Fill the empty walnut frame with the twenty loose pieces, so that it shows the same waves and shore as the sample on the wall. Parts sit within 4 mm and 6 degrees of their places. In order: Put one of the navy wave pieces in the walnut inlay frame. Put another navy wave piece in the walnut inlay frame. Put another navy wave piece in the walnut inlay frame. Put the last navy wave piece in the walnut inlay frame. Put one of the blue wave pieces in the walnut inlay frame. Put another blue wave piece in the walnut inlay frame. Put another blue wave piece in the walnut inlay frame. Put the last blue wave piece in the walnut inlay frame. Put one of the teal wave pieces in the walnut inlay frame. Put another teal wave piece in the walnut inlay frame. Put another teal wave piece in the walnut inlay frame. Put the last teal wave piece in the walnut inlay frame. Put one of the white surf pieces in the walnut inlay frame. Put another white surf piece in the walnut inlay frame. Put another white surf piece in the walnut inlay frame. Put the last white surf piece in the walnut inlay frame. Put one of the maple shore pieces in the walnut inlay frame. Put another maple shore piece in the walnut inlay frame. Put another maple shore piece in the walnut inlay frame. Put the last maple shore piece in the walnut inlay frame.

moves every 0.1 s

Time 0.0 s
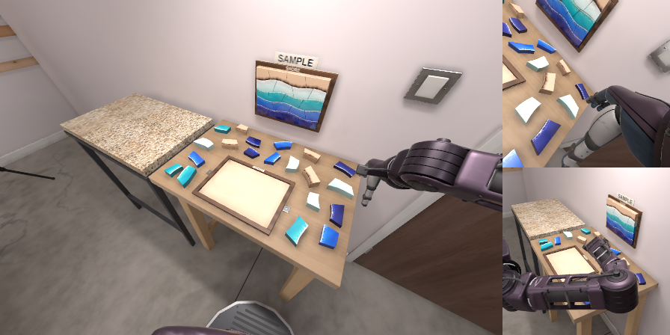C546 R573590319500600500535500594081t513490603i518589604m503590605r489590602l476588586e610535247 E521546

R499499500
R499498500
R499494500e500495499
R499488499e500488500
R498482499e500482500
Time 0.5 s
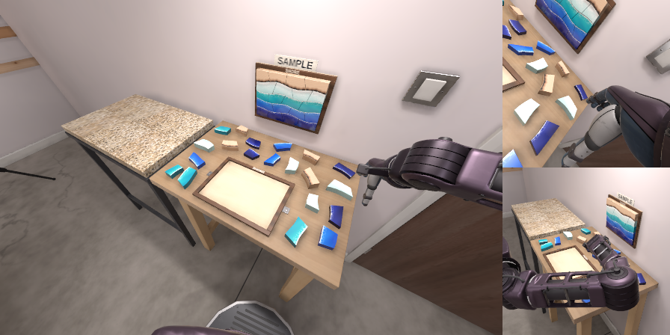C546 R573590319500600500535500594081t513490603i518589604m503590605r489590602l476588586e610536247 E521546

R498477500e500479499
R498475500e500479499
R499475500e500478499
R499478499e501479499
R499477500e500478499
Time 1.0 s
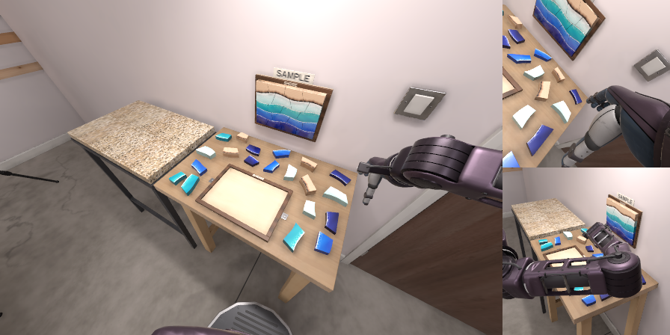C546 R573589319500600500535500594081t513490603i518589604m503590605r489590602l476588586e610535247 E521546

R499478500e500479499
R499479500e500480499
R498481500e501482500
R498479500e501480500
R499477499e500477499
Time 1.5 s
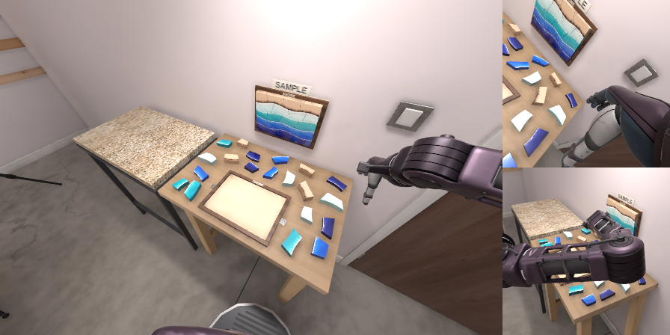C546 R573588320500600500535500594081t513490603i518589604m503590605r489590602l476588586e610536247 E521546

R499477499e500477499
R498479499e500479499
R498481500e500481500
R499481500e500482500
R499479500e501480499
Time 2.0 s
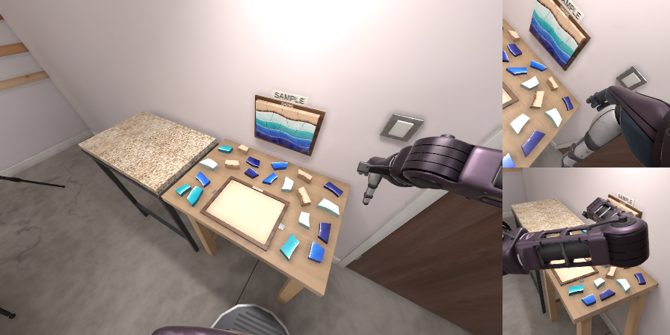C546 R573588319500600500535500594081t513490603i518589604m503590605r489590602l476588586e610534247 E521546

R499477500e501478499
R498477500e500477499
R498480500e500480499
R499484500e501484500
R499490499e501488500
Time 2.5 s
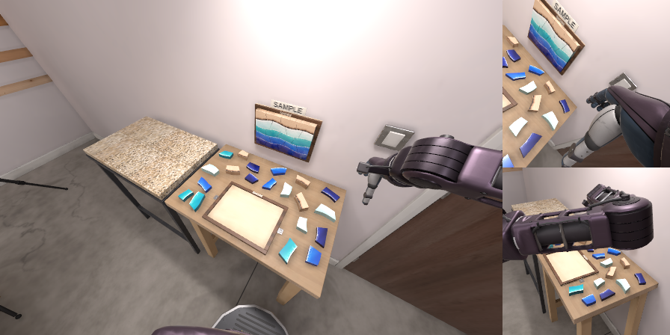C546 R573589320500600500535500594081t513490603i518589604m503590605r489590602l476588586e610535247 E521546

hold
hold
hold
hold
hold
B504504502
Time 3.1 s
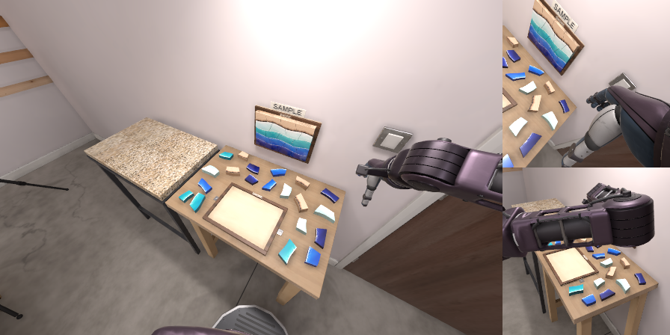C546 R573590319500600500535500594081t513490603i518589604m503590605r489590602l476588586e610535247 E521546

B513512505
B523522509
B533532513
B539539517
R498501504 B545544519
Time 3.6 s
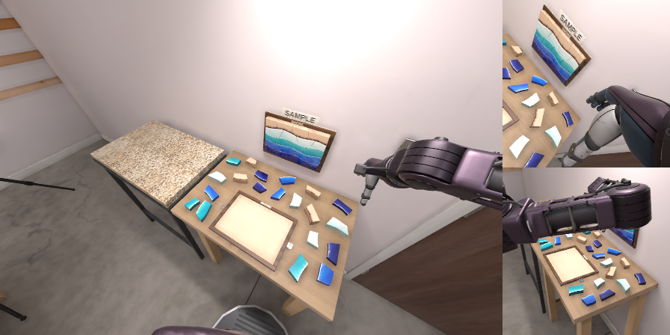C546 R572590320500600500535500594081t513490603i518589604m503590605r489590602l476588586e609535249 E520546

B545544519
B543542517
B540539516
B534533514
B524523510
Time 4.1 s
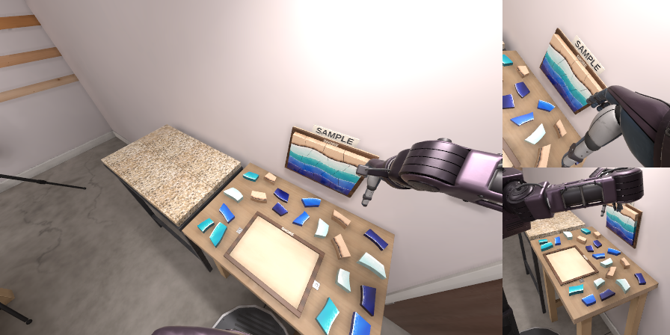C546 R573590319500600500535500594081t513490603i518589604m503590605r489590602l476588586e610535246 E521546

B513513506
hold
hold
hold
hold
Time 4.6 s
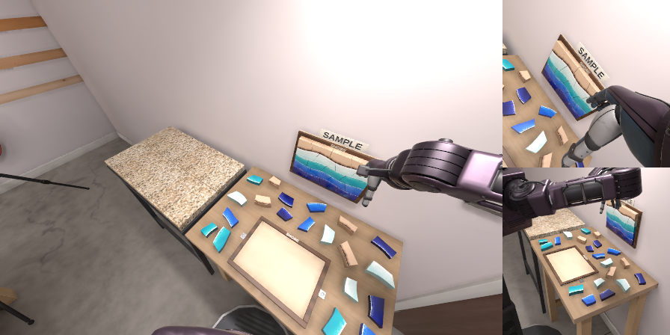C546 R573590319500600500535500594081t513490603i518589604m503590605r489590602l476588586e609535248 E521546

hold
hold
hold
hold
hold
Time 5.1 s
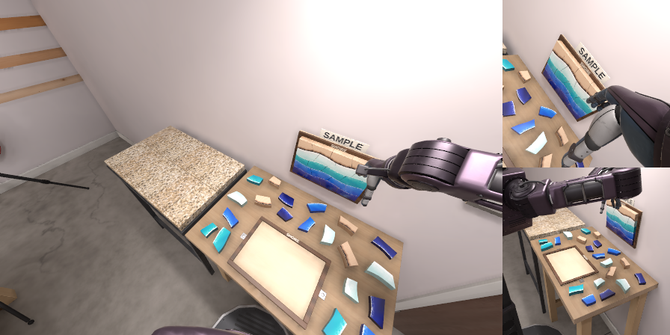C546 R573590319500600500535500594081t513490603i518589604m503590605r489590602l476588586e610535247 E521546

Ri499500500m500494500r500499500
Ri497500500m500472495r500483501l501493503
Ri496500500m501453477r501456489l503469505
Ri496500500m502457464r502447464l506449488
Rm502477467r502465456l505455464
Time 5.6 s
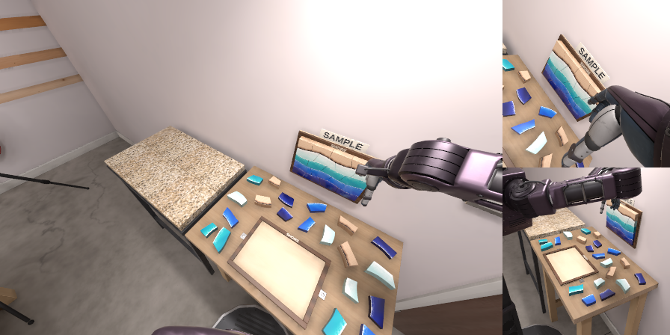C546 R573590319500600500535500594064t513490603i514589604m504544584r490546590l477555590e610535247 E521546

Rm501493481r501487469l505478461
Rm500498493
Rm500499495r500500498
R499500500r500500498l500500498
R503505501500502500500l500500499
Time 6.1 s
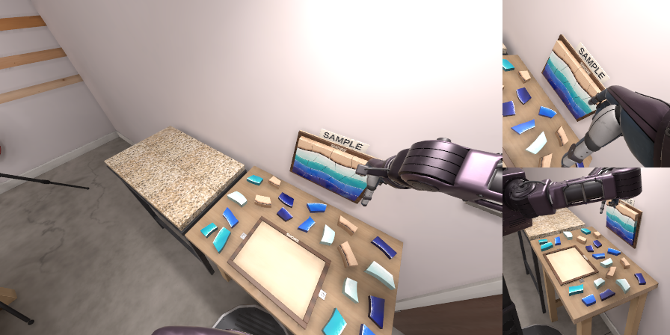C546 R573590320500600500535500594061t513489603i513589604m505536563r491533559l482533551e610535247 E521546

R515519503501509502500r500500498
R532538503502517503500r500500498
R549558498503523503500
R562575488503527501500
R567584473503528499500r500501499
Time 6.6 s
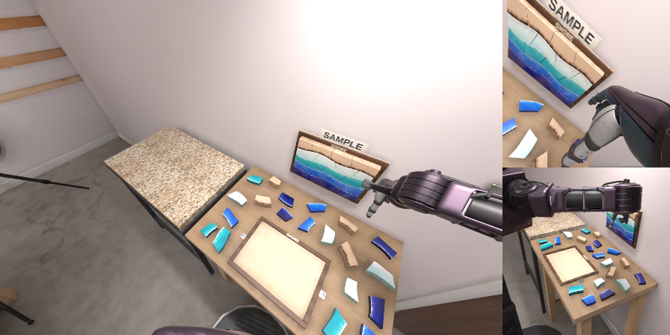C546 R592612319496600503561500579061t513489603i513589604m505536562r491533556l482533550e613548243 E521546

R565584458502526496500e506536476
R557575449500521494500e504528476
R544558451499515494500e502523479
R528538463499509495500e501517483
R512518480e501506490
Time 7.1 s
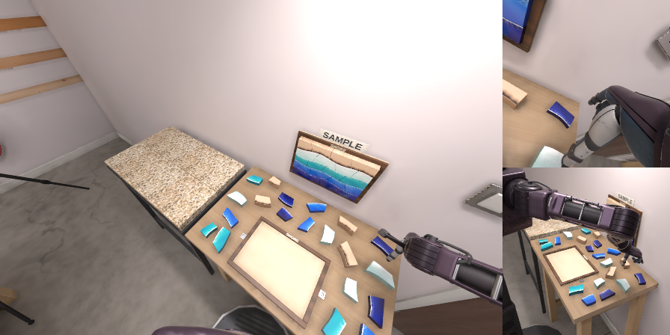C546 R618646298505600504583494555061t513489603i513589604m505536562r492534556l482533550e614562233 E521546

hold
hold
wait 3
R499499500
hold
R498499500
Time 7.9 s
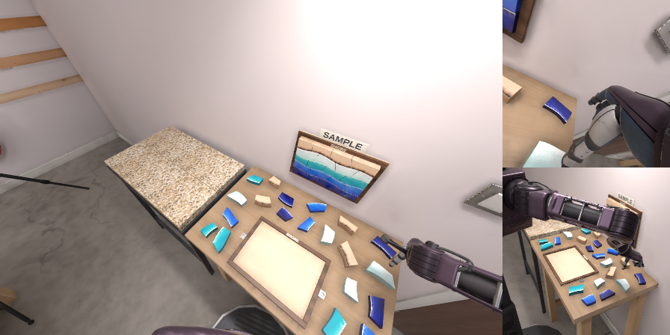C546 R619648296506600503584493555061t513489603i513589604m505536562r492534556l482533550e615563232 E521546

R498499500
hold
hold
R509518514
R519536528t500505501i500494501
R523546536t500510499i500486495
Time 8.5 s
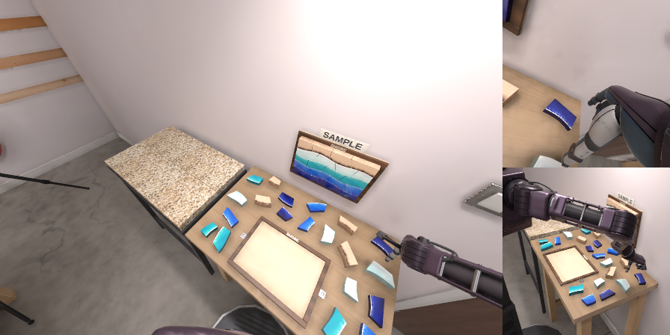C546 R624657303505600503584494555056t513492604i513585605m505536562r492534556l482533550e613567239 E521546

R522543535t500511496i500485490
R513528522t500513489i500488487
Rt500512491i500497497
Rt500513497i501491499m500500498r500500498l500500498
Rt500503495i500499497m500501500r500500499l500500499
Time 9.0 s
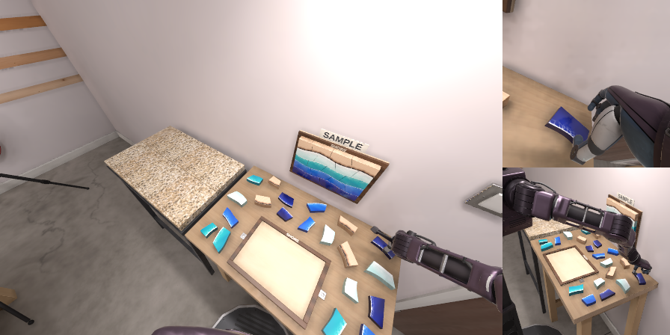C546 R629667311506600503584493555027t513512595i513567595m505536561r492534555l482533549e607575249 E521546

R499499500501500500500t500505499i501493497m500500499
R499500501t500495498i500503498m500500501r500500501l500500501
Rt500497498
R499501499e499499503
R499503498500499499500
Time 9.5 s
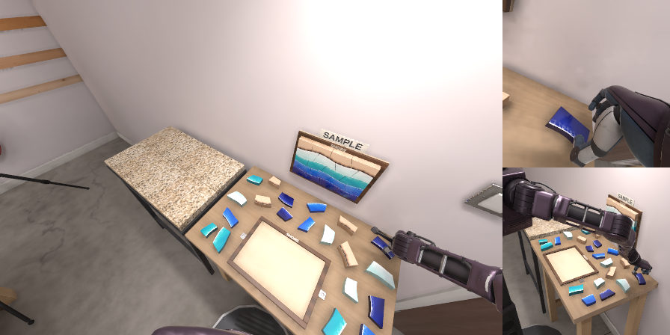C546 R629667311505600504584493555030t513510591i513568592m505536562r492534555l482533550e607576249 E521546

R499507498
R499512499
R499514500
R499514500
R499514499
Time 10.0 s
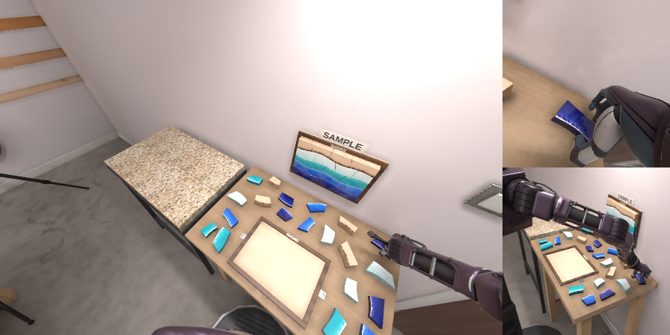C546 R629674310506600504583493555030t513510591i513569592m505537562r492534555l482533550e604580251 E521546

R499513499t500503500i500496500
R499510500t500502500i500497499
R499506500t500509498i501490497m500500499r500500498l501500499
R499502500t500503500i500499500m500500501r500500501l501500500
Rt501507499i501493499m500500499r500500499l500500499
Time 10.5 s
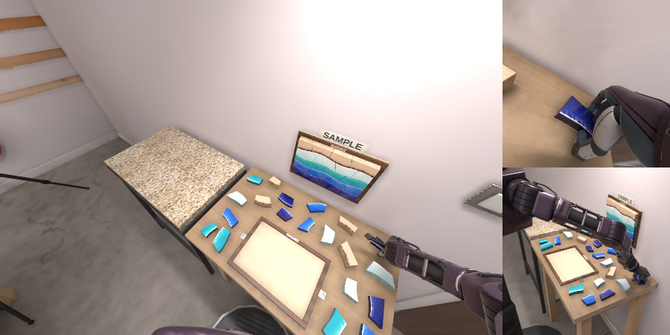C546 R629678311506600504583493555021t513516590i514562591m505536562r492534555l482533550e602584252 E521546

Rt500498500i499503501m500500501r500500501l500500501
Rt500498500
Ri500499500
Rt500505499i501492498m500500498r500500499l500500499
Rt500502500i500497500m501500500r500501500l500500499
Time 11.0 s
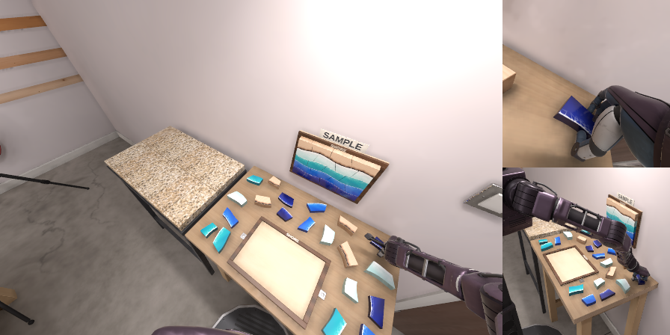C546 R629678310506600504583493555019t513516590i514559590m505537562r492534555l482533550e602584252 E521546

Rt501509500i500496501m501500500r500501500
Rt500503500i500497500
Rt501507498i502491497m500500498r500500498l500500498
Rt501511496i503486494m499500497l501500498
R499496500i502488494r500500498
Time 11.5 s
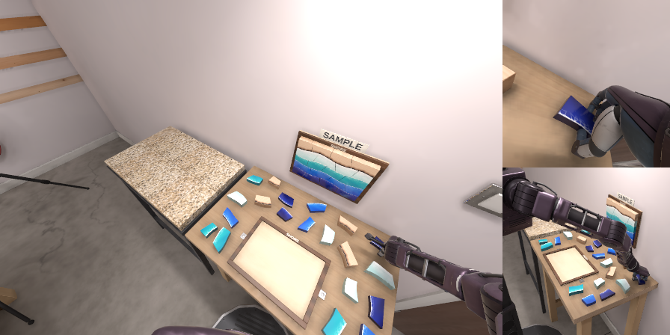C546 R629678310506600504583493555017t514518591i515558591m505537560r492534554l482533548e602584252 E521546

R498491500t501514495i502486494m500500497r500500498l501501498
R499484500r500500498
R499478499m500500497r500500498l500500498e510482496
R496478497500496500500r500500498l500500498
R491481496500492500500
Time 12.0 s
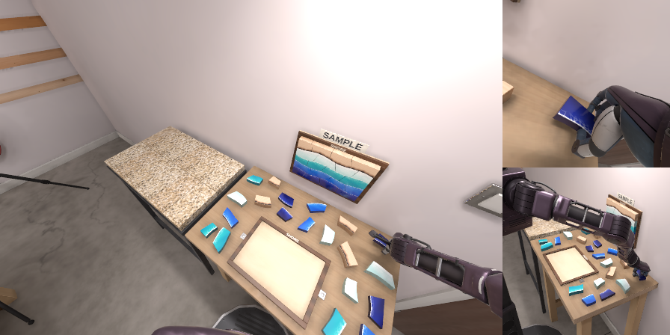C546 R628669310506600504581492558017t514518591i515558591m505537556r492534551l482534545e606577250 E521546

R483486492500483501500m500500498r500500498l500500498
R476489488500475500500
R472494485500470500500m500500498r500500498l500501499
R469497485500469500500
R469500485500468501500
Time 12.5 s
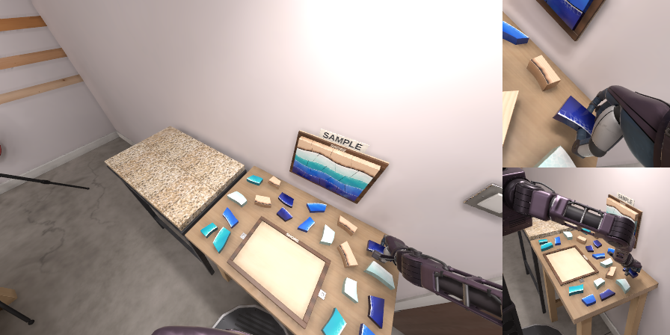C546 R615666304504600506547493588017t514518591i515558591m505537554r492534548l482534543e611572239 E521546

R469500486500468501500m500501499r500501499l500501499
R469500485500468501500e504497484
R469500485500468500500
R470500485500468500500
R469500485500468500500r499501499
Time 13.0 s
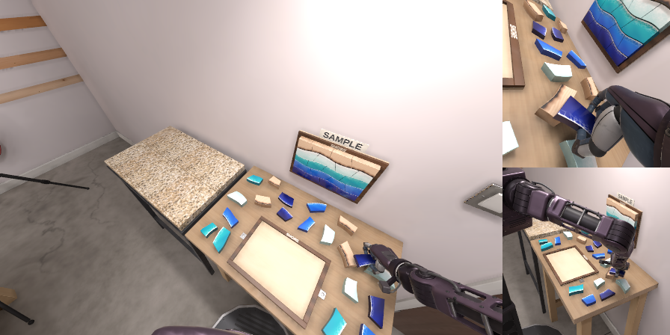C546 R600666297500600507492493599017t514518591i515558591m505538553r492535548l482535543e613572231 E521546

R469500485500468501500
R469499486500468501500
R470499486499468500500
R469499486499468500500
R469499487500468500500
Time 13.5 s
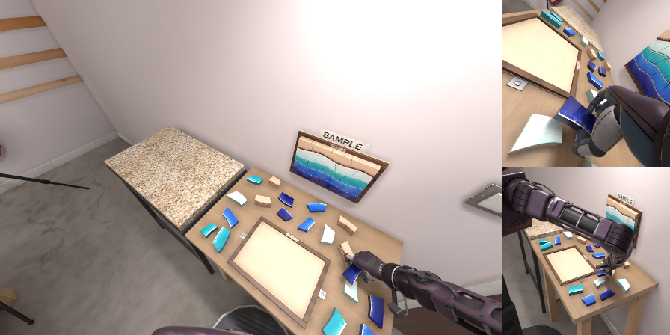C546 R585666289496600505439493579017t514518591i515558591m505538553r491536547l482535542e613573228 E521546

R469500487500468501500
R470500486500469501500
R470500486499469500500
R469499486499468500500
R469499486500468500500
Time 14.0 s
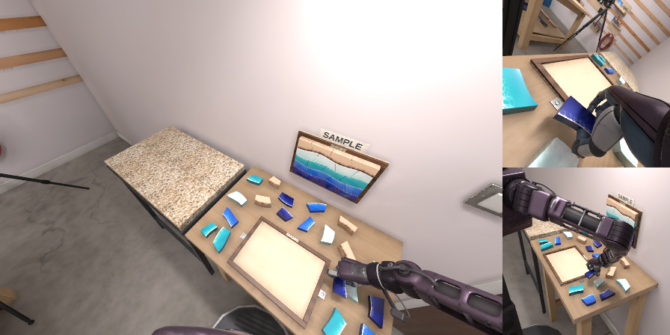C546 R569666282493600502406493534017t514518591i515558591m505538553r491536547l482535542e612574235 E521546

R468499486500468500500
R469500486500469500500
R469499487499469500500
R469499486499468500500
R469499486500468500500
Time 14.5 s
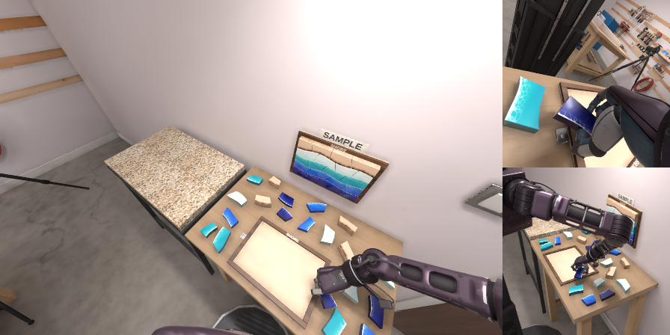C546 R554666274493600498403493478017t514518591i515558591m505538553r491536547l482535542e608575247 E521546

R469500486500468500500
R469500486500469500500
R469500486500469500500
R469505486500469500500e476514528
R471510487499471499500e473521523
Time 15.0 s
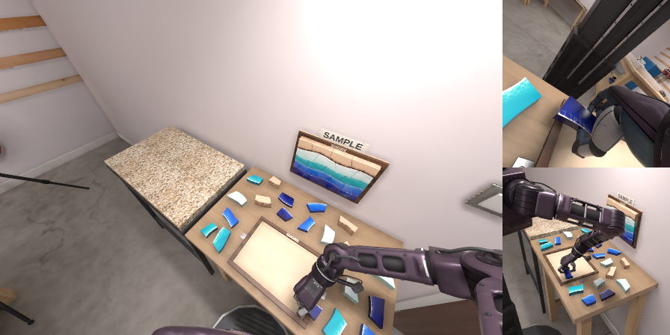C546 R539667267495600495430493429017t514518591i515558591m505538553r491536547l482535542e598578263 E521546

R477510490499478499500
R485507493500486500500
R493504496500493500500
R497501498
hold
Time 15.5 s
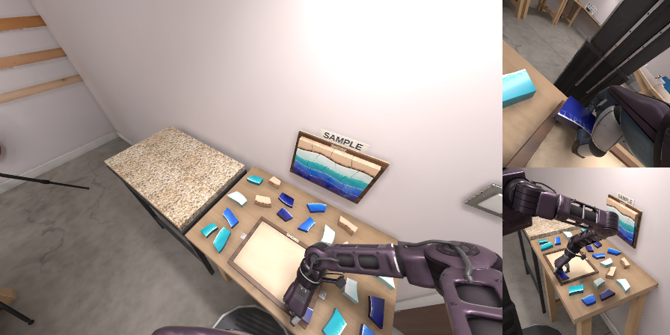C546 R534670264496600494444493418017t514518591i515558591m505538553r491536547l482535542e591584269 E521546

hold
R498501501501502499500
R497503501501503498500
R497504500
R498504500
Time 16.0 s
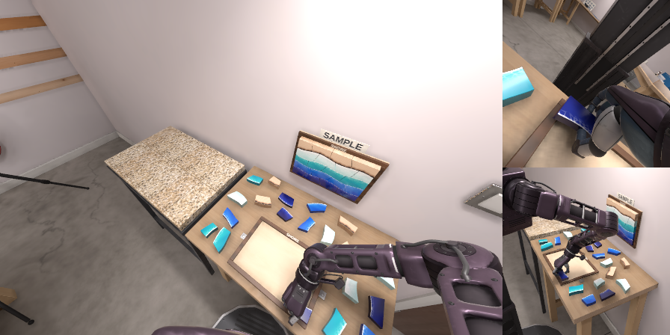C546 R533671265498600494441494419017t514518591i515558591m505538553r491536547l482535542e590584269 E521546

R499505500
R499506500
R499506500
R499506500
R499505499
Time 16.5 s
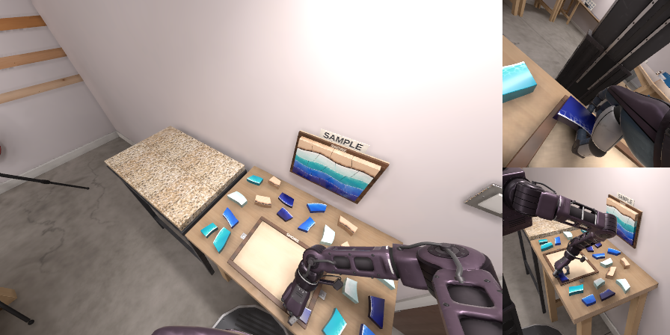C546 R533674265498600494441494419017t514518591i515558591m505538553r491536547l482535542e589587269 E521546

R499503498
R500503498
R500503498
R500503498
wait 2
R500497498
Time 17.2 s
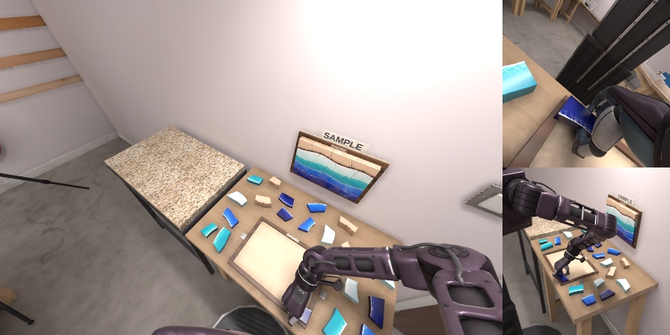C546 R533675264498600495441494419017t513518591i515559591m505538553r491536547l482535542e589587268 E521546

R500492498
R499487499
R499486500
R499491500
Rt503514494
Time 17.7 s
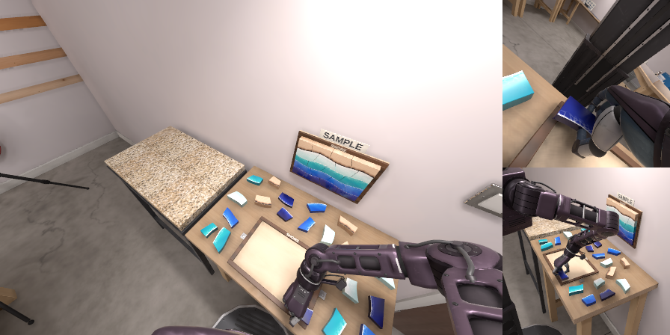C546 R534670264498600495441494419017t513518591i515558591m505538553r491536547l482535542e591583269 E521546

hold
hold
R498501502500500499500
R497502503500501498500
R498504503
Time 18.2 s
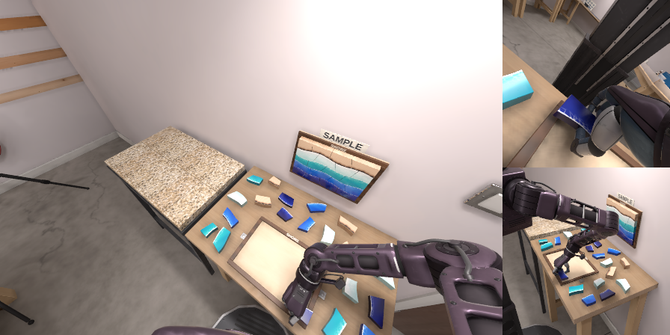C546 R533670265499600495441495419017t516518591i515558591m505538553r491536547l482535542e590584269 E521546

R499506501
R499506500t500514494
R499506499
R499506500
R499506500
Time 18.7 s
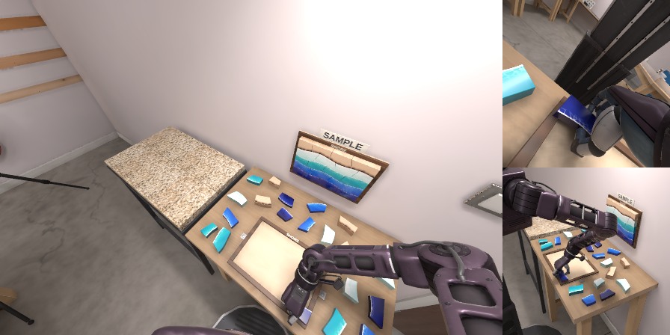C546 R533673265499600495441495420017t515518591i515558591m505538553r491536547l482535542e589586269 E521546

R499505499
R499503498
R500502498
R500502497
hold
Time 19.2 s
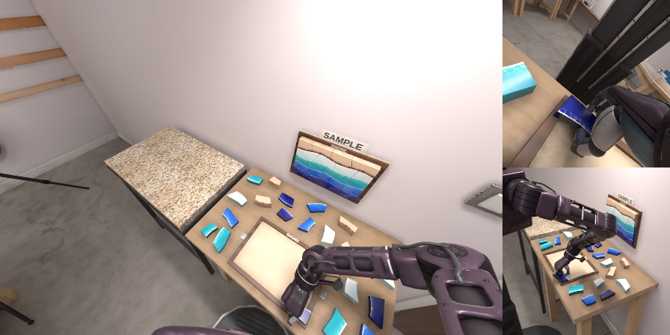C546 R533675265499600495440495420017t515518591i515559591m505538553r491536547l482535542e589587269 E521546

hold
hold
R500497499
R500491499t500514495
R499487500
R499486500
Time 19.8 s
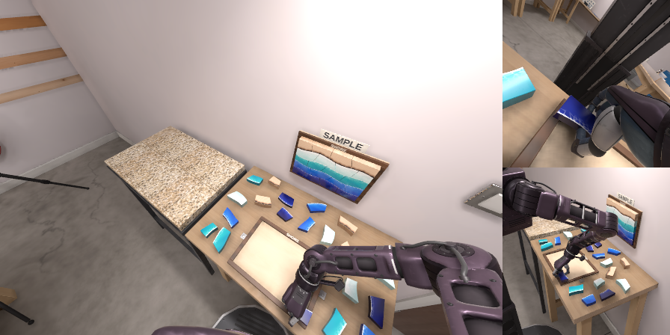C546 R533672264499600495441495420017t514518591i515558591m505538553r491536547l482535542e590585269 E521546

R499491500
hold
hold
hold
R498501501500498500500
R498502503501497500500
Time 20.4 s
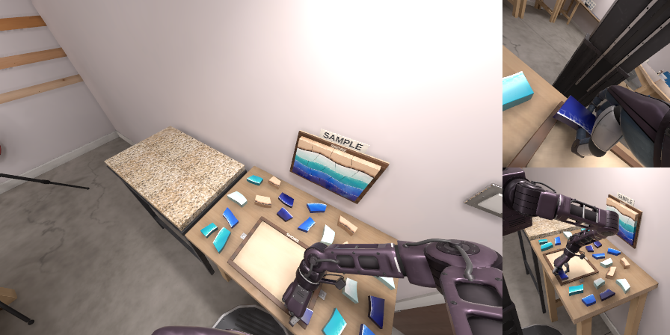C546 R533670264499600495442495419017t514518591i515558591m505538553r491536547l482535542e591583269 E521546

R498503502
R499503501
R499503500
R499504500
R498505499
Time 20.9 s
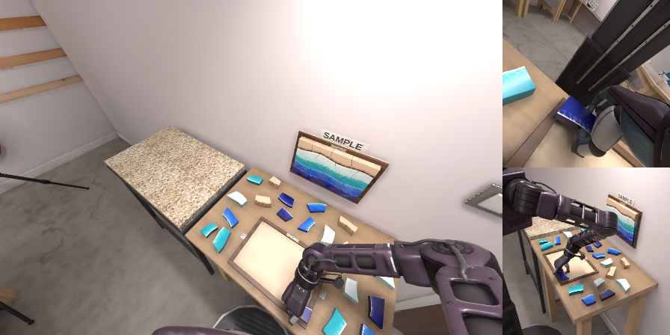C546 R533672265499600495443496418017t514518591i515558591m505538553r491536547l482535542e589585270 E521546

R498506500
R499506500
R499506500
R500504499
R500503498
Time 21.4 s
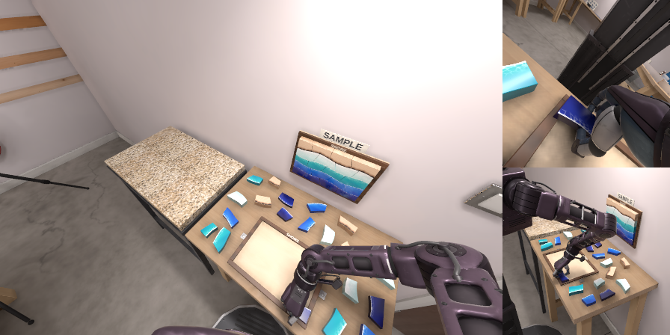C546 R533674265499600495443496418017t514518591i515558591m505538553r491536547l482535542e588587269 E521546

R500502498
R500502498
R500502498
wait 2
R500497499
R500492499
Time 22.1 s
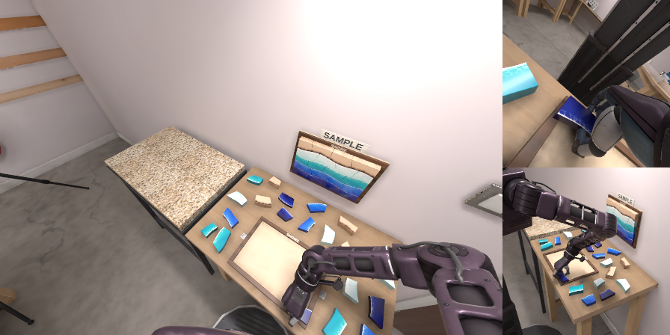C546 R534674264499600496443496418017t514518591i515558591m505538553r491536547l482535542e589586269 E521546

R499488499
R498487499
hold
R499497500
hold
hold
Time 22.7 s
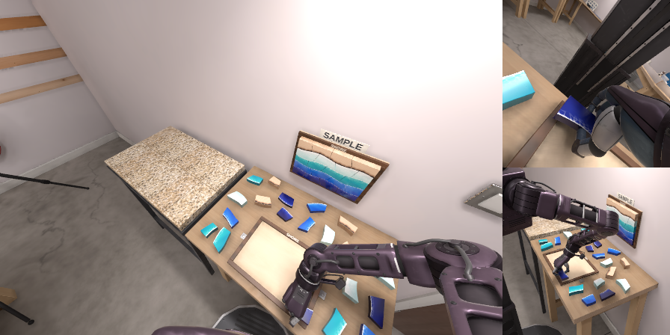C546 R534670264499600496443496418017t514518591i515558591m505538553r491536547l482535542e591583269 E521546

R498500504499500499500
R497501508499500498500
R496502511499500497500
R496502510498500497500
R497502506
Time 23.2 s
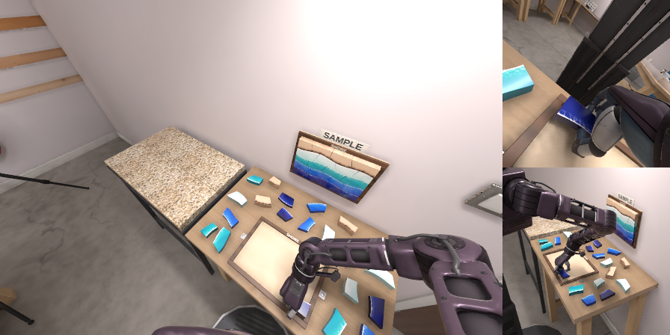C546 R533671268503600493442496418017t514518591i515558591m505538553r491536547l482535542e587584272 E521546

R498503501
R499503499
R499504499
R499507500
R499509500
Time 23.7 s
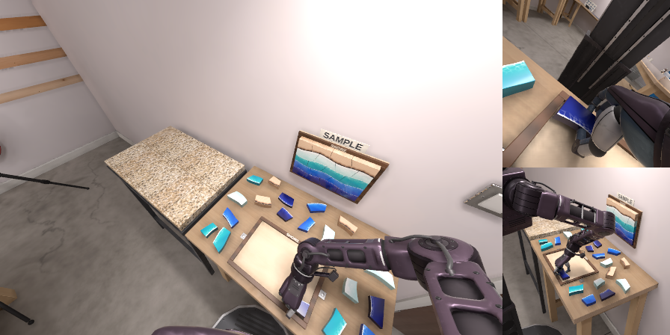C546 R533673268503600493442496418017t514518591i515558591m505538553r491536547l482535542e586586272 E521546

R500507499
hold
R500501498
R499501498
hold
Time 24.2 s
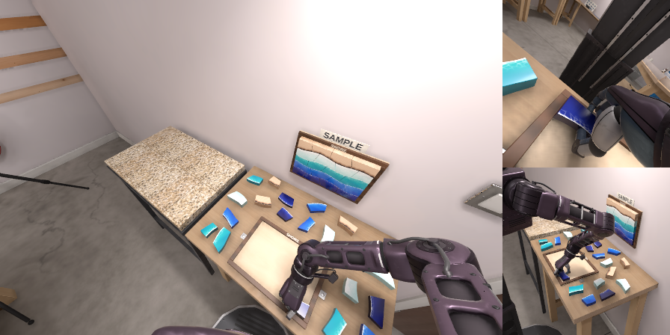C546 R533675268503600493442496418017t514518591i515558591m505538553r491536547l482535542e586587272 E521546

hold
hold
Rt500507498i501492498
Rt499500500i500499500
Rt500498500i500502500
Rt500497500i500503500
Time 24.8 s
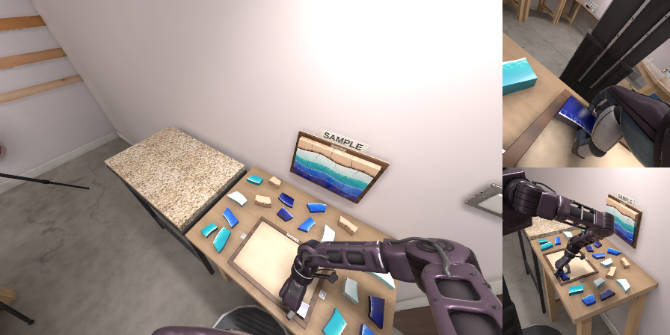C546 R533675268503600493442496418019t513517591i515560592m505538553r491536547l482535542e586587271 E521546

hold
R499500500
R499499500t500498500i499503500m500499503r500500501l500499501
R499498500m500500505r500498505l501498505
R499495500t500499499m500500505r500499504l500499503
R499492500t500500499m500500505l501498503
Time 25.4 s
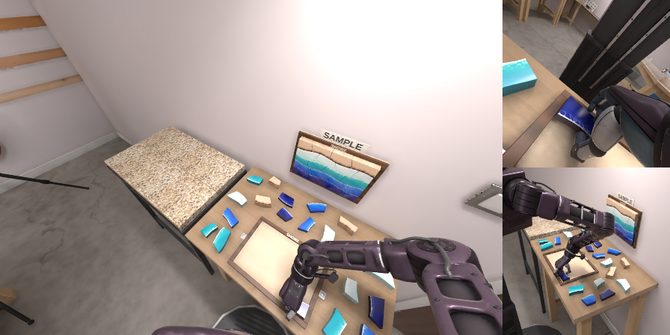C546 R533674268503600493442496418024t514514591i514564592m505537557r491534551l482534546e586587272 E521546

R499488499t499492503i499509503m500500504r501499503l500499504
R499483499m500500503
R499481500m500500502r500499503
R499481500
R499486500
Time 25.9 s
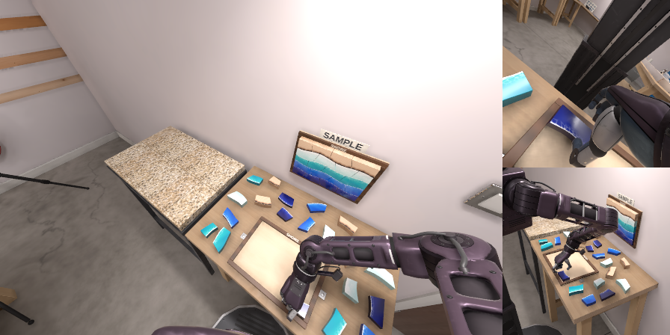C546 R533666268503600493442496418036t513506594i513573595m505537562r492533554l482533550e589581272 E521546

R499493500r500500501
hold
hold
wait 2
B501503503
B504511512
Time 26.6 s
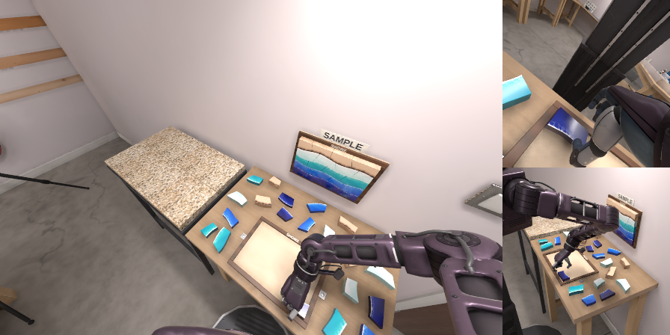C546 R533664268503600493442496418036t512506594i513573595m505537562r492533555l482533550e589580272 E521546

B508523524
B512536537
B514547547
B516555555
B518561562
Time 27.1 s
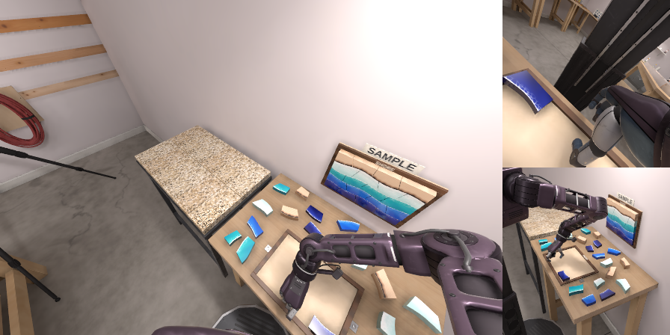C546 R532664268503600493442496418036t512506594i513573595m505537562r492533555l482533550e588580273 E520546

B519563564
B519564565
B518562563
B516556557
B514547548
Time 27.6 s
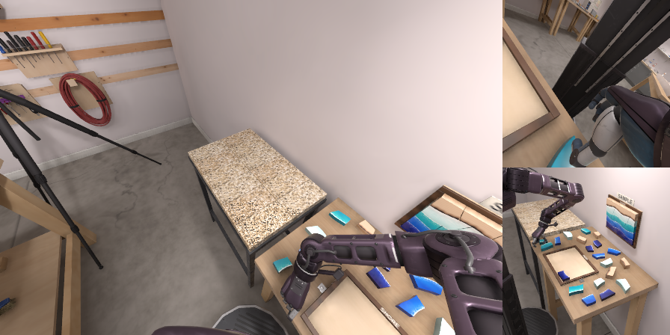C546 R533664267503600493442496418036t512506594i513573595m505537562r492533555l482533550e590580271 E521546

B511537537
B508525525
B504512512
hold
hold
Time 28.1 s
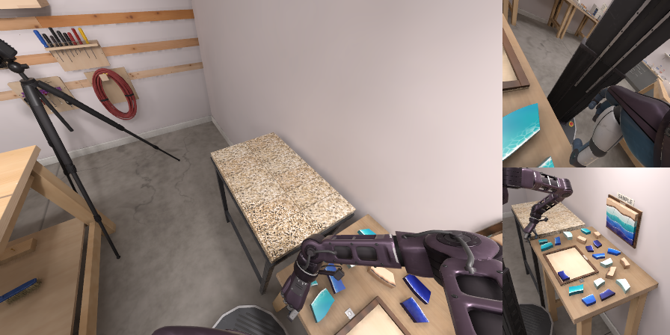C546 R534664267503600493442496418036t512506594i513573595m505537562r492533555l482533550e591580271 E521546

hold
hold
hold
hold
hold
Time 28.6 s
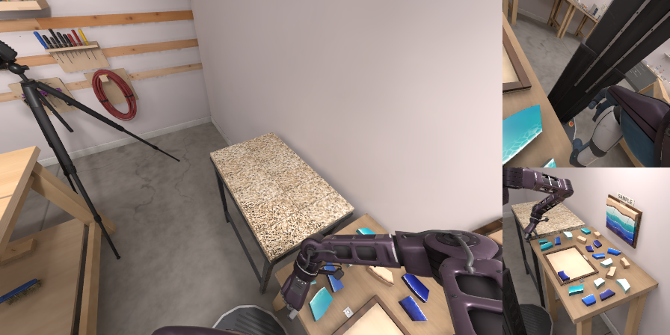C546 R533664268503600493442496418036t512506594i513573595m505537562r492533555l482533550e590580272 E521546

hold
E495501
E477504
E447510
E412516
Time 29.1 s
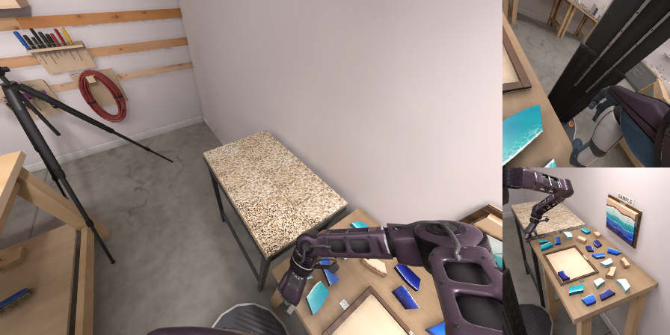C547 R531664269503600493446496416036t512506594i513573595m505537562r492533555l482533550e588580276 E518547

E382522
E362526
E355527
E361526
E380522
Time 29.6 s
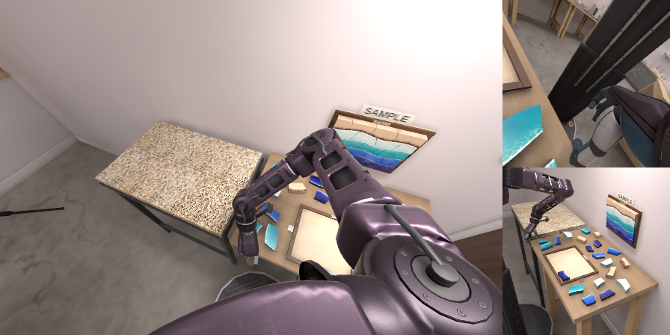C554 R499662282507600497513496401036t512506594i513573595m505537562r492533555l482533550e537578324 E478554

E412516
hold
hold
hold
hold
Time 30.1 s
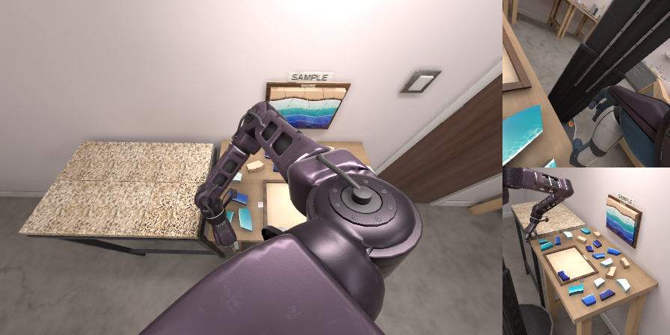C557 R484661280508600499542496410036t512506594i513573595m505537562r492533555l482533550e508577332 E460558

hold
hold
hold
R501500502500504500500
R503500506500509499500
R508500512501518499500
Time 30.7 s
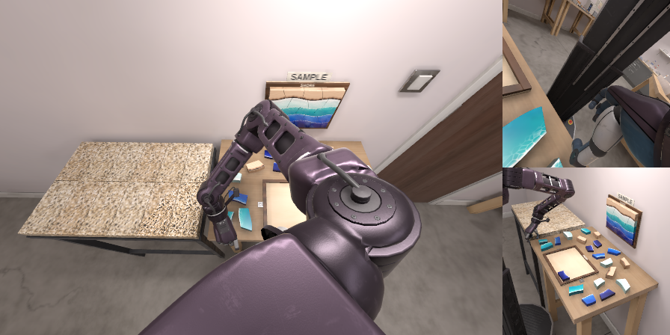C557 R485661282508600498535496406036t512506594i513573595m505537562r492533555l482533550e510576332 E460558

R511500518501525498500
R513500522501530498500
R513500523500532498500
R513500523500532498500
R514501523500532498500
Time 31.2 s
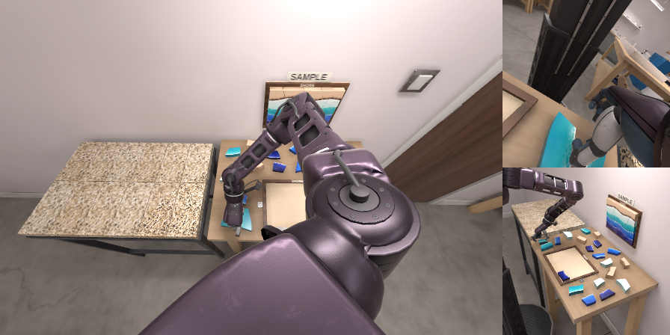C557 R491661294510599494481496402036t512506594i513573595m505537562r492533555l482533550e531574335 E460558

R514501523500532498500
R514500523500532498500
R513500524500532498500
R514501523499531498500
R514501523499532498500
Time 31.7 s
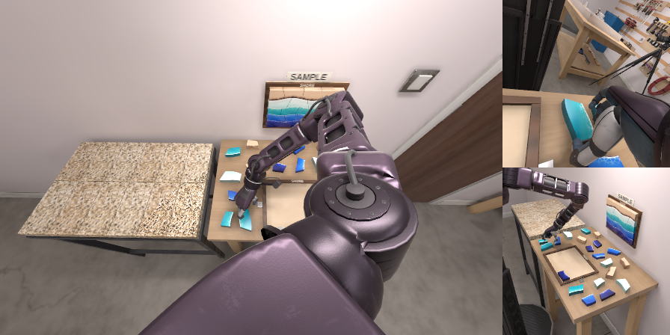C557 R498661306509599487431497428036t512506594i513573595m505537562r492533555l482533550e551571333 E460558

R514500523499532498500
R513500523499531499500
R514500523499531499500
R514501523499531499500
R514500523498532499500
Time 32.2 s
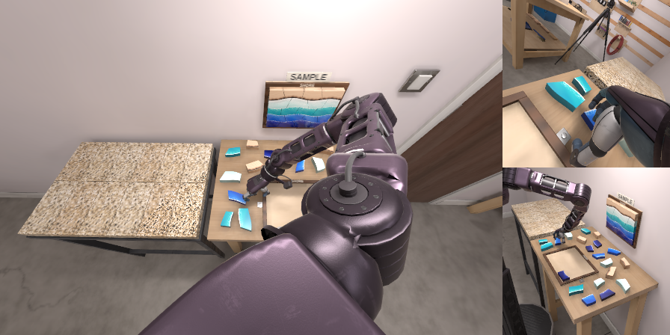C557 R505662318502598482403498477036t512506594i513573595m505537562r492533555l482533550e565568327 E460558

R514500523498532500500
R514500523498532500500
R514500523498532500500
R513500522498531500500
R513500522498531500500
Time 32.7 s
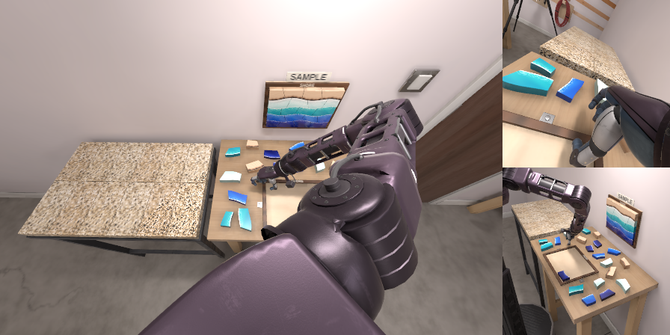C557 R513662330491597479406498533036t512506594i513573595m505537562r492533555l482533550e575567321 E460558

R512500522499530500500
R512500521499530501500
R512500521499530501500
R513500521499530501500
R512500522499531501500
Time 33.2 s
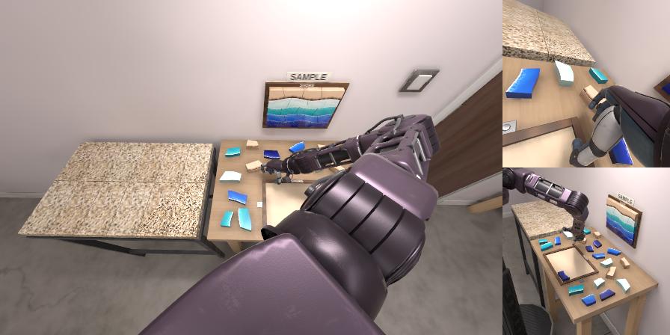C557 R519662342480597484436499577036t512506594i513573595m505537562r492533555l482533550e582570313 E460558

R513500523499532502500
R513500523499532502500
R513501522499532502500
R512501522500532502500e500510495
R512501521500531502500
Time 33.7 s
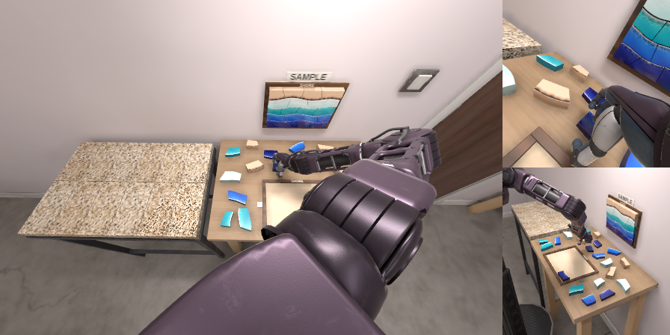C557 R526662354471596497487500599036t512506594i513573595m505537562r492533555l482533550e584574308 E460558

R511500521500530502500
R509500517500525501500
R506499511501517500500
R503500505501509500500
R500500502
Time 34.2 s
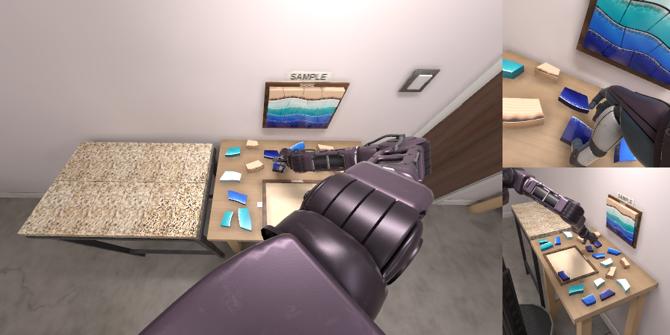C557 R530662361469595507520500598036t512506594i513573595m505537562r492533555l482533550e583578306 E460558

hold
hold
R501502498500502500500
R503505497500504499500
R503511497
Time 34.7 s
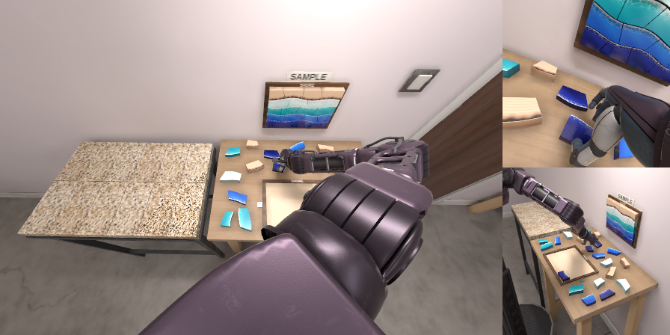C557 R531664361470595508523499597036t512506594i513573595m505537562r492533555l482533550e583580306 E460558

R501516499
R499519499
R499518499t500502498i500497497
R499514499t500502500i500497500
R499509500t501507500i501493499m500500499r500501499l501500499
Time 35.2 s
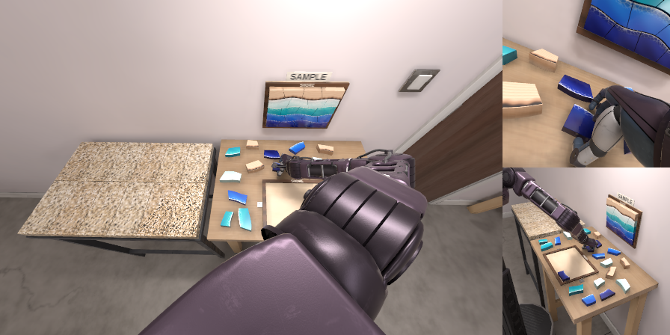C557 R532672360470595508523499597033t513507593i513570594m505537562r492533555l482533550e580588303 E460558

Rt500502498i500499498m500500501r500501500l501500500
Rt500505498i500496498m500500499
Rt500498498i500502499m500500501r500500501l500500501
Rt500498499i500502500
Rt500501499i500495500
Rt501510499i500495500
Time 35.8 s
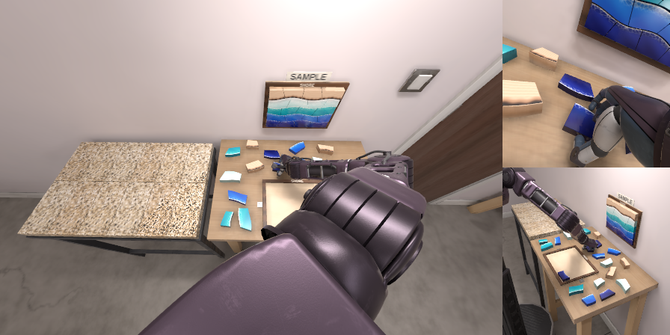C557 R532673361470595508523499597030t513510591i513568592m505537563r492534556l482533550e580588302 E460558

Ri500495500
Rt500501500i500499500
Rt500502499i501492498m500500499r500500499l500500499
Rt500508498i502487495m500500497r500500497l500500498
R499499499t501513497i503485494l501500498
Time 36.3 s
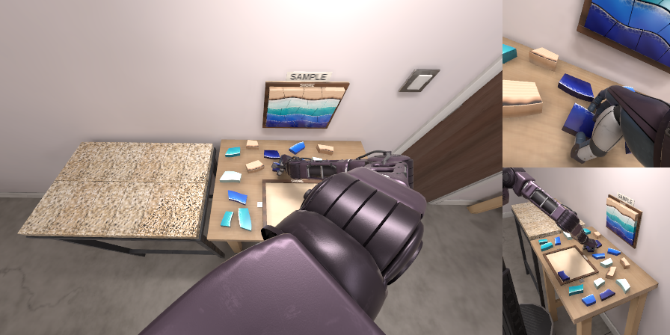C557 R532673361470595508523499597024t513514591i514563591m505537562r492534554l482533549e580588302 E460558

R499495499i502487495m500500497l501500498
R499491499t501515496i502486495m500500497r500500498l501500498
R499484500r500500498
R499479499m500500497r500500498l500500498
R498479494e508478507
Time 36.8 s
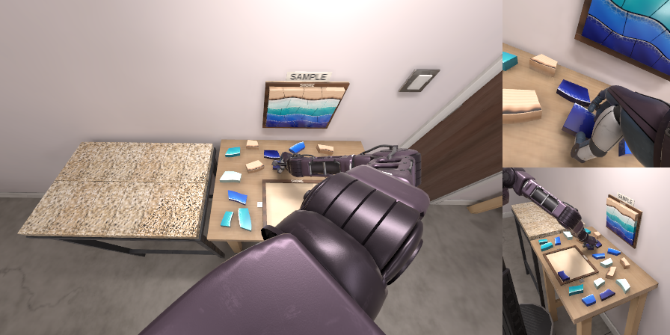C557 R532667360470595508524499597023t513514591i514562591m505537557r492534551l483533546e582583304 E460558

R497483486m500500498r500500498l500500498
R495487473500498500500m500500498r500500498
R494491461500497500500
R493495453500497500500m500500498r500501498l500501499
R492498452500497501500
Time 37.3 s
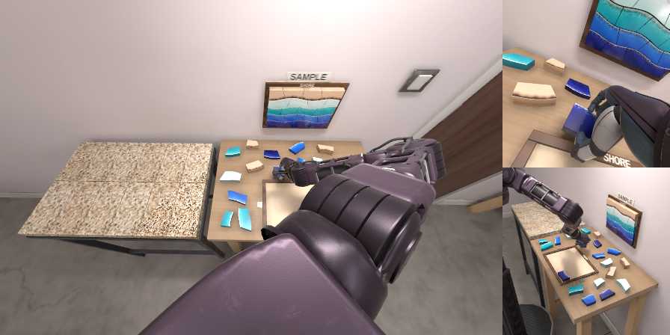C557 R530661345470595507521499598023t513514591i514562591m505537554r492534549l482533544e587577303 E460558

R492500451500497501500
R492500451500497500500
R492500451500496500500e505507484
R492501452499496500500i502486495m500501499r499501499l500501499
R492501452499497500500
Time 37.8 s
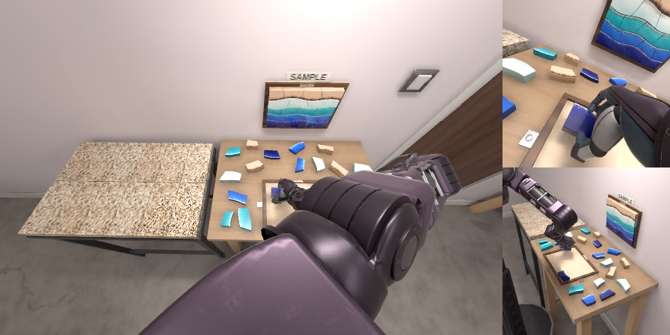C557 R526661321469595505515499599023t513514591i514562591m505537553r492535548l482534544e590580294 E460558

R492501451500497500500
R492506452500496500500
R492511456
R494511467500498500500
R495507479e499508488
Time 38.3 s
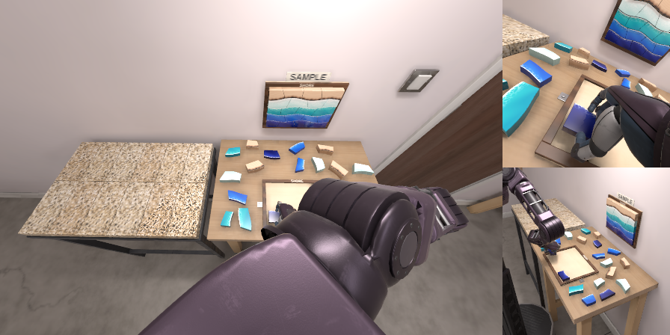C557 R523664299469595504510499599024t513514591i514562591m505538552r491535547l482535543e591588279 E460558

R497504490499499500500e499502498
hold
hold
hold
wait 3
R498500501
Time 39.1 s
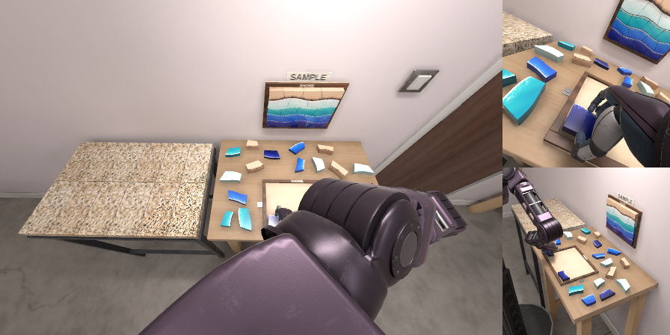C557 R522666296469595503509500600024t513514591i514562591m505538552r491535547l482535543e591589278 E460558

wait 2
R499500500
hold
R499501501500499501500
R500502502500499502500
R500503502
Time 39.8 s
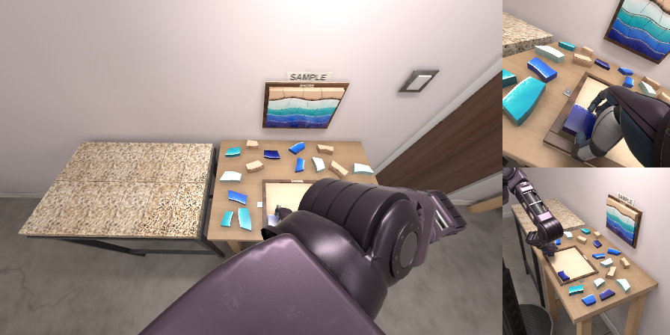C557 R522666296467595503508500600024t513514591i514562591m505538552r491535547l482535543e591589279 E460558

R499504501
R498504500
R499504500
R499504500
R499506500
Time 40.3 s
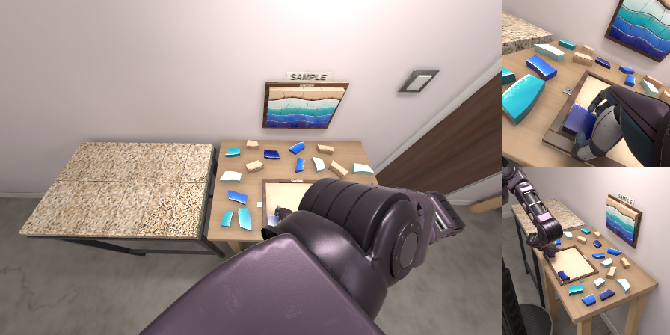C557 R522668297467594503508500600024t513514591i514562591m505538552r491535547l482535543e591590278 E460558

R499506500
R499506500
R498505500
R498504499
R497503499
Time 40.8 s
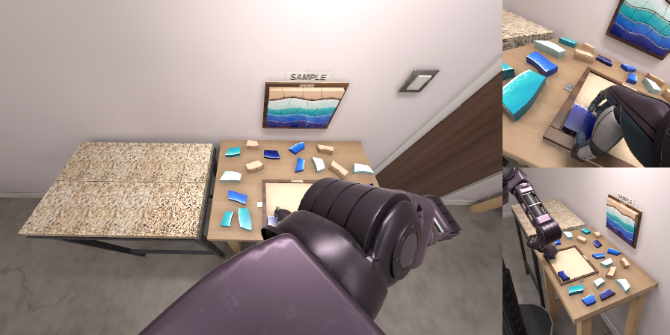C557 R522671297467594503508500600024t513514591i514562591m505538552r491535547l482535543e590592277 E460558

hold
hold
hold
R498501500t501508498i501493498
Rt499500500i500499500
Rt498498500i500502500
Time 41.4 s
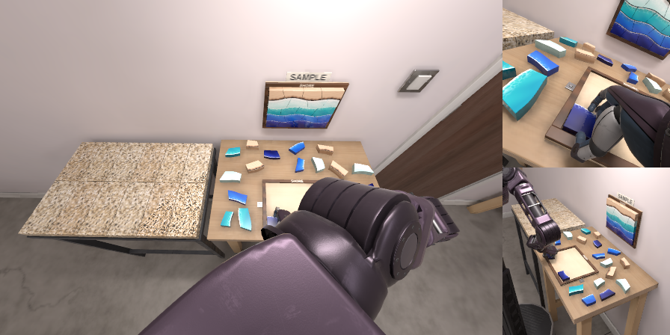C557 R522672296467594503508500600024t513514591i513564592m505538552r491535547l482535543e589592277 E460558

Rt500496500i500503500
Rt500497500
hold
R499499500t500499500i499503500m500499503r500500501l500500501
R499497500m500498506r500499503l500499503
R499495500m500499507r500499506l501498504
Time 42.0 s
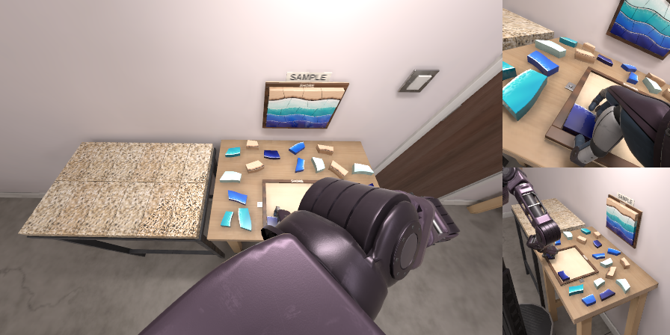C557 R522671296467594503508500600030t513510591i513568592m505537555r491535548l482534544e589592277 E460558

R499492500m500500505l501499504
R499488503t500496503i500504503m500500504l500500503
R499485510m500500503r500499502l500500502
R500485522r500500502
R500487537i500501501l500500501e500484532
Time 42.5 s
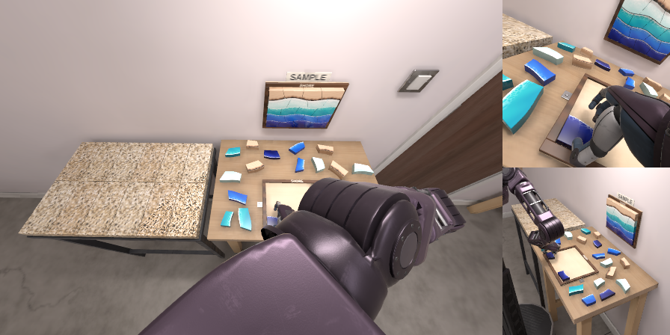C557 R522665301467594503508500600036t513506594i513572594m505536562r491534554l482533549e591588281 E460558

R500492548501500500500l500500501
R500496553r500500501
R501498554501501499500
R501499554
R501499554
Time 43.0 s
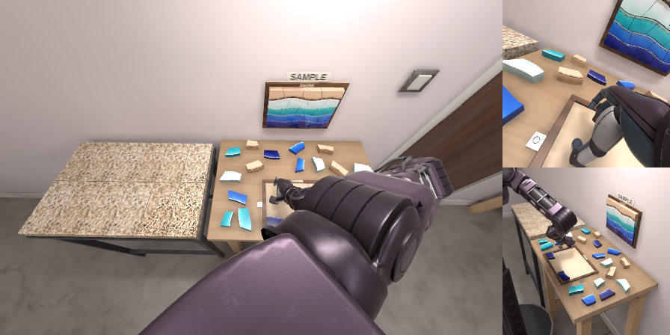C557 R523663327468595504509499600036t513506594i513573595m505536562r491534555l482533550e588582296 E460558

R500499553501500499500
R501499553502500499500
R501499554502501499500e488499518
R501499553
R501499554
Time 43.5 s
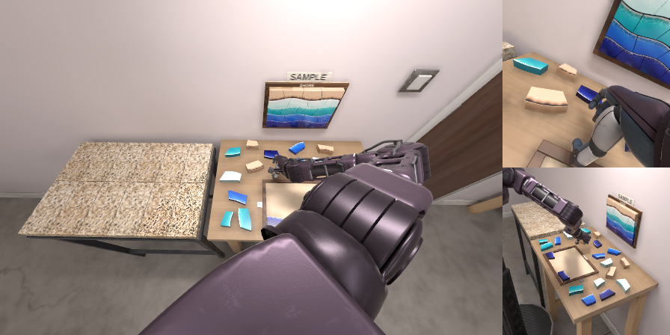C557 R524663355469595506510497599036t513506594i513573595m505536562r491534555l482533550e583581305 E460558

R501500552501500500500
R501499551502501499500
R501499542
R500499529
R500499515501500500500
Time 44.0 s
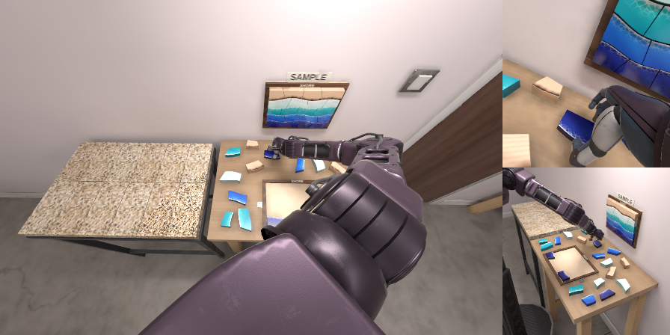C557 R524663378469595507511496599036t513506594i513573595m505536562r491534555l482533550e575584312 E460558

R500499506
hold
hold
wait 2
R500500498
hold
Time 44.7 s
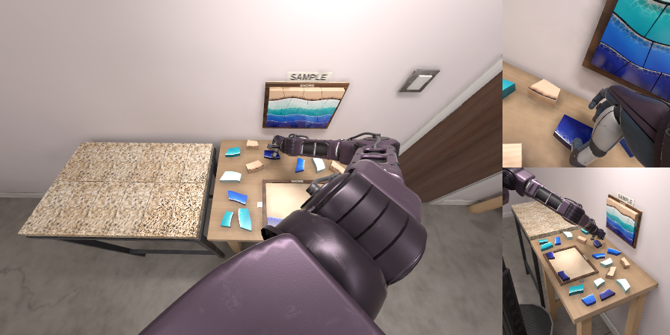C557 R525663380469595508511495599036t513506594i513573595m505536562r491534555l482533550e574585312 E460558

hold
hold
R499502498
R499505498
R499511498
R499516499
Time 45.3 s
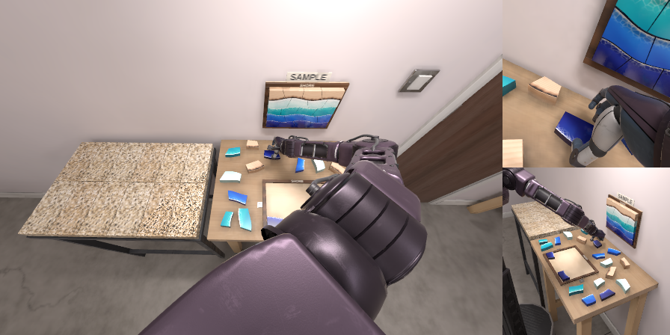C557 R525665379469595508511495599036t513506594i513573595m505536562r491534555l482533550e573586312 E460558

R499518499
R499517499t500501500i500499500
R499513499t500504500i500495499r500500499
R499508499t500501499i500499499r501500500
Rt500505500i500495500m500500499r500500499
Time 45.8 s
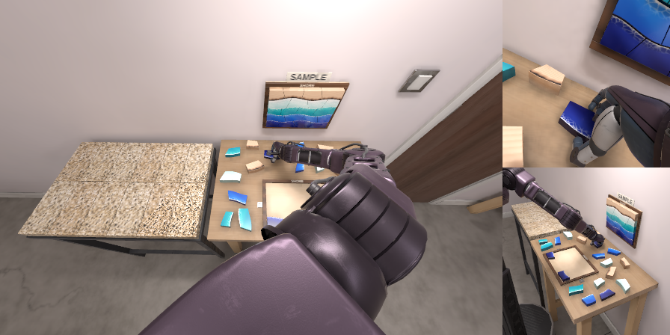C557 R525673379469595508510495599032t513508594i513570594m505536562r492534555l482533550e569592310 E460558

R500501500t500509499i501492499m500500497r500500498l501500498
Rt500499499i500501499m500500501r500500501l501500500
Rt500496499m500500501r500500501
Rt500495499i500505499m500500502l500500501
Rt501506498i501493498
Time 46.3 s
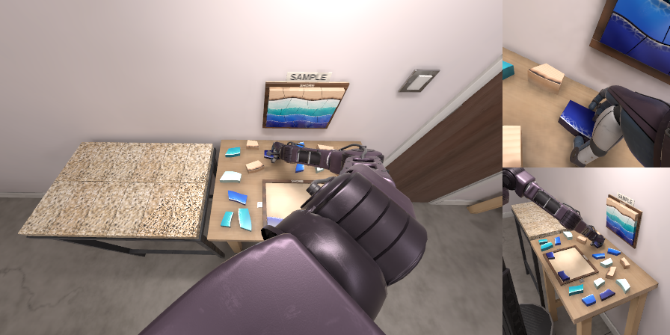C557 R525674379469595508511495599033t513508593i513571593m505536562r492534555l482533550e569593310 E460558

Rt500505499i500496500
Rt500501499i500499499
Rt500502498i500498498
Rt500508498i501492497m500500498r500500498l500500498
Rt501514497i502487496m500500497
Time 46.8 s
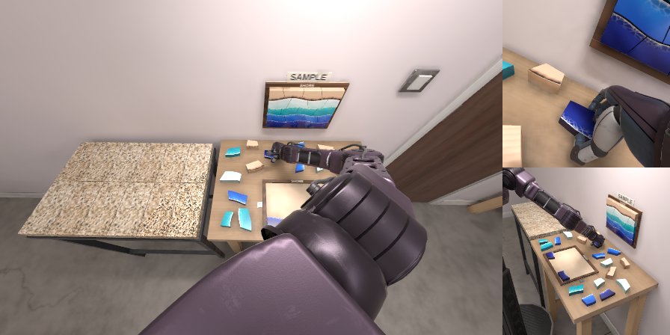C557 R525674379469595508511495599027t513512591i513566591m505536562r492534555l482533549e569593310 E460558

R499497499t501514497i502487496r500500497
R499493499t501515497i502486496m500500497l501500498
R499488499m500500497r500500498
R500482499r500500498l501501498
R500478498500498500500t502514496m500500497r500500498l500500498
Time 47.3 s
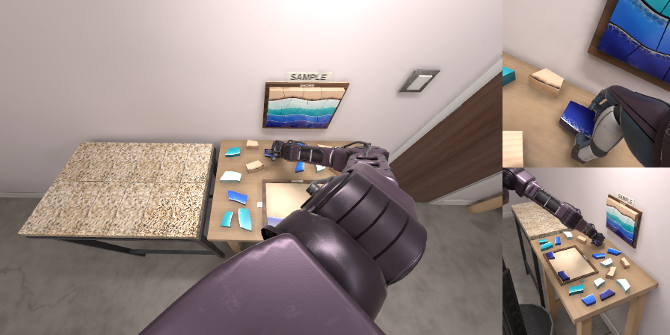C557 R524669379469595508511495599025t512513591i513566591m505536557r492534551l483533546e571590310 E460558

R502480495500495500500e512478507
R504484490500489500500m500500498r500500498l500500498
R506488483500481500500m500500498
R508492476500474500500
R510496473500471500500m500501498r500501499l500501499
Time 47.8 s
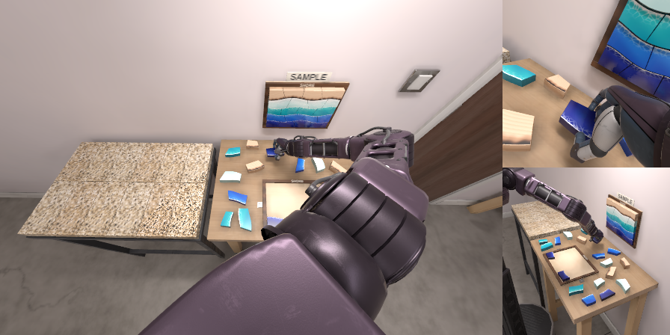C557 R527662373468595501486494599025t514514591i513566591m505537554r492534549l482534544e579578312 E460558

R510498472500469500500
R510500472499469500500
R510500471499469500500
R510500472500469500500r499501499
R510500472500469500500
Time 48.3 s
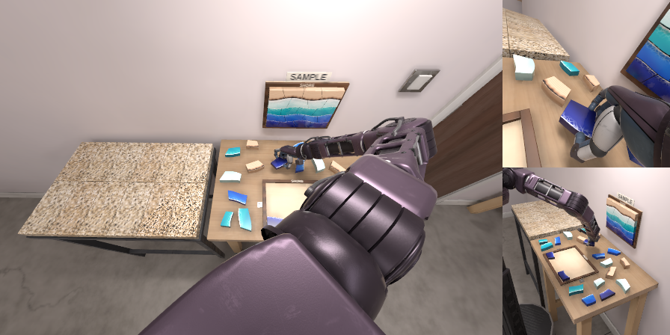C557 R532661358473595484437495577026t514514591i513566591m505538553r492535548l482535543e582571312 E460558

R510499471500469500500
R509499471500469500500
R509500472500469499500
R509500472499468499500
R509500472499469500500
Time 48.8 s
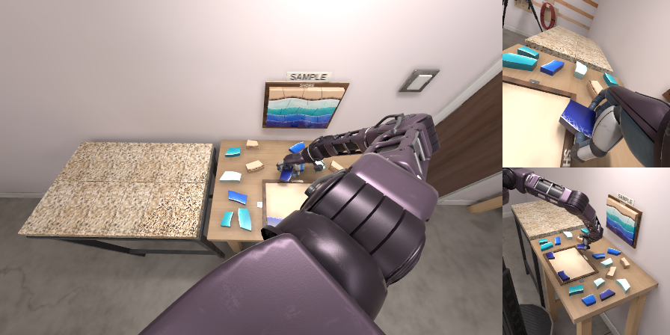C557 R538661343485595472406495532026t514514591i513566591m505538553r491535547l482535543e582569313 E460558

R508500472500469500500
R508500472500469500500
R508499472500469500500
R509499471499470500500
R508499472500469500500
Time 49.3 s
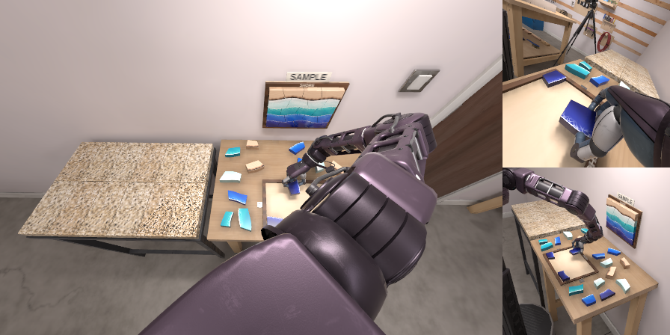C557 R543661330500595469401495484026t514514591i513566591m505538553r491535547l482535543e581569314 E460558

R508500472500469499500
R508500471500469499500
R508499471500470500500
R508499470500469500500
R508499471500470500500
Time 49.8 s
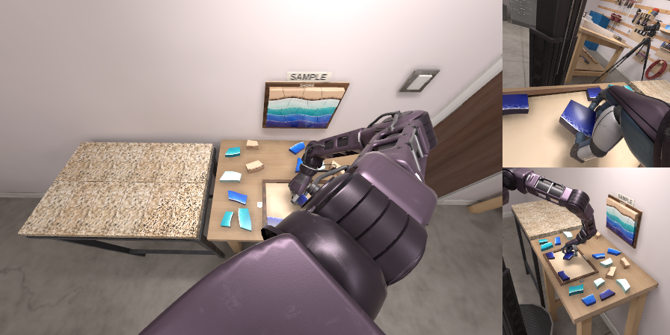C557 R549661314518595475428495431026t514514591i513566591m505538553r491535547l482535543e581568314 E460558

R508500471499470500500
R509500471499470499500
R508502470500470499500
R508507471500471500500
R507511474500474500500
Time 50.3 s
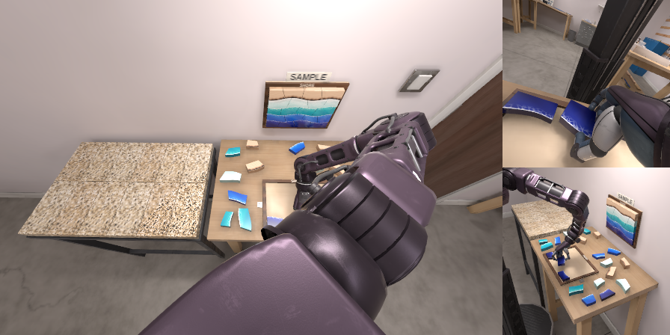C557 R554663300529595487474495404026t514514591i513566591m505538553r491535547l482535543e580570314 E460558

R505509481500481500500
R502505489500489500500
hold
hold
hold
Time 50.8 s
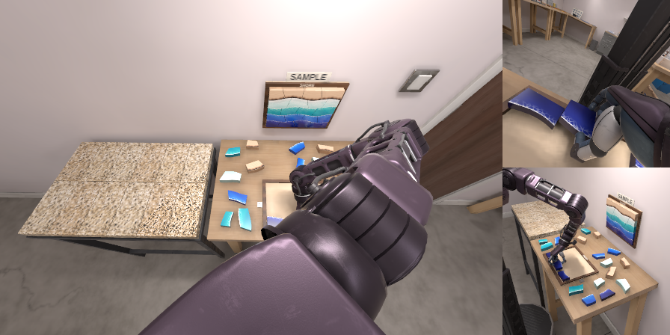C557 R556666295530595493492495400026t514514591i513566591m505538553r491535547l482535543e580574313 E460558

R498501501500500499500
R498503503t499514496r500501499
R498504503
R499503501
R499503500
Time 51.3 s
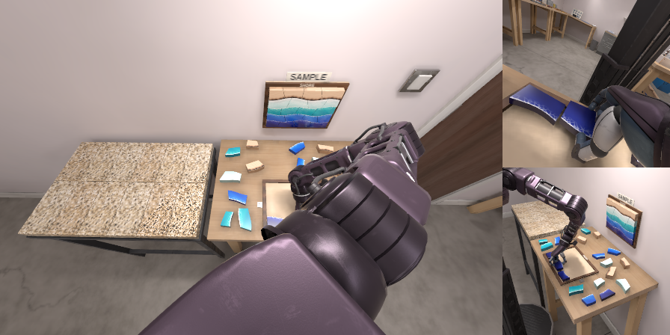C557 R556667296531595493493495400025t512514591i513566591m505538553r491536547l482535543e579575313 E460558

R499504499
R499505499
R499505500
R499506500
R499505500
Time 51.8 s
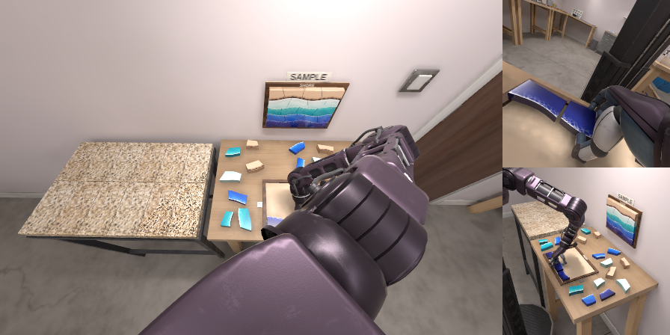C557 R556670296531595493492495400025t512514591i513566591m505538553r491536547l482535543e578577313 E460558

R500504499
R501503498t502514496
R502502498
hold
hold
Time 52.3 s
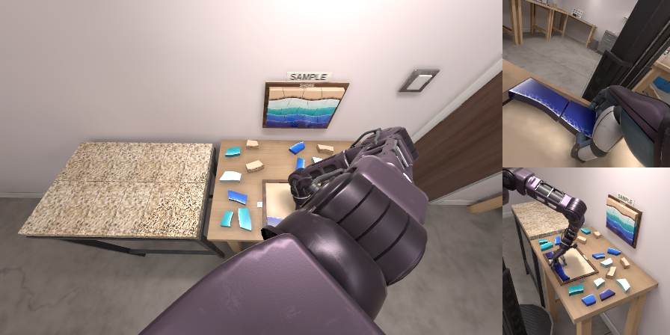C557 R556672296531595493493495400026t513514591i513566591m505538553r491536547l482535543e578578313 E460558

hold
Rt501511497i502489497
Rt500504499i500496499
Rt500499500i500501500
Rt498497500i499503500
Ri500502500
hold
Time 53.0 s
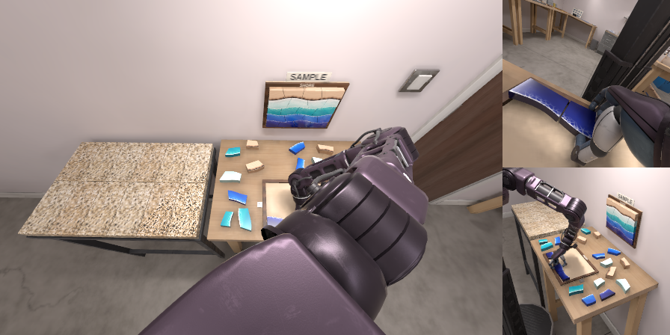C557 R556671296531595493492495400029t512511591i513568591m505538553r491536547l482535543e578578313 E460558

Rt501498502i500502502m500500501r500499501l500500501
R500499499t502497501m500499505l501498502
R500497499t502505499i500496499m500499510r500498509l500498507
R499493499t501507499i500495500
R502490499500500501500t500502500i500498500m500500504r500499505l500500504
R519486497502500509500t500505498i501494498m500500498r500501499l501501499
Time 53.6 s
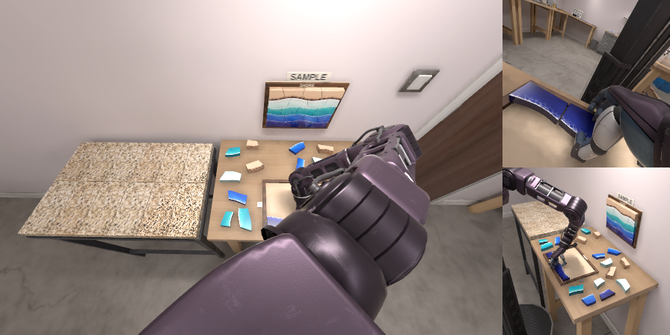C557 R557669295531595493493495400025t513514591i513566593m505536562r491534555l482533550e579576313 E460558

R537483494504501517500t500507498i501492497r500500497
R547484493505501522500m500500497l501500498
R545488495505500521500t501500500i501496501m500500502r500500502l500500502
R529493498504500513500t501499501i500497502r500500503
R511497500t500499501i500496502l500500502
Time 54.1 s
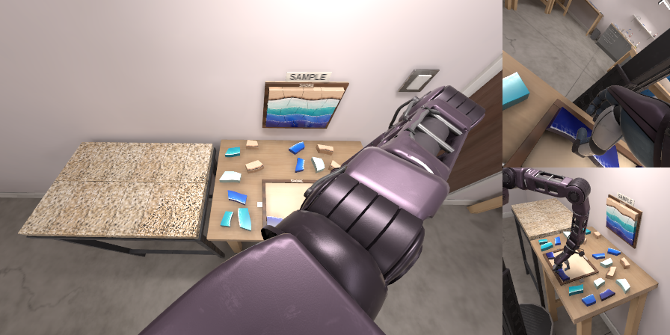C557 R575663294501600500492500400016t514519590i514558591m505536561r492534555l482533549e585554313 E460558

Rt500503500i500495500
Rt501505500i501495500
Ri501495500
Rt501504500i501495500
Rt500503500i500495500
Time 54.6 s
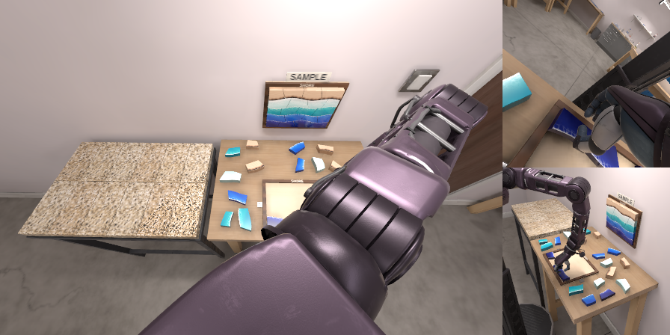C557 R576663293500600500492500400007t515524591i515551592m505536562r492534556l482533550e585554313 E460558

Rt500503500i500495500
Rt500503500i501495500
Rt500503500i501495499
Rt500503500i501496499
R499500500t500504500
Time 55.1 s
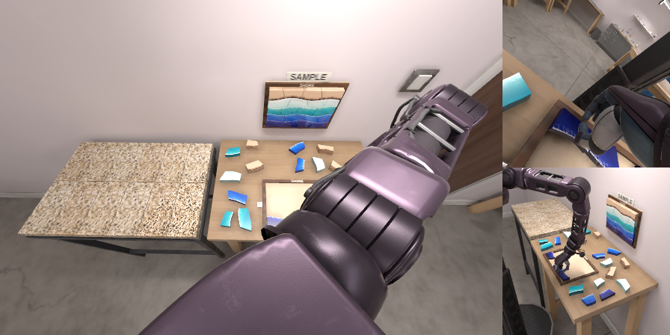C557 R576663293500600500492500400000t515528591i516543592m505536562r492534556l482533550e585554313 E460558

R498505500t500505500i500499500
R497510500t500505500
R497512501t500505500
R498512501t500505500
R498510500t500502498i500497498r500500499
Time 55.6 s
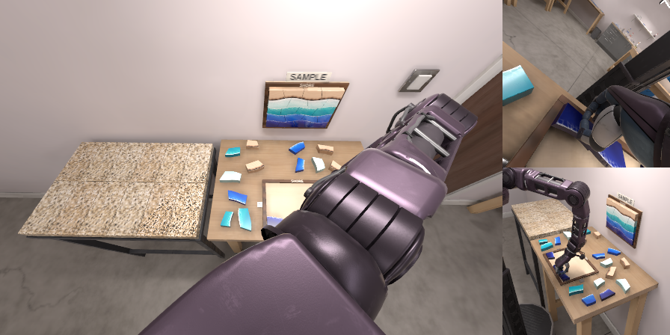C557 R575668294500600500492500400000t515534592i516543592m505536562r492534556l482533550e585559312 E460558

R498507499t500502498m500500498r500500498l500500498
R498505500i501496498m500500497r500500497
R499505500t501503498l500500498
R498505500t501506497i501494497m500500497r500500498l501500498
Rt501507497i501494497r500500498
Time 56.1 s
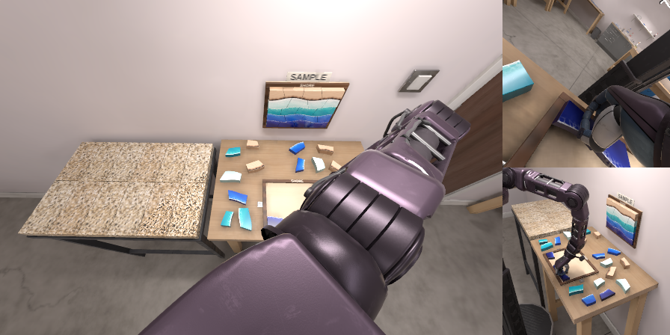C557 R575670294501600500492500400000t515533590i517542590m505536559r492534552l482533548e586561312 E460558

R498504501m500500497r500500498l501501498
R497504500r500500498l500500498
R495504500m500500497r500500498l500500498
Rr500500498l500500498
R496504500r500501498
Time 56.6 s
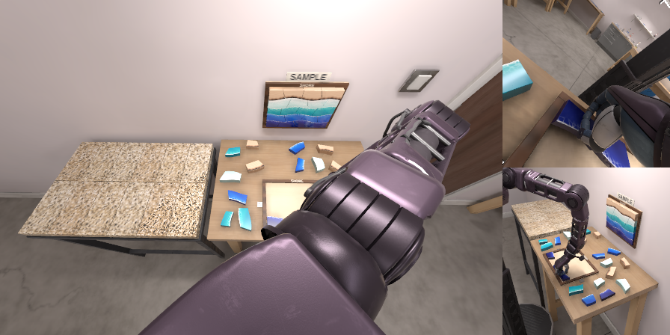C557 R574670294501600500492500400000t515534589i516542590m505536555r492534549l482533545e585561312 E460558

Rm500501499l500501499
R497501500m500501499r500501499l500501499
R498499500m500501499
R498495500r500501499l500501499
R499490500
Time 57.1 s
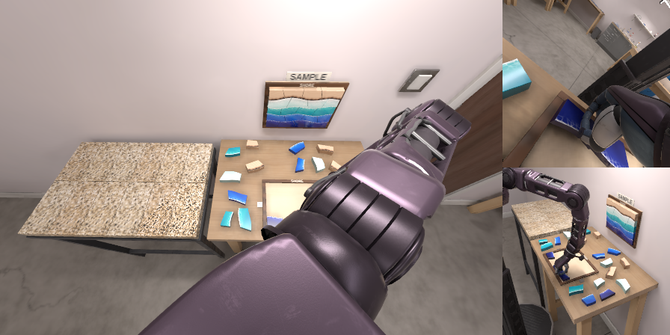C557 R574669294500600500492500400000t515534590i516542591m505538553r492535548l482535543e585561312 E460558

R499485500
R499483499r499501499
R499488499
R499495500
Rt500502499i500497499m500500499
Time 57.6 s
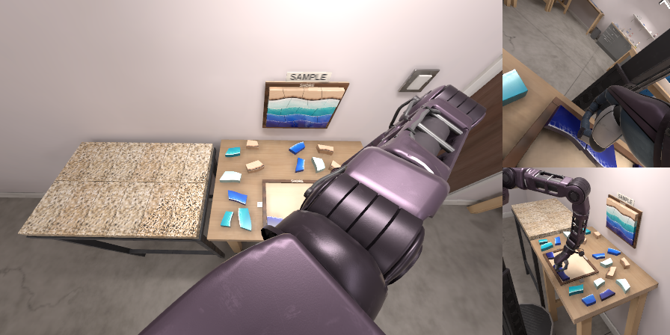C557 R574663294500600500492500400000t515534590i516542591m505538553r491536547l482535543e585555313 E460558

Ri500498499m500500501r500500501l501499501
Rm500500502r500499502l501499502
Rt501502499m500499503r500499503l501499502
Rm500499503l500499502
R498499500i501498499r500500502
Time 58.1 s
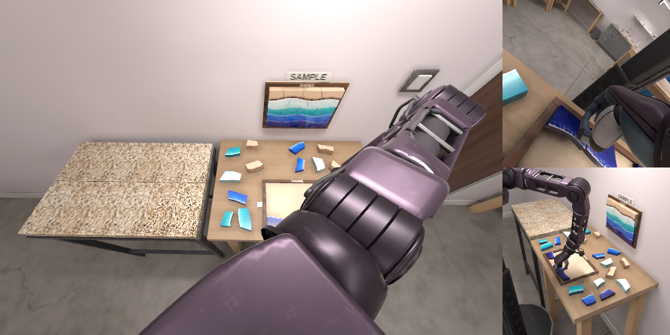C557 R574663294500600500492500400000t515533590i516542591m505537556r491535550l482534545e585555313 E460558

Rt500502499l500500501
Rr500500501
hold
hold
R511501499i500499499
R523502498
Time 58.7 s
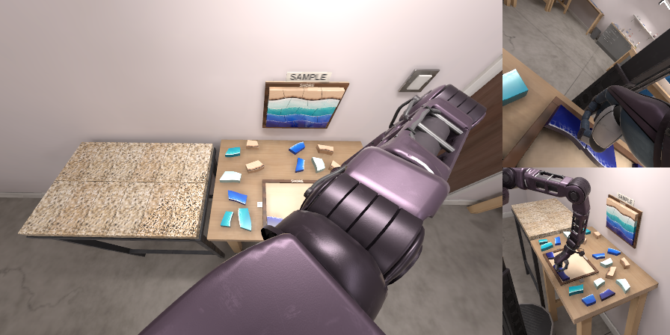C557 R575663294500600500492500400000t514533590i517542591m505537557r491535551l482534546e585554313 E460558

R529505497
R528508497t500501499
R520512498i500498499
R510513499
R503513499500500500500
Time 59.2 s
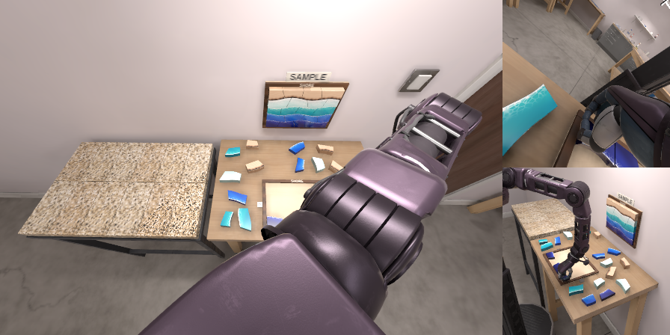C557 R587668293500600500492500400000t514533590i517543591m505537557r491535551l482534546e586558312 E460558

R500512499
R498508500
R496504500
R496501500t501502499
R495500500
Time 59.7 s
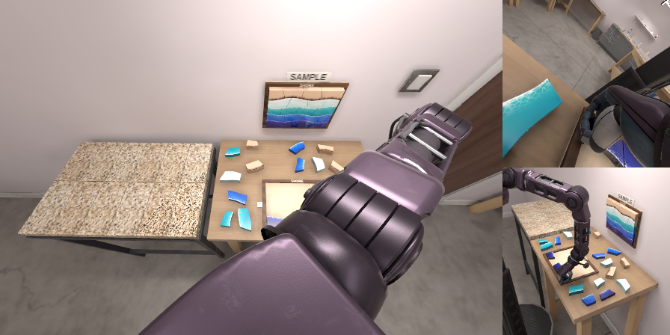C557 R587672293500600500492500400000t514533590i517542591m505537557r491535551l482534546e586562311 E460558

hold
R496499500t500502499
hold
hold
R500498500
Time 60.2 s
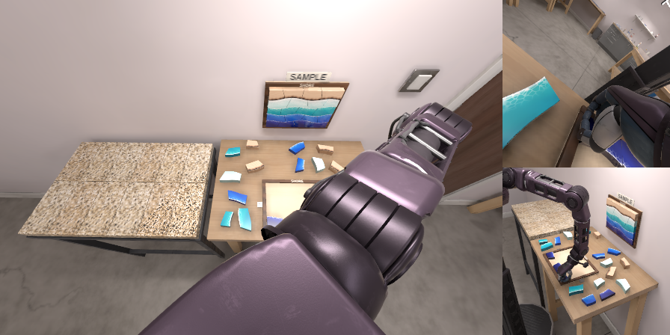C557 R585672293500600500492500400000t514533590i517542591m505537557r491535551l482534546e586562311 E460558

R501496500
R501491500
R498486500
R491482500i500498499
R484481500
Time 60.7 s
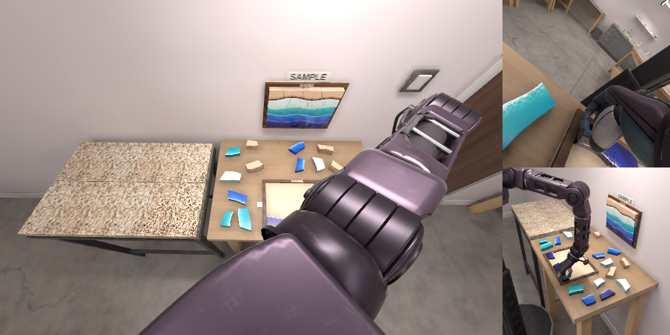C557 R585666293500600500492500400000t514533590i517542591m505537557r491535551l482534546e586557312 E460558

R481487501
R483494501
R490498501
R496499500
hold
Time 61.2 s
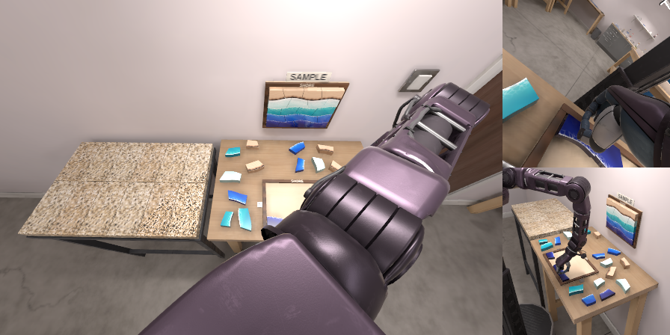C557 R579663293500600500492500400000t514533590i516542591m505537557r491535551l482534546e585553313 E460558

hold
R502500502500496500500
R508500506500491500500m500500501
R517500513499483500500t500495502i499506502m500500502r500499501l501500501
R525500519499475500500t499484504i497519503m500500504r500499503l501499502
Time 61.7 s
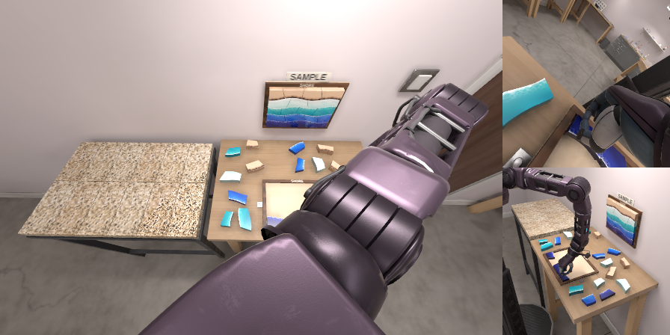C557 R584663297499600499510499400000t514531591i516545592m505536558r491534551l482534546e585554313 E460558

R529500522499471499500t499477503i497526502m500500504r500499504l501499503
R531499522499470499500t498479500i497522500m500500504r500500504l500499502
R531499523499469499500t499488499r500500502
R531499523500469499500l500500501
R531500523500469499500
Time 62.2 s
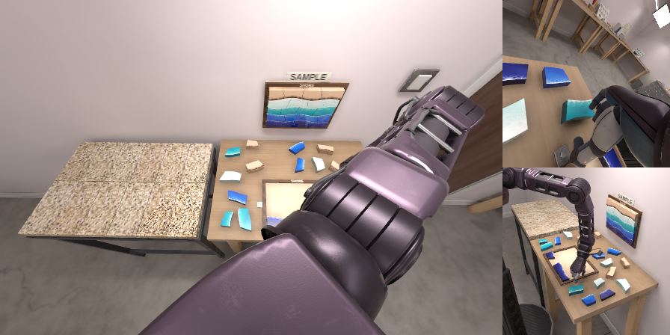C557 R601663309501600498560498420033t513508593i512571593m505536563r492534555l482533549e585555313 E460558

R532500523500469499500
R532500523500469498500
R532499523500469498500
R531499522500469498500
R532499522500469499500
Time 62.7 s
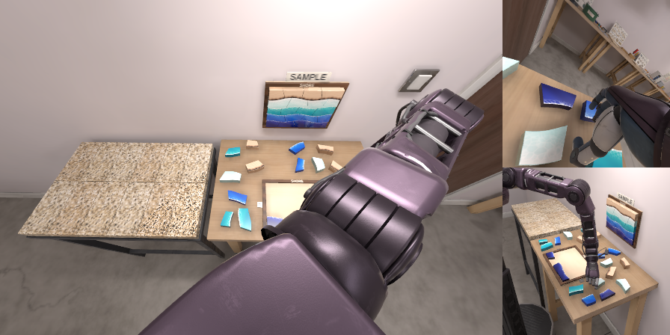C557 R618663321504600498593495463034t513508593i512571593m505536563r492534555l482533550e585556312 E460558

R530500522500469499500
R529499521500471498500
R522499515500478498500
R513499509501486499500
R505500504501493500500
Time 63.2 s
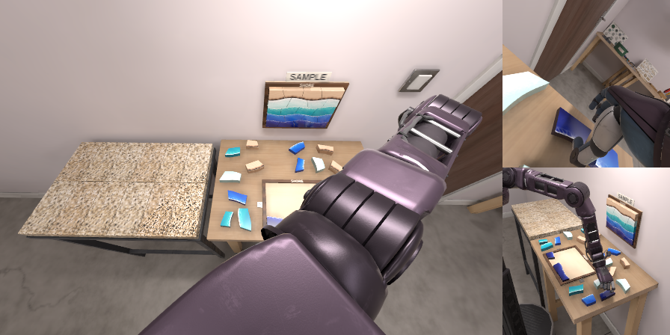C557 R629663329506600500600494501034t513508593i512571593m505536563r492534555l482533550e586558311 E460558

hold
hold
hold
R499501499500499499500
R500505499500498499500
R500511499
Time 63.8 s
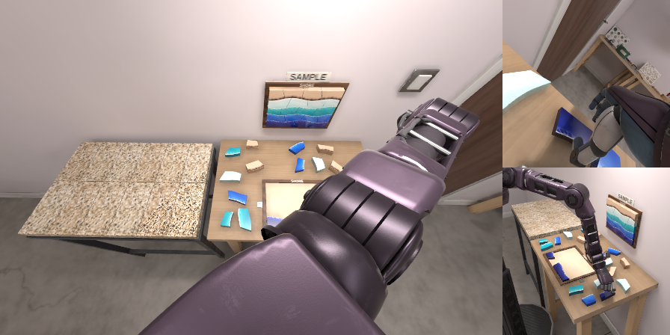C557 R630665329507600500600493503034t513508593i512571593m505536563r492534555l482533550e586559311 E460558

R499515499
R498518499
R499517500t500504498i500496499
R499513500t500503499m500500499
R499508499t500503498m499500500
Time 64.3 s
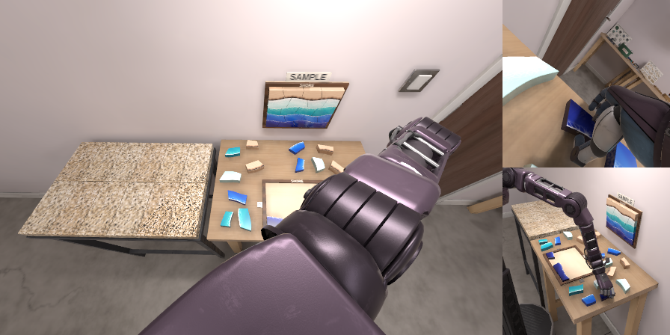C557 R630673329506600500600494503029t513510591i513568592m505536562r492534555l482533550e586568308 E460558

Rt500501500i500499500
R498500500t500501499i500500499
Ri500500499
Rm501500500
Rt501504500i501494500
Rt501508500i501495500
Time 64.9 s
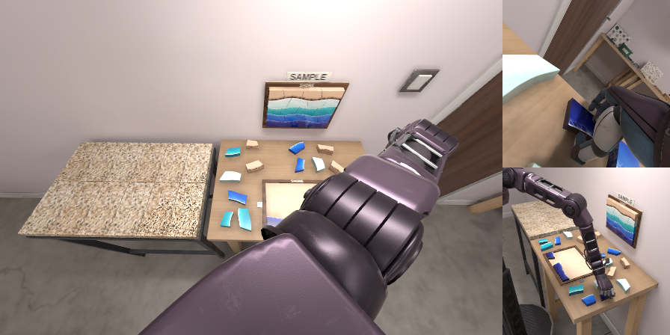C557 R630673329507600500600493503024t513513591i513564591m505536563r492534555l482533550e586569308 E460558

Rt500504499i500496499m500500499r500500499
Rt500508498i501493497m500500497r500500497l500501498
Rt501512497i502488496l501500498
Ri502488496m500500497l501500498
R499498499t501512496i502487496m500500497r500500498l501500498
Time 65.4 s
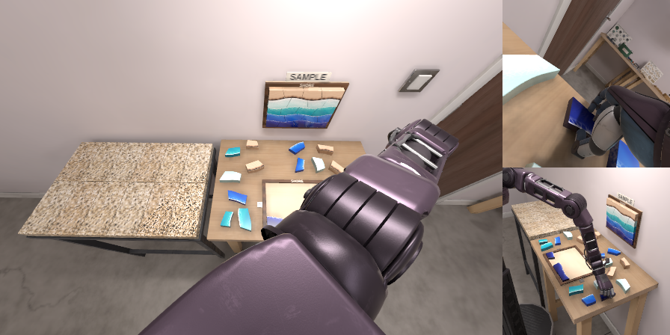C557 R630673329507600500600493503019t514518591i514562591m505537559r492534553l482533547e586569308 E460558

R499495499t501513496r500500498
R499490499i502486496m500500497r500500498l500500498
R499483500r500500498l500500498
R498478499
R492478497500503500500m500500498r500501498l500501498
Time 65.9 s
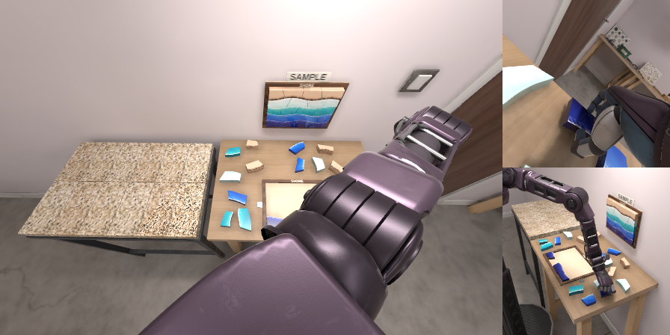C557 R629666329507600500600493503019t515518591i514562592m505537556r492534550l482533545e586563310 E460558

R484482494500508500500
R470487489500515500500
R457491485500522500500i502486494m500501498r500501499l500501499
R449495481499526500500
R447498480499527501500
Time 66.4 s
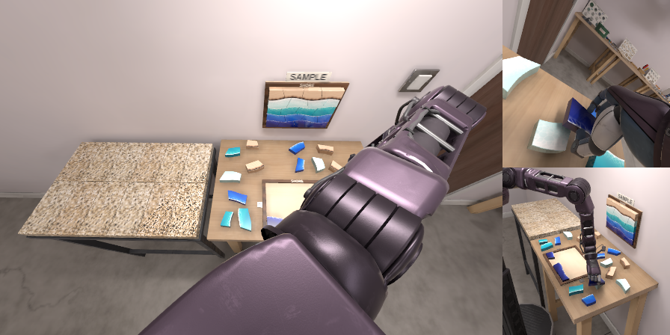C557 R611661322507600498595493470019t515518591i514562592m505538553r492535548l482535543e585555313 E460558

R447500480499527501500
R446500480500527500500t499513495r500501499
R445500480500528500500
R446500480499528501500
R446501479499528501500
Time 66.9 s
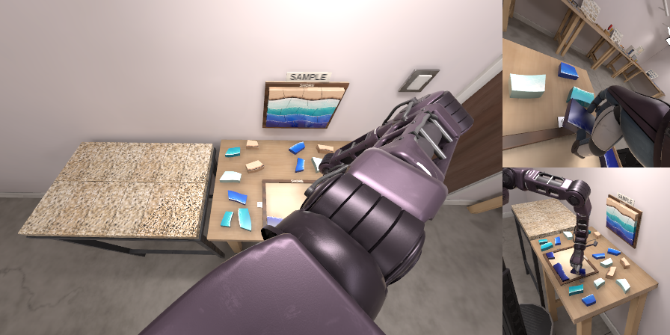C557 R584661312505600496570494429019t514518591i514562592m505538552r492536547l482535543e584558314 E460558

R446501479500527501500
R446500480500527500500
R447500480500527500500
R446501480500528501500
R447501480500528501500
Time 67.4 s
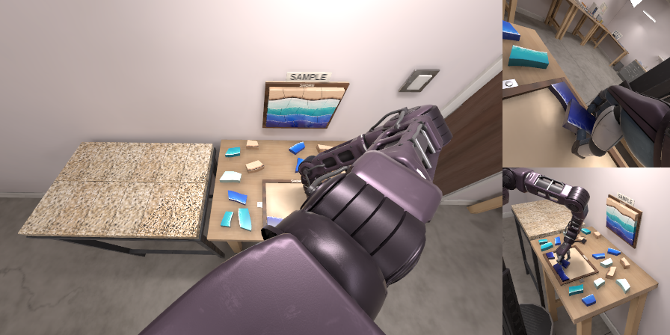C557 R558661302502600495530494405019t514518591i514562592m505538552r492536547l482535543e583565313 E460558

R447505480499527501500
R450510481499525501500
R462511486500519501500
R476509491500513500500
R488505495
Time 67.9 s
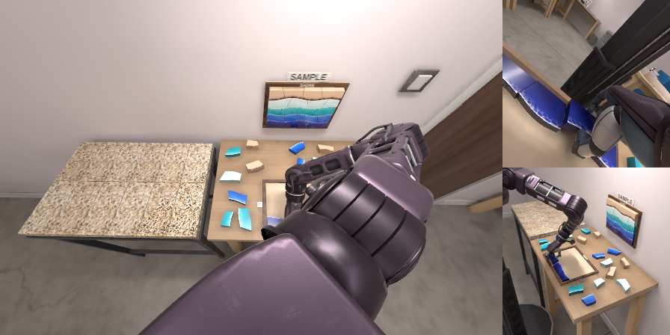C557 R540665295500600494498494400019t513518591i514562592m505538552r492536547l482535543e580575312 E460558

R495501498500502500500
hold
hold
R500501499499498499500
R500501498498497497500
R499502498498496495500
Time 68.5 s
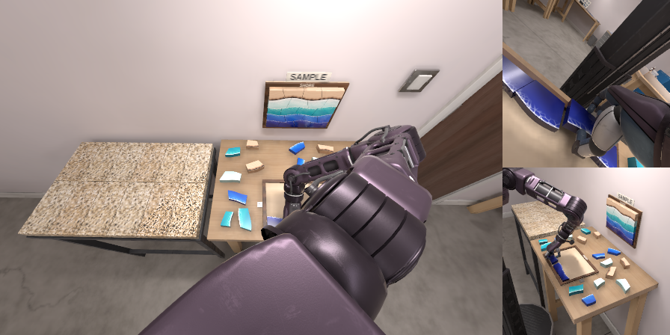C557 R539666294502600492498492400019t513518591i514562592m505538552r492536547l482535543e579577312 E460558

R499502499498496495500
R499502499
R499503499
R499504499
R499504500
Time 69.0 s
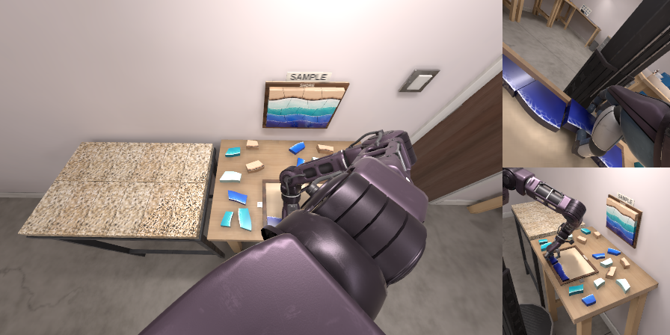C557 R539668294506599491501491400019t513518591i514562592m505538552r492536547l482535543e578580312 E460558

R499503502
R499503504
R499503503
R499504501
R499504500
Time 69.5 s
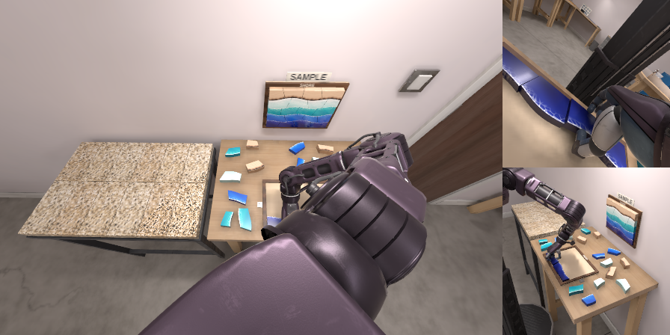C557 R539670295506599491501491400019t513518591i514562592m505538552r492536547l482535543e577581311 E460558

R499504499
R499504499
R500503499
R500502499
hold
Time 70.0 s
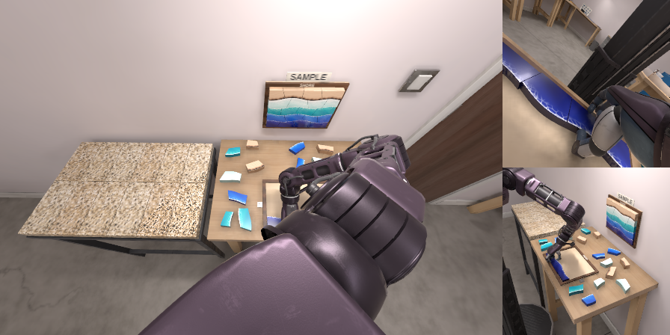C557 R539671295506599491501491400019t513518591i514562592m505538552r492536547l482535543e577583311 E460558

hold
R499501499
R498501499t500510497i502490496
Rt500504499i501496499
Rt500499500i500501500
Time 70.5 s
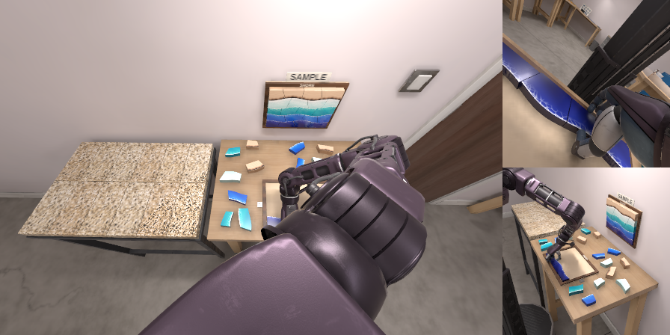C557 R539671295506599491501490400020t514517591i514561591m505538552r492536547l482535543e576583311 E460558

Rt499497500i499504500
hold
R499500499
Rt500497500i500502500m500499503r500499502l500499502
R499498499m500500505r500498503
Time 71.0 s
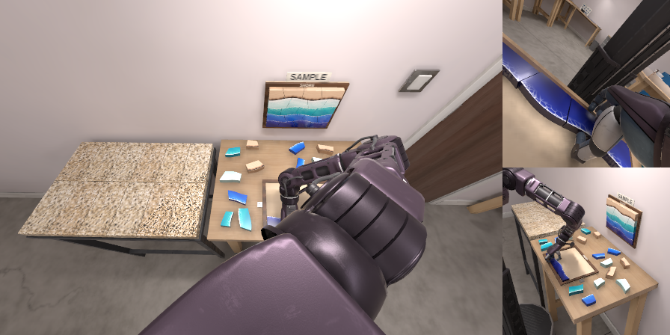C557 R539672294506599491501491400026t513513591i513566591m505537554r492535548l482534544e576583311 E460558

R499496500m500500506r500498505l500500504
R499493500m500500505r500499503l500500503
R500490500499499500500t499497501i499506503m500500504
R505486500499496500500t499494503i499506504m500500503r500500502l500500501
R514484501500493501500t500495503m500500502r500500504l501499503
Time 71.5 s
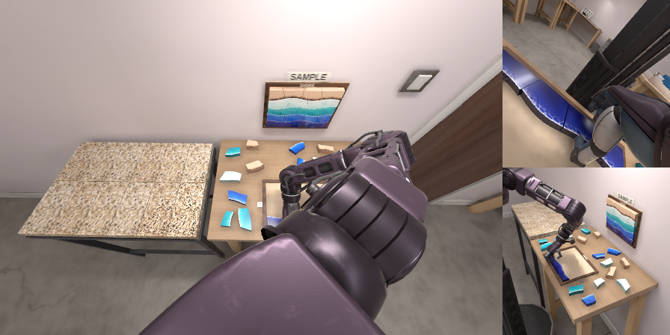C557 R540667295506599490505490401034t512508593i512572594m505537561r492534553l482534547e578580312 E460558

R528485503500486502500i500502501
R541489504500480503500l500500501
R548494505500476503500m500500501l500500501
R550498505500474504500
R550499506499474504500
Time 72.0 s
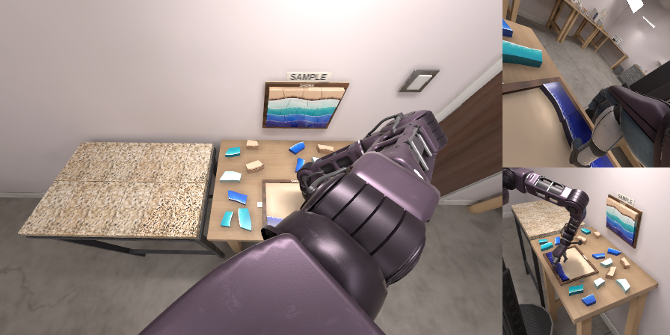C557 R560663297504600492537492408036t513506594i512573595m505537562r492534556l482533550e582567313 E460558

R551499506499474503500
R551499506499474503500
R551500506498474503500
R550500505498474503500
R549499506498474503500
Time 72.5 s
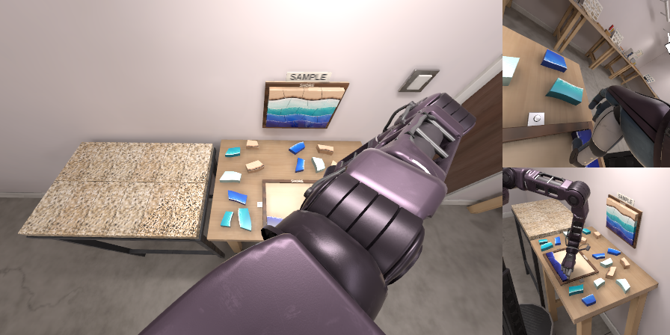C557 R589663300501599490579493438036t513506594i512573595m505537563r492534556l482533550e585558313 E460558

R549498506497475502500
R550499506497475502500
R550499506497474502500
R550499506497474502500
R548499506497475501500
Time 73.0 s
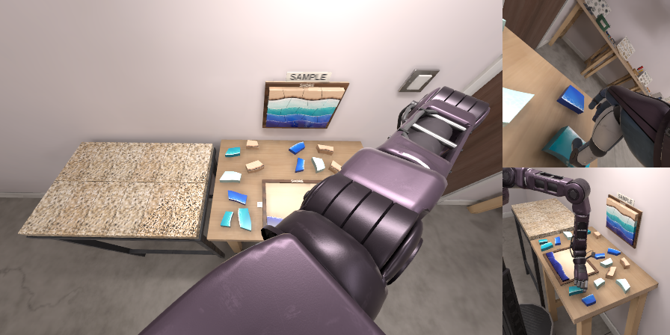C557 R615663304502599484598495480036t513506594i512573595m505537563r492534556l482533550e586554312 E460558

R544499505497477501500
R533499504498482500500
R521499502499489500500
R508500501500495500500
hold
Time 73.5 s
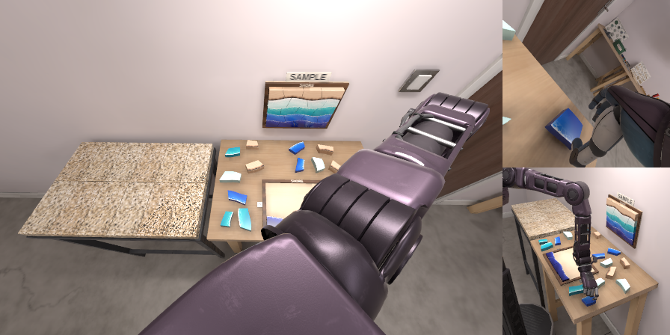C557 R628663305505598482600496503036t513506594i512573595m505537563r492534556l482533550e587556311 E460558

R499499500500500499500
hold
hold
R498502500
R498505500501500499500
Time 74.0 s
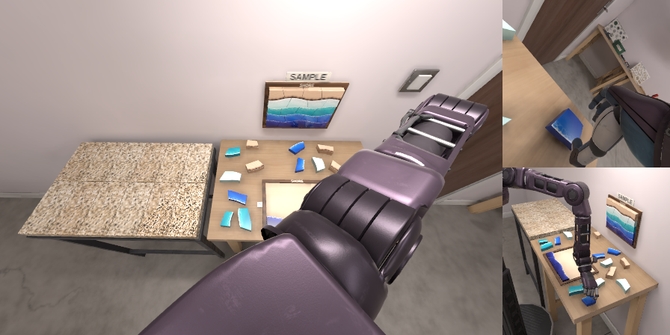C557 R628664305505598482600495503036t513506594i512573595m505537563r492534556l482533550e587556311 E460558

R498510500
R498514500
R498517499
R499517500t500501499i500499499
R499512500t500504500i500495499m500500499r500500499
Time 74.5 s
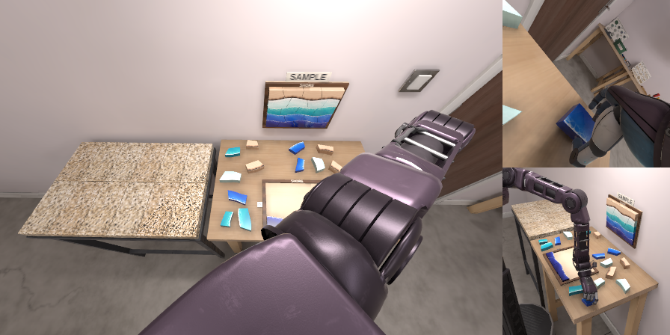C557 R628671305506598483600495503035t513507594i513572594m505537563r492534556l482533550e587564308 E460558

R498507500t500501498i500499498m500499500r499500500
R498503499t500504500i501495499m500500499r500500499l500500499
Rt500499499i500501499m500500501r500500501l500499500
hold
R499499500
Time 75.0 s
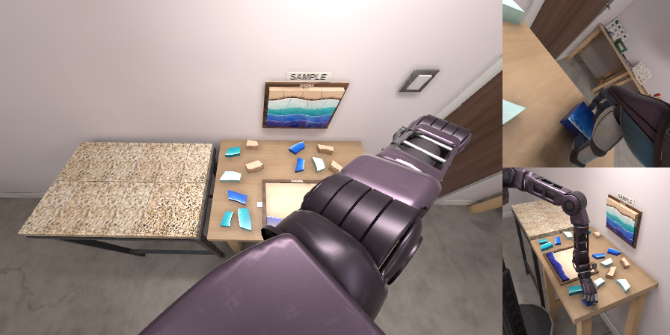C557 R628673305506598483600495503033t513508593i513570593m505537563r492534556l482532550e587566307 E460558

Rt500504498i500495499
Rt500507499i500499500m500500499r500500499
Rt500506499i501495499m500500498r500500498l500501499
Ri501494499m500500499r500500499l500501500
Rt500503498i500497499
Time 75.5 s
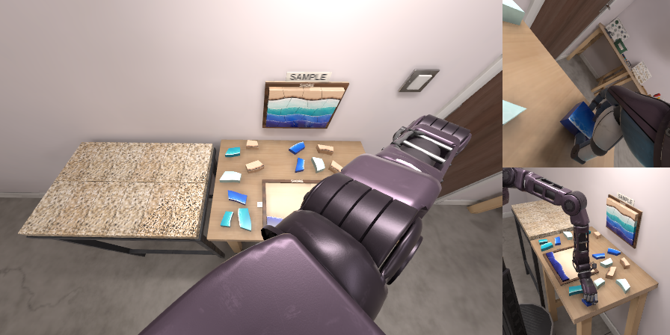C557 R628673305506598483600494503026t513512592i513566592m505537562r492534555l482533550e587566307 E460558

Rt501509497i501493498m500500498r500500498l501500498
Rt502515496i502489497m500500497
Rt501513497r500500498
Rt501515496i502486495m500500497r500500498l500500498
R499495500r500500498
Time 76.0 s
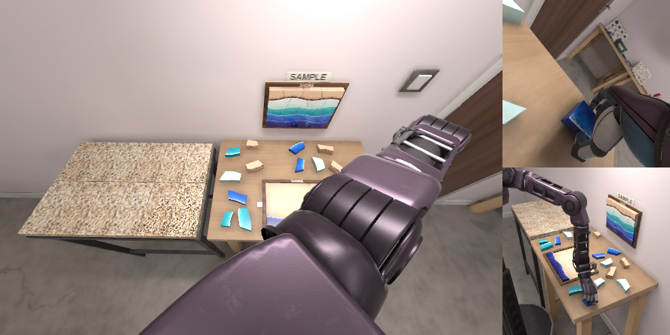C557 R628673305506598483600494503024t513515591i513566592m505537558r492534552l482533547e587566307 E460558

R499490500m500500497r500500498l500500498
R499482500r500500498l501501498
R497478499500501500500
R494479499500504500500m500500498r500500498l500501498
R488483499500509500500
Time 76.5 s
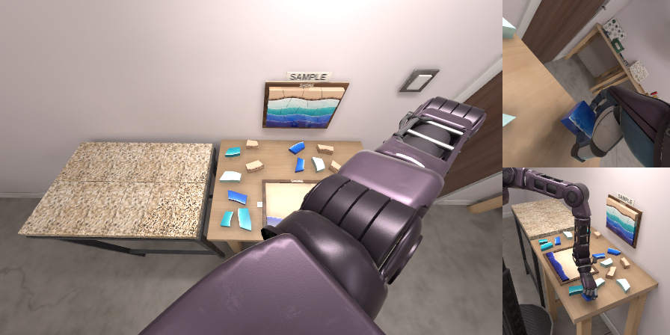C557 R627664305506598483600494499024t513515591i513566591m505537555r492534549l482534544e587558310 E460558

R479487500500517500500
R470490499499524500500m500501498r500501499l500501499
R464494498499528501500
R461498498499530501500
R461500498500530501500
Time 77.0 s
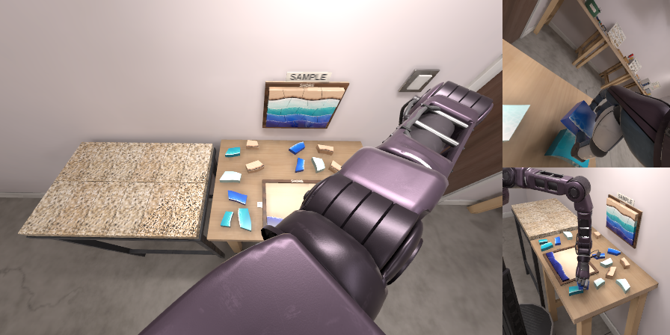C557 R611661305497598482590495456025t513515591i513566591m505538552r492535548l482535543e585553313 E460558

R461500498500530501500r499501499
R462500498499530500500
R461500498499530500500
R461500498500530501500
R461501498500530501500
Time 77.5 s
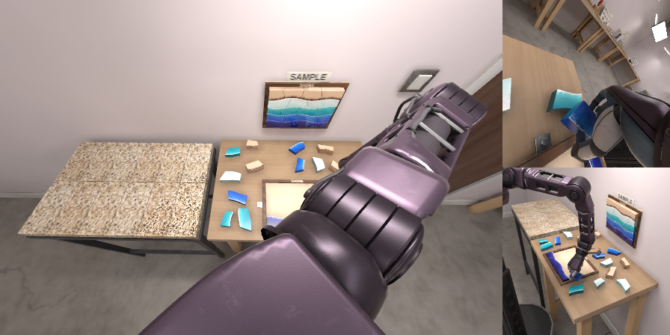C557 R592661304488598486555495417025t513515591i513566591m505538552r491535547l482535543e585554313 E460558

R462505498500530501500
R464509498500528500500
R473509498500521500500
R483506499500514500500
R492503499
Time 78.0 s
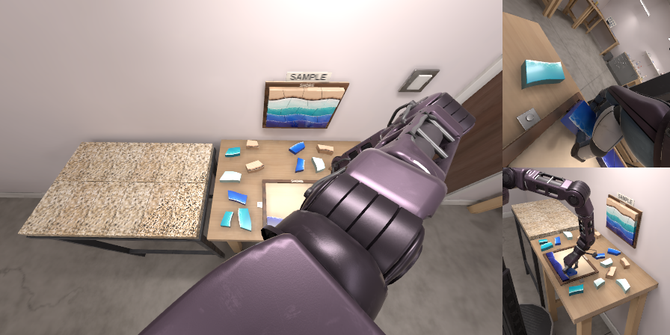C557 R578664303484598492520495402025t513515591i513566591m505538552r491535547l482535543e585558313 E460558

hold
R498499500500500501500
R499499500
hold
R499500500
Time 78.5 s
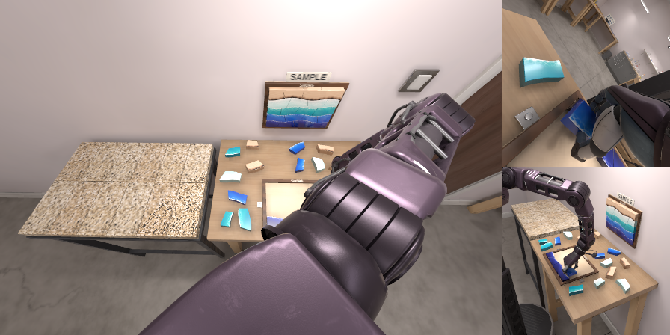C557 R578664303483598492520495402025t513515591i513566591m505538552r491535547l482535543e585558313 E460558

R498501503501501499500
R497502506501502499500
R497503505
R498504501
R499505499
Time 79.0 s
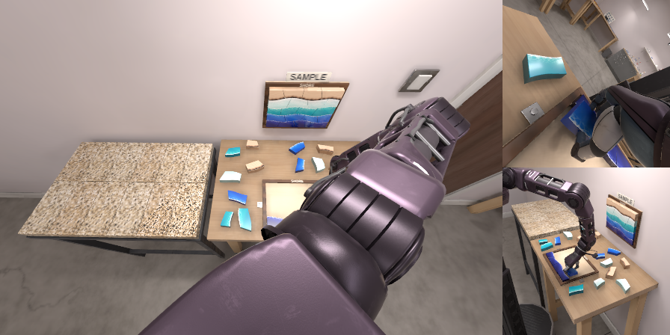C557 R577666305483598493518496402025t513515591i513566591m505538552r491535547l482535543e585560313 E460558

R499505499501500499500
R499504500
R499504500
R499504500
R499504499
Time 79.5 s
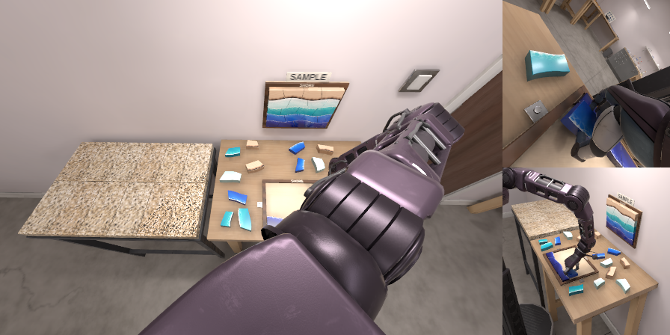C557 R577669305484598493518496402025t513515591i513566591m505538552r491535547l482535543e584563312 E460558

R500503498
R501502496
R501501496
R500500497
R499500498
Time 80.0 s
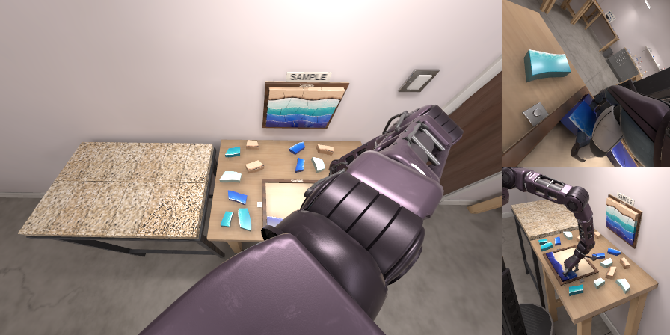C557 R578670304484598493518496402025t513515591i513566591m505538552r491535547l482535543e584564312 E460558

hold
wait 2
Rt501508498i501493498
Rt499500500i500499500
Rt499498500i500502500
Rt499497500i500502500
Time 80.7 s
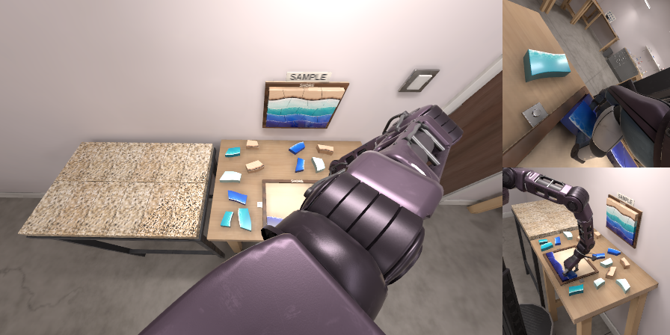C557 R578670304484599493518496402027t513513591i513567591m505538552r491535547l482535543e585564312 E460558

Ri500502500
hold
R499498500t500497501i499502501m500499504r500498502l500500502
R499497500i500501501m500500505r500499505l500498504
R499495499m500500506r500500504l500499503
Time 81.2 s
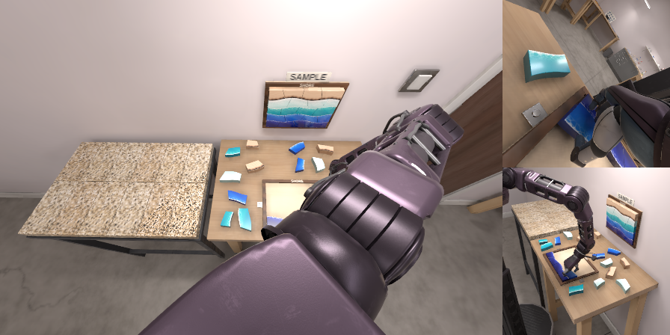C557 R578669304484599493518496402032t512509592i513570592m505537556r491534549l482535545e585563312 E460558

R499492499m500500505r500500503l501498504
R498489502500502500500t500501500i500498500m500499505r500500504l501499504
R497488505499506500500t500505499i500494499m500499502r500500502l501499502
R495489512499512499500t500502500i500498500m500500502r500500502l500500501
R492491520500520498500t501506499i501494498m500500499r500500499l500500499
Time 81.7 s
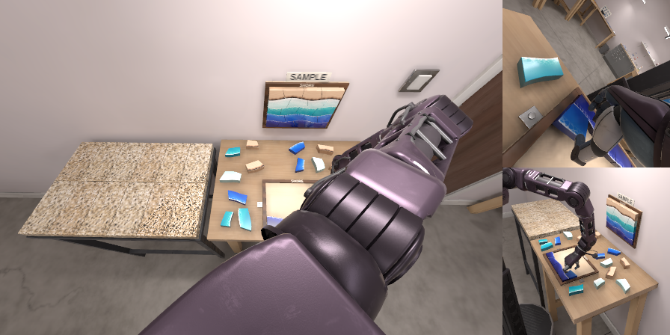C557 R577664306484599494510496401027t512512591i513566592m505536561r491534554l482533549e585559313 E460558

R489494527500526498500t501498499i500503499m500500501r500500501l500500501
R488497529499528498500t500498499
R488499530498529498500
R488500530499530498500r500500501
R488500530499530498500t500499500
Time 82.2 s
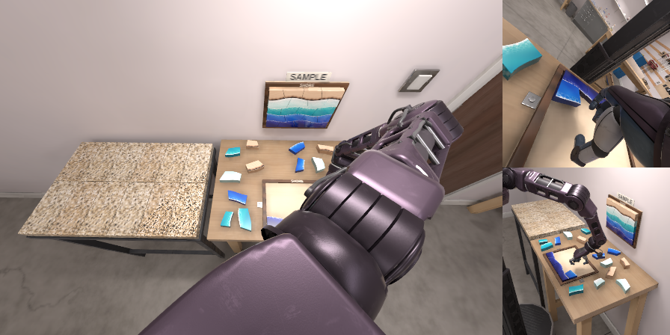C557 R572663321487599500461494408030t513511591i513569591m505536562r491534555l482533550e584562313 E460558

R488500529499529498500
R488499530498529498500
R488499529498529499500
R488499530498530499500
R489500529498530499500
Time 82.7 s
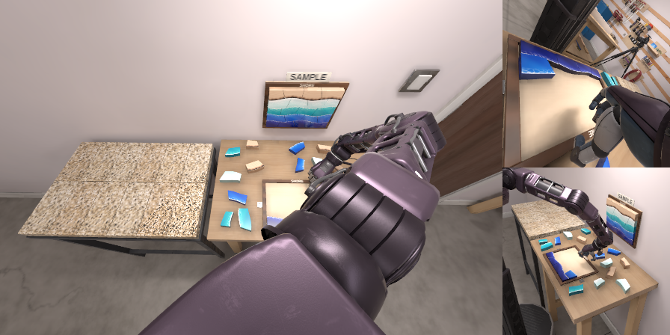C557 R566663337490599502420493441030t513510591i513569591m505536562r491534556l482533550e582568313 E460558

R489500530498530499500
R488500530498529499500
R488499530498529500500
R488499530498529500500
R489499529498529500500
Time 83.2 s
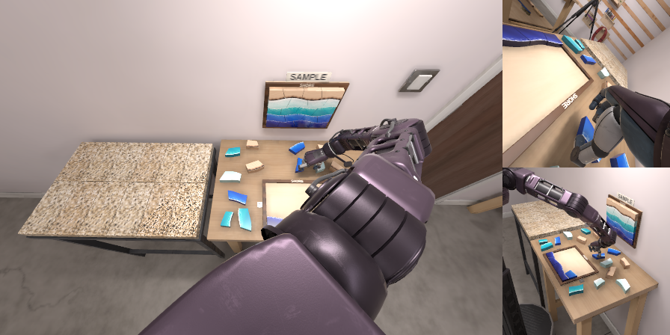C557 R561663353492600502401492489030t513510591i513569591m505536562r491534556l482533550e580573313 E460558

R489499528499529500500
R490500524499524501500
R493500516499516501500e495501503
R496500509500509500500
hold
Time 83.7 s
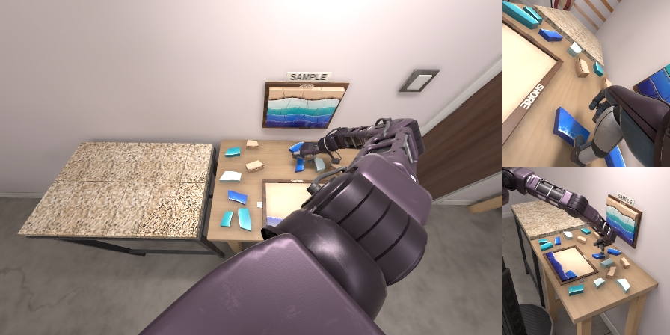C557 R557663364492600502404492526030t513510591i513569591m505536562r491534556l482533550e579573314 E460558

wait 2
R499499499500500500500
hold
R499501498
R499505496500501500500
R499510497
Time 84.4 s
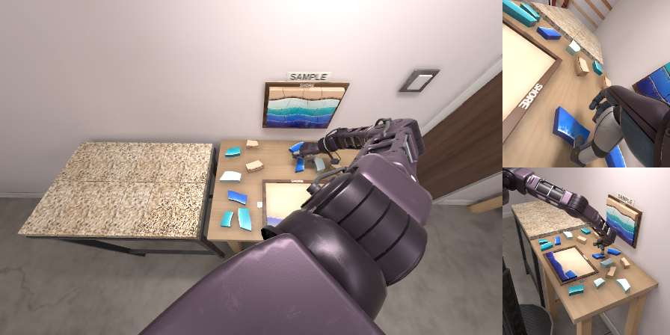C557 R557664363492600502404492527030t513510591i513569591m505536562r491534556l482533550e579574314 E460558

R499514498
R499516499
R499516499t500503500i500496501
R499512499t500502500i500498500
R499507499t501507499i501494499m500500498r500500498l500500498
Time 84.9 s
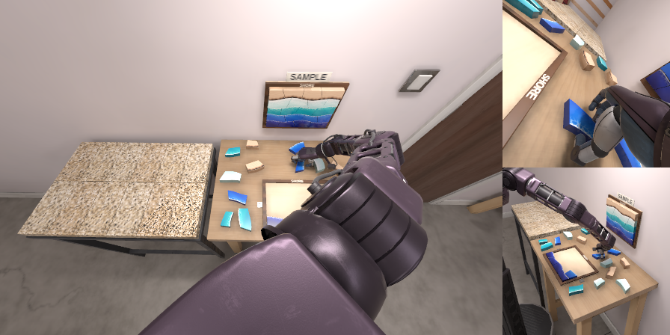C557 R557672363492600502404491527027t513512591i513567591m505536562r491534556l482533550e574582313 E460558

Rt500502500i500499500m499500500r500499500l501500500
R499500499t501506499i501494499m500500499r500500499l500500499
Rt500499500i500500501m500500501r500500501l500500501
hold
hold
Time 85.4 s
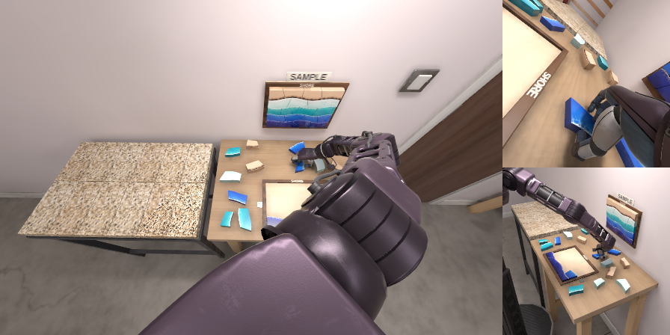C557 R557672363492600502404492527022t513515590i514563591m505536562r492534555l482533550e573583314 E460558

hold
Ri500501500
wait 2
Rt500501500i500497499
Rt501506499i501493498m500500498r500500498l500500498
Rt500503500i500497499m500500499r500500499l501500500
Rt501507499i501494499m500500498r500500498l500500498
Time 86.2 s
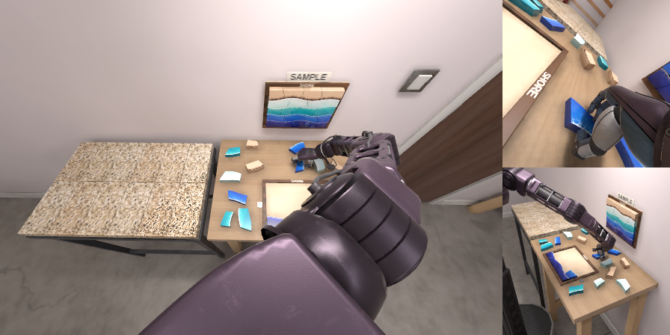C557 R557672363492600502404492527018t514517590i514560590m505536561r492534554l482533549e573583314 E460558

Rt500500501i500497502m500500501r500500501l500500501
Rt500497500i500501501
Rt500501500i500498500m500500501r500500501l501500500
Rm500500499r500500499
R500497499t500504499i500496499m500500498r500500498l500500498
R500493499t501504499i501495499m500500498
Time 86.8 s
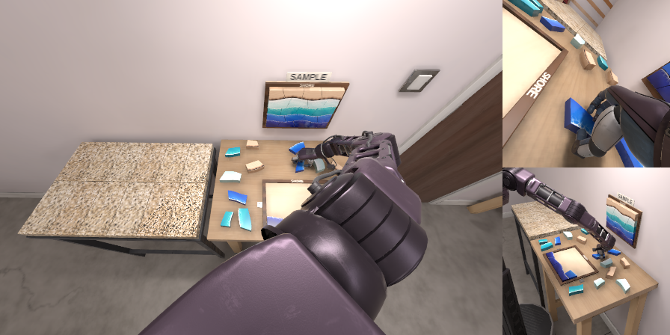C557 R557672363492600502404492527017t514518590i514559591m505536561r492534554l482533549e574583313 E460558

R499487499m500500498r500501498
R498480499t500505499i501494498l500501499
R499478496500498500500t500506499i501493498m500500498
R500480491500494500500i501492497r500500499l501501498
R501485483500487500500t500508498m500500498r500500498
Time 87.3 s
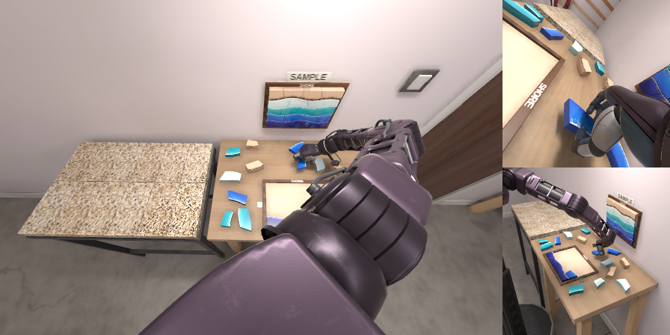C557 R557664362492600502403492524017t514518591i514558592m505537558r492535552l482534547e579573314 E460558

R501489474500479500500t500509497i501491497
R502493466500473500500
R503496462500470501500t500510496i502489496m500501499r500501499l500500499
R503499460499469500500
R503499461499469500500t500511496i502488495m500500498r500501499
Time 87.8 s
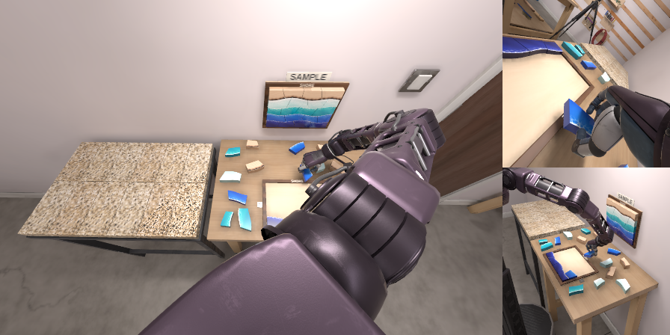C557 R559661345492600499403492478017t514519591i514559592m505537556r492535550l482534545e582566314 E460558

R502499461499469500500t501512496i502487494r500500499l500501499
R502499461500469500500
R503500461500469500500t501514495i503486493m500501499r500500498
R503500461500469500500
R503500461499469500500
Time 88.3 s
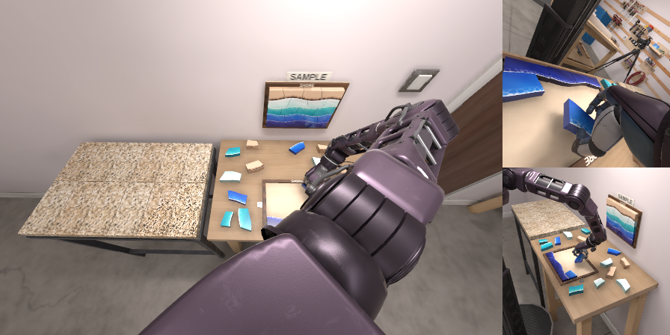C557 R561660325493600495428492431017t514519591i515558592m505538554r492535548l482535544e583561314 E460558

R502499461499469499500
R502502462500469499500t501515494i502485492m500500499r500501499l500500499
R502507463500470500500
R501509469500475500500
R500507478500483500500
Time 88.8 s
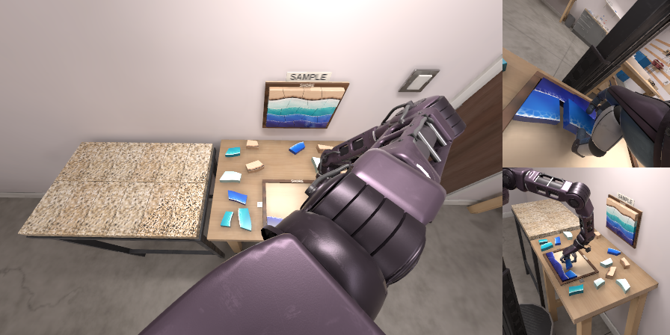C557 R563663307497600493472492404017t514519591i515558592m505538553r492536547l482535543e584560314 E460558

R500504488500490500500
R500501495
hold
hold
hold
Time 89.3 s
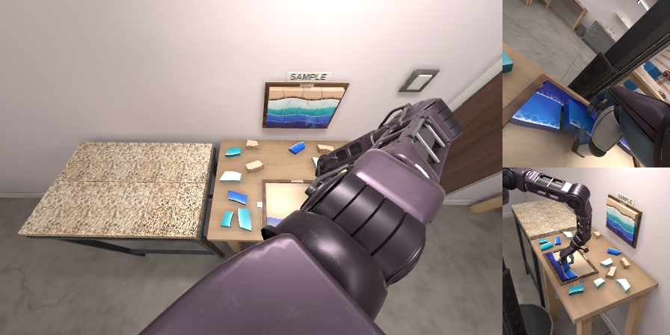C557 R563664304498600492481492402017t514519591i515558592m505538553r492536547l482535543e584561313 E460558

R497501502498500497500
R495503505496500494500
R495504504497500495500
R498504502
R499504499
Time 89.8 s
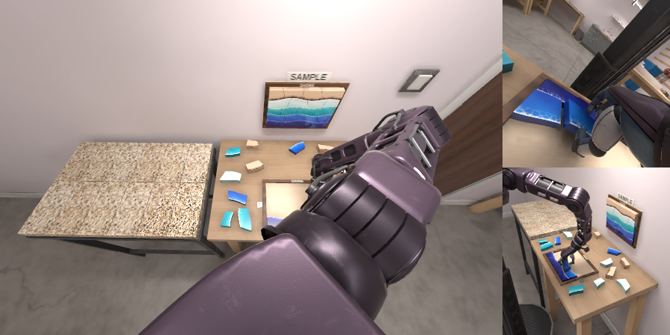C557 R562665305503599489480489403017t514519591i515558592m505538553r492536547l482535543e583565313 E460558

R499504499
R499505499
R499506500
R499506500
R499506499
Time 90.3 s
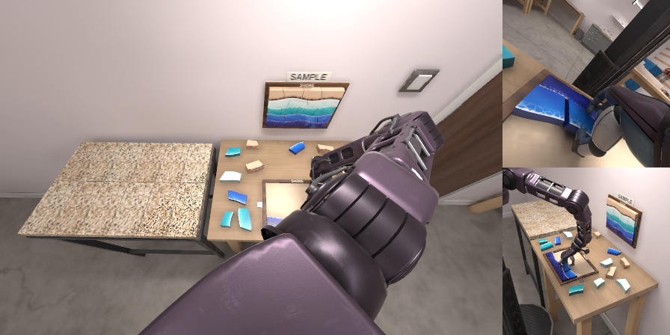C557 R562669305503599489480490403017t514519591i515558592m505538553r492536547l482535543e582568313 E460558

R500505498
R501503497
R502501497
R502501497
hold
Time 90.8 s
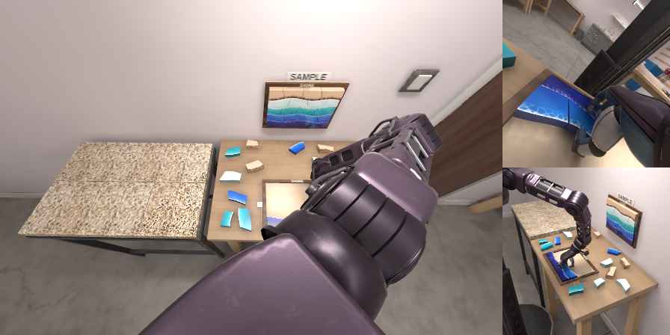C557 R563670304503599489480490403017t514519591i515558592m505538553r492536547l482535543e582569313 E460558

hold
R499500499
hold
Rt501511496i502489495
Rt500504499i500496499
Rt500499500i500501500
Rt499496500i499503500
Ri500503500
hold
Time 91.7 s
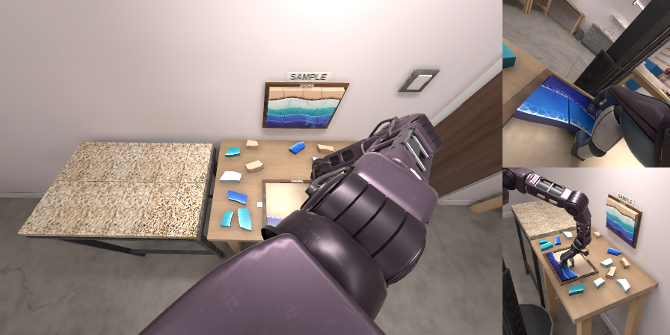C557 R563670304503599489480490403022t513515591i514561592m505538553r492536547l482535543e582569313 E460558

Ri500504500m500499504r500499504l500500501
R499498500i499503500m500499506r500499503l500498505
R499496500t500500499m500499506r500498505l500499503
R499493500m500500505r500500503
R499490500t500497500i499505500r499501503l501499502
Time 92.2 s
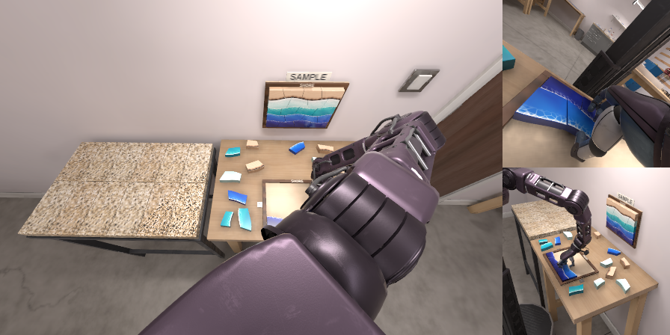C557 R563668304503599489480490403023t513515590i514564592m505537560r492535552l481534546e582568313 E460558

R499487504500504500500t499491504i499509503m500500502r500500502l501499503
R499486510500509500500r500500502
R498488521501517501500i500504502m500500501
R498491531502524502500r500499501l500500501
R498495538503529502500
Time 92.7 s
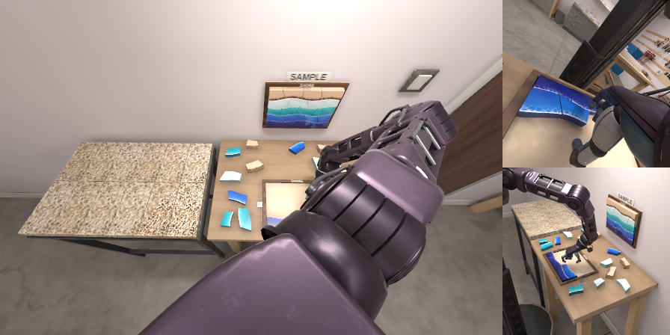C557 R563663314499600490455491411036t512506594i513573595m505537562r492534555l482533550e583563314 E460558

R498498538503530502500
R497500539504531502500r500500501
R497500538504530501500
R497500538504530501500
R497500538504531501500
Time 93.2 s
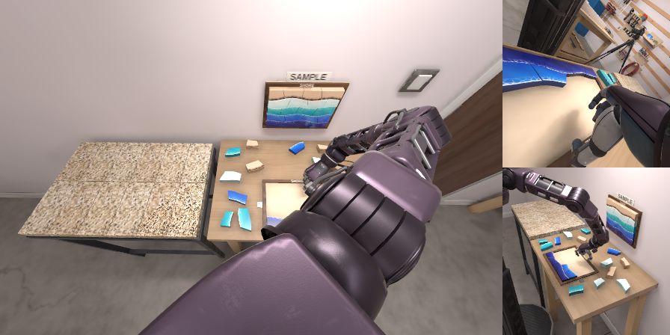C557 R561663334493600498415493447036t512506594i513573595m505537562r492534556l482533550e583565313 E460558

R497500538504531500500
R496500538504531499500
R496500538504531499500
R496500538504530499500
R496500538504531498500
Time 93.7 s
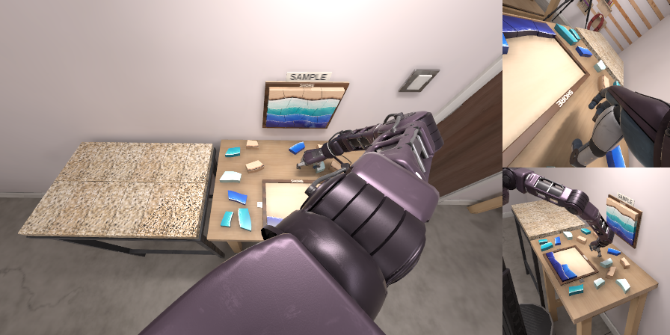C557 R560663355496600508400496499036t512506594i513573595m505537562r492534556l482533550e582568313 E460558

R496500539504531498500
R496500538503531498500
R495500539503531497500
R495499539503531497500
R495499539503531496500
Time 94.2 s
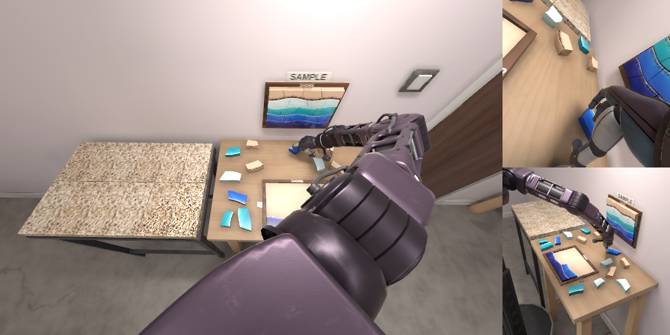C557 R559663375506599512414499552036t512506594i513573595m505537562r492534556l482533550e580570315 E460558

R495500537502530496500
R494500535502528497500
R495499527502521497500
R496499518501513498500
R498498509501506499500
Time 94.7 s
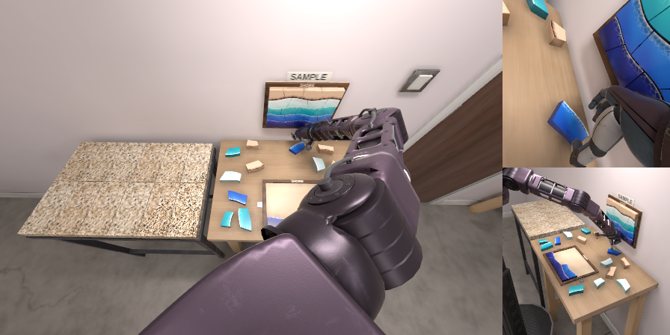C557 R559663389515599509439502579036t512506594i513573595m505537562r492534556l482533550e572572320 E460558

R498499502
hold
hold
hold
R498501499500501500500
R498505498
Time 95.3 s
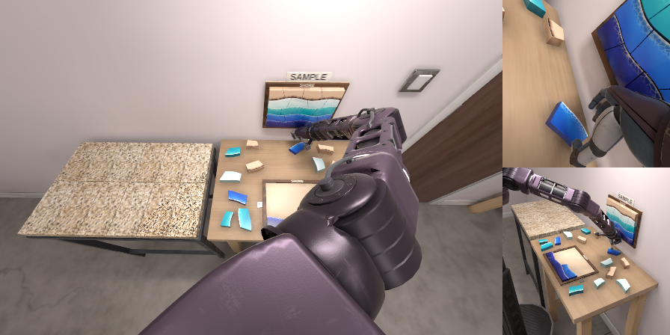C557 R558663390515598510440501580036t512506594i513573595m505537562r492534556l482533550e571572321 E460558

R498510498
R499514499
R499516499501500499500
R499516499t500503498i500496497
R499512499t500502500i500498500
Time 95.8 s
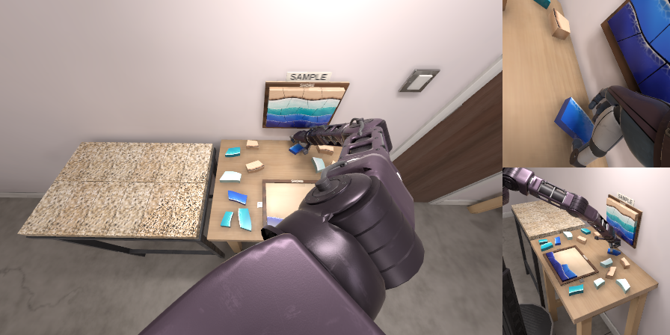C557 R558670389515598510440501580035t512506594i513571594m505537562r492534556l482533550e568580320 E460558

R499507499500500500500t501507500i501493499m500500498r500500498l500500499
R499503499t500503497i500499498m500500501r500499500l501500500
Rt500504500i500496499m500500499r500500499l500500499
Rt500508498i501492496m500500498r500500498l500500498
Rt500499498i500501499m500500501r500500501l500500501
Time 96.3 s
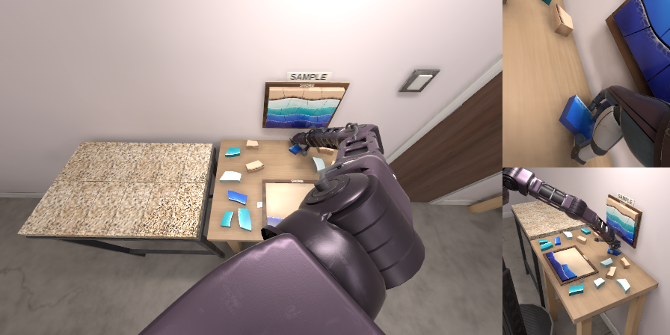C557 R558673389515598510440501580025t513513593i513564592m505537561r492534554l482533549e566583320 E460558

Rt501499498i501495500m500500501r500500501l500500501
Rt500500499i500495500r500500501
Rt500508499i501488497m500500497r500500498l500500498
Rt501514497i502486495l501500498
R499498499r500500497
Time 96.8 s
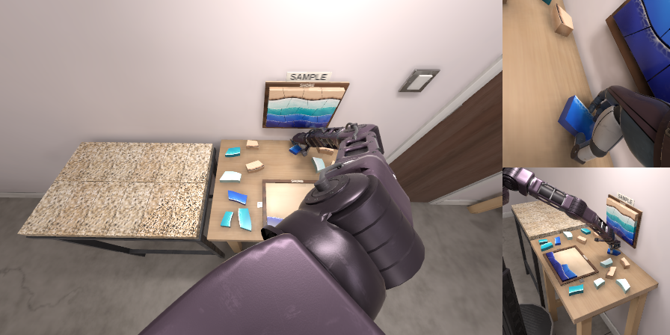C557 R558673389515598510440501580023t513513591i514560591m505537560r492534554l482533548e566583320 E460558

R499494499t501515496i502486495m500500497l501501498
R499487499r500500498
R499479499m500500497r500500498l500500498
R499473499i503485494m500500497r500500498l500500498
R499472499
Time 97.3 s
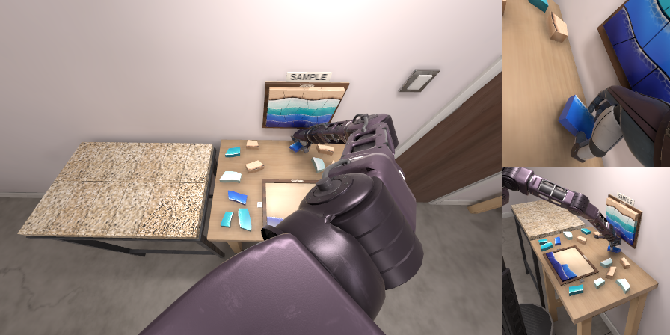C557 R558665389515598510440501580022t513514591i514561592m505537556r492534551l482533546e570574321 E460558

R499476499m500500498r500500498l500500498
R499485499
hold
Rm500501499r500501499l500501499
hold
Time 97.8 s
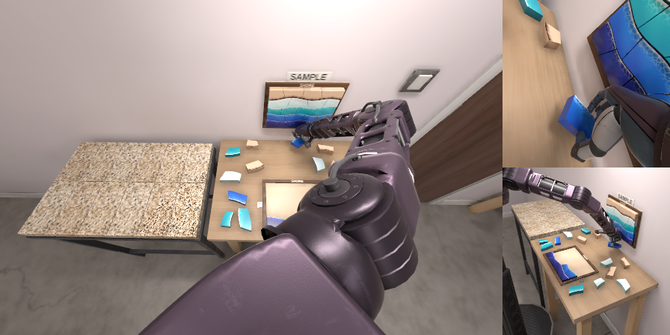C557 R558659389515598510440501580022t513514591i515561592m505537553r492534548l482534543e573568321 E460558

B500501500
B499509499
Rt502513496r499501499l500501500 B496523499
B493538498
B492550497
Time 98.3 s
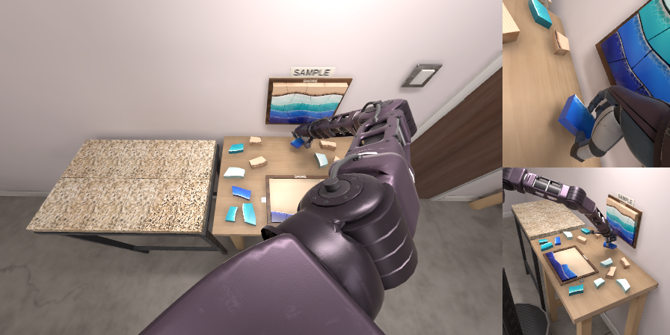C558 R557660388515598510440501580022t514514591i515561592m505538553r491535547l482535543e573567322 E460558

B491556496
B491555496
B492548497
B495536498
B497520499
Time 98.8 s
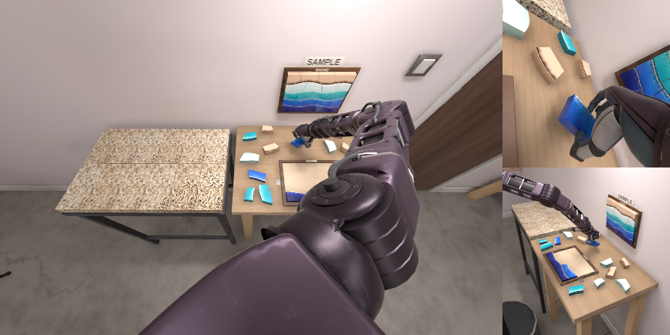C557 R559659390515598510440501580022t514514591i515561592m505538553r491535547l482535543e575568324 E460558

hold
hold
hold
hold
hold
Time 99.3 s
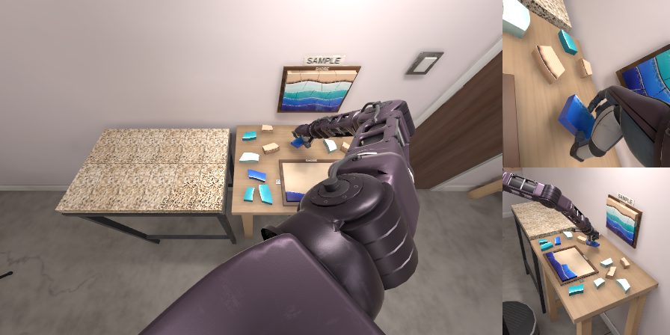C558 R558659389515598510440501580022t514514591i515561592m505538553r491535547l482535543e572568321 E460558

hold
hold
hold
hold
hold
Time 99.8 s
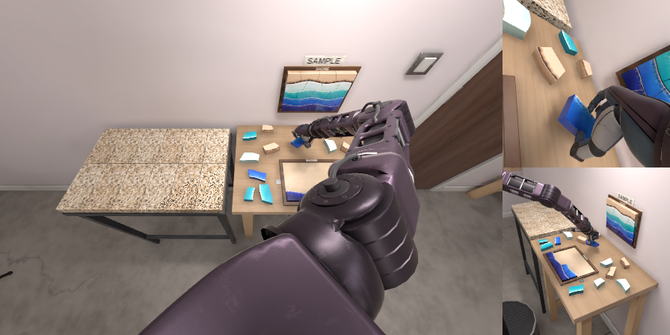C557 R558659389515598510440501580022t514514591i515561592m505538553r491535547l482535543e573568321 E460558

R499498492500502500500
R501498485500503500500
R503499472500506500500
R505500460500509500500
R506500452500512500500
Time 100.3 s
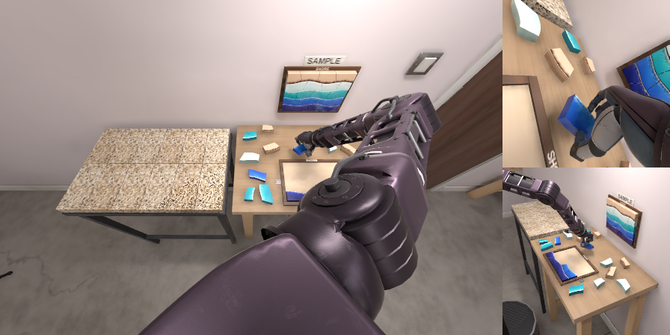C557 R560659377516598509449501586022t514514591i515561592m505538553r491535547l482535543e578562319 E460558

R506500450500512500500
R506501449499512500500
R506501450499512500500
R507501451500512500500
R507502451500511500500
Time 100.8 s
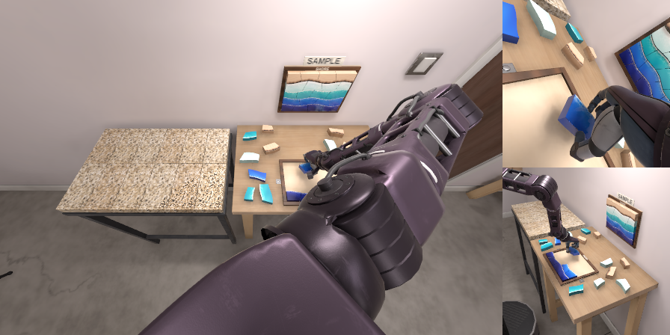C557 R564660351518598505469500595022t514514591i515561592m505538553r491535547l482535543e585554314 E460558

R506506452500511500500
R506509455499511500500
R504509466499508500500
R502507478500505500500
R500504489
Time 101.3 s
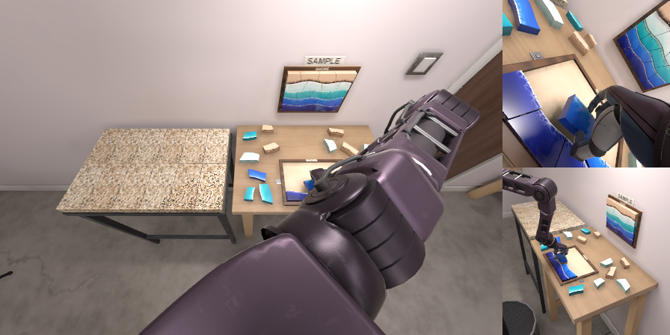C557 R567664333518598503483501598022t514514591i515561592m505538553r491535547l482535543e585557313 E460558

hold
R499500500499500500500
hold
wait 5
R499500500
hold
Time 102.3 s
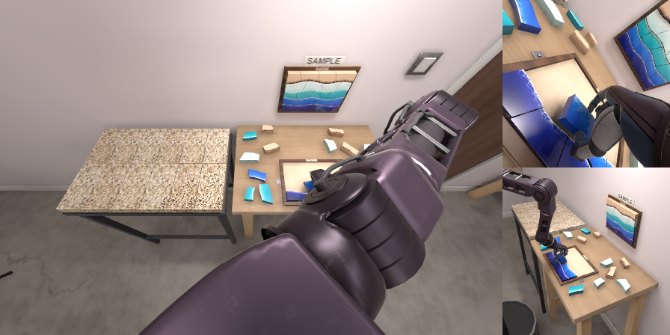C557 R567664333518598502483501599022t514514591i515561592m505538553r491535547l482535543e585557313 E460558

hold
hold
R498501502
R497502504500500499500
R497504504
R498505502
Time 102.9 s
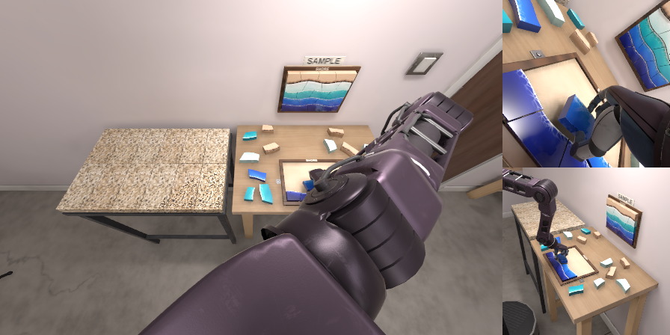C557 R566666335519598502483501599022t514514591i515561592m505538553r491535547l482535543e584558314 E460558

R499505500
R500505499
R499506499
R499507499
R500506499
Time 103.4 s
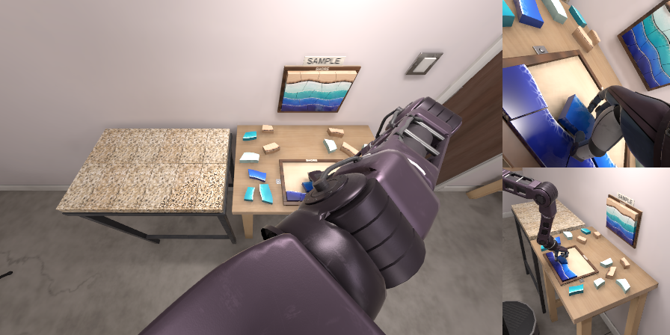C557 R566669335519598502483501599022t514514591i515561592m505538553r491535547l482535543e583561314 E460558

R501503498
R501501498
R500501498
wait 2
R499499499
hold
Rt500510497i501488495
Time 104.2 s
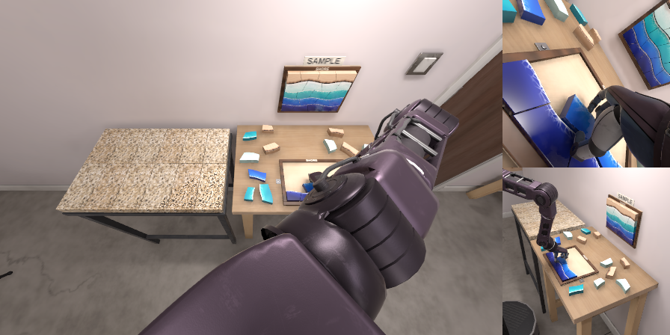C557 R567670334519598502483501599022t514514591i515561592m505538553r491535547l482535543e583562314 E460558

Rt500503499i500496499
Rt500499500i500501500
Rt500497500i501503500
Rt498496500i500503500
hold
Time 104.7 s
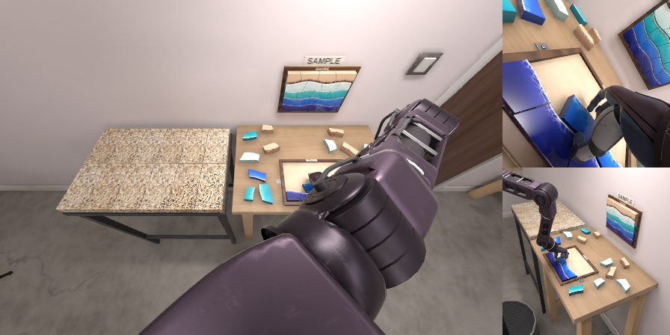C557 R567670334519598502483501599026t514512591i515564592m505538553r491535547l482535543e583562314 E460558

Rt498498500i499504500m500499502r500500501l500500501
R499498500t500500499m500500505r500499504l500499503
R499497500i499502499m500500505r500499503
R499494500m500500505r500499505l501498504
R499492500t500498501i499503500m500500504l500500503
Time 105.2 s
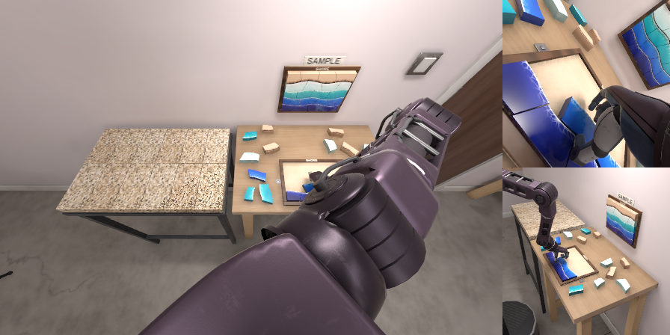C557 R567669334519598502483501598029t513511591i513568591m505537558r491534551l482534546e583561314 E460558

R499488500m500499504r500500504
R499485499r500500502l500500501
R499485499m500500501l501499502
R499486499r500500501
R499492500
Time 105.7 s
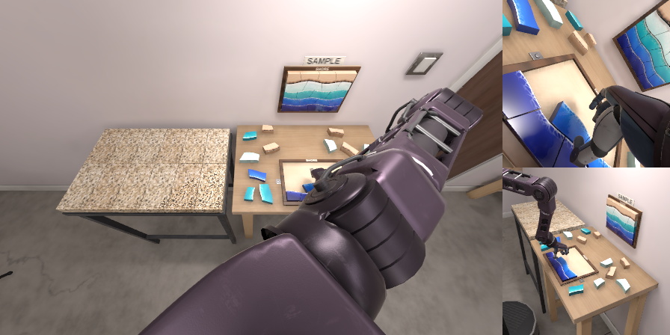C557 R567662334519598502483501599032t513509592i513570592m505537562r491534555l482533550e585555313 E460558

R499497500
hold
hold
B500500499
B503498492
B508496477
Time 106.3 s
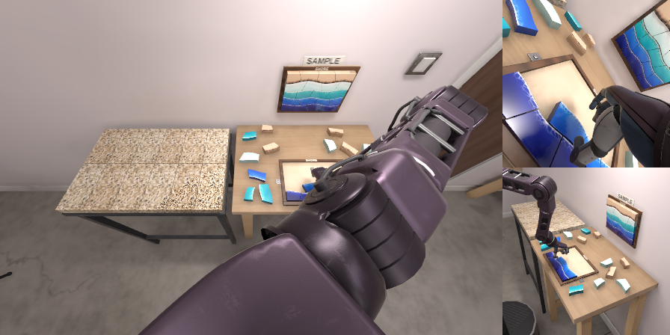C557 R567661334519598502483501599032t513509592i513570592m505537562r491534556l482533550e586555313 E460558

B513493461
B517490446
B520488436
B523486429
B524486427
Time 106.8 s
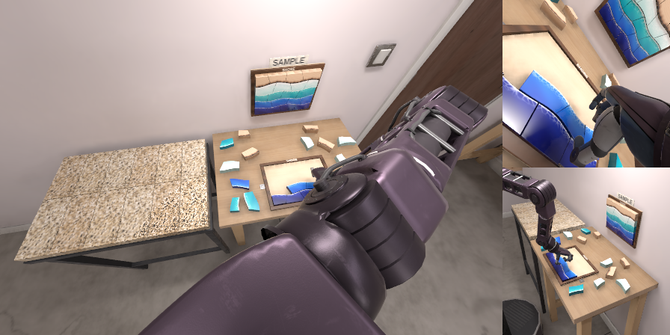C557 R567661334519598502483501599032t513509592i513570592m505537562r491534556l482533550e586555313 E460558

B523486430
B520488436
B517490447
B512493460
B507496477
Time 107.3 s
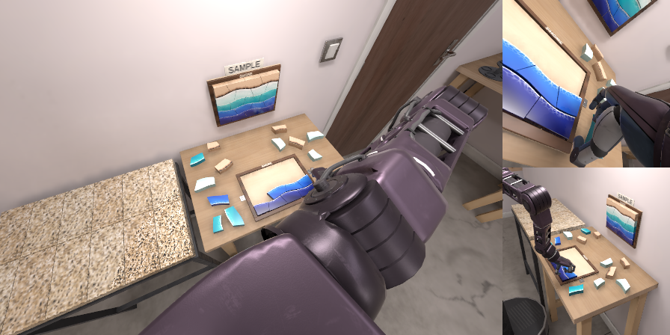C557 R567661334519598502483502599032t513509592i513570592m505537562r491534556l482533550e585555312 E460558

hold
hold
hold
hold
hold
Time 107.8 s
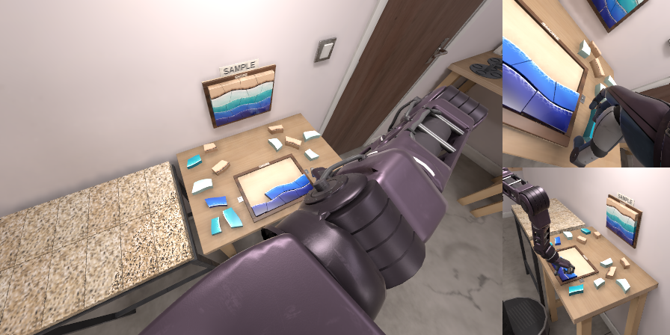C557 R567661334519598502483501599032t513509592i513570592m505537562r491534556l482533550e586555313 E460558

R497500500
R493500499
R487499498500500501500
R483499497500499502500
R481500497500498502500
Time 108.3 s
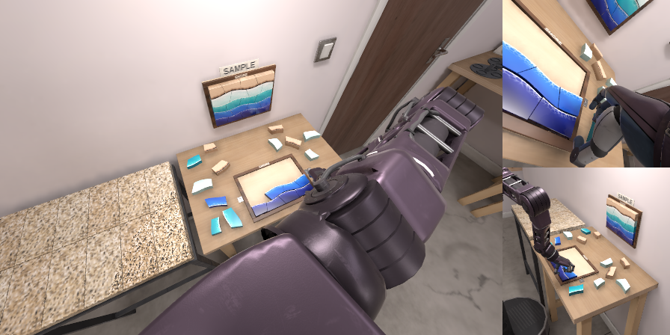C557 R563661333517598502482501598032t513509592i513570592m505537562r491534556l482533550e585556313 E460558

R480501497499498502500
R480500496499498502500
R480500496500497502500
R480500496500496502500
R480500497499495502500
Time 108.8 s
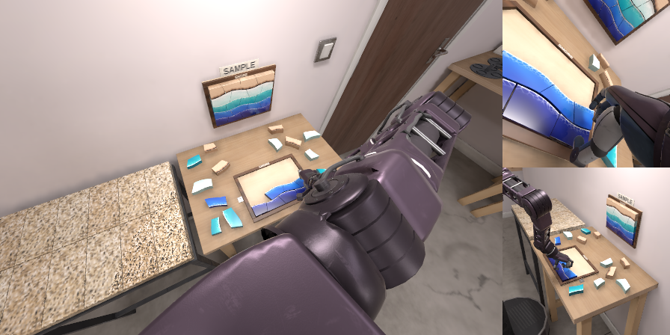C557 R553662332514599502477501597032t513509592i513570592m505537562r491534556l482533550e584559314 E460558

R480500497499494502500
R480500497499494502500
R480500496500494502500
R480500496500493502500
R480500497499492502500
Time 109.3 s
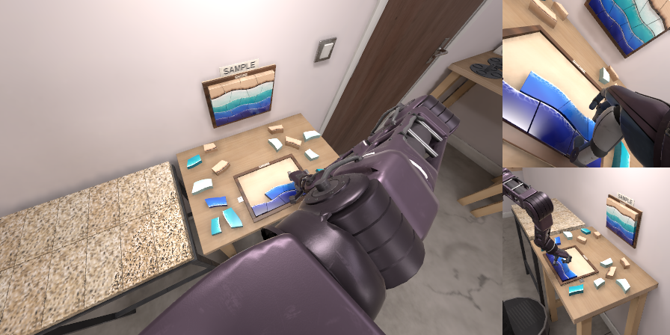C557 R543662330510599502467501594032t513509592i513570592m505537562r491534556l482533550e582561315 E460558

R480500497499491502500
R479500496499490502500
R479500496499490502500
R480500497499490502500
R481500497499489501500
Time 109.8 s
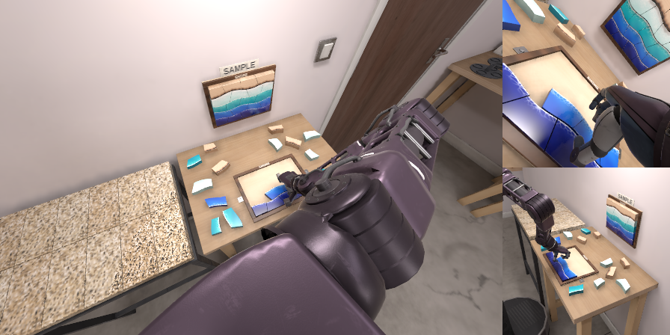C557 R533662329506600502451502587032t513509592i513570592m505537562r491534556l482533550e581564316 E460558

R480500497499488501500
R480500497499487502500
R480500497499487502500
R480500496499487502500
R480499496499486501500
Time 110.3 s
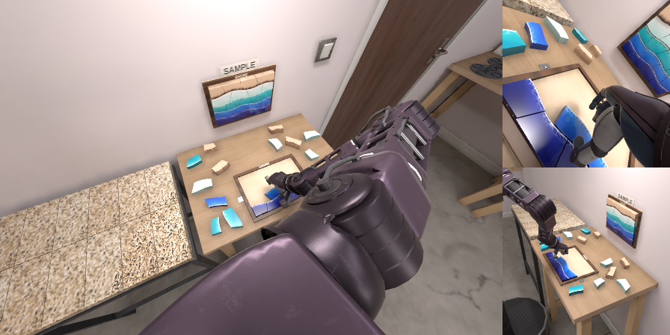C557 R523662327503600501433502574032t513509592i513570592m505537562r491534556l482533550e579566317 E460558

R480499497498485501500
R480500497498484501500
R480500497498483502500
R480500497498483502500
R480500496498482501500
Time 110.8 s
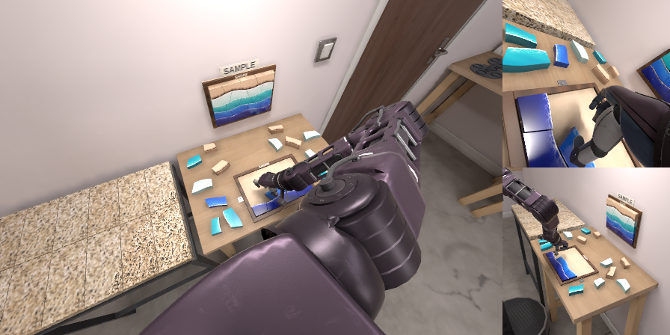C557 R513662325501600498414502551032t513509592i513570592m505537562r491534556l482533550e576567319 E460558

R480500496498482500500
R479500497498481501500
R479500497498481501500e482499514
R480500497498480500500e477496517
R480500497498479500500e472493520
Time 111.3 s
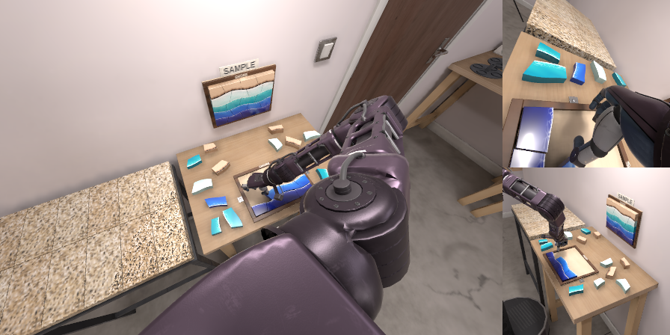C557 R503662324501600495402502519032t513509592i513571592m505537562r491534556l482533550e568568325 E460558

R480500496498479500500
R480500496498478500500
R480500497498477500500
R479500497498476499500
R479500497498476499500
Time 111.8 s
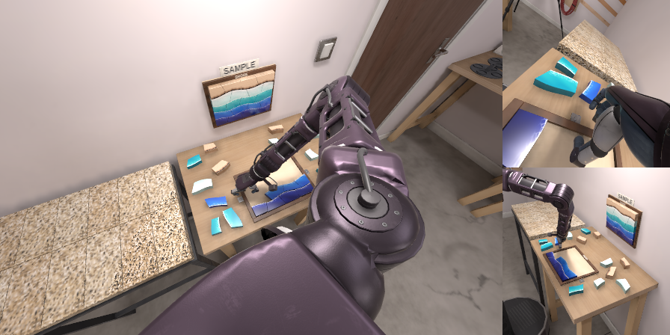C557 R493663322503600493402502479032t513509592i513571592m505537562r491534556l482533550e548562335 E460558

R480500497498475499500
R480500496498474499500
R481500496499474498500
R480500495499474498500e465504501
R479499495499473499500e467507499
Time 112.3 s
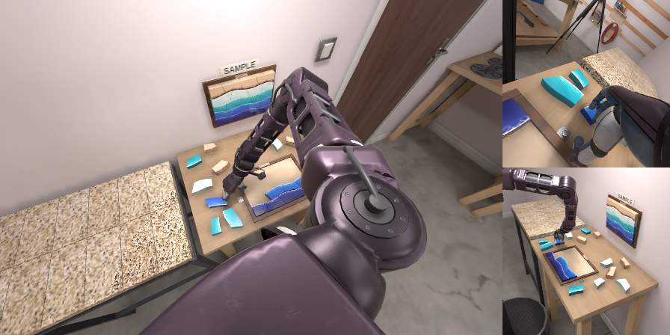C557 R483663321509599493422502438032t513509592i513571592m505537562r491534556l482533550e527561339 E460558

R479500495498472499500e471510496
R480500496499471498500e472513494
R481500495499471498500e473515493
R480500495500470498500e473517491
R480500495500469498500e472519489
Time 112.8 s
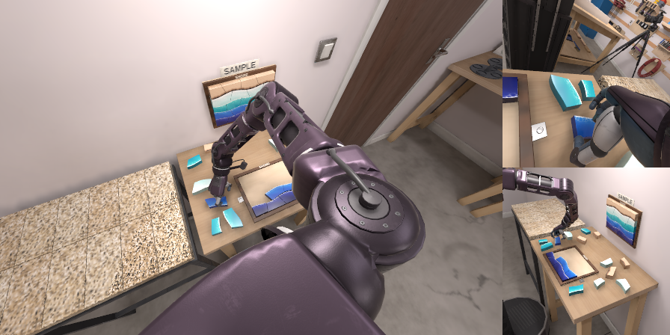C557 R473663319514599496464502407032t513509592i513571592m505537562r491534556l482533550e512568336 E460558

R481500495500470498500e471519487
R482500495500472498500e469515486
R486500496500478498500
R491500497500486499500
R496500498501493500500
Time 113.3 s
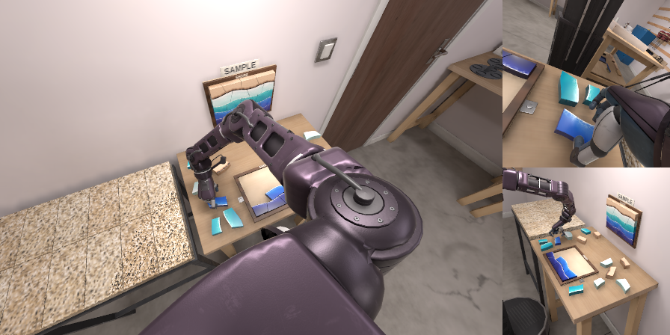C557 R466663318518598503506502400032t513509592i513571592m505537562r491534556l482533550e499575329 E460558

hold
hold
hold
hold
hold
R500499498
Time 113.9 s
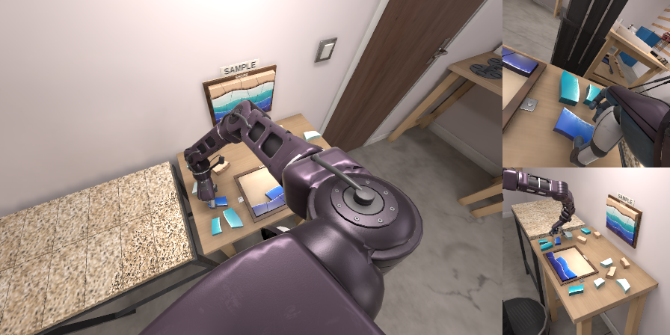C557 R465663318517598504508503400032t513509592i513571592m505537562r491534556l482533550e498574329 E460558

R501499498
hold
hold
hold
R497502497499499499500
R495505497
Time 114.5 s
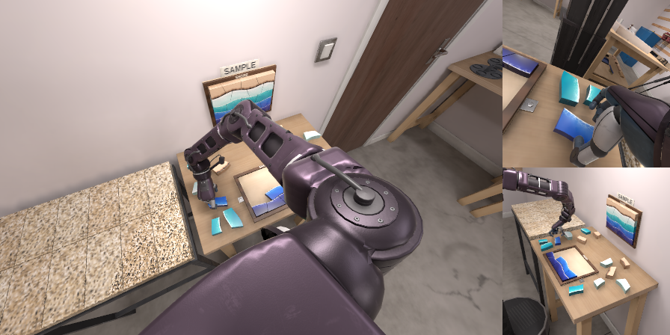C557 R465664317518598504509502400032t513509592i513571592m505537562r491534556l482533550e498575329 E460558

R495509497
R498514498
R500516499
R501516499t500504499i500496500
R500511499t500503500r500500499
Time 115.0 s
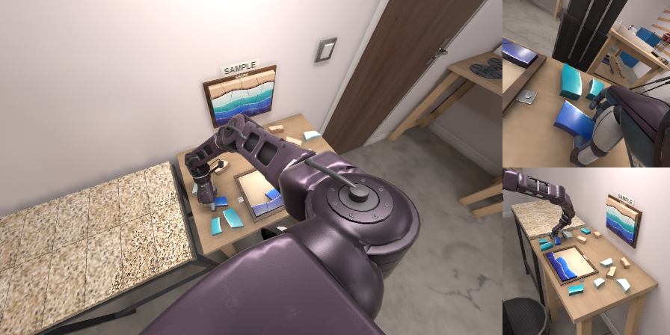C557 R464671317518598503509501400031t513509592i513570592m505537562r491534556l482533550e495581324 E460558

R499507499t500502499r500500499
Rt501505499i501495499
R500501498t500501499i500499499r500500501
hold
Ri500502500
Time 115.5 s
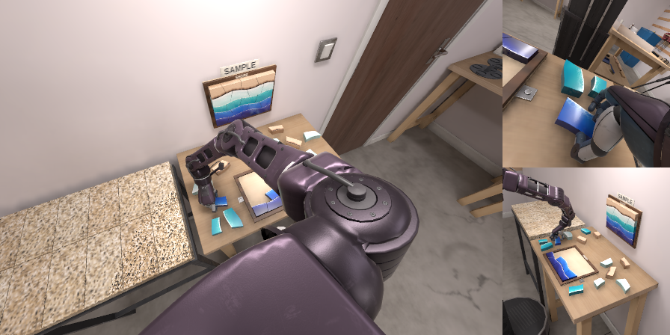C557 R464673317518598503509501400025t513513590i513565591m505537562r491534556l482533550e494583323 E460558

Rt501504500i501494500
Rt501507500i500497500r500500499
Rt500505500i500495499m500500499r500500498l500500499
Rt500502500i500499500m500500501r500500499
Rt500501499i501494498m500500499r500500499
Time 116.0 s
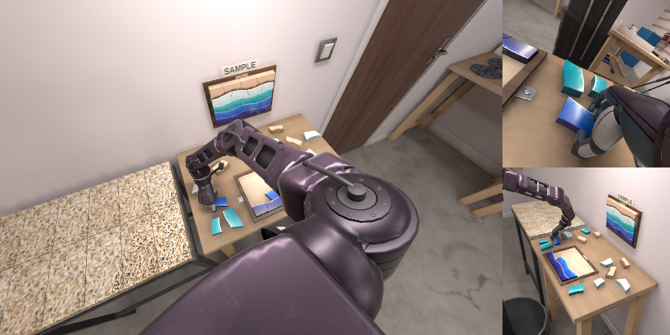C557 R464673317518598503509502400020t514517591i514562591m505537562r492534555l482533549e494583323 E460558

Rt501507498i502489497m500500497r500500498l500500498
R500499499t500511497i502487495m500500497l501500498
R500495499t501511497i502489496m500500497r500500498
R500490499t501514496i502486496m500500497r500500498l501501498
R500484499i502486495r500500498l500500498
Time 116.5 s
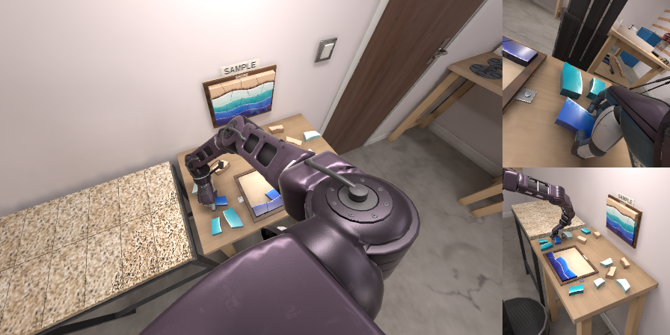C557 R464670317518598503509502400019t514517591i514560591m505537557r492534552l483533547e495581324 E460558

R501479499t501514495m500500497r500500498l500500498
R502479499500503500500r500500498l500500498
R504484500500509500500
R508489500500517500500m500500498r500501498l500501498
R513492500500524500500
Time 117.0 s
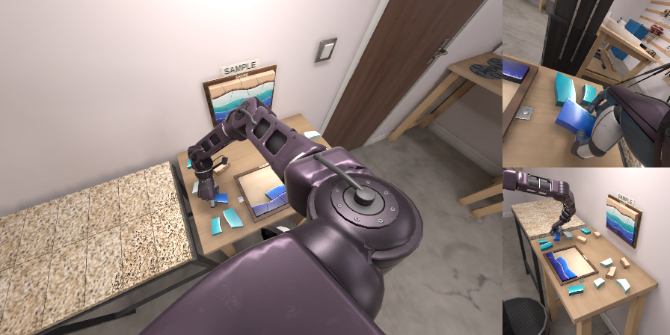C557 R467662317518598501493502400019t514517591i514560592m505537554r492534549l482534544e502573331 E460558

R515495500500529500500
R516497499500531500500
R516499499500531500500m500501499r500501499l500501499
R516499500500531500500
R516499500500530500500
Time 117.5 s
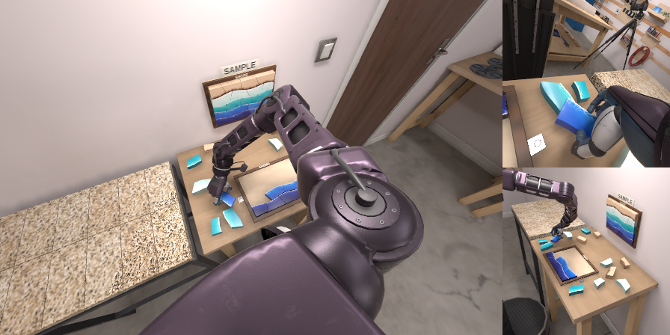C557 R474661317516598491441503419019t514517591i514560592m505538553r492535548l482535543e521570336 E460558

R517499500500530501500
R517499500500530501500
R517500500500531500500
R516500500500531500500
R516500499500531500500
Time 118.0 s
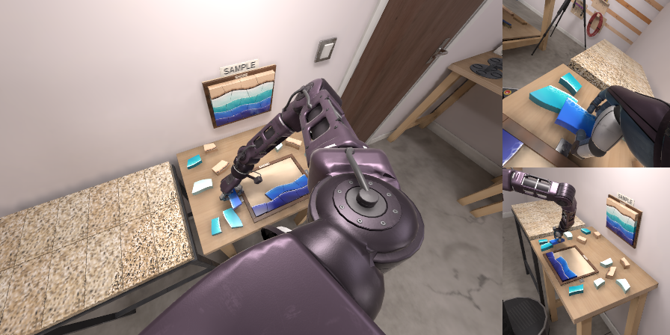C557 R483661318509598484408502462019t514517591i514560592m505538553r492535548l482535543e538566337 E460558

R517499499500531500500
R516499500500530500500
R516499500500531500500
R516500500500531500500e524501493
R516500499500531500500e531506489
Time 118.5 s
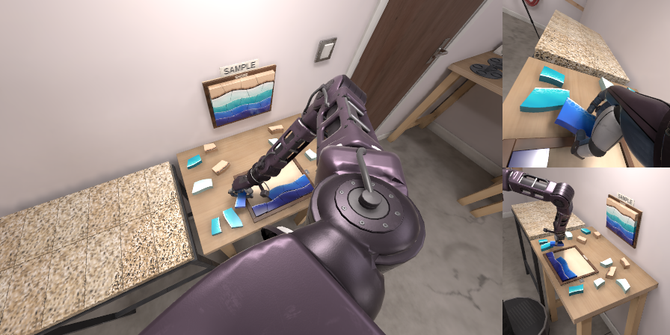C557 R491661318499598482401502516019t514517591i514560592m505538553r492535548l482535543e549563335 E460558

R517500499500530500500e535510485
R517499499500530500500e534511483
R516499499501531500500e531514481
R516500500501531500500e525513483
R516500500500530500500
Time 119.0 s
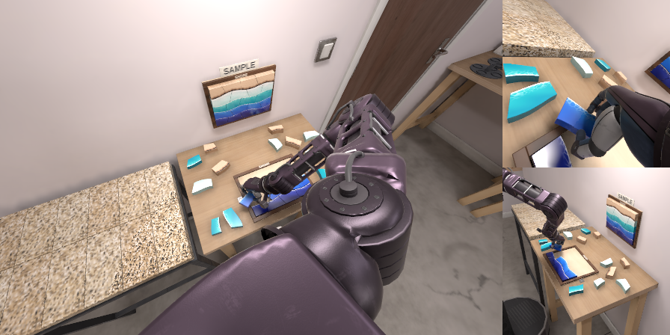C557 R499661319490598485425502566019t514517591i514560592m505538553r492535548l482535543e564569327 E460558

R516502500500531500500
R515504499500530500500
R515507499501530500500
R513507499501528500500
R510505499500521500500
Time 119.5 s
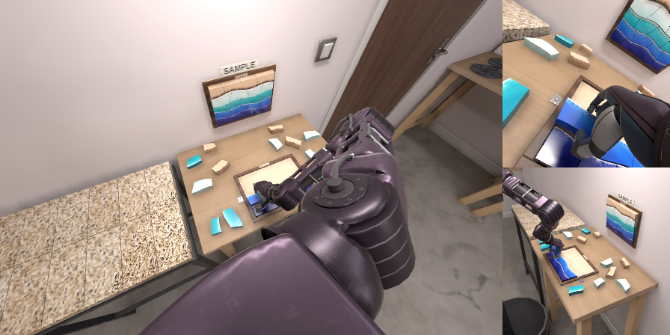C557 R507663319484598492467502594020t514517591i514560592m505538553r492535548l482535543e567575324 E460558

R506504499500513500500
R502502499500506500500
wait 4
R499500500
hold
hold
hold
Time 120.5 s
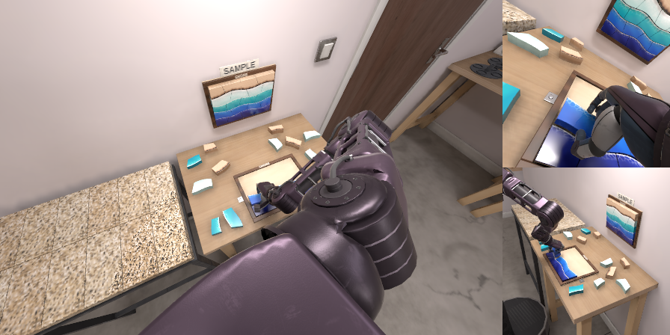C557 R508664319483598493475502597020t514517591i514560592m505538553r492535548l482535543e566577323 E460558

R495501502
R492502503500499501500e493500504
R493504502e493502503
R497504501
R499505499
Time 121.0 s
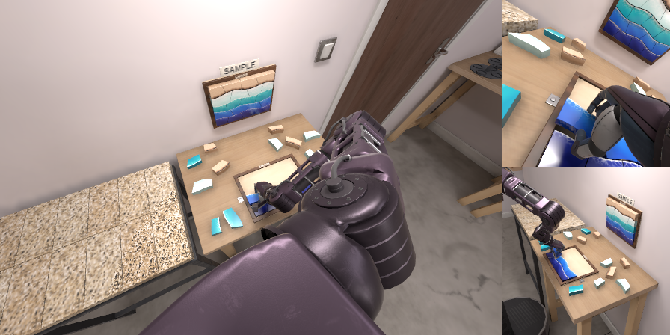C557 R506666320482598493474502596020t514517591i514560592m505538553r492535548l482535543e564577324 E460558

R500504499
R503504498
R506503498
R505504498
R502505499
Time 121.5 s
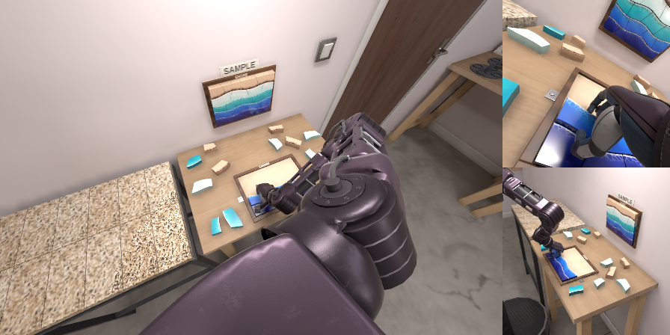C557 R508669319482598493474502597020t514517591i514560592m505538553r492535548l482535543e564578323 E460558

R499504499
R498503500
hold
R498501499
hold
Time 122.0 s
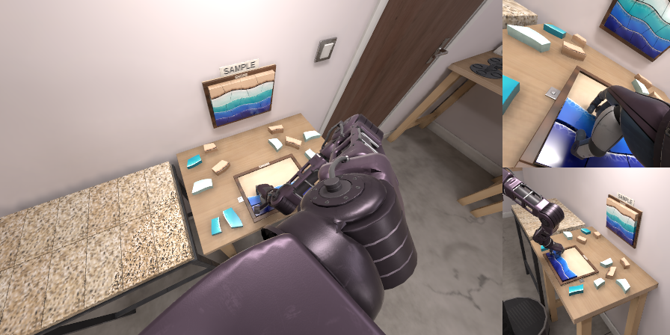C557 R508670319482598493474502597020t514517591i514560592m505538553r492535548l482535543e563579323 E460558

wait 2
Rt499508498i501492498
Rt500500499i500499500
Rt500498500i500502500
Rt500496500i500503500
Rt500497500
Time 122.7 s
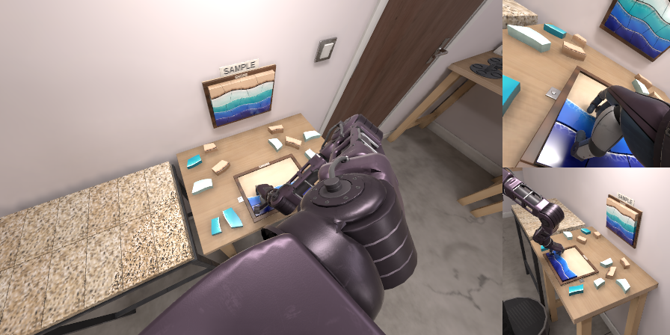C557 R508670319482598493474502597022t514515591i514561592m505538553r492535548l482535543e563580323 E460558

R499500500t500499500i500503500m500499503r500500501l500499501
R499499500t499499500i499503500m500499506r500499503l500498505
R499498500m500498506l500499504
R499495499m500500505r500498503
R499492499m500500504r500499504l500500501
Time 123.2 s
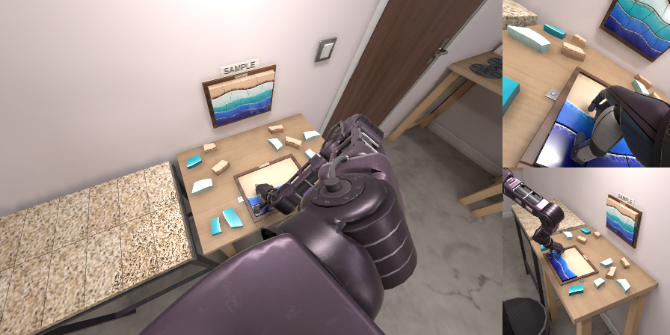C557 R507669319482598493474502596025t513513591i513565592m505536559r492534551l481534547e564579323 E460558

R498489498501498499500t499497500i499504499l500500501
R494488496501495498500i500504499r500500503l501499503
R486489491502489497500t500498500m500500501
R476491486503481496500i500501500
R470494481504475494500e480504509
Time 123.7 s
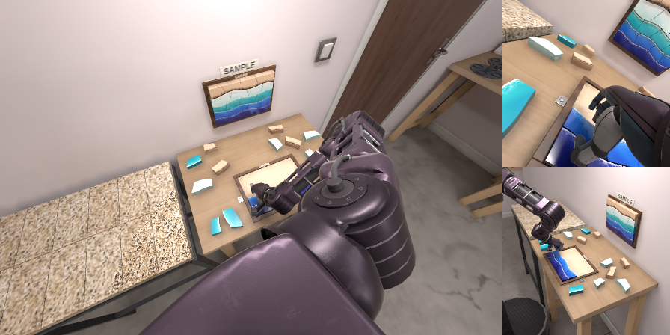C557 R504664317486599493463501593030t512510591i513569591m505536562r492533555l482533549e563578325 E460558

R468497480505472494500r500501501e475506510
R467499479506471494500e473507509
R467500479506471495500e473507508
R467499478506472496500e469507507
R468500478507472497500e467506507
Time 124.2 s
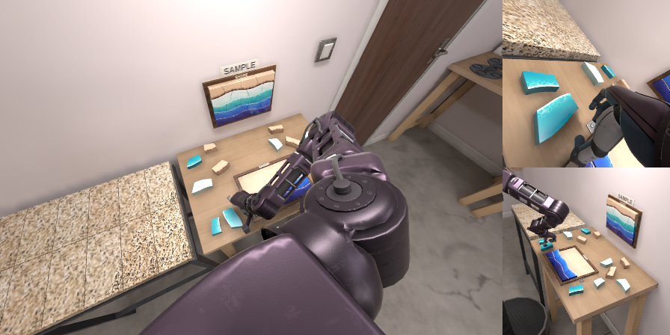C557 R486663306499600500420499560030t513510591i513569591m505536562r492534556l482533550e548582329 E460558

R468500478508472497500e471508504
R468500479508471498500e474508501
R470500479507472499500
R470499479507473500500
R475499482507477500500
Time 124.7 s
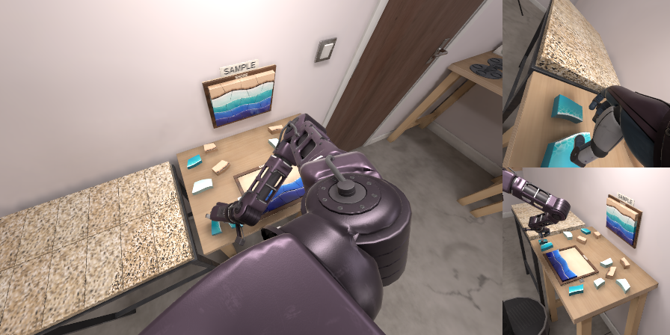C557 R471663296498599514401496514030t513510591i513569591m505536562r492534556l482533550e533585330 E460558

R482500487505484500500
R490500493502491500500
hold
hold
R500500499
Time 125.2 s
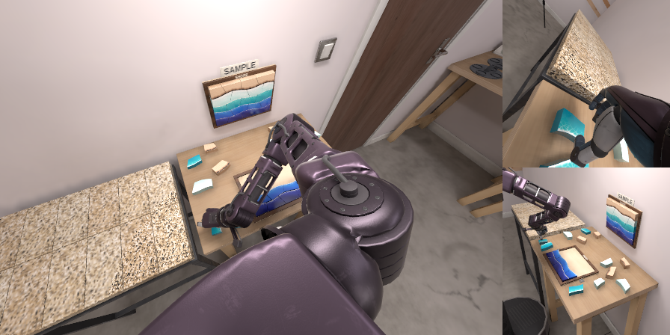C557 R466663293496598518400496498030t513510591i513569591m505536562r492534556l482533550e527585331 E460558

hold
R499501498
R499504498
R500510498
R500517499
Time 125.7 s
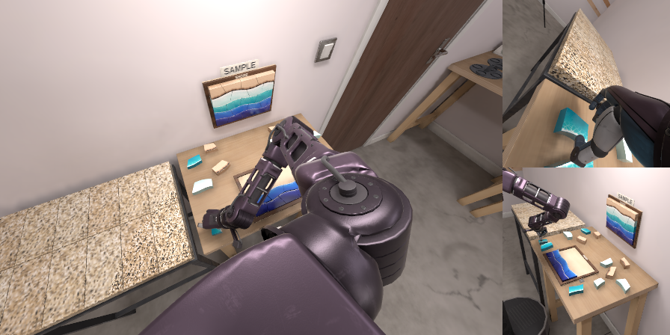C557 R466666292496598517400496498030t513510591i513569591m505536562r492534556l482533550e527587330 E460558

R500518499t500502500i500498500
R499514499t500503500i500496499m500500499r500500499
R499508499t500502499i500496500m500501500r499500500
Rt500504499m500501500
Rt501509498i501493499m500500498r500500498l500500498
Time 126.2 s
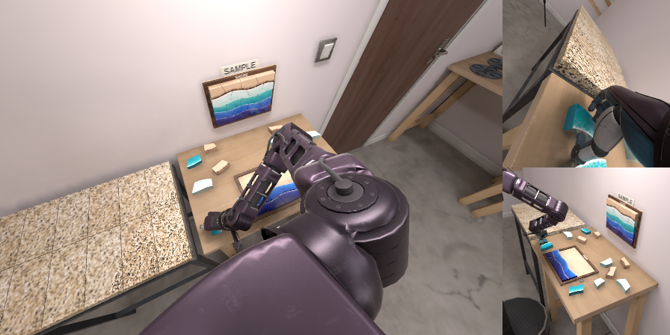C557 R466671292495598517400496498025t513514590i513565591m505537562r491534556l482533550e527590328 E460558

Rt500502500i500497500m500499500r501500500l500501500
Rt501498500i500501500l500500501
Rt501500501i500501501r500500501
Rt501507501
Rt500503500i501494499m500501500r499500499l500500499
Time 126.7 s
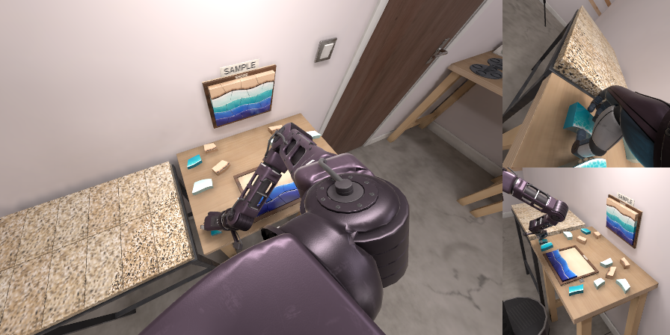C557 R466671292496598517400496498018t514519591i514563591m505536562r492534555l482533550e527590328 E460558

Rt501508497i502488496m500500498r500500497l500500498
Rt501508497i502486496m500500497l501500498
R500496499t501511496l501500498
R500491499i502488496m500500497r500500498l501501498
R499485499t500513496i502488495r500500498
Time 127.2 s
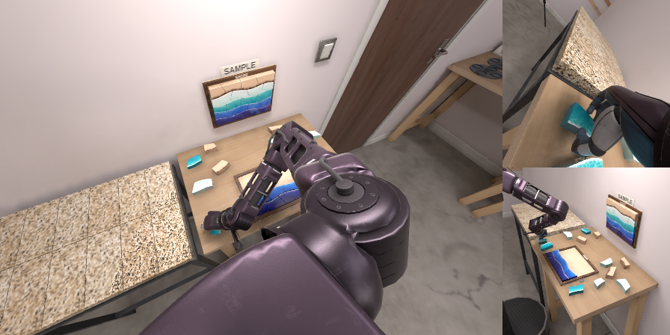C557 R466669292496598517400496498016t514519591i514559591m505536558r492534552l483533547e527589328 E460558

R499479499i502487495m500500497r500500498l500500498
R502480502500497500500r500500498l500500498
R506485505500492500500
R512490511500484500500t501514494m500500498r500500498l500500498e522480509
R518492517500476500500i502486494m500500498e530475509
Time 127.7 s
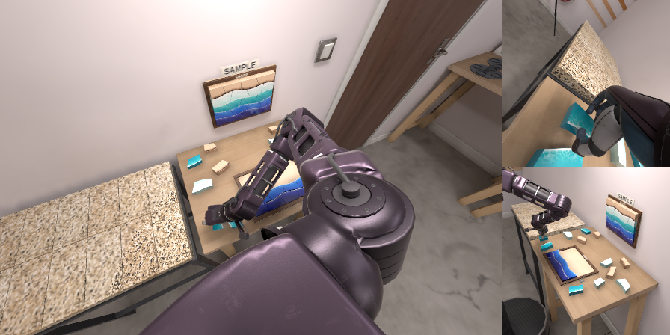C557 R469662295494598517401496486016t514519591i514558592m505536555r492534549l482534545e532582332 E460558

R522495521500471500500r499501498l500501499e529471509
R524498522500469500500i503486493m500501498l500501499e518468509
R523500522500469500500
R523500522500469500500
R523500522500469499500
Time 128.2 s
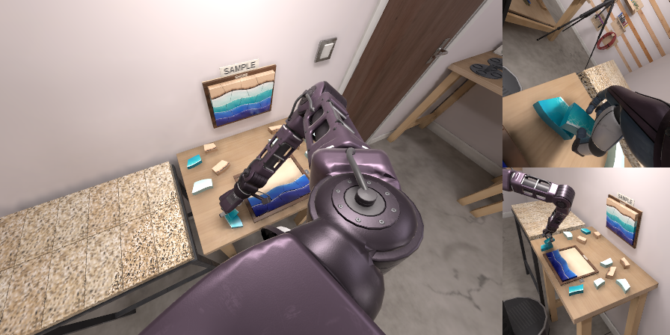C557 R481660306484598511425495434016t514520591i515559592m505537553r491535548l482534543e541567336 E460558

R524500523500468499500r500501499l500501499
R523500523500468499500e499491502
R523500522500468499500e506499499
R524500522500468499500e506505498
R524501522500469499500e506509497
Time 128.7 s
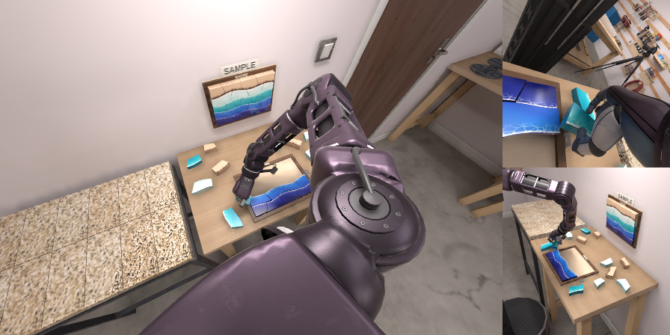C557 R493660318481598500472495404016t514520591i515559592m505537553r491536547l482535542e542563337 E460558

R523504522501470499500e502512497
R521506521501471499500e498514497
R516506516500477499500
R510505510500485499500
R504502504
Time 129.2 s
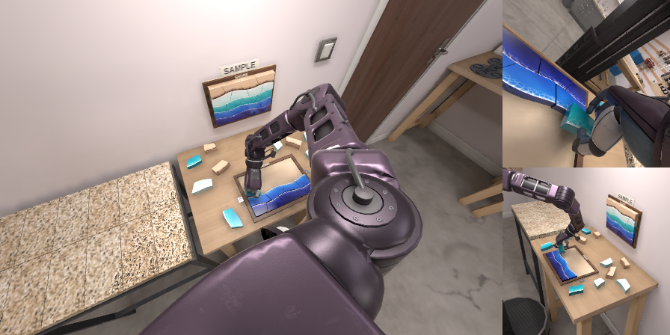C557 R502662326483598493511495401016t514520591i515559592m505537553r491536547l482535542e541568336 E460558

R501500500501498500500t501509496i501489495m500501500r500501500
Rt500505498i500493497
hold
hold
hold
R499500500501497497500
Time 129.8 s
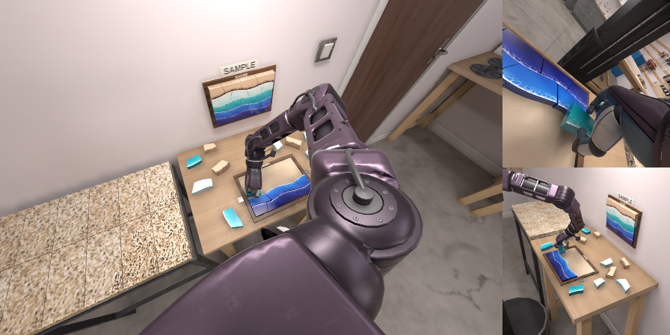C557 R502662326482598494512496401016t514519591i514558592m505538553r492536547l482535542e541568336 E460558

R498501501501493494500e491505500
R497501501501492493500
R497501500501492494500
R497500500502492494500
R498501500502493494500
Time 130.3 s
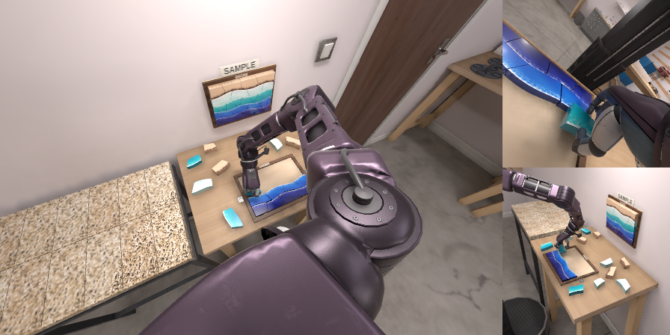C557 R502663327494600494524496403016t514519591i514558592m505538553r492536547l482535542e535570336 E460558

R498501500501496496500
R499502499501498498500
R500503499
R500504499
R500505499
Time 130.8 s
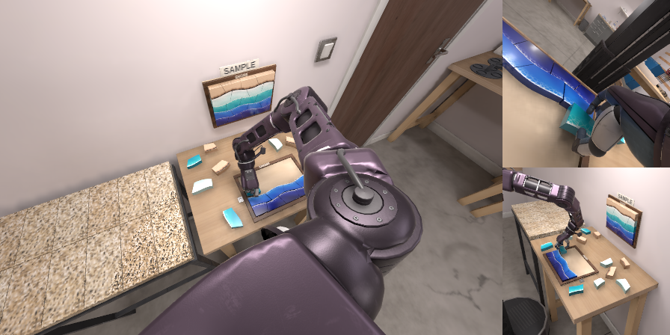C557 R501665327498600495528496404016t514519591i514559592m505538553r492536547l482535542e531571336 E460558

R500507498
R499507499
R499507499
R500506497
R500503496
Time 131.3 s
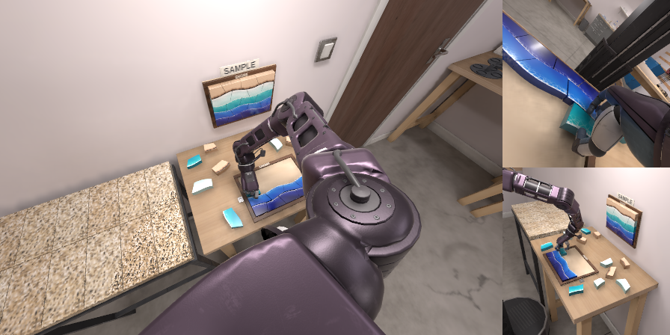C557 R501668327498600495528496404016t514519591i514559592m505538553r492536547l482535542e530573335 E460558

R499501496
R499501496
hold
Rt500506498
Rt501508497i502491496
Rt501509497i502490495
Rt500508498i501492497
Rt500503499i500497499
Rt500499500i500501500
Rt500496500i500504500
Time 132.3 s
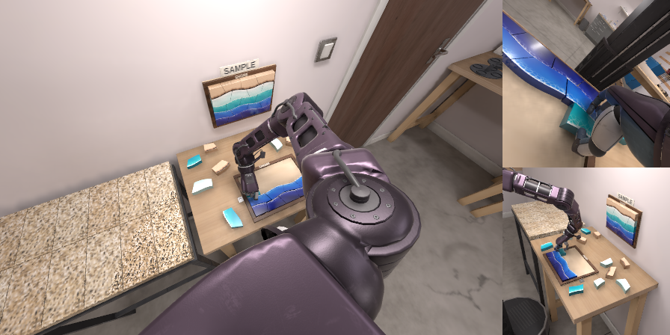C557 R501669326497600495528496404017t514519591i514559592m505538553r492536547l482535542e530574335 E460558

hold
Rt500498500m500499501r500499501l500499501
Rt499498500i499503500m500499504l501498502
R500498499m500500505r500498505l500499503
R500496499m500500505r500499504l501498504
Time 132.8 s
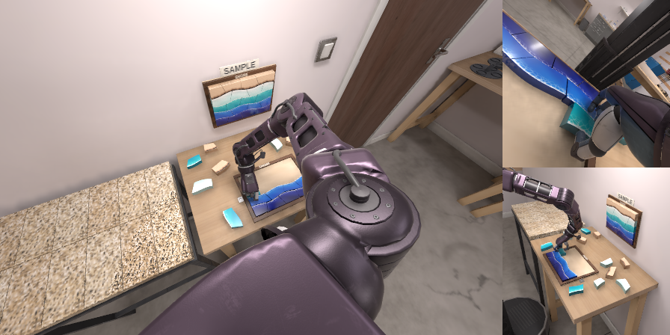C557 R501669326497600495528496404023t513515591i513564592m505537556r492535549l482534544e530574335 E460558

R500493499m500500505r500498504l500499505
R499490499500501500500t500496500i500506500m500499504r500500504
R497489496500504499500t499492503i499508503m500499503r500500504
R495490492500508498500r500500502l501500501
R489492485501516495500m500500501r500500501l501500501e509500499
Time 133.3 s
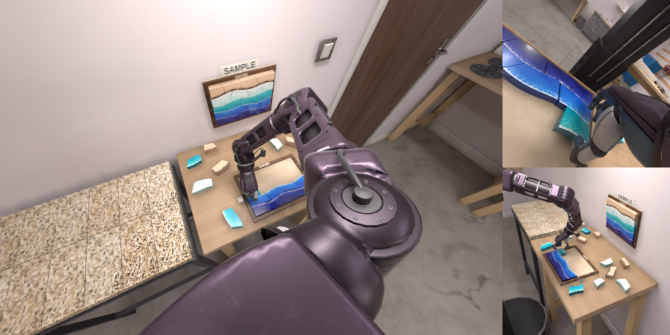C557 R500665325499600496522496403034t512508593i512572594m505536562r492534555l482533549e532571336 E460558

R485494480502524493500t500498501e508501499
R482497478502528491500
R481499477501529491500
R481499476499530491500
R481499476498530491500
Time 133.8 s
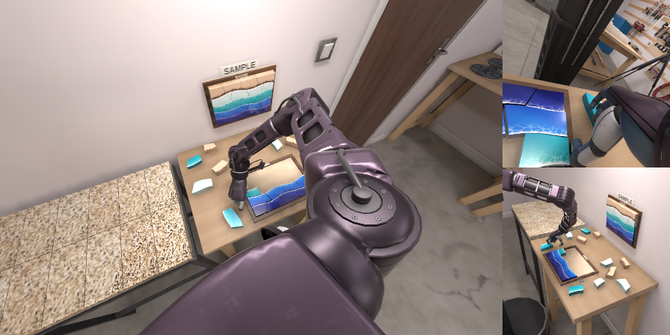C557 R492663314512599495475498403036t512506594i512572595m505537562r492534555l482533550e533571336 E460558

R482500477497530492500
R482500477497530492500
R483500477496529492500
R484499479496527493500
R488500484496520495500
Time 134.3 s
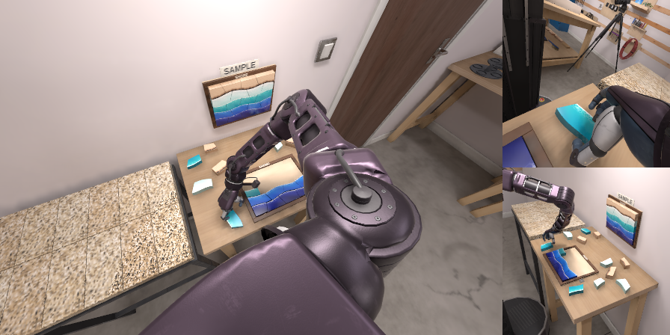C557 R483663303521596481430501429036t512506594i512572595m505537562r492534555l482533550e531572336 E460558

R492500490497513498500
R496500495499506499500
hold
R500499499500500500500
hold
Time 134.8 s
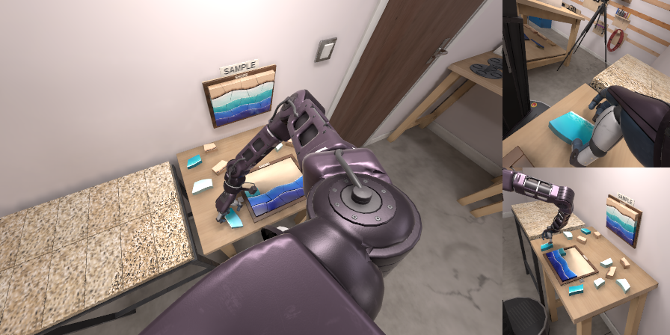C557 R481663300521595476422501437036t512506594i512572595m505537562r492534555l482533550e531572336 E460558

R500500499
R499502498
R499505498
R500509498
R500513499
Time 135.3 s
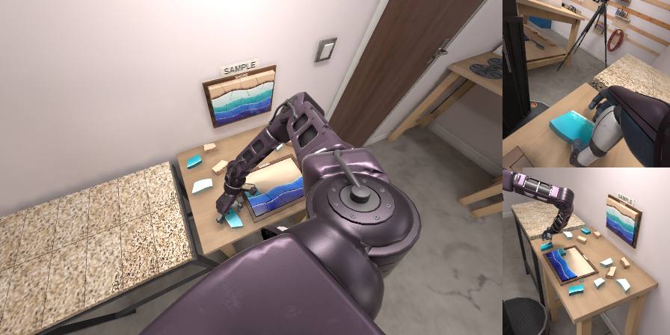C557 R481665300521595476422501437036t512506594i512572595m505537562r492534555l482533550e530574335 E460558

R499515499
R499514499t500501499i500499499
R500511499t501504500i501496499
R500507499t500502498i500499498
R500503499t500505500i500495499m500500499
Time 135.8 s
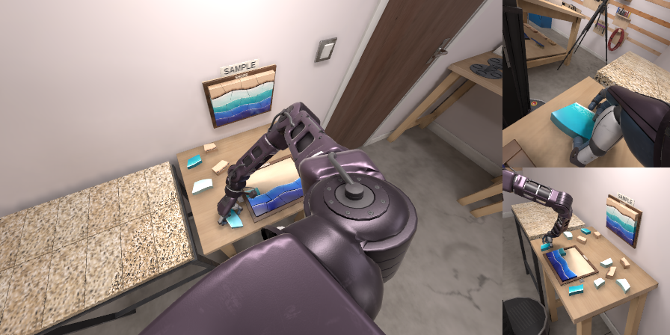C557 R481672300521595476422501437032t513508593i513570594m505537562r492534555l482533550e529579333 E460558

Rt500499499i500501500m500500501
Rm500500501
Ri500503500
Rt500504498i500496498
Rt500508499i500498500m500500499
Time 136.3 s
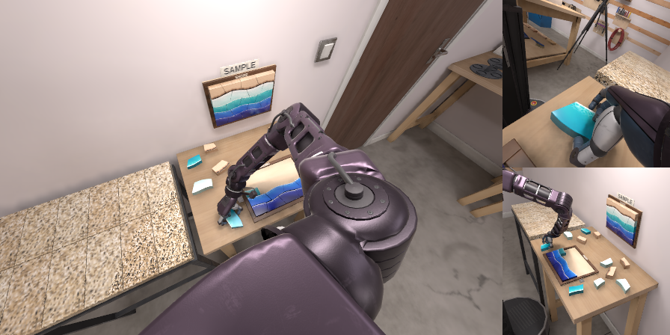C557 R481672300521595476422501437032t513509592i513570593m505537563r492534555l482533550e529579333 E460558

Rt500505499i500496499r500500499l500500499
Rt500507499i501493499m500500497r500500498l500500498
Rt501511498i502487496
Rm500500497r500500498l501500498
R500499499t501515495i502485494m500500497r500500498l501500498
R500495499r500500498
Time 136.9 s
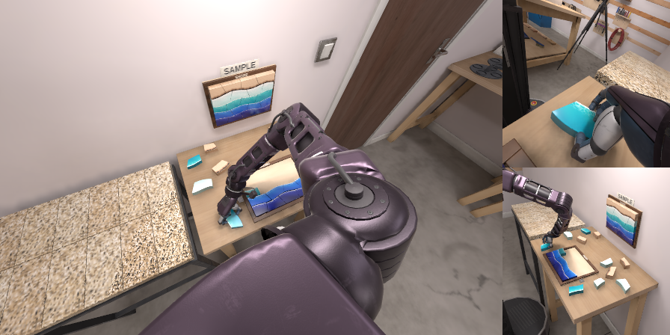C557 R481672300521595476422501437025t513514591i513566592m505537559r492534553l483533547e529579333 E460558

R500490499m500500497r500500498l500500498
R499483499i502486495r500500498l500500498
R500479499500501500500
R505479503500504500500m500500498r500500498l500501498
R512484508500508500500
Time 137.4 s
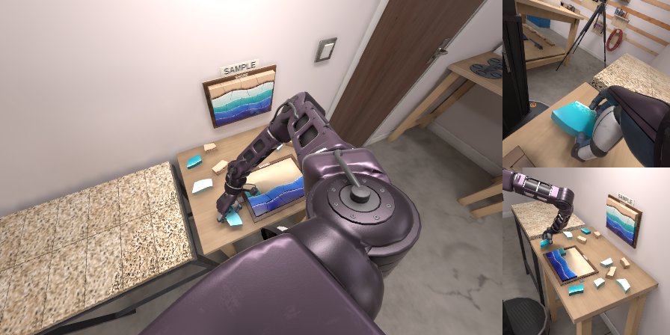C557 R482664300520595476421501439024t513515591i513566592m505537555r492534550l482533544e532572336 E460558

R524489517500516500500
R536492525500524500500m500501498r500501499l500501499
R543495529500528500500
R544498530500529500500
R543500530500529500500
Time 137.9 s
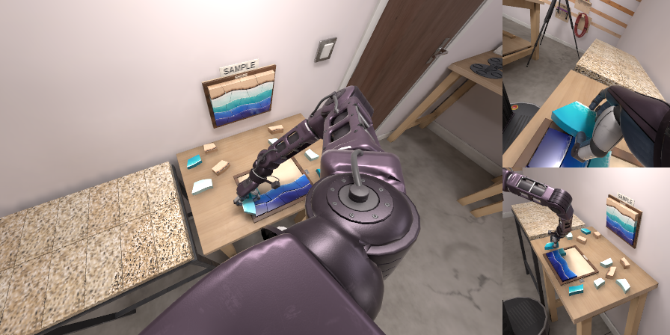C557 R499660313508595470403501475025t513515591i513566592m505538553r492534548l482534543e557567331 E460558

R544500531500530500500r499501499l500501500
R545500531500530500500
R545500531500529500500
R544499531500529500500
R543499531500529500500
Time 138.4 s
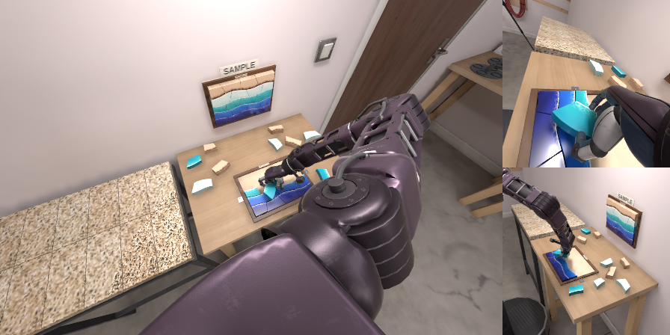C557 R521660329492595469404501527025t513515591i513566592m505538553r491535547l482535543e577563320 E460558

R544499531500530499500
R543500530500530499500
R542503530501529500500
R539506528501527500500
R529506521500521500500
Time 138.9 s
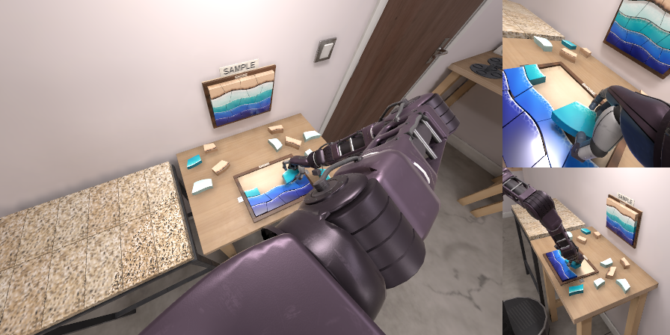C557 R544661345478595477430501571025t513515591i513566592m505538553r491535547l482535543e582560315 E460558

R517505513500514500500
R506503505
R501501501
hold
hold
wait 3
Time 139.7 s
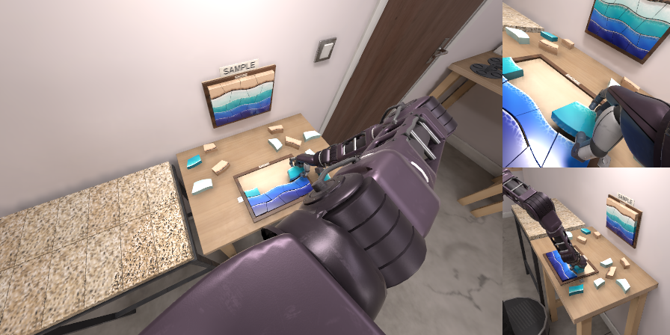C557 R548663349475595480439501579025t513515591i513566592m505538553r491535547l482535543e582561315 E460558

R498499498
hold
hold
hold
R497501500500502499500
R496503500
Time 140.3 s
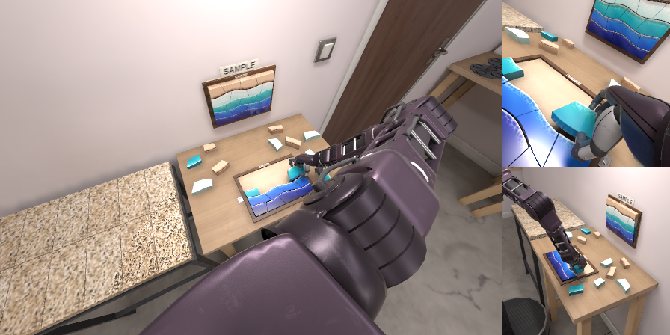C557 R548663349476595480440501580025t513515591i513566592m505538553r491535547l482535543e582561315 E460558

R496504499
R498504499500501500500t502514496r500501499
R499505499
R499505499
R499507499
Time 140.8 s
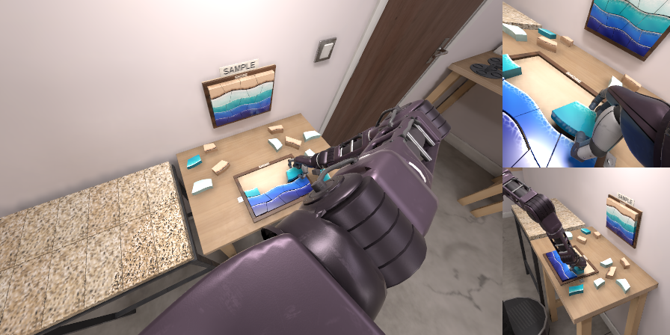C557 R547666349475595480441501581025t514515591i513566592m505538553r491536547l482535543e581564315 E460558

R499508499
R500507498
R502503498
R502502498
R501501498
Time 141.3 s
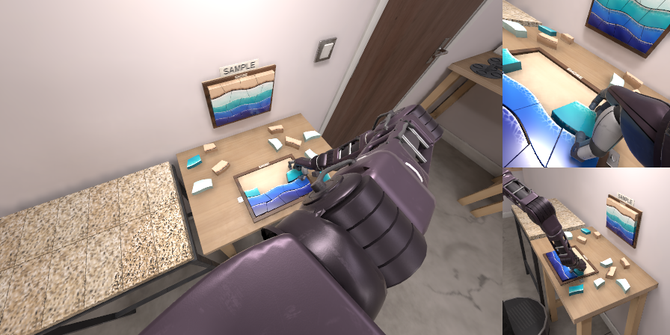C557 R548669349475595481441501581025t514515591i513566592m505538553r491536547l482535543e580567315 E460558

R500500498
hold
hold
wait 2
R500499499
hold
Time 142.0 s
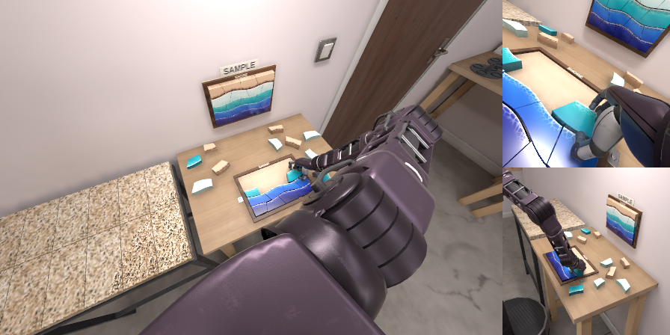C557 R548669348475595481441501581025t514515591i513566592m505538553r491536547l482535543e580567315 E460558

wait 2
Rt500507498i501492498
Rt501500500i500499500
Rt499498500i500502500
Rt499497500i500503500
hold
Rt500498500i500501500m500499502r500500501l500500501
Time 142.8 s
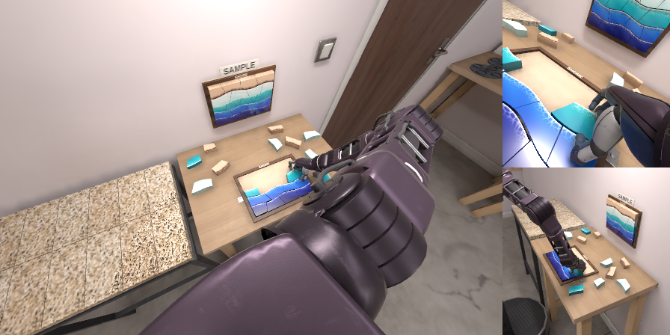C557 R549669348475595481441501581029t513512591i513569592m505538553r491536547l482535543e581567315 E460558

R499499499t500497501i500501501m500499505r500499503l500498502
R499498500l501498505
R499496500m500500505r500498505l500499503
R499494499m500500505r500500503
R499491499r500500503l500500501
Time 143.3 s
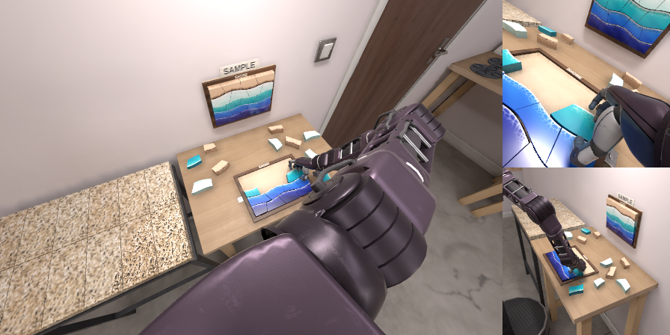C557 R548668348475595481441501581032t513509592i513570593m505537560r491534552l481534547e581565315 E460558

R499488499r500500502
R499486499m500500501l500500501
R499487499r500500502l500500501
R499491499l500500501
R499495499r500500501
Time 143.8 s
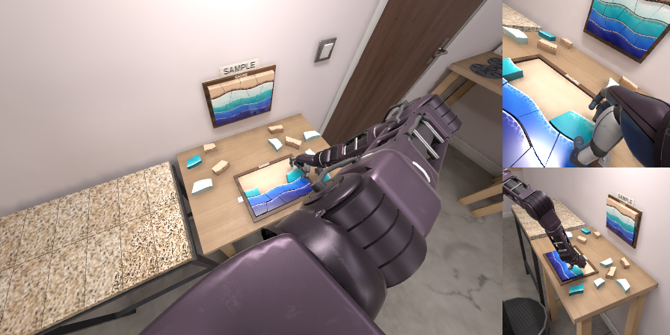C557 R549662348476595481441501581032t513508592i513570593m505536562r491534555l481534548e583560315 E460558

Rl501500501
hold
hold
Rl500499501 B500497503
B499490513
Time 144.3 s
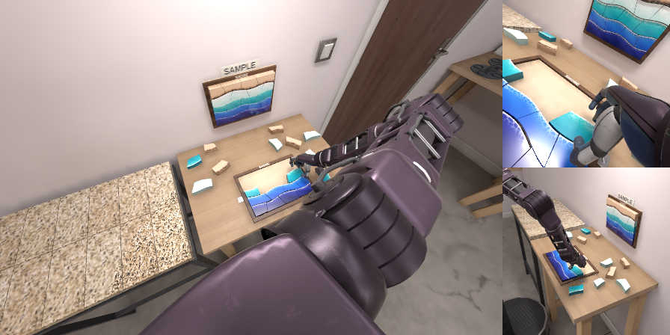C557 R549661349476595481441501581032t513508592i513570593m505536562r492534555l482533550e583560315 E460558

B497479528
B496468544
B495458556
B495452563
B495449567
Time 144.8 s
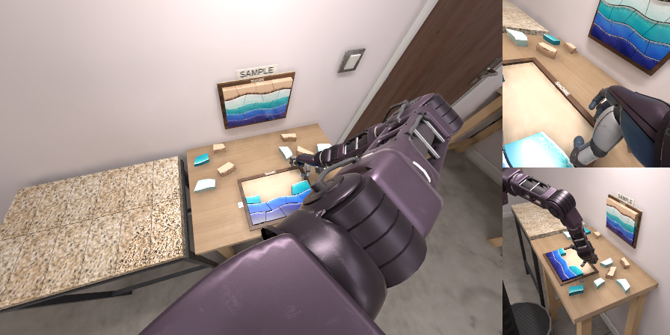C557 R549662349475595481441501581032t513508592i513570593m505536562r492534555l482533550e582560312 E460558

B496448569
B496450567
B496455561
B496463550
B497472537
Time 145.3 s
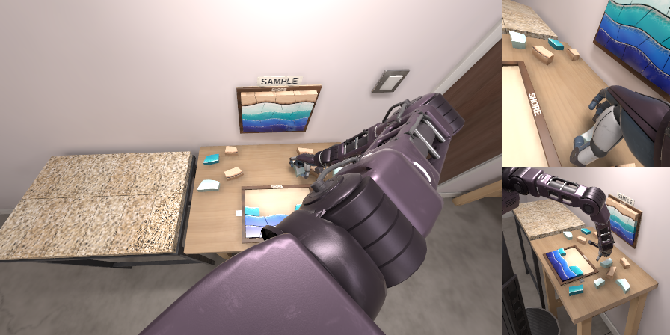C558 R548662348475595480441501581032t513508592i513570593m505537562r492534555l482533550e582560312 E460558

B498483522
hold
hold
hold
hold
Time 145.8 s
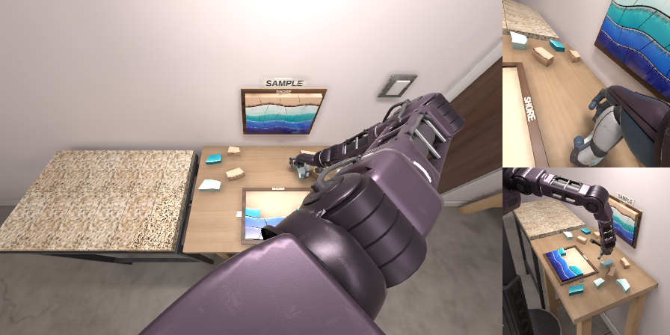C557 R549661348476595481441501581032t513508592i513570593m505537562r492534555l482533550e583559315 E460558

hold
hold
hold
hold
hold
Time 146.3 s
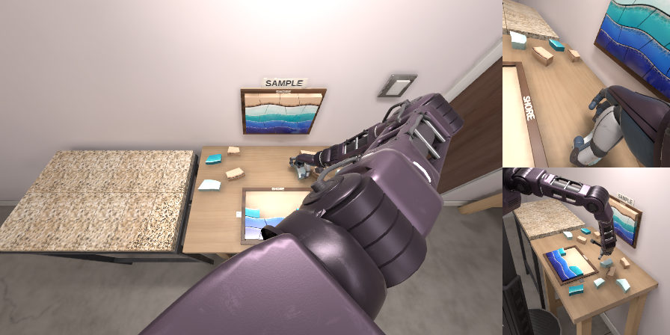C557 R549662348475595481441501581032t513508592i513570593m505537562r492534555l482533550e583560315 E460558

hold
R502500494501498499500
R506500487503496497500
R512500475506492495500
R518499465508488493500
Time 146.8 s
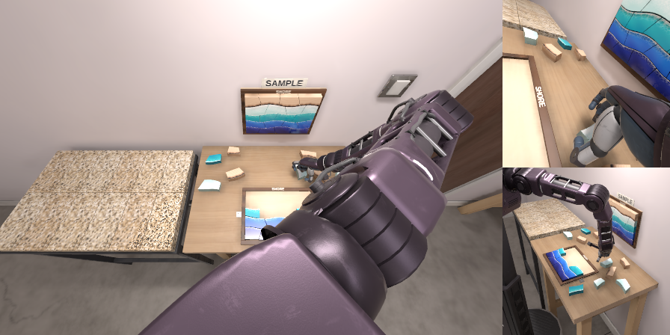C557 R553662342482597484435500576032t513508592i513570593m505537562r492534555l482533550e584558314 E460558

R522500458510486492500
R523500456511485491500
R523501456512485492500
R523501457512484493500
R523502456512484494500
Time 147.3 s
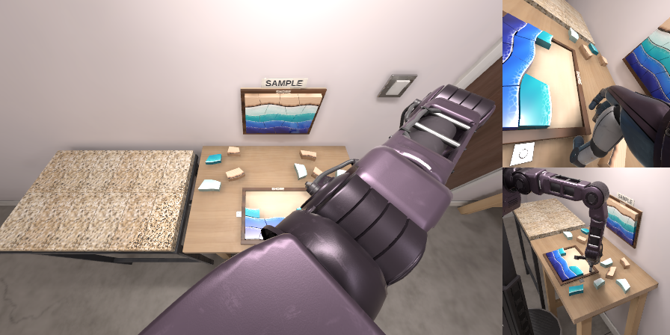C557 R566662320497600502417496556032t513508592i513570593m505537562r492534555l482533550e586553312 E460558

R523501456512485494500
R524501456513485495500
R524501456513485495500
R523502457513485496500
R522502460512486497500
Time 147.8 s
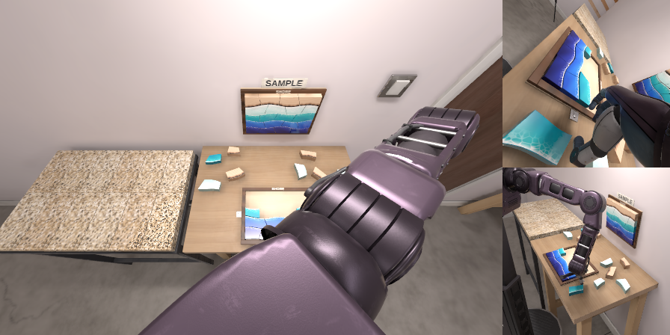C557 R579663299501597525405493531032t513508592i513570593m505537562r492534555l482533550e588561309 E460558

R516501471509490499500
R510501481506494499500
R504500491503497499500
hold
hold
hold
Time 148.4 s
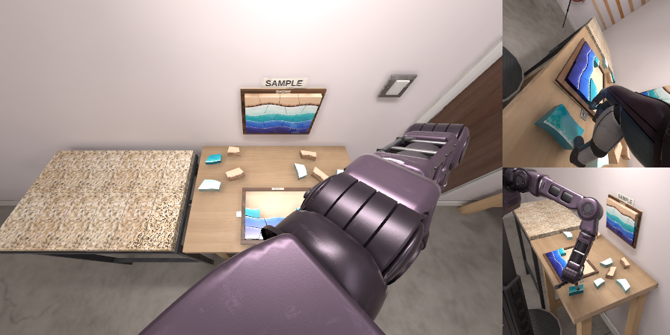C557 R583663292500595533403492522032t513508592i513570593m505537562r492534555l482533550e589567306 E460558

hold
R498500500
R498500501
hold
R498500501
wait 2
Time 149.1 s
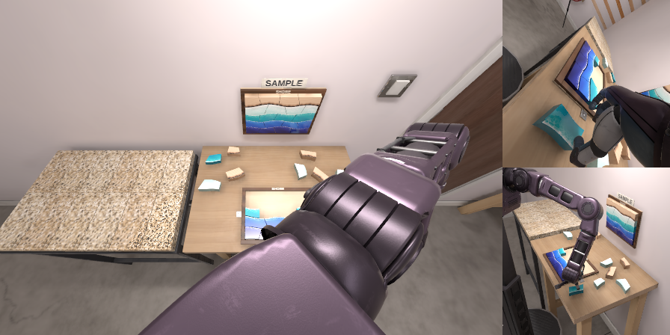C557 R582663293500595533403492523032t513508592i513570593m505537562r492534555l482533550e588567306 E460558

R500501498
R502503496
R503506496499501500500
R503509496
R501511498500501500500
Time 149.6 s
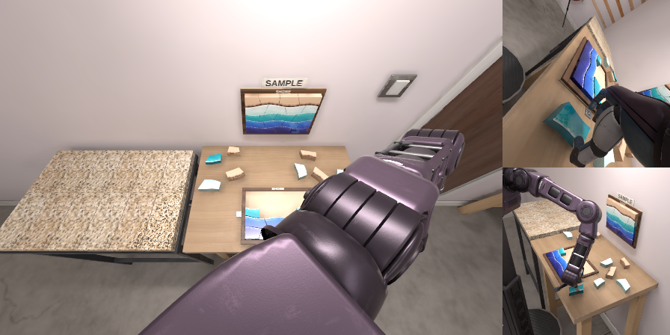C557 R584666291500595532403492523032t513508592i513570593m505537562r492534555l482533550e588570304 E460558

R500511499
R499511500
R499510500t500504499i500496499
R498507500t500504500
R499504500t500503499i500497499
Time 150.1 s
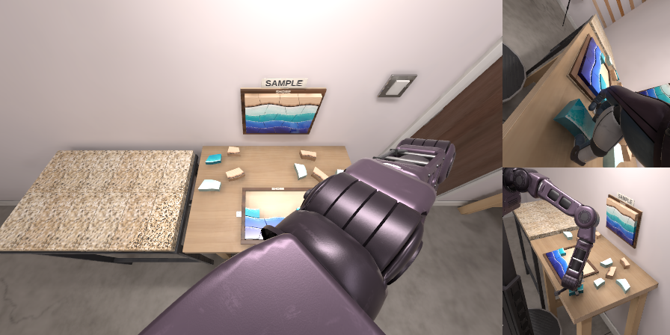C557 R584671291500595532403492524028t513512591i513567592m505537562r492534555l482533550e588574302 E460558

R499502500
hold
hold
hold
Rt501511500i501489500
Rt500503499i500496499
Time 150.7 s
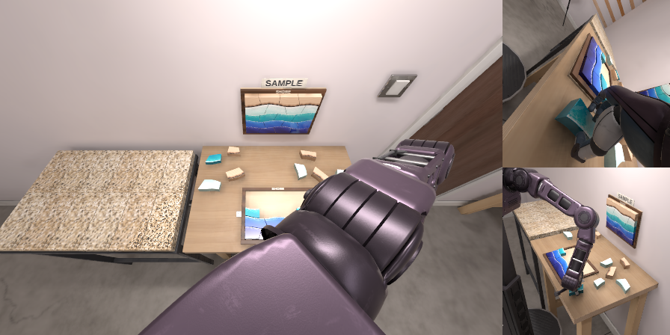C557 R584672291500595532403492524021t513516591i514562592m505537562r492534555l482533550e588575302 E460558

Rt501502500i501497500
Rt500501499i501496498
Rt500507498i501491497m500500498r500500498l501500498
Rt501512497i502487495m500500497
R499497500t501512497r500500498
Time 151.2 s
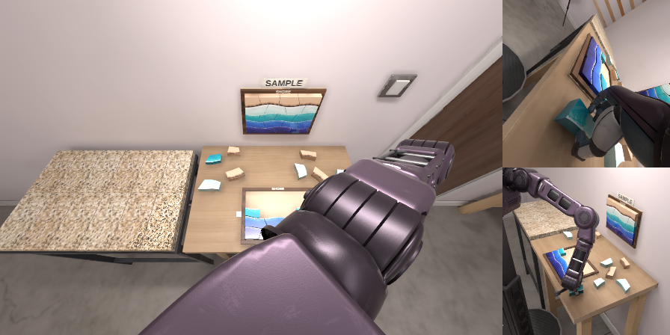C557 R584672291500595532403492524020t513516591i514560591m505537560r492534553l482533548e588575302 E460558

R499493500t501515496i502486495m500500497r500500498l501500498
R499487500r500500498
R498480500m500500497r500500498l501500498
R496478500500498500500r500500498l500500498
R493481502500494500500
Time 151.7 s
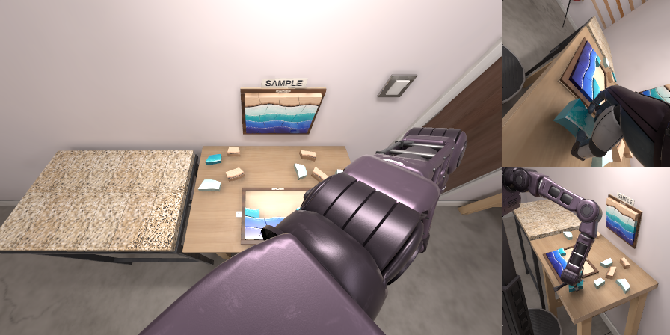C557 R583664291500595532403492522020t513516591i514560591m505537556r492534551l483533546e589569305 E460558

R486487504500487500500t502515495m500500498r500500498l500500498
R477490507500479500500
R471493509500473500500m500500498r500501498l500501499
R468496510500470500500
R467499510500470500500
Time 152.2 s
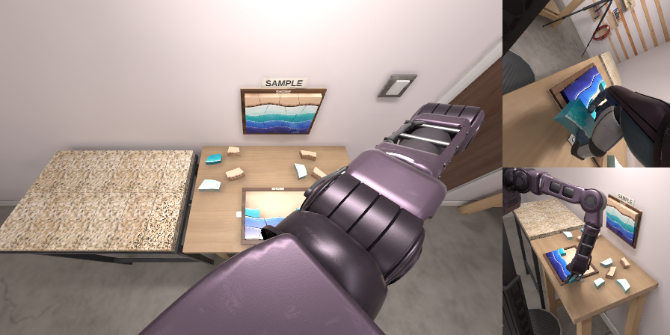C557 R571660294487595530402493481020t514516591i514560591m505537554r492535548l482534544e588559309 E460558

R466500510499469501500m500501499r500501499l500501499
R467500510499469501500
R467499510500469500500
R467499510500469500500
R467500510500470500500
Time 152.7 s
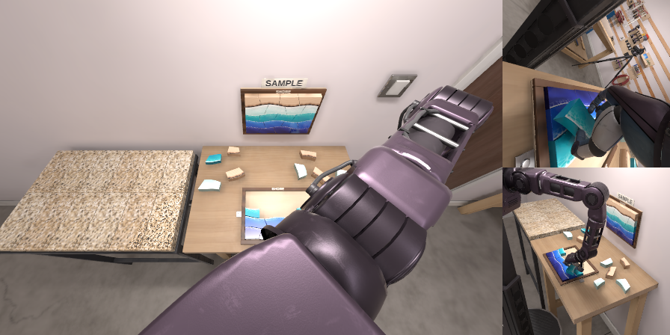C557 R554660299473595518427492432020t514516591i514560591m505538553r492535548l482534543e586554312 E460558

R467500511500469500500
R466500511500469500500
R467502510500469500500
R468505509500470499500
R474507508500476499500
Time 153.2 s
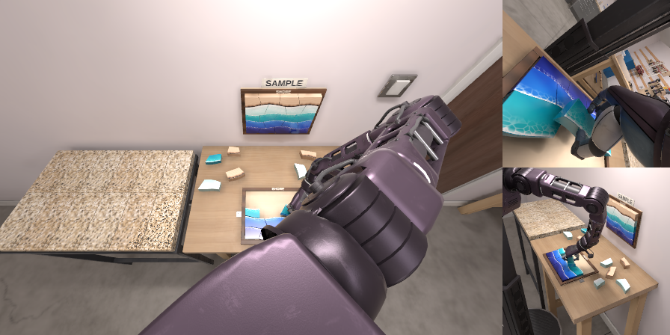C557 R537661304467594502471492405020t514517591i514560591m505538553r492535548l482534543e583561315 E460558

R482506506500483499500
R490503503500490499500
hold
hold
hold
hold
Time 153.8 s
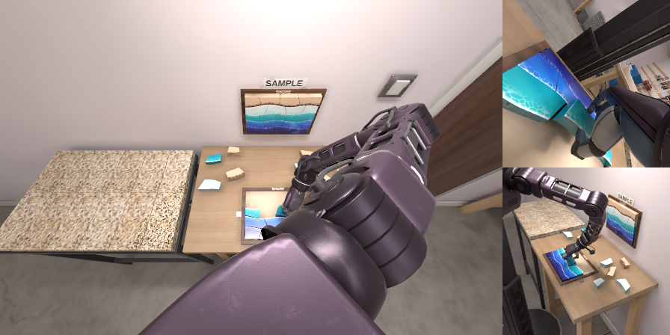C557 R534663305468595498483492402020t514517591i514560592m505538553r492535548l482534543e580566316 E460558

hold
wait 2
R497501501499499497500
R496502503499498494500
R496504503499499495500
R498504501
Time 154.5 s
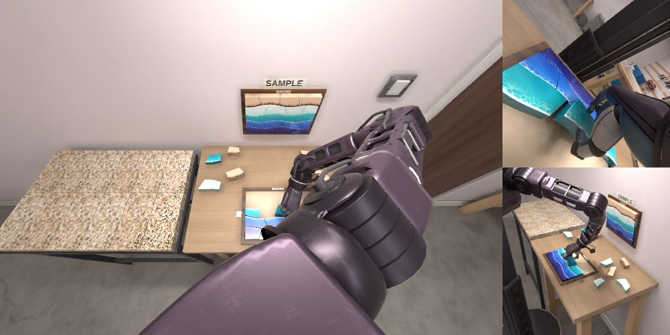C557 R533664306473596496484491402020t514517591i514560592m505538553r492535548l482534543e579568317 E460558

R499504500t500514495r499501499l500501500
R499505499
R499506499
R499506499
R499506500
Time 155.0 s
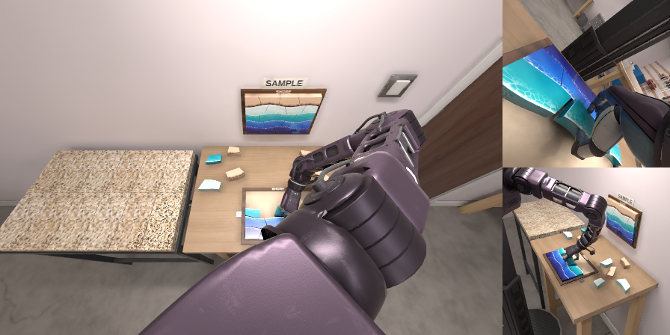C557 R533667306473596496484491402020t514517591i514561592m505538553r491536547l482535543e577570317 E460558

R499506499
R501505498
R502503497
R502501496
R501500497
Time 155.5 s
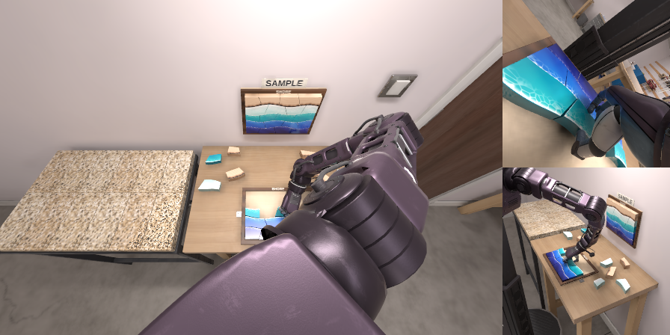C557 R534669305473596496484491402020t514517591i514561592m505538553r491536547l482535543e577572317 E460558

R500500498
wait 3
R499499500
Rt500511496i502489496
R498500501t500504499i501496499
Rt500499500i500501500
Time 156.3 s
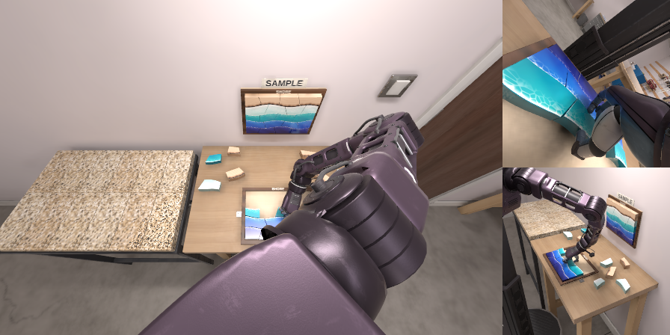C557 R534669305473596496484491402020t513517591i514561592m505538553r491536547l482535543e577572317 E460558

Rt500496500i500503500
Ri499503500
hold
R499499499t499498500i499503500
R499498499t500499500
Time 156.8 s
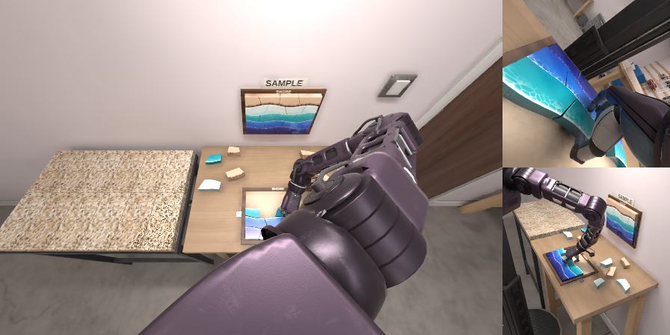C557 R534669305473596496484491402026t513512591i513564592m505538553r491536547l482535543e577572317 E460558

R500496499i500502500m500499502r500500501l500500501
R500493499m500500505r500498505l501498504
R499491500500501500500t499497501i499506502m500500505r500499503l500499503
R495490503500504499500t499494503i499507503m500500505r500499505l501498504
R490490507500509499500m500500504r500499504l500499503
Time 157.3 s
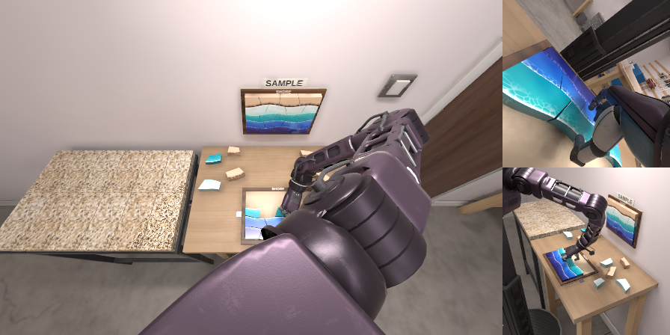C557 R533666305474596497482492402032t513509592i512571594m505537558r491535551l482534546e578569317 E460558

R482491514500517498500i500502501m500499504l501499503
R475493519499524498500r500499502
R470496523499529498500m500500501l500500501
R468499525499530498500l500500501
R468500525499530498500r500500501
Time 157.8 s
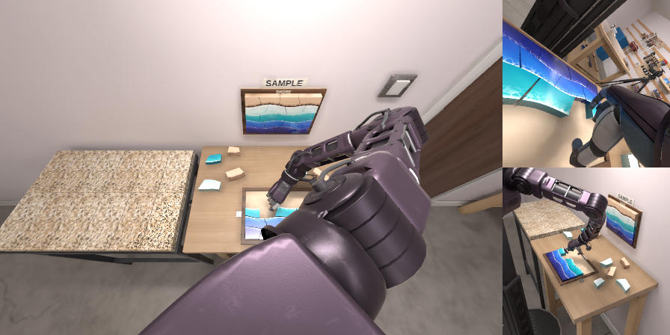C557 R521663316478597506443492418036t512506594i512573595m505537562r491533555l482533550e577569317 E460558

R468499525498531498500
R468499525498531498500
R467499525498531498500
R468500525498530499500
R468500524498530499500
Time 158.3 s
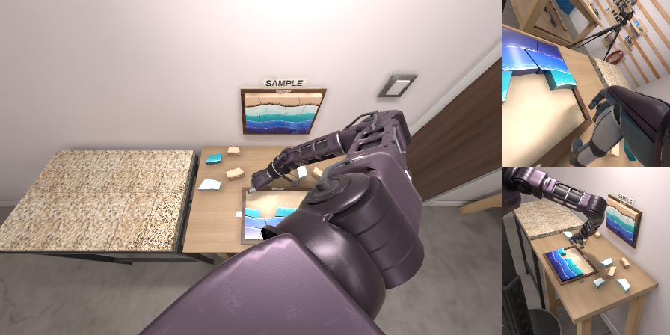C557 R505663329486598511409492460036t512506594i512573595m505537562r491533556l482533550e573573320 E460558

R472500521498527499500
R474499518499523499500
R475499517498522500500
R473498521498525500500e460484526
R472499524498529500500
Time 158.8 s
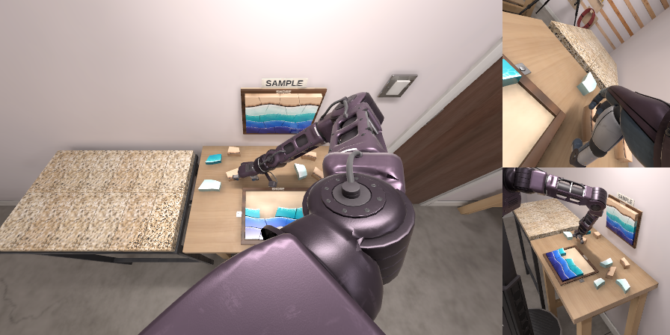C557 R492663340492599511400491504036t512506594i512573595m505537562r491533556l482533550e558568331 E460558

R471499527498530499500
R470499526498531500500e466502510
R470500524498530500500e471509505
R470501523497530500500e470511503
R469500524497530501500e465509503
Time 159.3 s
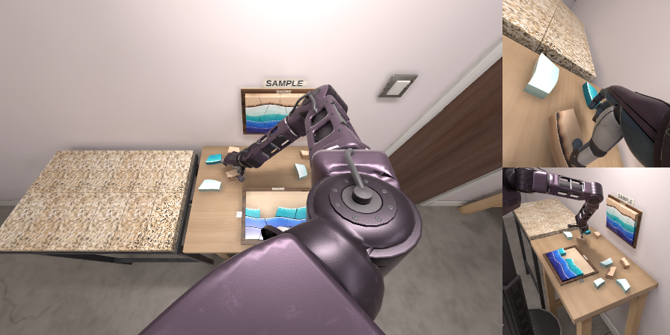C557 R477663354498600510417493555036t512506594i512573595m505537562r491533556l482533550e540569336 E460558

R468500525498531502500e462508502
R468500524499531502500e460508500
R468499524499530502500
R469499524499530502500
R472500521499528502500
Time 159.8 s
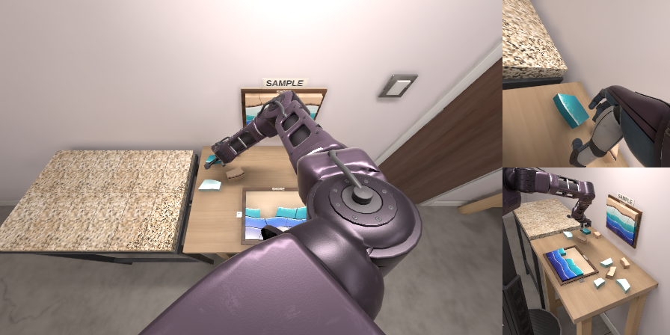C557 R461663367499600507457493590036t512506594i512573595m505537562r491533556l482533550e520573335 E460558

R479500515499520502500
R487500508500513502500
R495500503
hold
R500499499500500500500
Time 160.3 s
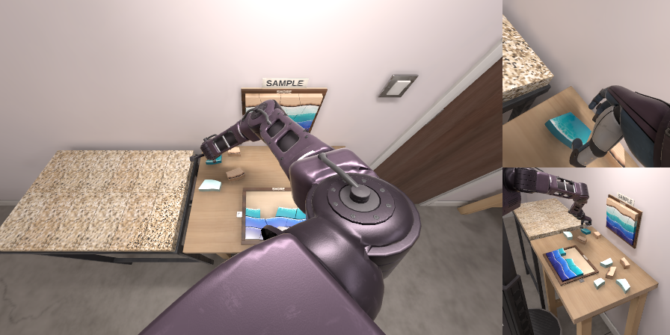C557 R456663372498600507478493597036t512506594i512573595m505537562r491533556l482533550e511577332 E460558

hold
hold
hold
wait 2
R501499498
hold
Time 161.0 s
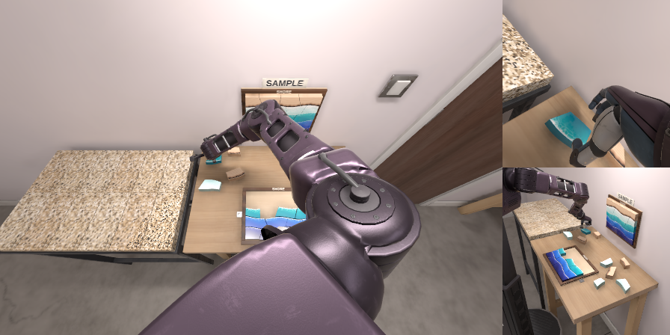C557 R456663372498600506478493597036t512506594i512573595m505537562r491533556l482533550e511576333 E460558

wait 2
R499501498
R499504498
R500509498500499500500e495505497
R500513498e493507495
R500515498
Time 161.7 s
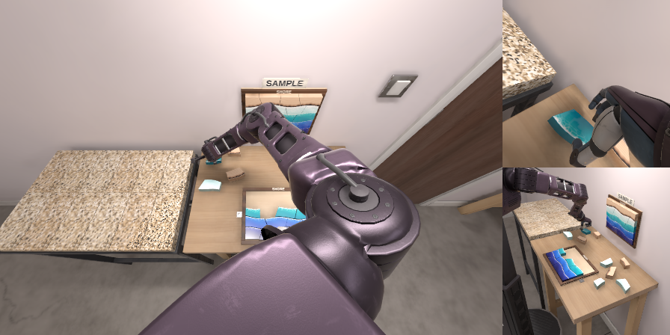C557 R456667372498600506477494597036t512506594i512573595m505537562r491533556l482533550e510579331 E460558

R500514498t500502498i500497496
R500511499t500502500i500498500
R500506499t500507500i501493500m500500499r500500498l500500499
R500503499t500502498i500499499m500500501r501500500l501500500
Rt501505498i501495498m500500499r500500499l500500499
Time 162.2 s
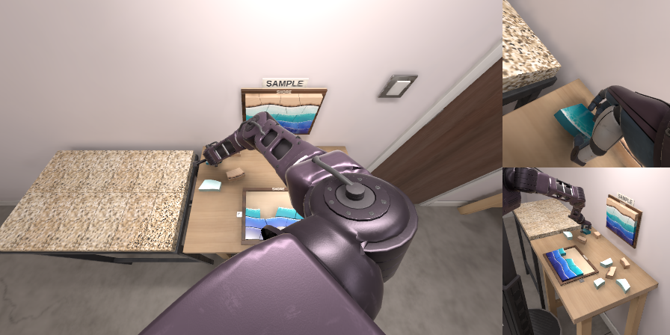C557 R456672372498600506477494597029t513511593i513567594m505537562r492534555l482533550e508583329 E460558

Rt500498498i500502498m500500501r500500501l500500501
Rt500503499i500497498m500500499r500501500l500501500
Rt500499499i500501499m500500501r500500501l500500501
Rt500500499
Rt501504500i501495501
R500498499i501495501
Ri500495500
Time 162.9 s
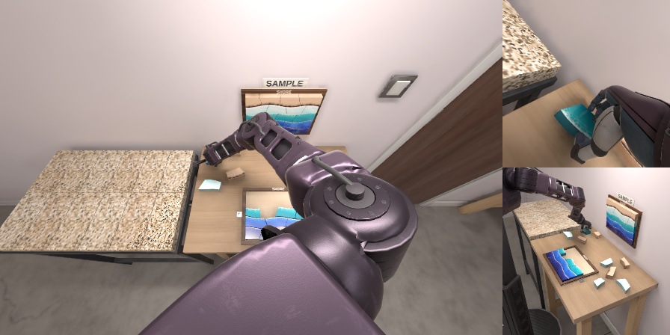C557 R456672372498600506477493597025t513513591i514564592m505537563r492533556l482533551e508583329 E460558

Rt500502499i500498499l501500499
Rt500507498i501492497m500500498r500500498l501500498
Rt500512497i502488495m500500497
Rt500513497i502487495r500500497l501500498
R500495498t501514496i502486495m500500497l501500498
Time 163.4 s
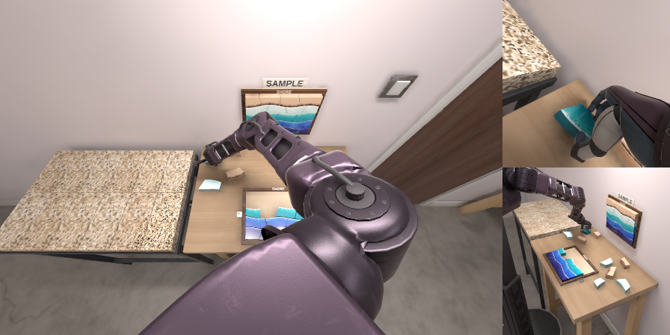C557 R456672372498600506477493597023t513514591i514563591m505537560r492533554l483533548e508582329 E460558

R500490498r500500498
R500483499m500500497r500500498l500500498
R501479499t501514496r500500498l500500498
R502479496501496500500
R505483492500491500500m500500498r500500498l500500498
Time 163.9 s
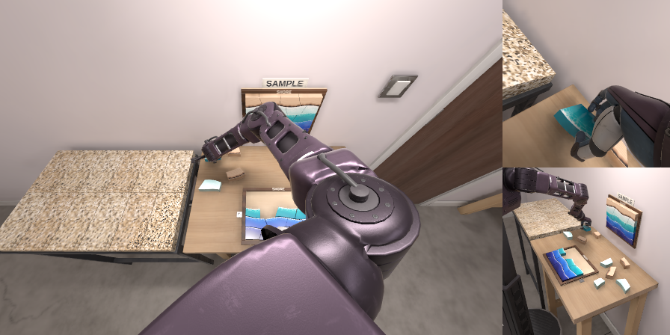C557 R456664371498600507475493597023t514515591i513563591m505537557r492533551l483533546e512577332 E460558

R512488487500484500500e523483511
R517491482500477500500e531484510
R520495477500472500500m500500498r500501498l500501499e536488507
R521498476500470500500
R521499477500470500500
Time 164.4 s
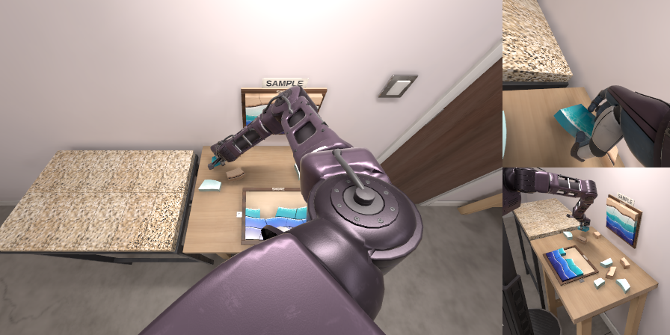C557 R464660362495600506439492579023t514515591i513563591m505537554r492534548l482534544e527570337 E460558

R521500477499470500500
R521500476499469500500
R521500476500470500500
R521500477500470500500m500501499r500501499l500501499
R521500477500470499500
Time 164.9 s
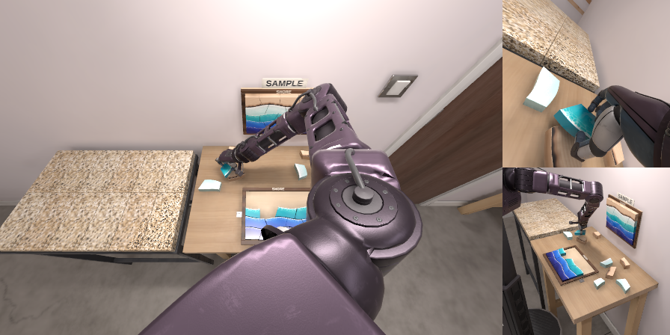C557 R474660351493600503407493537023t514515591i513563591m505537553r492534548l482534543e543568335 E460558

R520500477499470499500
R520499477499470500500
R520500477499470500500r499501500
R520500478500470500500
R520500478500470500500
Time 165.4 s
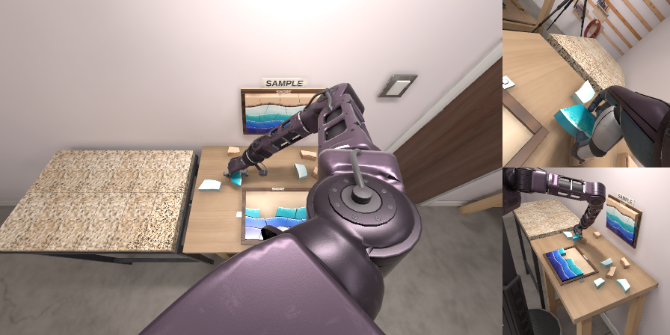C557 R485660339493600499401493484023t514515591i513563591m505538552r491535547l482535543e550567334 E460558

R520500477500470500500
R520500477500469499500e505501498
R520500477499469499500e502502499
R520500478499470499500
R520499478500470500500
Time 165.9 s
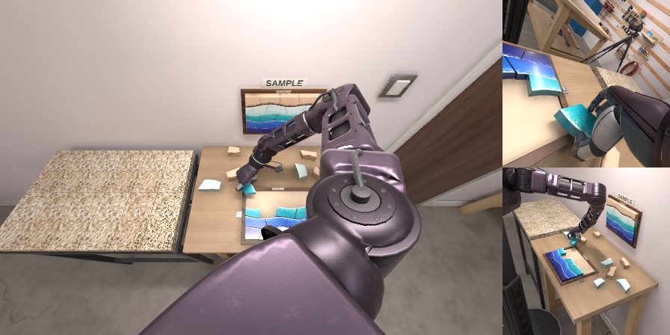C557 R496660328495600496424493436023t514515591i513563591m505538552r491536547l482535543e553566333 E460558

R519499477500470500500
R520500477500470500500
R519500477500470499500e498502500
R519500477500470499500
R520500477500470499500e500504499
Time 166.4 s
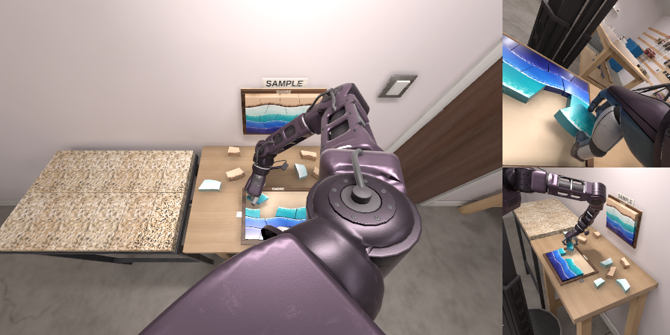C557 R506660316497600494467493406023t514515591i513563591m505538552r491536547l482535543e552566333 E460558

R519500477500471500500
R519503477500471499500
R517506479500473499500e494508500
R513506484499479499500e496508499
R508504490499487500500e498506499
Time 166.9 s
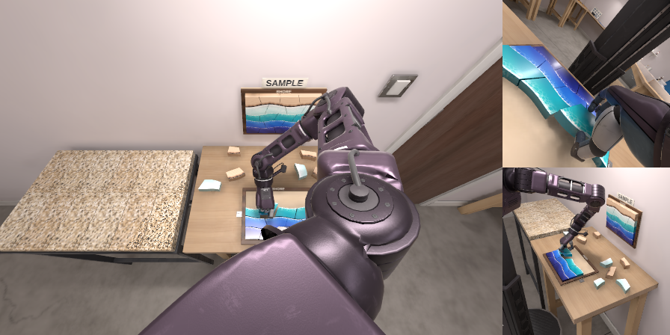C557 R516662306501600493514493401023t514515591i513563591m505538552r491536547l482535543e550569333 E460558

R503502495500494500500
hold
R500499499
R500499499
R500500499500500499500
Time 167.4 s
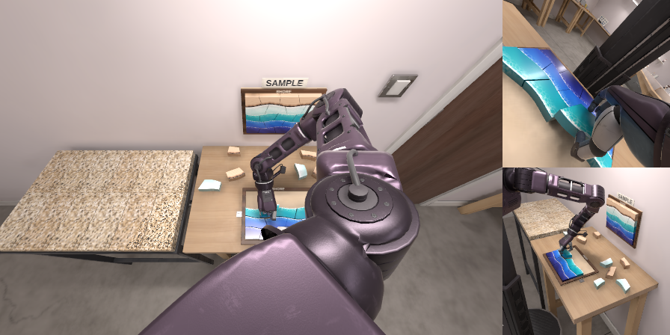C557 R517663305501600493520493402023t514515591i513563591m505538552r491536547l482535543e550570333 E460558

R499501502500499497500
R499502505499498495500
R498503504499499496500
R499505501
R500505499
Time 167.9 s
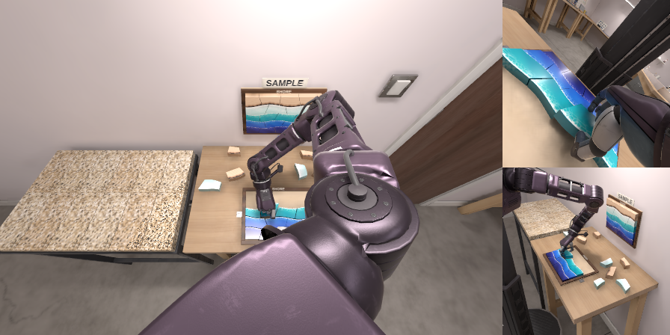C557 R517665307507599492521491403023t514515591i513563591m505538552r491536547l482535543e547571334 E460558

R500505499
R499505497
R499506496
R499505497
R499504498
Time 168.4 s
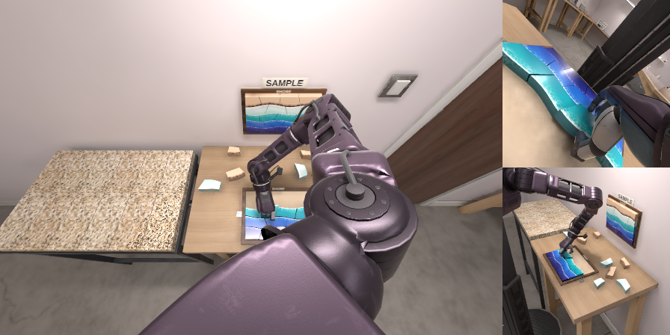C557 R517667306506599492521491403023t514515591i513563591m505538552r491536547l482535543e545573333 E460558

R499503499
R500503499
R500502499
R499502498t500514496
R499501497
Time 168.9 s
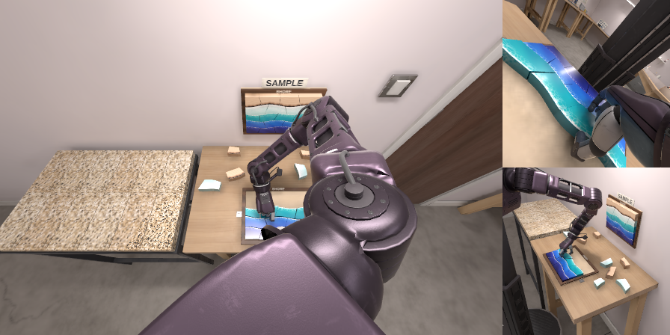C557 R517669306506599492521491403023t513515591i513563591m505538552r491536547l482535543e544574333 E460558

hold
R500500498
hold
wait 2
Rt500507498i501492498
Rt501500500i500499500
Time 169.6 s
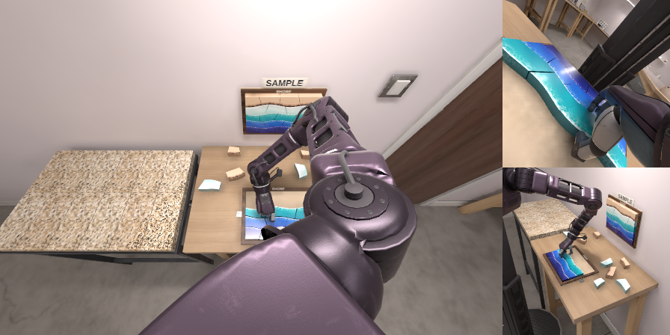C557 R517669305506599492521491403023t513515591i513564592m505538552r491536547l482535543e544575333 E460558

Rt500498500i500502500
Rt499497500i500503500
Rt498497500
Rt500498500m500499503r500500501l500500501
Rt499498500i499503500m500500505r500499503l500499503
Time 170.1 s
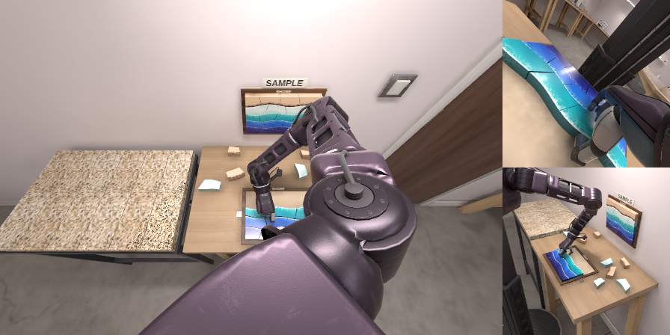C557 R517669305506599492521491403028t512511591i513567592m505537554r491536548l482535543e544575333 E460558

R500498499t500499500m500500506r501497504l501498505
R500495499t501499500m500500505r500499505
R499491499m500499504
R498489500500502500500t501496503i500504503m500499503r500501503l500500501
R496489502500505500500t500496503m500500502r500500502l500500501
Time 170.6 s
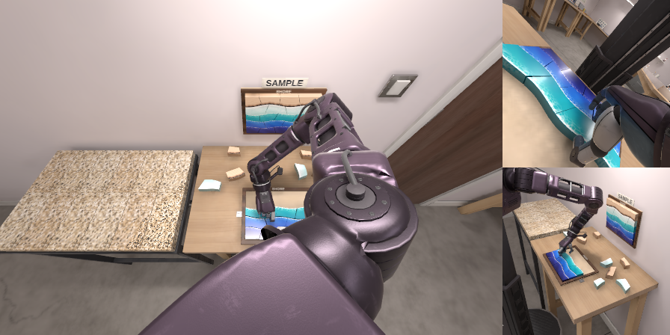C557 R517666305506600492520491402031t513509592i513570593m505536561r492534553l482533548e546573333 E460558

R492490503500512499500r500500502l500500501
R486492506501521499500m500500501l500500502
R482495509501527499500
R481498509500529499500
R481499509500530499500
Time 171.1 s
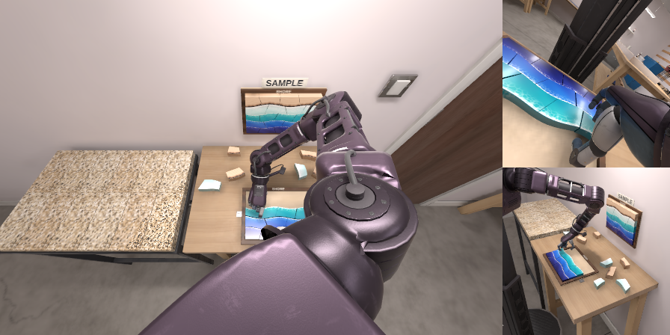C557 R509663309505599490478492403036t513506594i513573595m505536562r492534555l482533550e550571333 E460558

R481500509500531499500
R481499509500531499500
R481499509500530499500
R480499510500530499500
R480500509500530500500
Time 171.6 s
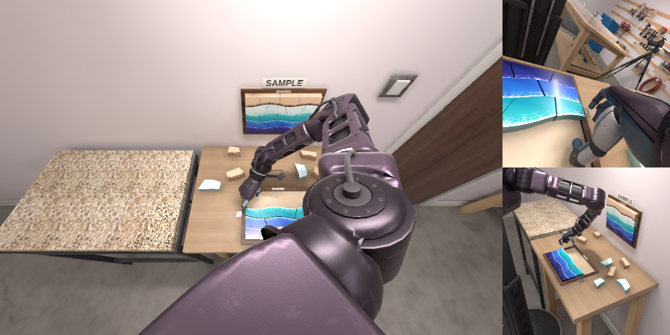C557 R499663315502599488431493428036t513506594i513573595m505536562r492534555l482533550e554571331 E460558

R481500509500530500500
R481500509499530499500
R481499509499530499500
R481499508500530500500
R481499508500530500500
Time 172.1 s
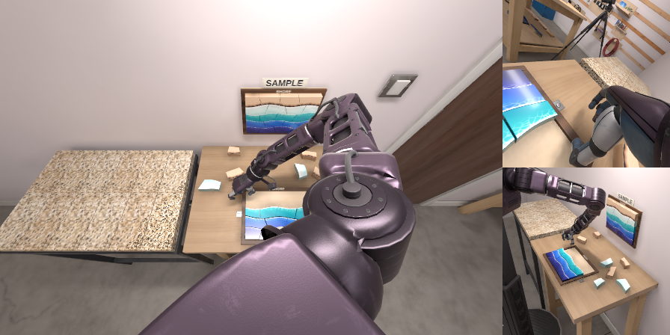C557 R489663320496599488404493475036t513506594i513573595m505536562r492534555l482533550e555571331 E460558

R481500509499530500500
R480499509499530500500
R480499509499530500500
R480499509500530500500e485501504
R481500509500530500500e490509500
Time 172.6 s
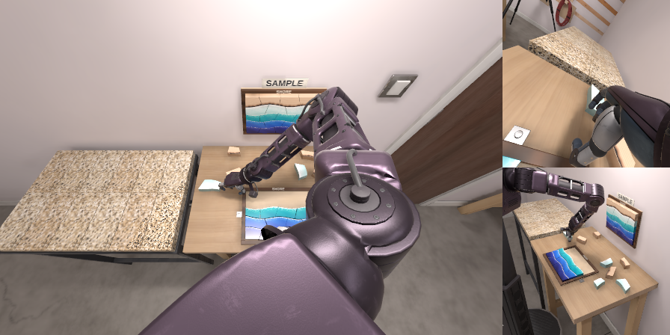C557 R479663325490599489404494528036t513506594i513573595m505536562r492534555l482533550e548569334 E460558

R482500508499530500500e488510500
R481500508499530500500e486511500
R480499509499530500500e483511500
R480500508499530500500e481513499
R480499508500530501500e478514498
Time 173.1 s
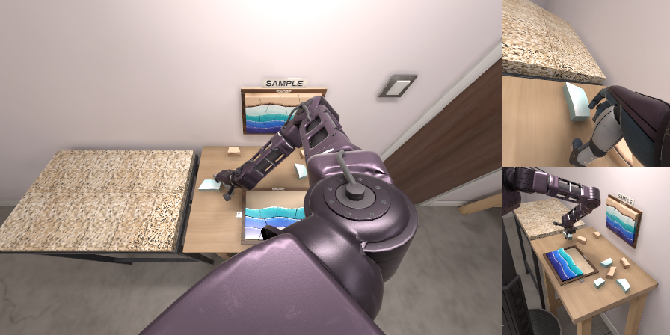C557 R470663330485599493432495573036t513506594i513573595m505536562r492534555l482533550e540575334 E460558

R481500508500530501500e476515497
R481499509500530501500e474514497
R480500509500530501500
R480499509500530501500e468512495
R481500508500529500500e467510494
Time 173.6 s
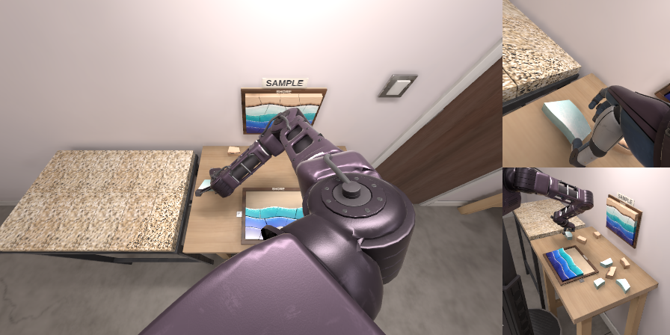C557 R460663335482598501480495598036t513506594i513573595m505536562r492534555l482533550e526582332 E460558

R483499507500524500500e472509493
R488500504500517500500e482508494
R494499502501510501500e490504497
hold
hold
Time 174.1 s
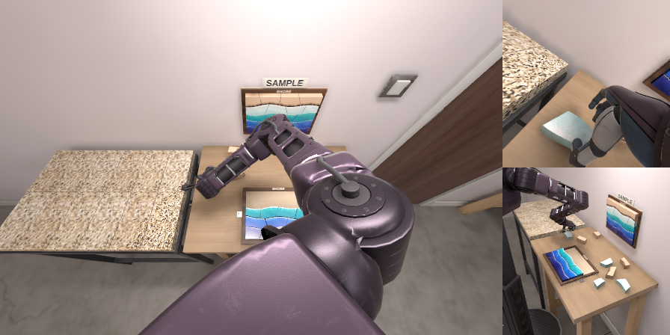C557 R456663337482598505502495600036t513506594i513573595m505536562r492534555l482533550e517585330 E460558

hold
hold
R498502498500499499500
R498507497
R499514497
R500519498t500501499i500499499
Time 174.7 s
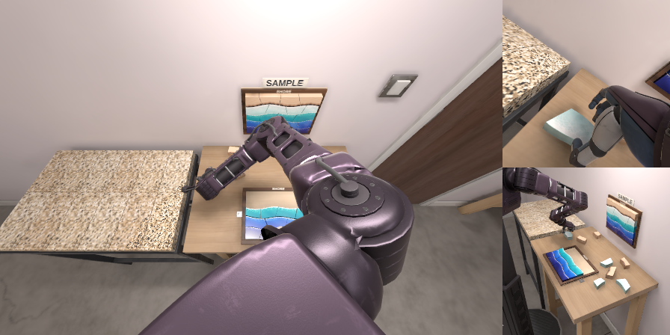C557 R455666337483598505501495600036t513506594i513573595m505536562r492534555l482533550e516587329 E460558

R500516499t500504500i500495499m500500499
R500510499t500502498i500498498m499500500
R500504499t500505500i500495499m500500499r500500499l500500499
Rt500499499i500501499m500500501r500499500l501500500
hold
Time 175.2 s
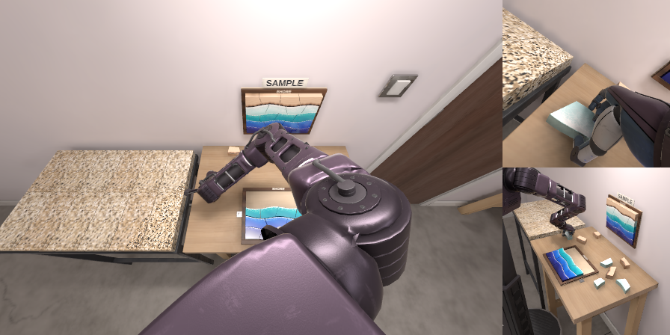C557 R456671337483598505501495600030t513510593i513568593m505536562r492534555l482533549e515590327 E460558

Rr500500501l500500501
Rt500503498i500495499
Rt500508499i500497500
Rt500504499i501496499m500500499r500500499l500500499
Rt501510498i502490497m500500497r500500497l501500498
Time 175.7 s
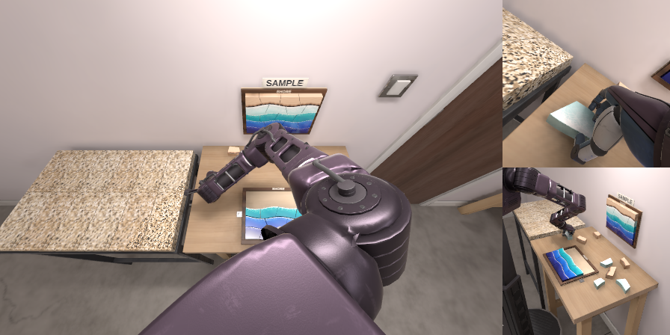C557 R456671337483598505501495600027t513513591i513567592m505536563r492534556l482533550e515590327 E460558

Rt501514496i502485494
Rt501514496i502486495m500500497l501500498
R499499499t501514496m500500497r500500498l501500498
R499496499r500500498
R499491499m500500497r500500498l500500498
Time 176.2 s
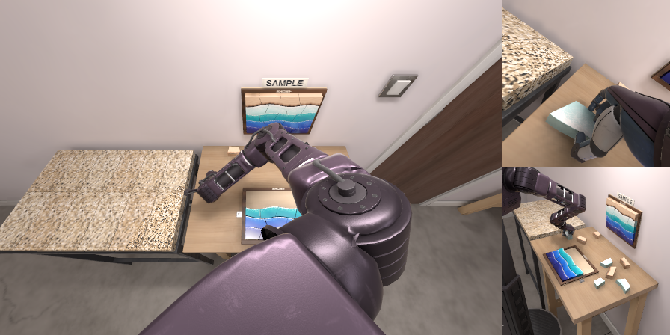C557 R455670337483598505501495600024t513514591i513565591m505537558r492534552l483533547e515589327 E460558

R500483499i502486496r500500498l500500498
R500478499500499500500e504486508
R502479498500496500500m500500498r500500498l500500498
R505483497500491500500
R509488495500482500500
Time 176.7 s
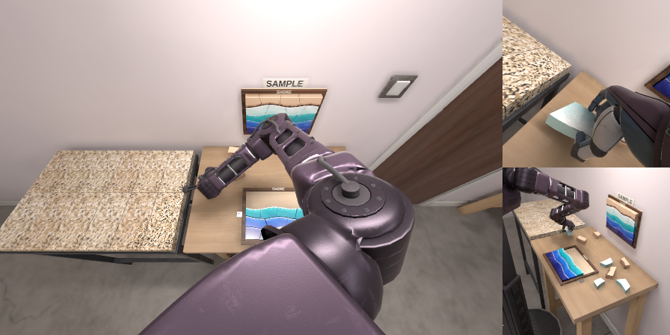C557 R457662336482598504495495600024t513514591i513565592m505537555r492533549l482533544e519584331 E460558

R513491494500475500500m500501498r500501499l500501499
R516495493500471500500e530483509
R517498492500468500500e529481508
R517499492500468500500
R516499492500468500500r500501499l500501499
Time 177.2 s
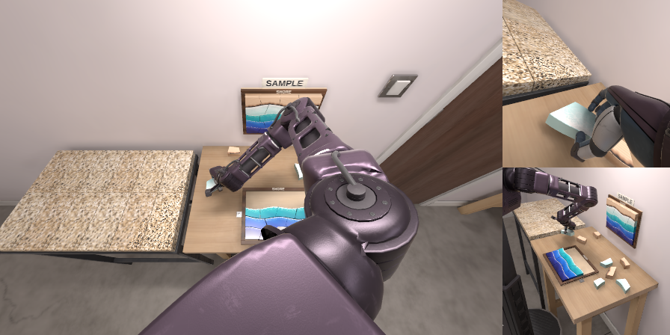C557 R464660333483598495447495585024t514515591i513565592m505538553r492534548l482534543e533575335 E460558

R516499492500468500500
R516499493500468500500
R517499493499468500500e517484502
R516499493499468500500r499501499
R516500492500468500500
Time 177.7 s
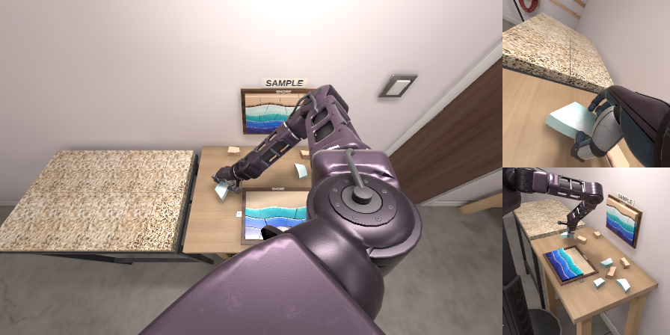C557 R472659329488598486410495542024t513515591i513565592m505538553r492535547l482535543e543568335 E460558

R516500492500468500500
R516500493500468500500
R515499493500468500500
R515499492500469500500
R515499492500469499500
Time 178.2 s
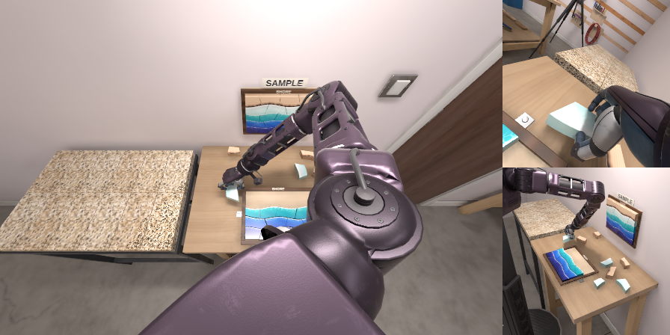C557 R481659325497598482401494486024t513515591i513565592m505538553r491536547l482535542e546566335 E460558

R515499492500468499500
R515499491499468499500
R515499491499468500500
R514499491500468500500e491505501
R515500491500468500500e493506500
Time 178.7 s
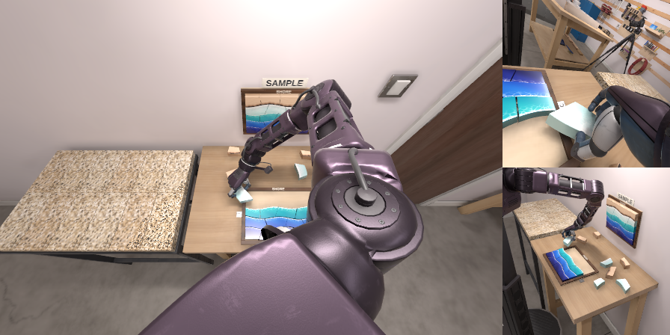C557 R490659321507598483424494435024t514515591i513565592m505538553r491536547l482535542e543566336 E460558

R515500491500469499500e490504501
R515499491500468499500e487502502
R515499491500468499500e489503501
R515501490500468499500e490504500
R515502490500469500500e487503501
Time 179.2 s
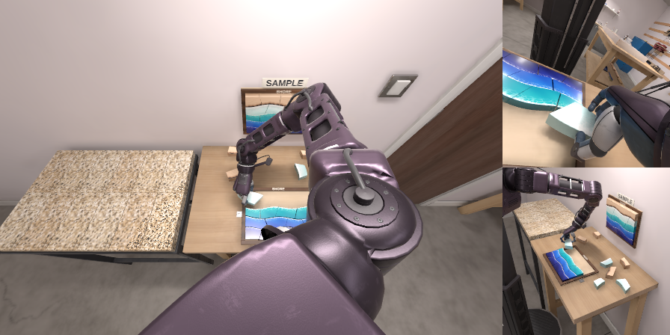C557 R499659317516598490471495404024t514515591i513565592m505538553r491536547l482535542e538568336 E460558

R515503490500469500500e489504500
R514504491500471500500e492506499
R511503493500478499500e494505499
R507502496500486499500
R503500497
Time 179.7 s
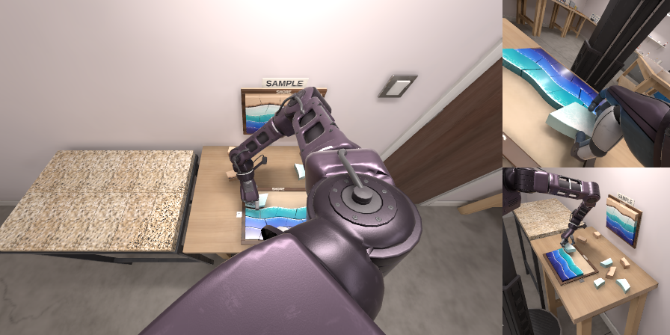C557 R505661314518598497514495401024t514515591i513565592m505538553r491536547l482535542e533571336 E460558

R500499498500498500500
hold
hold
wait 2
R500501502499500496500
R500503504498501494500
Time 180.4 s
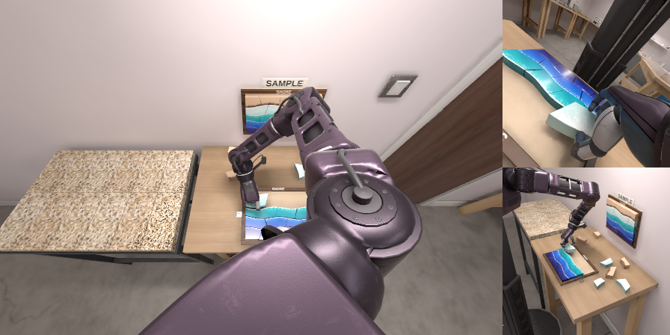C557 R505662315520598497516494401024t514515591i513565592m505538553r491536547l482535542e532571336 E460558

R499504503498501495500
R499504500
R500504499
R500504499
R500505499
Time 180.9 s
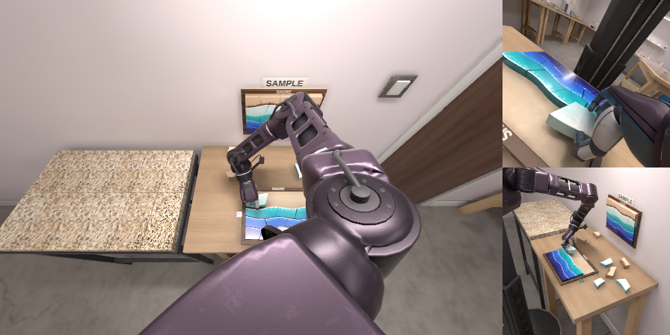C557 R505664316524597495515491401024t514515591i513565592m505538553r491536547l482535542e529574335 E460558

R499507499
R499509498
R499509498
R499506498
R499503497
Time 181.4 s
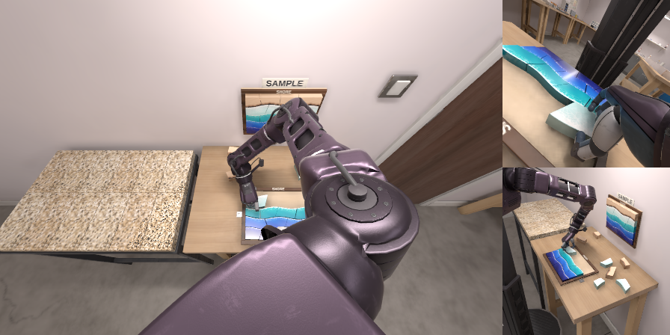C557 R505668315524597495515491401024t514515591i513565592m505538553r491536547l482535542e528577334 E460558

R498501496
R498501496
R499500497
hold
hold
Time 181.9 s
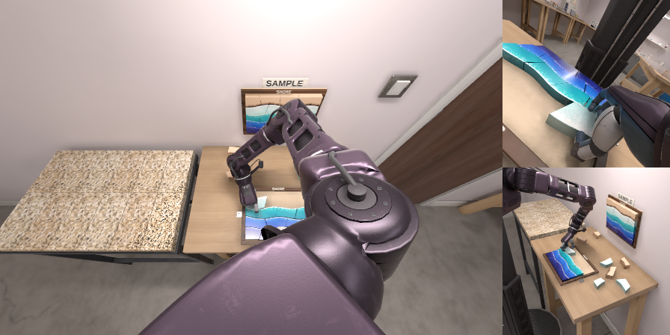C557 R505669314524597495515491401024t514515591i513565592m505538553r491536547l482535542e527577334 E460558

hold
Rt500507499i501492498
Rt500499500i500499500
Rt499498500i500502500
Rt499497500i499504500
Ri500503500
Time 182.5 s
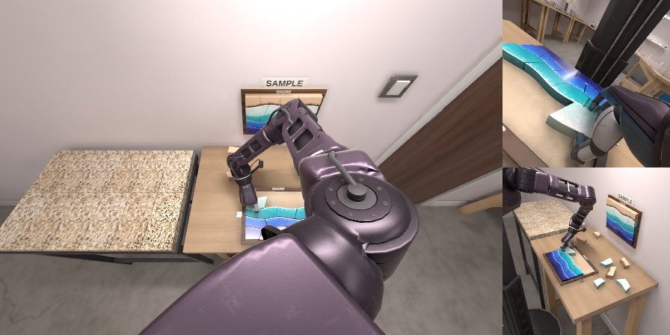C557 R505669314524597495515491401028t513512591i513568592m505538553r491536547l482535542e527577334 E460558

Rt500498500m500499503r500499502l500499502
Rt500499500m500499506r500499503l500499504
Rm500499506r501497504l500499503
Rt500498500i500502500m500500505r500499505l501499505
R499498499m500500504
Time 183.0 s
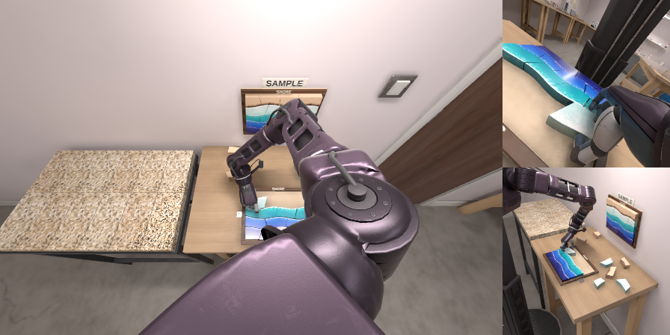C557 R505669314524597495515491401030t513510591i513569592m505536560r492533552l482533548e527577334 E460558

R499495499
R500491499r500500502
R504490499500502500500t500499501l500500501
R510490500501505500500r500500502
R522492501501511500500r500500501
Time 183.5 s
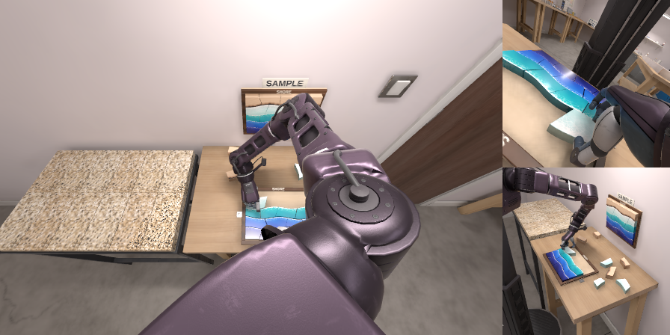C557 R508664315524597495510492401032t513508592i513570592m505536562r492534555l482533550e531574335 E460558

R537493503501519501500
R548496504502525501500
R553498504502527501500m500500501
R553499503502528500500
R553499504502528500500
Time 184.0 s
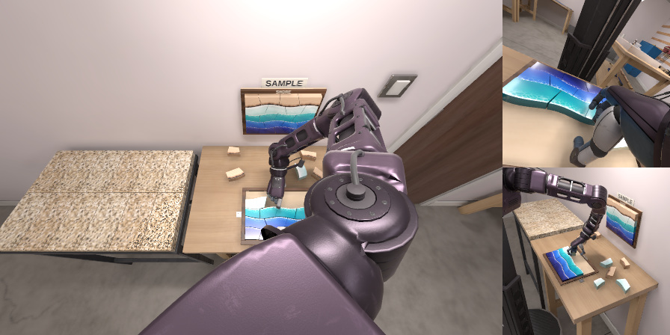C557 R532663317519597488465495406033t513508592i513570592m505536563r492534555l482533550e558568331 E460558

R553499504503528500500
R553500504503527500500
R554500505502528500500
R553500505502528499500
R552499505502527499500
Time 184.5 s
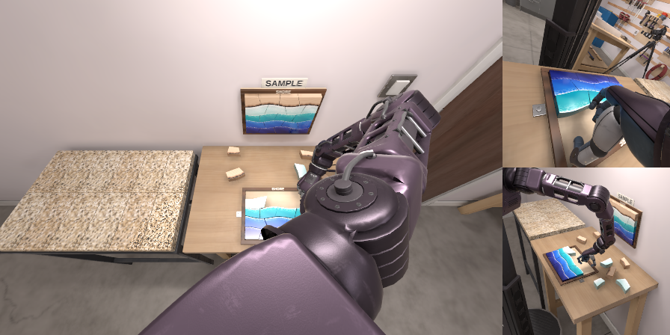C557 R560663319512598484425498434033t513508592i513570592m505536563r492534555l482533550e577561320 E460558

R553499504502528499500
R552500504502527499500
R551500504502527498500
R542500504502523498500
R527499503502515499500
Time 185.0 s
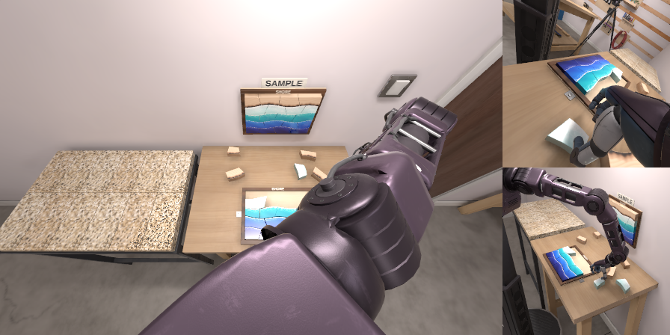C557 R584663322506598483404502473033t513508592i513570592m505536563r492534555l482533550e582562315 E460558

R514499501501508499500
R505499500
hold
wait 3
R498500500
R497500500
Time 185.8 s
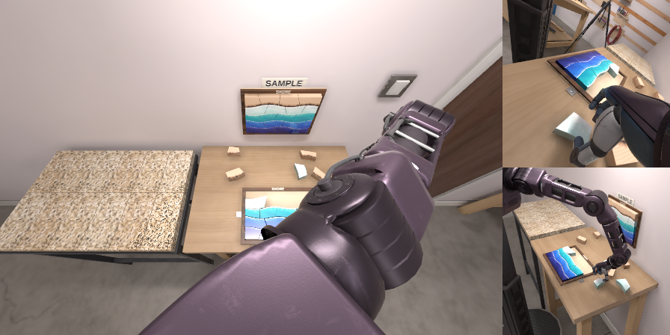C557 R587663322506598483403502478033t513508592i513570592m505536563r492534555l482533550e582563315 E460558

hold
hold
hold
R499502499500501500500
R499506498
R498513498500501500500
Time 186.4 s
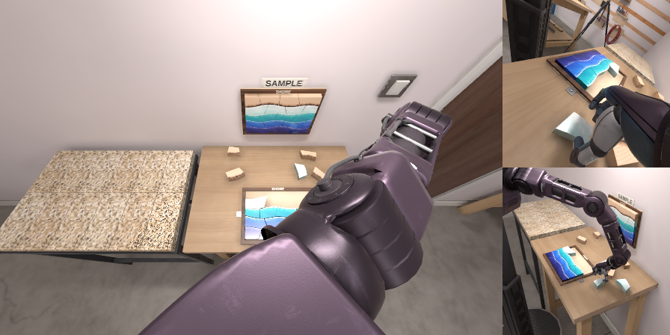C557 R587664322506598483402502478033t513508592i513570592m505536563r492534555l482533550e581565315 E460558

R498517499t500504498i500496499
R498515499t500504499m500500499
R499510500t500503499
Rt500505499i500495499r500500499
Rt500500499i500500501r500500501
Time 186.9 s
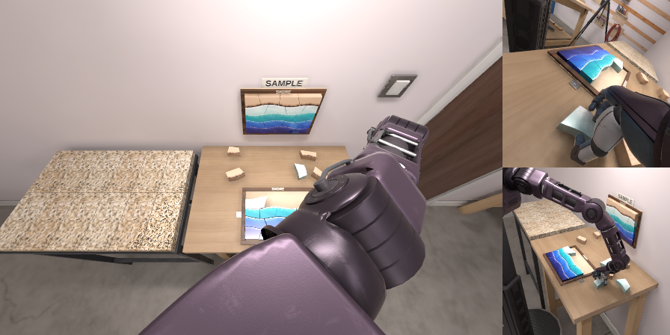C557 R587671322506598483402502479026t513513591i513566591m505536562r492534555l482533550e579572315 E460558

Ri500501501m500500501r500500501
Rt500498500
Rt500501500i500499499
Rt500503500i500495499m500500499r500500499
R499500499t500501500i500499500m500501500
Rt500503500i500496500m500500499
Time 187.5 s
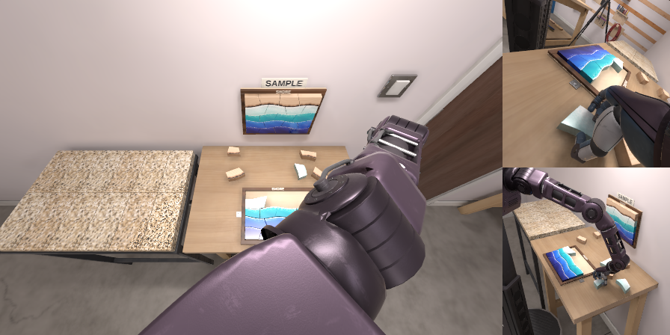C557 R587671322506598483402502479024t513514590i513564591m505537562r492534555l482533550e579572315 E460558

Rt501504500i501495500m500500501
Rt502509500
Rt501505500i500499500
Rt500503499i501495498m500500498r500500499l500500499
Rt500507498i502489496m500500497r500500497l501500498
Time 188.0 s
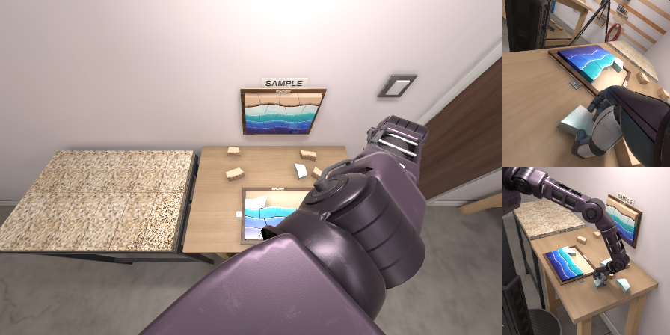C557 R587671322506598483402502479019t514517591i514561591m505537562r492534555l482533549e579572315 E460558

Rt500510497i502486494
R498499500t501511497i502488495m500500497l501500498
R498495500t501514496i502486495r500500498l500500498
R499490499m500500497r500500498
R499483499r500500498l500500498
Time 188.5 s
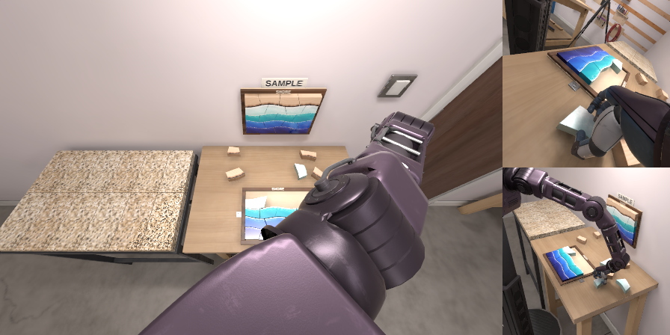C557 R587669321506598483402502479019t514516591i514560591m505537557r492533551l482533546e579570315 E460558

R498479499500501500500t501515495m500500497r500500498
R497479499500504500500
R494483499500508500500m500500498r500501498l500501498
R490487499500516500500m500500498
R486491498500523500500
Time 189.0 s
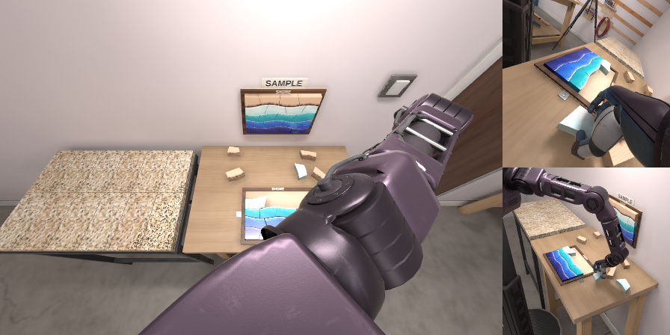C557 R584660321504598482400503495019t514517591i514560592m505537554r492534549l482534544e584559313 E460558

R483495497500528500500
R482497497500529501500m500501499r500501499l500501499
R482499497500529501500
R483499497500529500500
R482499496500529500500
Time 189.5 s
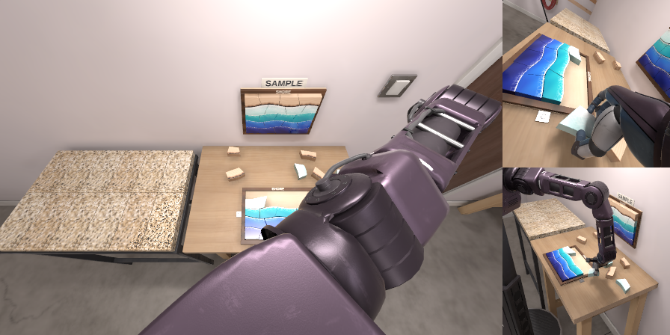C557 R575660320494598483411502545019t514517591i514560592m505538553r492535548l482535543e587553311 E460558

R482499496500529500500r499501499
R483499497500529500500
R482500497500529500500
R482500497500529500500
R482500497500529500500
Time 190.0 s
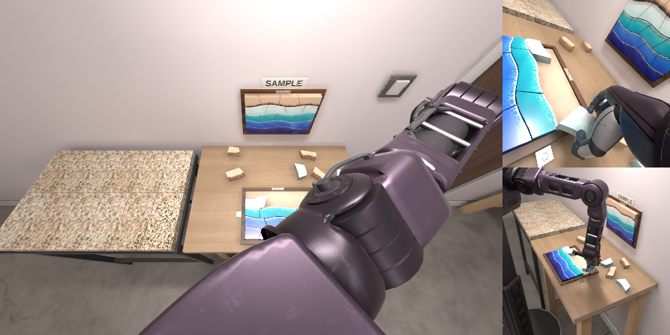C557 R566660318486598488445502583019t514517591i514560592m505538553r491536547l482535543e588551310 E460558

R482500497500530500500
R483502497500529500500
R483504496500529499500
R484504497500527499500
R488503497500520499500
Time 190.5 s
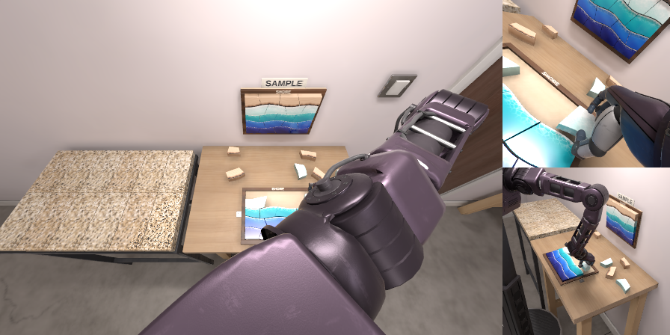C557 R558661317482598496491503600019t514517591i514560592m505538553r491536547l482535543e586555312 E460558

R492502498500513500500
hold
R498500500500502500500
hold
hold
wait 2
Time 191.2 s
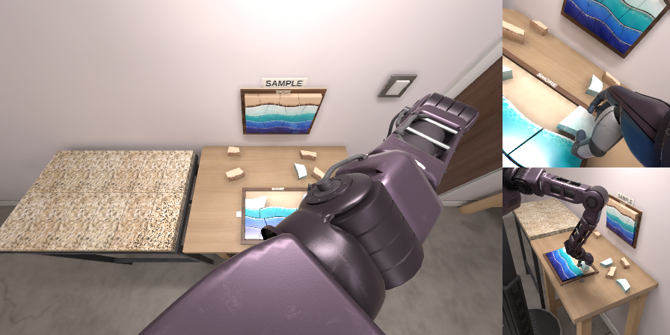C557 R557661317482598497499503600019t514517591i514560592m505538553r491536547l482535543e585558313 E460558

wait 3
R498501502498499502500
R498503503497498503500
R498504502497498502500
R499504501t500515494
R499504500
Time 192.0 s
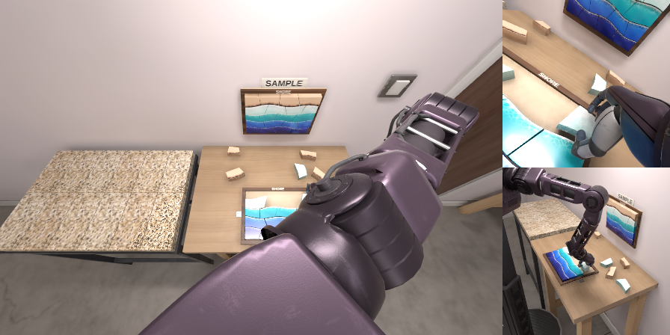C557 R556663318479598493497506600019t514517591i514560592m505538553r491536547l482535543e585558313 E460558

R499504499
R499506499
R499508500
R499509500
R499509499
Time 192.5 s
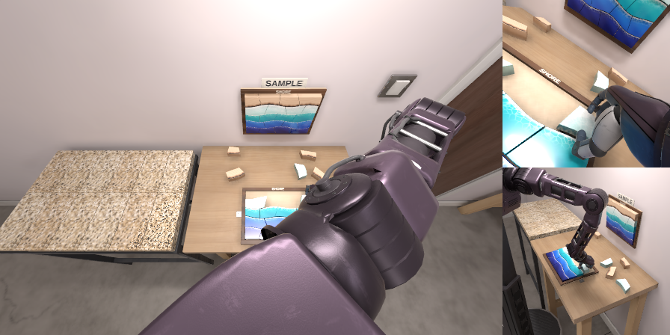C557 R556667318479598493497506600019t513517591i514560592m505538553r491536547l482535543e584561314 E460558

R500506498
R500504498
R501501498
R500501498
hold
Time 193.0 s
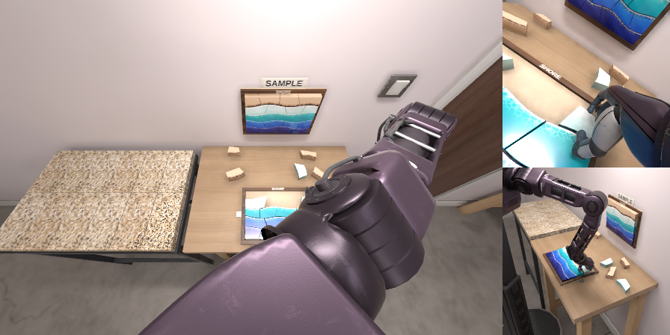C557 R557669317479598493497506600019t513517591i514560592m505538553r491536547l482535543e583563314 E460558

hold
Rt500511496i502489496
Rt500504499i501496499
Rt500499500i500501500
Rt499496500i499503500
Ri499503500
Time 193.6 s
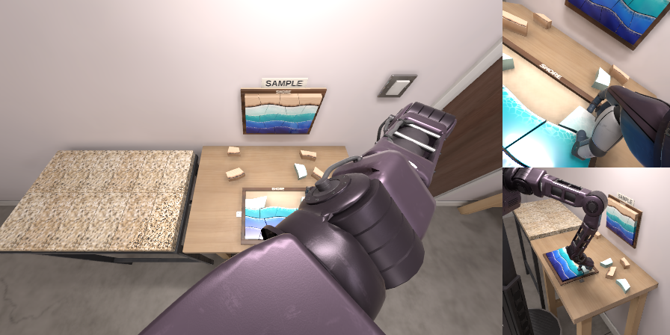C557 R557669317479598493497506600021t513516591i514562592m505538553r491536547l482535543e583563314 E460558

hold
Rt499497501i500503500
R499498499t499497501
R499496499t499496501
R499493500t501498500i500501500m500500501r500500501l500500501
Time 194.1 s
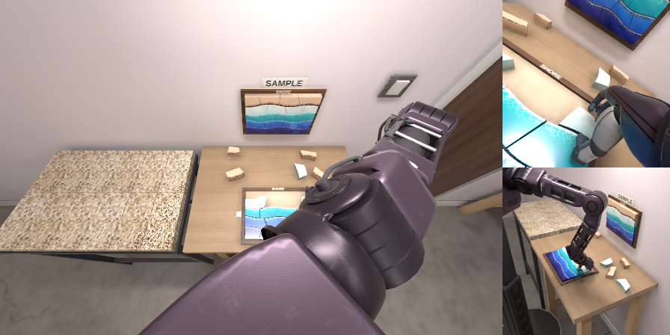C557 R557668317479598493497506600028t512511592i513565592m505538553r491536547l482535543e583563314 E460558

R499491501t501497500i499506501m500499504r500499503l500499503
R499490503500496500500t501495503i499507503m500498506
R499491507501491499500t500496503m500499506r500499505l501498504
R499492514501482498500m500500505l500500503
R498494521501475497500t500499500
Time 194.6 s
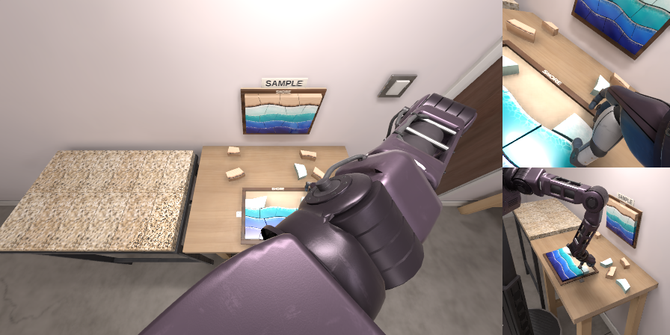C557 R557664320482598492484505599035t513506594i512573595m505536560r491534552l482533547e585557313 E460558

R497497524502470497500m500501502r500500502l500500501
R497498526503468497500l501500501
R498499525503468497500m500500501r500500502
R499499525503468497500l501500501
R499499524503469498500
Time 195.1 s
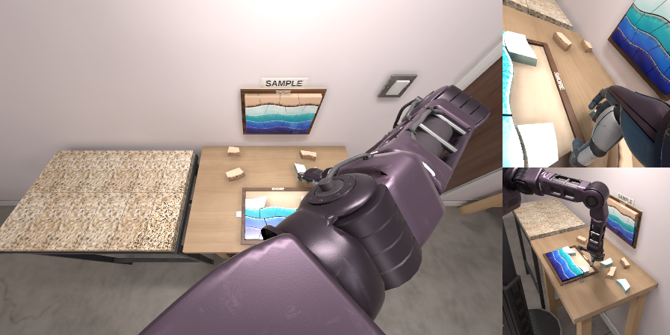C557 R557663333492599489434504575036t513506594i512573595m505537562r491534555l482534549e586554312 E460558

R498499524504470498500r500499501
R498500523504469498500l500499501
R498500523504468498500
R499500523504468499500
R499500522504468499500
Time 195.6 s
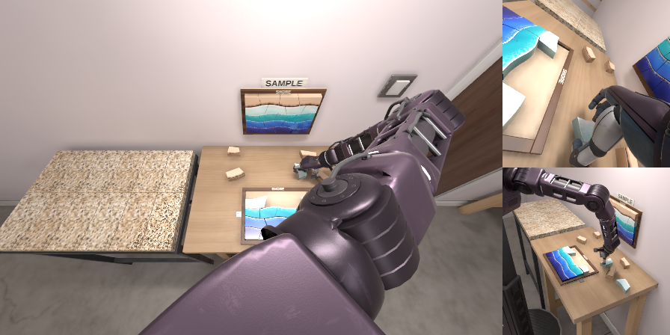C557 R557663346500600494405502530036t513506594i512573595m505537562r491533556l482532550e582559316 E460558

R499500522503468499500e480518515
R499499522503470500500e476519517
R499499517503477500500
R499500510502485500500
R499500504501493500500
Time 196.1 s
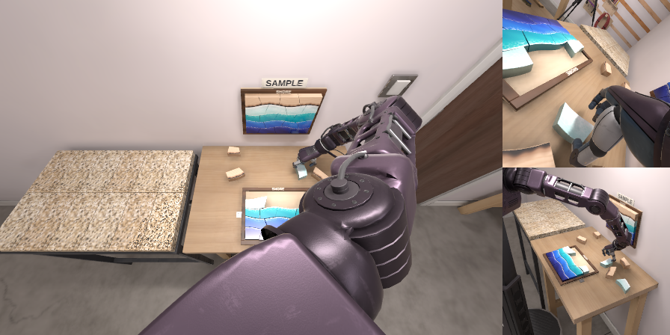C557 R557663355501600500401501486036t513506594i512573595m505537562r491533556l482532550e573567322 E460558

hold
hold
R499499499500500500500
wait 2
R499502497
R499507496
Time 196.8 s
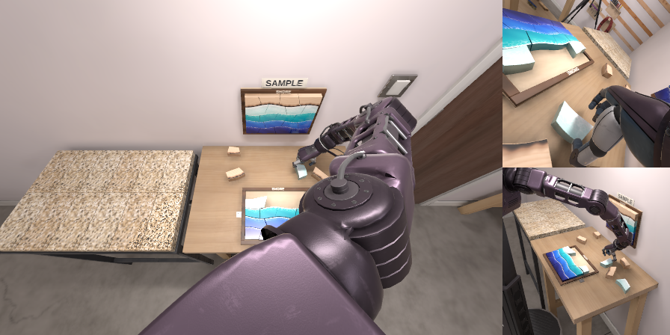C557 R557663356501600500401501483036t513506594i512573595m505537562r491533556l482532550e572567322 E460558

R499513497
R498518498t500502498i500496496
R499516499t500502500i500498500
R499510500t500507500i501493500m500500498r500501498l500501499
R499504499t500503498i500500499m500501500r500501500l501500500
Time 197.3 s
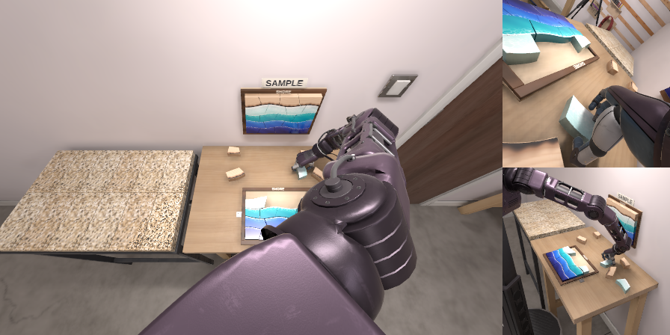C557 R557671355501600500401501483032t513509593i513569594m505537562r491534555l482533550e568575322 E460558

Rt501506499i501495498m500500499r500500499l501500499
Rt501509498i501491497m500500497r500500498l501500498
Rt500498499i500501499m500500501r500500501l500500501
Rr500500501l500500501
Ri499506499
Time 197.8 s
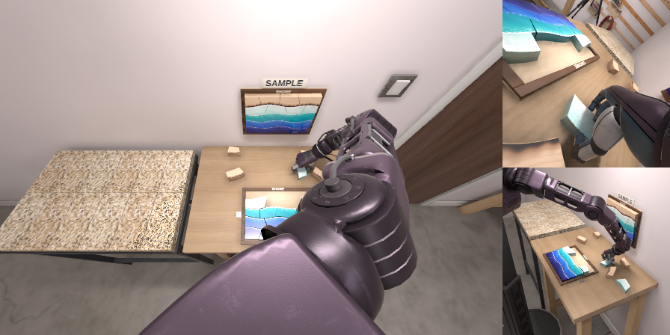C557 R557671355501600500401501483027t513512591i513567592m505537562r491534555l482533550e568575322 E460558

Ri500503499
R500498499i500501500
Ri500499500
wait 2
Rt500501500i500499500
R499500499t500505499i501494499m500500498r500500499l500500499
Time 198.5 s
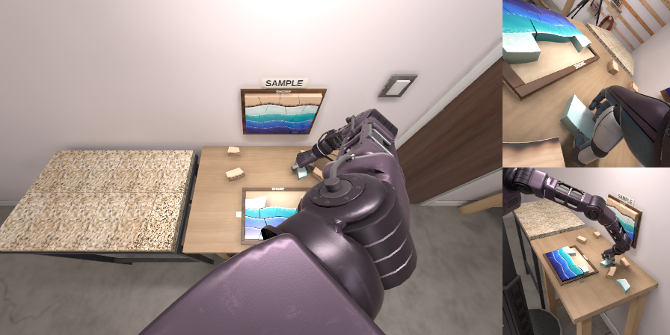C557 R557671355501600500401501483030t513510591i513568591m505537563r491534555l482533550e568575322 E460558

Rt500501500i500498500m500499500r501500500l501500500
Rt500501500r500500501l500500501
Rt501504500i501496501m500500501r500500501l500500501
hold
hold
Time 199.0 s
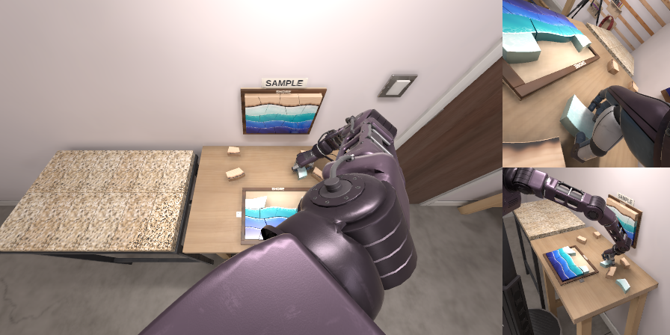C557 R557671355501600500401501483023t514514591i514564592m505537563r492534556l482533550e568575322 E460558

Rt500501499i500498499r500500499
Rt500507498i501492497m500500498r500500498l500500498
Rt500512497i501488495m500500497r500500497l501500498
R499497499t501513497i502487495
R499492499t501514496i502486495m500500497r500500498l501501498
R499486499r500500498l501500498
R499480499m500500497r500500498l500500498
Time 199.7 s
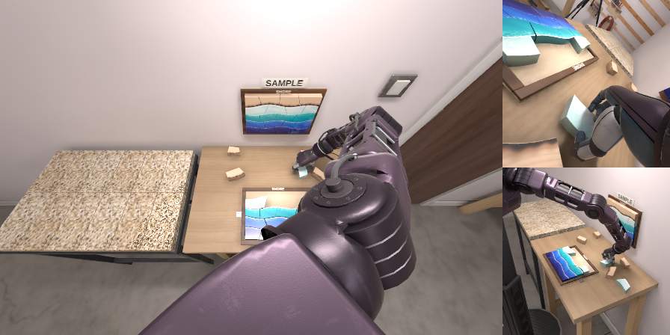C557 R557668355501600500401501483022t514515591i514563591m505537558r492534552l483533547e570572322 E460558

R498478497500502500500t501514496r500500498l500500498
R497481494500505500500
R495485488500512500500m500500498r500500498l500500498
R493489481500520500500
R491492476500526501500
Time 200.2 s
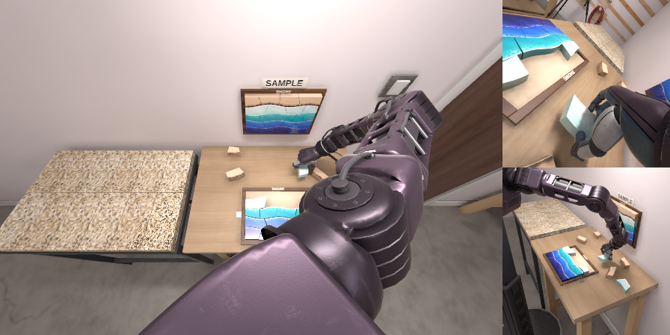C557 R555660351502600500400502500022t514515591i514563591m505537555r492534549l482533544e579560318 E460558

R490495475500529501500m500500498r500501498l500501499
R491498476500528500500
R492499480500523500500
R493500482500519500500
R494500484500518501500
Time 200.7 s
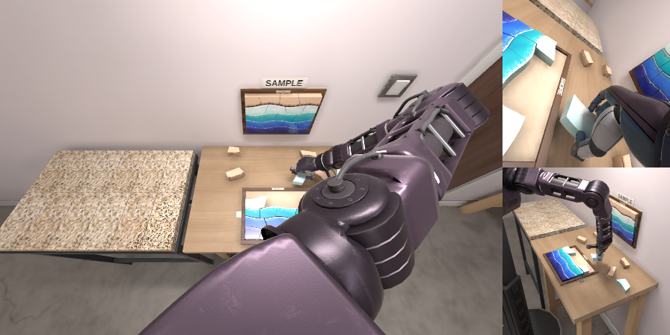C557 R551659340501600500410501543022t514515591i514563591m505537553r492535548l482534543e586553312 E460558

R493500484500518501500m500501499r499501499l500501499
R493499484500518500500
R493499483500518500500
R492500481500522500500
R491500478500526500500
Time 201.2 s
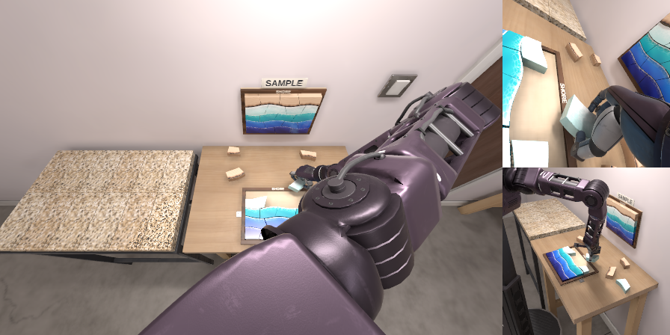C557 R548659331499600500429500571022t514515591i514562591m505538552r491535547l482535543e587552311 E460558

R491500475499529499500
R491501474499530499500
R490503474500529499500
R490505475500528499500
R492505481500522500500
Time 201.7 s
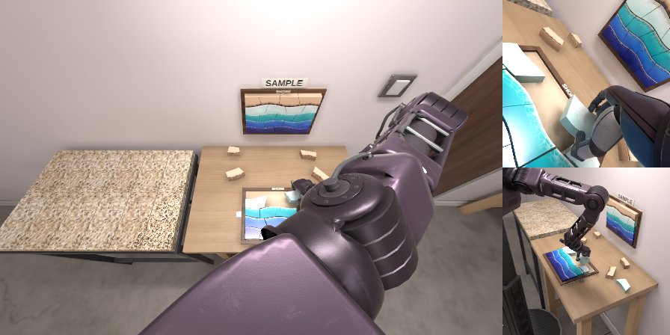C557 R544660319500600499473501596022t514515591i514562591m505538552r491535547l482535543e582560315 E460558

R495503487500515500500
R497501494500508499500
hold
R499500500
hold
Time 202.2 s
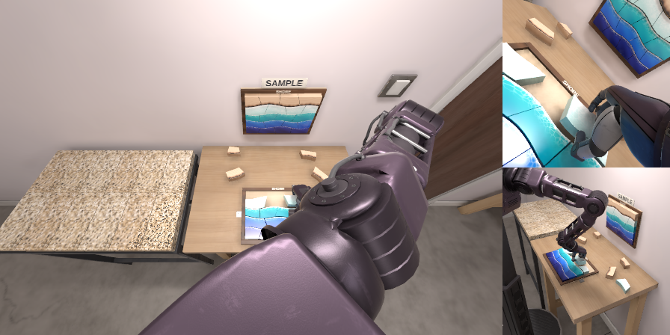C557 R543661315500600499487502599022t514515591i514562591m505538552r491535547l482535543e580565317 E460558

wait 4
R499500500
hold
hold
R497501500499500501500
R496502501499499502500
R496503501
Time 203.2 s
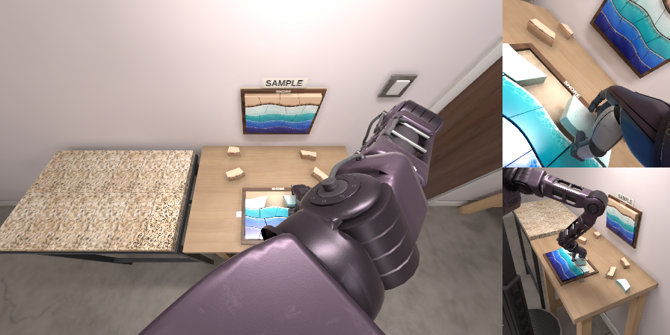C557 R542662316499600498486502599023t514515591i514562591m505538552r491535547l482535543e580565317 E460558

R498504500
R499505500
R499505500
R499506500
R499507500
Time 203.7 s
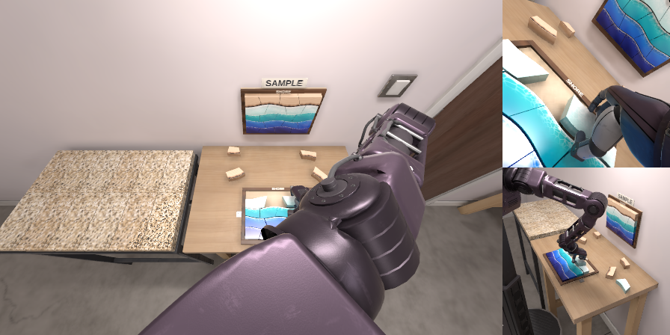C557 R542665316499600498486502599023t514515591i514562591m505538552r491535547l482535543e578567317 E460558

R499508499
R499508499
R500506499
R501503497
R501501497
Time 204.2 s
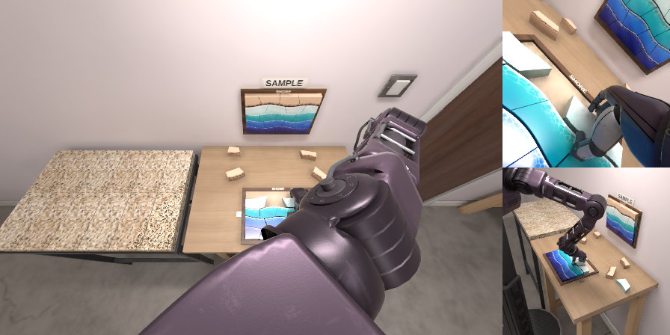C557 R542668315499600498486502599023t514515591i514562591m505538552r491535547l482535543e577570318 E460558

R501501497
Rt500514496r500501500
hold
hold
R500499500
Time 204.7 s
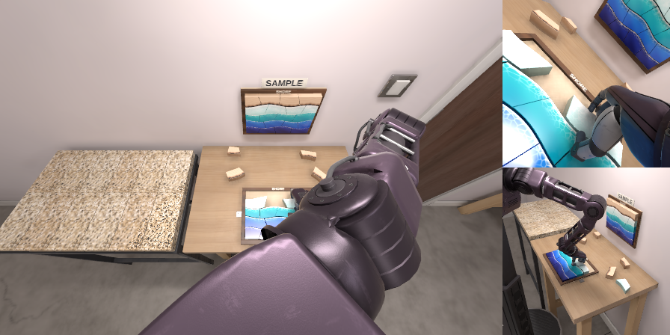C557 R543669315499600498486502599023t513515591i514562591m505538552r491536547l482535543e577570318 E460558

R500500501t500511497i502489497
Rt500504499i501496499
Rt500499500i500501500
Rt498496500i499503500
Rt500496500
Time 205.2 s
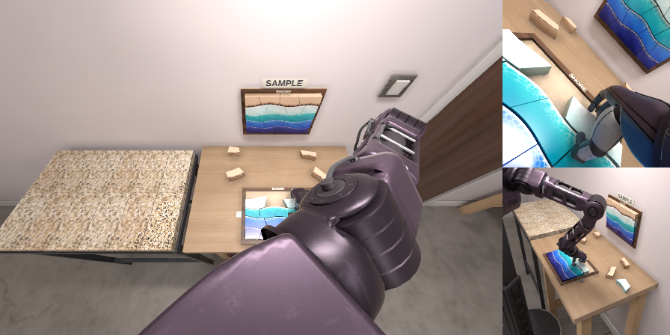C557 R543669315499600498486502599026t512513591i513564592m505538552r491536547l482535543e577570318 E460558

hold
R499499499t501497500i500503500
R499498499t500497500
R499496500t500499500m500500502r500499501l500500501
R499493500m500499505r500500503
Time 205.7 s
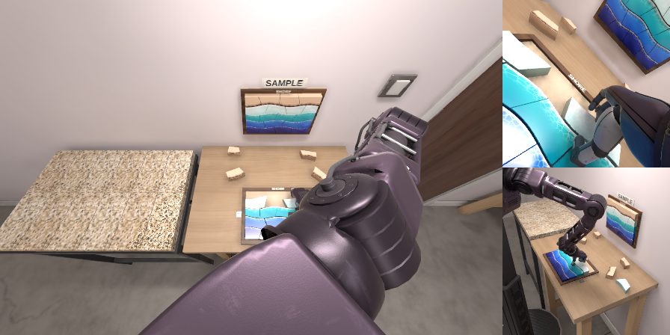C557 R543668315499600498486502599031t513509591i513568592m505538554r491536548l481535543e577570318 E460558

R500491500t500498501i500504502m500500505r500499504l501498504
R505491503499500501500t501497502i499504502m500500505r500497504l500499503
R512491507499501502500m500500505r500498504l501499505
R525493514500504504500l500499503
R537495521500505505500t499500500m500499503
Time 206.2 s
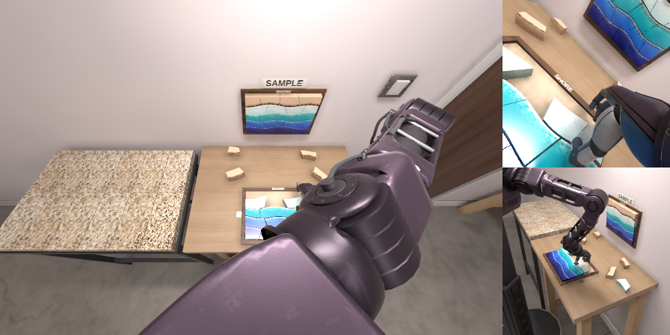C557 R550664319495600497489502599035t514507593i512572594m505537561r491533553l482533548e582562315 E460558

R544497525500506506500t499500500r500500502l500500501
R547498526499506506500l501500501
R547499526499506506500
R547499526500506506500
R546499526501507506500
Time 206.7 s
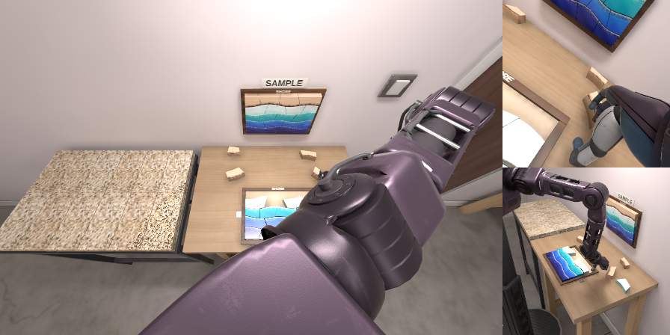C557 R574663333483599497499503600034t513507593i512572594m505536562r491533555l482533550e587554311 E460558

R546500526501507506500
R546500526500507506500
R545500525500507506500
R545499525501507506500
R541499524501506506500
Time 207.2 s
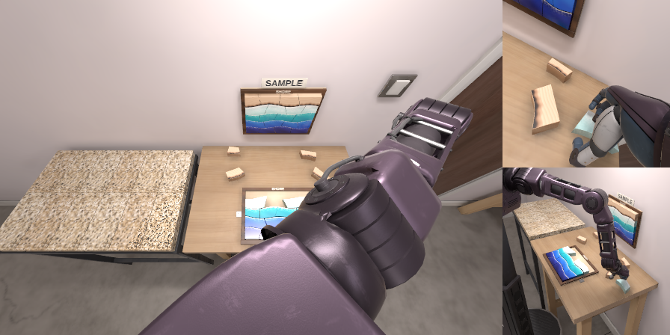C557 R598663346472596500510503599034t513507593i512572594m505536562r491533555l482533550e585560312 E460558

R529499518501504505500
R518500511501503503500
R507500504
R501499501
hold
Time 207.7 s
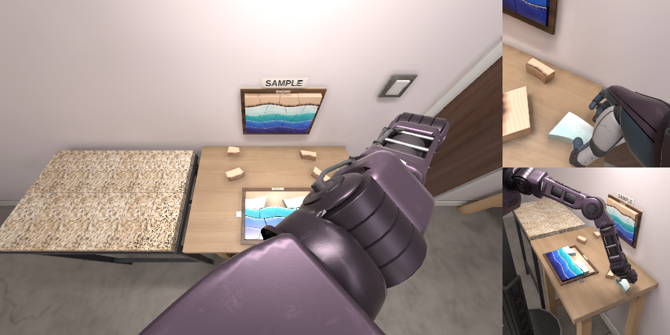C557 R605663350468595502513503599034t513507593i512572594m505536562r491533555l482533550e583567312 E460558

hold
R498503499501501500500
R499507498501502499500
R499514498
R499518498t500503499i501496498
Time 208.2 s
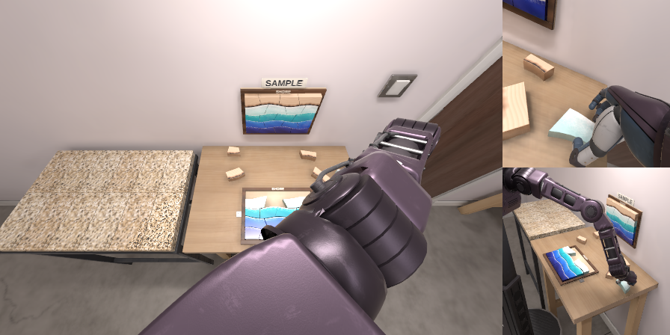C557 R605667350469595503515502599034t513507593i512572594m505536562r491533555l482533550e582571312 E460558

R498516499t500504499i501497500
R498510500500500500500t500508499i501493499m500500498r500501499l500500499
R498504500t500502500i500499500m500501500r500501500l500500501
Rt500506499i500494498m500500498r500501499l500500499
Rt500498499i500502499m500500501r500500501l500500501
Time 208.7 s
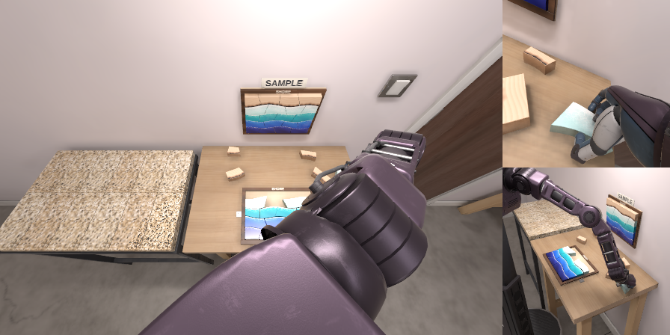C557 R605671350469595503515502599024t513514591i513564592m505537561r492534555l482533549e580577310 E460558

Ri500502499
hold
hold
Rt500502500i500498500
Rt500505499i500495499m500500499r500500499l500500499
Rt501509500i501490500m500501500r500499500l501500500
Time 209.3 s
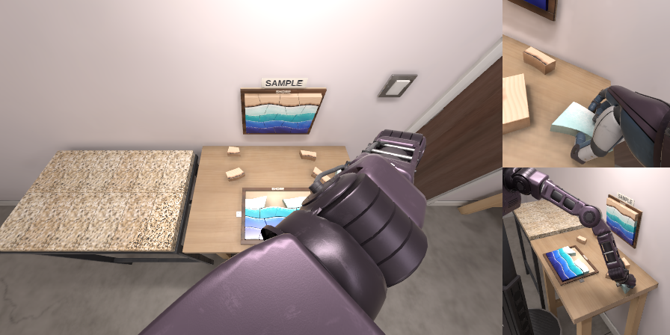C557 R605671350469595503515502599024t513514590i513564591m505537562r492534555l482533550e580577310 E460558

Rt500503500i500498500m500500499r500500499
Rt501506499i501495499m500500498r500500498l500500499
Rt501511497i502490496m500500497l500500498
R499497500t501512496i502488495r500500497
R499492499t501513496i502487495m500500497l501500498
R499485500t501514496i502486495r500500498l501500498
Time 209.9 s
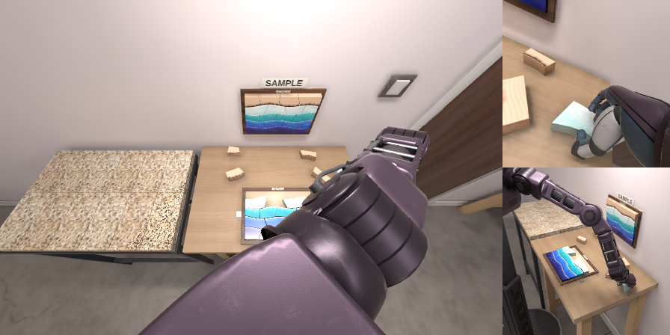C557 R605669350469595503515502599020t514517591i514562591m505537558r492534552l482533547e581576311 E460558

R498480500m500500497r500500498
R495478498r500500498l500500498
R489481495
R477485491m500500498r500500498l500500498
R463489485500499500500
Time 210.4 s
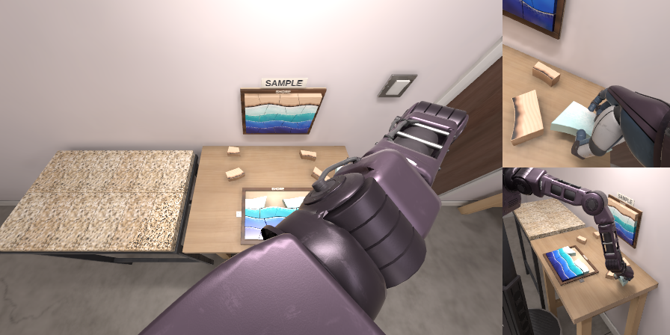C557 R599661347469595503515501599020t514517591i514562591m505537555r492533549l482533545e585561312 E460558

R452492481
R447496479m500501498r500501499l500501499
R444499478499499501500
R445500478
R446499479
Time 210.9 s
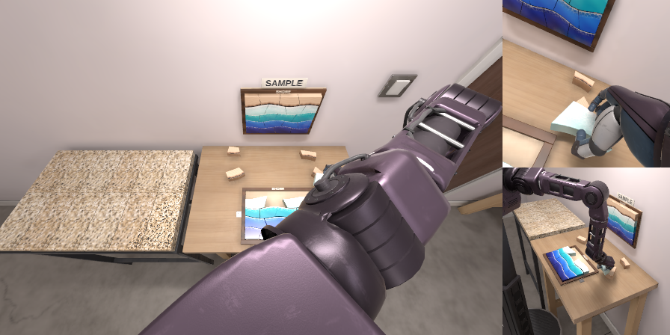C557 R573660337469595503515502599021t514517591i514562591m505538553r492534548l482534544e587552311 E460558

R446499479500499500500r500501499l500501499
R445499478500498500500
R446500478
R446500479
R446500479r499501499
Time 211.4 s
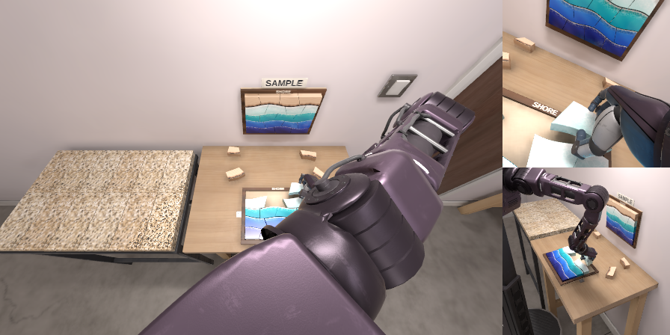C557 R545659326469595502513502599021t514517591i514562591m505538553r492535547l482535543e584558313 E460558

R447501479500499501500
R448504479
R456505482
R469504488
R483502493500499500500
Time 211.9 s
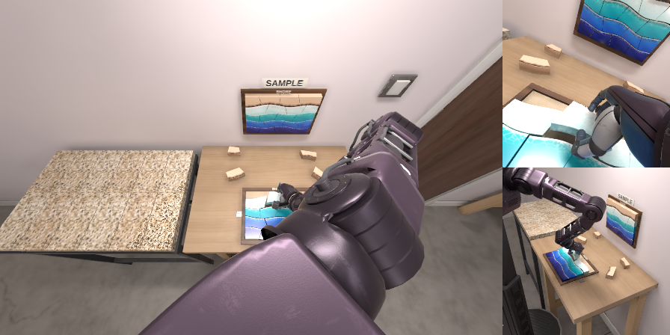C557 R525661318469595502512502599021t514517591i514562591m505538553r491536547l482535543e577572317 E460558

R492501497
R498500499
hold
hold
R500501498499500500500
R500503497499500501500
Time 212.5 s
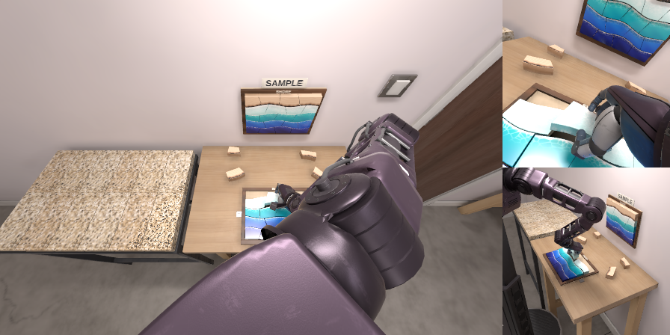C557 R524662317468595501511502599021t514517591i514562591m505538553r491536547l482535543e576574317 E460558

R500504498
R499505499
R499505500
R499505499
R499506499
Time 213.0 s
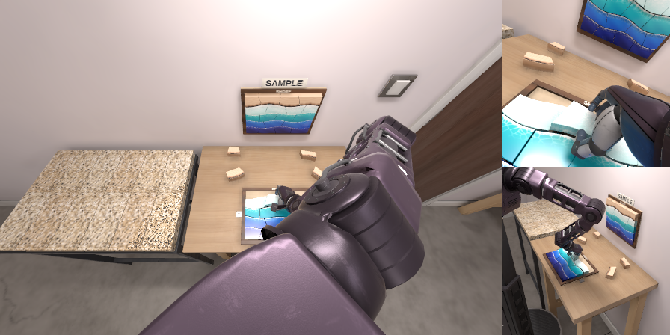C557 R524664316467595501511503599021t514517591i514562591m505538553r491536547l482535543e575575317 E460558

R499507499
R499507500
R499507500e495504502
R499505499
R499503499
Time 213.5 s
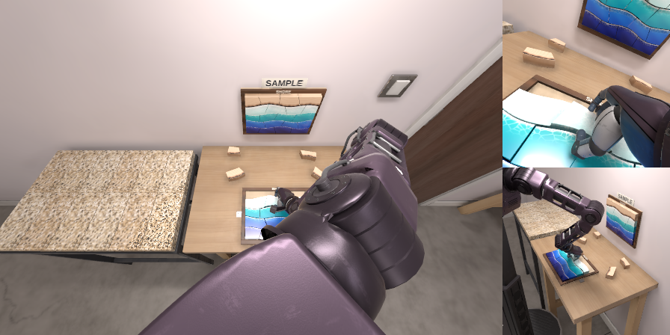C557 R524668316467595501511503599021t514517591i514562591m505538553r491536547l482535543e573578317 E460558

hold
R500501500
hold
hold
hold
Rt500507498i501493498
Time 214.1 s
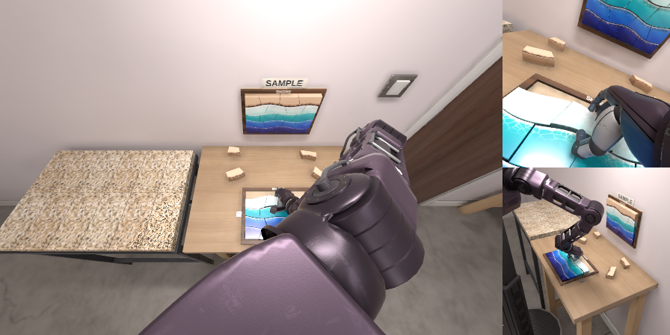C557 R524669316467595501511503599021t514517591i514562591m505538553r491536547l482535543e573578317 E460558

Rt500499500i500499500
Rt500498500i500502500
Rt500497500i500503500
Rt500498500
Rm500499503r500500501l500500501
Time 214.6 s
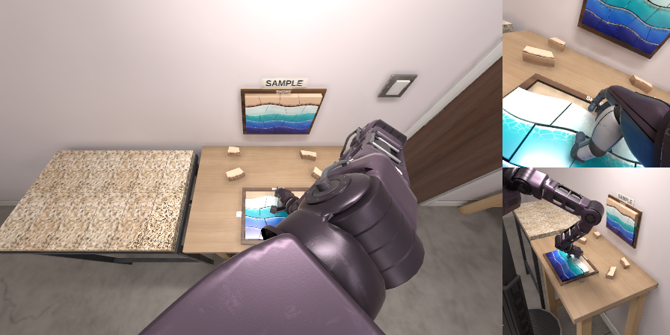C557 R524668316467595501511503599025t514514591i514565591m505538553r491536547l482535543e573578317 E460558

R499499499t498497500i499502500m500500505r500498505l500498505
R499498499t499498499m500500505r500499504l500499504
R499496499m500500505r500499506l501498503
R499495500i500501500m500499504l501499502
R499492500t500497501i499503501m500499504r500499504l501500503
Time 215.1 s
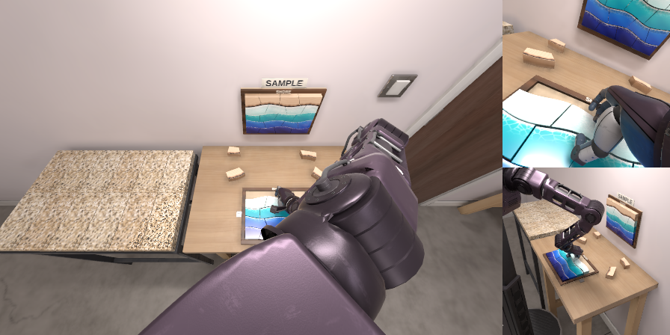C557 R524667316467595501511503599028t513512590i513567591m505537560r491534554l482532548e573577317 E460558

R499489500i500503501r500500502
R499488500t500497501l500500501
R499489499i500501500l500500501
R499491500
hold
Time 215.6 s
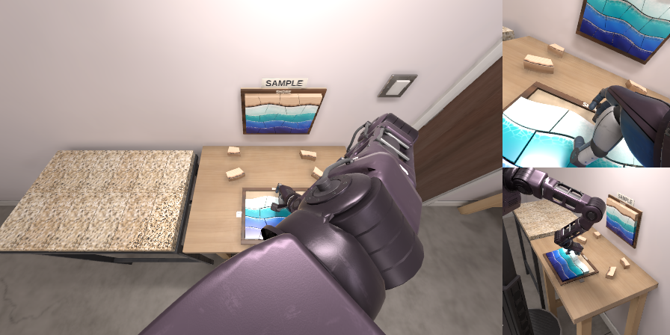C557 R524662316468595501511503599032t513508591i513570592m505536562r491534555l482533550e575574317 E460558

hold
hold
B498496500
B491486501
B483473502
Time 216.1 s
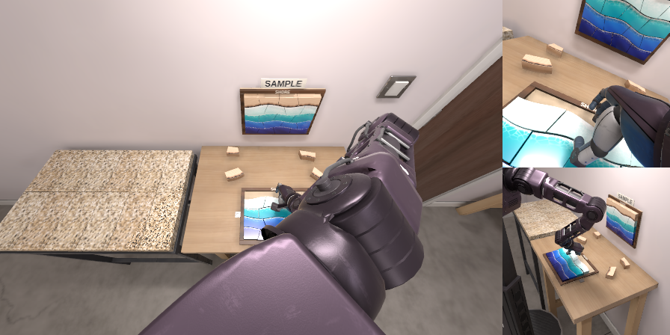C557 R525662316468595501511503599032t513508591i513570592m505536562r491534555l482533550e577573317 E460558

B477463503
B476462503
B479467503
B486479502
hold
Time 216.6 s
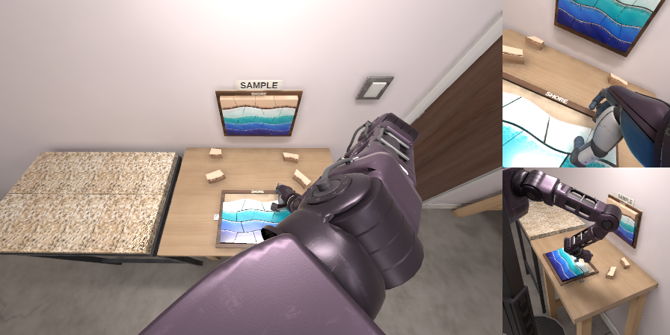C557 R522662316467594501511503599032t513508591i513570592m505536562r491534555l482533550e572573317 E460558

hold
hold
hold
hold
hold
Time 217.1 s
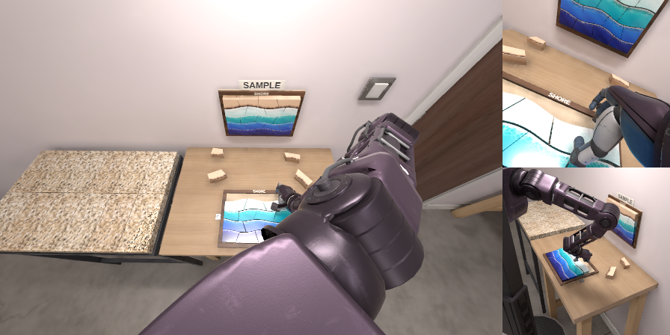C557 R524662316467595501511503599032t513508591i513570592m505536562r491534555l482533550e575573317 E460558

hold
hold
R500500501500496499500
R503500504500491498500
R508500508501482496500
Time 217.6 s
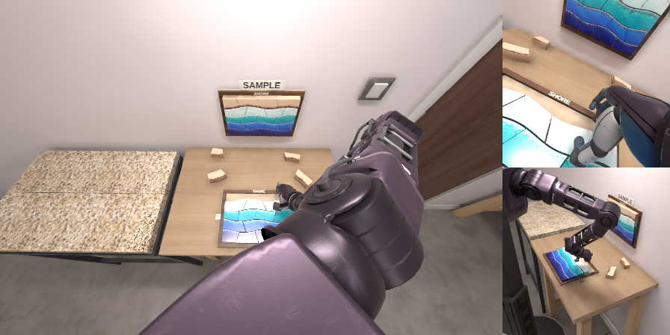C557 R525662317469595498503503600032t513508591i513570592m505536562r491534555l482533550e577572317 E460558

R511500511502475495500
R513500513503470494500
R513500513503469494500
R513499512503468494500
R513499513504468494500
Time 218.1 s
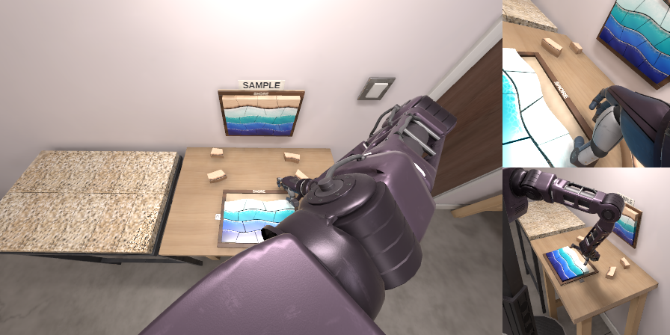C557 R532662324483598490451500587032t513508591i513570592m505536562r491534555l482533550e582562315 E460558

R513500512505469495500
R513500512506469496500
R512500511506470497500
R512500511506472497500
R511500510506473498500
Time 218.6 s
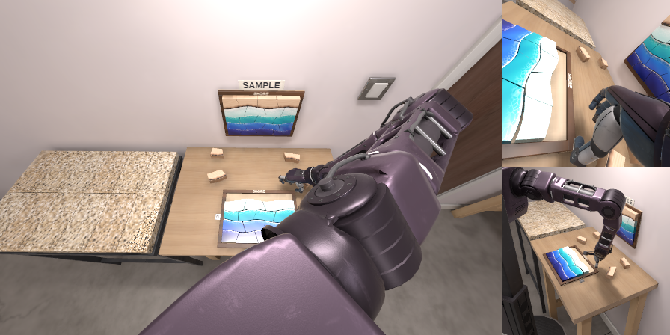C557 R540662330494600495413497550032t513508591i513570592m505536562r491534555l482533550e584557314 E460558

R510500509505474498500
R511500509505473499500
R512500509506472500500
R513501509507469500500
R514501510507468500500
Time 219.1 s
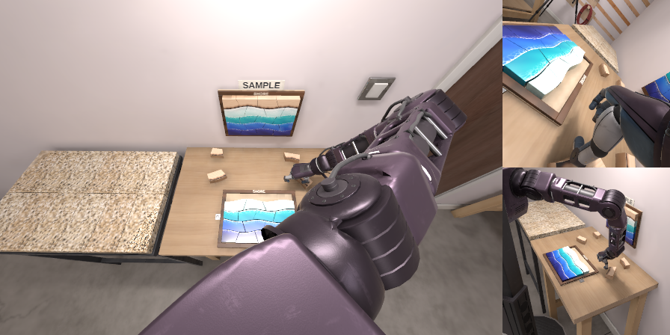C557 R546663336495600504400495501032t513508591i513570592m505536562r491534555l482533550e583558315 E460558

R515501511506467501500
R515501511505468502500
R514500511506469503500
R514500511506469504500
R513500510505472504500e484515510
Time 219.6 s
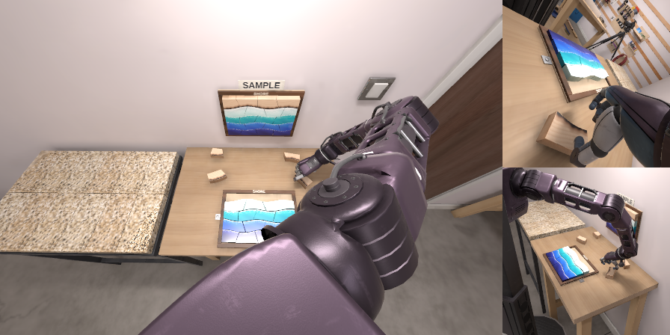C557 R554663342485599509416492447032t513508591i513570592m505536562r491534555l482533550e578564318 E460558

R509500508503480503500
R504500505502488501500
R502500501
hold
R499499500500500500500
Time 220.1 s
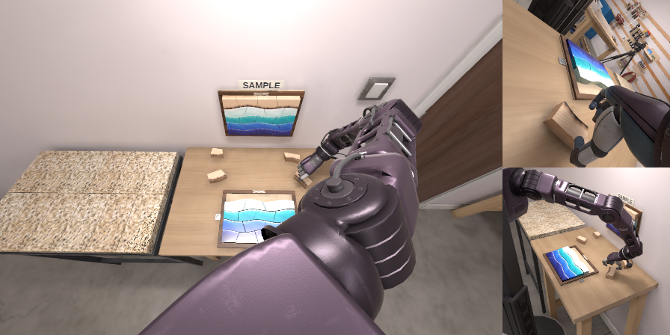C557 R556663344482598509425492434032t513508591i513570592m505536562r491534555l482533550e574567321 E460558

hold
hold
R499503499
R500506498
R500512498
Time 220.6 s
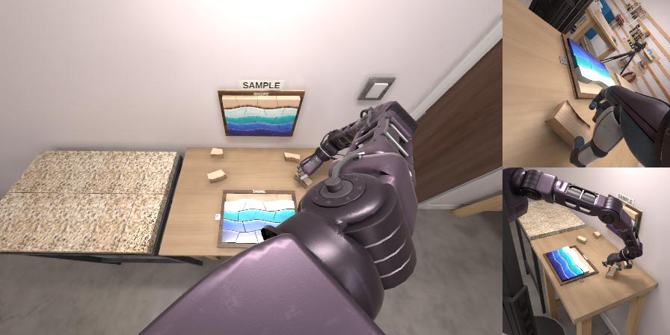C557 R557665344482598508425492434032t513508591i513570592m505536562r491534555l482533550e573569321 E460558

R499517499500501500500t500504499i500496499
R499515500t500504500
R499510500t500503499
Rt501504499i501495499
Rt500501499i500500501
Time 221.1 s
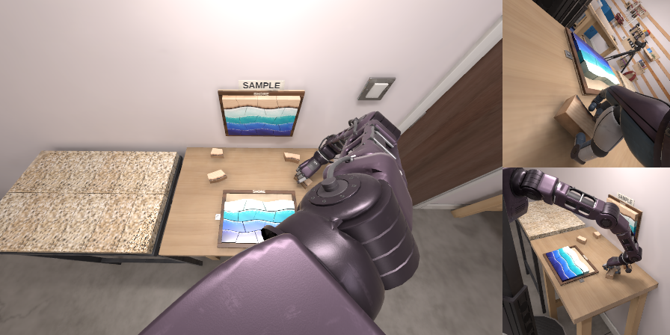C557 R556671344482598508425492435024t513513590i513564591m505536562r491534555l482533550e569576321 E460558

Ri500501500
Rt500499500
Rt501504500i501494500
Rt501507501i500497500
Rt500504500i500495499m500500499r500500499l500500499
Rt500499500i500497500m500500501r501500500l501500500
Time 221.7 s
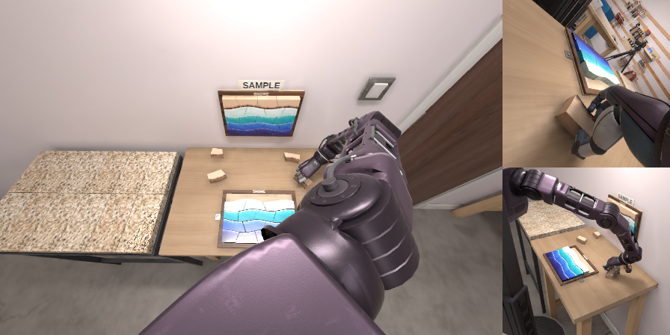C557 R556671344482598508425492435020t513517591i514562591m505536562r491534555l482533550e569575321 E460558

Rt500500499i501494499m500500499r500500499l500500499
Rt501507498i502490497m500500497r500500498l500500498
R499499499t501513497i502488495m500500497l500500498
R499495499m500500497r500500498l501500498
R499490499t501515496i502486495m500500497r500500498l501501498
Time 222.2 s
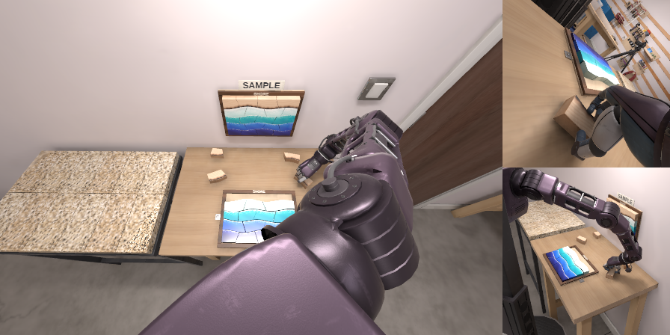C557 R556670344482598509425492435019t513516591i514560591m505537559r492534553l482533547e570575321 E460558

R499483499r500500498
R498478498500499500500t501515495m500500497r500500498l500500498
R496479496500496500500r500500498l500500498
R492483492499493500500
R485487487499486500500m500500498r500500498l500501498
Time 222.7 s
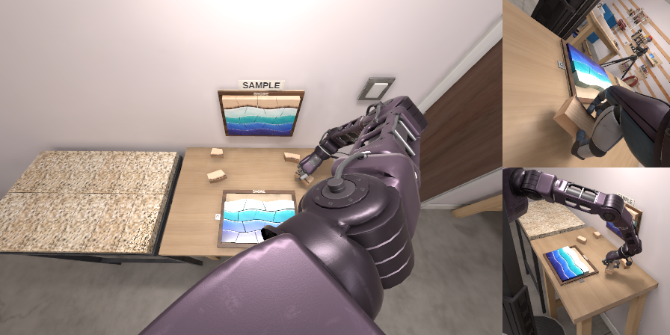C557 R555661343482598507428492431019t513517591i514560592m505537555r492534550l482534545e575565320 E460558

R479490481500479500500
R474494478500475500500
R473498477500474500500m500501499r500501499l500501499
R473500476500474500500
R473500476500474500500
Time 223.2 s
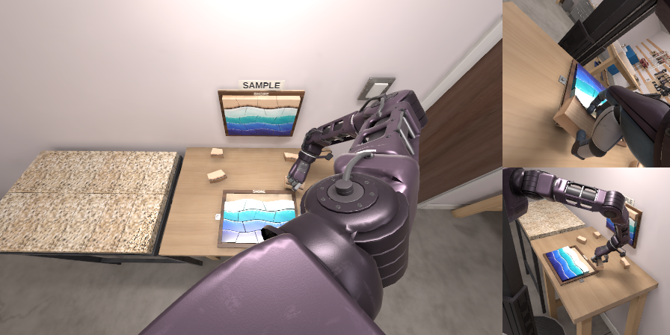C557 R542659331480598499467492406019t513517591i514560592m505537553r492535548l482535543e574563322 E460558

R473501477500474500500
R475502478500476500500r500501499
R481502483499482500500e486503509
R488501489499489500500
R494500495500495500500
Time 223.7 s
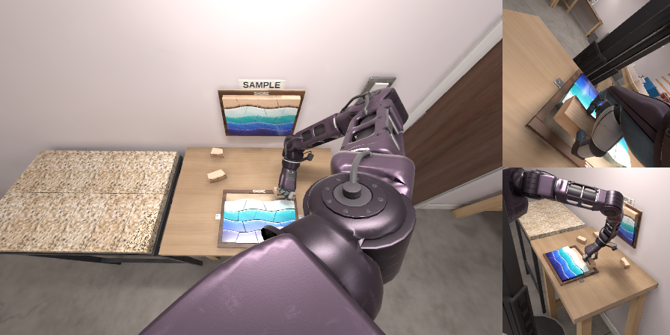C557 R533659322482598492499492400019t513517591i514560592m505538553r492536547l482535543e568564326 E460558

R498500498500498500500
hold
hold
R500501501500502499500
R501502503500503498500
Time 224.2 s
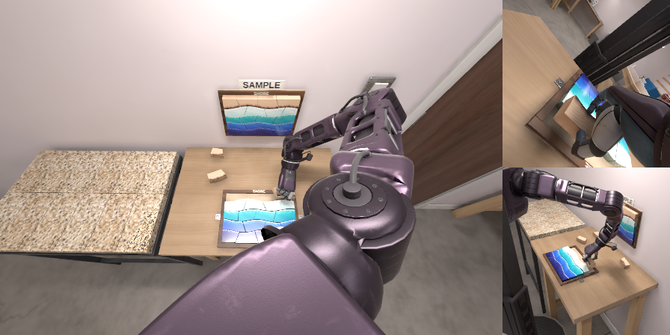C557 R533660323482598493498492400019t513517591i514560592m505538553r492536547l482535543e568564326 E460558

R501503503500502498500
R500504501
R500505500
R499505499
R498505498
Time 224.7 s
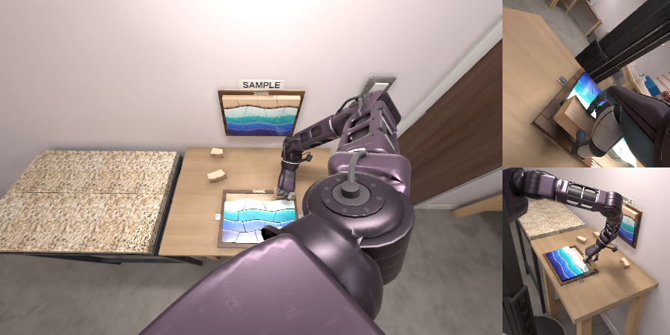C557 R533662323484598492497492400019t513517591i514560592m505538553r492536547l482535543e566566327 E460558

R498506496
R498507496
R498506496
R498506497
R499506498
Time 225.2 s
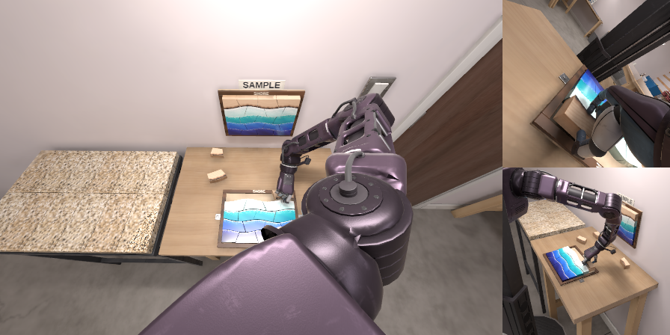C557 R532666322483598493497492400019t513517591i514560592m505538553r492536547l482535543e564568327 E460558

R500504499
R501502500
R501501500
R501501500
hold
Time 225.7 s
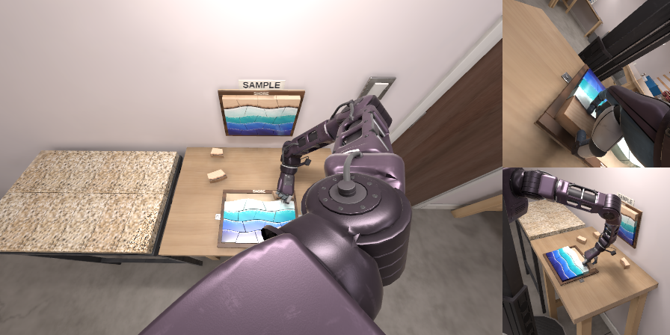C557 R533667322483598493497492400019t513517591i514560592m505538553r492536547l482535543e564569327 E460558

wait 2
Rt501508498i501493498
Rt501500500i500499500
Rt500498500i500502500
Rt500496500i500503500
Rt499497500
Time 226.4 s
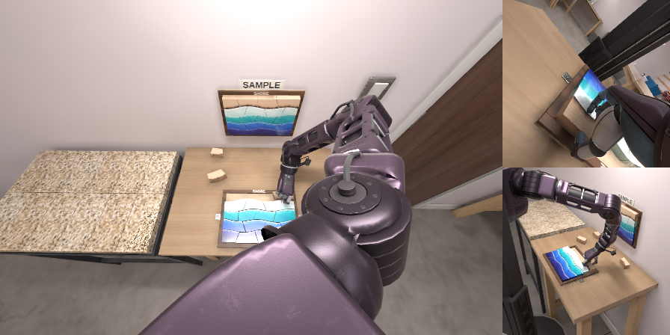C557 R533667322483598493497492400023t513514591i514562592m505538553r492536547l482535543e564569327 E460558

Rt500499500i500503500m500499503r500500502l500499503
R499499499t500499499i500503499m500499506r500499503l500499502
R499497499m500499506r500499506l500498505
R499495499m500500505r500499505l500500503
R499492499i499501500m500500504
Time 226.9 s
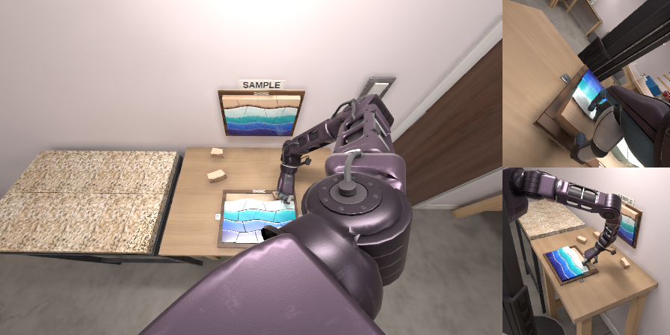C557 R533667322484598493497492400026t513513590i514565591m505536559r492534552l482534547e564569327 E460558

R498490500500502500500t500492505i499509506r500500503l501499503
R497492501500506499500t499492505i499509506
R494494503500514499500
R490496506500523498500t500497502
R487497507499528498500t500499501
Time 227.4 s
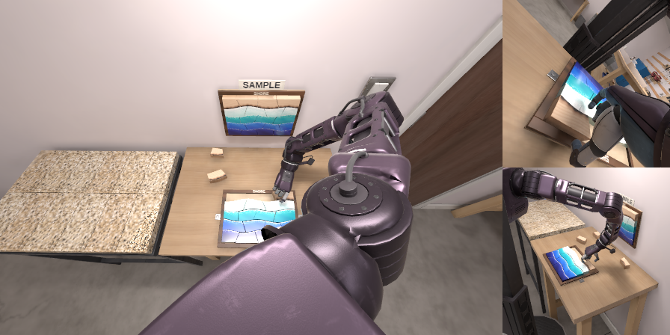C557 R530663324484599496473492404038t513504596i513574597m505536562r492534555l482533550e567566326 E460558

R486498508499530498500
R486499509500531498500
R485499509500530498500
R485499508499530498500
R485500509498529498500
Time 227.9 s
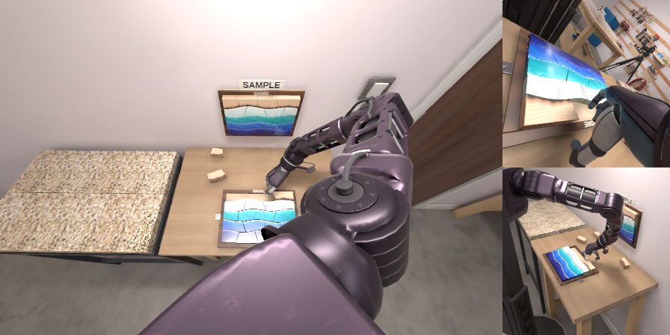C557 R523663329488599502427493432038t513504596i513574597m505536562r492534555l482533550e571565324 E460558

R485500509498529498500
R485499509499528499500
R486499509499527499500
R486499509498526499500
R485499509498525499500
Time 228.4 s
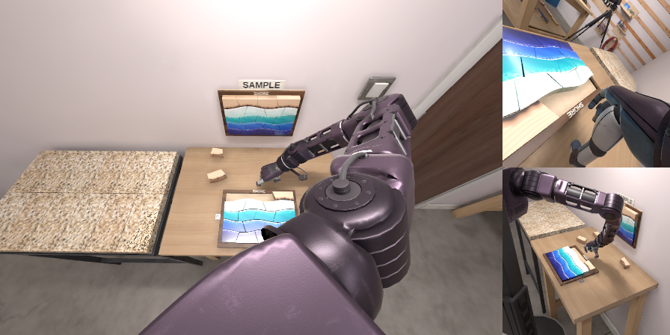C557 R516663335493600503404494474038t513504596i513574597m505536562r492534555l482533550e572566323 E460558

R485499509498525499500
R485499509498525499500
R485499510498524500500
R484499510498523500500
R485499509498523500500
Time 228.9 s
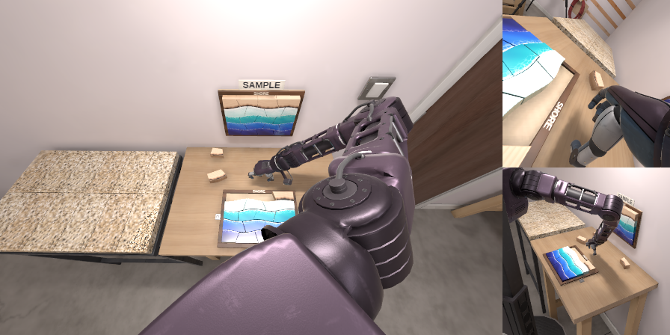C557 R508663340495600502402495518038t513504596i513574597m505536562r492534555l482533550e571567323 E460558

R485499509498522500500
R485499509498521501500
R485499510498521501500
R485500510498520501500
R485499510498519501500
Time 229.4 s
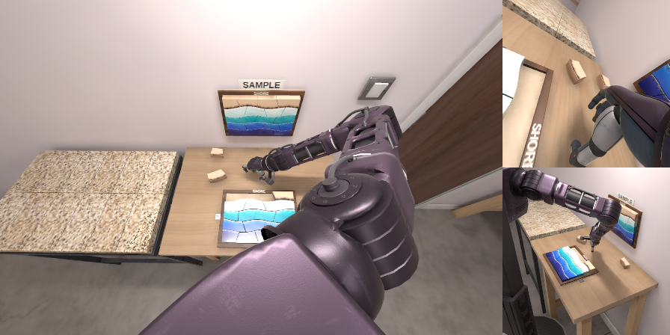C557 R501663345494600499415495553038t513504596i513574597m505536562r492534555l482533550e570572323 E460558

R485499510498519501500
R486499509498518501500
R486500509498518501500
R485500509498517501500
R485499509499516501500
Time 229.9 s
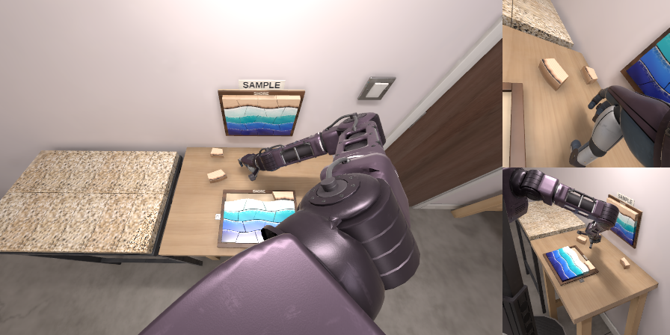C557 R494663350491600497436497577038t513504596i513574597m505536562r492534555l482533550e565577323 E460558

R486499509499516502500
R486500509499515502500
R486500509499514502500
R486499510499514502500
R486499509499514502500
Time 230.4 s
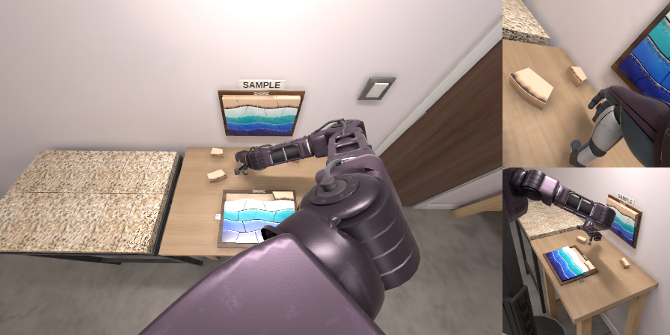C557 R487663355487599497459497591038t513504596i513574597m505536562r492534555l482533550e559583324 E460558

R486500509499513502500
R486500509499512502500
R486500509499511502500
R486499509499510502500
R486499509499510502500
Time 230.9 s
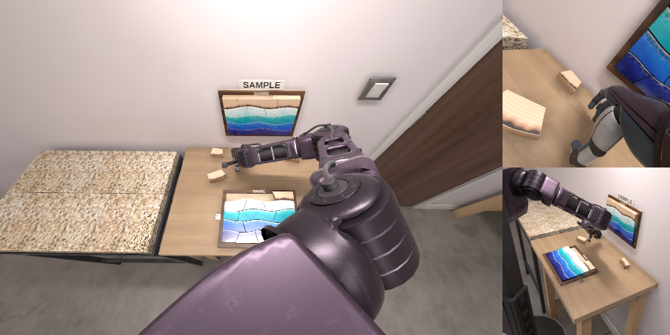C557 R481663360483599498477498597038t513504596i513574597m505536562r492534555l482533550e552588324 E460558

R486499509500510502500
R486499509500509502500
R486500509500508502500
R486500509499508503500
R486499509500507503500
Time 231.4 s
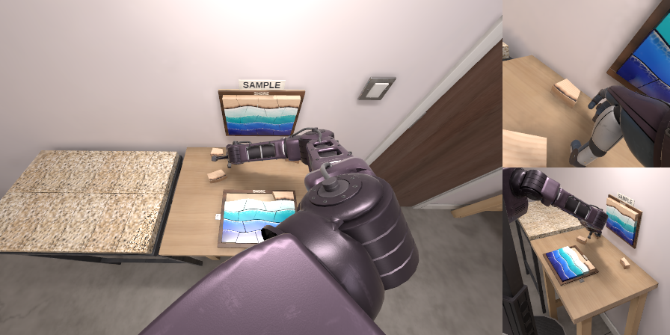C557 R473663366478598500494499600038t513504596i513574597m505536562r492534555l482533550e544591324 E460558

R486499509500506502500
R486499509500506502500
R486499509500505503500
R486500508500504503500
R486500508500504502500
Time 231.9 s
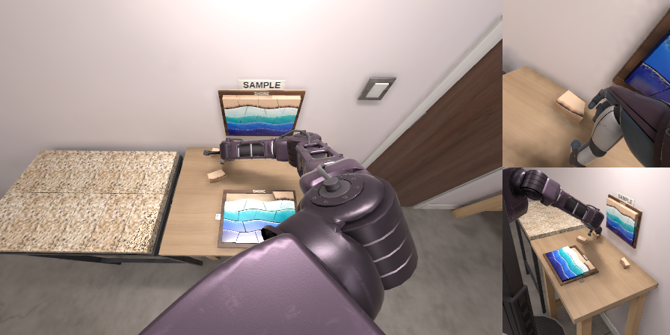C557 R466663371474597501503500600038t513504596i513574597m505536562r492534555l482533550e536594324 E460558

R486499509500504502500
R486499509500503503500
R487499509
R487499508500501502500
R488499507500501502500
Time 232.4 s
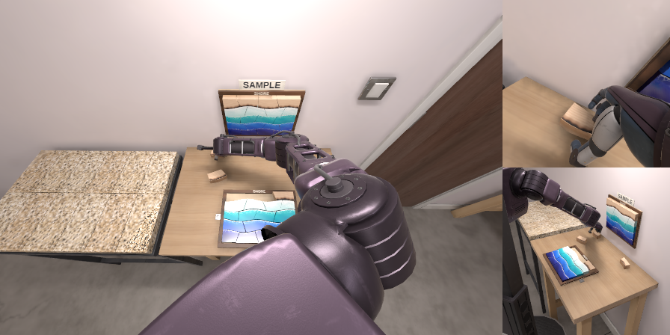C557 R459663376470595502507500600038t513504596i513574597m505536562r492534555l482533550e528595324 E460558

R492499504
R496499502500500501500
hold
hold
R500499499501500500500
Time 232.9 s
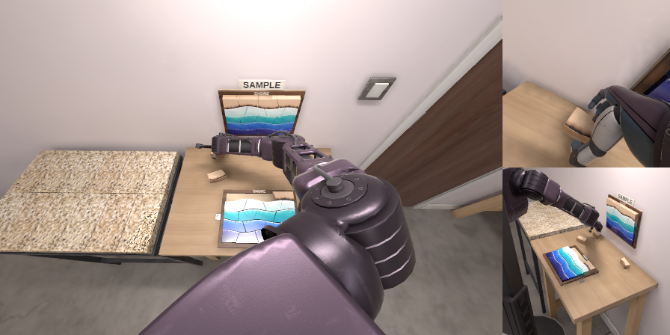C557 R457663377469595502507501600038t513504596i513574597m505536562r492534555l482533550e525595324 E460558

hold
hold
R501502501
R502505503
R501507504
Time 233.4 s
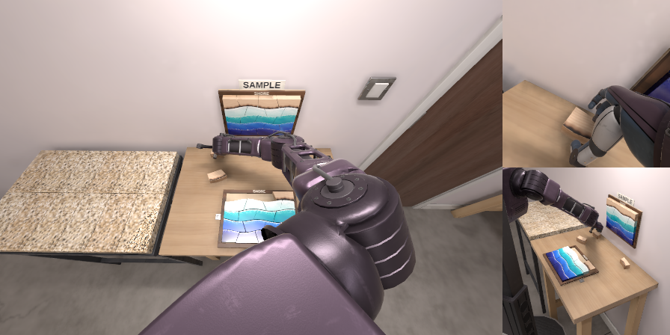C557 R458664378469595502507500600038t513504596i513574597m505536562r492534555l482533550e525595324 E460558

R500507502
R500507500
R501508499
R500506499
R500504499500501500500
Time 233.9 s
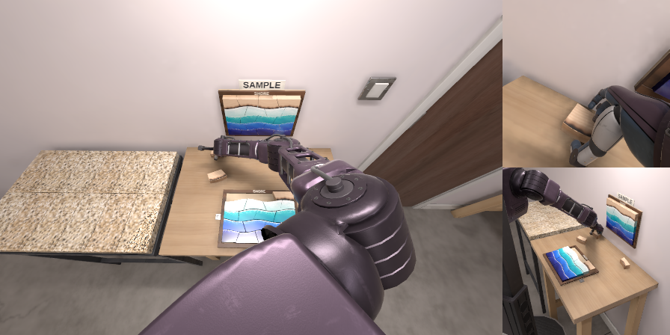C557 R458668379469595502507500600038t513504596i513574597m505536562r492534555l482533550e522597322 E460558

R500502497e499498500
R500500495
R499499492
R499499489
R499499490
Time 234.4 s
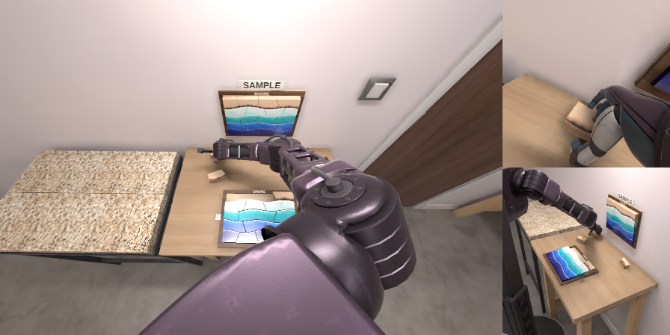C557 R458669376469595502508500600039t513504596i513575597m505536562r492534555l482533550e523597322 E460558

R500498493
R500495496
R500492499t500502498i500498498
R499491500t500505500i500495500
R499492501t500501498i500499498
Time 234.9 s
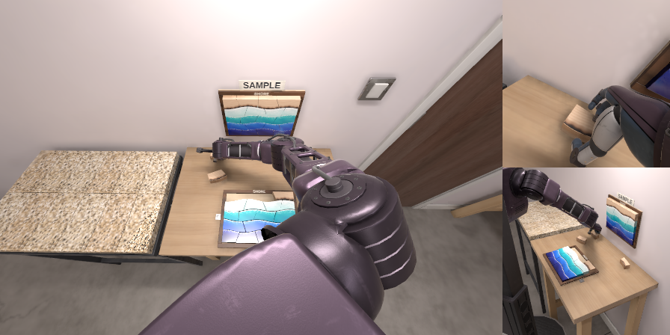C557 R457666375469595502508500600034t513507595i513571596m505536562r492534555l482533550e525597323 E460558

R499491503
R499490505
R499493504
hold
R499499500
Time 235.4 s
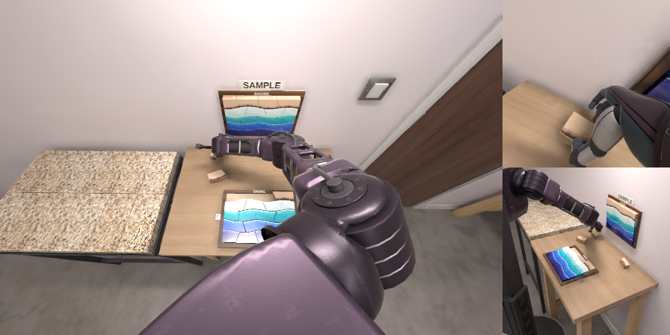C557 R457663377469595502508500600036t513506594i513573595m505536562r492534555l482533550e525595324 E460558

hold
R500499499
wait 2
R501502498
R502506498500499500500
R502512498
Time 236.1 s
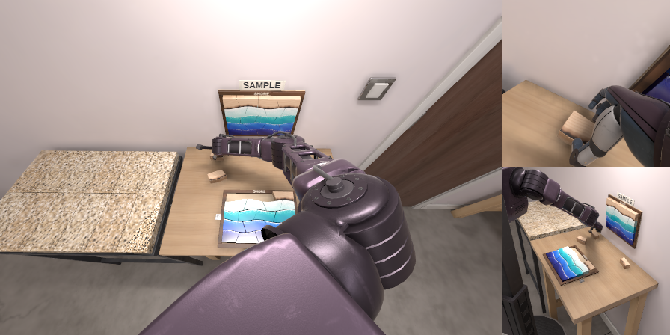C557 R458664377469595502508500600036t513506594i513573595m505536562r492534555l482533550e525596324 E460558

R501516498t500502498i500498498
R500515498t500504501i500495500
R500509499t500502499i500498498
R500504499t500501499
hold
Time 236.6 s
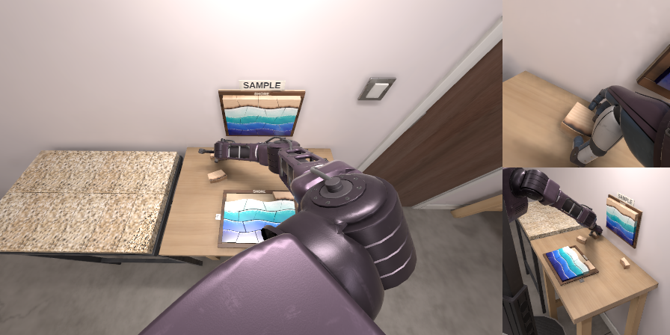C557 R458670377469595502507500600032t513509593i513570593m505536562r492534555l482533550e522598322 E460558

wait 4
R500498498
hold
hold
hold
R500500499t500501500i500498500
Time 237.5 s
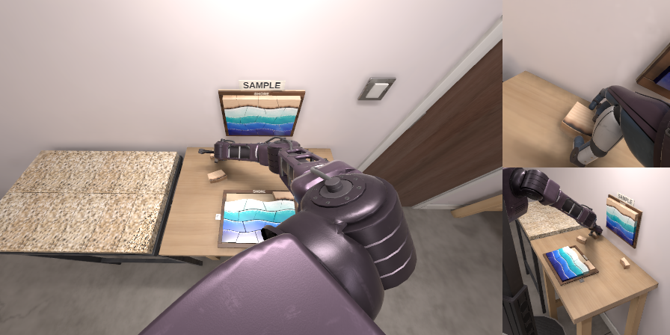C557 R458670376469595502507500600032t513509592i513570592m505536562r492534555l482533550e522598322 E460558

Rt500506499i501493499m500500499r500500499l500501499
Rt500502500i500498500m500501500r500499500l500501500
Rt500507499i501493498m500500499r500500498l500500499
Rt501510498i502491497m500500497r500500497l500500498
Rt501514496i502487495
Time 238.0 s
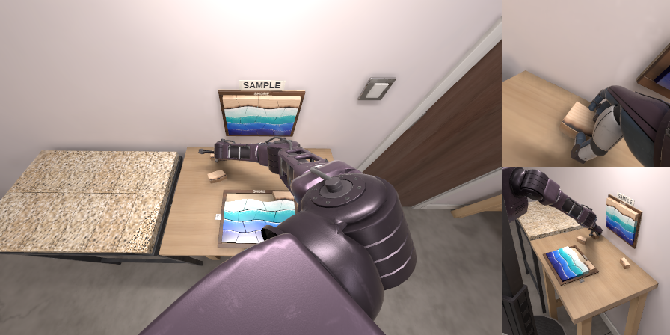C557 R458670377469595502507500600024t513514591i514564591m505537560r492534553l482533548e522598321 E460558

R500497499m500500497r500500498l501500498
R500493499t502514496i502487496m500500497r500500498l501500498
R500486499t501514496r500500498
R500480499m500500497r499500498l500500498
R501478496r499500498l500500498e514490508
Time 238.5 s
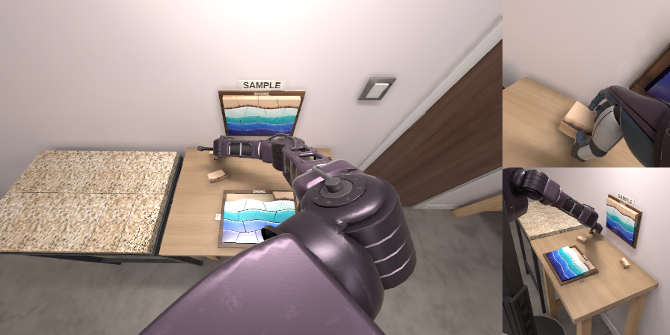C557 R458664377469595502507500600023t513515591i514565591m505537556r492534550l483533546e525596323 E460558

R504480490e517491507
R507485479500498500500m500501498r500501498l500501498e523494503
R512490466500497500500e530498499
R517493456500496500500e534500496
R519497451500496500500e533501494
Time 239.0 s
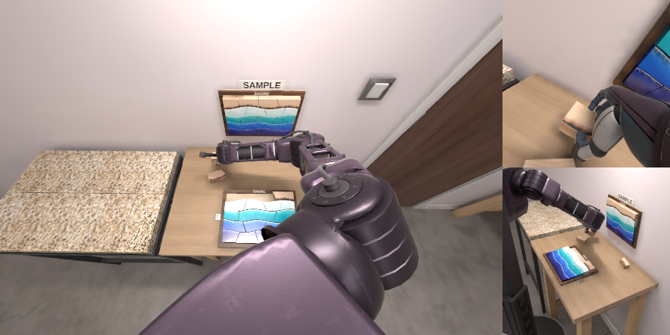C557 R464658362469595501503500600024t513515591i514565591m505538553r492535548l482534543e538594324 E460558

R519499451500496500500
R518501450499496500500m500500499r500501499l500501499
R518500451499496500500
R519500451500496500500
R519501451500496500500e520501490
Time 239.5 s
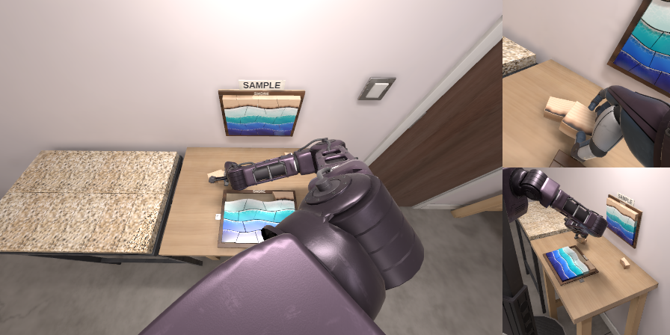C557 R474658337468595499497500600024t513515591i514565591m505538552r492535547l482535542e552595319 E460558

R518503452500497500500e516502490
R514504460499497500500
R509504472
R505502485
R502501494500499499500
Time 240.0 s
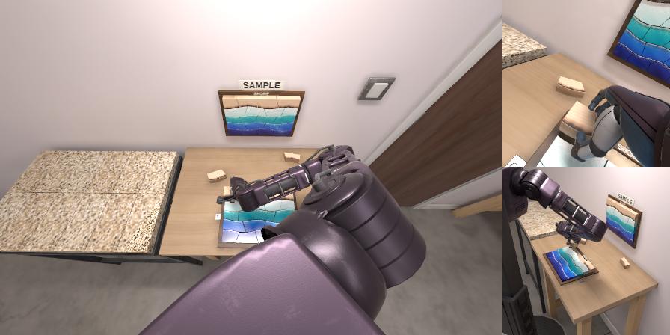C557 R480660322468595497493500600024t513515591i514565591m505538552r492535547l482535542e557597315 E460558

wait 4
R499500499
hold
hold
R500501501500500501500
R501503501499500502500
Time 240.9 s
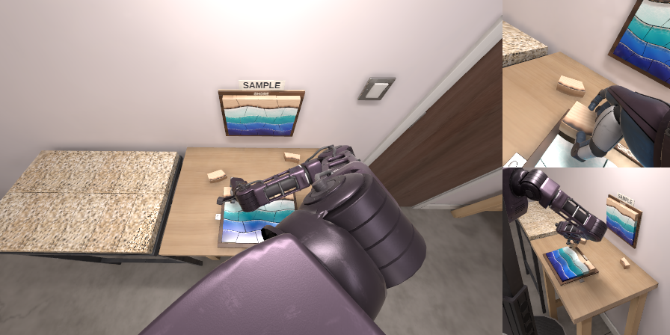C557 R480660322469595497492501600024t513515591i514565591m505538552r492535547l482535542e558597315 E460558

R501505501
R501505500500500501500
R500506500
R499506499
R499506498
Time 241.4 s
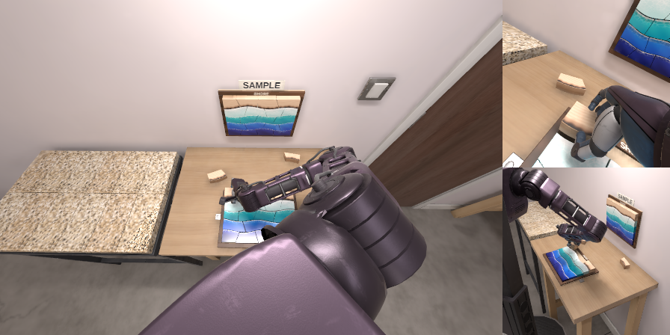C557 R480663323467594497492501600024t513515591i514565591m505538552r492535547l482535542e558597314 E460558

R501507497
R501507497t502513496r500501500
R501506497
R500505498
R500505499
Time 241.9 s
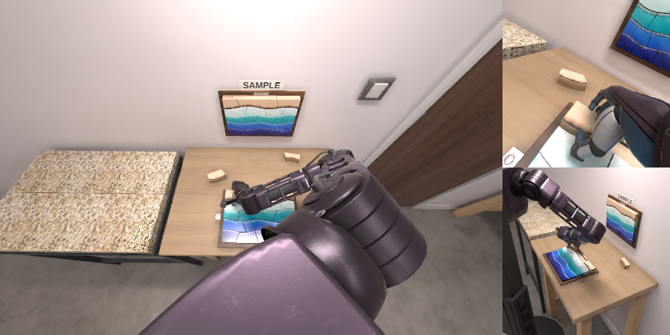C557 R481666322467594497492501600024t514515591i514565591m505538552r492536547l482535542e558599313 E460558

R499504499
R498502499
R497501500
R498501500
hold
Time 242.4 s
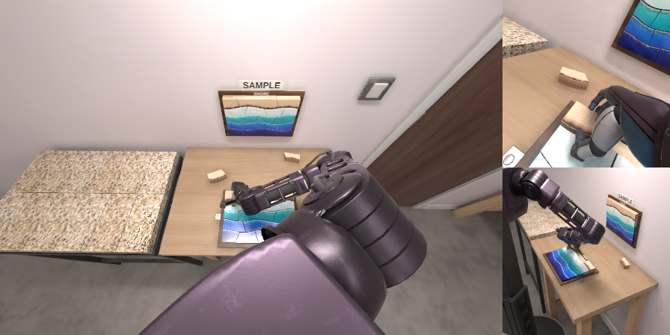C557 R480668322467594497492501600024t514515591i514565591m505538552r492536547l482535542e557599312 E460558

hold
Rt500507498i500493498
Rt500500501i500499500
Rt498498500i500502500
Rt500497500i500503500
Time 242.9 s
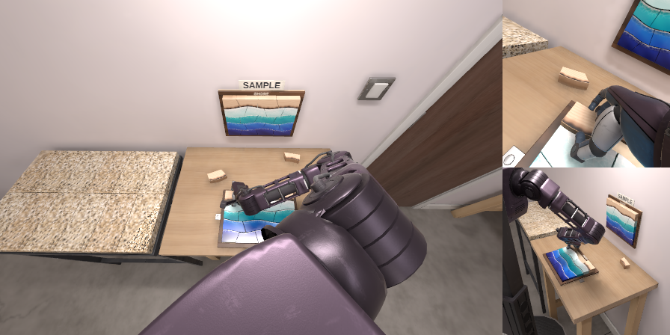C557 R480668322467594497492501600026t513514591i514566591m505538552r492536547l482535542e557600312 E460558

hold
hold
R499499499t499497500i500502500
R499498499
R499495500m500500502r500499501l500499501
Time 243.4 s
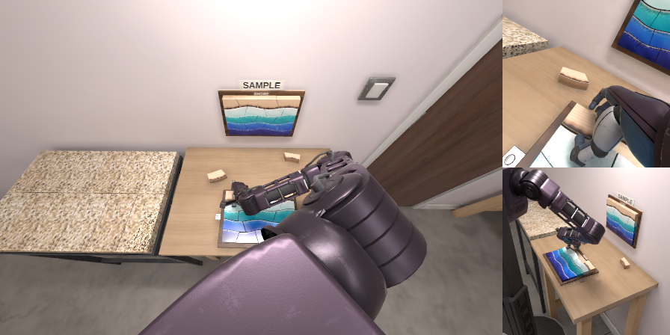C557 R480667322467594496492501600031t513510591i513569591m505538552r492536547l482535542e557599312 E460558

R499492500t500499500m500499505r500500503l501498502
R502491502500501500500t500501500i499499500m500499510r500498508l501498507
R508492505
R518494513500502500500e513484507
R530496522500503500500e520476508
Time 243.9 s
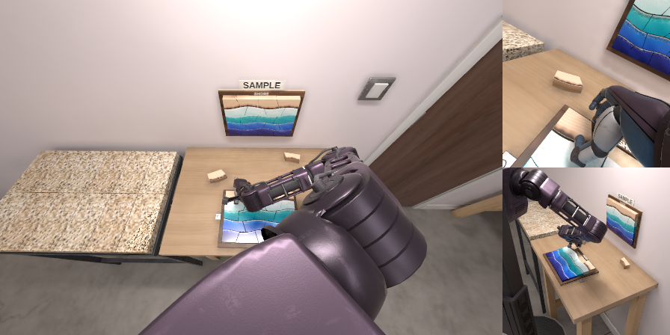C557 R484664325467594497494501600030t512510591i513569591m505536562r492534555l483533549e561596314 E460558

R539497530500505499500l500500501
R543498533500505499500
R543499533500505500500
R543500532500505500500
R543500532500505499500
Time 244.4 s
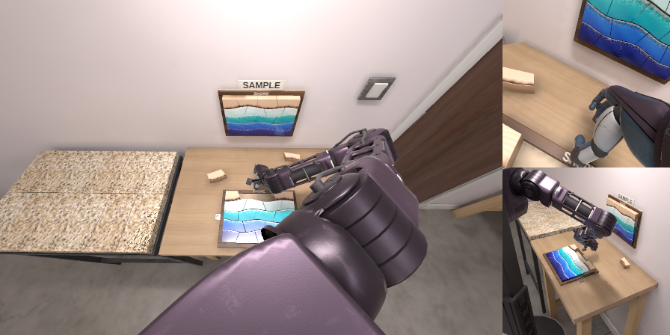C557 R505663341467594500502501600030t512510591i513569591m505537563r492534555l482533550e572581316 E460558

R544499533500505499500
R544499534500506499500
R544500533500506499500
R543500532500505500500
R543499532500505500500
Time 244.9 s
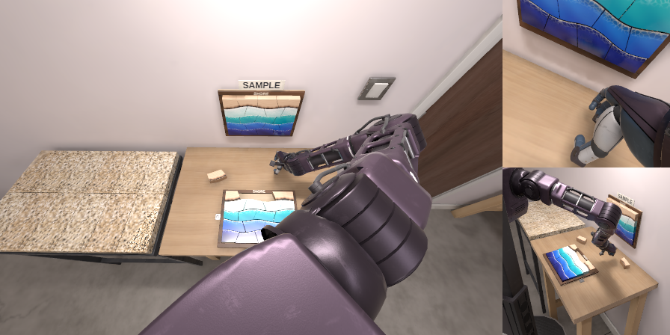C557 R528663358468595502512502599030t512510591i513569591m505537563r492534555l482533550e579571315 E460558

R543499533500505499500
R542499532500505499500
R535499526500504499500
R524499518500503499500e498498503
R513499510
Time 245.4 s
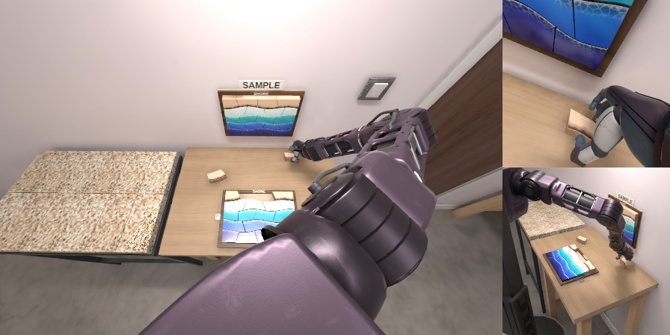C557 R547663373469595504519502598030t512510591i513569591m505537563r492534555l482533550e580568316 E460558

R505499504501501500500
hold
hold
hold
R499503499
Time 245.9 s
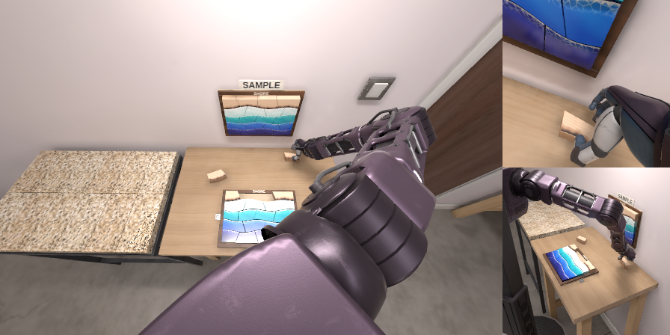C557 R548663374469595505520502598030t512510591i513569591m505537563r492534555l482533550e580567316 E460558

R500506498500501499500
R500512498
R499517498t501503500i501496501
R499515499i500498500
R499509499t501508499i501493499m500500498r500500499l500500498
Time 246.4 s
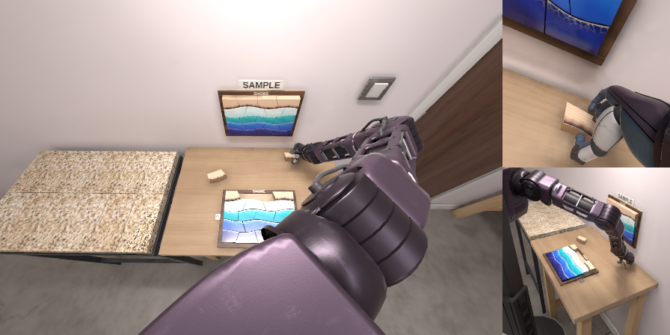C557 R549669374469595505521502598026t513513591i513566591m505537563r492534555l482533550e578573315 E460558

R499504499t500502499i500498499m500500499r500499500l500500499
Rt500506499i501493499m500500498r500500499l500500499
Rt500498500i500501501m500500501r500500501l500500501
hold
hold
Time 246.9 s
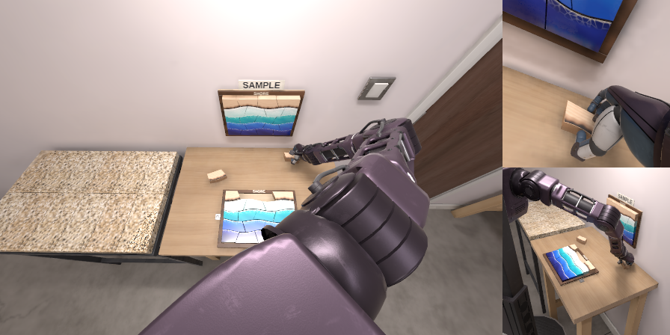C557 R549670373470595505521502598022t513515590i514563591m505537562r492534555l482533550e577574315 E460558

R499499500t501509500i500495500
Rt501511500i501493500
Rt500504500i500498499
Rt500501499i501495498m500500499r500500499l500500499
Rt500506497i502490495m500500497r500500497l500500498
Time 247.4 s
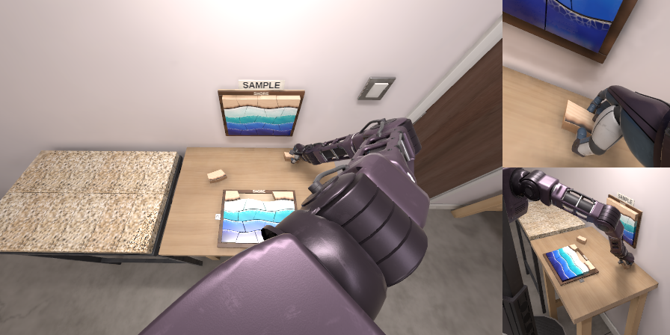C557 R549670374470595505521502598016t514519591i514560591m505537562r492534555l482533549e577574315 E460558

Rt501510496i502487495l501500498
R499498499t501511496i502489496m500500497l501500498
R499493499t501514496i502487496m500500497r500500498l501501498
R500487499i502487495r500500498l500500498
R499481500t501514495m500500497r500500498l500500498
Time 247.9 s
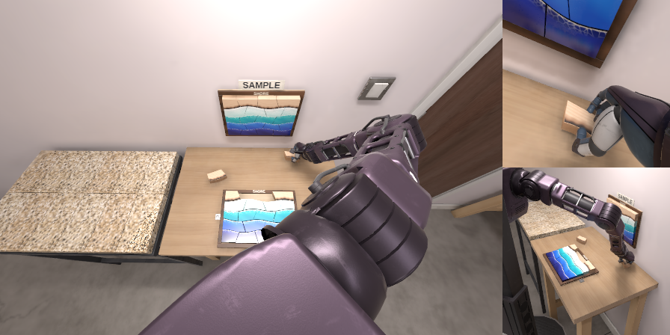C557 R549667373470595505521501598016t514519591i514559591m505537557r492534551l483533546e578572315 E460558

R497479498r500500498l500500498
R492481493
R484484485500498500500m500500498r500500498l500501498
R473488475500497501500
R464493467500496500500
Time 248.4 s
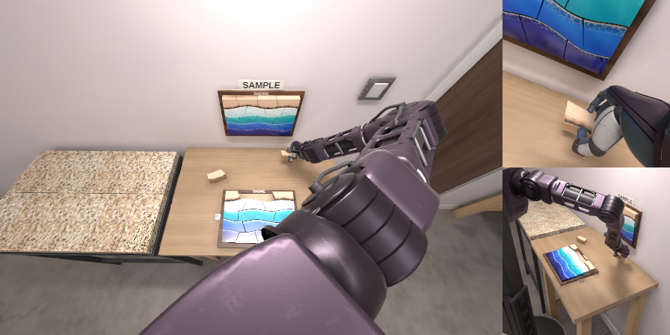C557 R541659366469595504518501598016t514520591i514559591m505537554r492534549l482534544e581564315 E460558

R460497464500496500500m500501499r499501499l500501499
R459499462499495500500
R459500462499495501500
R459500462500496500500
R459500462500496500500m500500499r500501499e490519502
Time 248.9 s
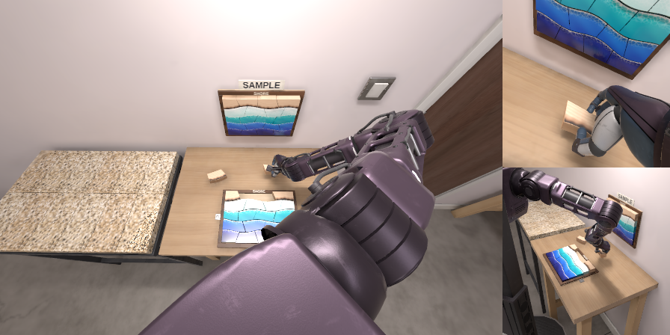C557 R520658347469595502511501599016t514520591i514559591m505538553r491535548l482535543e580569315 E460558

R460500462500496500500
R459500463500495501500
R460501463500495500500
R460502464500496500500
R466503469500497500500
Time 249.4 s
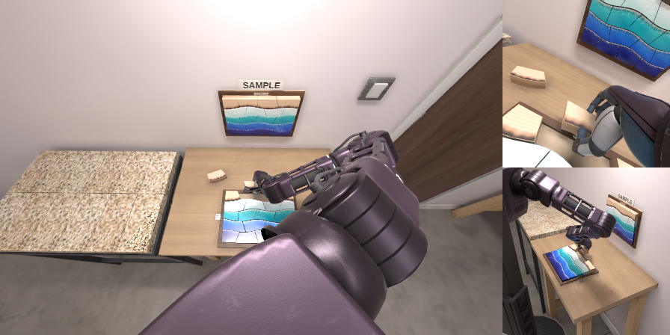C557 R500659328469595500503501600016t514520591i514559591m505538552r491535547l482535543e572583315 E460558

R476503478
R486501487500498500500
R494500494
hold
hold
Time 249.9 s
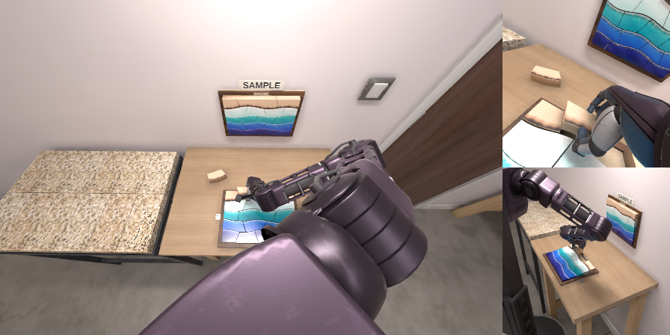C557 R495660324469595499501501600016t514520591i514559591m505538552r491535547l482535543e568590313 E460558

R502502501499500501500
R504503502498499502500
R503504502
R501505501
R499506500
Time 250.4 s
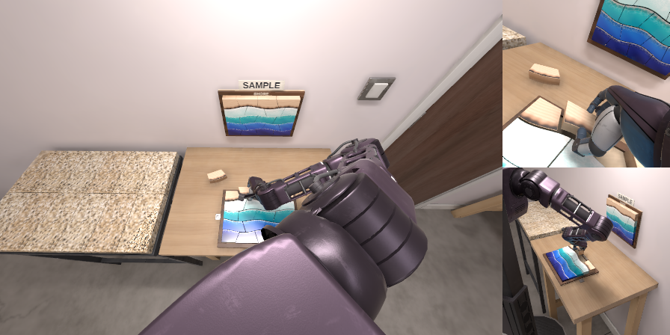C557 R497662324467594497500503600016t514520591i514559591m505538552r491535547l482535543e569588313 E460558

R499506499e497501501
R499506498
R498506497
R498507496
R498507496
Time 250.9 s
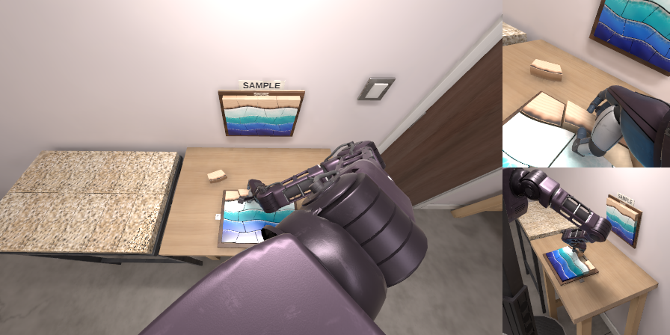C557 R496666323467594497500503600016t514520591i514559591m505538552r491535547l482535543e568590313 E460558

R499506497
R499505499
R499504500
R499503500
hold
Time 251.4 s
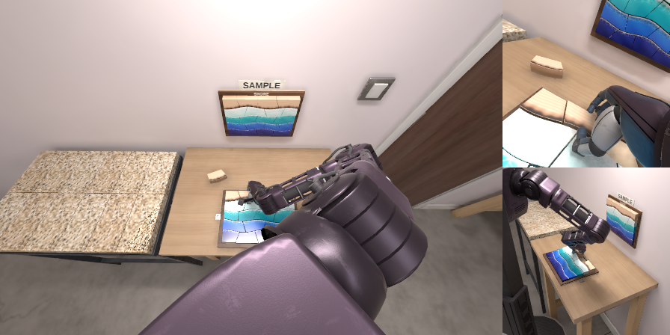C557 R496668323467594497500503600016t514520591i514559591m505538552r491535547l482535543e567592312 E460558

R499501500
hold
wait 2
Rt501507498i501493498
Rt500500499i500499500
Rt500498500i500502500
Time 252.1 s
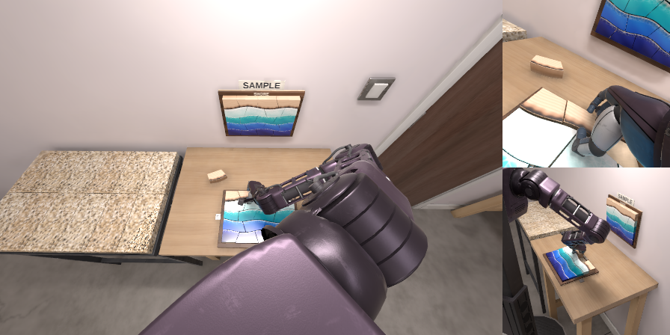C557 R496668323467594497500503600017t514519591i514559592m505538552r491535547l482535543e567592312 E460558

Rt500497500i500503500
hold
Rm500499504r500500502l500499503
R499499499t499498500i499502500m500499505r500499503
R499498499m500500505r500499506l500499505
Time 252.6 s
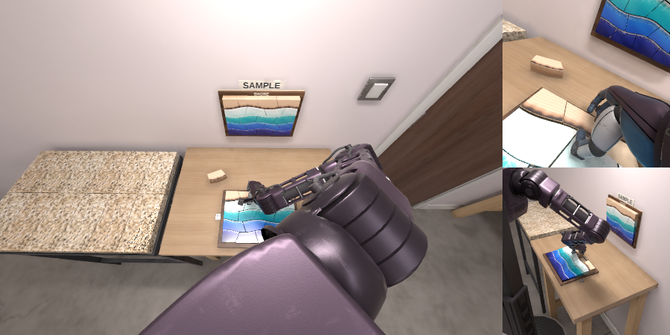C557 R496668323467594497500503600021t514516591i514562592m505537555r491535549l482534545e567592312 E460558

R499495499m500500505r500499505
R499492500t500499500i500501500m500500505
R497490502500499500500t499492503i499509503r500500502l500500501
R492492505500498500500t499491503m500500502r500500502l500500501
R483494511501495500500
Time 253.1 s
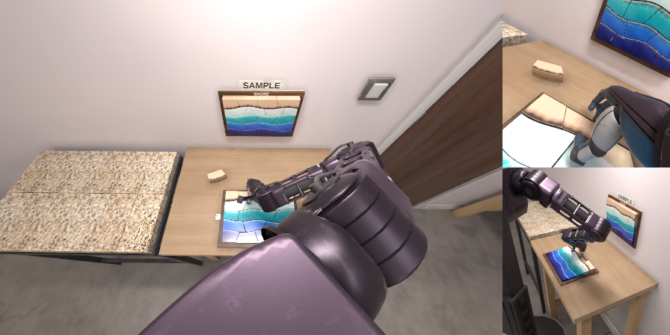C557 R495665324467594497499503600032t513509593i513570594m505537562r492534554l481534549e568591313 E460558

R472495518501492500500t500497501
R465497523501490499500
R461498525501489499500e475503515
R460499526501489500500e473502515
R460499527501489500500e472501514
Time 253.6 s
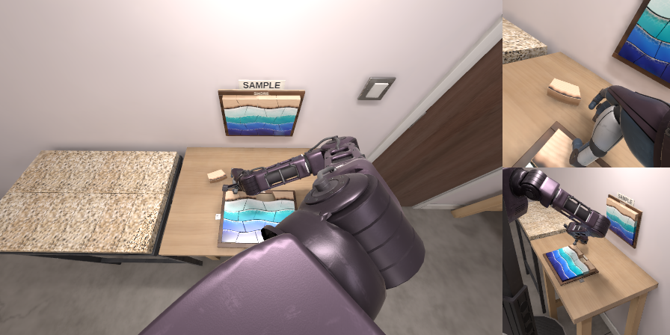C557 R480663334469595493484502599036t513506594i512572595m505537562r492534555l481534549e557592319 E460558

R462499525501489500500
R462499525501489500500
R468499520501491500500
R478499514501494500500
R488499507501496500500
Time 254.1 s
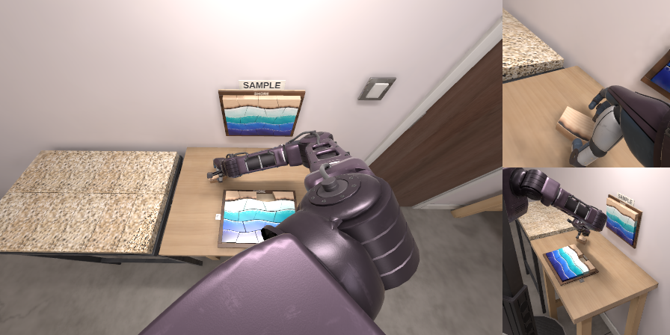C557 R461663347471595489466500594036t513506594i512572595m505537562r492534555l481534549e544593324 E460558

hold
R499499499500500500500
hold
hold
R501503498
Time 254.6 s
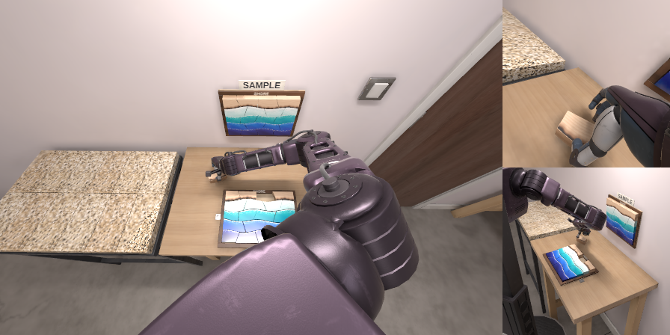C557 R460663348471595489465500593036t513506594i512572595m505537562r492534555l481534549e542593324 E460558

R503507497
R503513498500501500500
R501517499t500502498i500498497l501499501
R500515499t500504501i501496500
R500510499t500501499i500498498
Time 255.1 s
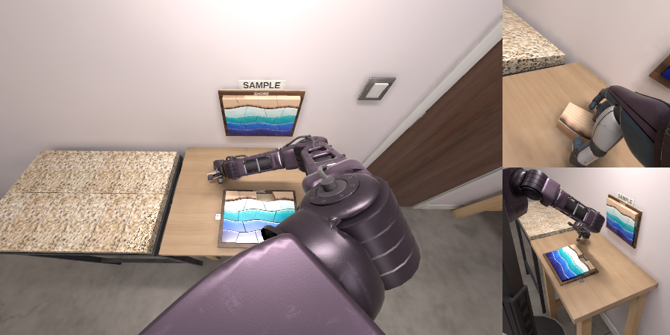C557 R461669347471595489465500594033t513508593i513570593m505537562r492534555l482533550e541596322 E460558

R500504499t500501499i500500499
Rt500500498
hold
hold
Rt501510498i501489499
Rt500503500i500497500
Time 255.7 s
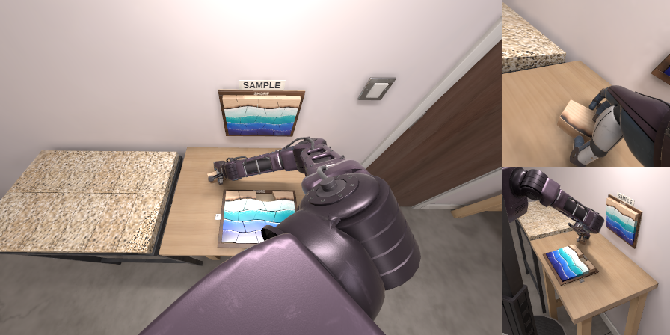C557 R461670347471595489465500594029t513510592i513568592m505537562r492534555l482533550e541597321 E460558

Rt500506499i501494498m500500498r500500498l500500499
Rt500510498i501491496m500500497l500500498
Rt501513496i502487495r500500497l501500498
Rt501512497i502489497m500500497l501500498
R499497499t501514496i502486496r500500498l501500498
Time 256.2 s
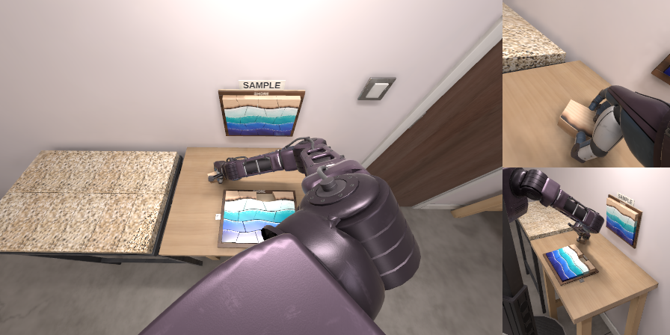C557 R461670347471595489465500594024t513514591i513565591m505537559r492534553l483533548e541597321 E460558

R499493499m500500497r500500498l500500498
R500487499r500500498l500500498e504491506
R500481499
R503479497m500500498r500500498l500500498
R508480495500501500500
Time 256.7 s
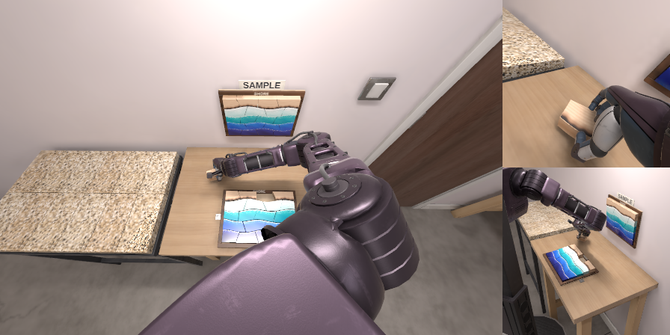C557 R461664347471595489465500594024t513514591i513565591m505537556r492534550l482533545e543593324 E460558

R519485489500504500500
R532489483500507500500m500501498r500501498l500501499
R541493479500509500500
R545497477500510500500e535489491
R546500476500510500500
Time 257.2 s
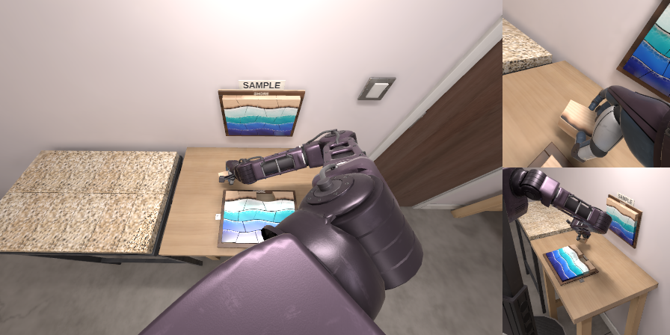C557 R478658339469595493477500597024t513515591i513565591m505538553r492534548l482534543e558589321 E460558

R546500476500510500500
R545500477500510500500
R545500477500510500500
R544501477500510499500
R543503477500509499500
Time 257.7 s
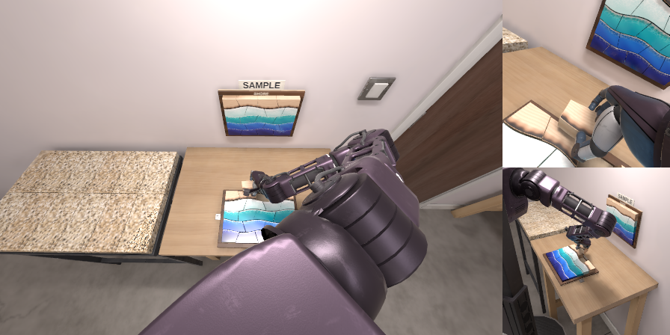C557 R502658328469595499495500600024t513515591i513565591m505538553r492535548l482534543e573582315 E460558

R536504481500508500500
R525503487500505500500
R513502493500503500500
R505501497
hold
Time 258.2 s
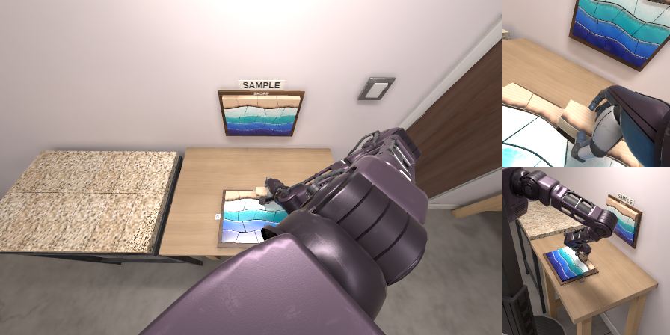C557 R514660322468595502504500600024t513515591i513565591m505538553r492535548l482534543e578579312 E460558

R499500500499500499500
hold
hold
hold
R500501499501501501500
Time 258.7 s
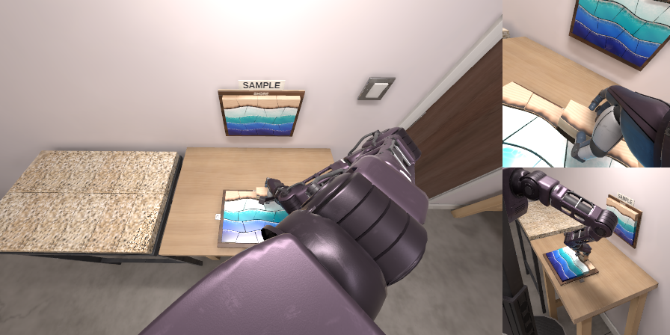C557 R514660322469595501504501600024t513515591i513565591m505538553r492535548l482534543e578578312 E460558

R501503499501502503500
R501504499
R500505500e498501502
R499506499t502513497r500501499l500501499
R499506500
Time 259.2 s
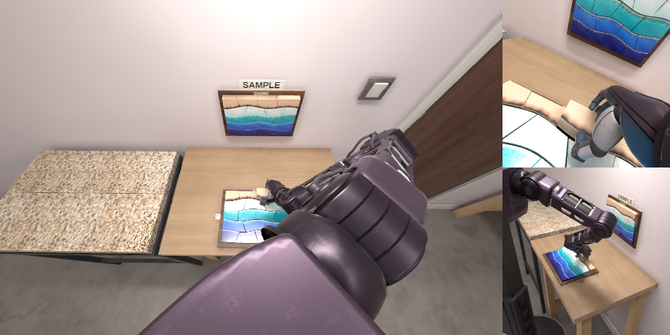C557 R514662322466594502506500600024t513514591i513565591m505538553r492535547l482534543e578580312 E460558

R499506499
R499506498
R499507497
R499507497
R499505498
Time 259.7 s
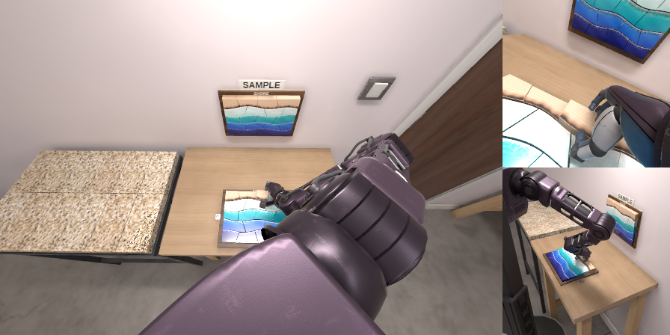C557 R514666321466594502506500600025t514514591i513565591m505538553r492535547l482535542e577582311 E460558

R499504499
R499503500
R499502500
R499501501
hold
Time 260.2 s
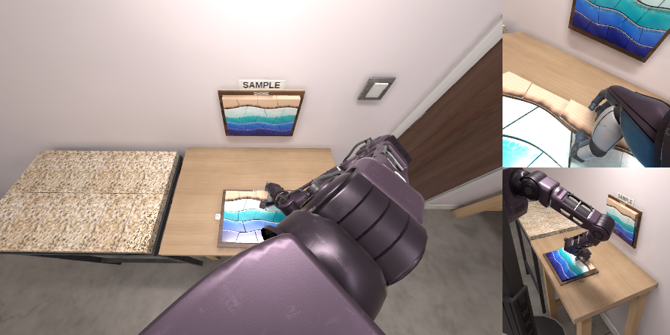C557 R514667322466594502506500600025t514514591i513565591m505538553r492535547l482535542e577583311 E460558

R499500500
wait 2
R500500500500499500500
Rt501511497i502490497
R500500501t500504499i500496499
Rt500499500i500501500
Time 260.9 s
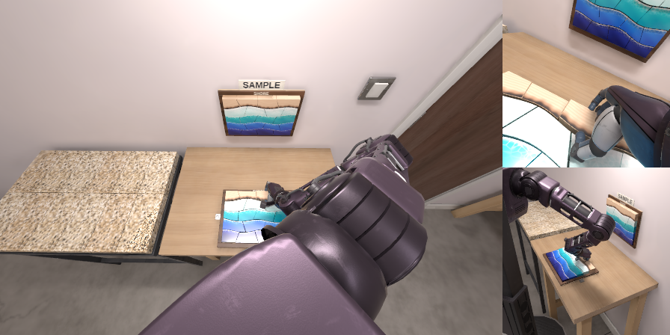C557 R514667322466594502505500600025t514514591i513565591m505538553r492535547l482535542e577583311 E460558

Rt498497500i499503500
Ri500502500
hold
Rt501497501i500502500
R499499499t500497501
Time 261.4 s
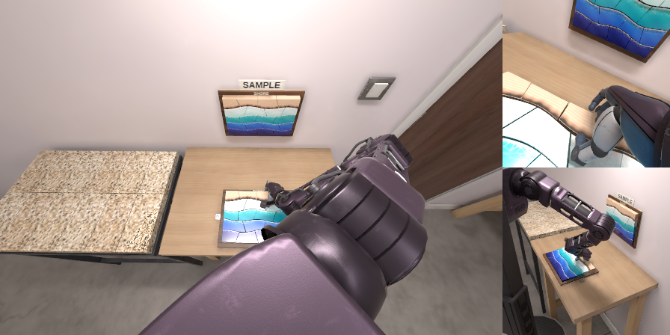C557 R514667322466594502505500600029t512511591i513568591m505538553r492535547l482535542e577583311 E460558

R499497499t500496501
R499493499t501497501
R499489499t501499501i500501501m500499503r500500502l500499502
R500487499t500500501m500500505r500499503l500498504
R501486499t499498502i499503503m500500505r500499506l500499503
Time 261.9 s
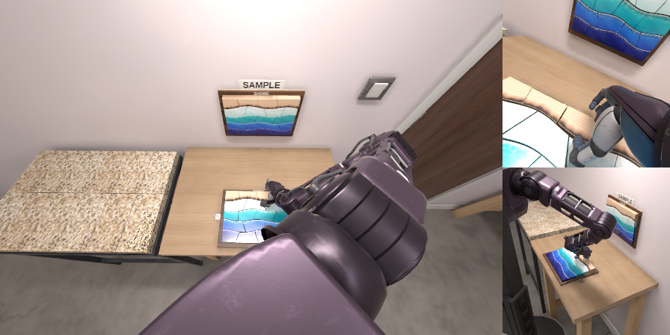C557 R514663322466594502505500600033t513508593i513570592m505537555r492535549l482534544e578580311 E460558

R505478499i500503503m500500505l501499505
R510469497t500497503i500504505m500500504
R516465495t500497503m500499504r500500502
R522466494t500497504i500504505
R529469492t500497504r500500502l500500501
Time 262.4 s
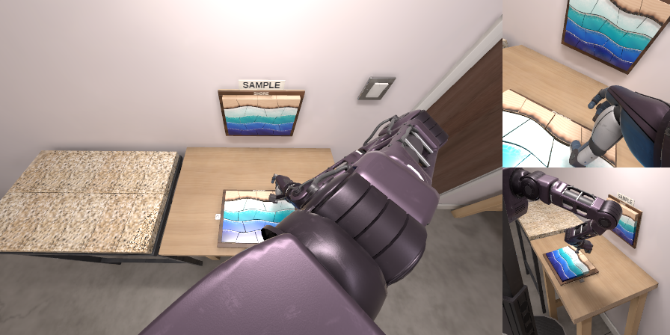C557 R521649320466594502505500600040t513503597i513576598m505536562r492534554l482533549e583565313 E460558

R534472490t500498504i500503504
R539475489t500498504i500502503
R542478489t500497503i500502503
R535485490t500497503i500501502
R525492492
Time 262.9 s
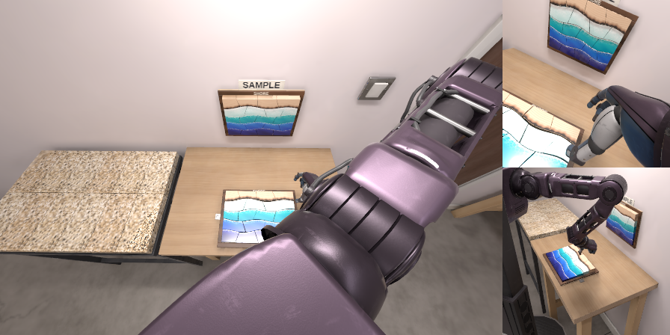C557 R540637315466594502505500600047t513499603i512580604m505536562r492534555l482533550e585542313 E460558

R520495495e503486494
R519496496e511487484
R520495496e517485475
R519496494e519487470
R519498493e519489468
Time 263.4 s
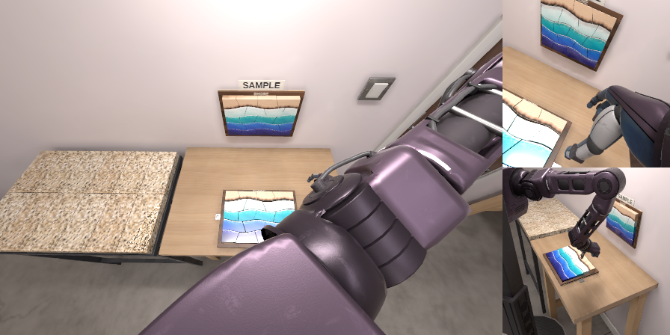C557 R551634313466594502505500600048t513498604i512580604m505536562r492534555l482533550e591535304 E460558

R513500495e513494477
Re506497489
hold
hold
hold
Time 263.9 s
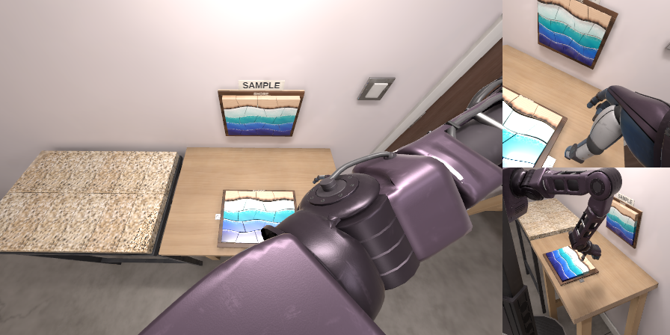C557 R555635311466594502505500600048t513498604i512580604m505536562r492534555l482533550e594534298 E460558

hold
hold
hold
hold
hold
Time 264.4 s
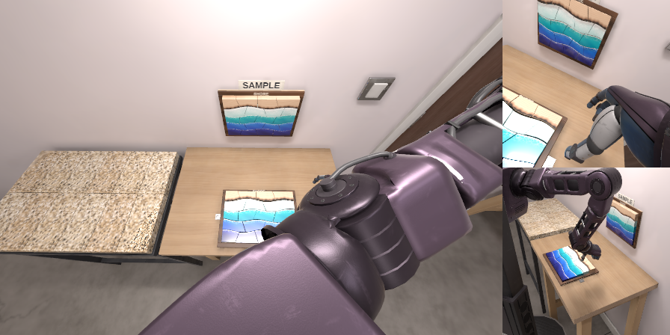C557 R555635312466594502505500600048t513498604i512580604m505536562r492534555l482533550e594534298 E460558

hold
hold
hold
hold
hold
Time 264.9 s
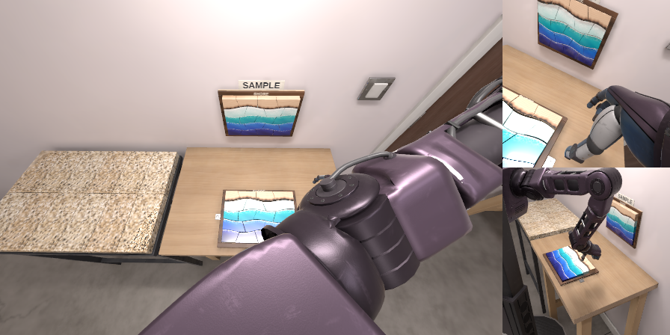C557 R555635311466594502505500600048t513498604i512580604m505536562r492534555l482533550e594534298 E460558

done
